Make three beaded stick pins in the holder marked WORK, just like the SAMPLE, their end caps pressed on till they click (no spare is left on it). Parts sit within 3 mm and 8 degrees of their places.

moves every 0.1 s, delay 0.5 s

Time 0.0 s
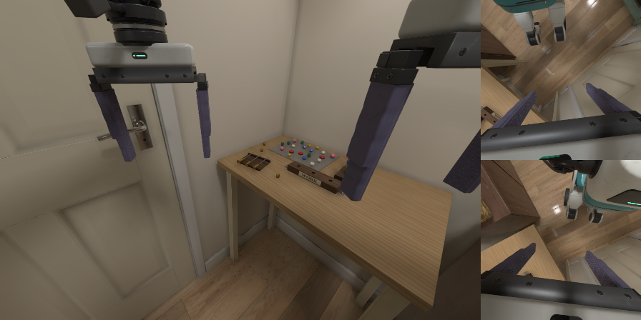C530 R548533292500600500400500491128e607484251 L466539324500600500400500491128e417485269 E494530

hold
B502500497
B506500489
B512500478
B518499466
L501500501 B524499456
R501500500 B529499447
R501500500 L501501501 B533498440
B537498433
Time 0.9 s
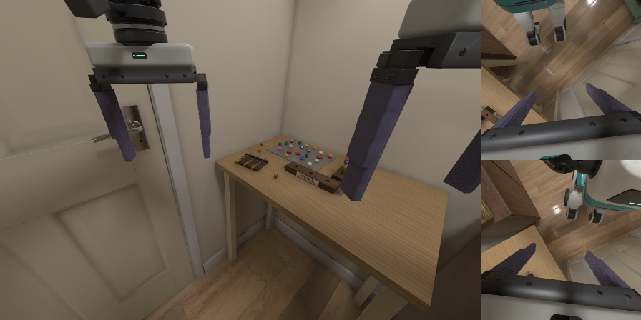C530 R548533292500600500400500491128e607484251 L466538325500600500400500491128e417486269 E494530

B539497428
B541497424
B542497422
L501500500 B542497422
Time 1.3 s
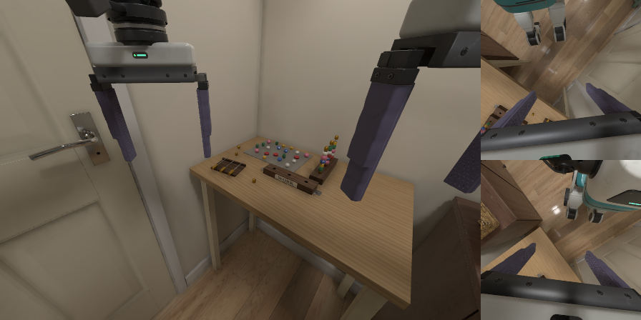C530 R548533292500600500400500491128e608484251 L466538325500600500400500491128e418486269 E494530

B541497424
B540497427
B537498431
B534498437
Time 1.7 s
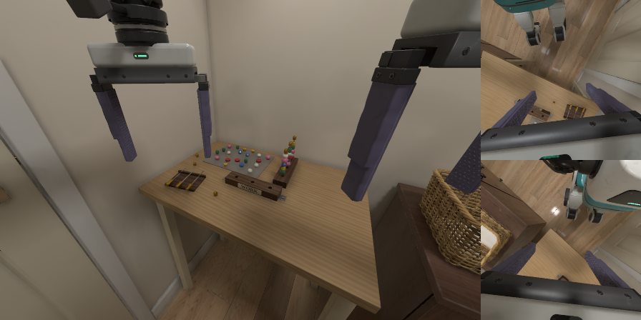C530 R548533292500600500400500491128e607484251 L466539325500600500400500491128e418486269 E494530

B530498445
B525499454
L499499499 B519500464
B514500475
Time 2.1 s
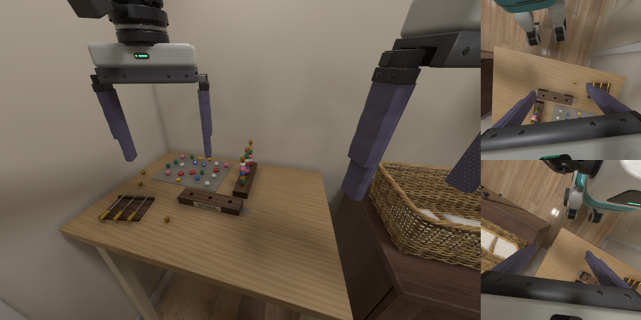C530 R548533292500600500400500491128e607484250 L466539325500600500400500491128e418486269 E494530

B508500486
R499500500 L499500500
R499500500
hold
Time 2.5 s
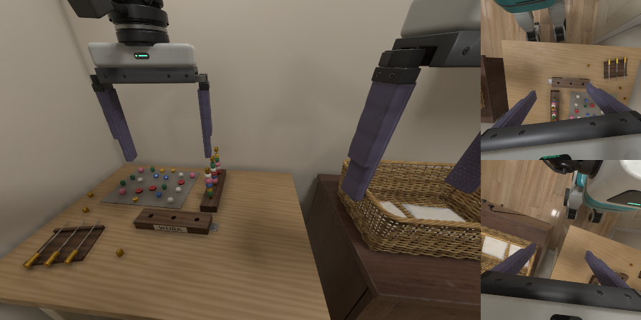C530 R548533292500600500400500491128e607484250 L466539324500600500400500491128e418485269 E494530

hold
hold
hold
E501500
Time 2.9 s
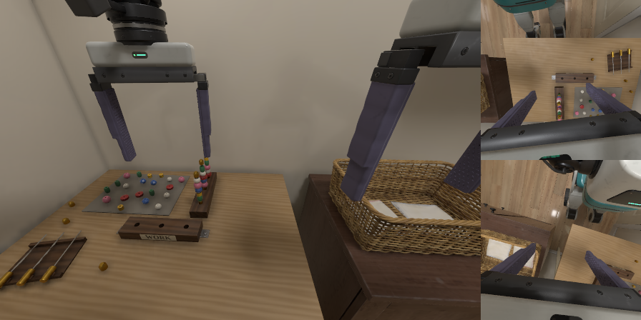C530 R548533292500600500400500491128e607484251 L466538325500600500400500491128e417486269 E494530

E514505
E542513
E575524
E601532
E609535
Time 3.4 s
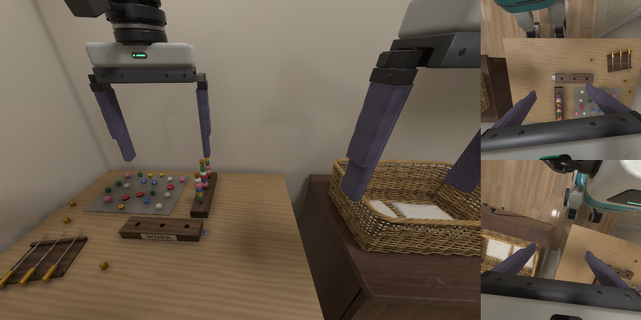C530 R548533292500600500400500491128e607484251 L466538325500600500400500491128e417486269 E494530

E597531
E567521
hold
hold
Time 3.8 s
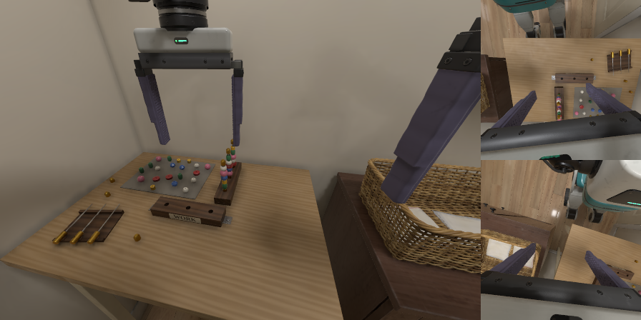C535 R562531278500600500401500517128e609483223 L491537330500600500401500517128e430484289 E509535

hold
hold
hold
hold
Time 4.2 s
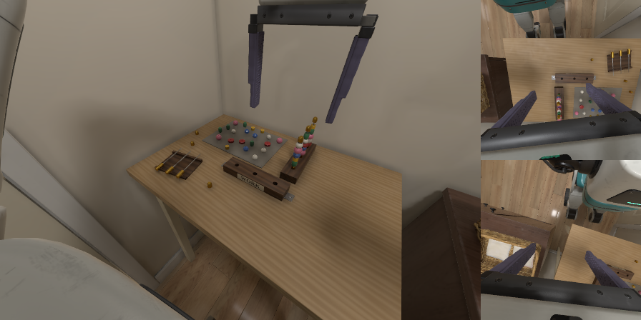C541 R575529255500600500413500549128e600481187 L525535328500600500413500549128e454482310 E529541

L491505504499500501460
L481512510497499502460
L471518516495499504460
L464522519495499505500
L460524520495499506460e478512512
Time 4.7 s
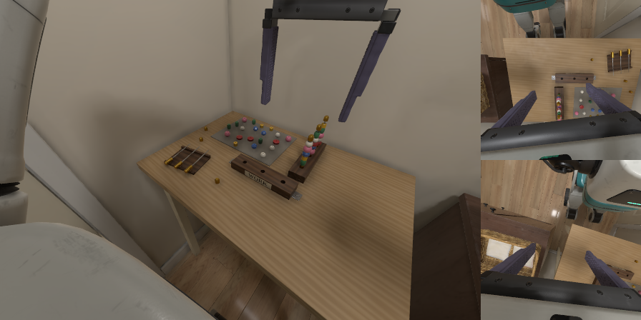C541 R575529254500600500414500550128e599480186 L527535328500600500413500550128e455482310 E530541

L460524520494498506460e480512510
L461524520494498506460e482514510
L460524521494499506465e482515510
L460524521494499506500e483516510
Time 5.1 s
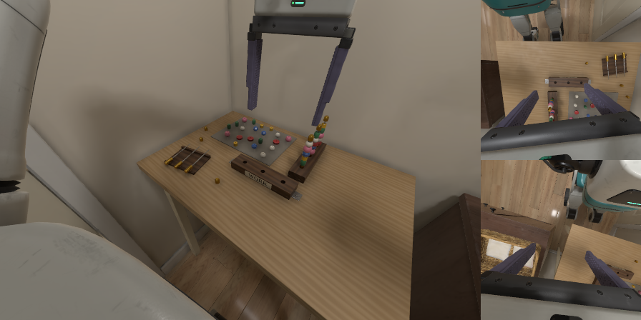C541 R575529254500600500414500550128e599481185 L515542334495600494413499549097e447486316 E530541

L460524520495498506500e485515509
L461524520495498505500e487515508
L461523521495499505500e489516508
L461523521494499506500e492516508
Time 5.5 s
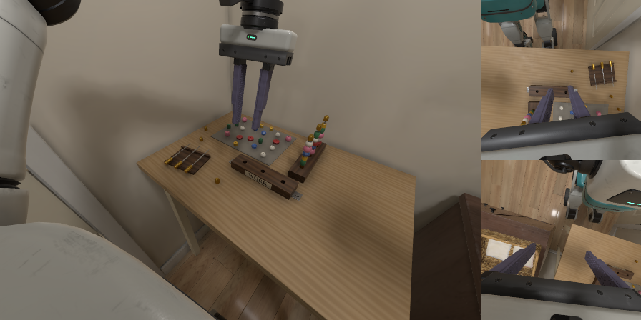C541 R575529254500600500414500550128e599480186 L498552343487598485412496547022e439492320 E530541

L461524520494499506500e495516508
L460524521495499506500e496517508
L461524521495499506500
L461523520495499506500e498523510
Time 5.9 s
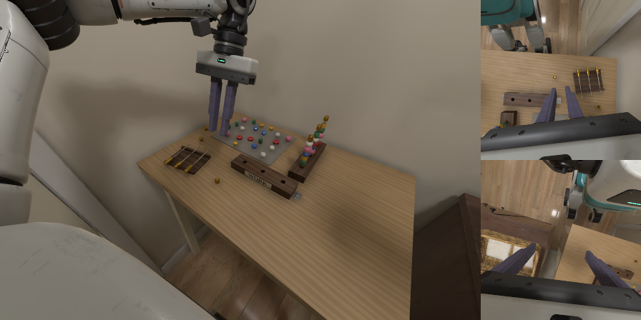C541 R575529254500600500414500550128e599480186 L480563352480595476411493546023e433499324 E530541

L462523520495499505500
L469519516496499504500
L478513511497499504500
L489506506
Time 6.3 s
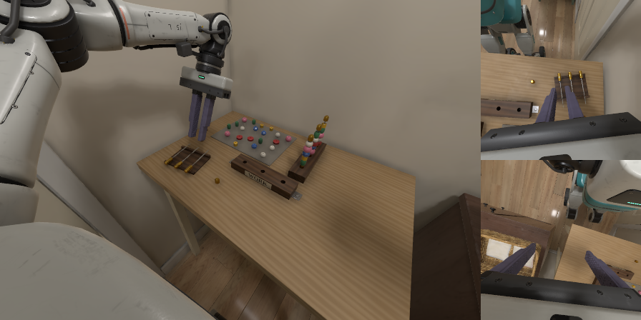C541 R575529254500600500414500550128e599481186 L463574361472590467411489545023e431507328 E530541

L497502503
hold
hold
L501508500500501500500
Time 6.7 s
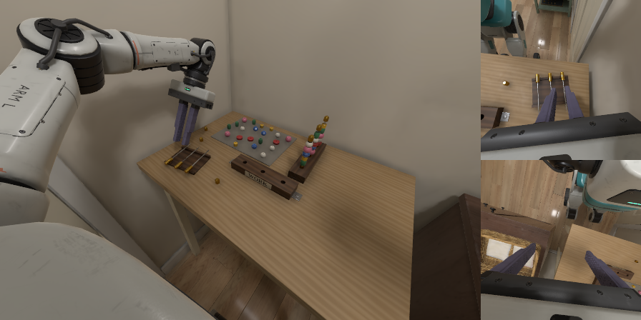C541 R575529254500600500414500550128e599481185 L449582368467586460411487544023e432516331 E530541

L501517500500502500500
L500520501
L500517501
L500510500e497508501
L500505499e496507501
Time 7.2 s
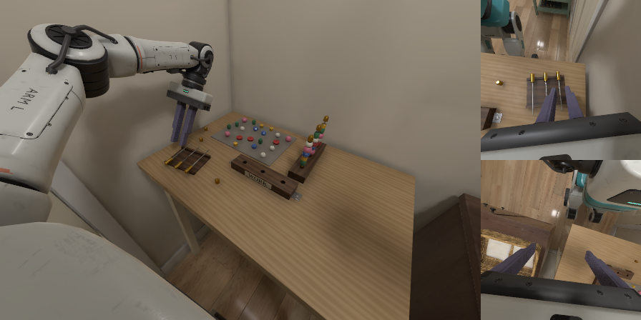C541 R575529254500600500414500550128e599481186 L448583369467586460411486544023e433517332 E530541

hold
hold
L500500500
L500500500500500500478
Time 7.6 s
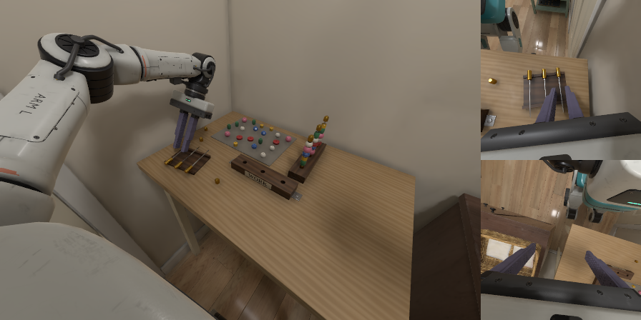C541 R575529254500600500414500550128e599481186 L449590369466585461412486546023e432520332 E530541

hold
hold
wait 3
L501494500502500499500
L503483500505500498500
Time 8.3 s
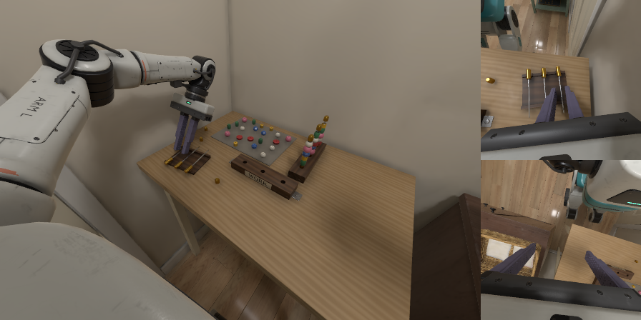C541 R575529254500600500414500550128e599480186 L448591369466586461412486546023e432521333 E530541

L510476497509499497500
L521477491514498496500
L529481487516497494500
L532484486517497493500
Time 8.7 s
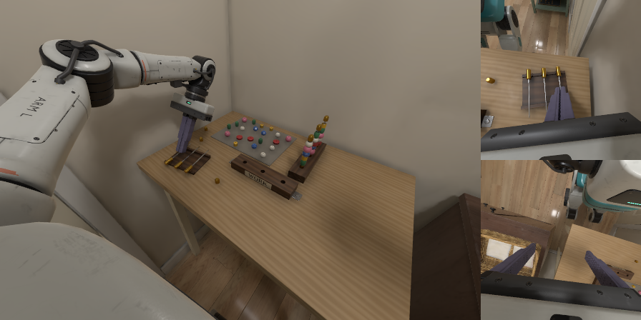C541 R575529254500600500414500550128e599480186 L449591369466586461412486546002e431520332 E530541

L533486486517497493500
L534487485517497493500e489486490
L535488484517497493500
L535489484517497494500
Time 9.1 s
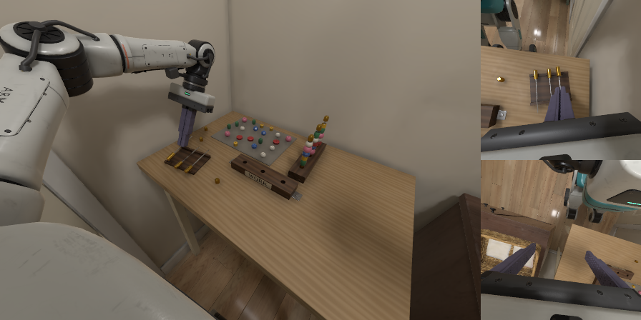C541 R575529254500600500414500550128e599480186 L455582366471593476411483542002e421512328 E530541

L535490484517497494500
L536491483517498493500
L536492483517498493500e512484496
L536493483517497494500
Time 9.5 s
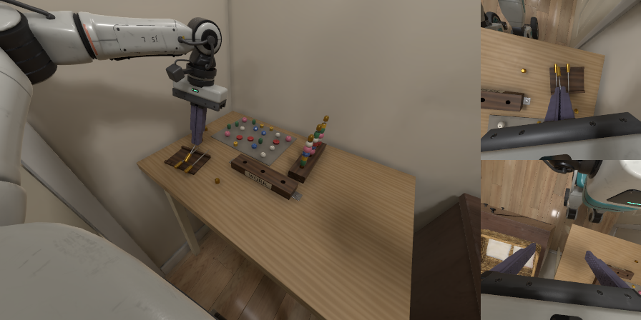C541 R575529254500600500414500550128e599480186 L472575359483598504407483532002e416507323 E530541

L537494483517497494500
L538495482517497493500
L539495482517498493500
L538495481518498493500e547479492
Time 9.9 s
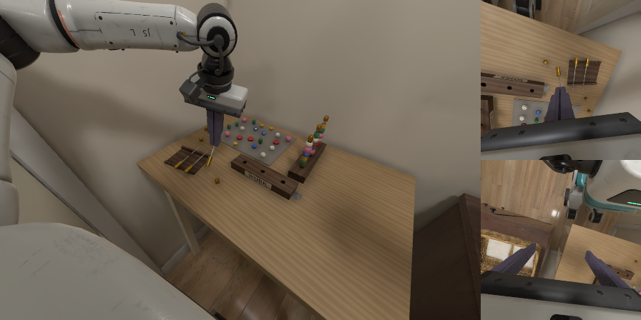C541 R575529254500600500414500550128e599480186 L485571352491596527404484525002e419501321 E530541

L538495481518497493500e554480488
L538495481517497493500e558485485
L537496481517498494500
L535497483517498494500
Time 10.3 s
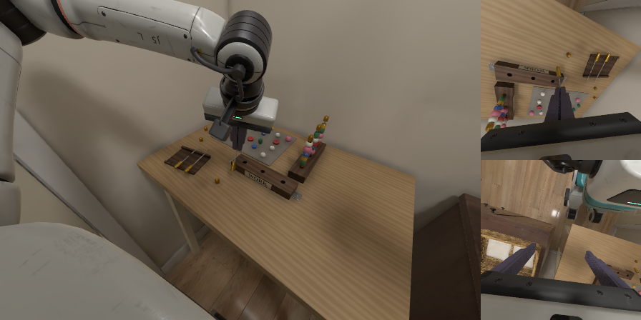C541 R575529254500600500414500550128e599480186 L504569344498584554402488516002e433493320 E530541

L527501487516498494500
L515507493512498495500
L505508498508499496500
L501504500
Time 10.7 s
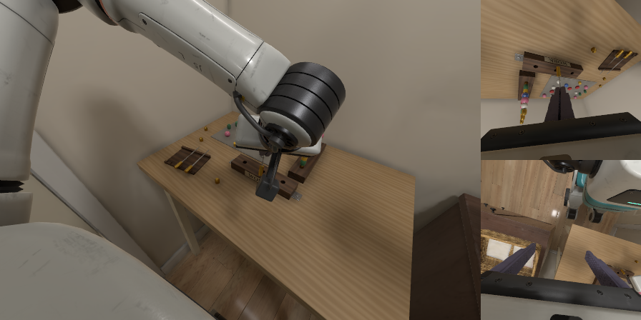C541 R575529254500600500414500550128e599480186 L518567336503569572401493510002e459486313 E530541

hold
hold
L499503500
L499506500
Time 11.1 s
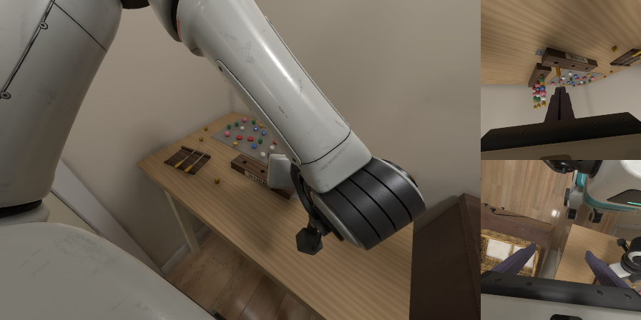C541 R575529254500600500414500550128e599480186 L528568331505552586400499506002e476487307 E530541

L499508500
L500507500
L500507500
L500506500
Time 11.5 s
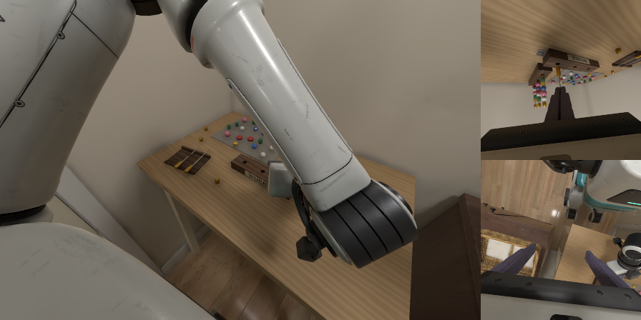C541 R575529254500600500414500550128e599480186 L528569331506550586400500506002e477488307 E530541

L500504500
hold
hold
hold
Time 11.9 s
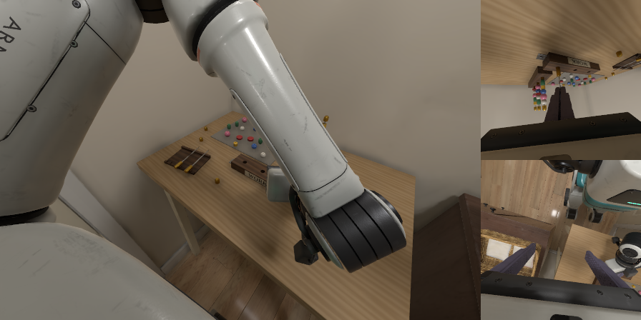C541 R575529254500600500414500550128e599481186 L528573331505550586400500506002e479489307 E530541

L500504500
L500507500
L500506500
L500503500500500500521
hold
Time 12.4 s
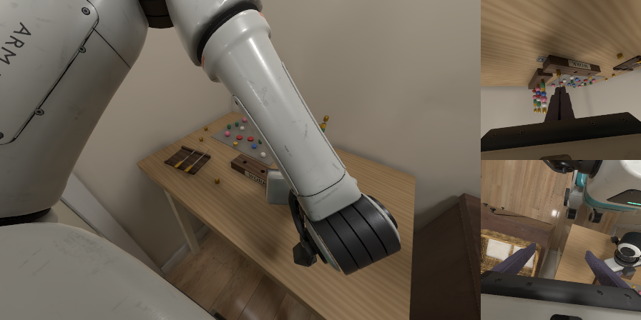C541 R575529254500600500414500550128e599481186 L528573331506550586400500506002e479490308 E530541

hold
hold
hold
hold
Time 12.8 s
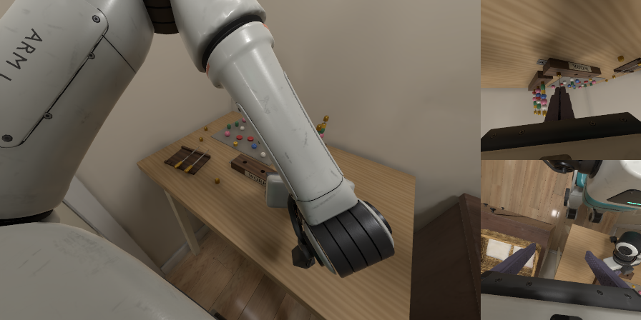C541 R575529254500600500414500550128e599480186 L528575332505550586400500506002e481491308 E530541

L500499499
L499493489
L497488481499500501500
L488490485494501502500
L479496496488503503500
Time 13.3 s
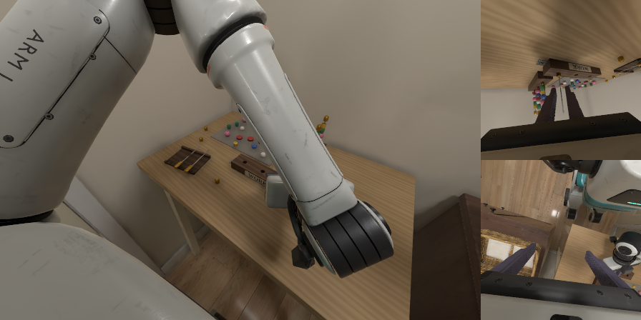C541 R575529254500600500414500550128e599481186 L528576331505550586400500506023e481491308 E530541

L473502508484504504500
L471506516482504505500
L470508519482504505500
L470508519482504505500
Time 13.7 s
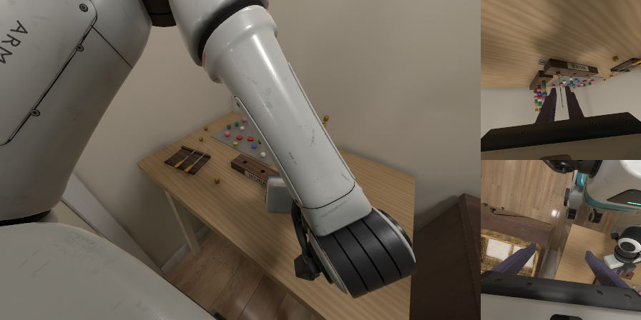C541 R575529254500600500414500550128e599481186 L525572326505553584400499507023e478489307 E530541

L470508519482504505500e440515510
L470507519482504505500
L470507519482504505500
L469507519482504506500
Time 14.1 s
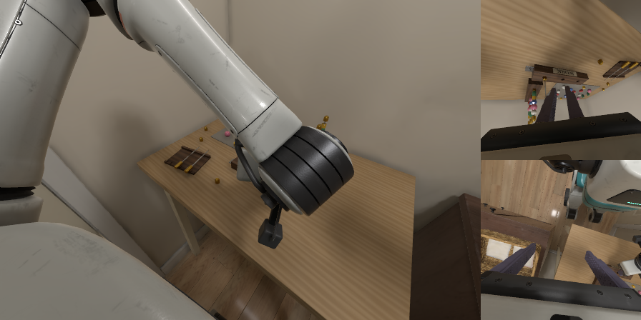C541 R575529254500600500414500550128e599481185 L512574332506576565401495515023e451489318 E530541

L469506519482504506500
L469506518482504506500
L469506518482504505500
L469505518483505505500
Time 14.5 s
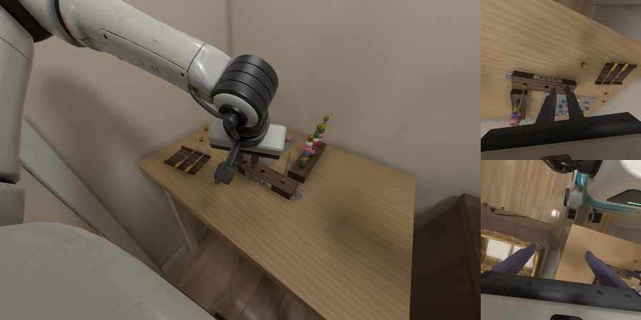C541 R575529254500600500414500550128e599481186 L500577340504590544403493522023e426498322 E530541

L469505518483505506500e496509502
L469504518482504506500e503506504
L469504518482504505500e508507507
L469504518483505505500
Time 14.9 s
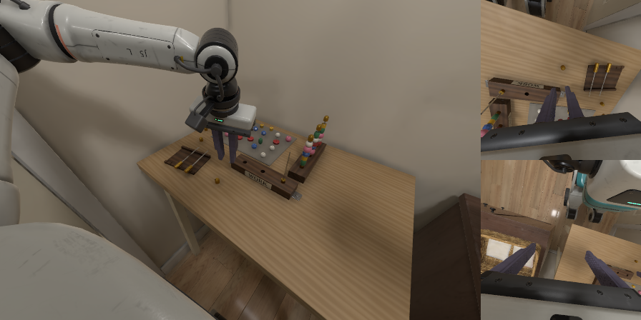C541 R575529254500600500414500550128e599481185 L487580348498598517405493530023e414507322 E530541

L469503519483505506500
L470502519483504506500
L475502516486503504500
L481502511490503503500
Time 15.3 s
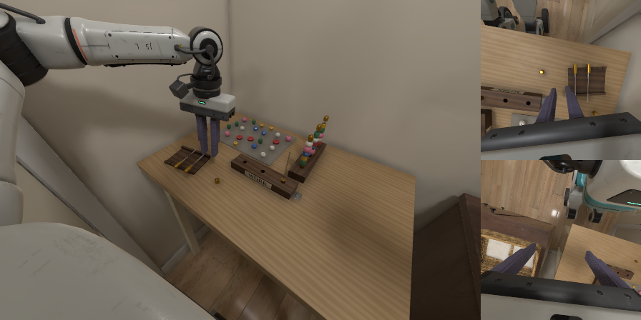C541 R575529254500600500414500550128e599480186 L473582356491599490408496538023e414511324 E530541

L489501506495502502500
hold
L500500501501500501500
hold
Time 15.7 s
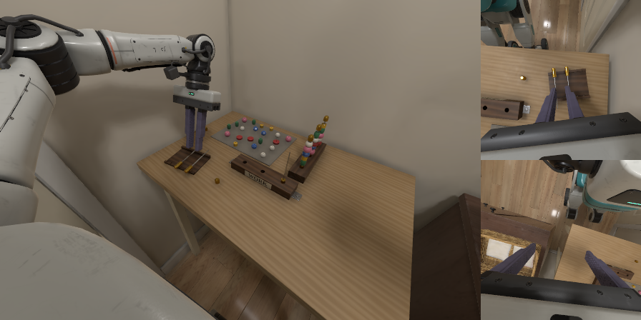C541 R575529254500600500414500550128e599480185 L460583363483593466410500544023e423515329 E530541

L501501500
L500508500500501500500
L500516500
L500518500
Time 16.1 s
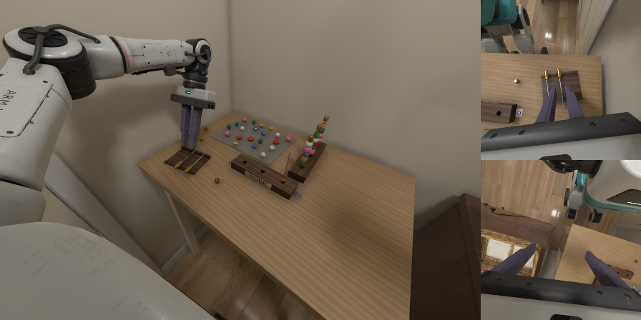C541 R575529254500600500414500550128e599481186 L458583365481591462411500546023e426517330 E530541

L500516500
L500511500
L500505500500500500477
hold
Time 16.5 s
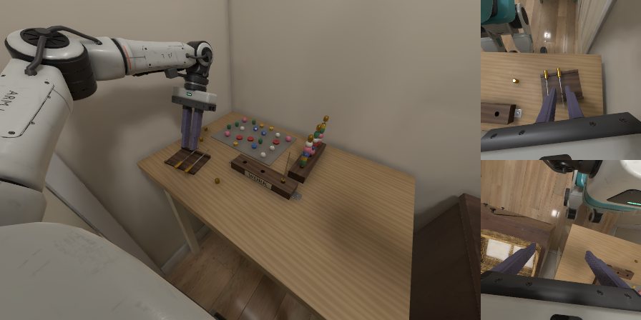C541 R575529254500600500414500550128e599481186 L458587365480591462411500546023e426518331 E530541

hold
hold
hold
hold
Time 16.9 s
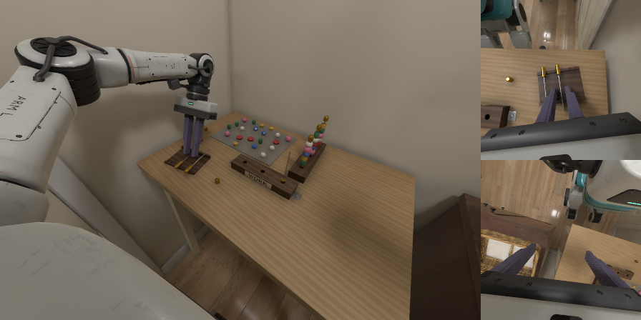C541 R575529254500600500414500550128e599481186 L458592365480590462411500547023e426520331 E530541

L500498500501500500500
L502488501504499499500
L504478500507498499500e489484492
L511476497512496498500
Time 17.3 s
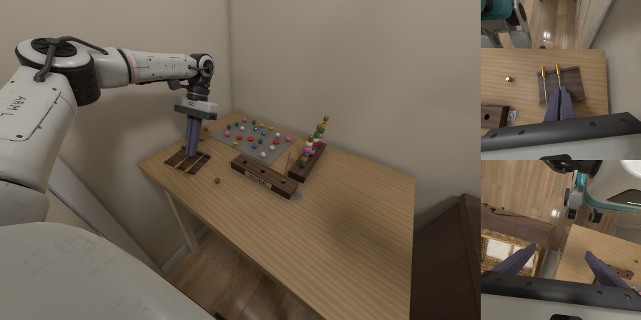C541 R575529254500600500414500550128e599481186 L458592365480591462412500547002e426520331 E530541

L519479493516495497500
L523482492518495496500
L524484492518495496500
L525486492518494497500
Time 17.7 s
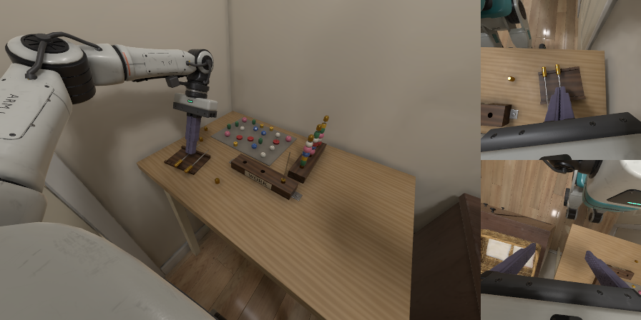C541 R575529254500600500414500550128e599480186 L459587365482593468411498545001e423517329 E530541

L525487491518494497500
L525488491518494496500e496487492
L526489491518494496500
L526490491518495496500
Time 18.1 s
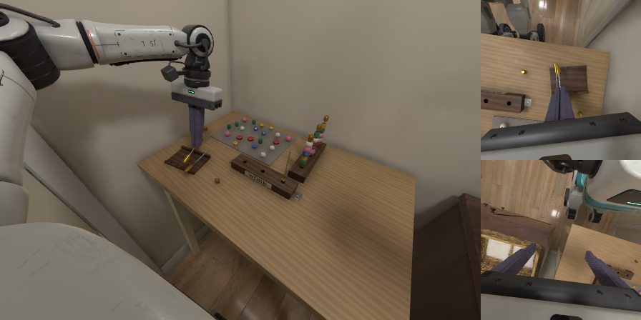C541 R575529254500600500414500550128e599480186 L468578362488599492407492537001e414510324 E530541

L526491490518495496500
L526492490518494496500
L527493490518494496500
L528494489518494496500
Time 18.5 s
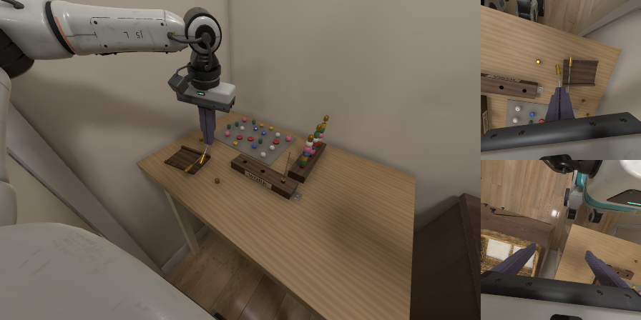C541 R575529254500600500414500550128e599480186 L479573358493598519404488525001e413505321 E530541

L528495488518494496500e538478498
L527495488518495497500
L527494488518495497500
L527494488519494496500
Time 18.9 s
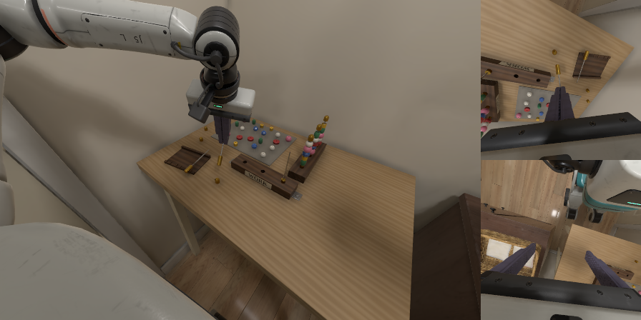C541 R575529254500600500414500550128e599480186 L491570353495589546402488514001e419499320 E530541

L527495488519494496500
L525496488518495496500
L522498490517495496500
L514504494515496497500
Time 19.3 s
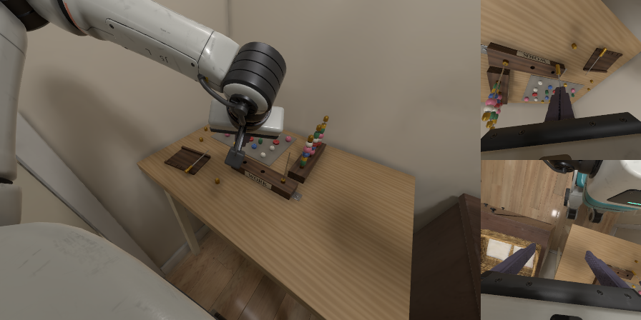C541 R575529254500600500414500550128e599481186 L503567348495573568401490503001e439490319 E530541

L507508497511497497500
L502506499506498498500
hold
hold
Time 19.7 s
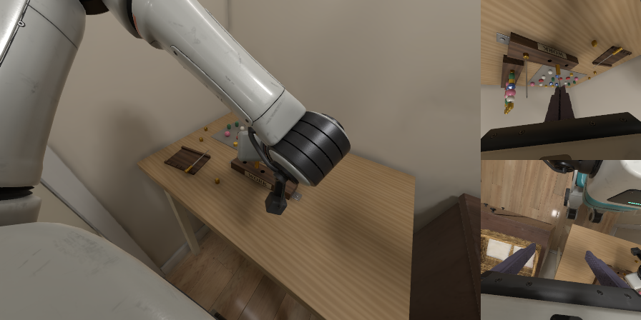C541 R575529254500600500414500550128e599480186 L513566343492552585400497492001e464488314 E530541

hold
L500504501
L499507501
L499508500
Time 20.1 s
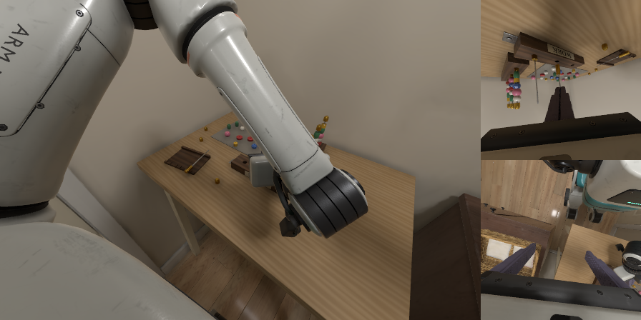C541 R575529254500600500414500550128e599481186 L515568342490542590401500489001e474491312 E530541

L500508500
L500507500
L500509500
hold
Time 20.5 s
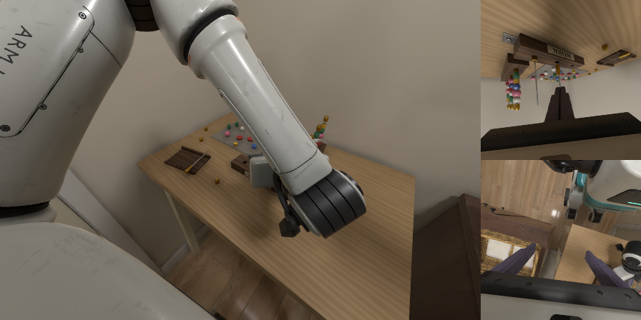C541 R575529254500600500414500550128e599481186 L515569343490542590401500489001e474491312 E530541

hold
hold
L500504500
L500507500
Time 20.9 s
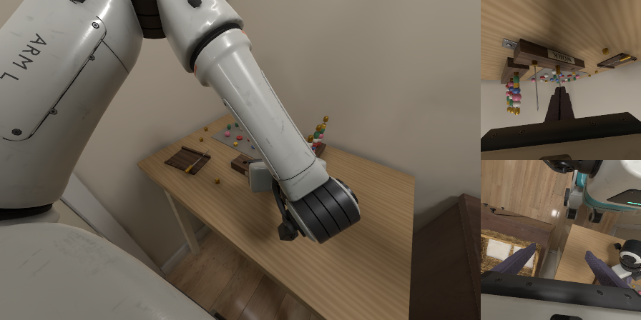C541 R575529254500600500414500550128e599481185 L515573342490542590401500489001e476493313 E530541

L500506500
L500503500500500500521
hold
hold
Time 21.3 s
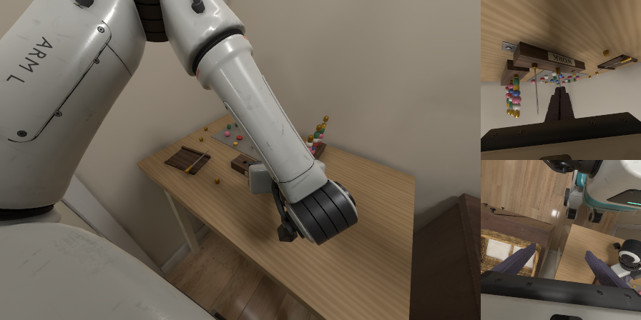C541 R575529254500600500414500550128e599481186 L515573342490543590401500489001e476494313 E530541

hold
hold
hold
L500499498
L501495488
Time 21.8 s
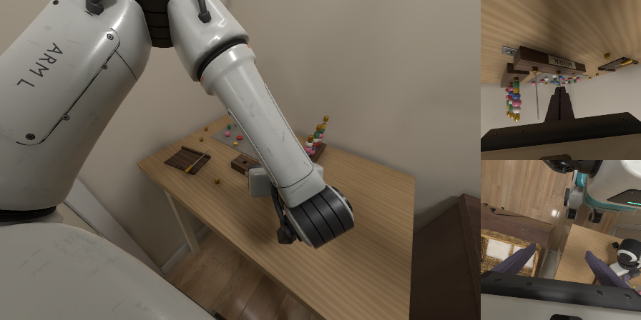C541 R575529254500600500414500550128e599481186 L515575342490542590401500489001e477495313 E530541

L501490479499500501500
L496492482494501502500
L490497490487503502500
L485502501483505503500
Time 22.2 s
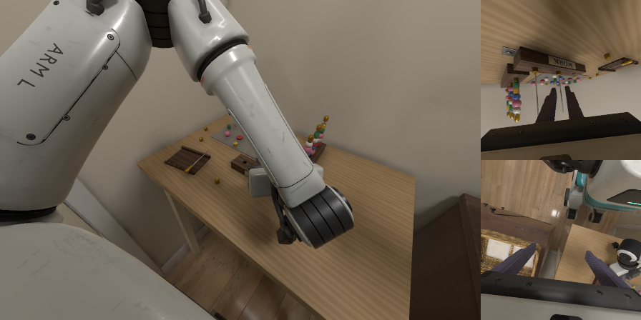C541 R575529254500600500414500550128e599481186 L515575342490542590401500489022e477495313 E530541

L482506509482505503500e445496516
L481508512481505503500e443501515
L481508512481505503500
L480507512481505504500
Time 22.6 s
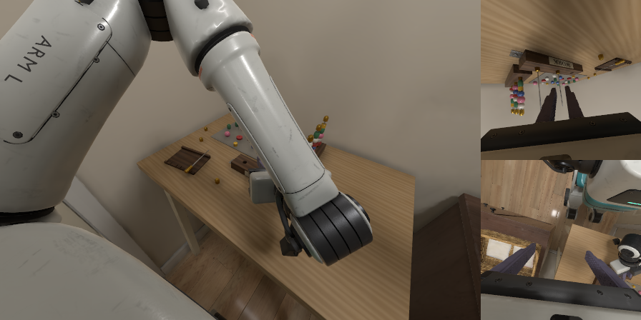C541 R575529254500600500414500550128e599481186 L514572335491548587400498491022e472491313 E530541

L480507512481505504500
L481507511481505503500
L481507511481505503500
L480506511481505504500
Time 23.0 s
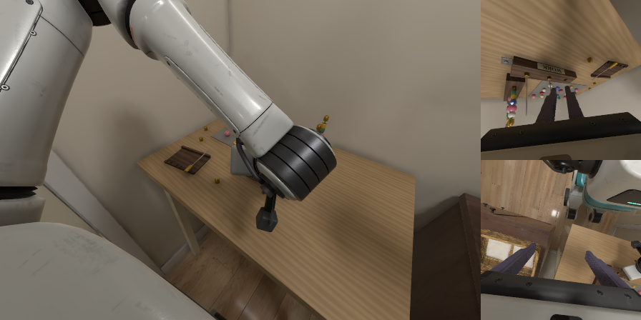C541 R575529254500600500414500550128e599481185 L506575339494570571400492500022e448492320 E530541

L480505510482505504500
L480505510482505504500
L480505510481505504500
L480504510481505504500
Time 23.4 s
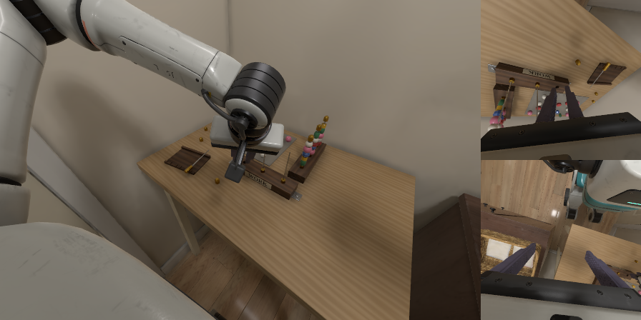C541 R575529254500600500414500550128e599481185 L498578344495587548401489511022e428499323 E530541

L480504510481506504500
L479504510482506503500
L479504511482505503500
L479503511482505504500e513507507
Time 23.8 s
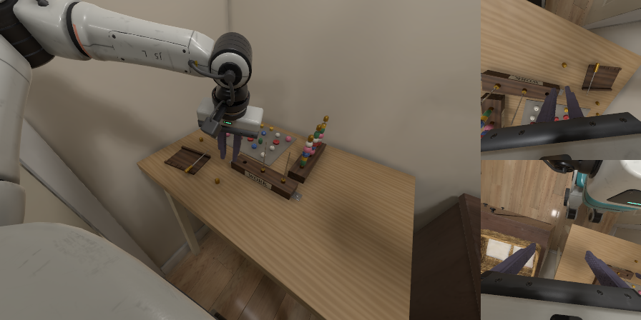C541 R575529254500600500414500550128e599481186 L489580349492597522403488521022e420506324 E530541

L480502510481505504500e519506508
L480502510481505504500
L479502511482505504500
L483502509486505503500
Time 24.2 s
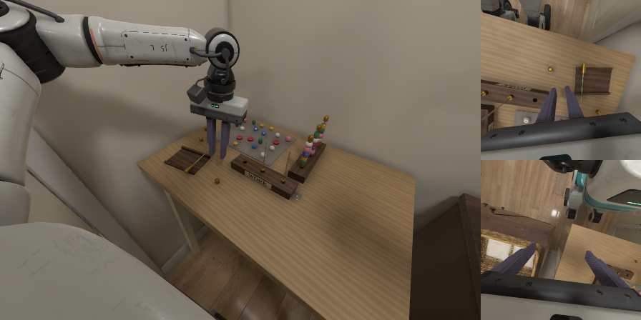C541 R575529254500600500414500550128e599481185 L480582353488599494406491532022e420511327 E530541

L488501507490503502500
L493500504495502502500
hold
L500500500500500500500
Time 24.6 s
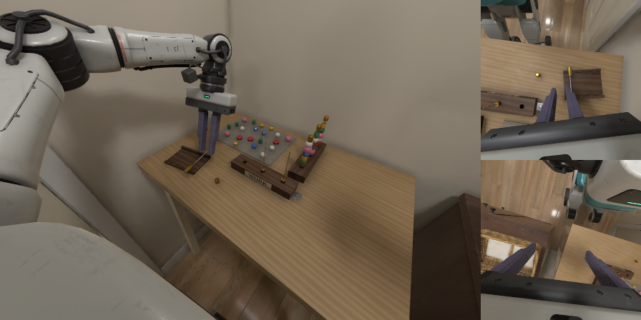C541 R575529254500600500414500550128e599480186 L471583358481592467409497541022e429515331 E530541

hold
hold
L500508500500501500500
L500516500
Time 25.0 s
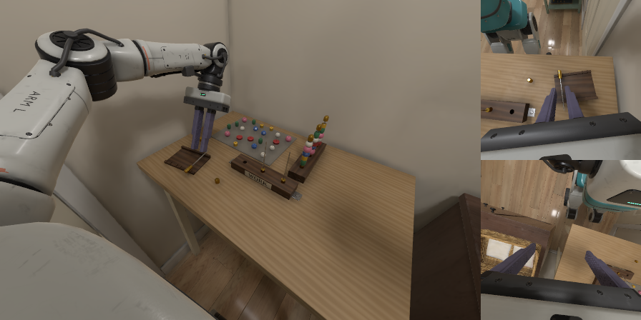C541 R575529254500600500414500550128e599480185 L466583360477587455411500545022e434518332 E530541

L500519500
L500516500
L500511500
L500505500
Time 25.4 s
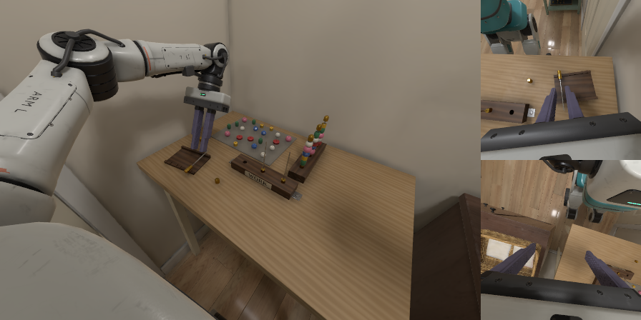C541 R575529254500600500414500550128e599480186 L466583360478587455411500545022e434519332 E530541

hold
hold
L500500500501500500478
hold
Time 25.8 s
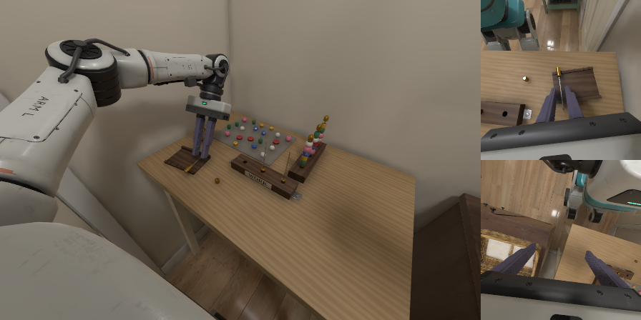C541 R575529254500600500414500550128e599480186 L466591360477586455411500546022e434522333 E530541

hold
hold
hold
hold
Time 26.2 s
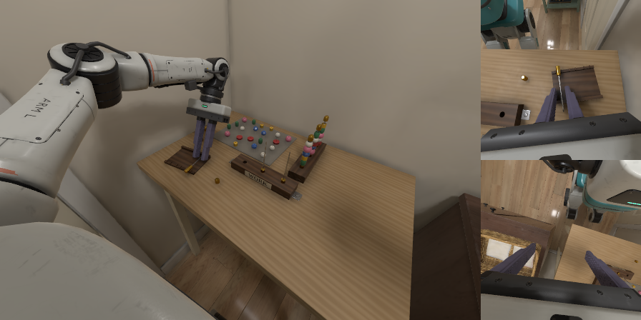C541 R575529254500600500414500550128e599480186 L466591360477587456411500546022e434522333 E530541

L500498500
L501488501503500499500
L503478501507499498500
L508476499512497497500
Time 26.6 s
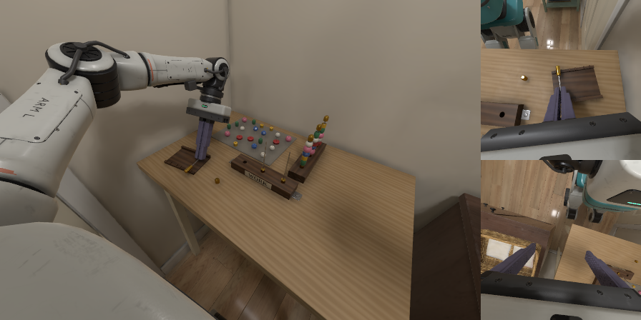C541 R575529254500600500414500550128e599480186 L466591360477587456411500546002e434522333 E530541

L512479498516496496500e477479489
L514482498518496495500e476480487
L515484497518496495500
L516486497517496495500
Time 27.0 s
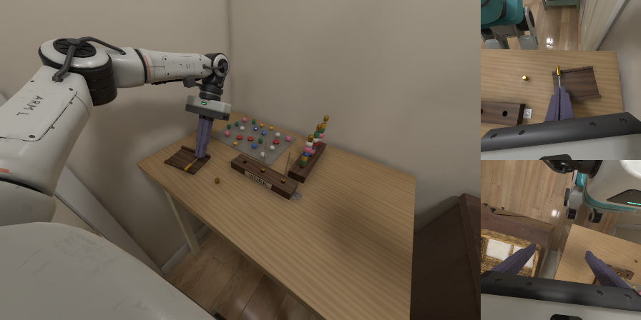C541 R575529254500600500414500550128e599480186 L467586360479589461411499545001e431519332 E530541

L516487497517496495500
L516488497518496495500
L516489497518496495500
L516490497517496495500
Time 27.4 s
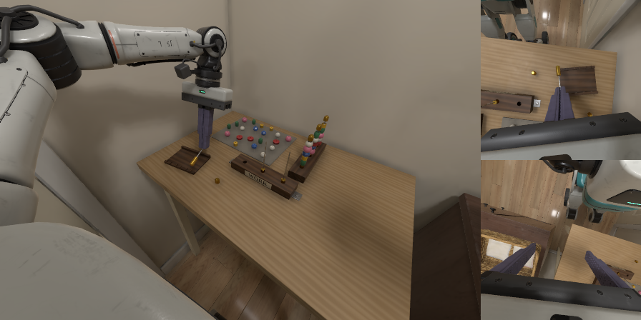C541 R575529254500600500414500550128e599480186 L473578359487598484408494539001e420511327 E530541

L517491497517496494500
L517492497518497495500
L517493496518497495500e501490495
L517495496517496495500e505488496
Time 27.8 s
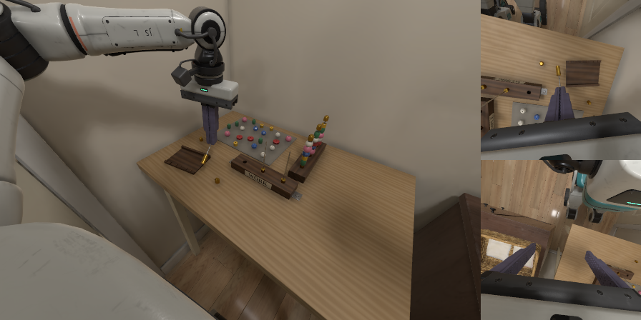C541 R575529254500600500414500550128e599480186 L481572358495599515405491530001e414507323 E530541

L516495496517496495500
L516495496518496495500
L517495496518496495500
L517495495518496495500
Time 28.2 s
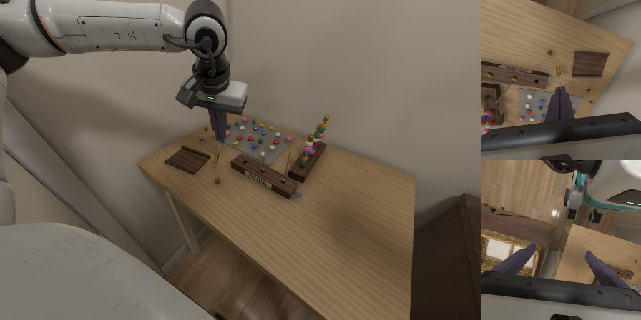C541 R575529254500600500414500550128e599480186 L487569356501593538403491524001e413504320 E530541

L516495495518496495500
L515497495518496495500
L514499496517496495500
L510504498514497495500
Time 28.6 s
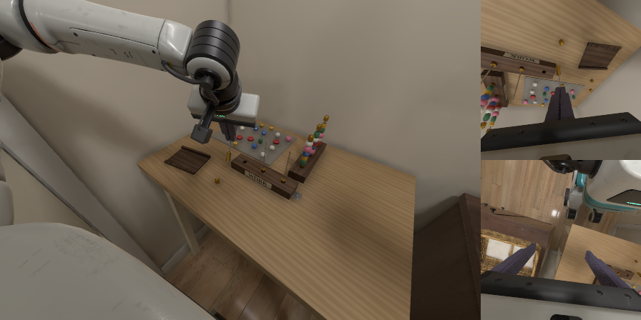C541 R575529254500600500414500550128e599480186 L495567355505579562401493516001e418499320 E530541

L504508500511498496500
L501506500
hold
L500500500500500500500
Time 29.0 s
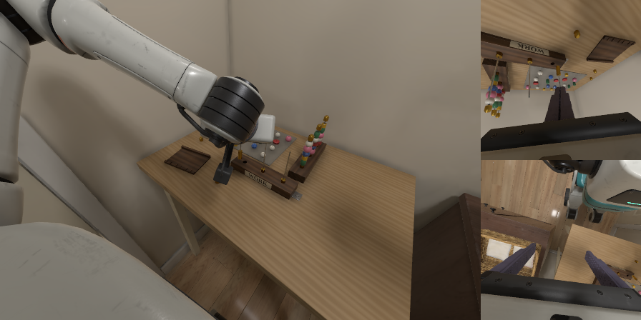C541 R575529254500600500414500550128e599480186 L501566352505559581400497509001e434495322 E530541

hold
hold
L500503500
L500506500
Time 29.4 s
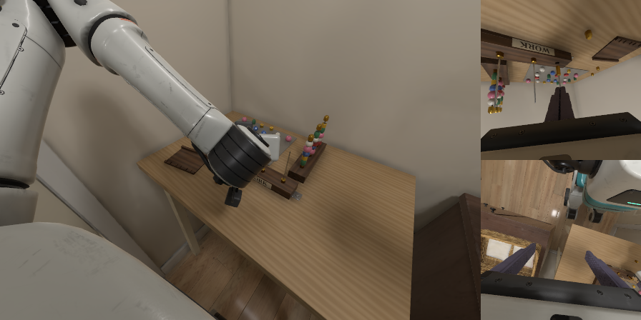C541 R575529254500600500414500550128e599480186 L503568352506550586400500507001e441496323 E530541

L500508500
L500507500
L500507499
L499507500
L500504500
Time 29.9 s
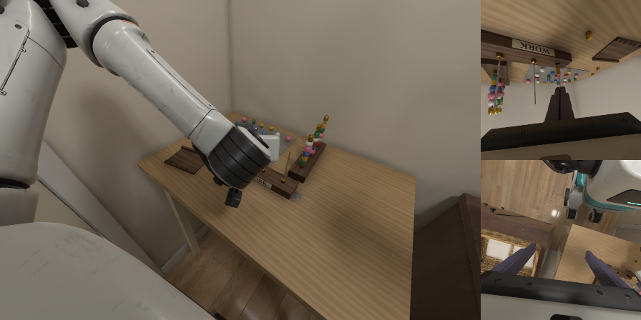C541 R575529254500600500414500550128e599480186 L503569352506550586400500507001e441497324 E530541

L500501500
L500500500
hold
L500501500
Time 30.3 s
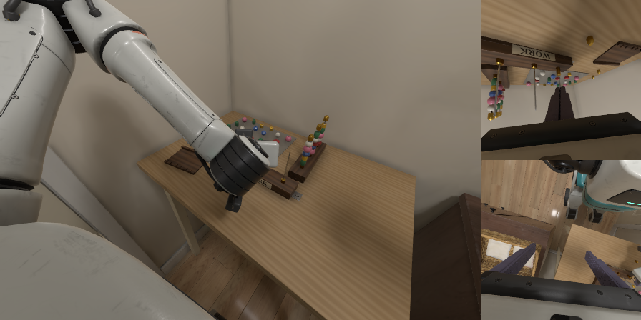C541 R575529254500600500414500550128e599480186 L502572352506550586400500507001e443498325 E530541

L500504500
L500507500
L500506500
L500503500500499500521
hold
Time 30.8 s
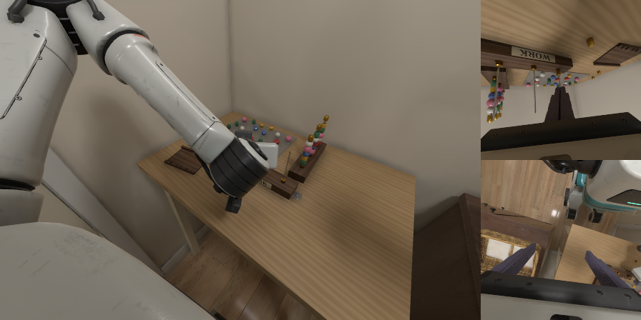C541 R575529254500600500414500550128e599480186 L502573352506550586400500507001e443499325 E530541

L500501500500500500500
hold
L500498499
L499492491e503491495
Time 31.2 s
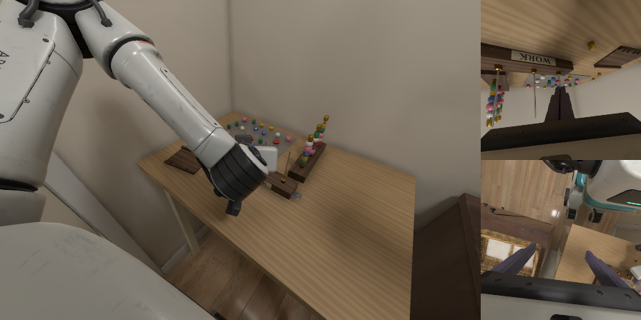C541 R575529254500600500414500550128e599480186 L503575352505550586400500506001e445500326 E530541

L499483484e502486492
L500467487
L500454496500500501513
L499448503499500501500
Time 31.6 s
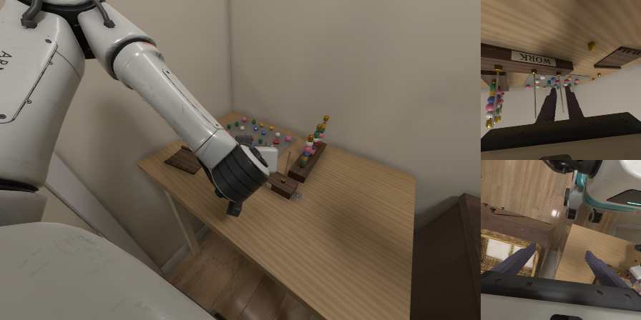C541 R575529254500600500414500550128e599480186 L502575352505550586400500506022e445500325 E530541

L500451508497501501500
L499469520491502501500
L498488532485503502500
L497500537483504503500
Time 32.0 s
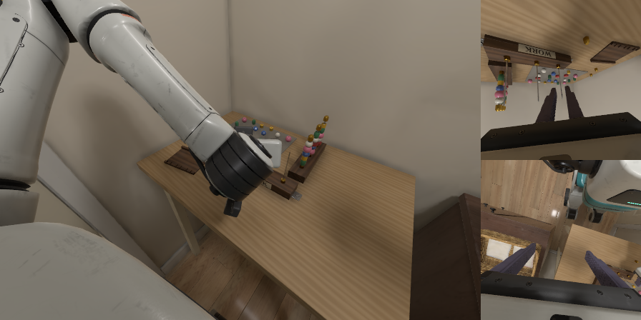C541 R575529254500600500414500550128e599480186 L502562347505550586400500506022e440492321 E530541

L497507536483504504500
L498512533483504504500
L498517531483505503500
L497522527483505503500
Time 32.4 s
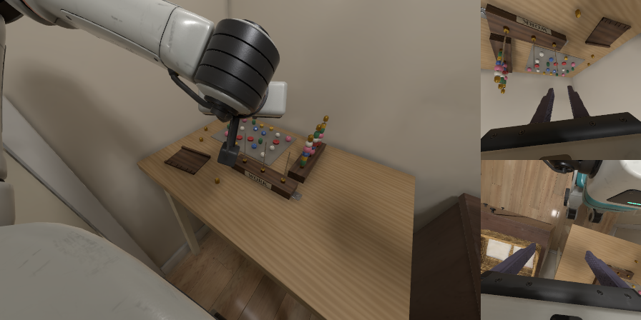C541 R575529254500600500414500550128e599481186 L502548356506561579400499509035e425492318 E530541

L497527524484504504500e510511510
L499531522484504504500e515512511
L498534520483504503500e517515512
L498535519483504503500
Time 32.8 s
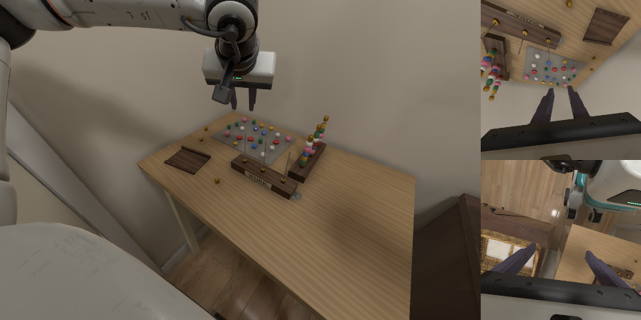C541 R575529254500600500414500550128e599481186 L501552370507581559401497516035e422499321 E530541

L498534520483504503500
L498533520483504503500
L497532520484504503500
L498527516487503503500
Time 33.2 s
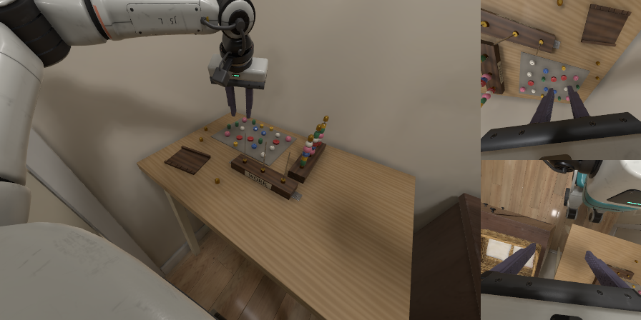C541 R575529254500600500414500550128e599481186 L500566380505593535403497523035e428505326 E530541

L498520512491502502500
L498510507496501501500
hold
hold
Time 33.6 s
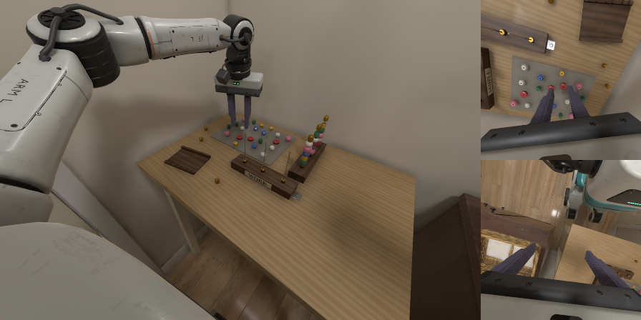C541 R575529254500600500414500550128e599480185 L499580389502600509404499530035e442515332 E530541

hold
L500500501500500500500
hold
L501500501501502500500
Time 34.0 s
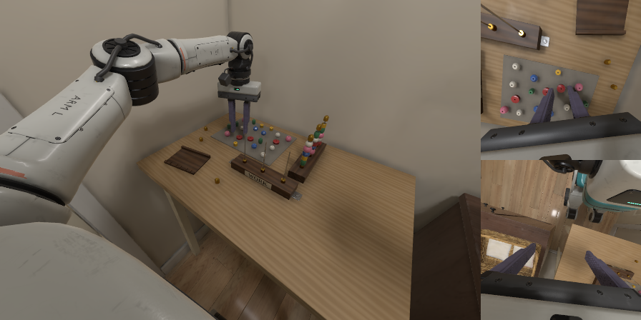C541 R575529254500600500414500550128e599480186 L498586392500600500405500532035e452521333 E530541

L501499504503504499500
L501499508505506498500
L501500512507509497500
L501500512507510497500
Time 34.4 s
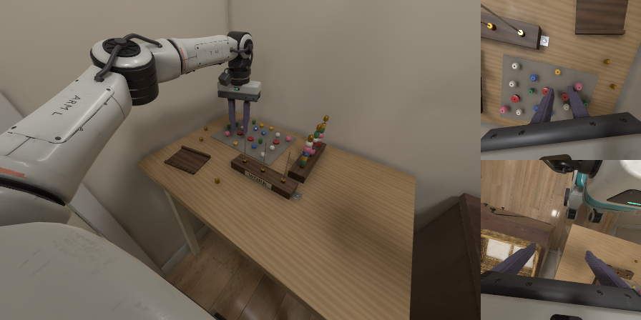C541 R575529254500600500414500550128e599480186 L498586392500600500405500532035e452521333 E530541

L501500510506508497500
L501500506504505498500
hold
L500500501
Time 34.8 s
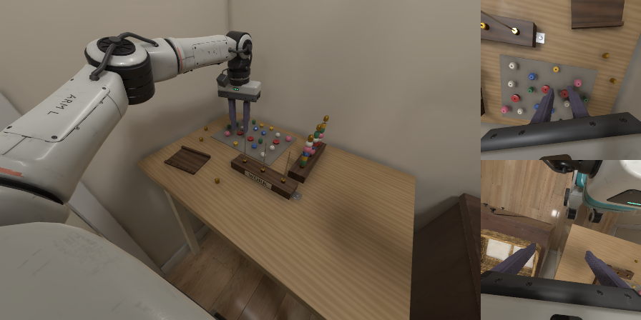C541 R575529254500600500414500550128e599480186 L499586395503600507409500541035e448520333 E530541

hold
hold
hold
L500502503
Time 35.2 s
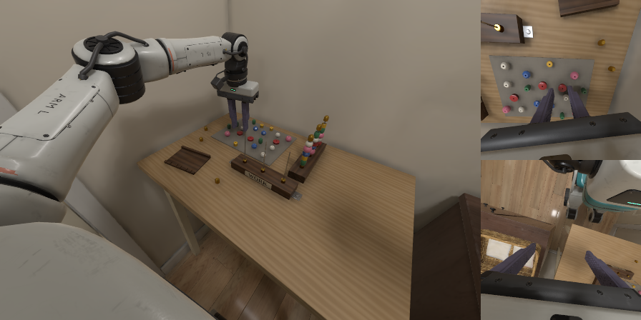C541 R575529254500600500414500550128e599480186 L499586398506599513412500548035e445520333 E530541

L500504507
L500509505
L500513502
L500514501
L500511500
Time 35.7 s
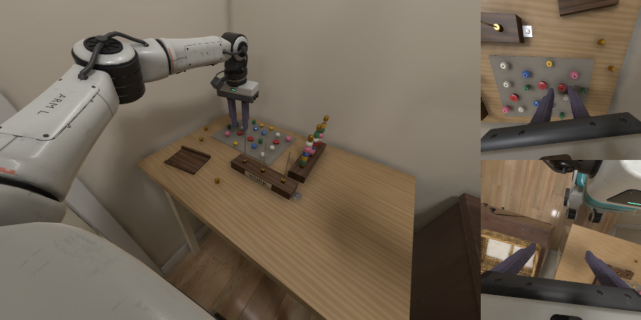C541 R575529254500600500414500550128e599480186 L499586399506599513412500548035e446520333 E530541

L500507500
L500504500
hold
hold
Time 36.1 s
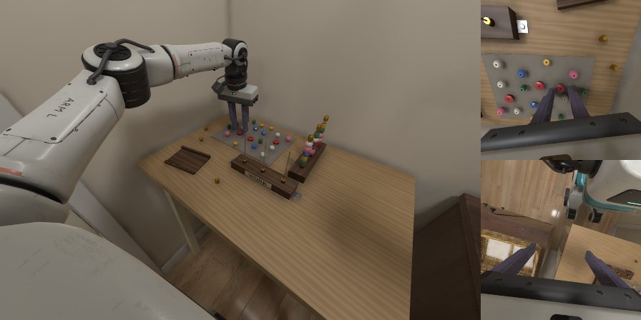C541 R575529254500600500414500550128e599480186 L499592400506599512412500548035e447523334 E530541

L500500500500500500482
hold
hold
hold
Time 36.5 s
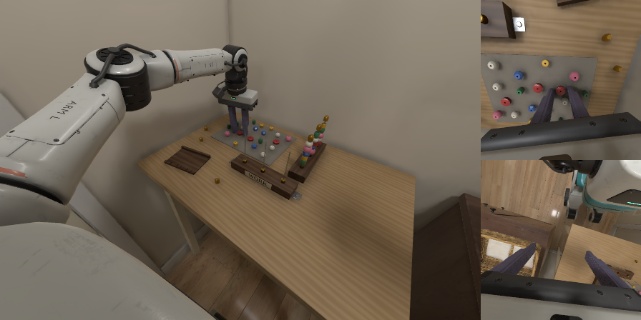C541 R575529254500600500414500550128e599480186 L499593400506599513412500548035e447524334 E530541

L500498500
L500490499
L501480497
L501471486
L502467474
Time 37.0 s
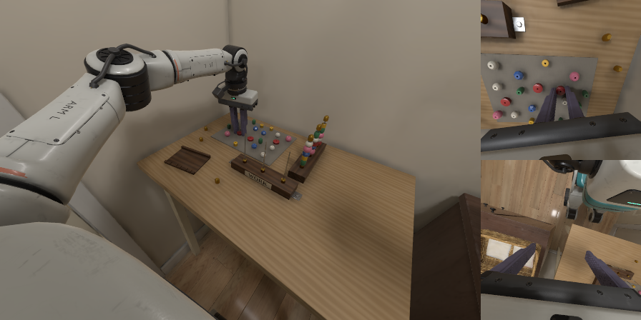C541 R575529254500600500414500550128e599480186 L499593400506599513412500548023e447524334 E530541

L502466467e478475492
L502469464
L503470462
L503471462
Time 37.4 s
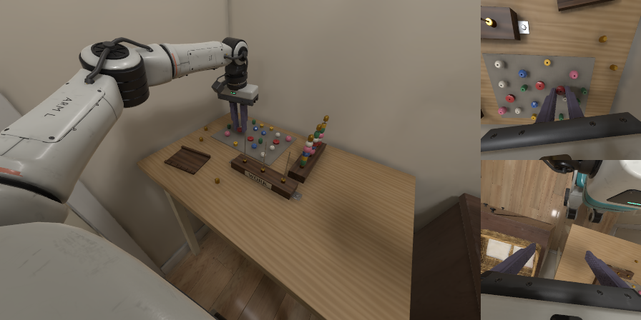C541 R575529254500600500414500550128e599480185 L500585397506599513412500548023e445520333 E530541

L503472461
L503474460
L504480457
L504487456e490488492
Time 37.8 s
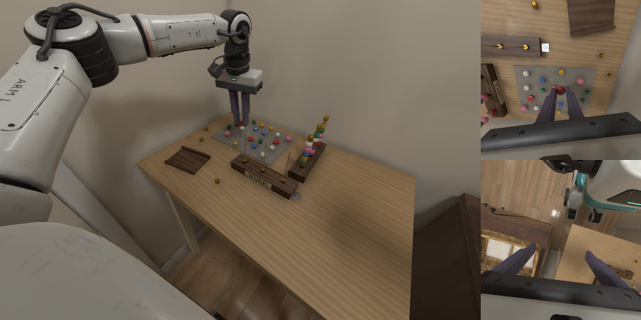C541 R575529254500600500414500550128e599480186 L501571382507599513412499548023e435510330 E530541

L502495464e492491493
L502500474
L502502486
hold
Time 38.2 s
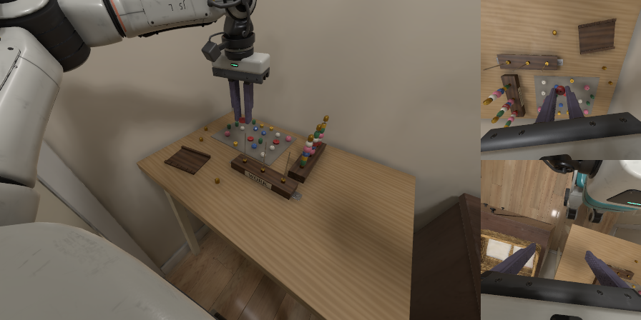C541 R575529254500600500414500550128e599480186 L502560362507599513412499548023e429504326 E530541

hold
hold
L500503500
L500506501
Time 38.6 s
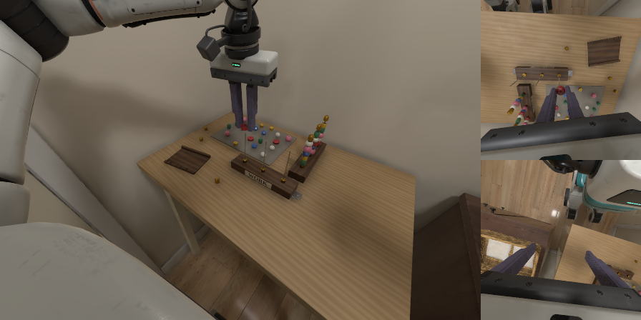C541 R575529254500600500414500550128e599480186 L503559352507599513412499548023e427501324 E530541

L500507501
L500509500
L500518500
L500528500
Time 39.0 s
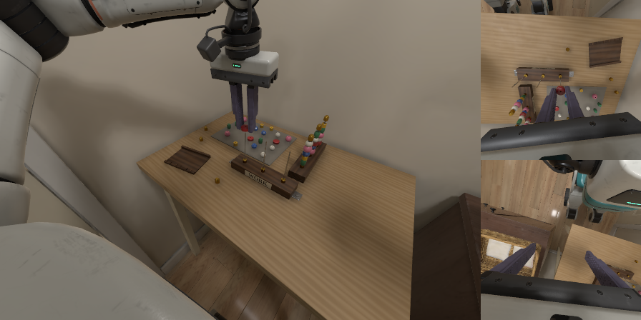C541 R575529254500600500414500550128e599480186 L503560352507599513412500548023e427502324 E530541

L500532500
L500532501e498509504
L500532500
L500529500
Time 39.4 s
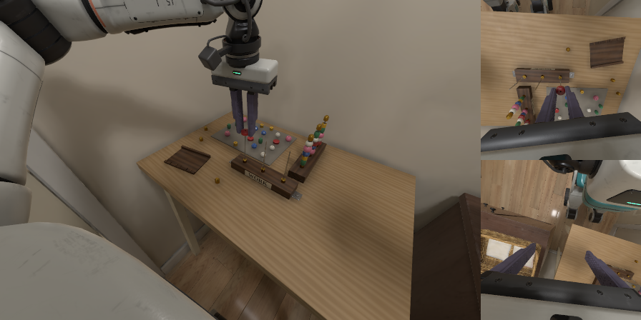C541 R575529254500600500414500550128e599480186 L503565353506599513412500548023e426504325 E530541

L499520500
L500509500
hold
L500501500
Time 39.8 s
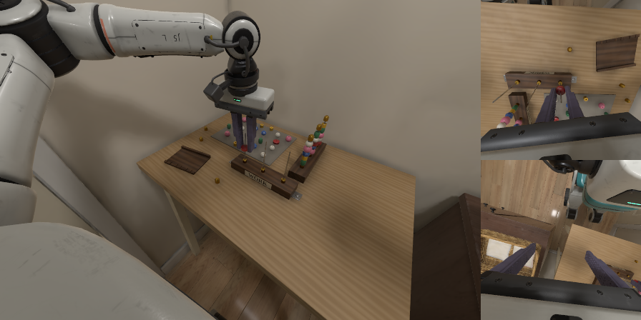C541 R575529254500600500414500550128e599480186 L503579353506599512412500548023e426508327 E530541

L500500500
hold
hold
hold
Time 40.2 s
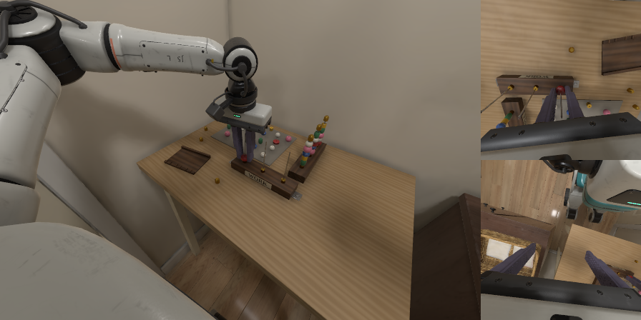C541 R575529254500600500414500550128e599480186 L503585353507599513412500548023e425511328 E530541

L500500500500500500513
hold
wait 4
L502499504
L506498511
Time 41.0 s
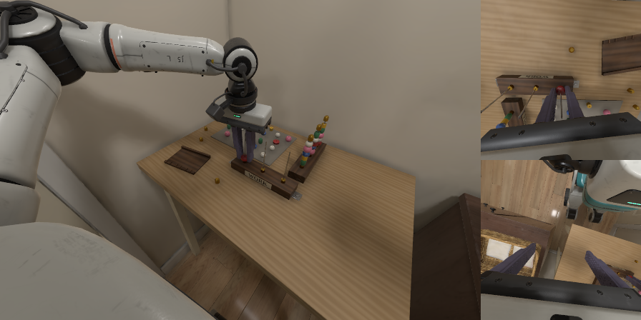C541 R575529254500600500414500550128e599480186 L503585353507599513412500548035e425511328 E530541

L513498518499502501494
L519499522497504502500
L523502521496506503500
L524505515494509504500
L521505509494510504500
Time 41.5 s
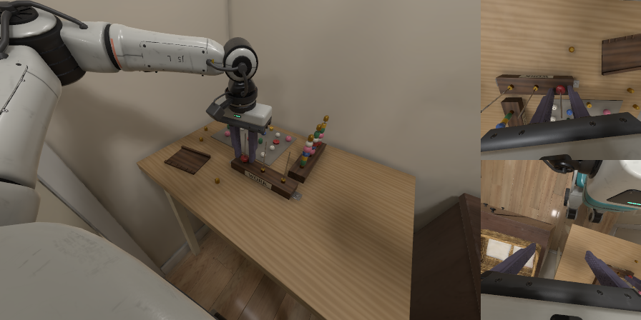C541 R575529254500600500414500550128e599480186 L504584354507599513412500548036e427511329 E530541

L516504506496508503500
L510502504498505502500
L505501501499502500500
hold
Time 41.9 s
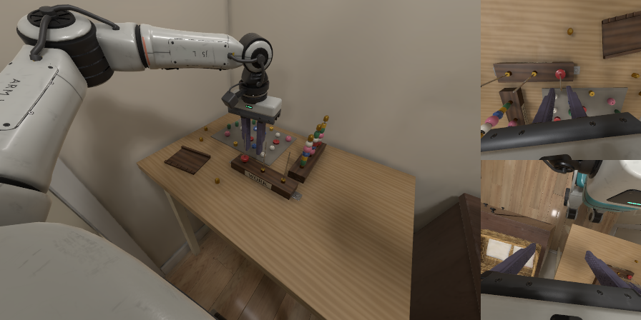C541 R575529254500600500414500550128e599480186 L512585362503600507416499554030e442513331 E530541

hold
hold
L499506501
L499512501
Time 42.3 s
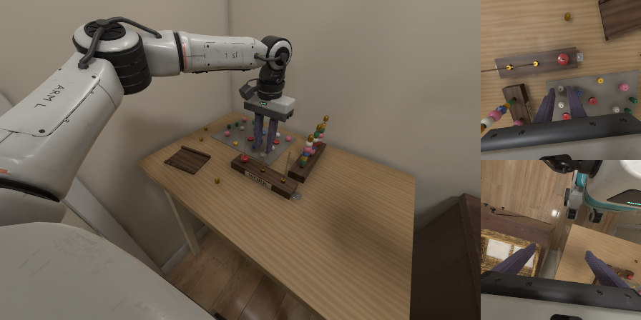C541 R575529254500600500414500550128e599480186 L518586365499600500422500563030e451515332 E530541

L499514500e501502501
L500512500
L500508499
L500505500
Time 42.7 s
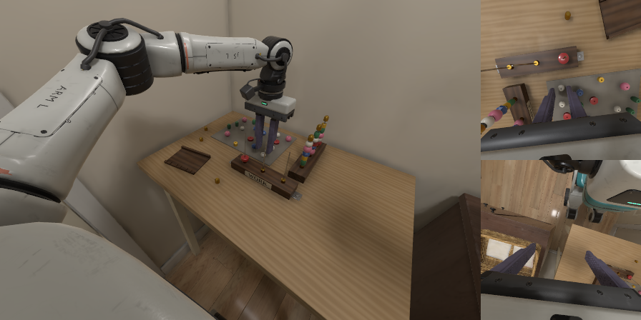C541 R575529254500600500414500550128e599480186 L518586365500600500422500563030e451516332 E530541

hold
hold
L500500500500500500483
hold
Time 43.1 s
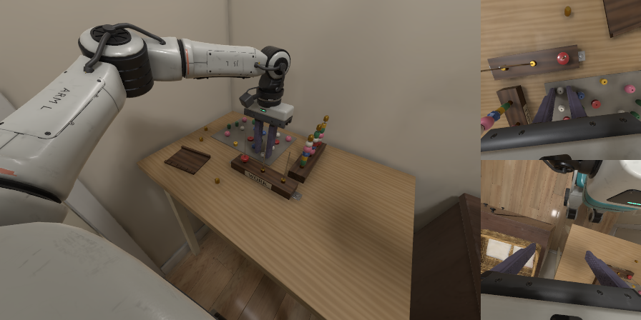C541 R575529254500600500414500550128e599480186 L518592365500600500422500563030e451517332 E530541

hold
hold
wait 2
L500498500
L500489500500500500494
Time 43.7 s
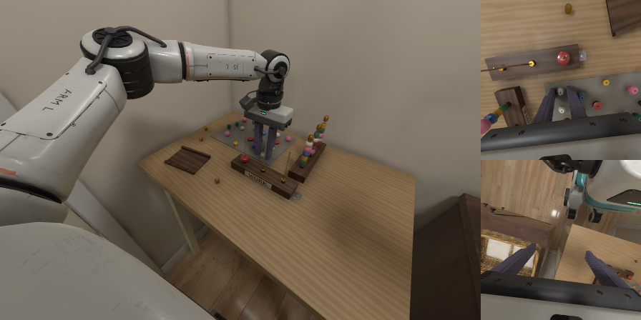C541 R575529254500600500414500550128e599480186 L518593365500600500422500563030e451517332 E530541

L499477499
L496464496
L492455494
L490452491
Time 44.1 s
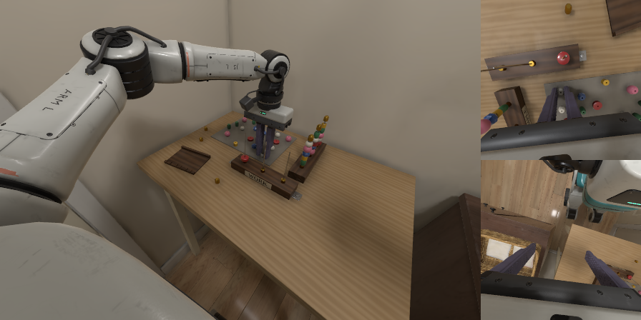C541 R575529254500600500414500550128e599480186 L518592365500600500422500563018e451517332 E530541

L487453489
L481459484e482479491
L475468479
L475483479
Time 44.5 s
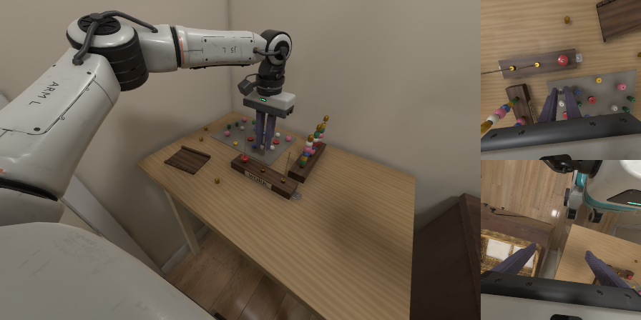C541 R575529254500600500414500550128e599480186 L516578363500600501422500563018e448511330 E530541

L480495483
L489501491
hold
hold
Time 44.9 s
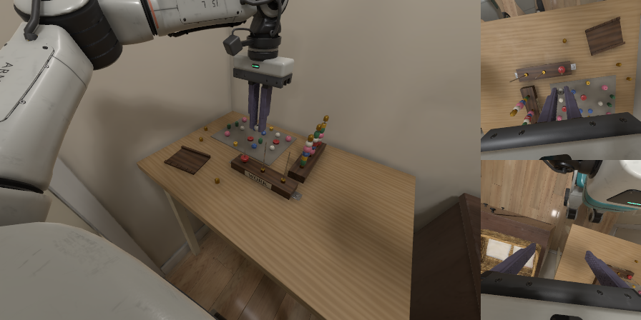C541 R575529254500600500414500550128e599480186 L508560357500600501422500563018e439503327 E530541

L500500500
L500500500
L500503500
L500506500
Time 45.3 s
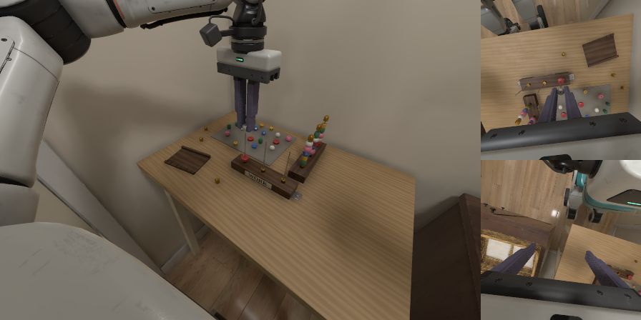C541 R575529254500600500414500550128e599480186 L503559352500600500422500563018e433503326 E530541

L500507500
L500510501
L500522500
L500536500e497511505
L500542501e497513505
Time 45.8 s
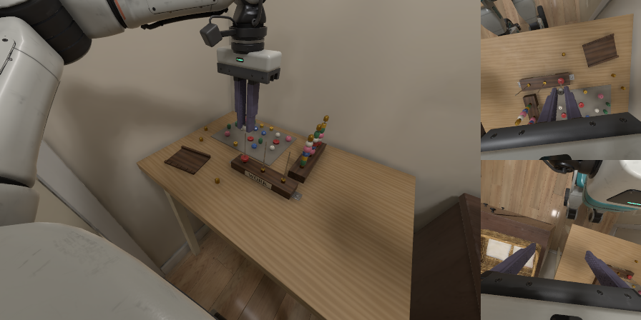C541 R575529254500600500414500550128e599480186 L503560352500600500422500563018e433503326 E530541

L500539500e498513505
L500526500
L500511500
L500503500
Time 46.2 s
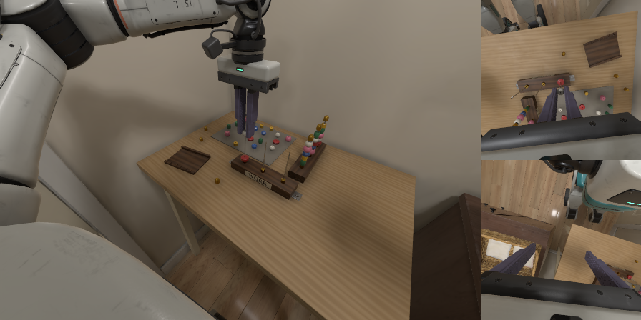C541 R575529254500600500414500550128e599480186 L503570352500600500422500563018e432506328 E530541

hold
hold
hold
L500499500500500500513
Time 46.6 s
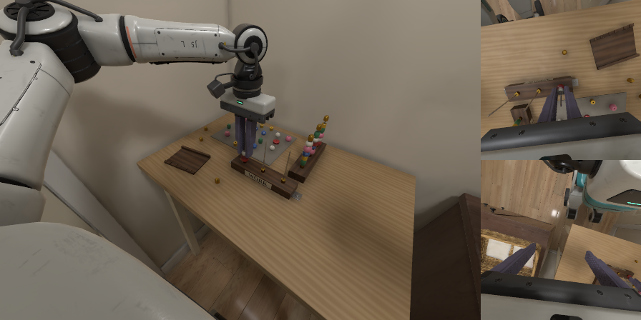C541 R575529254500600500414500550128e599480186 L503581352500600500422500563018e431510329 E530541

hold
hold
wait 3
L503500504
L509499512
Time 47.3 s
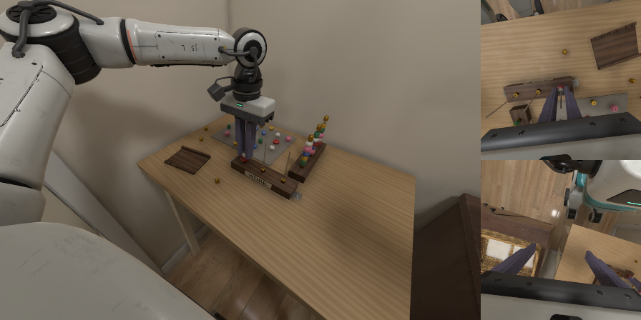C541 R575529254500600500414500550128e599480186 L503582352500600500422500563018e431510329 E530541

L510499522500498500504
L504500533500495500500
L493502540500493500500
L483505541500491500500
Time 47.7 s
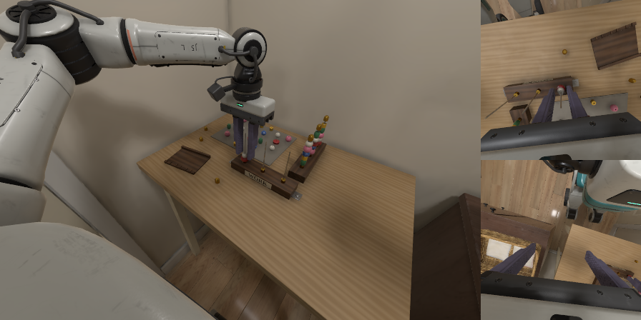C541 R575529254500600500414500550128e599480186 L503581352500600500422500563031e432511329 E530541

L477506541501489500500
L476506541501489500500
L476506541501489500500
L477506541501489500500
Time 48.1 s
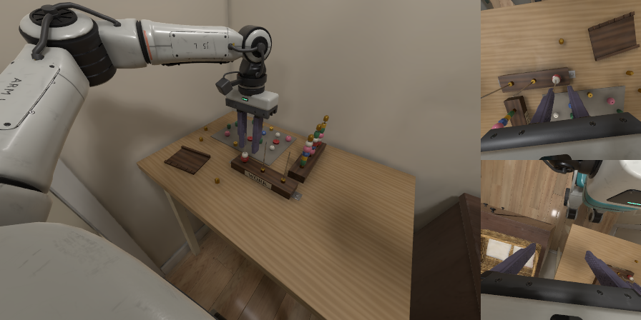C541 R575529254500600500414500550128e599480186 L505581364500600500419500559035e438513331 E530541

L479505536501490500500
L484503527501492501500
L490502517501495501500
L496501507
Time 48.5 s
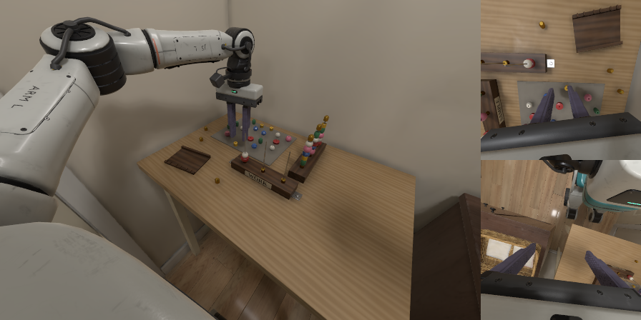C541 R575529254500600500414500550128e599480186 L494584384500600500410500543035e440517332 E530541

L499500502
hold
hold
L500506500
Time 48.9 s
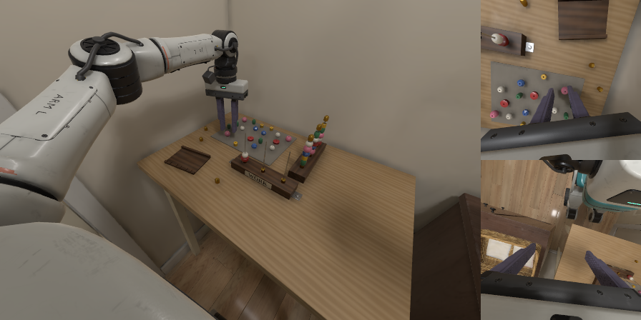C541 R575529254500600500414500550128e599480185 L487586395500600500405500532035e446521333 E530541

L500512501
L500515501
L500513500e500502501
L500508500
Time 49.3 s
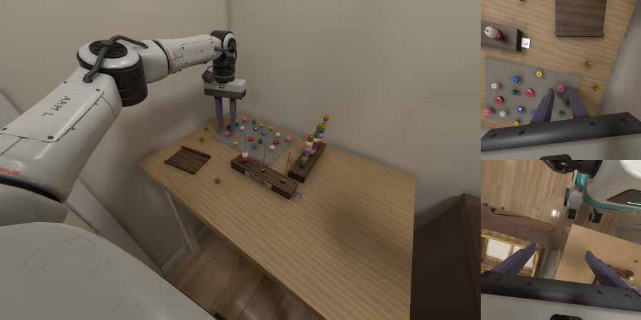C541 R575529254500600500414500550128e599480186 L487586396500600500405500532035e446521333 E530541

L500504500
hold
hold
L500500500500500500482
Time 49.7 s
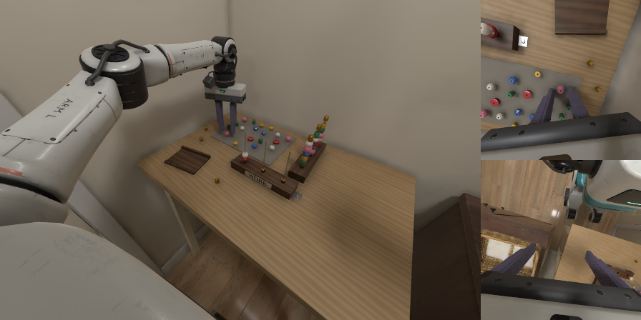C541 R575529254500600500414500550128e599480186 L487591397499600500405499532035e446523334 E530541

hold
hold
hold
hold
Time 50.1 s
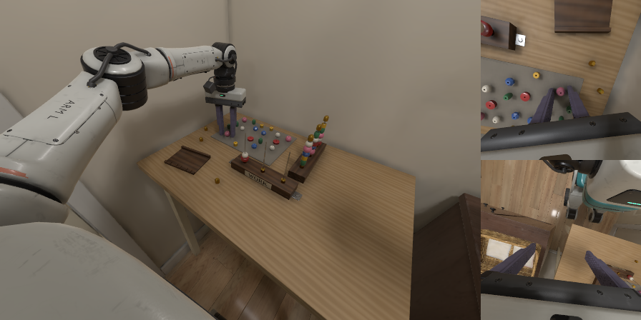C541 R575529254500600500414500550128e599480186 L487593397500600500405499532035e445523334 E530541

hold
L500498500500500500495
L500490499
L501480497
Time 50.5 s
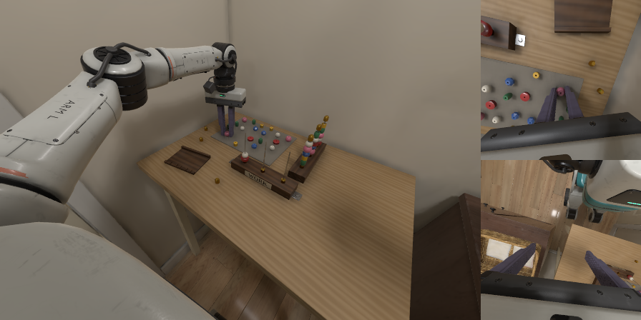C541 R575529254500600500414500550128e599480186 L487593397500600500405499532022e445523334 E530541

L505471487
L509467476
L511467469
L512469466
L512470464
L512470464
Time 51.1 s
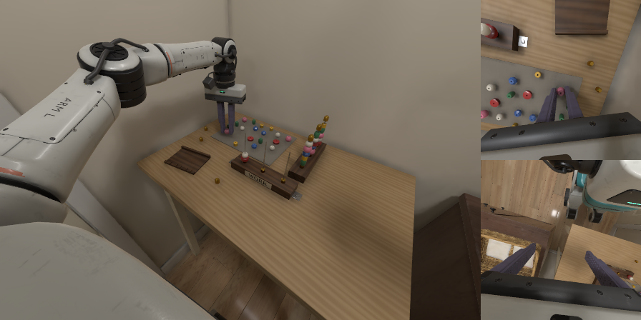C541 R575529254500600500414500550128e599480185 L488585394500600501405499532022e444519333 E530541

L513472463e494481492
L514474462
L514480460
L515487460
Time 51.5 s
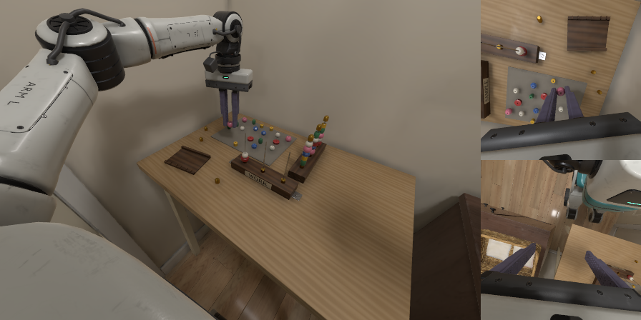C541 R575529254500600500414500550128e599480186 L492573382500600501405499532022e437511330 E530541

L512495466
L509501475
L505502487
hold
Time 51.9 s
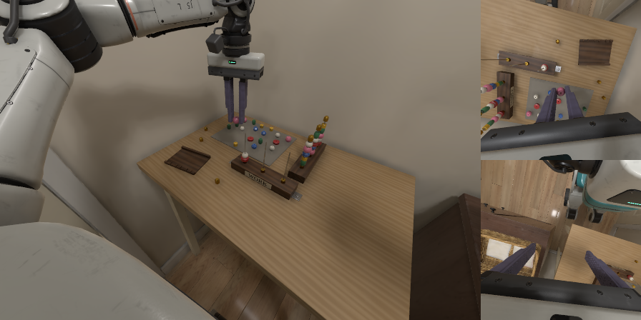C541 R575529254500600500414500550128e599481186 L498561365500600501405499532022e434503327 E530541

hold
hold
L500503501
L500506501
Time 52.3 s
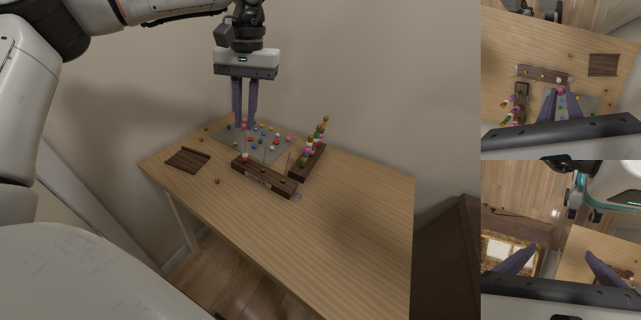C541 R575529254500600500414500550128e599481186 L502559352499600501405499532022e433502326 E530541

L500508501
L500510500
L499519500e497504501
L499529500
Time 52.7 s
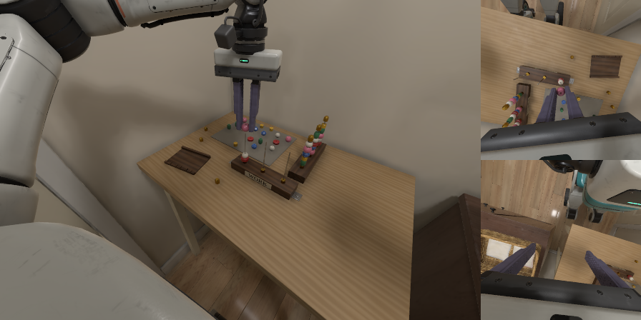C541 R575529254500600500414500550128e599481186 L503559352500600500405500532022e433502326 E530541

L500533500
L500531500
L500521500
L500510500
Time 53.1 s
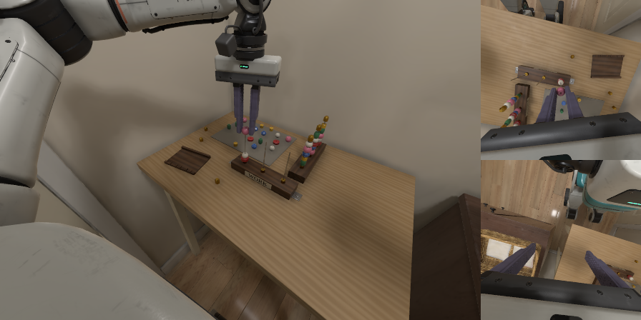C541 R575529254500600500414500550128e599481186 L503563352500600500405500532022e433504326 E530541

hold
hold
hold
L500500500500500500513
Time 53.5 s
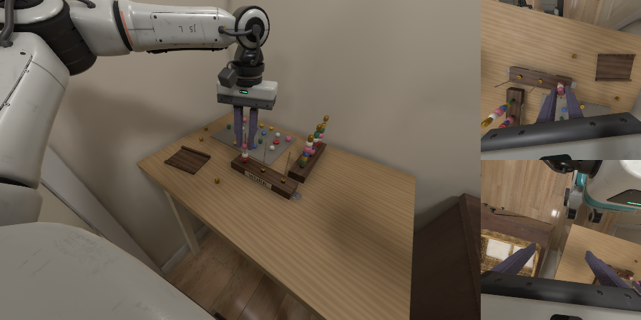C541 R575529254500600500414500550128e599480185 L502577352499600500405499532022e432508328 E530541

hold
hold
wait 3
L503499506
L506498518
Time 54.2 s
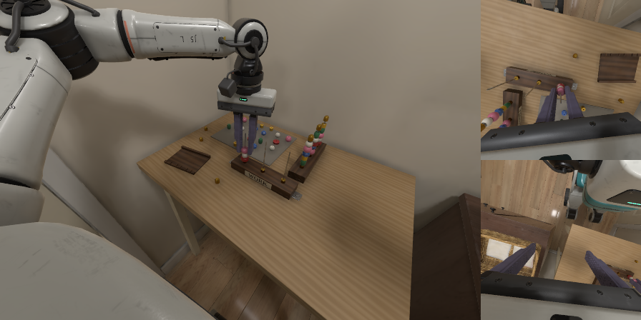C541 R575529254500600500414500550128e599480186 L502578352500600500405500532022e431508328 E530541

L512501531500502500492
L518507541500505500500e532507505
L522512545500507500500
L524515547501509500500
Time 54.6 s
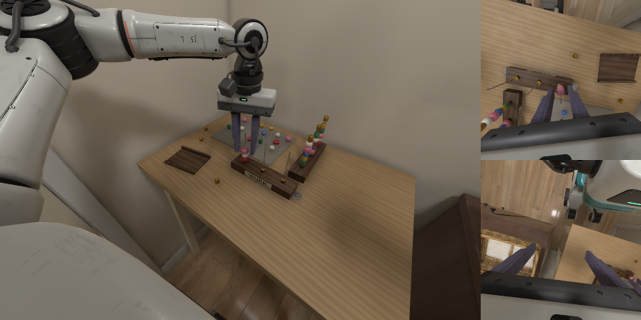C541 R575529254500600500414500550128e599480186 L503578352500600500405500532035e432509329 E530541

L522516542501509500500
L517513534501508499500
L511509522502505499500
L505504510502502500500
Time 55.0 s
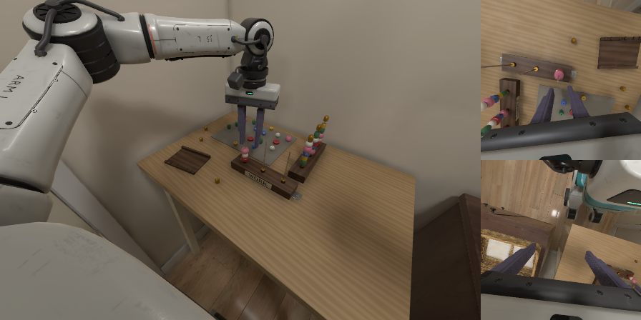C541 R575529254500600500414500550128e599480186 L509579367500600499407500536032e446512331 E530541

hold
hold
hold
L500506501
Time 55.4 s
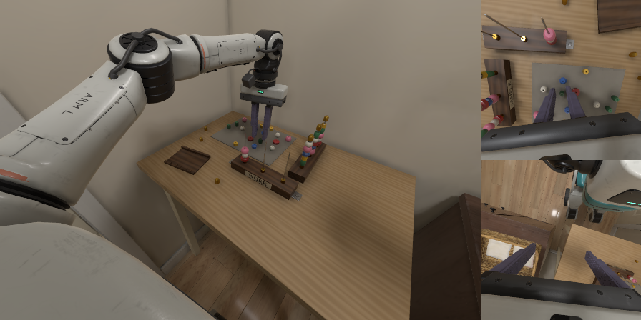C541 R575529254500600500414500550128e599480186 L517585383500600499412501547027e465521330 E530541

L500512501
L500515500
L500513500
L500509500
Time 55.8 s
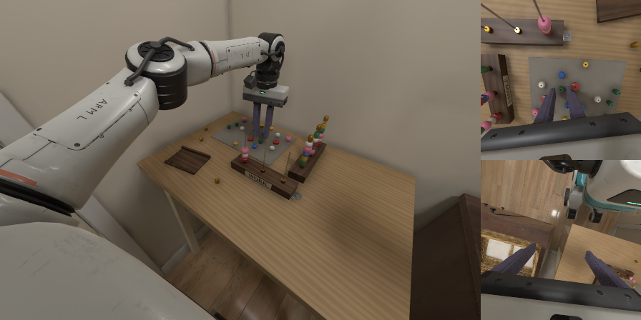C541 R575529254500600500414500550128e599480186 L518586384500600500412500548027e465521330 E530541

L500505500
hold
hold
L500500500500500500483
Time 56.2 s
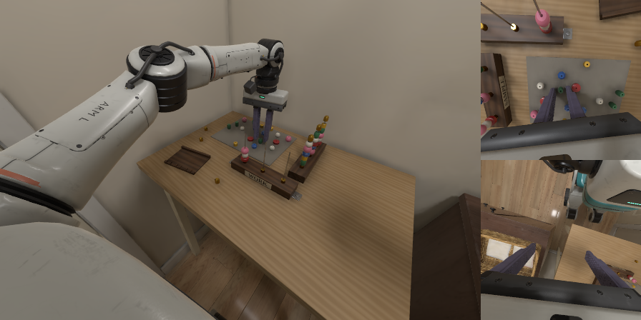C541 R575529254500600500414500550128e599481186 L518591384500600500412500548027e465524331 E530541

hold
hold
hold
hold
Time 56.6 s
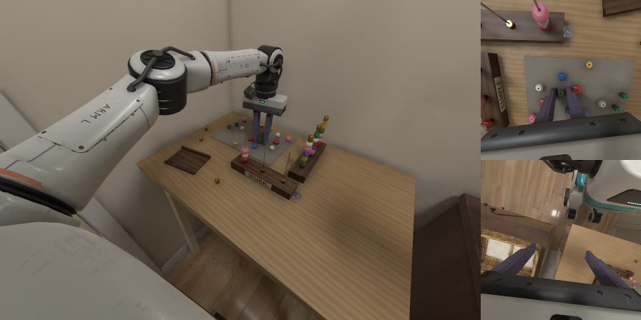C541 R575529254500600500414500550128e599481186 L518593384500600500412500548027e465524331 E530541

hold
L500498500
L499489500
L499478498
L495468489
L491462480
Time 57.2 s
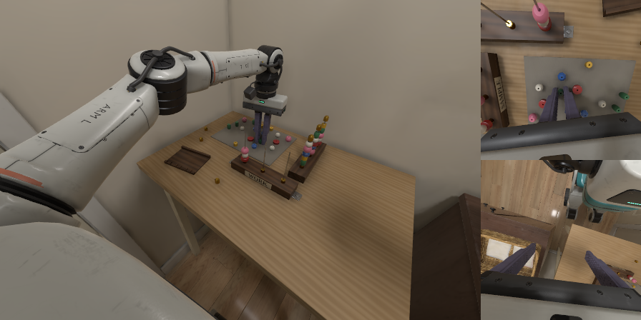C541 R575529254500600500414500550128e599481186 L518593384500600500412500548015e465524331 E530541

L488460475e471471497
L487462472e471474495
L486464469e472477494
L485466468e473479493
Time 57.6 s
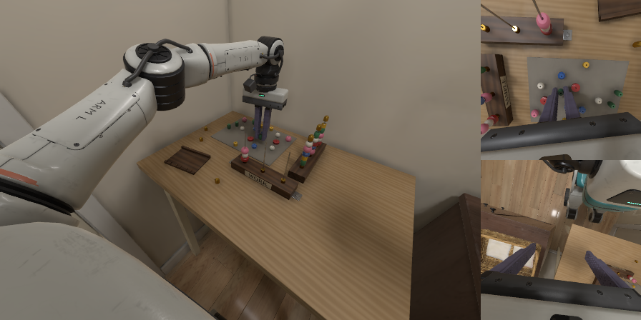C541 R575529254500600500414500550128e599480185 L516582381500600501412499548015e462519331 E530541

L484472464e471482492
L483481462
L484491467
L488499475
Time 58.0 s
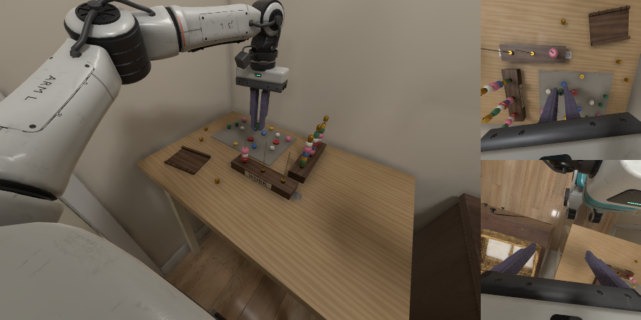C541 R575529254500600500414500550128e599481186 L511567371500600501412499548015e449508329 E530541

L494502487
L499501496
hold
hold
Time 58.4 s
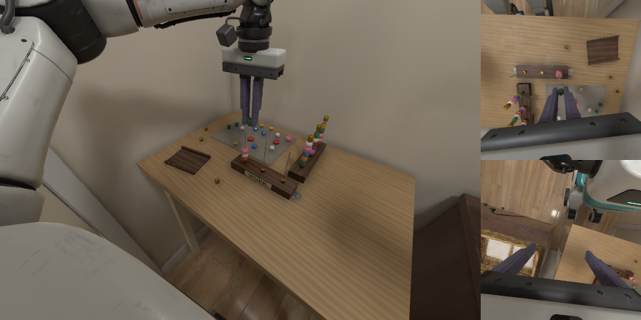C541 R575529254500600500414500550128e599481186 L504559355500600501412499548015e436502326 E530541

L500503500
L500505500
L500507501
L500511501
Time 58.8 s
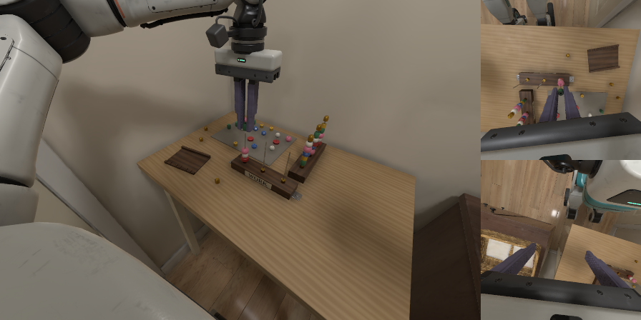C541 R575529254500600500414500550128e599481186 L503559352500600500412500548015e433502326 E530541

L500525500
L500536500e496511504
L500528500
L500512500
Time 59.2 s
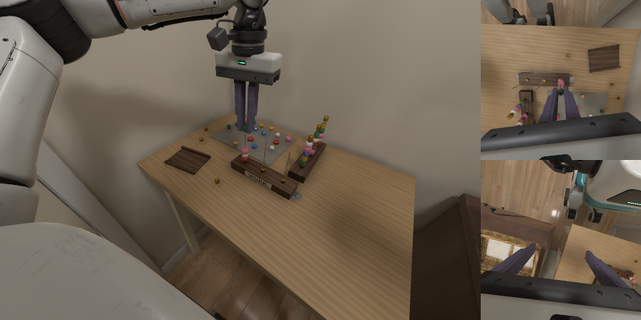C541 R575529254500600500414500550128e599480186 L503561352500600500412500548015e433503326 E530541

L500503500
hold
hold
hold
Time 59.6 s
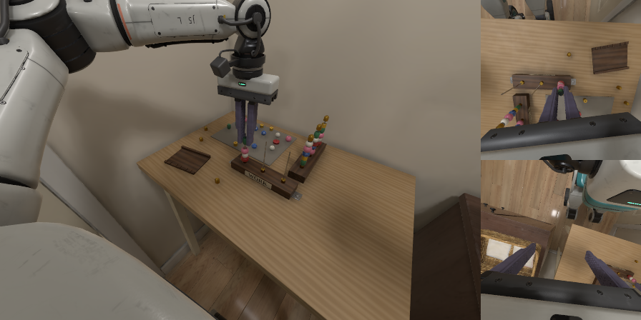C541 R575529254500600500414500550128e599480185 L503572352500600500412500548015e432506328 E530541

L500500500500500500513
hold
hold
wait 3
L503499505
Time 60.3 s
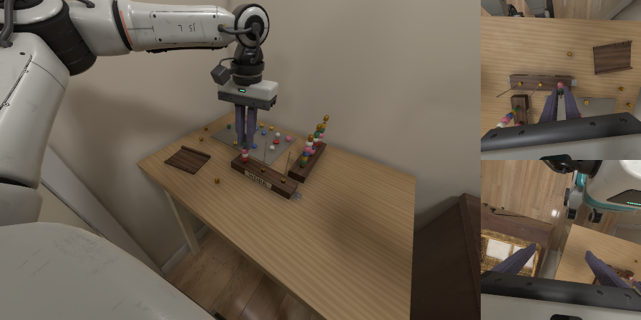C541 R575529254500600500414500550128e599480186 L503573352500600500412500548015e432507328 E530541

L509498516
L507502527500502500500
L497511537500505500500
L487519542500507500500
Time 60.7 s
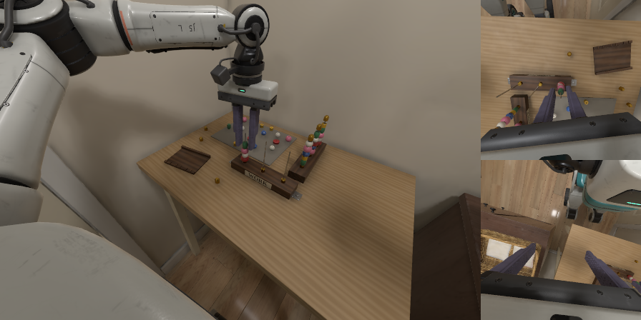C541 R575529254500600500414500550128e599480186 L503573352500600500412500548028e432507328 E530541

L480524542501509500500
L479524536501509500500
L482519528501507500500
L489512519501504500500e501505502
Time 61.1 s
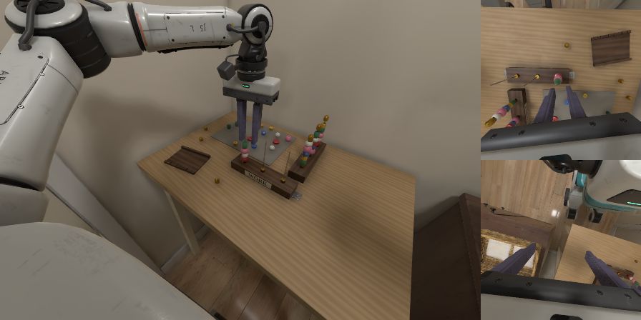C541 R575529254500600500414500550128e599480186 L504575363500600500414500551028e437509330 E530541

hold
hold
L500500500
hold
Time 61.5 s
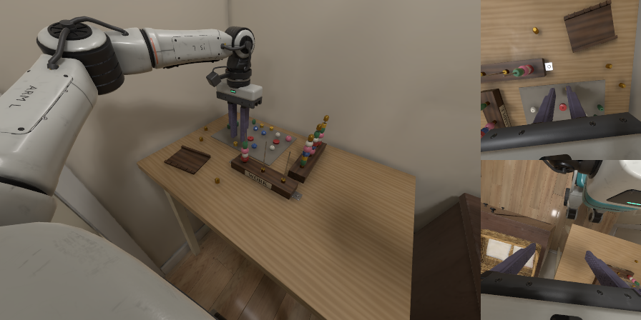C541 R575529254500600500414500550128e599480185 L496584378500600499421500561028e438517332 E530541

L499504500
L500510499
L500514500
L500514500
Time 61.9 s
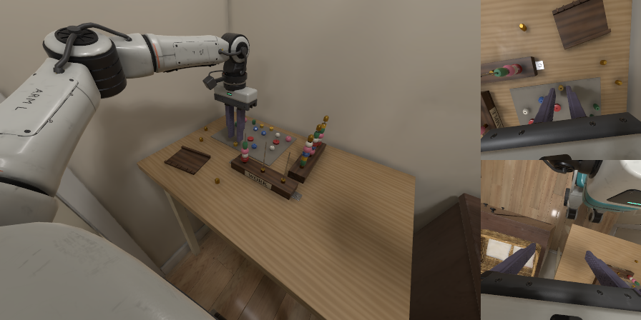C541 R575529254500600500414500550128e599481186 L495586381500600500422500562028e438517332 E530541

L500510500
L500506500
L500503500
hold
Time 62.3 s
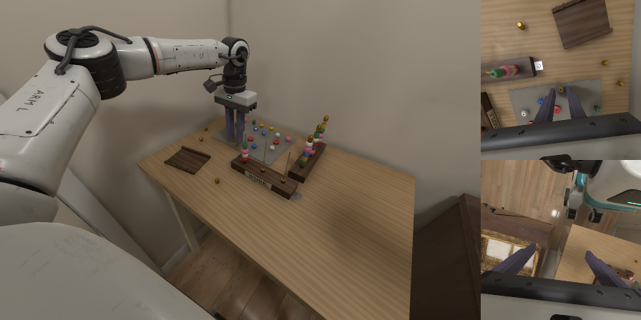C541 R575529254500600500414500550128e599481186 L495590381499600500422499562028e437518333 E530541

hold
L500500500500501500481
hold
hold
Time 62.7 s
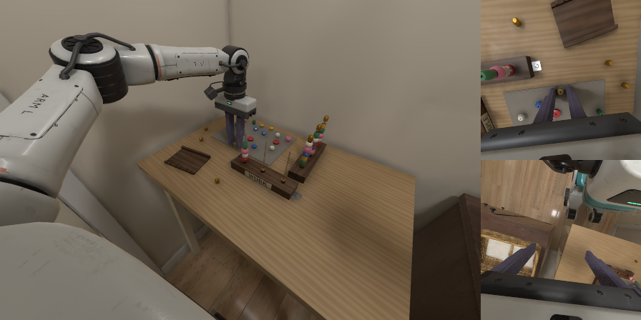C541 R575529254500600500414500550128e599480186 L495593381500600500422499562028e437520333 E530541

hold
hold
hold
L500498500
L500487499
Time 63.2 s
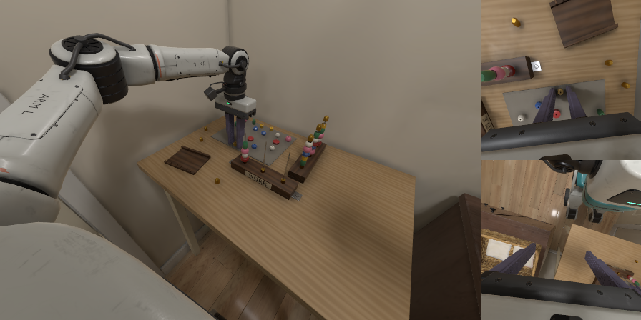C541 R575529254500600500414500550128e599480186 L495593381500600500422499563028e437520333 E530541

L501474496
L504462488
L506455479
L507452473e496475491
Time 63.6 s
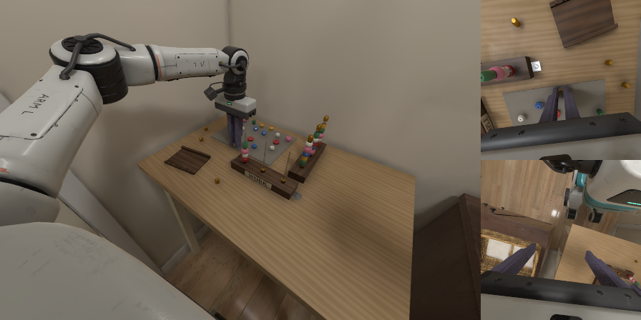C541 R575529254500600500414500550128e599480186 L495593381499600500422499563014e437520333 E530541

L508454470e497475490
L510461464e497480491
L511470459e496483491
L510483462
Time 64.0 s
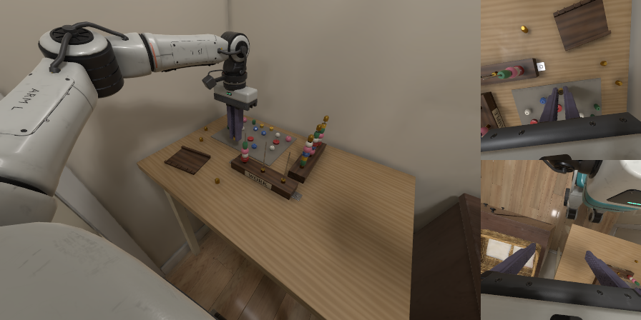C541 R575529254500600500414500550128e599480186 L496580377500600501422499563014e436513331 E530541

L508495470
L505501483
hold
hold
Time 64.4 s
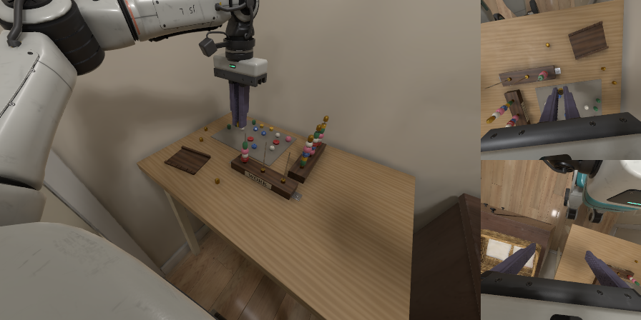C541 R575529254500600500414500550128e599481186 L500562363500600501422499563014e434504327 E530541

hold
L500504500
L500507500
L500508501
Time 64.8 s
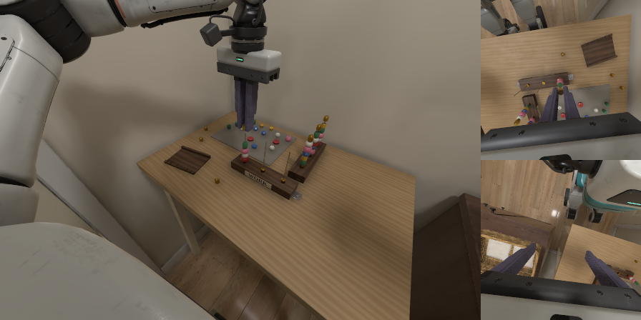C541 R575529254500600500414500550128e599480186 L502559352499600501422499563014e433502326 E530541

L500509501
L500515500
L500519500
L500515500
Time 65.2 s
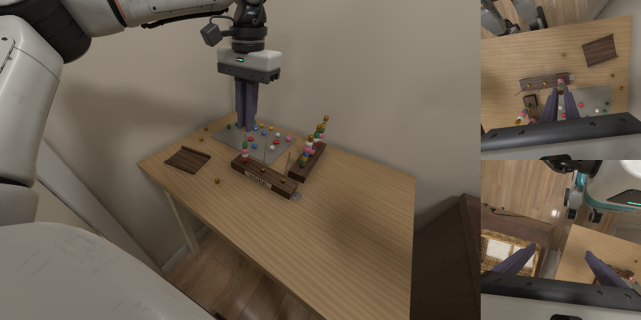C541 R575529254500600500414500550128e599480186 L503560352500600500422499563014e433503326 E530541

L500508500
L500503500
hold
hold
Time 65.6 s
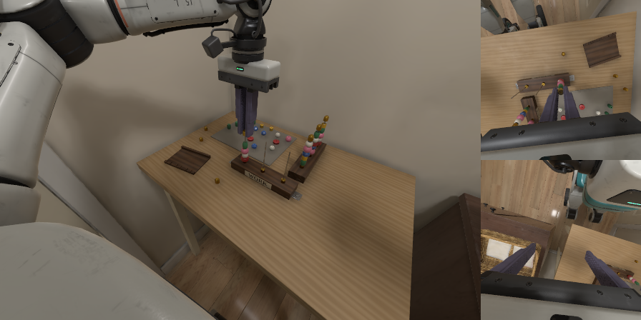C541 R575529254500600500414500550128e599480186 L503565352499600500422499563014e432505327 E530541

hold
L500500500500500500513
hold
hold
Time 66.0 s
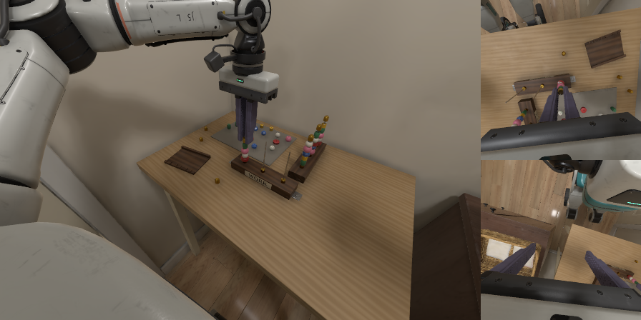C541 R575529254500600500414500550128e599480186 L503569352500600500422499563014e432506328 E530541

hold
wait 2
L496499495
L490498487
L482503481e477499494
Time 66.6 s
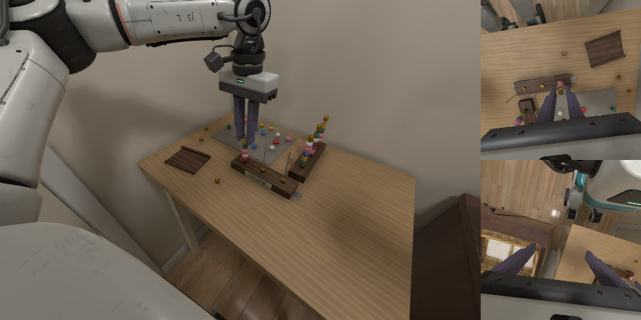C541 R575529254500600500414500550128e599480186 L503569352500600500422499563027e432506328 E530541

L474514477e469504493
L470525478e465512494
L470533481e467517495
L474533485e472517495
L480526489
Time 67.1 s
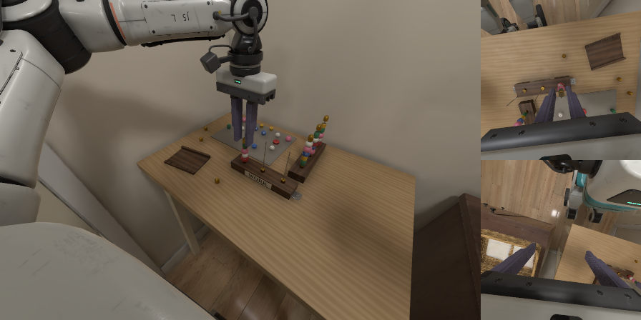C541 R575529254500600500414500550128e599481186 L500568348500600501422499563027e426506326 E530541

L487516494
L494507497
hold
hold
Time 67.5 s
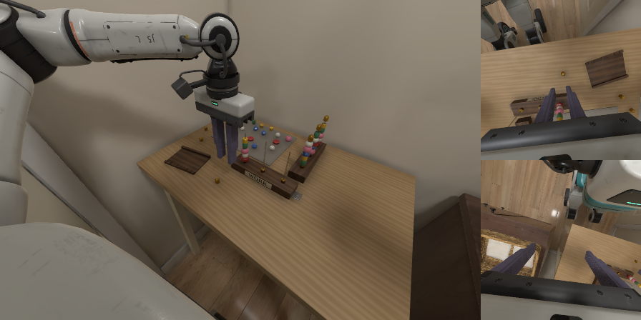C541 R575529254500600500414500550128e599481186 L487580339500600501422499563027e412512324 E530541

hold
L501507500
L501515500
L500518500
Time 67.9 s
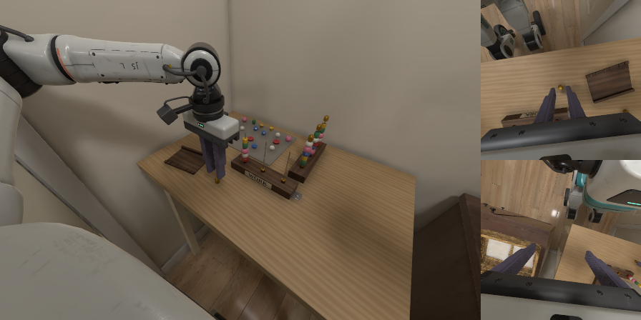C541 R575529254500600500414500550128e599480186 L482586337500600500422500563027e409515323 E530541

L500516501
L500510500
L500505500
hold
hold
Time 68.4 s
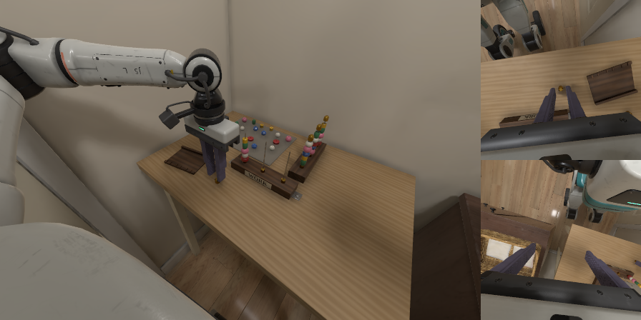C541 R575529254500600500414500550128e599480186 L482590337499600500422499563027e409516324 E530541

L500500500500499500473
hold
hold
hold
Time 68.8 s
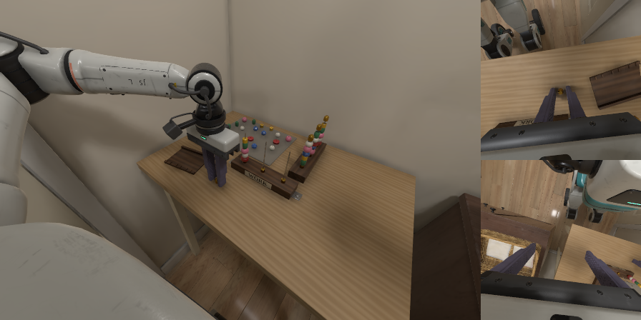C541 R575529254500600500414500550128e599480186 L482594337500600500422499563027e409518324 E530541

hold
hold
L500498500
L501487500
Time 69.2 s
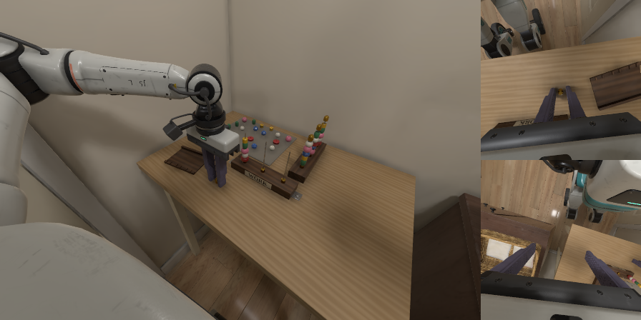C541 R575529254500600500414500550128e599480186 L482594337500600500422499562022e409518324 E530541

L502475502e501489497
L508462506e507483498
L513454509e514480500
L516451512e519479501
L519453514e523479501
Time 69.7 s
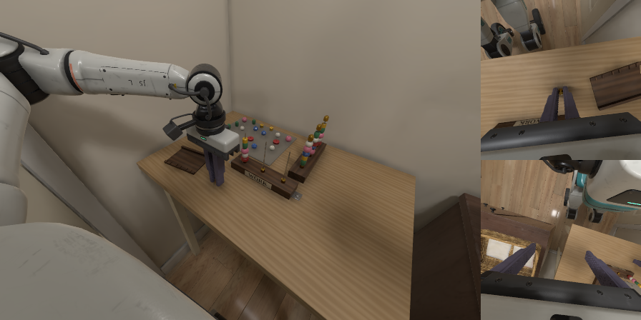C541 R575529254500600500414500550128e599480186 L482593337499600500422499562013e409517324 E530541

L525459518e530481503
L530468522e536484504
L529483522e534490504
L523495518
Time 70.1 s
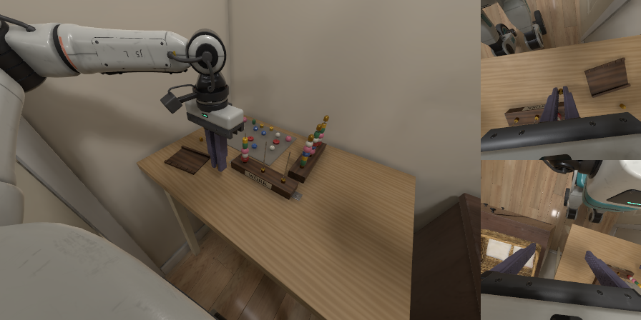C541 R575529254500600500414500550128e599480186 L487573341500600500422500562013e415509324 E530541

L513501510
L504501504
hold
hold
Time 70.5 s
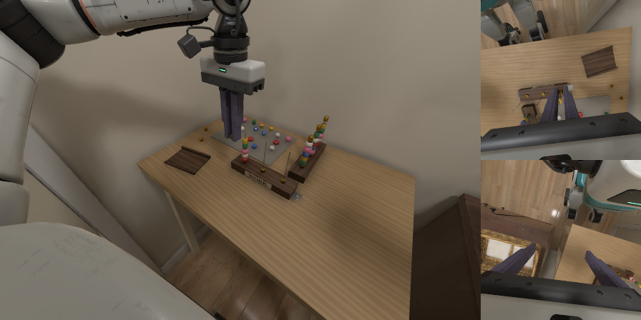C541 R575529254500600500414500550128e599481186 L498559348499600500422500562013e429502325 E530541

L500503500
L500506500
L500507500
L500507500
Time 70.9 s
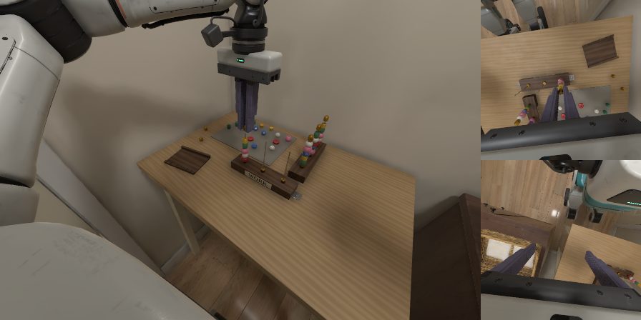C541 R575529254500600500414500550128e599480186 L502559352499600500422499562013e433502326 E530541

L500506500
L500504500500500500513
L500502500
hold
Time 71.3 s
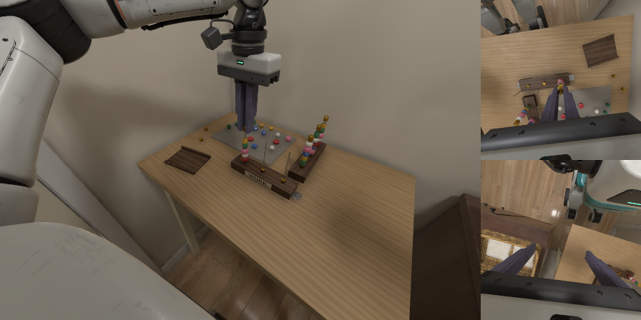C541 R575529254500600500414500550128e599480186 L502561352500600500422499562013e433503326 E530541

hold
hold
hold
L500498500
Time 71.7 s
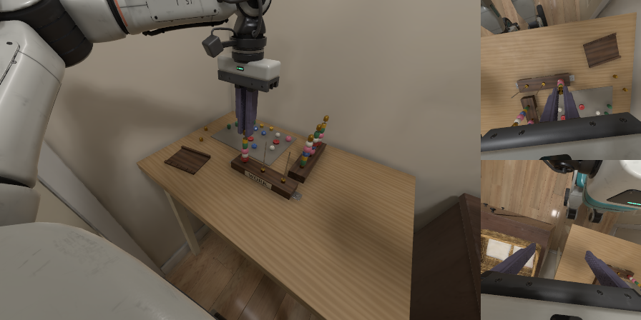C541 R575529254500600500414500550128e599480186 L503563352500600500422499562013e433504326 E530541

L500491500
L500484500
L500488499
hold
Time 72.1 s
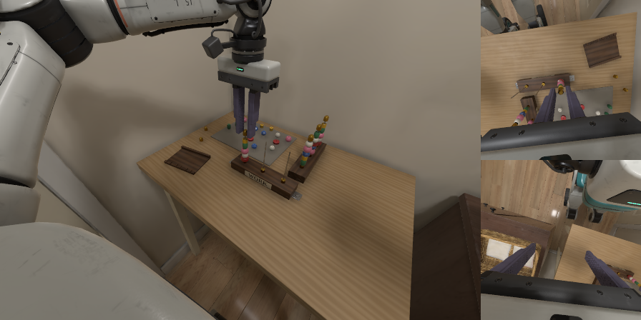C541 R575529254500600500414500550128e599480186 L503563352500600500422499562026e433504326 E530541

L500500500
L500500500500501500474
hold
hold
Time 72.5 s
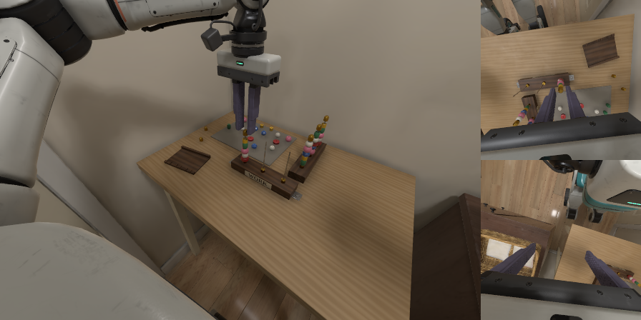C541 R575529254500600500414500550128e599480186 L502559352500600500422500562026e433502326 E530541

hold
hold
hold
hold
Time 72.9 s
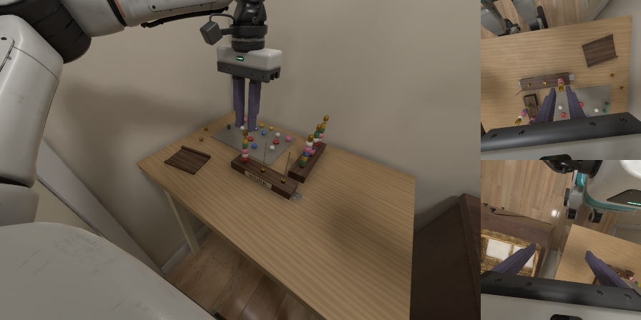C541 R575529254500600500414500550128e599480186 L503558352500600500422500563026e433502326 E530541

L500503501
L500507501
L499510500
L499511500
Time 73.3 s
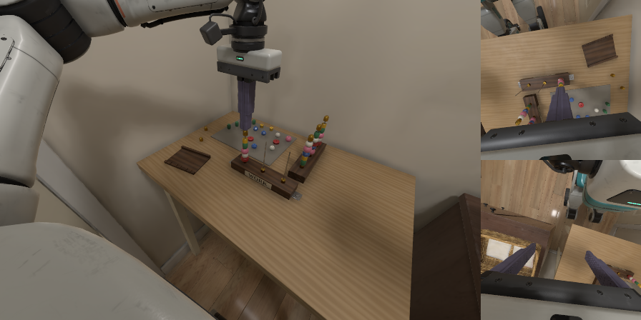C541 R575529254500600500414500550128e599480186 L503558352500600500422500563000e433502326 E530541

L499515501
L498518501
L498518501
hold
hold
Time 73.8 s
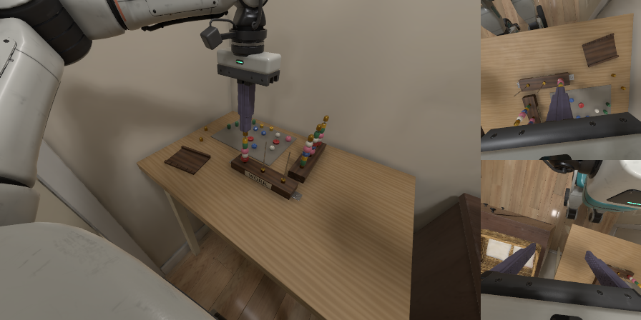C541 R575529254500600500414500550128e599480186 L502560352500600501422500563000e432503327 E530541

hold
L498507500
L499497500498500501526e503495498
L500495500
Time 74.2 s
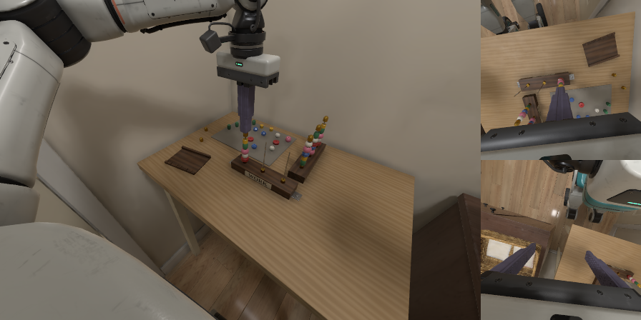C541 R575529254500600500414500550128e599481186 L503560353501600502422500563000e432504327 E530541

hold
hold
hold
hold
L500501500
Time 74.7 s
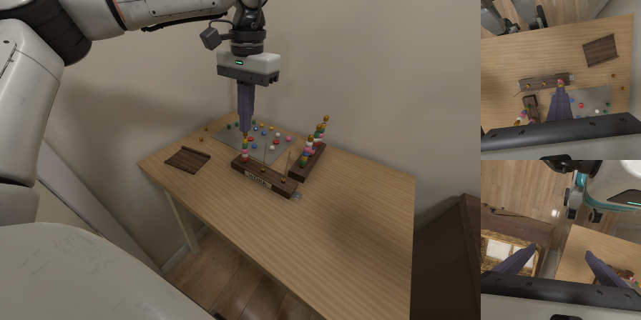C541 R575529254500600500414500550128e599480185 L502559352500600500422500563000e433502326 E530541

L500508501
L500514501
L500512500
L500506500
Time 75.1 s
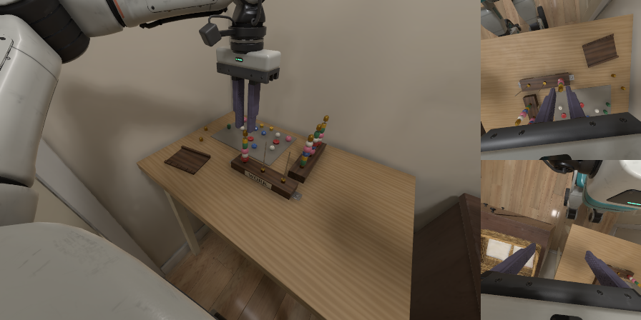C541 R575529254500600500414500550128e599480186 L502559352500600500422500563026e433502326 E530541

hold
hold
L500500500500500500474
hold
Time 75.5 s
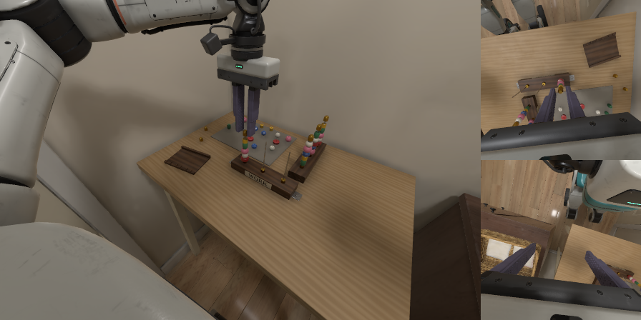C541 R575529254500600500414500550128e599480185 L502563352500600500422500563026e432504326 E530541

hold
hold
hold
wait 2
L500496500
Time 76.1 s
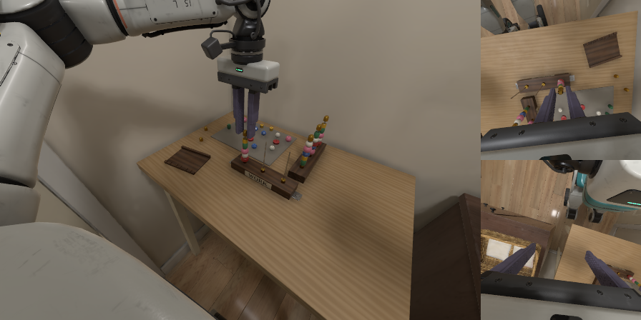C541 R575529254500600500414500550128e599480186 L502563352500600500422500563021e432504327 E530541

L500493500
hold
L500498499
hold
hold
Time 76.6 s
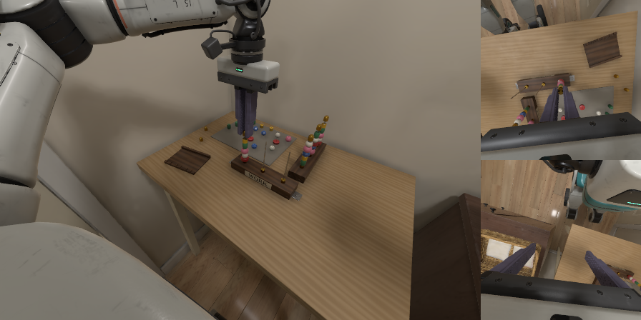C541 R575529254500600500414500550128e599480186 L502563352500600500422500563013e432504326 E530541

L500503500
L500506500
L500506500
L500503500500500500513
hold
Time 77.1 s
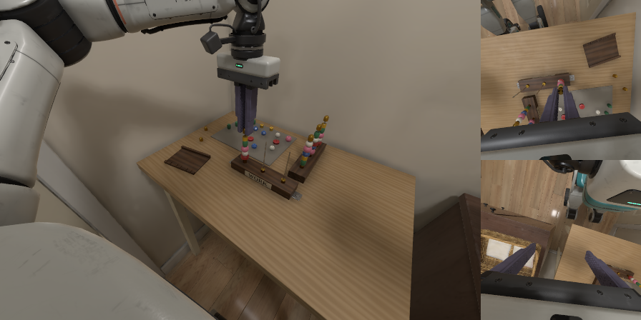C541 R575529254500600500414500550128e599480186 L502561352500600500422500563013e432503326 E530541

hold
hold
L501500502
L507499510
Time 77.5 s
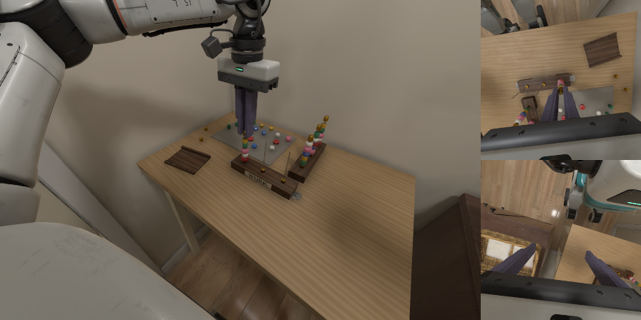C541 R575529254500600500414500550128e599480186 L502563352500600500422500563013e432504327 E530541

L516499519501500500508
L527506527503501498500
L534514532505503495500e528506504
L538520533507505493500
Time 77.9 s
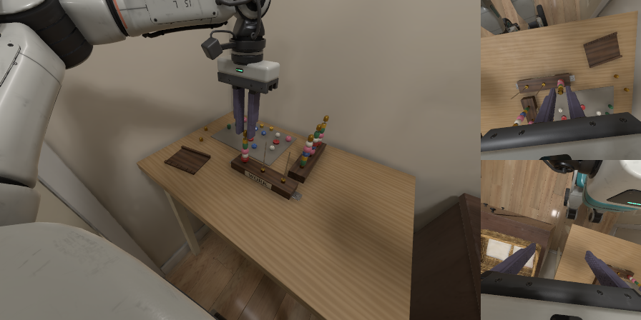C541 R575529254500600500414500550128e599480186 L503564352500600500422500563026e432504327 E530541

L539523533509505492500
L540525532510505491500
L540525532510505491500
L540524532510505491500
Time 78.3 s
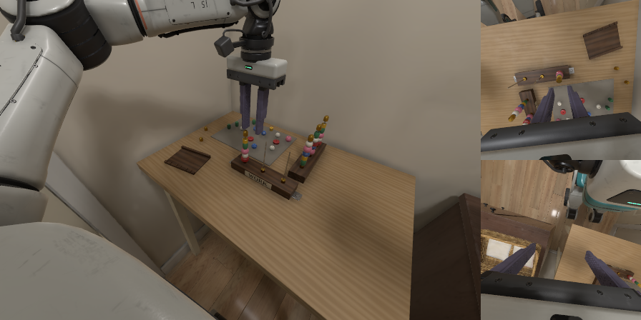C541 R575529254500600500414500550128e599481186 L511565361502600502423500564034e443506328 E530541

L539523531509505491500
L532519526508505493500
L524514519507504495500
L513507510504502496500
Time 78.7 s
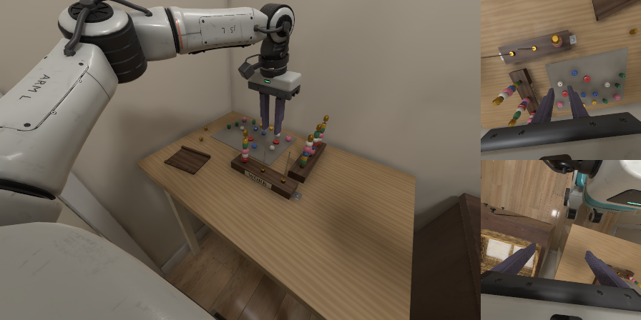C541 R575529254500600500414500550128e599480186 L528575375514598513428501569034e454513331 E530541

L504502504
hold
hold
L500507500
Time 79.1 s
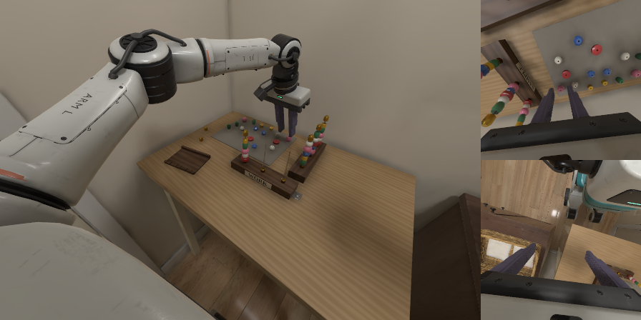C541 R575529254500600500414500550128e599480185 L543584387525594523433500575034e463521331 E530541

L500513500
L500515500
L500513500
L500509500
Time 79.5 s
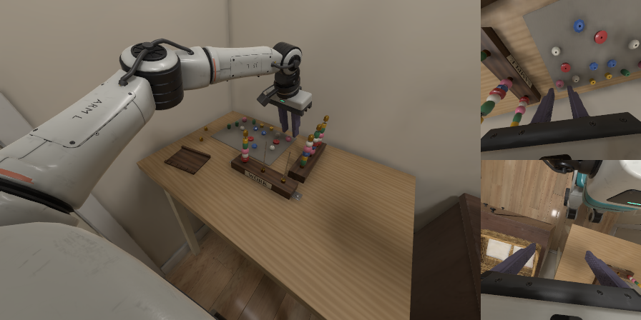C541 R575529254500600500414500550128e599480186 L545585389528593525434500575034e463522331 E530541

L500505500
hold
hold
L500500500500500500483
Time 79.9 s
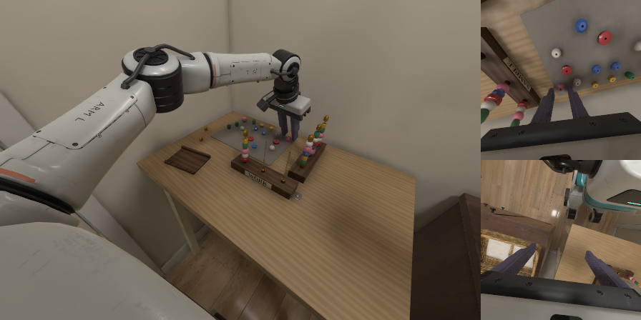C541 R575529254500600500414500550128e599480186 L545590389528593525434500575034e463524332 E530541

hold
hold
hold
hold
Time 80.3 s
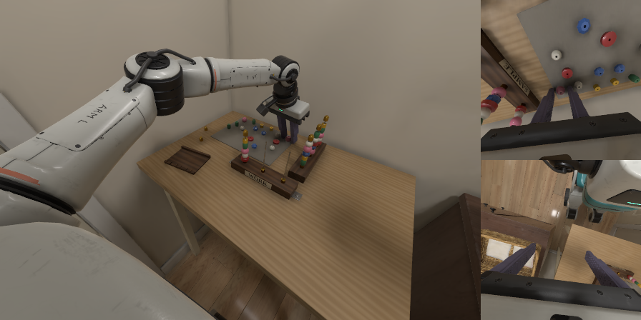C541 R575529254500600500414500550128e599480186 L545592389528593525434500575034e463525332 E530541

hold
L500498500
L499488499500500500495
L498477496
L491470485e483478499
L483468474e470470498
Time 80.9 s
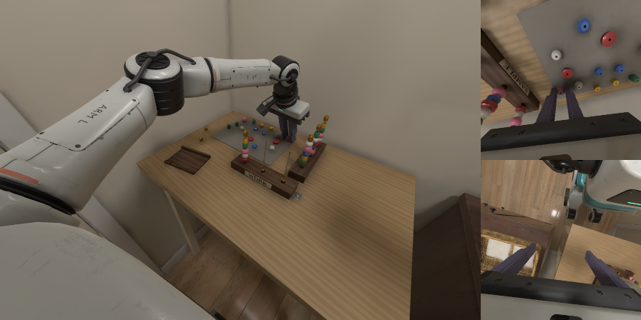C541 R575529254500600500414500550128e599480186 L545592389528593525434500575022e463525332 E530541

L478468467e464473497
L477470464e465478496
L477472463
L477472462
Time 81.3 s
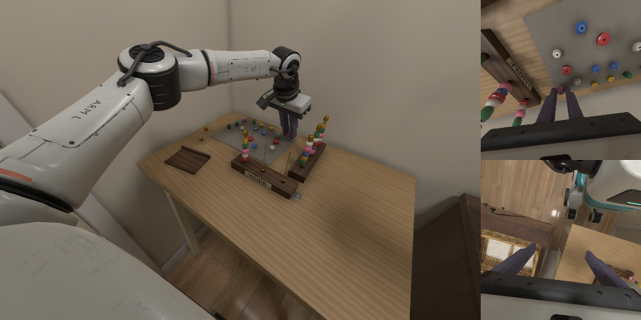C541 R575529254500600500414500550128e599480186 L544584386528593525434500575022e459519331 E530541

L477472462
L476474462
L475480460e472487489
L475487460e473490489
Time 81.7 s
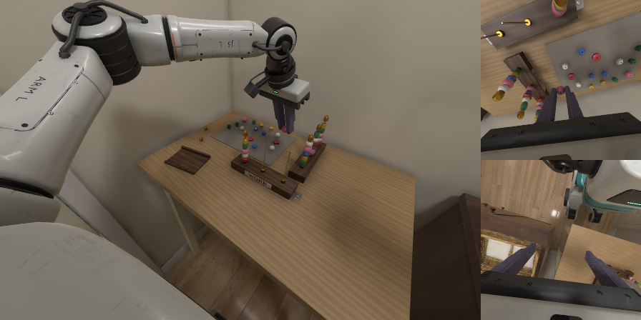C541 R575529254500600500414500550128e599481186 L534571371529592526434500575022e443509330 E530541

L478495466e478495491
L484500474
L491502486
hold
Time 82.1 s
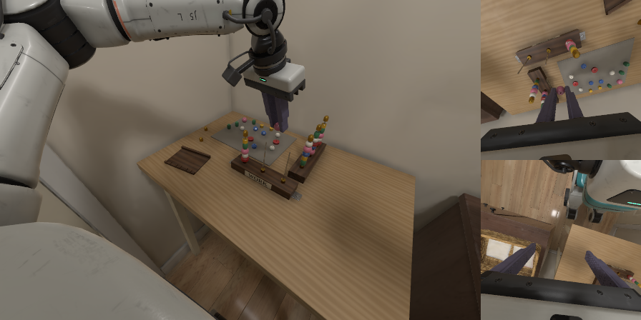C541 R575529254500600500414500550128e599481186 L523560354529592526434500575022e430503326 E530541

hold
hold
L501503500
L501505500
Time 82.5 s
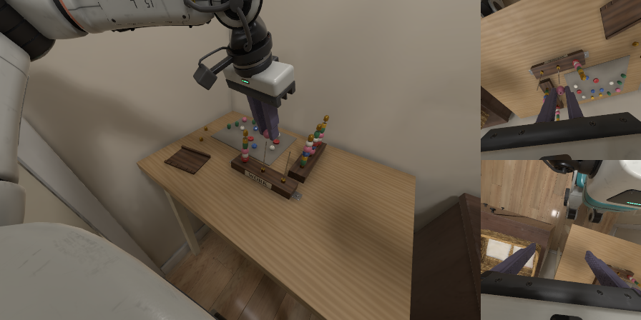C541 R575529254500600500414500550128e599480186 L516558343528593525434500575022e422501323 E530541

L501507500
L500509500
L499518500
L500528500
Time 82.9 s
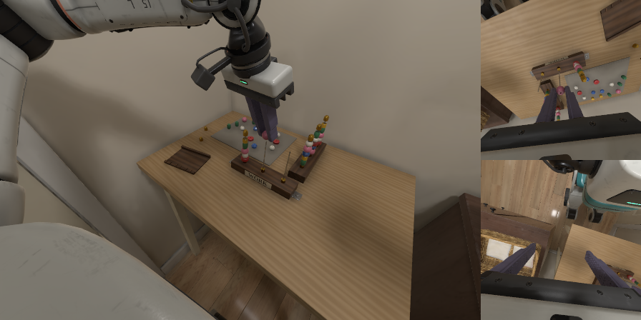C541 R575529254500600500414500550128e599480186 L516559343528593525434500575022e422502323 E530541

L500532500
L500532500
L500532500e502508504
L500530500
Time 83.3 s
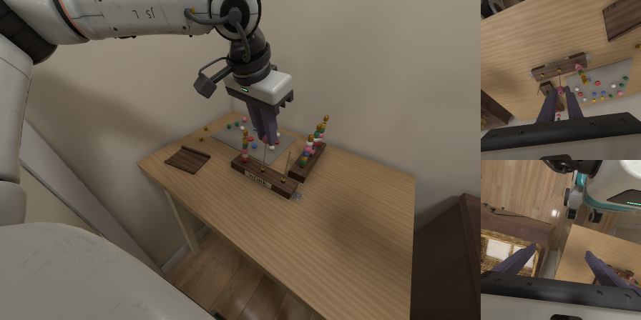C541 R575529254500600500414500550128e599480186 L516564343528593525434500575022e422503324 E530541

L500520499
L499509500
L500502500
hold
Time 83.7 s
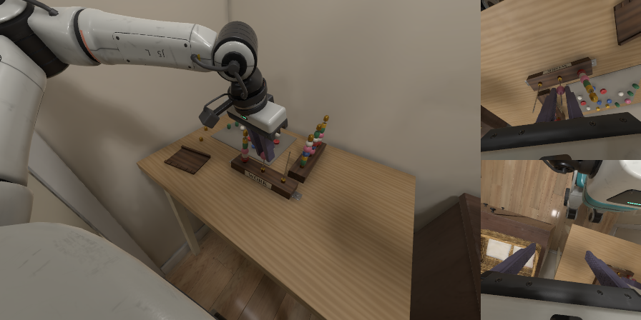C541 R575529254500600500414500550128e599480186 L517578343528593525434500575022e423508326 E530541

L500500500
hold
L500500500500500500513
hold
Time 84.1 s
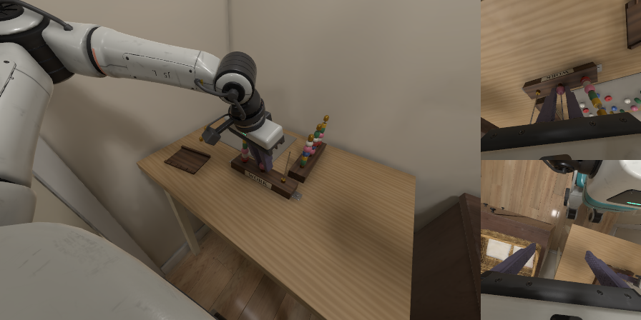C541 R575529254500600500414500550128e599480186 L516584343528593525434500575022e423510327 E530541

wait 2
L501499501
L508499507
L514498516
L511496527497498503500
L503493536493496507500
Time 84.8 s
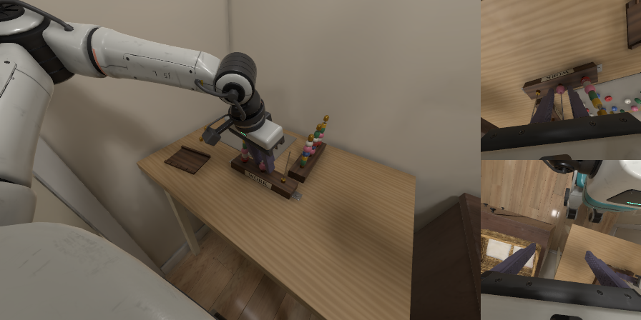C541 R575529254500600500414500550128e599480186 L516584343528593525434500575035e423510327 E530541

L494496539491494509500
L487500539490493510500
L483505539489493511500
L483508539490493510500
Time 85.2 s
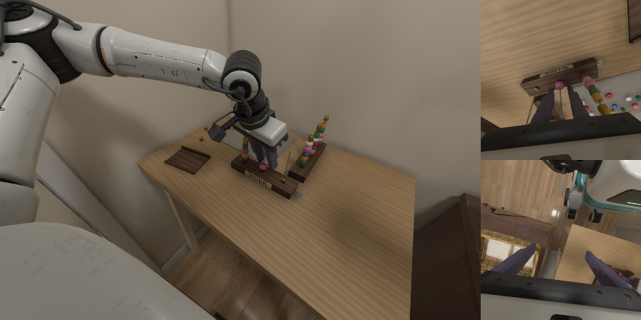C541 R575529254500600500414500550128e599480186 L520583348527593524434500575035e429510329 E530541

L486510532492494508500
L490508523494495506500
L494504512498497504500
hold
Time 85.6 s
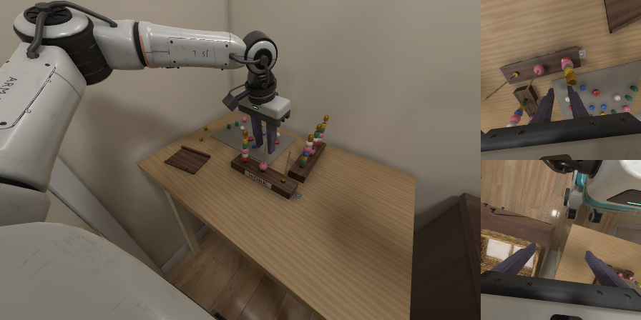C541 R575529254500600500414500550128e599480186 L517582364512599512427501569035e440512331 E530541

L500500501
L500500501
L500502501500500500500
L500506501
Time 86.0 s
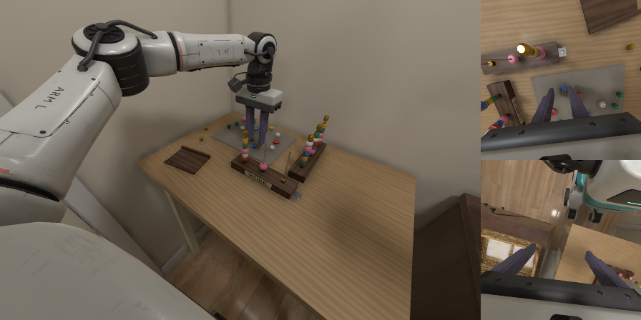C541 R575529254500600500414500550128e599480185 L512586376501600499422501563035e451517332 E530541

L501512500
L501514500e500501500
L500513500e500502501
L500508500
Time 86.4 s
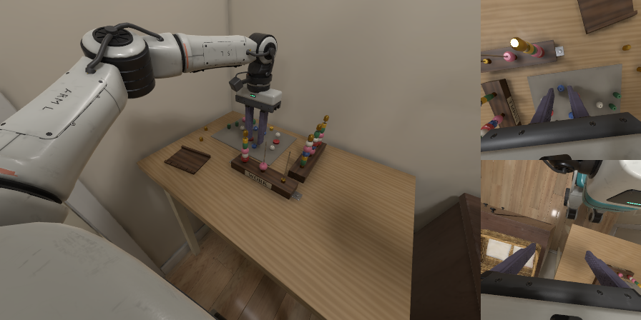C541 R575529254500600500414500550128e599480186 L511586377500600500422499562035e451517332 E530541

L500505500
hold
hold
L500500500500500500480
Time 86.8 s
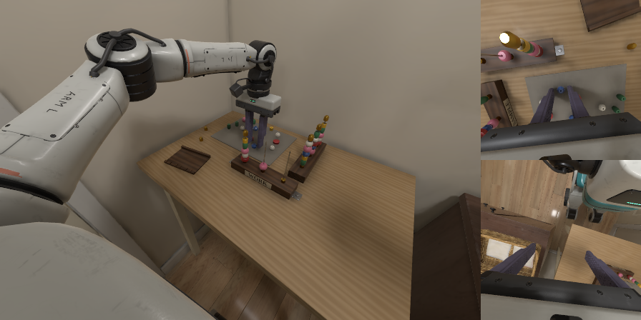C541 R575529254500600500414500550128e599480186 L512591377500600500422499562035e451519332 E530541

hold
hold
hold
hold
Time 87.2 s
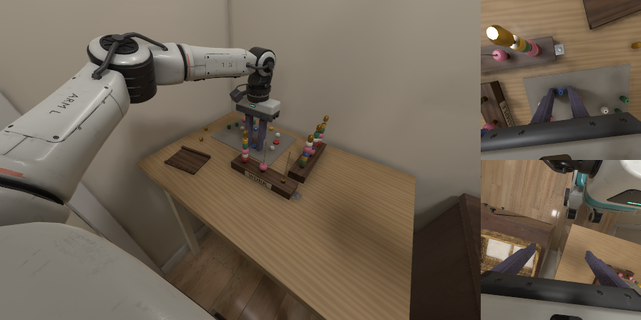C541 R575529254500600500414500550128e599481186 L512593377500600500422500562035e451519333 E530541

hold
L500498500500500500494
L500489500
L500478498
L501468489
L502462479
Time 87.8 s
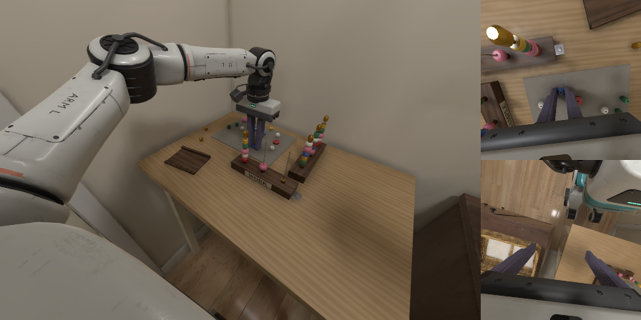C541 R575529254500600500414500550128e599481186 L512593377500600500422500562020e451519333 E530541

L503461472
L503462469
L503464468e493478491
L504466466e494478490
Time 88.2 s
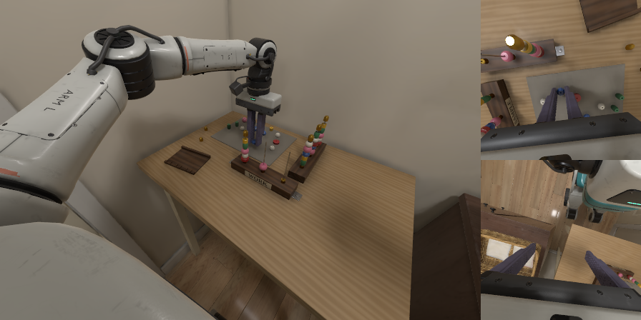C541 R575529254500600500414500550128e599481185 L512582374500600501422500562020e450515332 E530541

L504472461e493481491
L504480459
L504491464
L503499473
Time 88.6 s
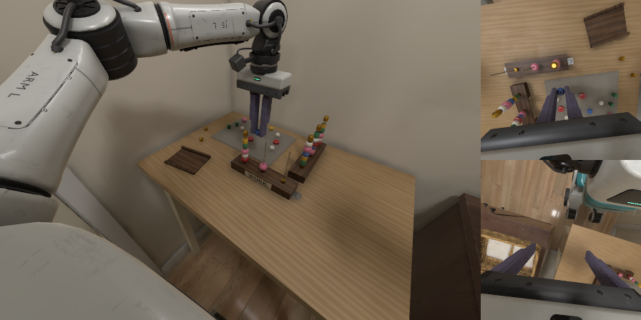C541 R575529254500600500414500550128e599480186 L513566360500600501422499562020e446506328 E530541

L502502486
L500501496
hold
hold
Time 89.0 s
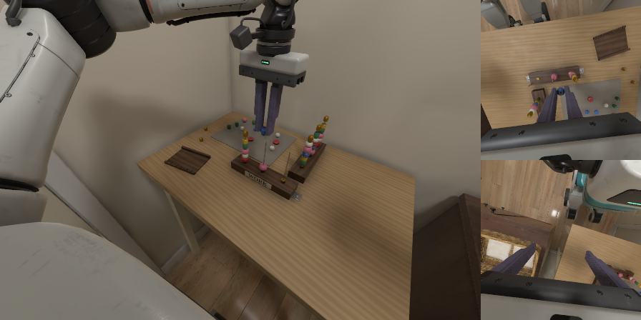C541 R575529254500600500414500550128e599481186 L515559345500600501422499562020e443499325 E530541

L501503500
L501506500
L501507500
L500510500
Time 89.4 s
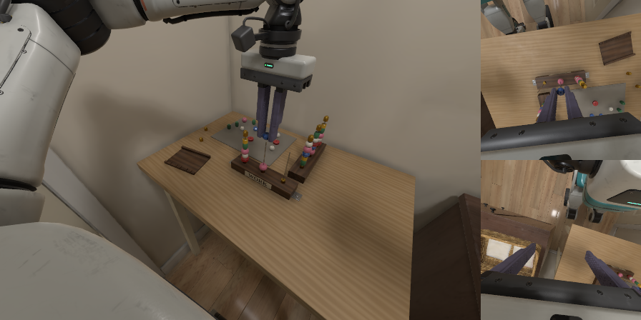C541 R575529254500600500414500550128e599481186 L515559342500600500422500562020e442499325 E530541

L500521500
L500532501e498510505
L500537501e498511505
L500535500
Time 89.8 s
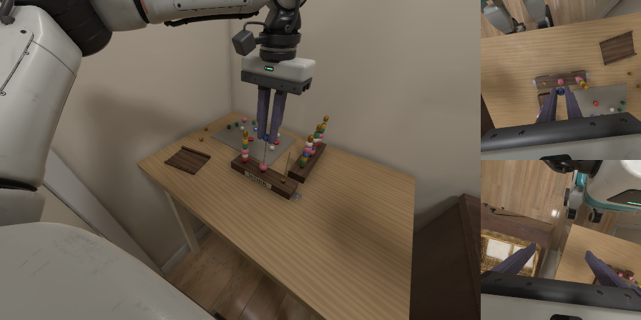C541 R575529254500600500414500550128e599481186 L515561342500600500422500562020e443500325 E530541

L500523500
L500510500
L500503500
hold
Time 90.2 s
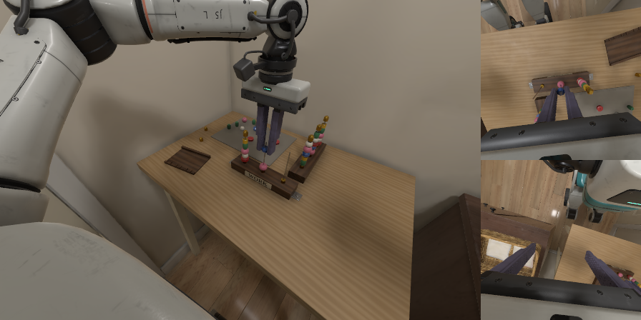C541 R575529254500600500414500550128e599481186 L515573342499600500422500562020e442504327 E530541

hold
hold
L500499500500500500513
hold
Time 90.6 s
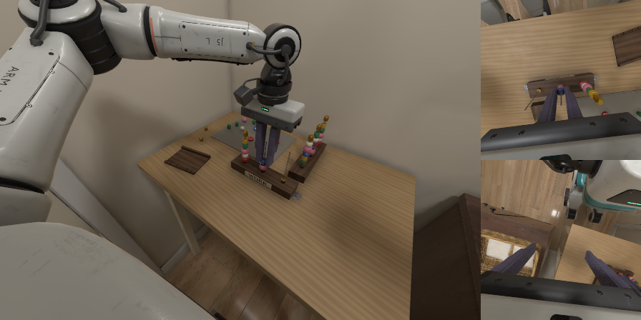C541 R575529254500600500414500550128e599480186 L515580342500600500422500562020e442506329 E530541

hold
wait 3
L503500504
L509499511
L511499522500499500504
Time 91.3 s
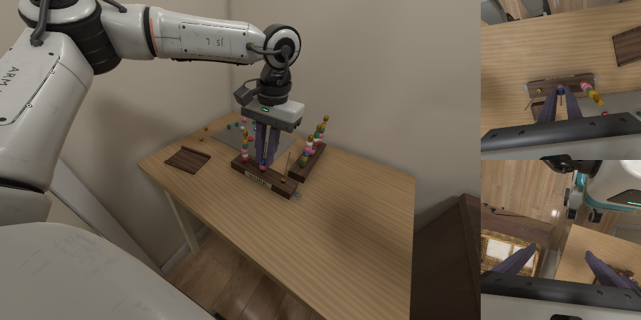C541 R575529254500600500414500550128e599480186 L515580342500600500422500562033e442506329 E530541

L508501534500498500500
L501504542500497500500
L492507545501495500500
L487508545501494500500e506509503
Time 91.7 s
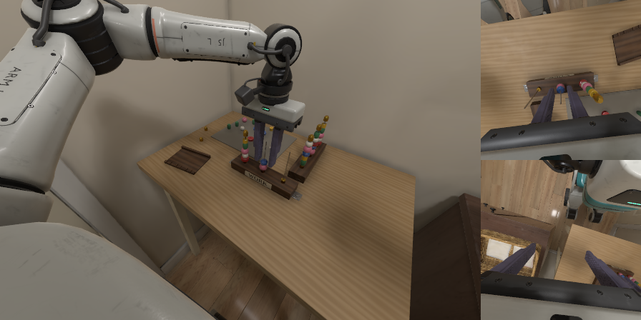C541 R575529254500600500414500550128e599480186 L517579344500600500422500562033e444507329 E530541

L486508545501494500500e509510503
L487507545501495499500e511512503
L486508544501495500500e515514502
L487507539501495500500e519514502
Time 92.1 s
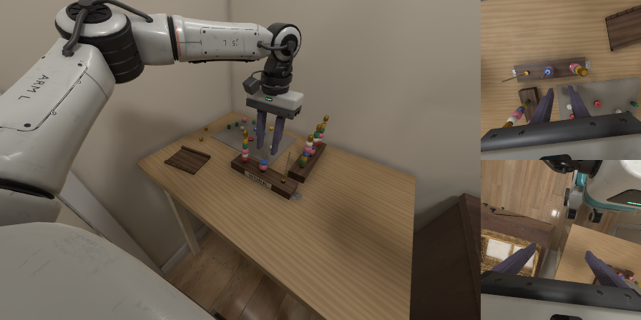C541 R575529254500600500414500550128e599480186 L517581363499600500418500557037e449511330 E530541

L491506531501496500500
L495504519
L499501508501499500500
hold
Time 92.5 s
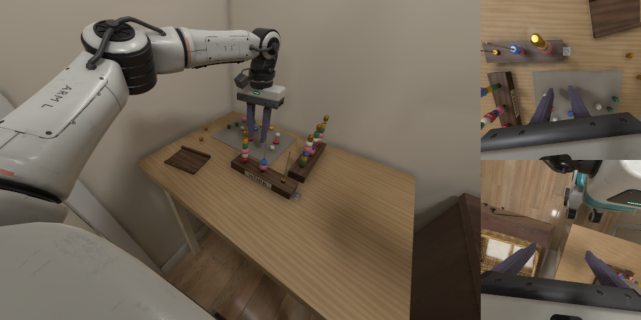C541 R575529254500600500414500550128e599480186 L512584380500600500414500551037e455517332 E530541

hold
hold
L500507500
L500513500
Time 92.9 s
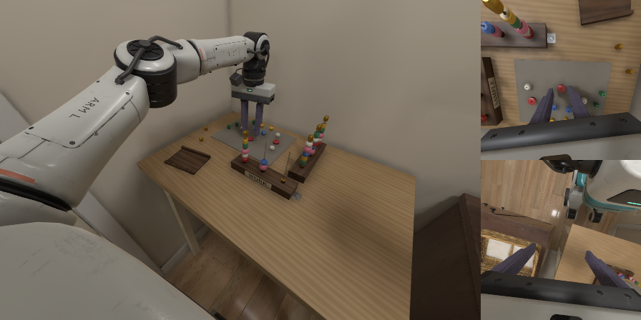C541 R575529254500600500414500550128e599480186 L509586389500600500412500548037e461521331 E530541

L500516500
L500513500
L499509500
L499505500
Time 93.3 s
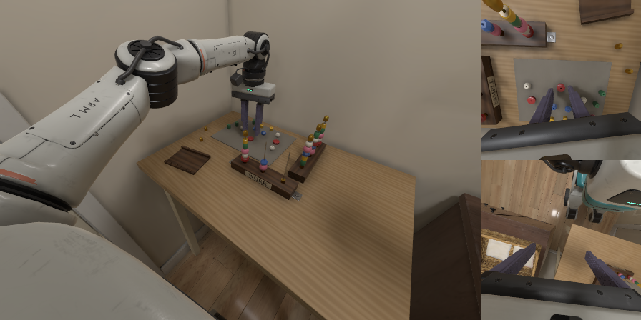C541 R575529254500600500414500550128e599480186 L509588390500600500412500548037e461521332 E530541

hold
hold
L501500500500500500481
hold
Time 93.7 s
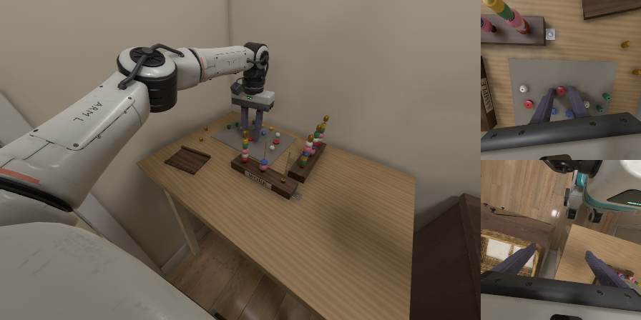C541 R575529254500600500414500550128e599480186 L509593390500600500412500548037e460524332 E530541

L500500500
hold
hold
hold
L500498500
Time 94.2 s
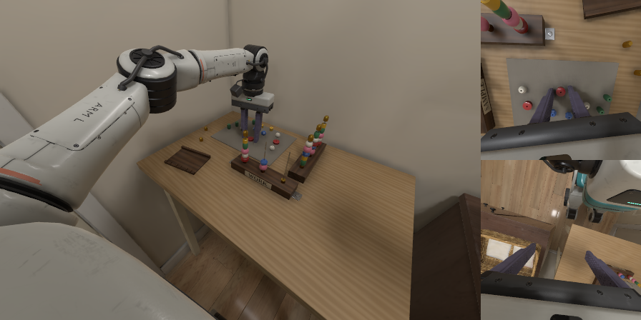C541 R575529254500600500414500550128e599480186 L509593389500600500412500548037e460524332 E530541

L500489500500500500494
L501479497
L502472486
L503468474
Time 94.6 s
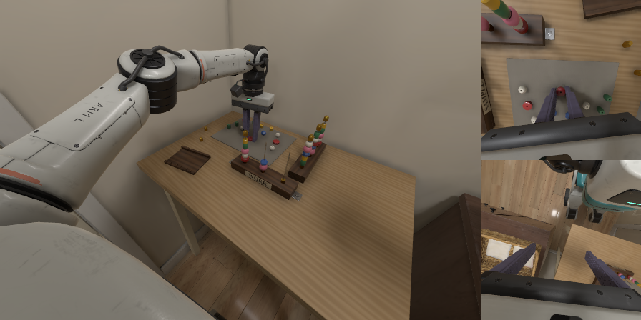C541 R575529254500600500414500550128e599480186 L509593389500600500412500548023e460524332 E530541

L504467466
L505469463
L505470462e485477493
L505470462e488478492
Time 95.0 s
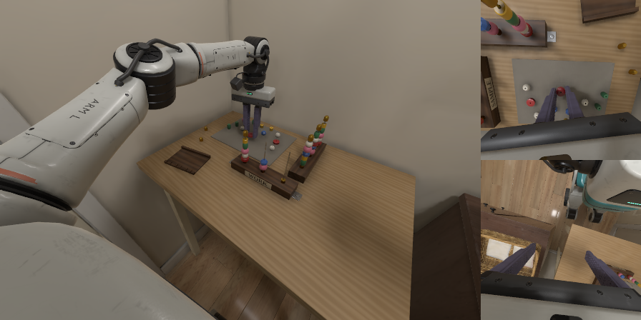C541 R575529254500600500414500550128e599480186 L509585387500600501412500548023e458519332 E530541

L505472461e490480492
L505475460
L506480457
L506487456
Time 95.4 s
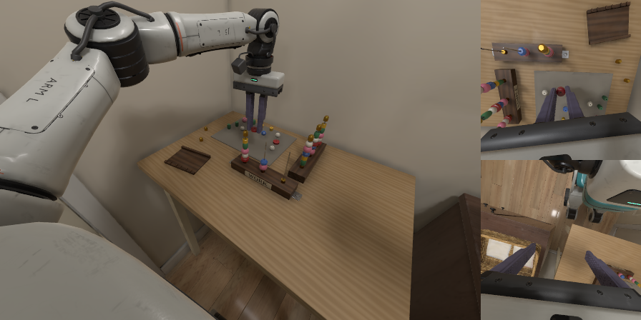C541 R575529254500600500414500550128e599480186 L512570369500600501412499548023e449509329 E530541

L505495464
L503500474
L502502486
hold
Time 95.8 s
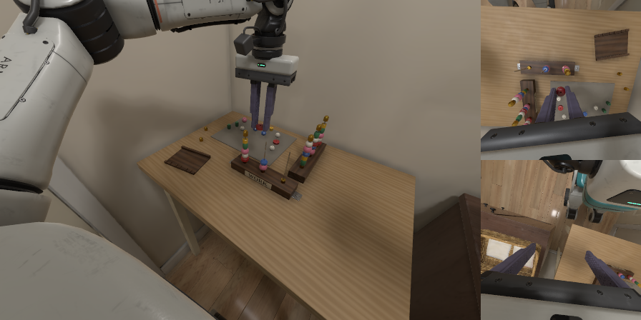C541 R575529254500600500414500550128e599480186 L514560354500600501412499548023e444501326 E530541

hold
hold
L500503500
L500506500
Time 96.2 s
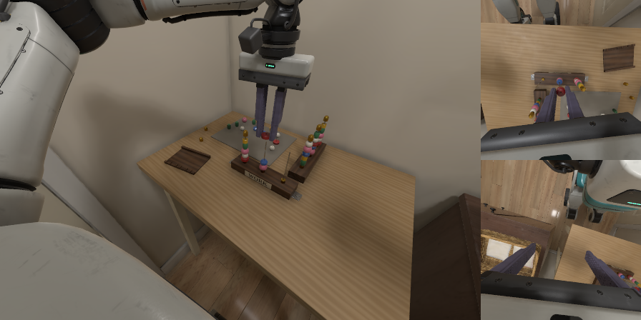C541 R575529254500600500414500550128e599480186 L515559342500600501412500548023e442499325 E530541

L500507500
L500509500
L500517500e499503501
L500525500
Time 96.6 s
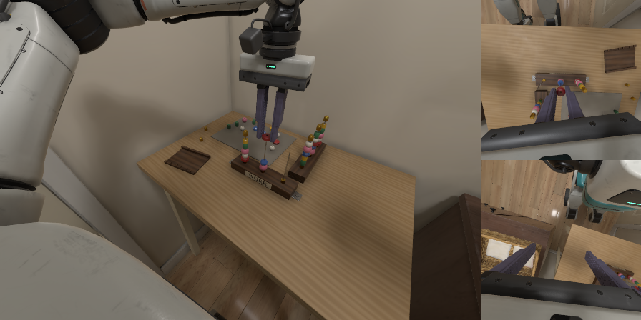C541 R575529254500600500414500550128e599481186 L515560342500600500412500548023e442499325 E530541

L500528500
L500527500
L500519500
L500509501
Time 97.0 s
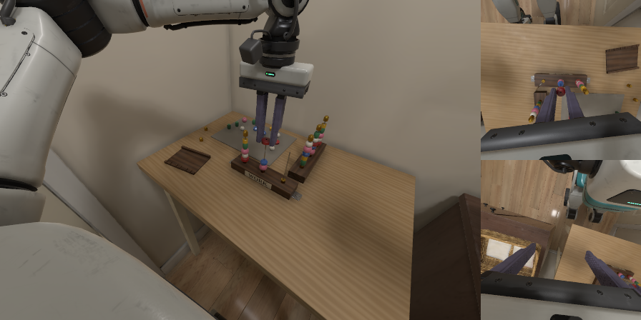C541 R575529254500600500414500550128e599480186 L515565342500600500412500548023e442500326 E530541

hold
hold
hold
L500500499500500500513
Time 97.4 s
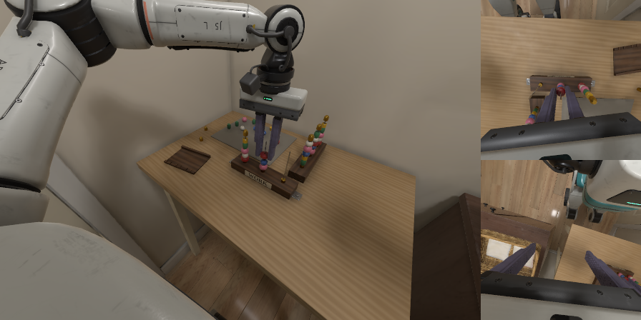C541 R575529254500600500414500550128e599480185 L515575342500600500412500548023e442504327 E530541

hold
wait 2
L503499506
L509498517
L514501529500502500494
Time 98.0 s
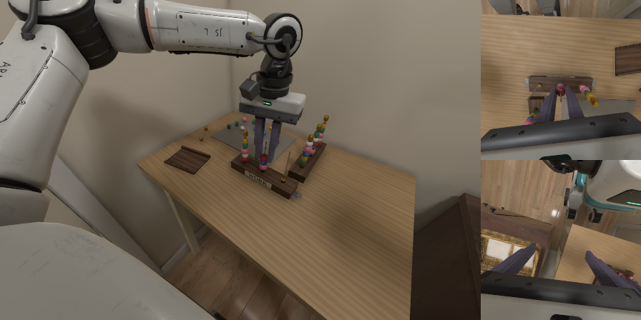C541 R575529254500600500414500550128e599480186 L515576342500600500412500548023e442504328 E530541

L516508540500505500500e527510504
L516515546500507500500e531515504
L515520548501509500500
L513520543501509500500
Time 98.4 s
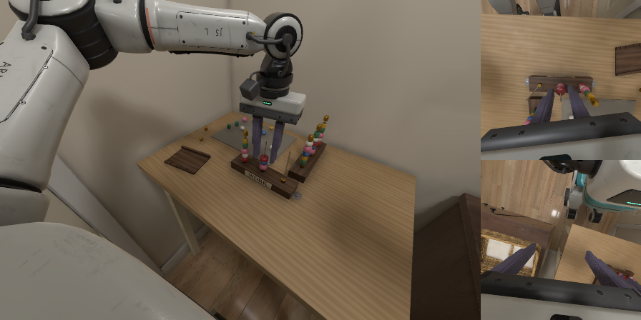C541 R575529254500600500414500550128e599480186 L516576344500600500412500548036e444505328 E530541

L510516534501507500500
L507510522501505499500
L503504510
hold
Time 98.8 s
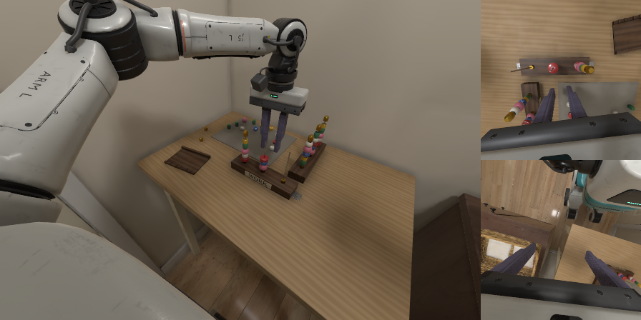C541 R575529254500600500414500550128e599480186 L524581364500600499417500556030e457512330 E530541

hold
hold
L501506501
L501512501
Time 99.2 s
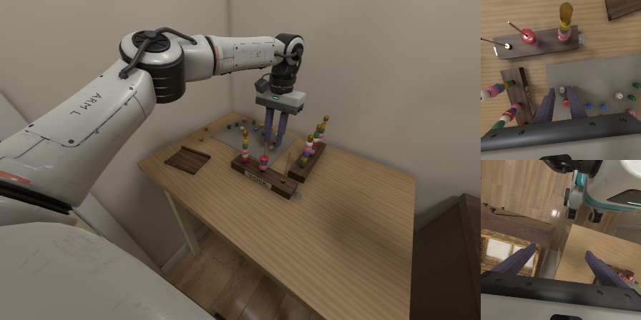C541 R575529254500600500414500550128e599480185 L527586374500600499422501562030e466519329 E530541

L500514500
L499513500
L500509500
L500505500
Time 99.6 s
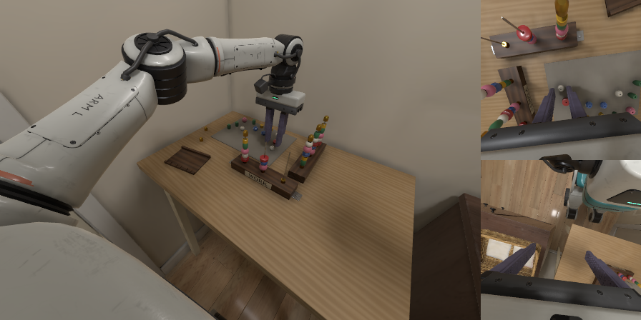C541 R575529254500600500414500550128e599481186 L527587374500600500422500562030e466519330 E530541

hold
hold
L500500500500500500483
hold
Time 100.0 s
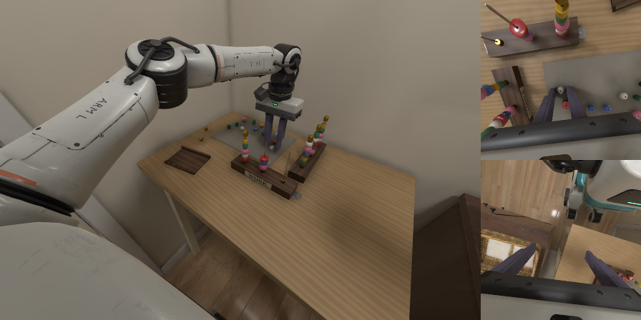C541 R575529254500600500414500550128e599481186 L527592374500600500422500562030e466521330 E530541

hold
hold
hold
hold
L501498500500500500494
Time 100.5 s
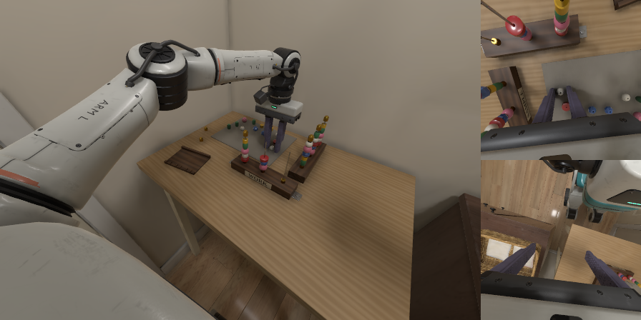C541 R575529254500600500414500550128e599481186 L527593374500600500422500562030e466522330 E530541

L500489500
L499479498
L496469490
L493463481
L491460475e480471495
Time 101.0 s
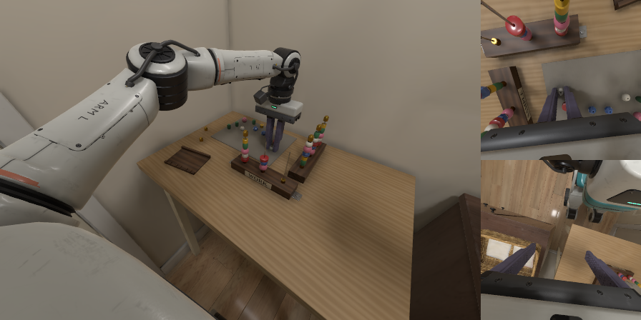C541 R575529254500600500414500550128e599481186 L527593374500600500422500562018e466522330 E530541

L490461471e480473494
L489463470e480477494
L488466469
L487473464
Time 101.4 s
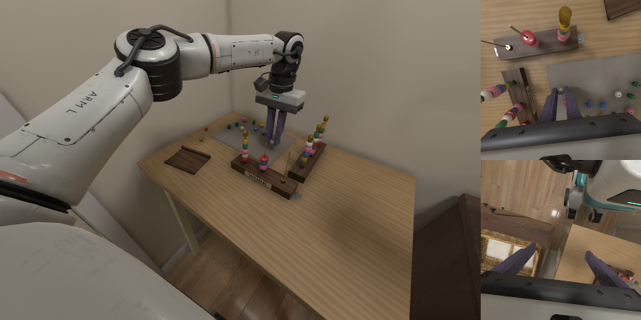C541 R575529254500600500414500550128e599480186 L525580370500600501422500562018e462514330 E530541

L487481461
L488491467
L491498475
L495502487
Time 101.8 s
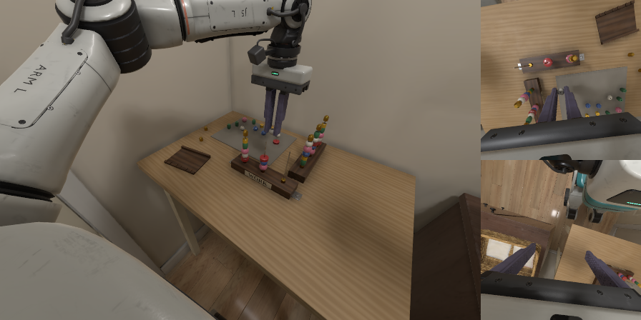C541 R575529254500600500414500550128e599480186 L520562355501600501422500562018e452503327 E530541

L499501496
hold
hold
L500503500
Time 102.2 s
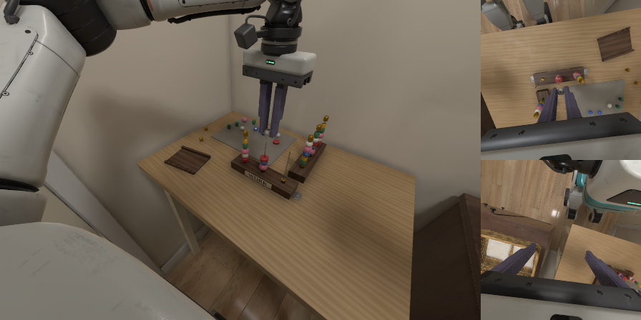C541 R575529254500600500414500550128e599480186 L516558343500600501422500562018e443499325 E530541

L500506500
L500508501e500499500
L500511500
L500524500
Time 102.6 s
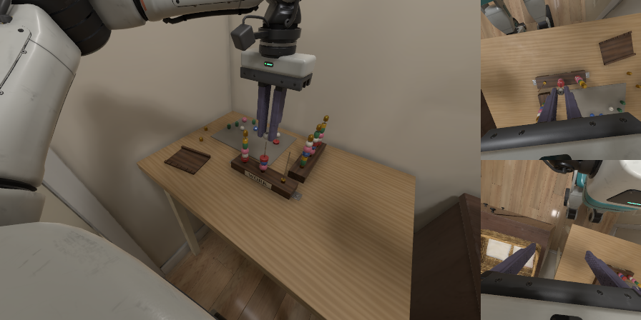C541 R575529254500600500414500550128e599480186 L515559342500600500422500562018e442499325 E530541

L500536500
L500528501
L500512500
L500503500
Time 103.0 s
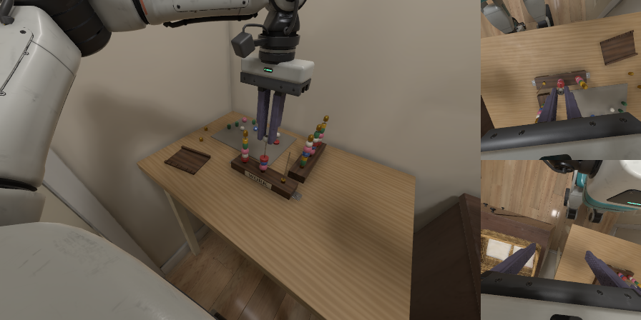C541 R575529254500600500414500550128e599481186 L515562342500600500422500562018e442500325 E530541

hold
hold
hold
L500499500500500500513
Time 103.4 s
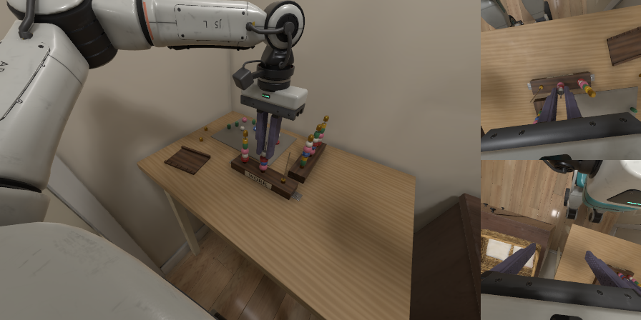C541 R575529254500600500414500550128e599481186 L515573342500600500422500562018e441504328 E530541

hold
hold
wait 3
L504500504
L511499513
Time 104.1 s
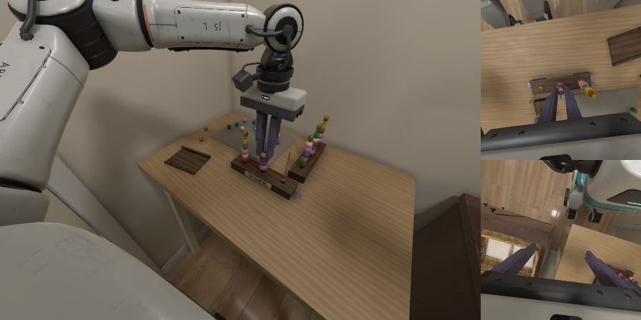C541 R575529254500600500414500550128e599481186 L515573342500600500422500562020e441504328 E530541

L510499525501499500496
L501502537503497499500
L490506544504494498500e497505502
L482509546505493497500e489505502
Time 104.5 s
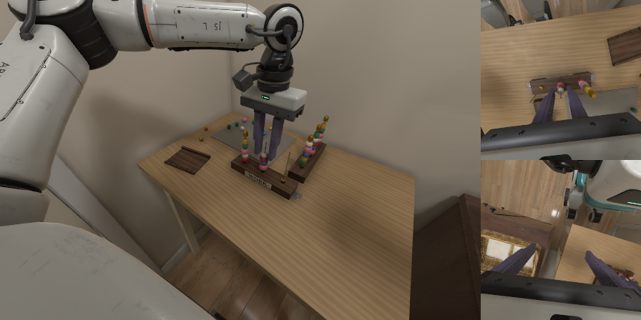C541 R575529254500600500414500550128e599481186 L516573343500600500422500562031e442505328 E530541

L477509546505493497500
L475510545505493498500
L476510545505493498500
L476509545506492497500
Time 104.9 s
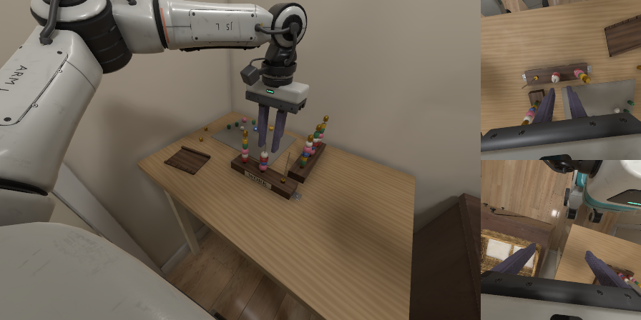C541 R575529254500600500414500550128e599481186 L517574355501600502420499560027e445507329 E530541

L476509546506492497500
L475510545506493498500
L476510545505493498500
L476509545505493497500
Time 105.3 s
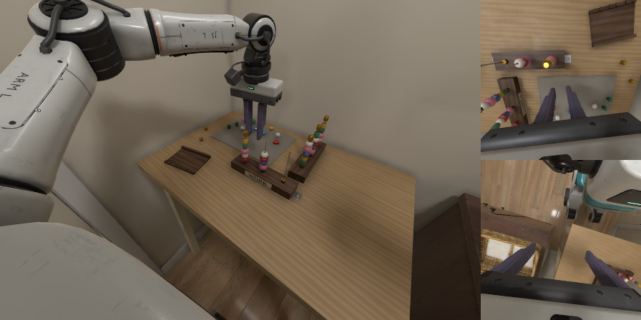C541 R575529254500600500414500550128e599480186 L506578377504599510413499550027e440511330 E530541

L478508540505493497500
L483506532505495498500
L490504520503497499500
L497502508
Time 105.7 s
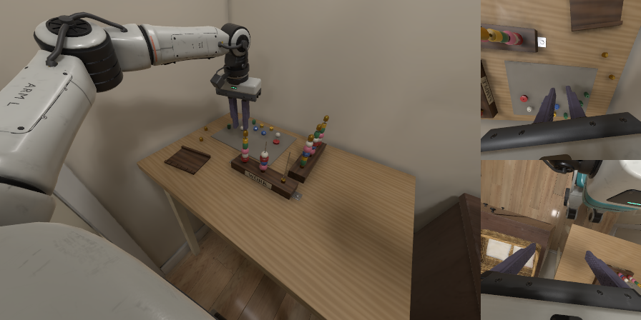C541 R575529254500600500414500550128e599480186 L497582394506598517409499541027e438516332 E530541

L500500502
hold
hold
L500506500e500499500
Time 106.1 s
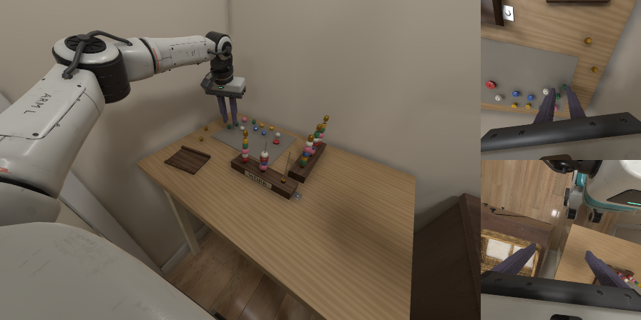C541 R575529254500600500414500550128e599480186 L488585410508597524405500533027e439521333 E530541

L500512500
L501515500
L500514499
L500508500
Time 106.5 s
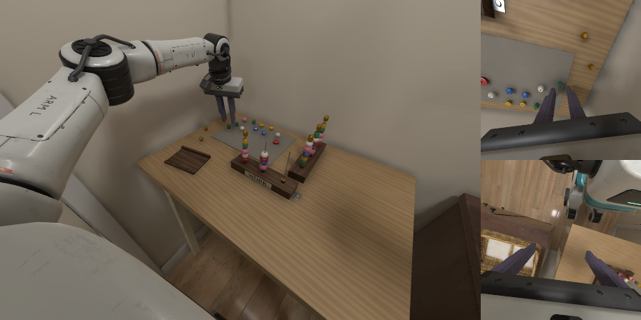C541 R575529254500600500414500550128e599480186 L488585412508597524405500532027e440521333 E530541

L500504500
hold
hold
L500500500500500500483
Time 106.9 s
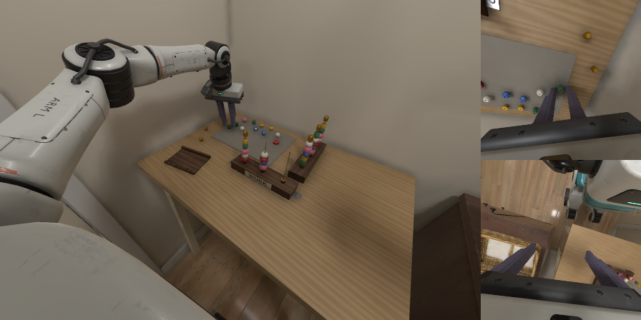C541 R575529254500600500414500550128e599480186 L488591411508597524405500532027e439522334 E530541

hold
hold
hold
hold
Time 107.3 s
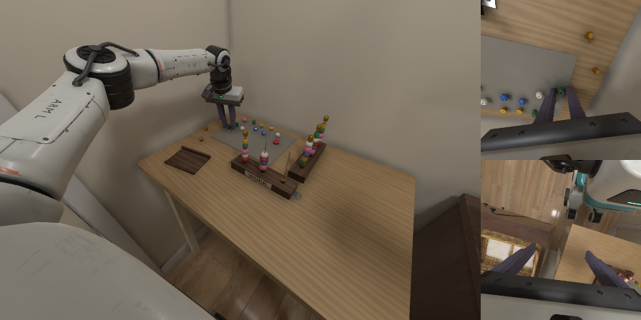C541 R575529254500600500414500550128e599481186 L488592411508597524405500532027e439523334 E530541

hold
L500498500500500500495
L500487499500500500504
L502475494
L508470479
L514470465
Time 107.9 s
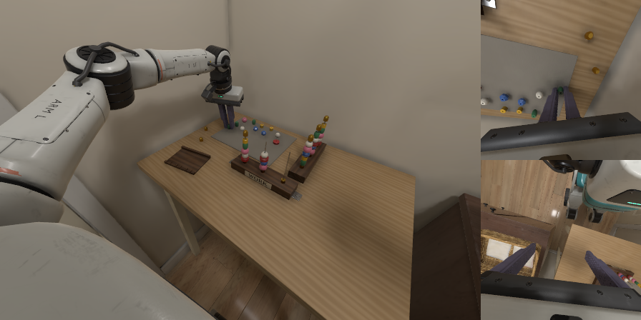C541 R575529254500600500414500550128e599481186 L488592411508597524405500532015e439523334 E530541

L517472457
L519474454e487478490
L519475454e492478490
L518475454
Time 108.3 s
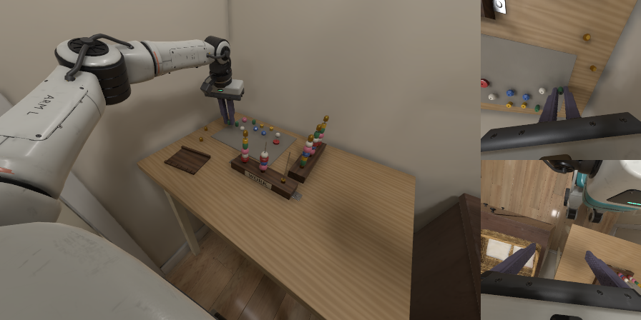C541 R575529254500600500414500550128e599480186 L491582405508596525405500532015e437518332 E530541

L519476453
L519476453
L519478453
L520481452
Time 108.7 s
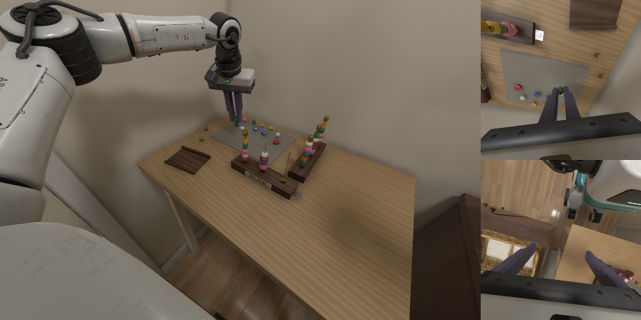C541 R575529254500600500414500550128e599480186 L498572388508596525405500532015e430508328 E530541

L521488451e509483492
L520494451
L517500459
L512503469
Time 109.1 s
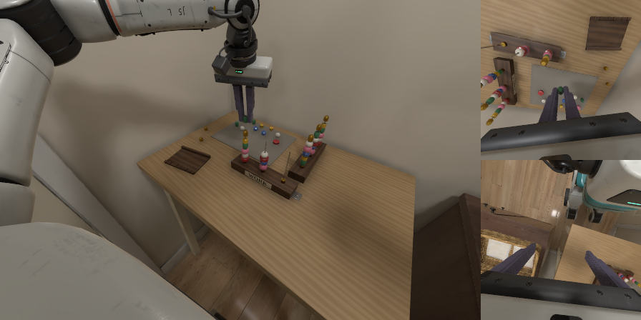C541 R575529254500600500414500550128e599480186 L506561368508596525405500532015e430501325 E530541

L507503484
L502501495500500500500
hold
L500500500
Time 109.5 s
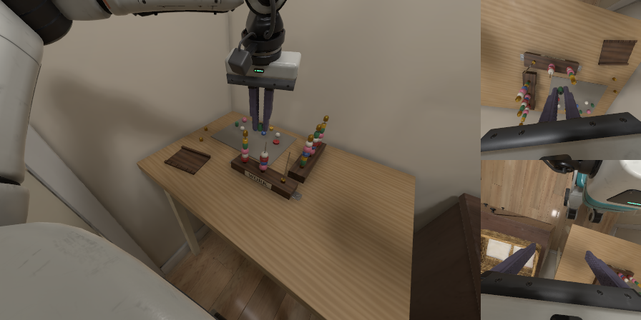C541 R575529254500600500414500550128e599480186 L514558347508596525405500532015e434495322 E530541

hold
L500503501
L500506501
L500507500
L500509500
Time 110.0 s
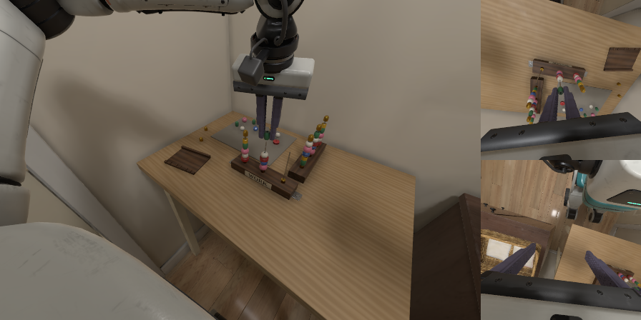C541 R575529254500600500414500550128e599480186 L516559343508597525405500532015e435494321 E530541

L500517500
L500523500
L500518500e501503502
L500509500
hold
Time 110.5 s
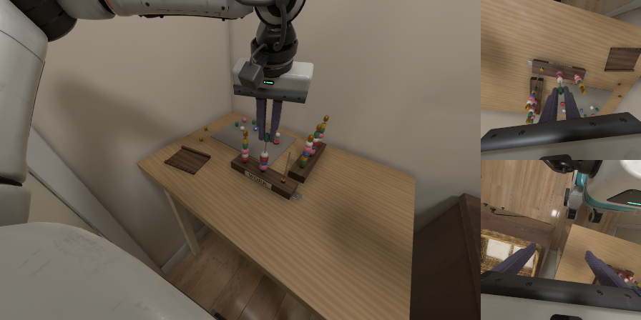C541 R575529254500600500414500550128e599480186 L516561343508597525405500532015e435495322 E530541

hold
L500500500
hold
L500500500500500500513
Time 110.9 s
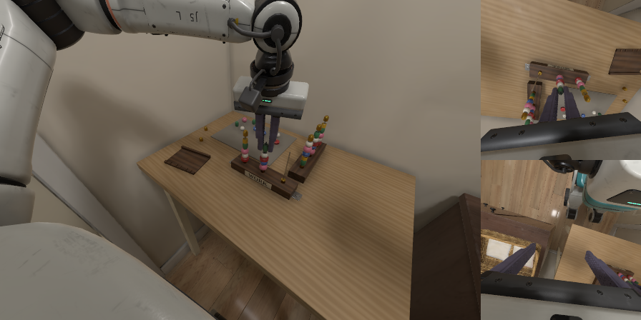C541 R575529254500600500414500550128e599480185 L516569343508597525405500532015e436497323 E530541

hold
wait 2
L501500502
L504499511
L506499523
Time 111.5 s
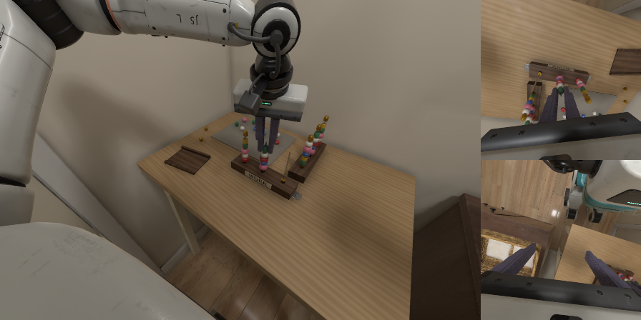C541 R575529254500600500414500550128e599480186 L516569343508597525405500532027e436497323 E530541

L500501534499498500500
L490504541499495500500
L475508538499492500500
L462511530498490500500e477509501
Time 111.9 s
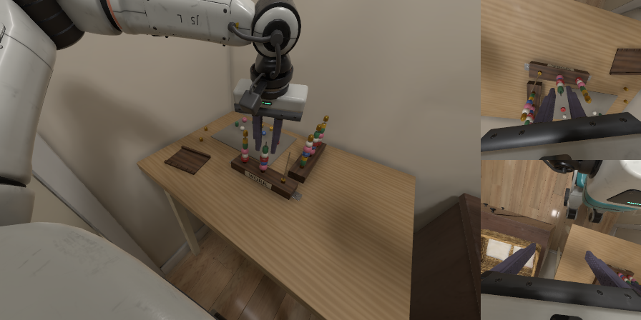C541 R575529254500600500414500550128e599480186 L517569345508597525405500532028e436498324 E530541

L456513526498488500500e474509500
L456513525498488500500e474510499
L456513525497489500500
L457513526497489500500
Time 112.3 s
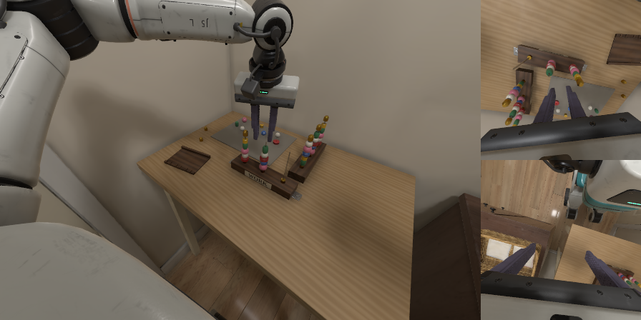C541 R575529254500600500414500550128e599480185 L512571361506597523403500525028e435502326 E530541

L456514526498488501500
L456513525498488501500
L456512525498489500500e485509498
L458513525498489500500
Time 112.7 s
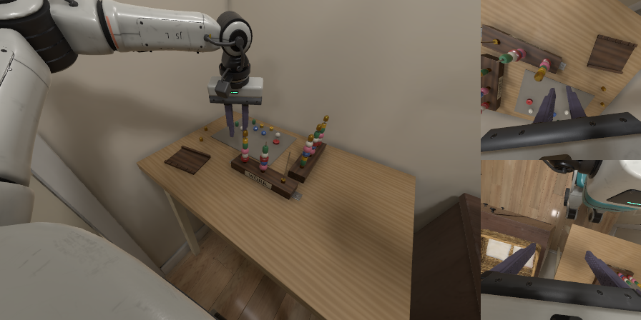C541 R575529254500600500414500550128e599480186 L493576372503598520400501508028e424507326 E530541

L466511520498491501500
L474508514498493501500e495512502
L486503508e496511502
Le498504500
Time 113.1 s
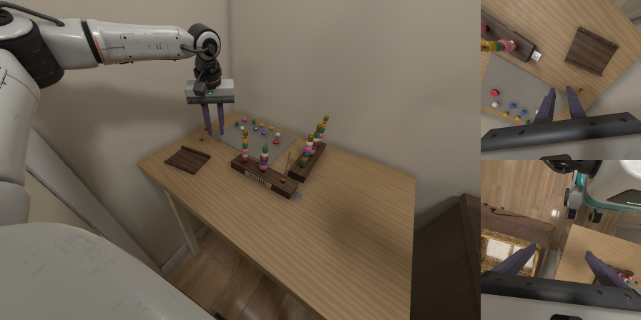C541 R575529254500600500414500550128e599480186 L474582384499599516400501491028e416512325 E530541

hold
hold
hold
hold
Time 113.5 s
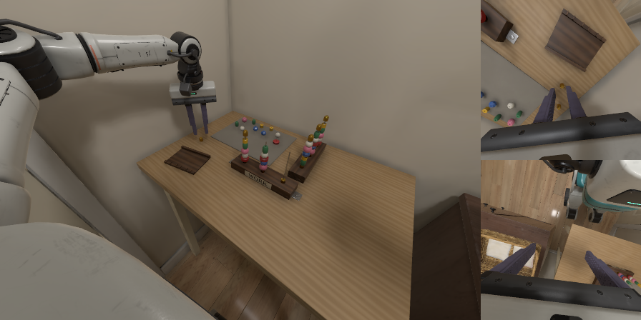C541 R575529254500600500414500550128e599480185 L462586390497599513402500480028e413517326 E530541

L501508500
L501515500
L500518500
L500516500
L499511500
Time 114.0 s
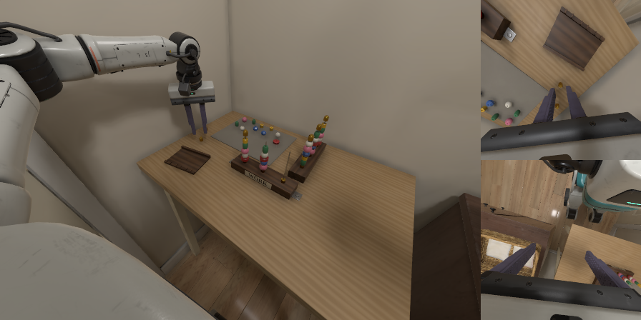C541 R575529254500600500414500550128e599480186 L462586390497599514402500480028e413517326 E530541

L500505501
L500502500
hold
L500500500500500500472
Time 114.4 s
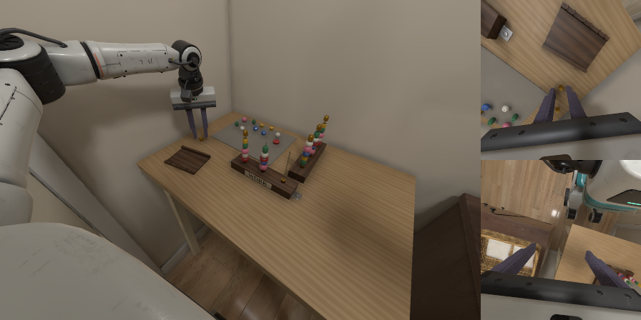C541 R575529254500600500414500550128e599480186 L462592390497599513402500480028e413519327 E530541

hold
L500500500
hold
L500498500
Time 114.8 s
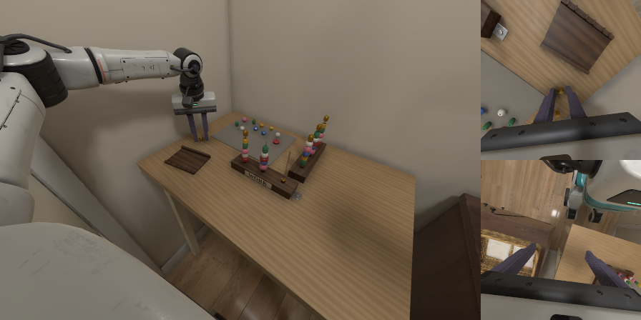C541 R575529254500600500414500550128e599480186 L462594390497599514402500480028e413520327 E530541

L501487499
L505475496500501500500
L516469486500505500500
L527468476500508500500
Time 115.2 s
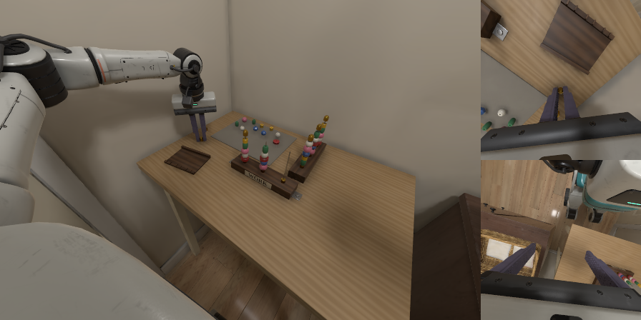C541 R575529254500600500414500550128e599480186 L462594390497599514402500480013e413520327 E530541

L533468470500509500500e507482497
L535470468500510500500
L535472468500510500500
L536472469499510500500
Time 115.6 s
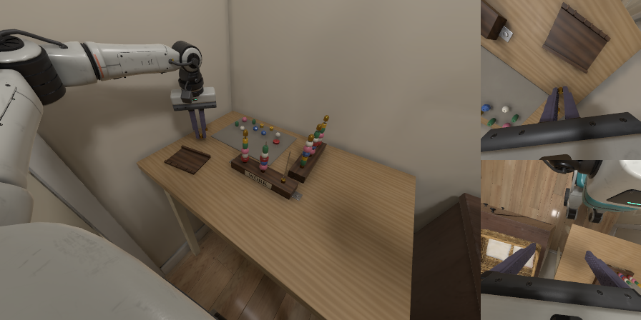C541 R575529254500600500414500550128e599480186 L465585388498599514401500483013e413517326 E530541

L536471469499511500500
L536472468499511500500e519481498
L537475467500510500500e521481497
L538480466500510500500e523484498
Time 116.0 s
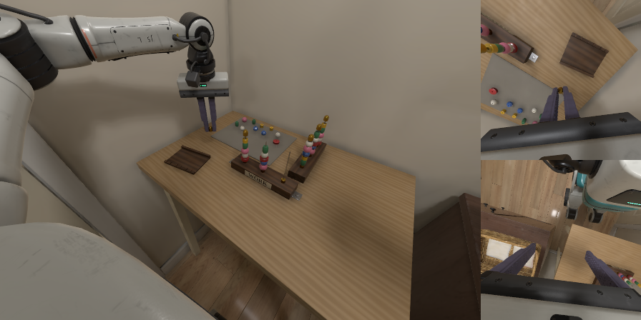C541 R575529254500600500414500550128e599480186 L478573376499599515400500496013e417509325 E530541

L539490465499511500500e525489499
L539499465499511500500e525492500
L533505471500509499500e522495501
L524508479500506499500e516498501
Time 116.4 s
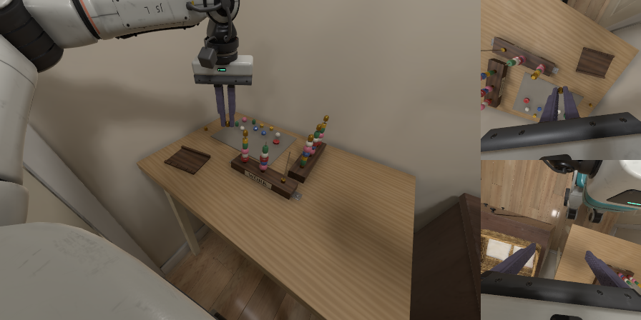C541 R575529254500600500414500550128e599480186 L494561362501599514401500512013e425502324 E530541

L513506488499503499500
hold
hold
hold
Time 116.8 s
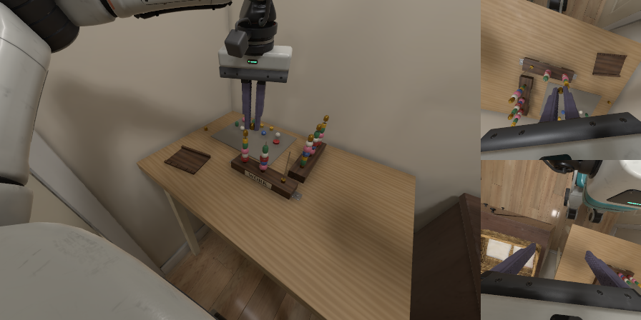C541 R575529254500600500414500550128e599480186 L511557347503599514404499528013e436498324 E530541

L500503501
L500505501
L500507501
L500507500
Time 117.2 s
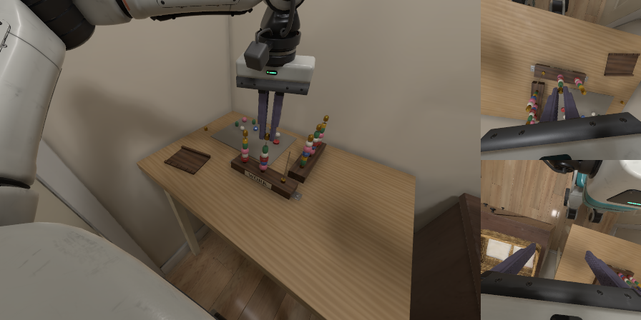C541 R575529254500600500414500550128e599480186 L516559342504599513405500531013e438498324 E530541

L499506500
L499504500500501500513
hold
L501500500500500500500
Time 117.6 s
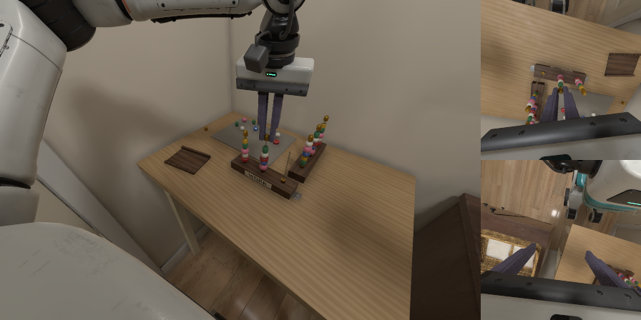C541 R575529254500600500414500550128e599480186 L516561343504599513405500531013e438498324 E530541

hold
L500500500
hold
L500499500499500501500
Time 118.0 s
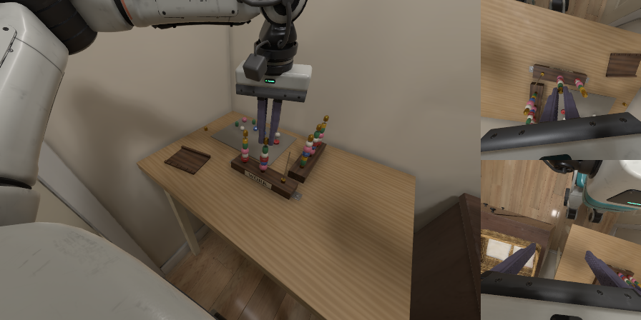C541 R575529254500600500414500550128e599480186 L515563342504599513405500532013e438499325 E530541

L499492499493500503500
L499485497487500504500
L500488498490500503500
hold
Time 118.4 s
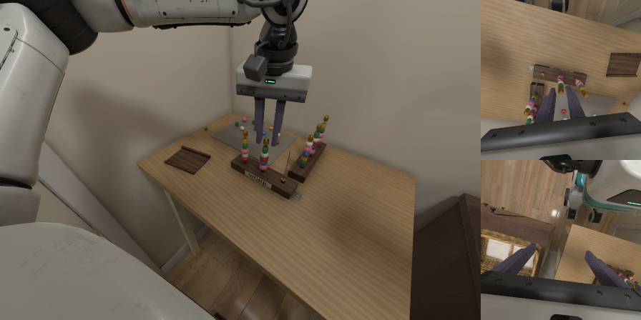C541 R575529254500600500414500550128e599480186 L516563343504599513405500532026e438499325 E530541

hold
L500500499500500500474
L500500500
hold
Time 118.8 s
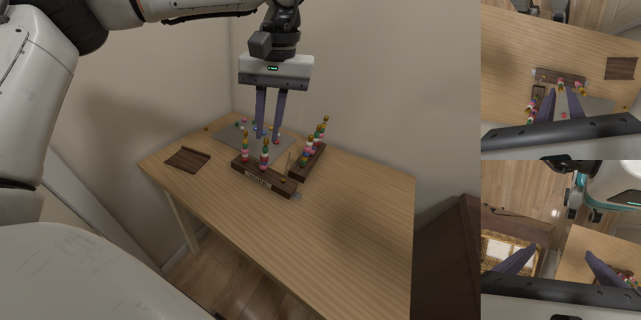C541 R575529254500600500414500550128e599480186 L515558342500600500405500532026e442500325 E530541

hold
L500501500
L500504500
L500507500
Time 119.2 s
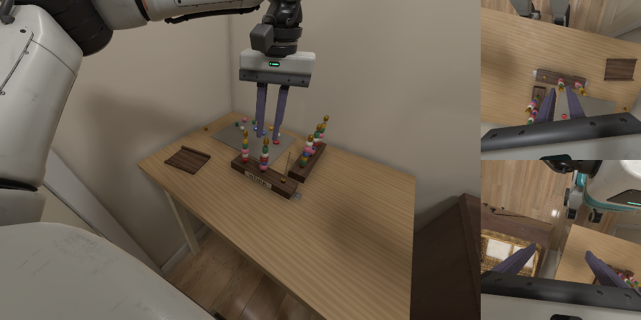C541 R575529254500600500414500550128e599480186 L515558342500600500405500532016e443500325 E530541

L499509500
L499511500
L499515501
L498518501
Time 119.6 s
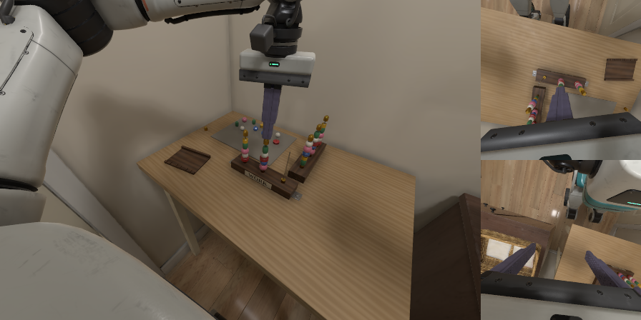C541 R575529254500600500414500550128e599480186 L515559342500600500405500532000e443500325 E530541

L498518501
hold
L498518502
hold
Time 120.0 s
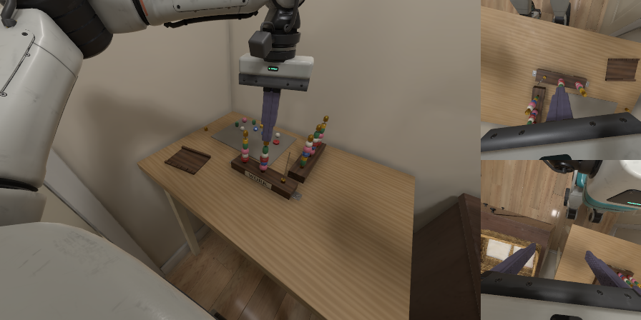C541 R575529254500600500414500550128e599481186 L516560342501600501405501532000e442501326 E530541

hold
L498507500e501498499
L499498500499500502526
L501496500
L501496499
hold
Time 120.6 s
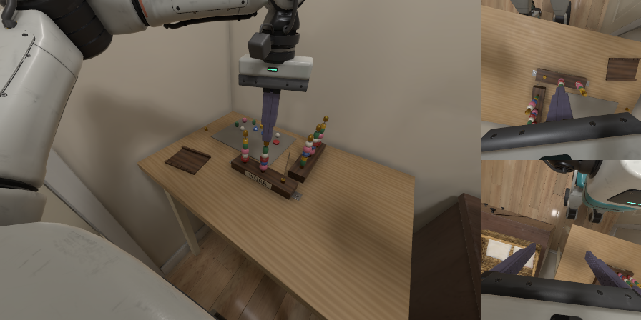C541 R575529254500600500414500550128e599481186 L516560342501600501405501532000e442501327 E530541

hold
hold
L500501500
L500508500
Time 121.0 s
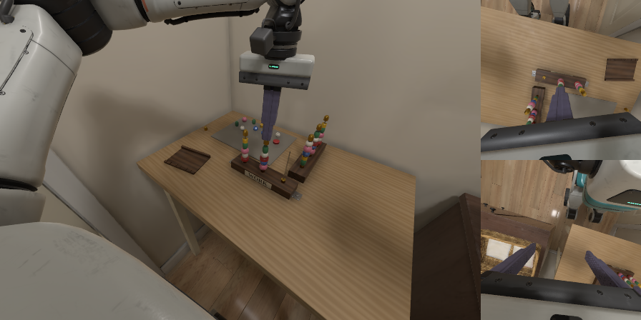C541 R575529254500600500414500550128e599480186 L515559342499600500405500532000e443499325 E530541

L500515501
L499512500
L499505500
L500501500
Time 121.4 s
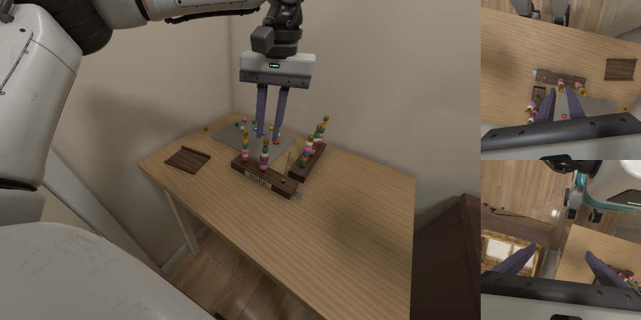C541 R575529254500600500414500550128e599480186 L515559342500600500405500532026e443499325 E530541

hold
L500500500500500500474
L500500500
hold
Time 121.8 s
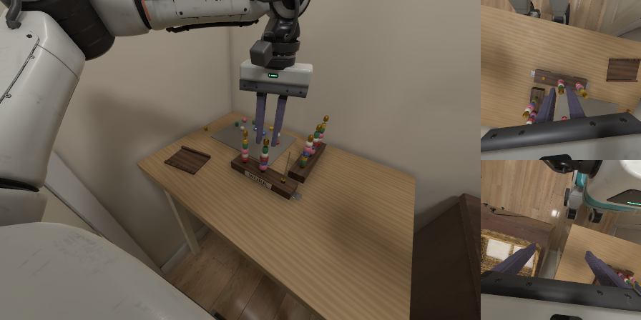C541 R575529254500600500414500550128e599480185 L515563342499600500405500532026e442501326 E530541

hold
hold
hold
hold
L500496500
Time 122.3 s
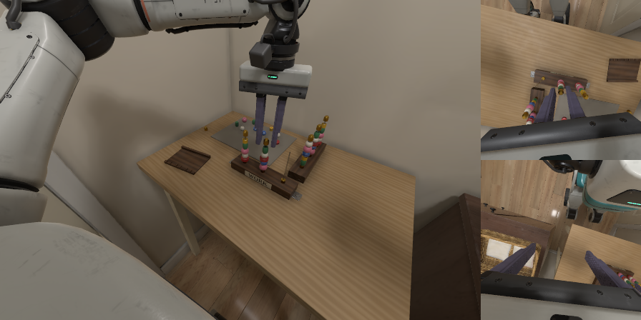C541 R575529254500600500414500550128e599480186 L515564342500600500405500532014e442501326 E530541

L500493500
hold
L500498500
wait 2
L500503500
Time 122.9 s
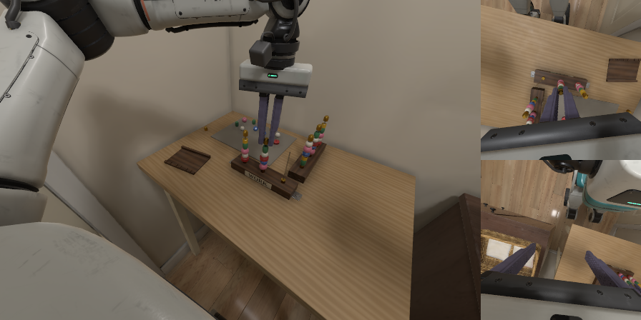C541 R575529254500600500414500550128e599480186 L515562342500600500405500532013e442501326 E530541

L500506500
L500505500
L500503500500500500513
hold
hold
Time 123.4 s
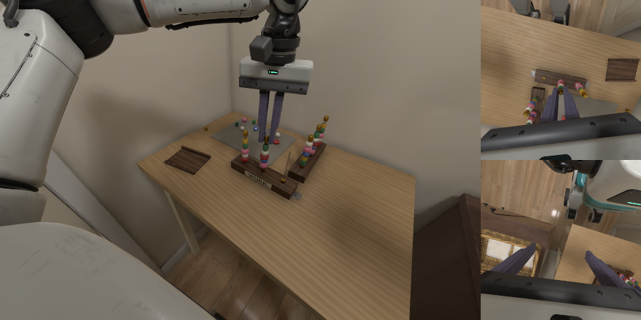C541 R575529254500600500414500550128e599480186 L515562342500600500405500532013e442501326 E530541

hold
hold
hold
L501500502
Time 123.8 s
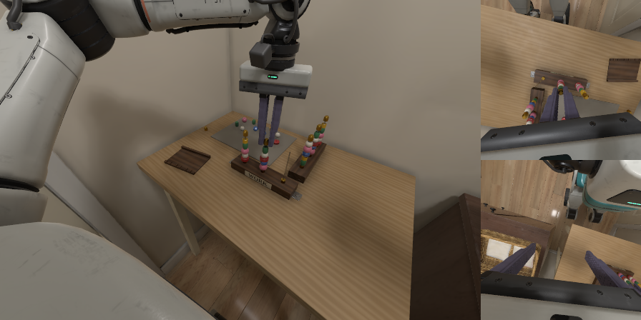C541 R575529254500600500414500550128e599480186 L515564342499600500405499532013e442501326 E530541

L504499511
L506499522
L502503535502500499500
L496508545505500498500e501506503
L489513549507500498500
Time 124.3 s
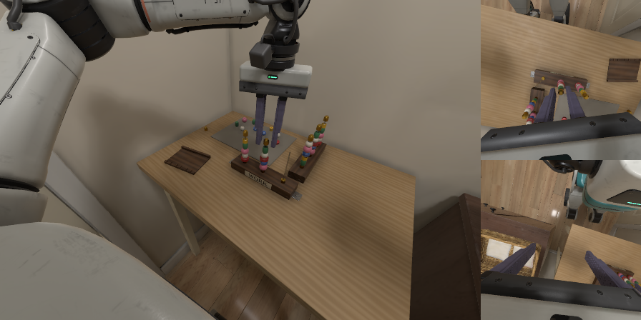C541 R575529254500600500414500550128e599480186 L515564342500600500405500532026e443501326 E530541

L486515549508500497500
L484517549508500497500
L483517548509500497500
L483516548509500497500
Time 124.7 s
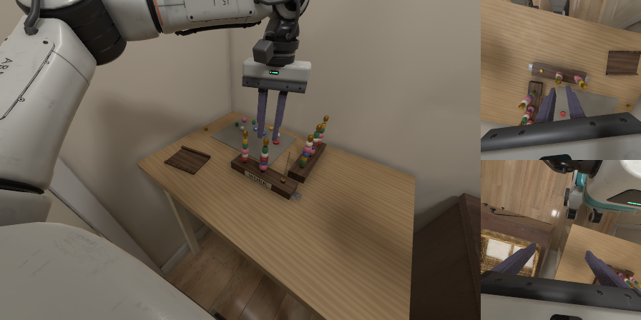C541 R575529254500600500414500550128e599480186 L516564354500600502405500532026e446504328 E530541

L484516548508500498500
L484517548508500498500
L485516548509500497500
L484515548509500497500
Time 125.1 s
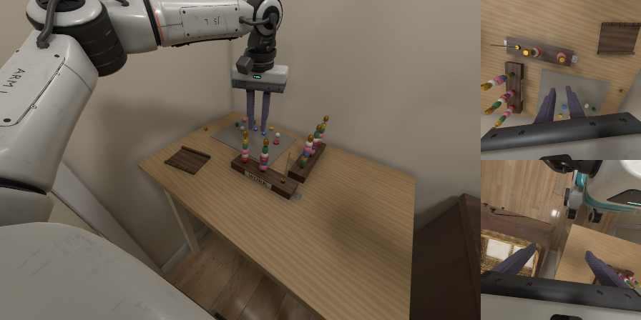C541 R575529254500600500414500550128e599481185 L510571375504599513405500532026e442509330 E530541

L485515546508500497500
L488513539507500498500
L491509528505500499500
L496504515503500499500
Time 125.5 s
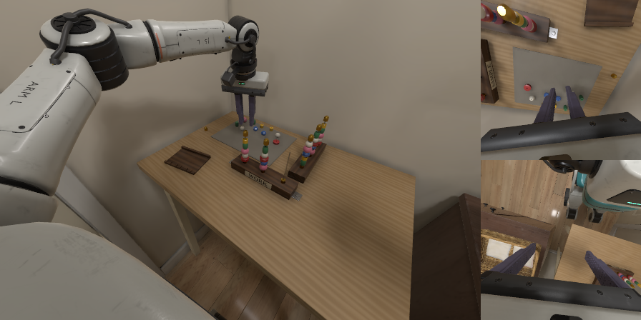C541 R575529254500600500414500550128e599481185 L502579399509596526405500532026e440516332 E530541

hold
hold
hold
L500507500
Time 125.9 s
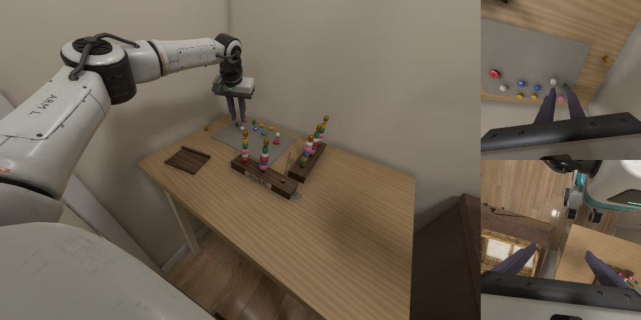C541 R575529254500600500414500550128e599481185 L497585414511593534405500532026e442522334 E530541

L500513500e500501500
L500515499
L501512499
L500510500
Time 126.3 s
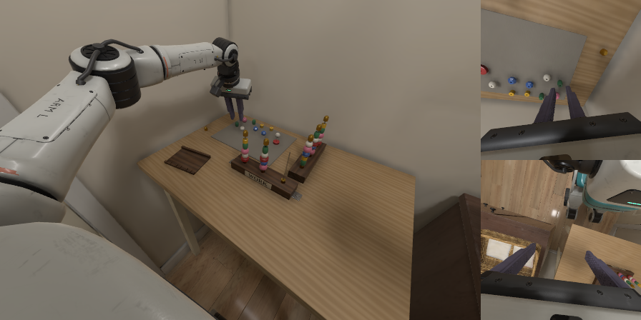C541 R575529254500600500414500550128e599480186 L496585417512593535405500532026e442522334 E530541

L500505501
L500501500
hold
hold
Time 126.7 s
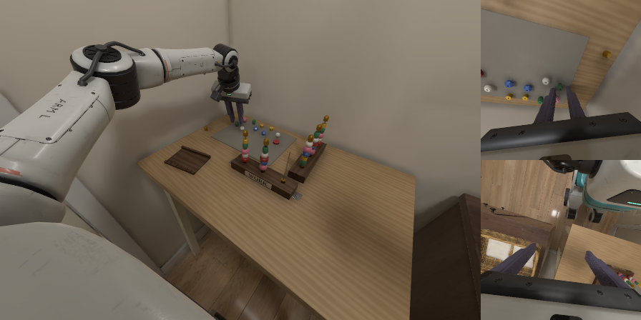C541 R575529254500600500414500550128e599480186 L496591417512593536405500532026e442524334 E530541

L500500500500500500484
hold
hold
hold
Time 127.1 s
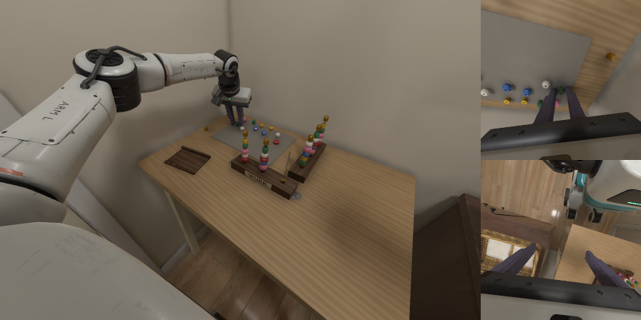C541 R575529254500600500414500550128e599480186 L496592417512593536405500532026e442524334 E530541

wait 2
L500498500
L500489499500500500495
L502479496500500500504
L507474482
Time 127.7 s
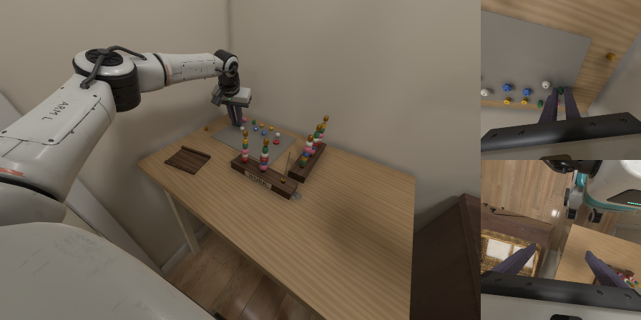C541 R575529254500600500414500550128e599480186 L496592417512593536405500532015e442524334 E530541

L513475467
L516478459
L516482456
L517483456
L517483455
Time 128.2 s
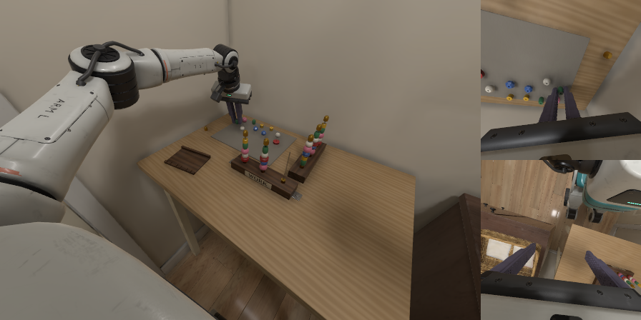C541 R575529254500600500414500550128e599480186 L497586415512593536405500532015e440520333 E530541

L517483455
L517483456e501482493
L518483456
L518483455
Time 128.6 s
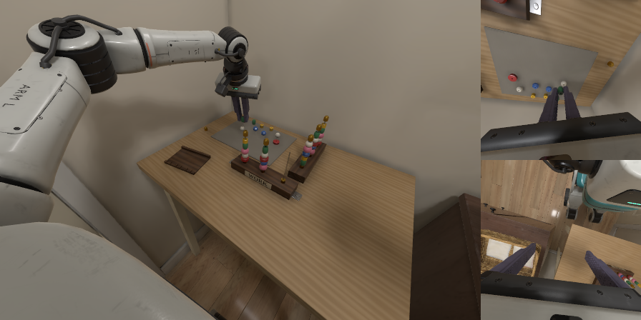C541 R575529254500600500414500550128e599481186 L504577397512592536405499532015e433512330 E530541

L518483455
L518483456
L517484455
L517485455e514482490
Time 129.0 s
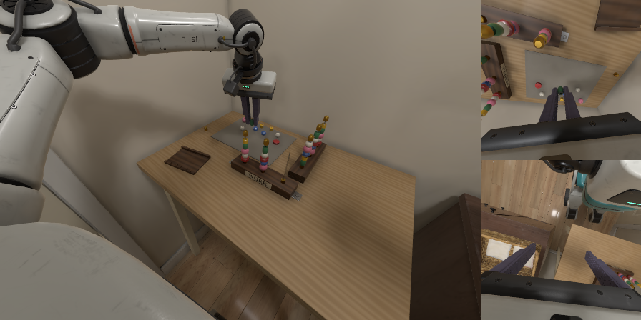C541 R575529254500600500414500550128e599480186 L511569378512592536405500532015e433505327 E530541

L518490454
L518495455
L515500464
L510502474
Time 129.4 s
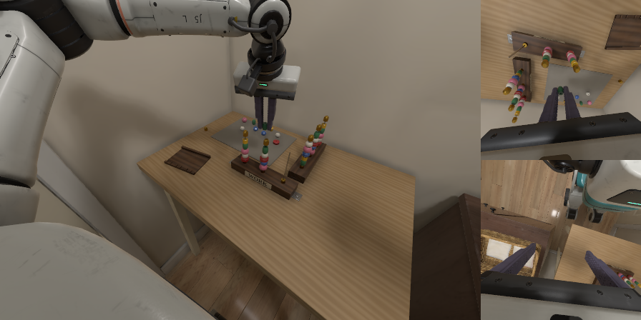C541 R575529254500600500414500550128e599481186 L519562358512593536405500532015e437498324 E530541

L505502486
hold
hold
L500501500
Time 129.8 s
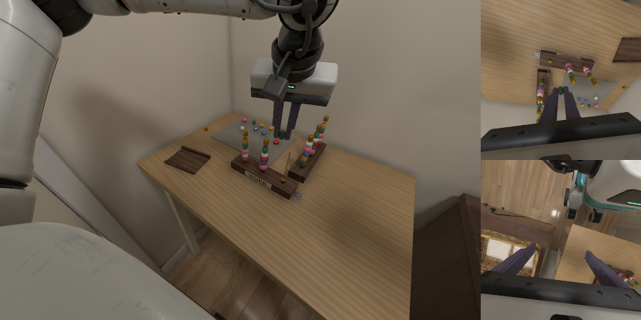C541 R575529254500600500414500550128e599480186 L526558338512593536405500532015e445492320 E530541

hold
L500503500
L500505500
L500507500
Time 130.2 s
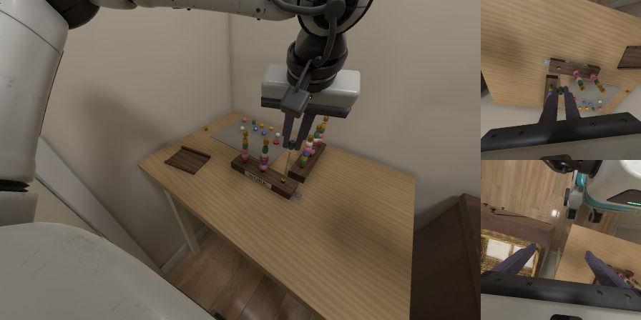C541 R575529254500600500414500550128e599480186 L528558333512593535405500532015e446491320 E530541

L500510501
L500519501
L500528500e504506504
L500531500
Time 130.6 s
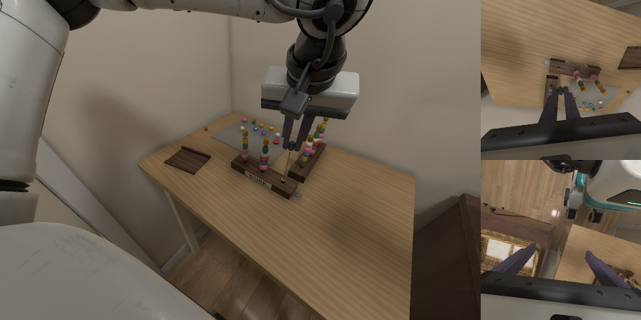C541 R575529254500600500414500550128e599480186 L528560333512593535405500532015e446492320 E530541

L500531500
L500532499
L500530500
L500520500
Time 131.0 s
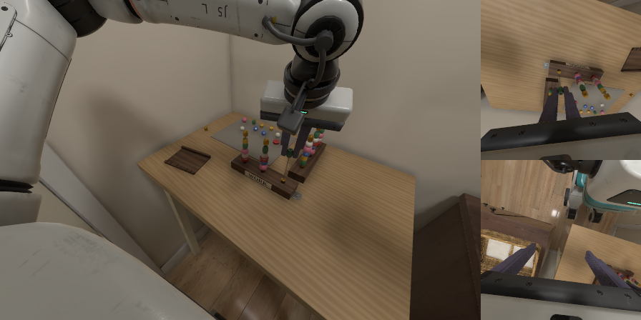C541 R575529254500600500414500550128e599480186 L528570333512593535405500532015e447494322 E530541

L500510500
hold
hold
hold
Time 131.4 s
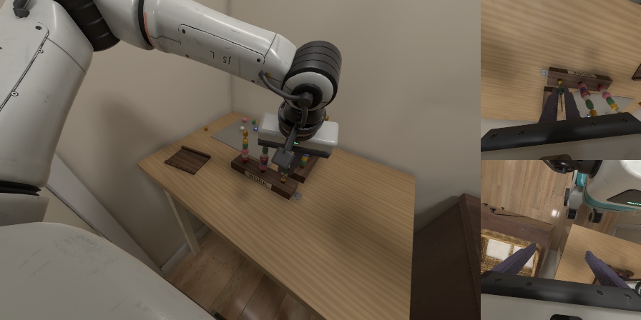C541 R575529254500600500414500550128e599480186 L528581333512593535405500532015e450499325 E530541

L500500500500500500513
hold
hold
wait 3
L500493500
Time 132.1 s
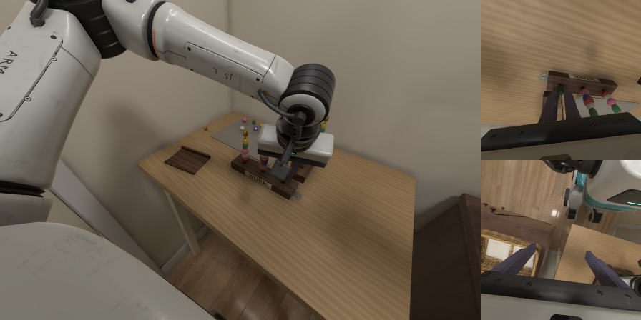C541 R575529254500600500414500550128e599480186 L529584333512593535405500532015e450500325 E530541

L500481500
L500467500
L500455500e493482489
L500449502e493480487
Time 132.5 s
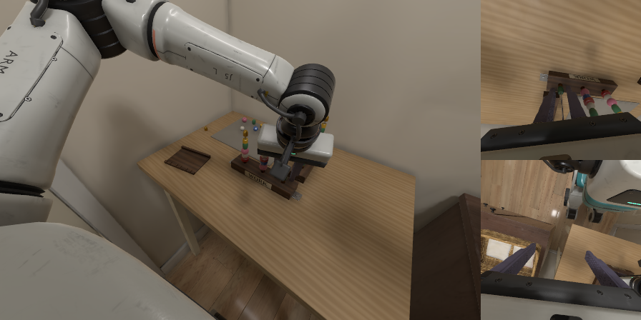C541 R575529254500600500414500550128e599480186 L529584333512593535405500532028e450500325 E530541

L500448505
L500456516
L501469533500502500500
L502483546500503500500
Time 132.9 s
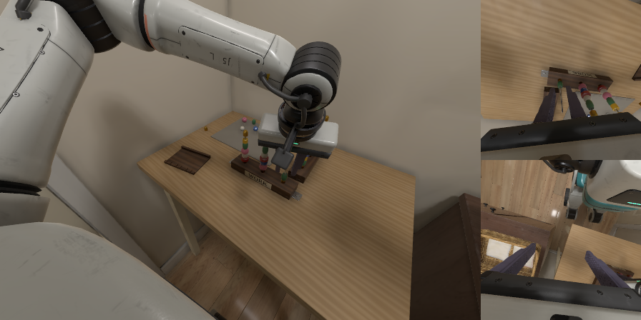C541 R575529254500600500414500550128e599480186 L528574333512593535405500532028e448495322 E530541

L502494552501503500500
L502499553501502500500
L502502554501503500500e509511507
L502508553501503500500e511512507
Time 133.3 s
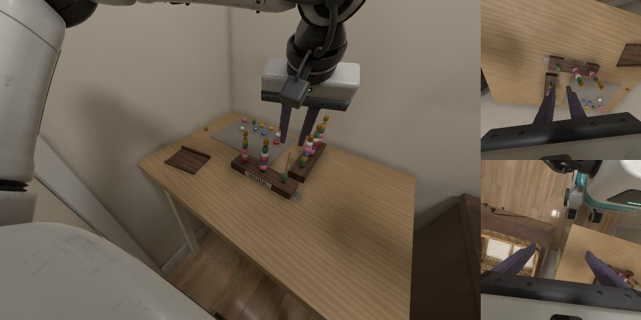C541 R575529254500600500414500550128e599480186 L529553338512593535405500533028e445491320 E530541

L502514551501503500500
L502522548501503500500
L503529544501503500500
L502535540501503500500
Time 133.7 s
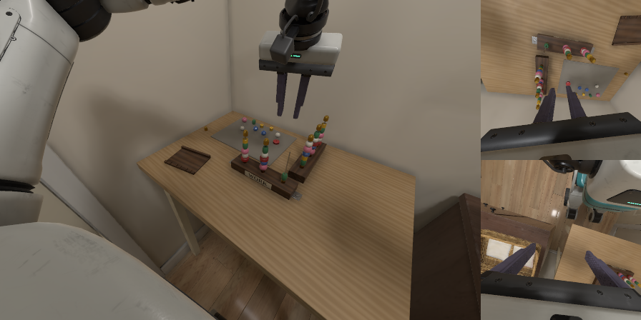C541 R575529254500600500414500550128e599480186 L530550361514593534407500537028e448497323 E530541

L503539537501503499500
L503541535501503499500
L503541535501503500500
L502537531501503500500
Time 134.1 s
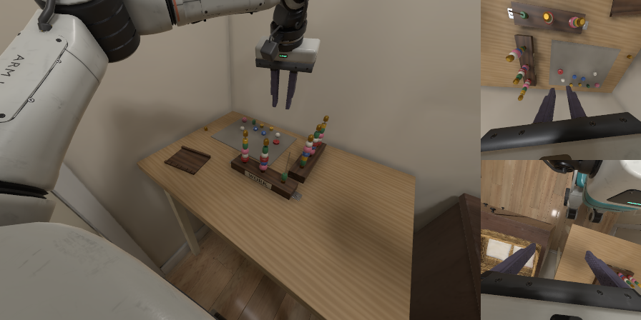C541 R575529254500600500414500550128e599480186 L530557382515593533409500541028e454505327 E530541

L502530524
L502519515501501499500
L502508507
L501501502
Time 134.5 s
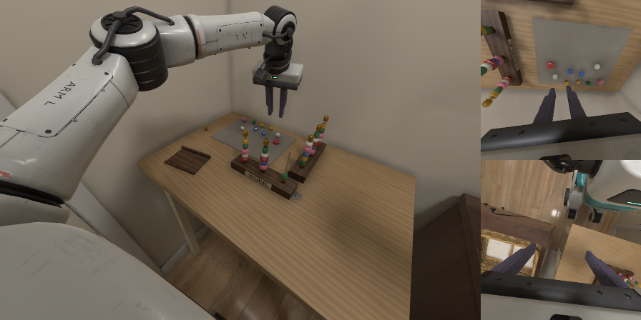C541 R575529254500600500414500550128e599480185 L531574398516593533411500545028e462518330 E530541

hold
hold
hold
L500506500
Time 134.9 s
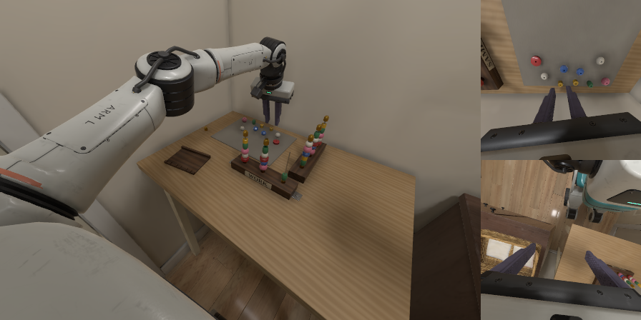C541 R575529254500600500414500550128e599480185 L531585407518593532412500548028e469525330 E530541

L500513500
L500516500
L500514500
L500509500
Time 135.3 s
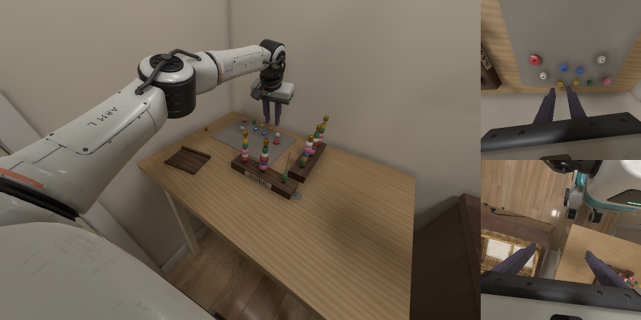C541 R575529254500600500414500550128e599480186 L531585408518593533412500548028e469525330 E530541

L500504500
L500501500
hold
L500500500500500500481
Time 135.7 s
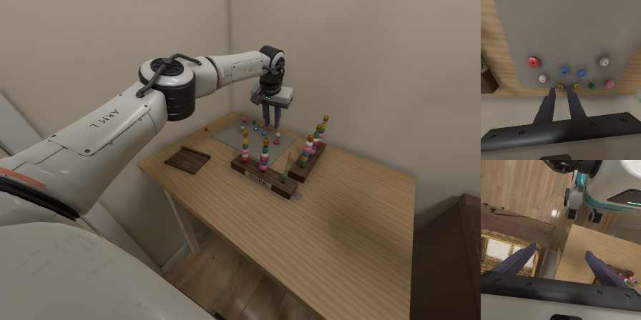C541 R575529254500600500414500550128e599480186 L532590408518593533412500548028e468528331 E530541

hold
L500500500
hold
hold
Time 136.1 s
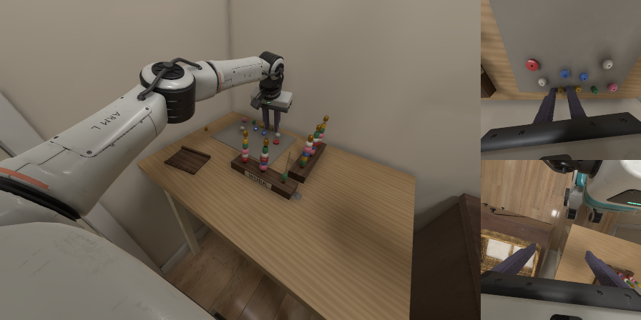C541 R575529254500600500414500550128e599480186 L532592408518593533412500548028e468528331 E530541

hold
L500498500
L500489500
L500479496
L500474482
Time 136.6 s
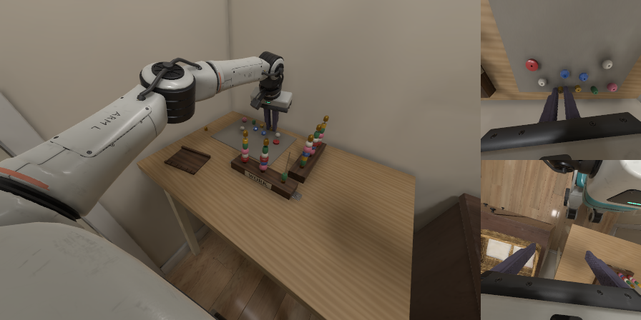C541 R575529254500600500414500550128e599480186 L532592408518593533412500548014e468528331 E530541

L498474468
L498475459e468471500
L498478455e472472497
L498480454
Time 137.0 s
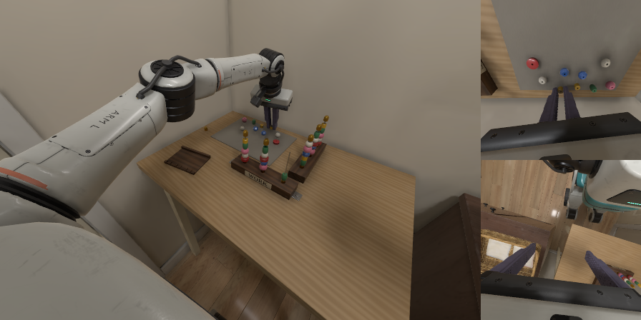C541 R575529254500600500414500550128e599480186 L532588407518593533412500548014e467526331 E530541

L498481454
L498481454
L498480454
L499479454
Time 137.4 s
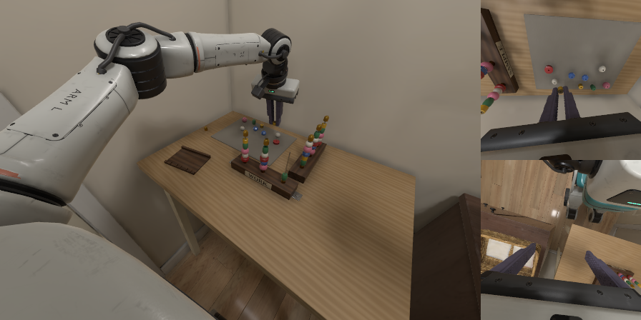C541 R575529254500600500414500550128e599481186 L531577391518592534412500548014e453514331 E530541

L499480454
L499481454e494481489
L499483453
L498488451
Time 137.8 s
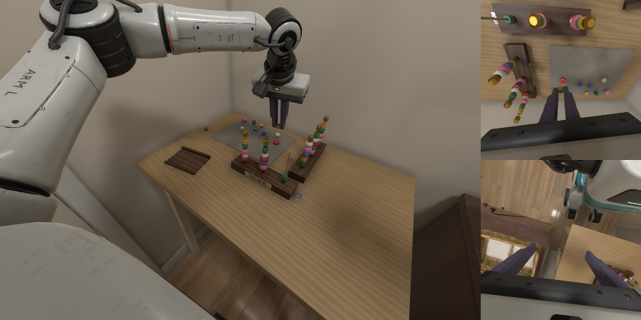C541 R575529254500600500414500550128e599481186 L530568371518592534412500548014e445506328 E530541

L498493453
L499499462
L500502472
L500502485
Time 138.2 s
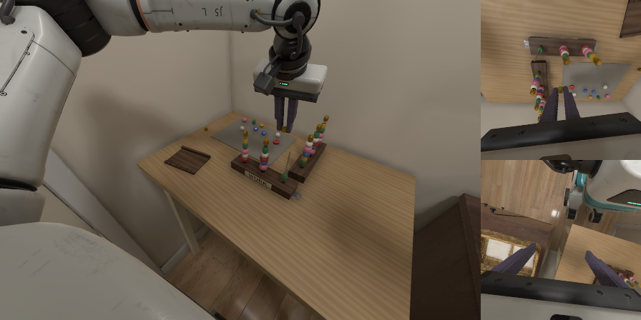C541 R575529254500600500414500550128e599480186 L529559351518592534412500547014e442498324 E530541

hold
hold
hold
L500503500
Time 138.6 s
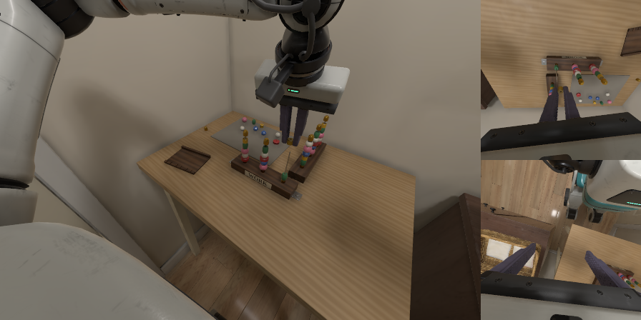C541 R575529254500600500414500550128e599480186 L528558333518593533412500547014e442494322 E530541

L500506501
L500508501
L500510500e502500500
L500520500
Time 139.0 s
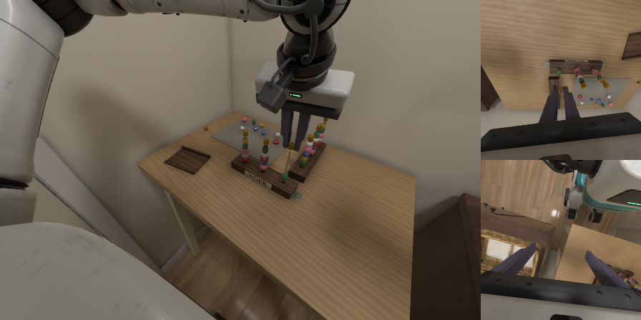C541 R575529254500600500414500550128e599480186 L528558333518593533412500547014e442494321 E530541

L500531500
L500537500
L500534500
L500522500
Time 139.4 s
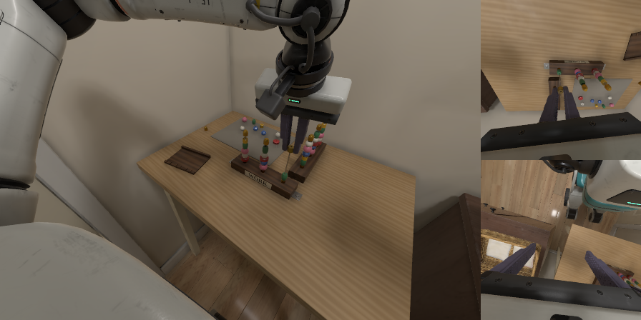C541 R575529254500600500414500550128e599480186 L528562333518593533412500547014e442494322 E530541

L500510500
L500503500
hold
hold
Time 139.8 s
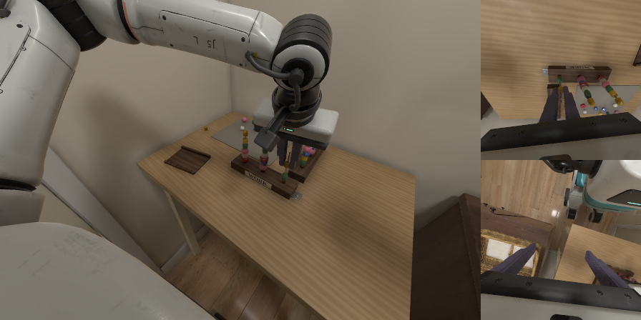C541 R575529254500600500414500550128e599480186 L528577333518593533412500547014e444499325 E530541

L500500500501500500513
hold
hold
hold
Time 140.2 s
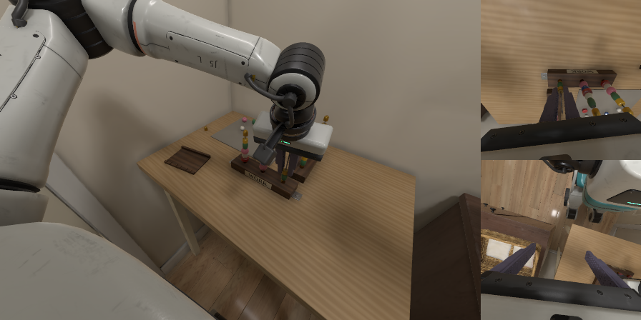C541 R575529254500600500414500550128e599480186 L529579333518593533412500548014e445500326 E530541

hold
hold
L500493500
L500482500e497491495
L500468500e496486492
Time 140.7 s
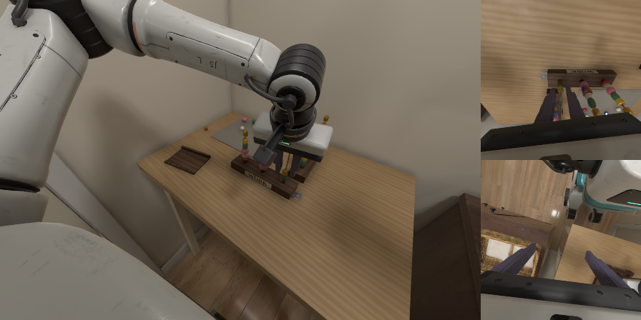C541 R575529254500600500414500550128e599480186 L529579333518592533412500548027e445500326 E530541

L500455500e495484490
L500451505499501501505e494486491
L499453515e494490493
L498465529500502500500
L496481542
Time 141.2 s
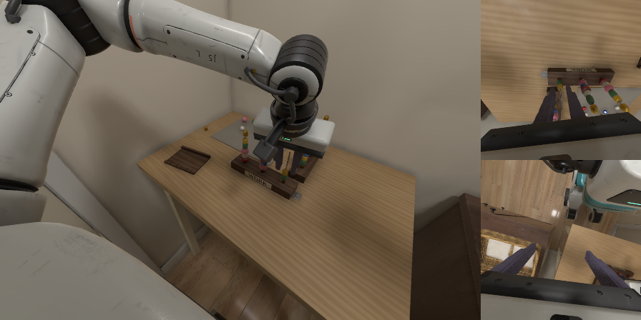C541 R575529254500600500414500550128e599480186 L528574333518592534412500548027e443497324 E530541

L495494550500503500500
L495501553500503500500
L496508552501503500500
L496514550501503500500
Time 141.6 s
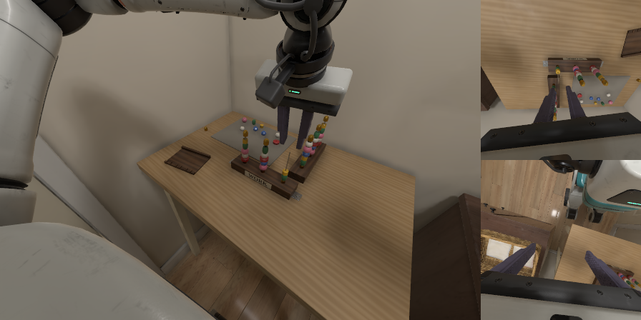C541 R575529254500600500414500550128e599481186 L528553337518593532413500549031e441493321 E530541

L496522547501504500500e503516508
L496529543501504500500e503517508
L497535539501503500500e505521510
L497539537501503500500e505523510
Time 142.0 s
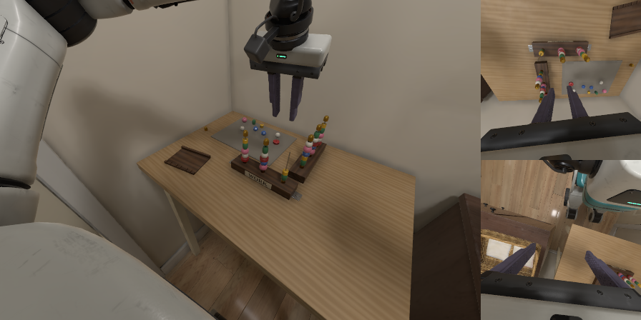C541 R575529254500600500414500550128e599481185 L526551359519593531415500552032e440499325 E530541

L497540535501503499500e506523509
L497540534501503499500
L498536530501503500500
L498528523501502500500
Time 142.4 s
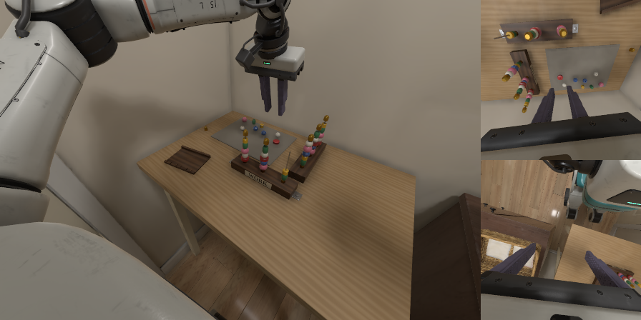C541 R575529254500600500414500550128e599480186 L525561379521593530418500557032e443507329 E530541

L499517515
L500507507
hold
hold
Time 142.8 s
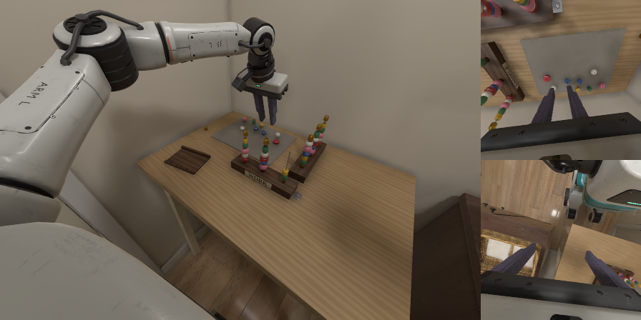C541 R575529254500600500414500550128e599480186 L523579394523593529421500561032e446518333 E530541

hold
L500506499
L500512499
L500515499
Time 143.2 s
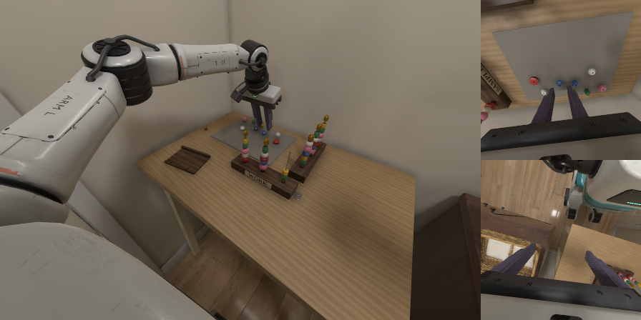C541 R575529254500600500414500550128e599480186 L523585400523593530422500562032e448521333 E530541

L500514500
L500510500
L500505500
hold
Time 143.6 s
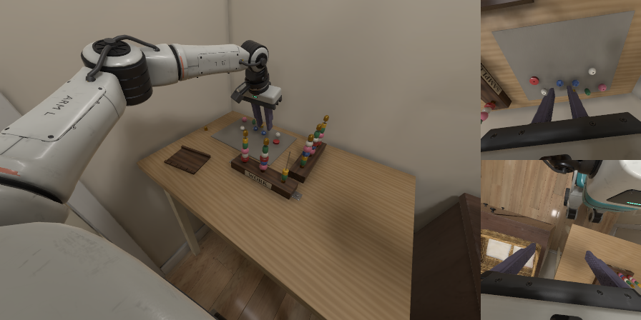C541 R575529254500600500414500550128e599480186 L523587399523593530422500562032e448522334 E530541

hold
L500500500500500500482
hold
hold
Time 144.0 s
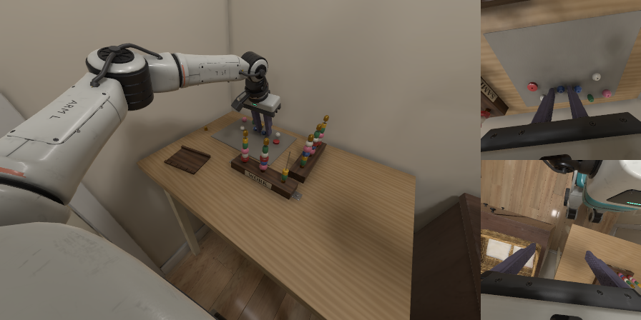C541 R575529254500600500414500550128e599480186 L523592399523593530422500562032e448524334 E530541

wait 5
L500498500
L500488499
L500478495
L502472481
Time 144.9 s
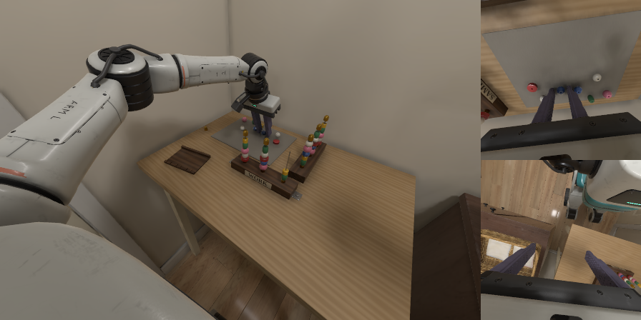C541 R575529254500600500414500550128e599480186 L523592399523593530422500562020e448524334 E530541

L504471467
L504472459
L503475455e485478493
L503477454e488478492
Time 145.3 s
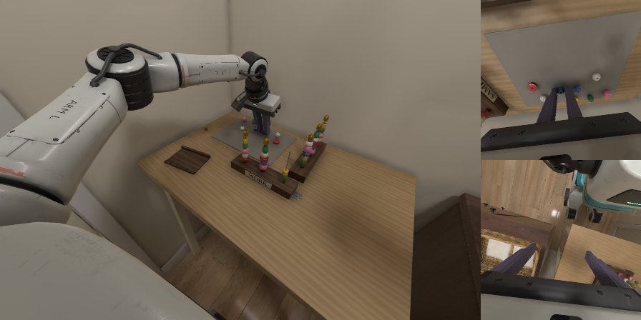C541 R575529254500600500414500550128e599480186 L523589399523593530422500562020e447521333 E530541

L504477454
L504478454
L504477454
L505478454
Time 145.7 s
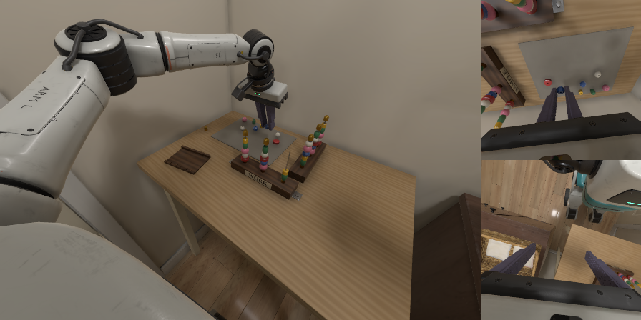C541 R575529254500600500414500550128e599480186 L524576384523592531421499562020e440512331 E530541

L505479453
L504485452e502482491
L504490452e504483491
L504497460e505489493
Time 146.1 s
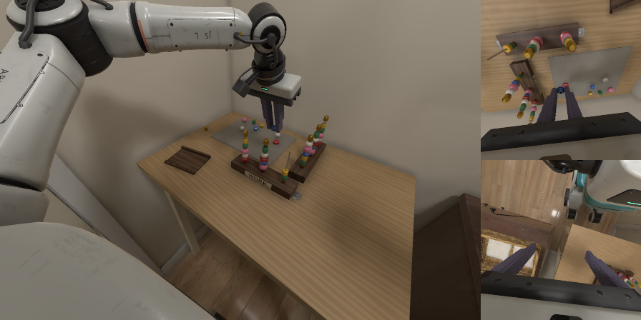C541 R575529254500600500414500550128e599480186 L526566364523592530421499562020e437505327 E530541

L503502471e505494496
L502502485
L501501495
hold
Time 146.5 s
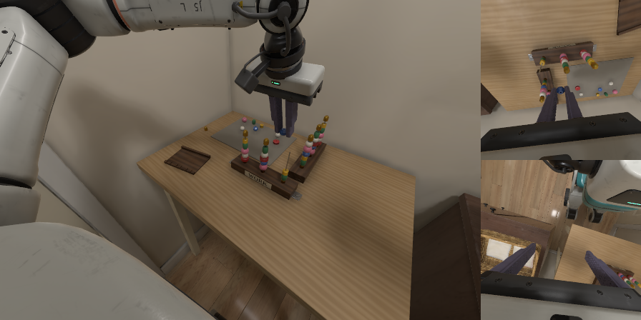C541 R575529254500600500414500550128e599481186 L528558341523592530421499562020e437497324 E530541

hold
L500502500
L500505500
L500507500
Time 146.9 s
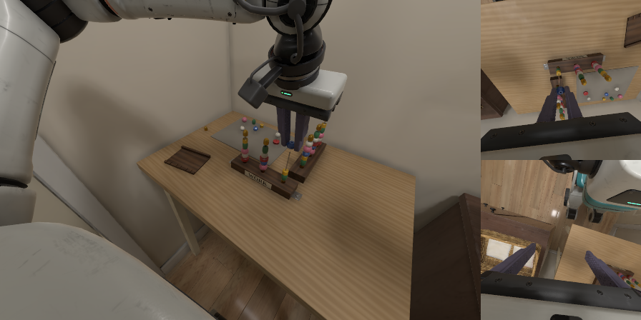C541 R575529254500600500414500550128e599480186 L529558333523593530421500562020e439495323 E530541

L500509500
L500517500
L500526501
L500529501
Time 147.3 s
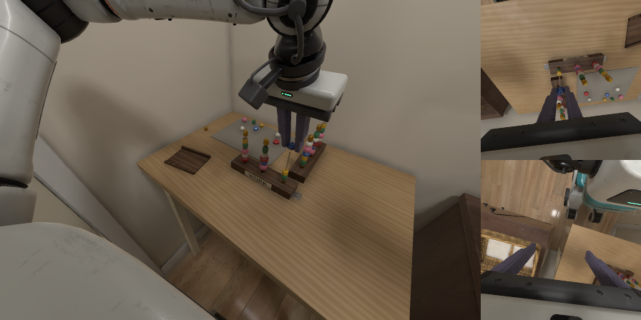C541 R575529254500600500414500550128e599480186 L529559333523593530422500562020e439496323 E530541

L500527500
L500518499e502504502
L500509500e501500500
L500502500
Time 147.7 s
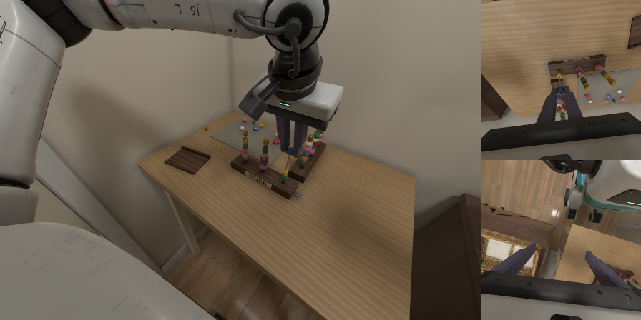C541 R575529254500600500414500550128e599480186 L529567333523593530422500562020e439499325 E530541

hold
hold
hold
L500500500500500500513
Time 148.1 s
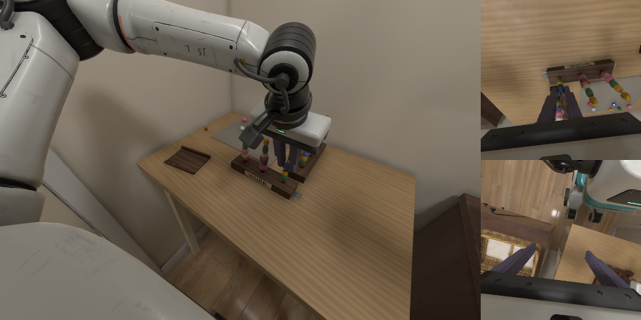C541 R575529254500600500414500550128e599480186 L529575333523593530421500562020e440501326 E530541

hold
hold
hold
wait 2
L500494500
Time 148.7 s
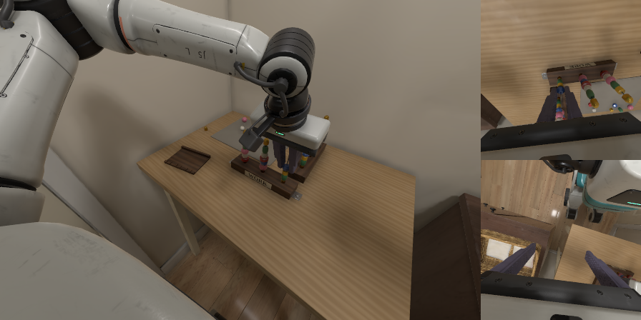C541 R575529254500600500414500550128e599480186 L529575333523593530422500562020e440501326 E530541

L500482500
L500467500
L500455501
L497453510
L494460524501498500500e493490493
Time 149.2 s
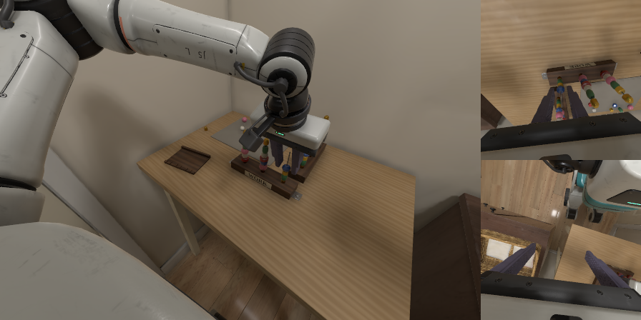C541 R575529254500600500414500550128e599480186 L529575333523593530422500562033e440501326 E530541

L490473538501496499500
L488487547501495499500
L486497553502495499500
L486500553503495499500
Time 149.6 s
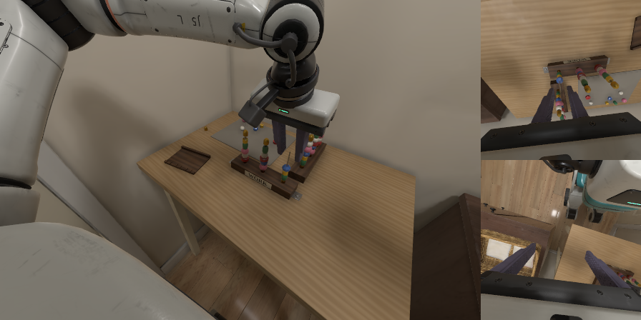C541 R575529254500600500414500550128e599480186 L528557335523593530422500562033e438496323 E530541

L486500553503495499500
L486500553502495500500
L486501553502495499500e503506504
L487502552503495499500
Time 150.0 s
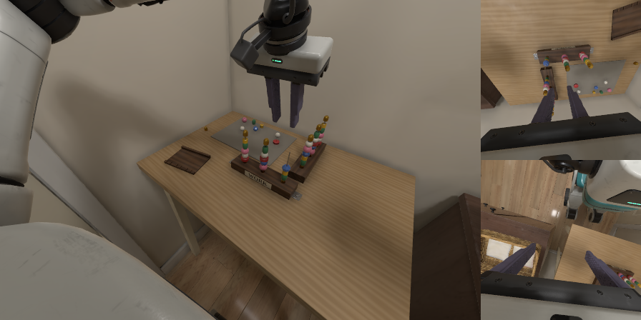C541 R575529254500600500414500550128e599480186 L523550354522592532418500557033e434498323 E530541

L487506551503495499500
L487513550503495499500
L488521547503495499500
L489528543503495499500
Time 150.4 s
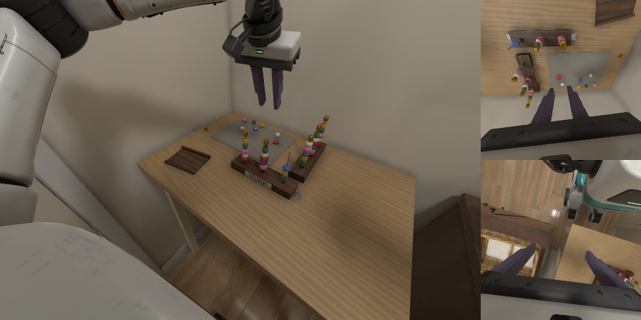C541 R575529254500600500414500550128e599480185 L518550374521591536414499551033e434502326 E530541

L491534540503495499500
L491538537503495499500
L492540535502495499500
L492541534502495498500
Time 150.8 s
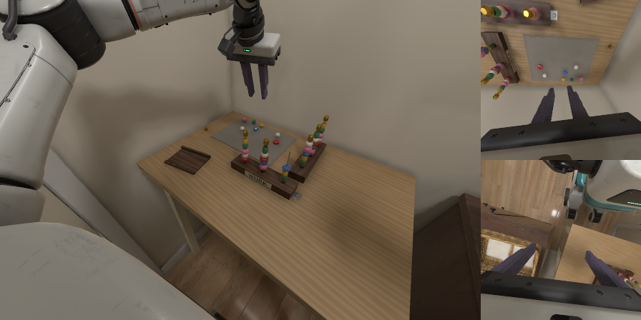C541 R575529254500600500414500550128e599480186 L512554396519590540411499545033e438507329 E530541

L493536530503495498500
L495528524502496499500
L497518515
L499508506
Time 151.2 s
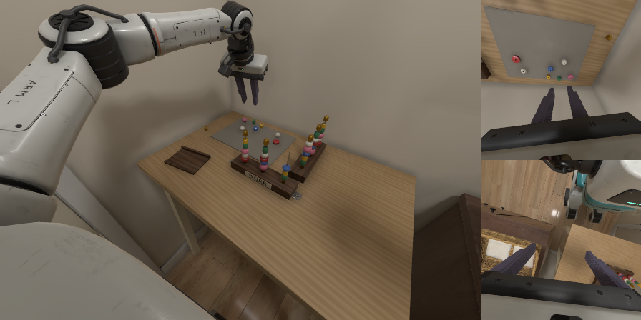C541 R575529254500600500414500550128e599480186 L508569414517588544408499538033e443517332 E530541

L500501502
hold
hold
L501507499
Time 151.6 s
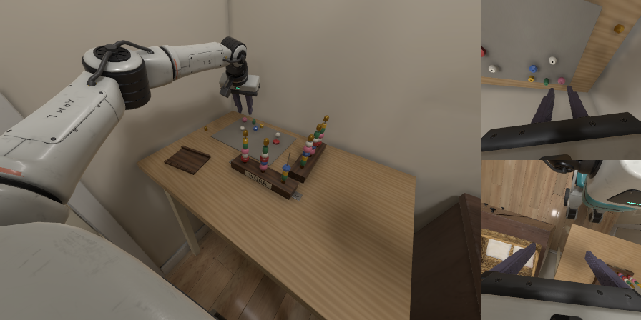C541 R575529254500600500414500550128e599480185 L505584425516587547405500532033e449525334 E530541

L500513499
L500516500
L500514500
L500509500
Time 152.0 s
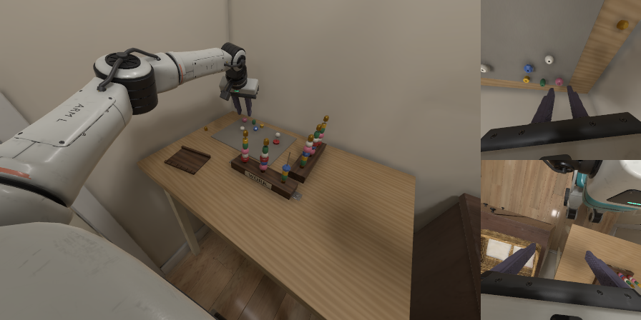C541 R575529254500600500414500550128e599480186 L504585426516587547405500532033e449526334 E530541

L500505500
hold
hold
L500499500501500500484
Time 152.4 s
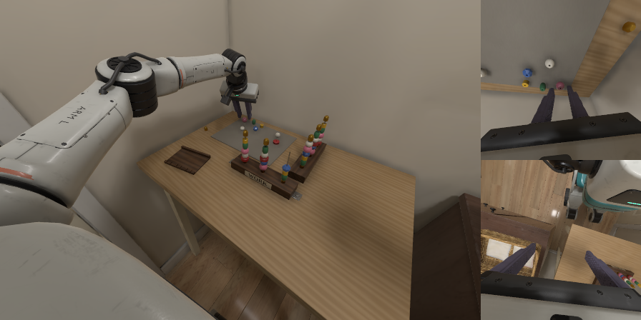C541 R575529254500600500414500550128e599480186 L505590426516587547405500532033e449528334 E530541

hold
hold
hold
hold
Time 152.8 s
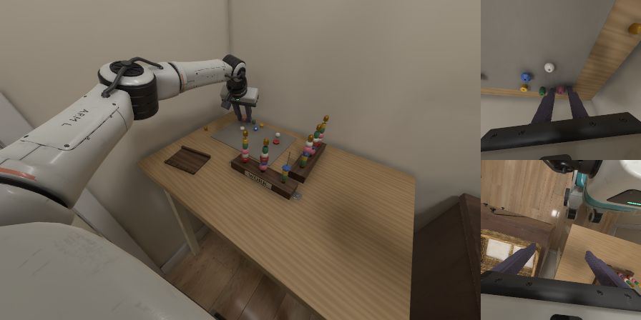C541 R575529254500600500414500550128e599480186 L505592426516587547405500532033e449529335 E530541

hold
L500499500500500500494
L501489499
L502477494
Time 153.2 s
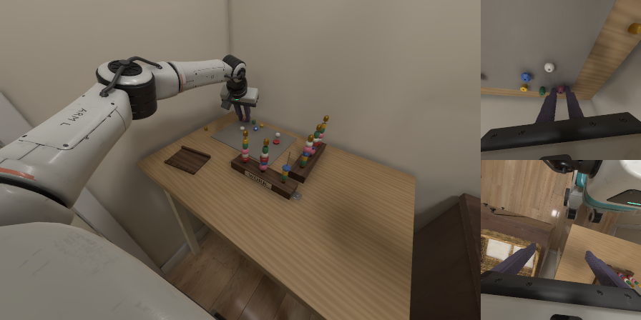C541 R575529254500600500414500550128e599480186 L505592426516586548405499532022e448528335 E530541

L506473478e486476497
L509476462
L511480454
L512482451
L512483450
L513483450
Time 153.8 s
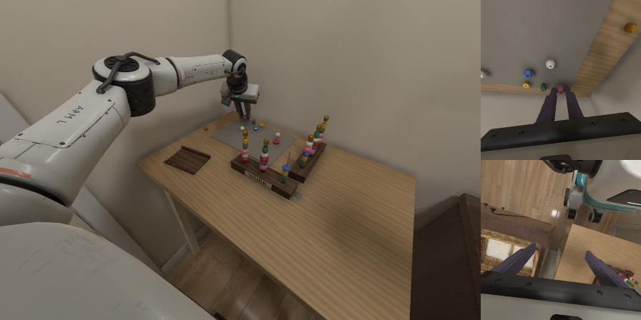C541 R575529254500600500414500550128e599480186 L506584422516586548405499532022e445523334 E530541

L513483451
L513483451
L513483450
L514484450e504481492
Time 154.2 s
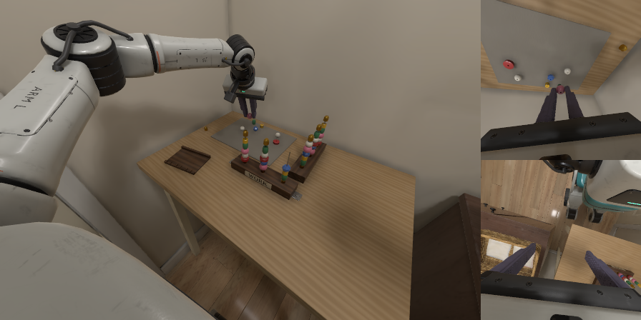C541 R575529254500600500414500550128e599480186 L510576404516586549405499532022e435513331 E530541

L514484450
L513483450
L513483451
L513485451
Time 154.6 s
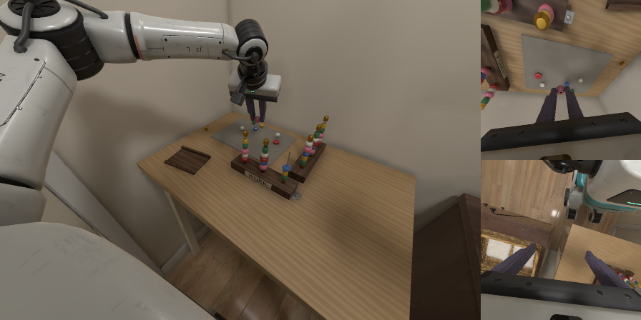C541 R575529254500600500414500550128e599480186 L516569382516586549405499532022e433506328 E530541

L514490450
L513495451499500500500e518483489
L511499458
L508502469
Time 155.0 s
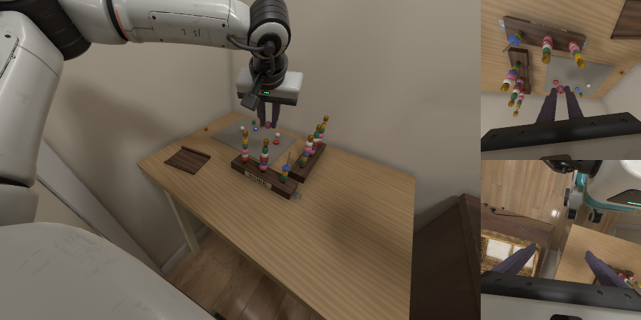C541 R575529254500600500414500550128e599480186 L521562361516586548405500532022e436498324 E530541

L504503484
hold
hold
hold
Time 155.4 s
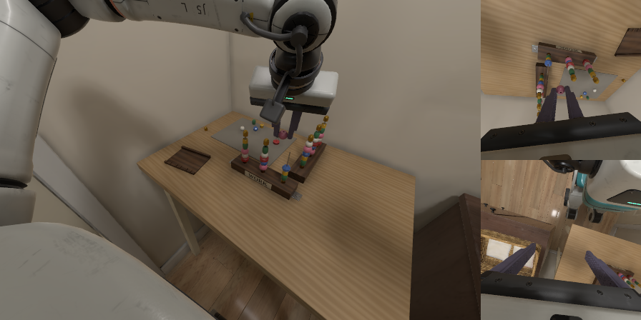C541 R575529254500600500414500550128e599480186 L527557339516586548405500532022e444491320 E530541

L501502501
L501505501
L500507500
L500510500
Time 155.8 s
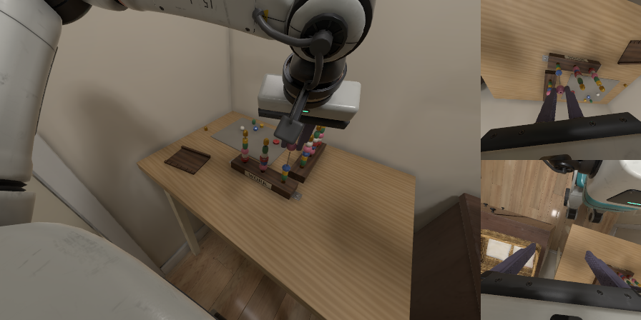C541 R575529254500600500414500550128e599480186 L528558333516587548405500532022e445490319 E530541

L500522500
L500532500
L500524500
L500511500
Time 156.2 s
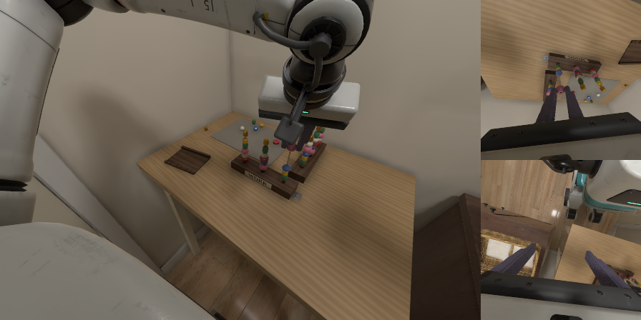C541 R575529254500600500414500550128e599480186 L529560333516587548405500532022e446491320 E530541

hold
hold
hold
L500500500500500500513
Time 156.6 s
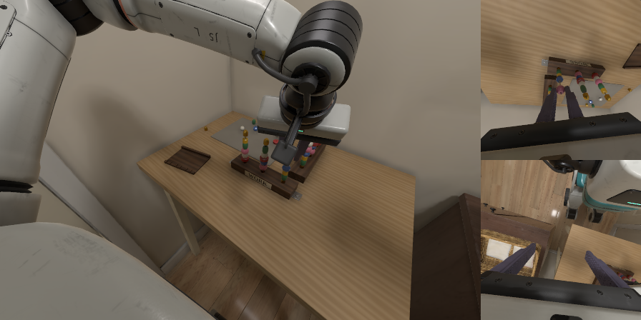C541 R575529254500600500414500550128e599480185 L528570333516587548405500532022e448495322 E530541

hold
hold
hold
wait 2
L500493500
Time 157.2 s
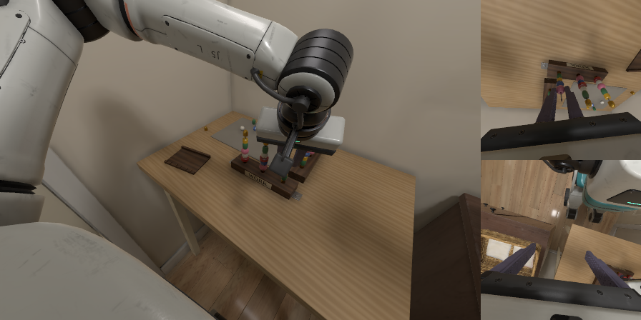C541 R575529254500600500414500550128e599480186 L529571333516587547405500532022e448495322 E530541

L500481500
L500467502
L501456507e492486490
L502458518499502501495e492490493
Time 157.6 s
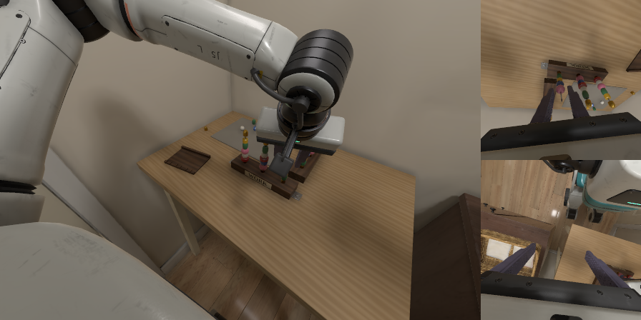C541 R575529254500600500414500550128e599480186 L529571333516587547405500532035e448495322 E530541

L504471534498505501500e494501501
L506486546498506501500
L506497551498506501500
L506506552499507501500
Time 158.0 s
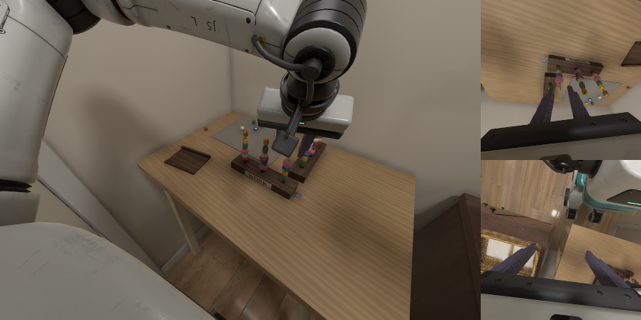C541 R575529254500600500414500550128e599480186 L529558335516587547405500532035e445491320 E530541

L506514551499507501500
L505523548498507501500
L506530543498508501500
L505535539499507501500
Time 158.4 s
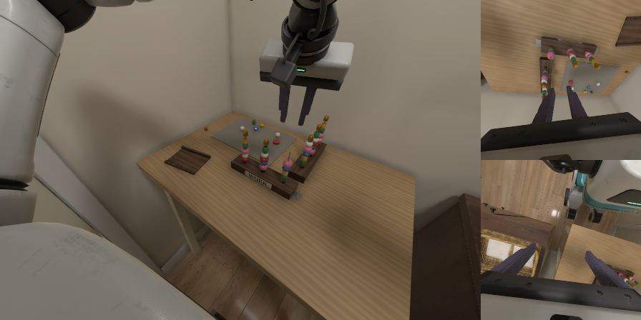C541 R575529254500600500414500550128e599480186 L531550355518589542409500541030e444494322 E530541

L505539536499507501500
L505542534499507501500
L505542533498507501500
L504537530499506501500
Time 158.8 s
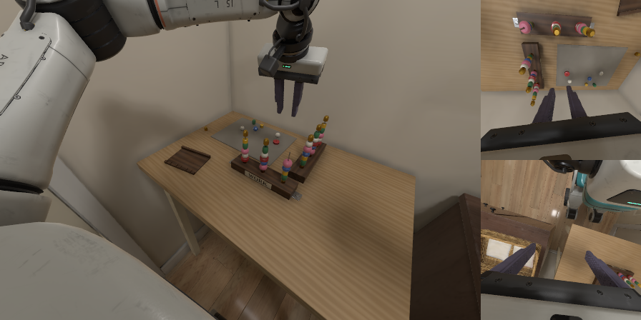C541 R575529254500600500414500550128e599480185 L534561375521591536414499551030e448504327 E530541

L504530523499505500500
L503520515500503500500
hold
L501501501
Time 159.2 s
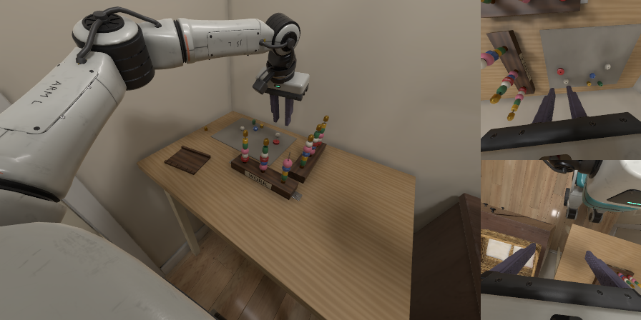C541 R575529254500600500414500550128e599480185 L535578391522592531419500559030e454516331 E530541

hold
L500500500500500500500
hold
hold
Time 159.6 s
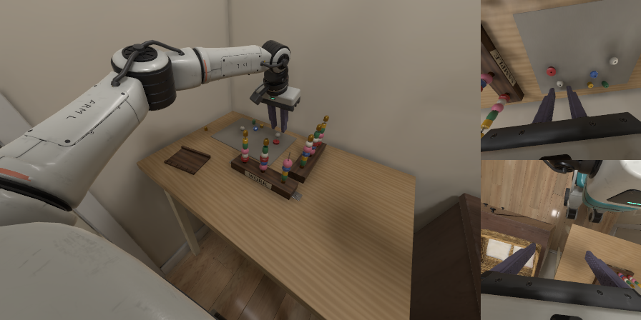C541 R575529254500600500414500550128e599480185 L536585396523593529422500562030e459523332 E530541

L500507500
L500513500
L500515500
L500513500
L500509500
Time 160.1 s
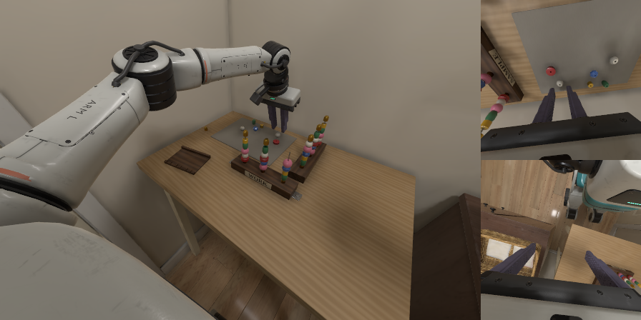C541 R575529254500600500414500550128e599480186 L536585396523593530422500562030e459523332 E530541

L500505500
hold
hold
L500500500500500500483
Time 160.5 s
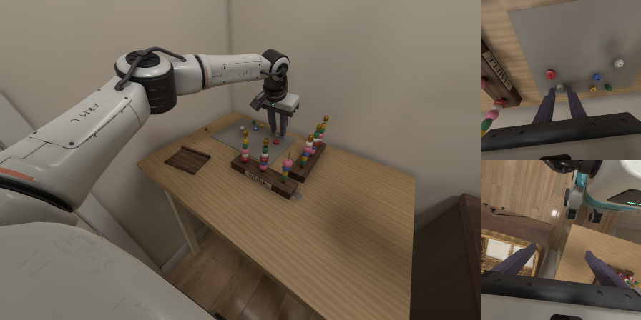C541 R575529254500600500414500550128e599480186 L536591396523593530422500562030e459525333 E530541

hold
hold
hold
L500498500
L500489499500500500495e502491499
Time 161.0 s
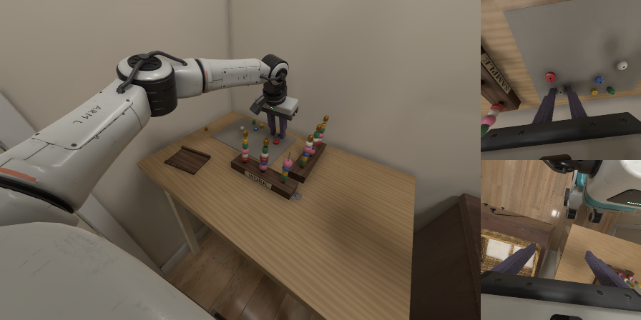C541 R575529254500600500414500550128e599480186 L536592396523593530422500562030e459526333 E530541

L500478496
L498472483
L496471469
L495473461
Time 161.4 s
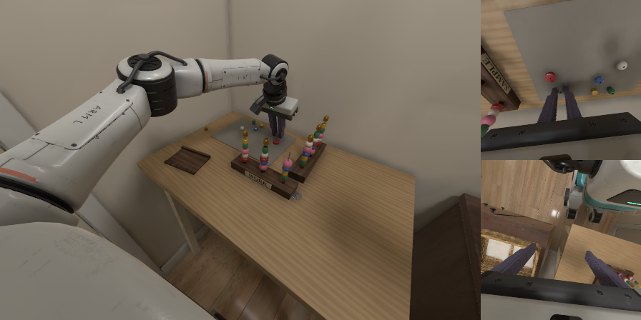C541 R575529254500600500414500550128e599480186 L536592396523593530422500562018e459526333 E530541

L495475457
L495476456
L494476456
L495477456
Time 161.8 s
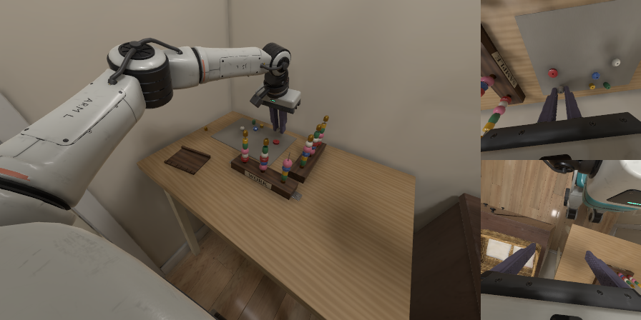C541 R575529254500600500414500550128e599480186 L536583391523592530422500562018e454518332 E530541

L495477456e490480491
L495477456
L495479455
L495485453
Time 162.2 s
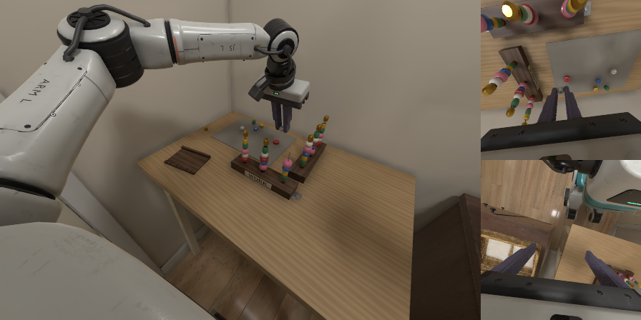C541 R575529254500600500414500550128e599480186 L534572372524592530422500562018e445509330 E530541

L495491454
L496497462
L497501472
L498502485
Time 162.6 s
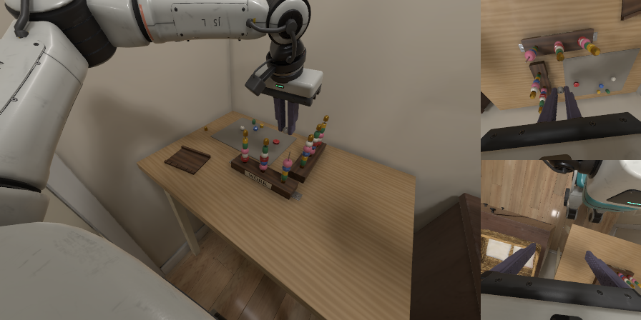C541 R575529254500600500414500550128e599480186 L531561353524592530422500562018e440501326 E530541

Le501496498
hold
hold
L501503499
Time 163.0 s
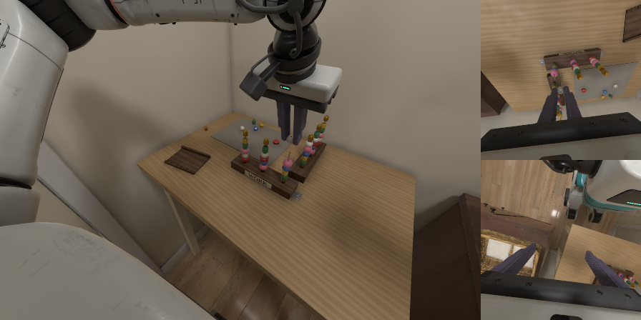C541 R575529254500600500414500550128e599480186 L529558335523592530422500562018e439497324 E530541

L501506499
L501508500
L500509500
L500513500
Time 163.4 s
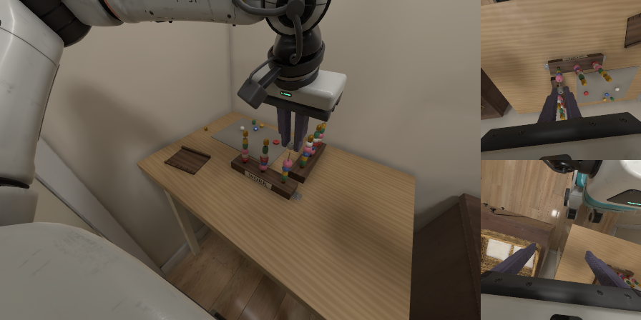C541 R575529254500600500414500550128e599481186 L529559333523593530422500562018e439497323 E530541

L500516500
L500513501
L500507500
hold
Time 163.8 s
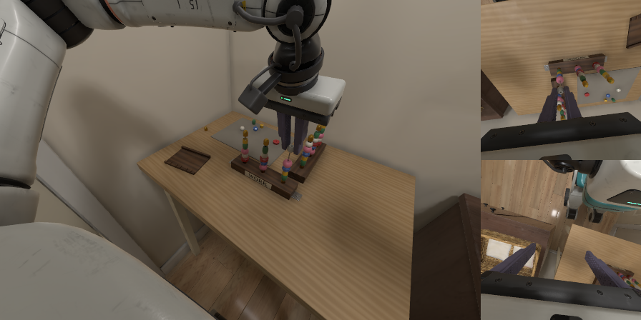C541 R575529254500600500414500550128e599481186 L529561333523593529422500562018e439498324 E530541

hold
hold
L500500500500500500513
hold
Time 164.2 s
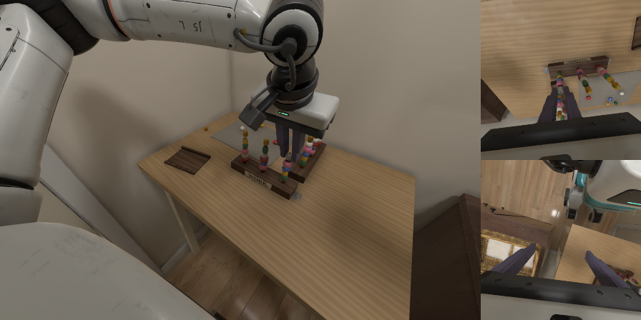C541 R575529254500600500414500550128e599481185 L529567333523593529422500562018e439500325 E530541

hold
hold
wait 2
L504499506
L511498515
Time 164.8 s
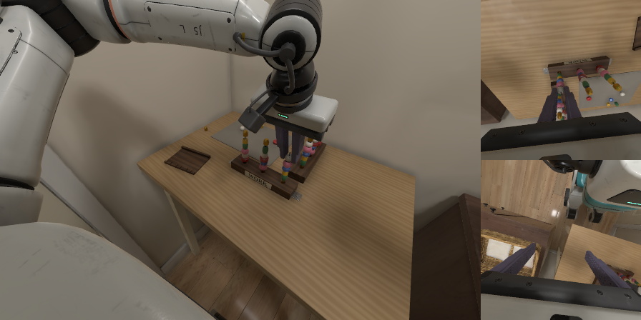C541 R575529254500600500414500550128e599481186 L529567333523593529422500562031e439500325 E530541

L507500525500497500494
L492504535500490500500
L477506541500485500500e487504501
L467509541500482500500e481504500
L462510539501481500500
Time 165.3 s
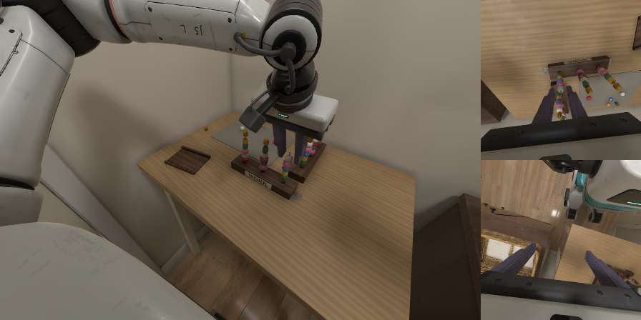C541 R575529254500600500414500550128e599481186 L530567335523593529422500562031e441500326 E530541

L460510539501481500500
L460510538500481500500
L461510538500480500500
L461511538501480501500e488506500
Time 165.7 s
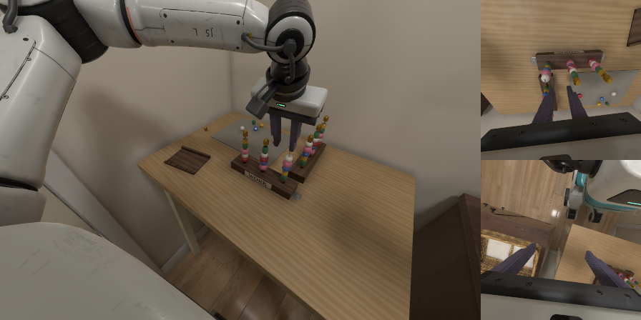C541 R575529254500600500414500550128e599481186 L525569350518593532413500549025e437503326 E530541

L461511537501481501500e490505500
L461509537501481500500e490506500
L461510538500481500500
L461510538500481500500
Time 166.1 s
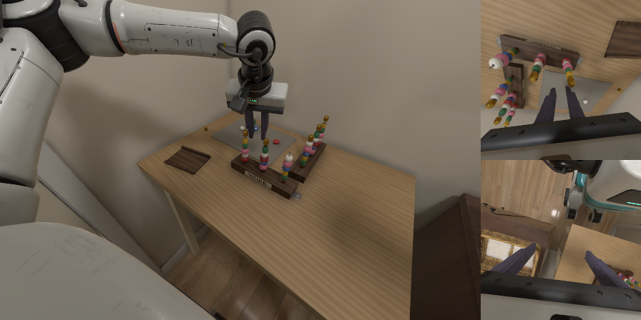C541 R575529254500600500414500550128e599480186 L508573367508593536402500521025e428507327 E530541

L461511537500481500500
L461510537501481501500
L461510537501481501500
L466509533501483500500
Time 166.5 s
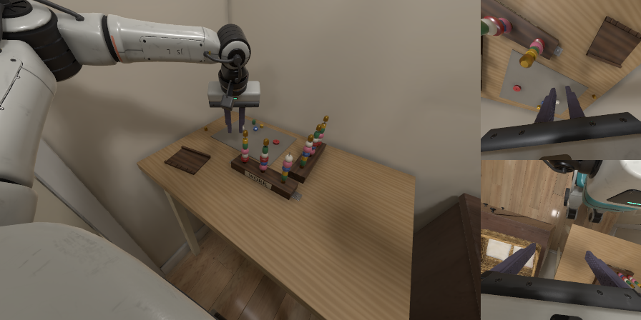C541 R575529254500600500414500550128e599481186 L491578384497593538400500492025e424510328 E530541

L473507526501487500500
L483504516501492500500
L493501507
L499500502501499500500
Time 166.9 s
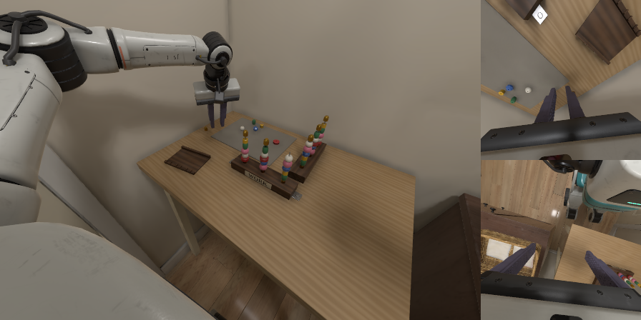C541 R575529254500600500414500550128e599480186 L474582400486593535407500464025e426515330 E530541

hold
hold
L501507499
L501514498e501501501
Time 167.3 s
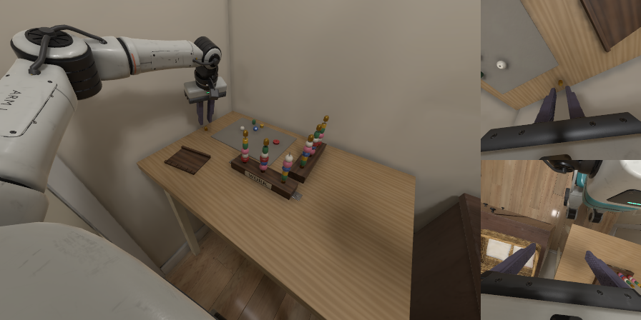C541 R575529254500600500414500550128e599480185 L463585410481593532415500448025e428517331 E530541

L500518499
L500516500
L500511500
L500505500
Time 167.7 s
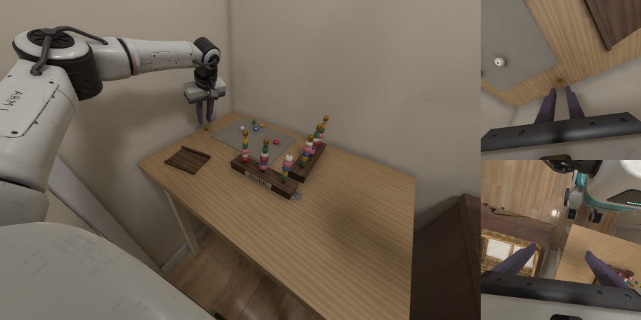C541 R575529254500600500414500550128e599480186 L463585410481593533415500448025e428518331 E530541

hold
hold
L500500500500500500475
hold
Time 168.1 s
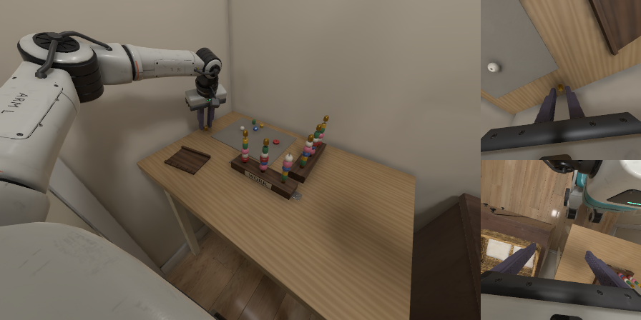C541 R575529254500600500414500550128e599480186 L463593409480593532415500448025e428519331 E530541

hold
hold
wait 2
L500498500
L501488499
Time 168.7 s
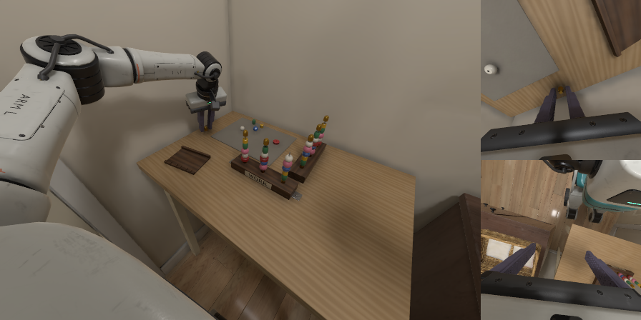C541 R575529254500600500414500550128e599480186 L463593410480593533415500448025e428519331 E530541

L503478496500501500500
L513473485500505500500
L523473473499509501500
L529475466499511501500
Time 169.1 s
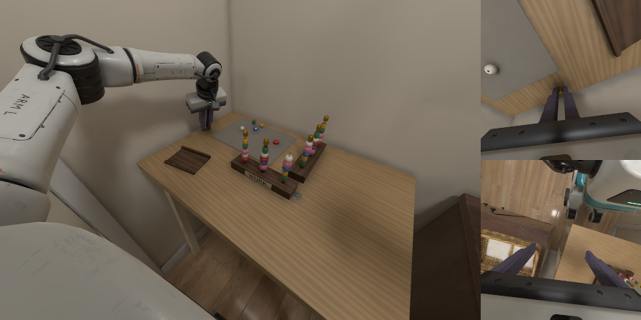C541 R575529254500600500414500550128e599480186 L463593409480593532415500448013e428519331 E530541

L531478464499511500500
L531480464499511500500
L532480463499512500500e501485494
L533479463500512500500e503484494
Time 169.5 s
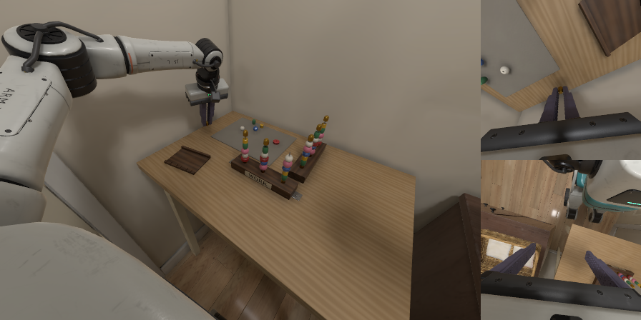C541 R575529254500600500414500550128e599480186 L469582403483592534411500454013e426514329 E530541

L532479463500512500500e505486495
L531480464499511500500e507487496
L531480464499511500500e510487496
L531480463499512500500e511486495
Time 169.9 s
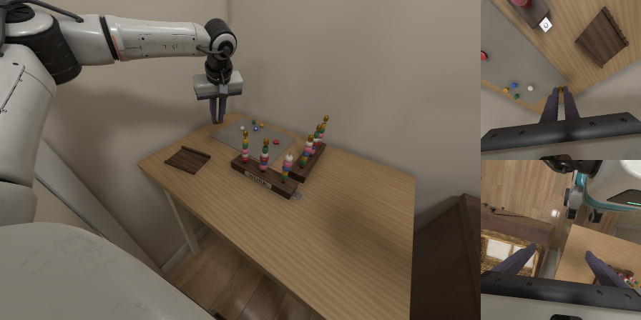C541 R575529254500600500414500550128e599480186 L484572385489592537404500473013e424508327 E530541

L532479463499512500500
L532479464499512500500
L532480463500512500500
L532483462500512499500
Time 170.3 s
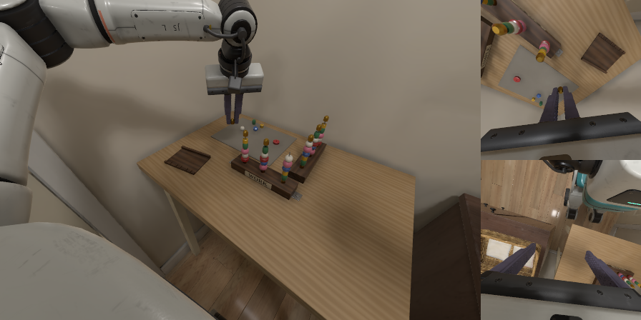C541 R575529254500600500414500550128e599480186 L496564371495592538401499487013e428502325 E530541

L532487462499512499500e519487494
L532500462499513500500e521491495
L532512464500513500500e521497498
L524518472500511500500e517502501
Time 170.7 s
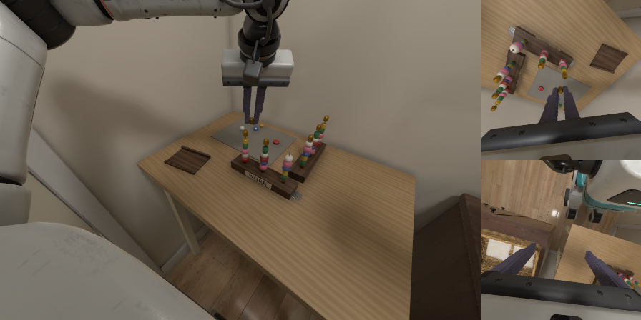C541 R575529254500600500414500550128e599480186 L510555355502592538400499506013e434496322 E530541

L516517481499508500500e511503503
L508510491499504499500
L503504498
hold
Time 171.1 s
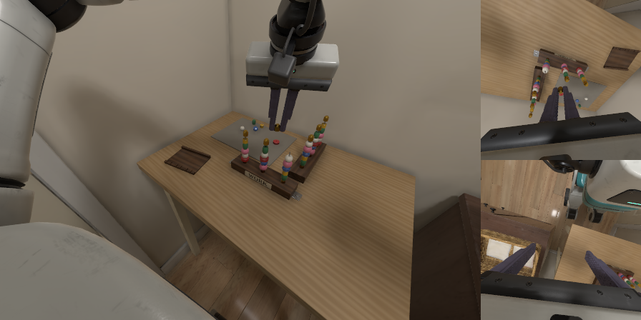C541 R575529254500600500414500550128e599480186 L525555336509592537404499527013e443492320 E530541

hold
L499502500
L499505500
L500507500
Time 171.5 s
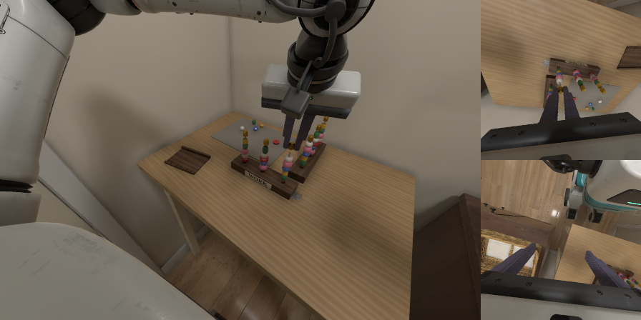C541 R575529254500600500414500550128e599480186 L528559333512593536405500532013e446493321 E530541

L500507500
L500506500
L500504500500500500513
hold
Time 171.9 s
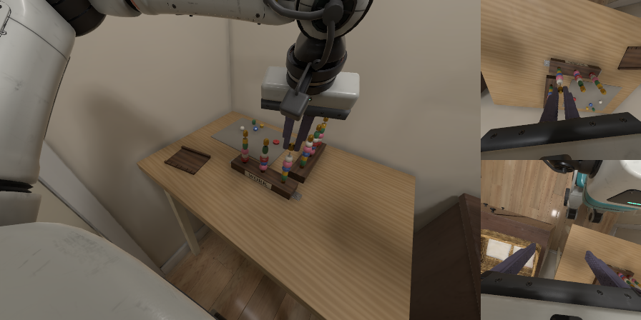C541 R575529254500600500414500550128e599480186 L528560333512593536405500532013e446494321 E530541

hold
hold
hold
hold
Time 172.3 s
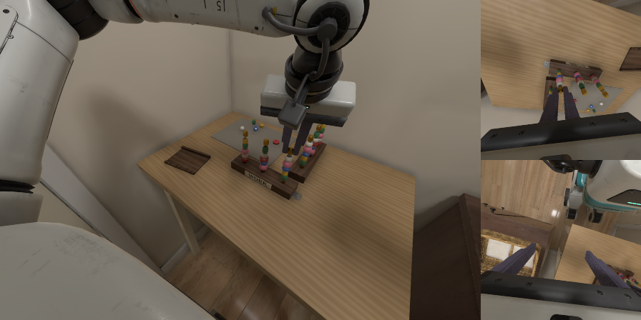C541 R575529254500600500414500550128e599480186 L528562333512593536405500532013e447494322 E530541

hold
L500499500497500501500
L499498500493500503500
L499496499489500504500
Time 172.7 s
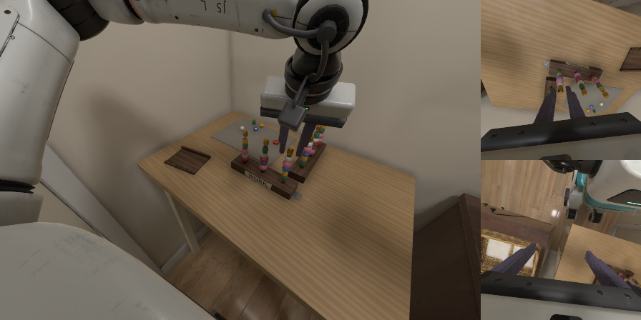C541 R575529254500600500414500550128e599480186 L528562333512593536405500532026e447495322 E530541

L500495498485500505500
L500494498484500505500
L500494498485500505500
L500495498488500504500
L500497499491500503500
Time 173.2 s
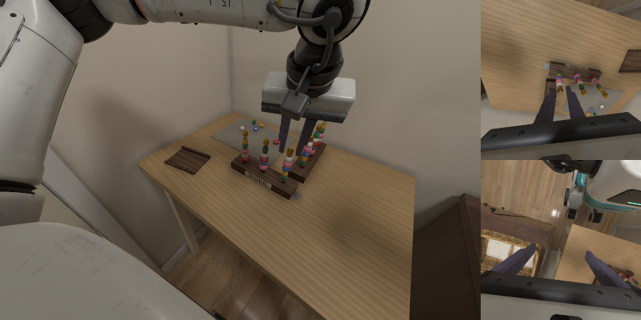C541 R575529254500600500414500550128e599480186 L528561333508596526405500532026e448496323 E530541

L500498499495500501500
L500499500
hold
L500500500500500500474
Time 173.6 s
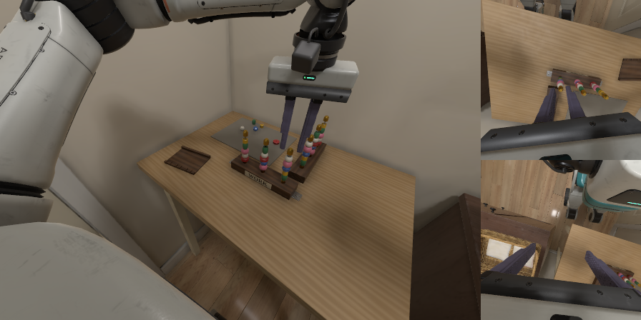C541 R575529254500600500414500550128e599480186 L528559332501600504405500532026e453499325 E530541

hold
L500500500
hold
hold
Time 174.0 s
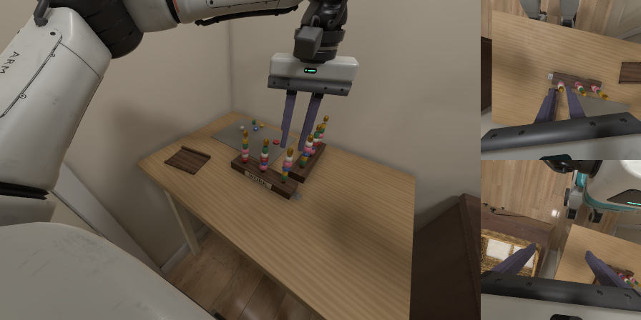C541 R575529254500600500414500550128e599480186 L528558332500600500405500532026e454500325 E530541

hold
L500501500
L500504501
L499507501
L499509501
L499511500e500500500
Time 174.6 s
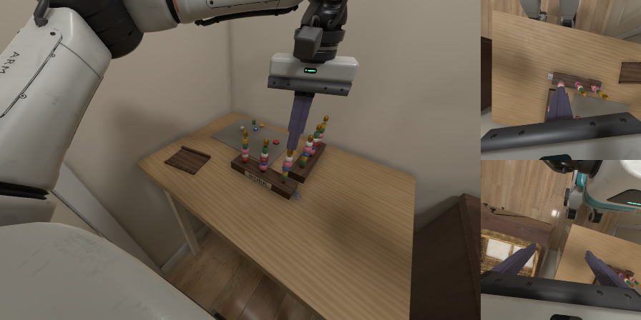C541 R575529254500600500414500550128e599480186 L528558332500600500405500532000e454500325 E530541

L499515500500500501500e500502501
L498518501
L498519501
hold
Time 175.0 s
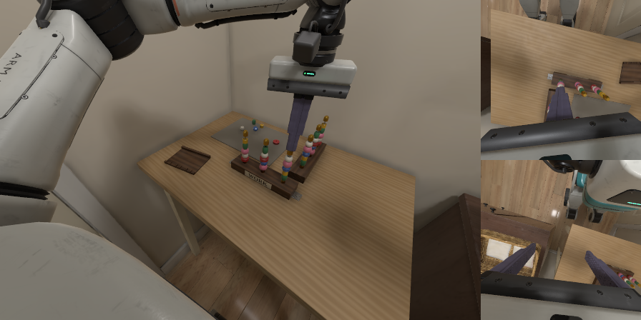C541 R575529254500600500414500550128e599480186 L528560332500600500405501532000e453501325 E530541

hold
L499507501
L500498500499500502526
L501496500
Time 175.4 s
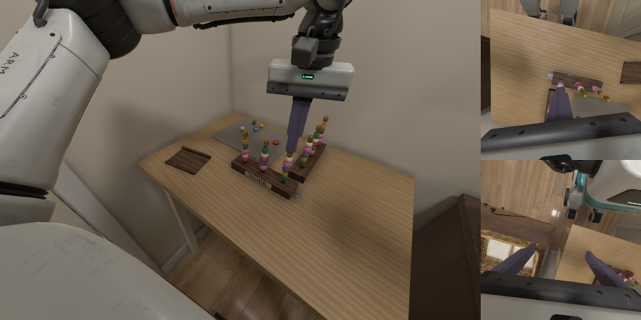C541 R575529254500600500414500550128e599481186 L528560332501600501405501532000e453501326 E530541

hold
L500498500
L500499500
hold
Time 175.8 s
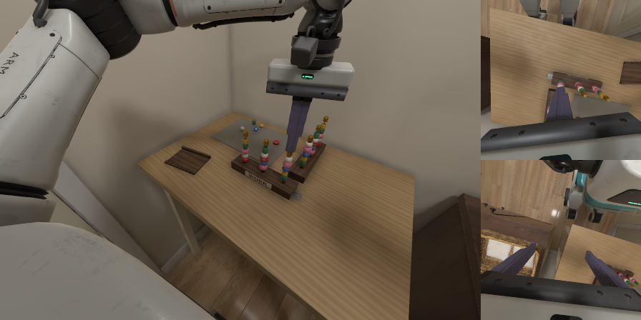C541 R575529254500600500414500550128e599481186 L528560332500600500405500532000e454500325 E530541

L500501500
L500508500
L500515500
L500512500
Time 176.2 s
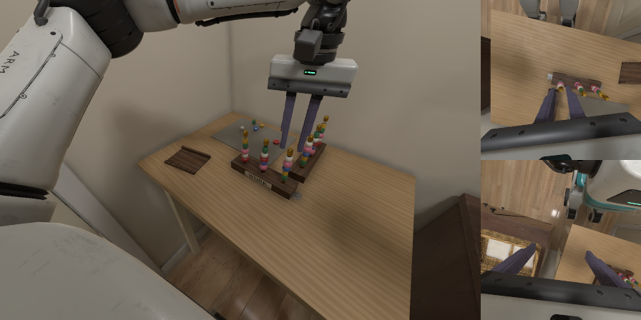C541 R575529254500600500414500550128e599480186 L528559332500600500405500532026e454500325 E530541

L500506500
hold
hold
L500500500500500500474
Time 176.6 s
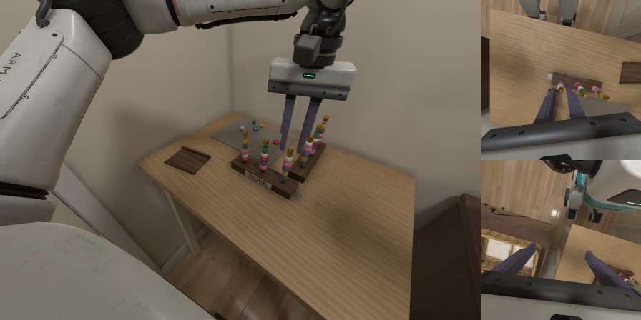C541 R575529254500600500414500550128e599480186 L528562332500600500405500532026e454501325 E530541

hold
hold
hold
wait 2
L500499500
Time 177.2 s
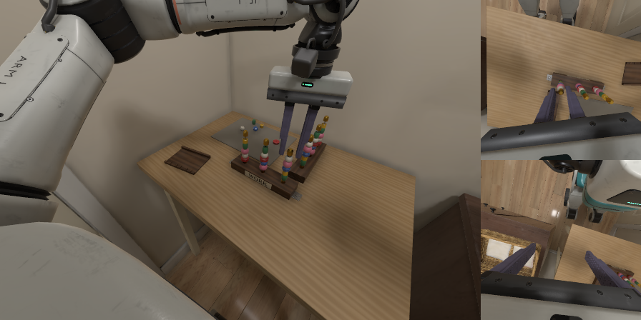C541 R575529254500600500414500550128e599480186 L528564332500600500405500532026e454502326 E530541

L500496500
L500493500
L500495500
L500498500
hold
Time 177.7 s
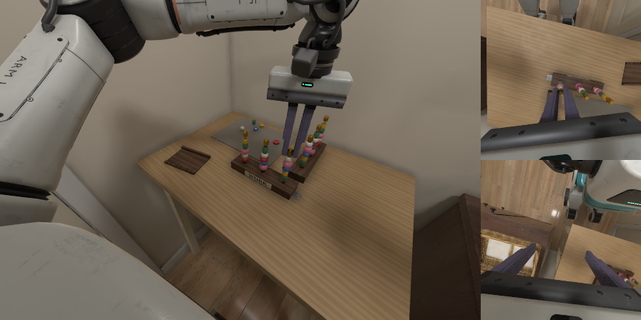C541 R575529254500600500414500550128e599480186 L528564332500600500405500532013e453502326 E530541

hold
L500503500
L500506500
L499506501
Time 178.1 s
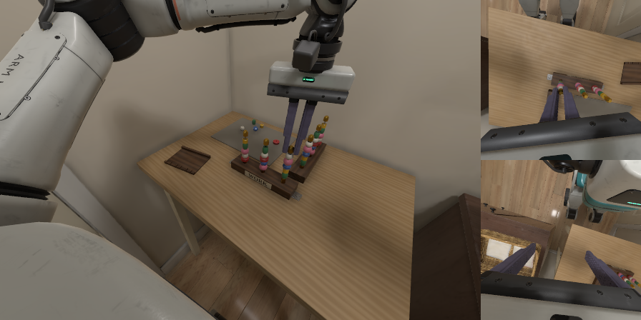C541 R575529254500600500414500550128e599480186 L528562332500600500405500532013e454501325 E530541

L500503501500500500513
L500501500
hold
hold
hold
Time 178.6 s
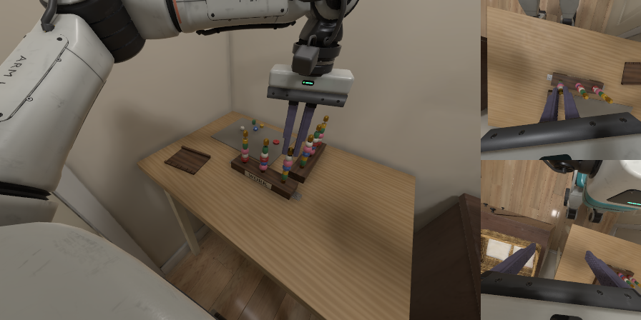C541 R575529254500600500414500550128e599480186 L528564332500600500405500532013e453502326 E530541

hold
L500498500
L500491500
L500482500500500500540e501490494
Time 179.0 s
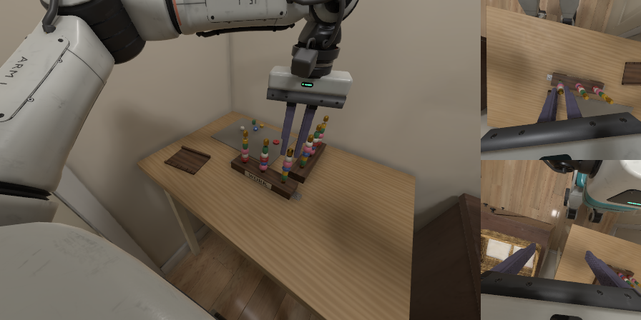C541 R575529254500600500414500550128e599480186 L528564332500600500405500532026e453502326 E530541

L500470500500500500540
L500462500500500500540
L500466499500500500540
L500476499500500500540
L500489500500500500521
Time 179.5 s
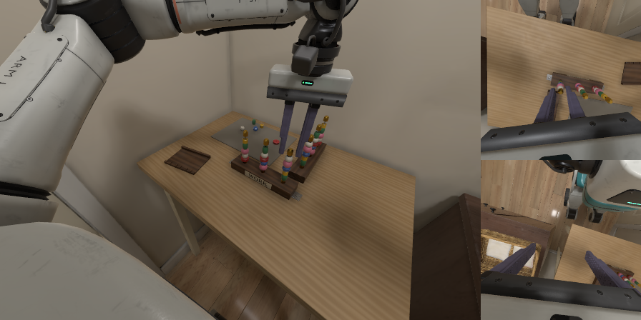C541 R575529254500600500414500550128e599481185 L528561332500600500405500532026e454500325 E530541

hold
hold
L500500500
hold
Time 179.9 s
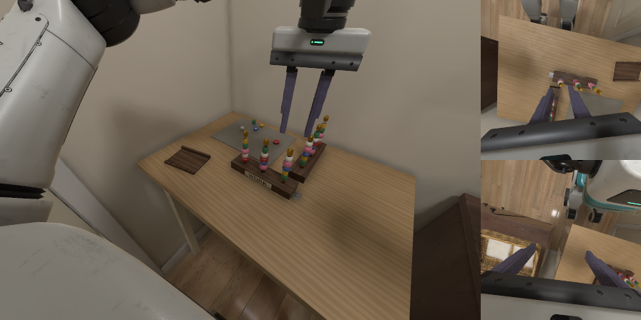C541 R575529254500600500414500550128e599480186 L528547332500600500405500532060e455495322 E530541

hold
hold
hold
hold
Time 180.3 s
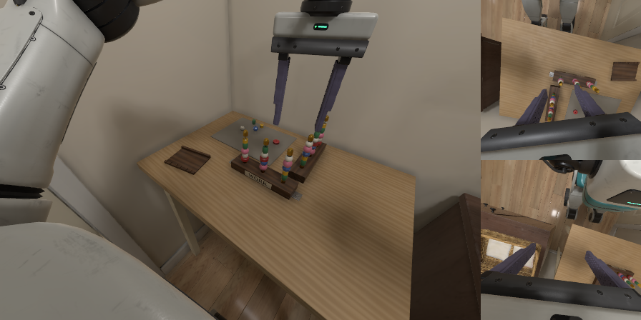C541 R575529254500600500414500550128e599480186 L528545332500600500405500532070e456495321 E530541

hold
hold
hold
hold
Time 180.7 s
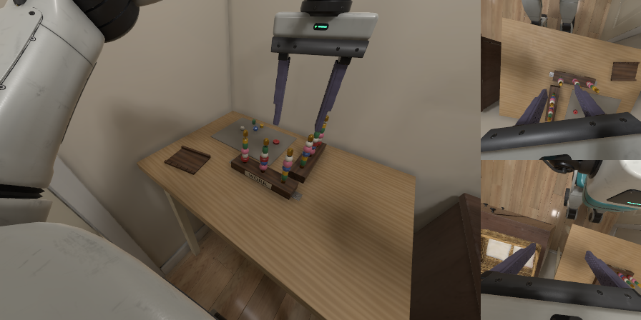C541 R575529254500600500414500550128e599480186 L528545332500600500405500532070e456495321 E530541

hold
hold
hold
hold
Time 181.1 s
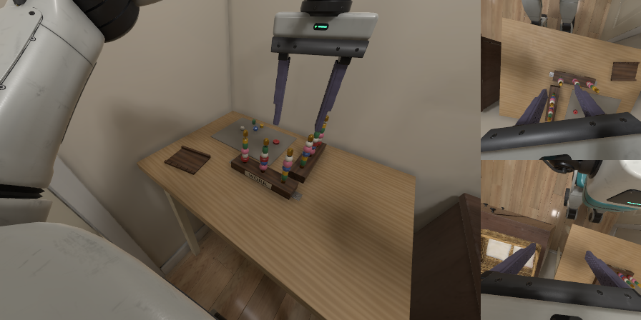C541 R575529254500600500414500550128e599480186 L528545332500600500405500532070e456495321 E530541

done
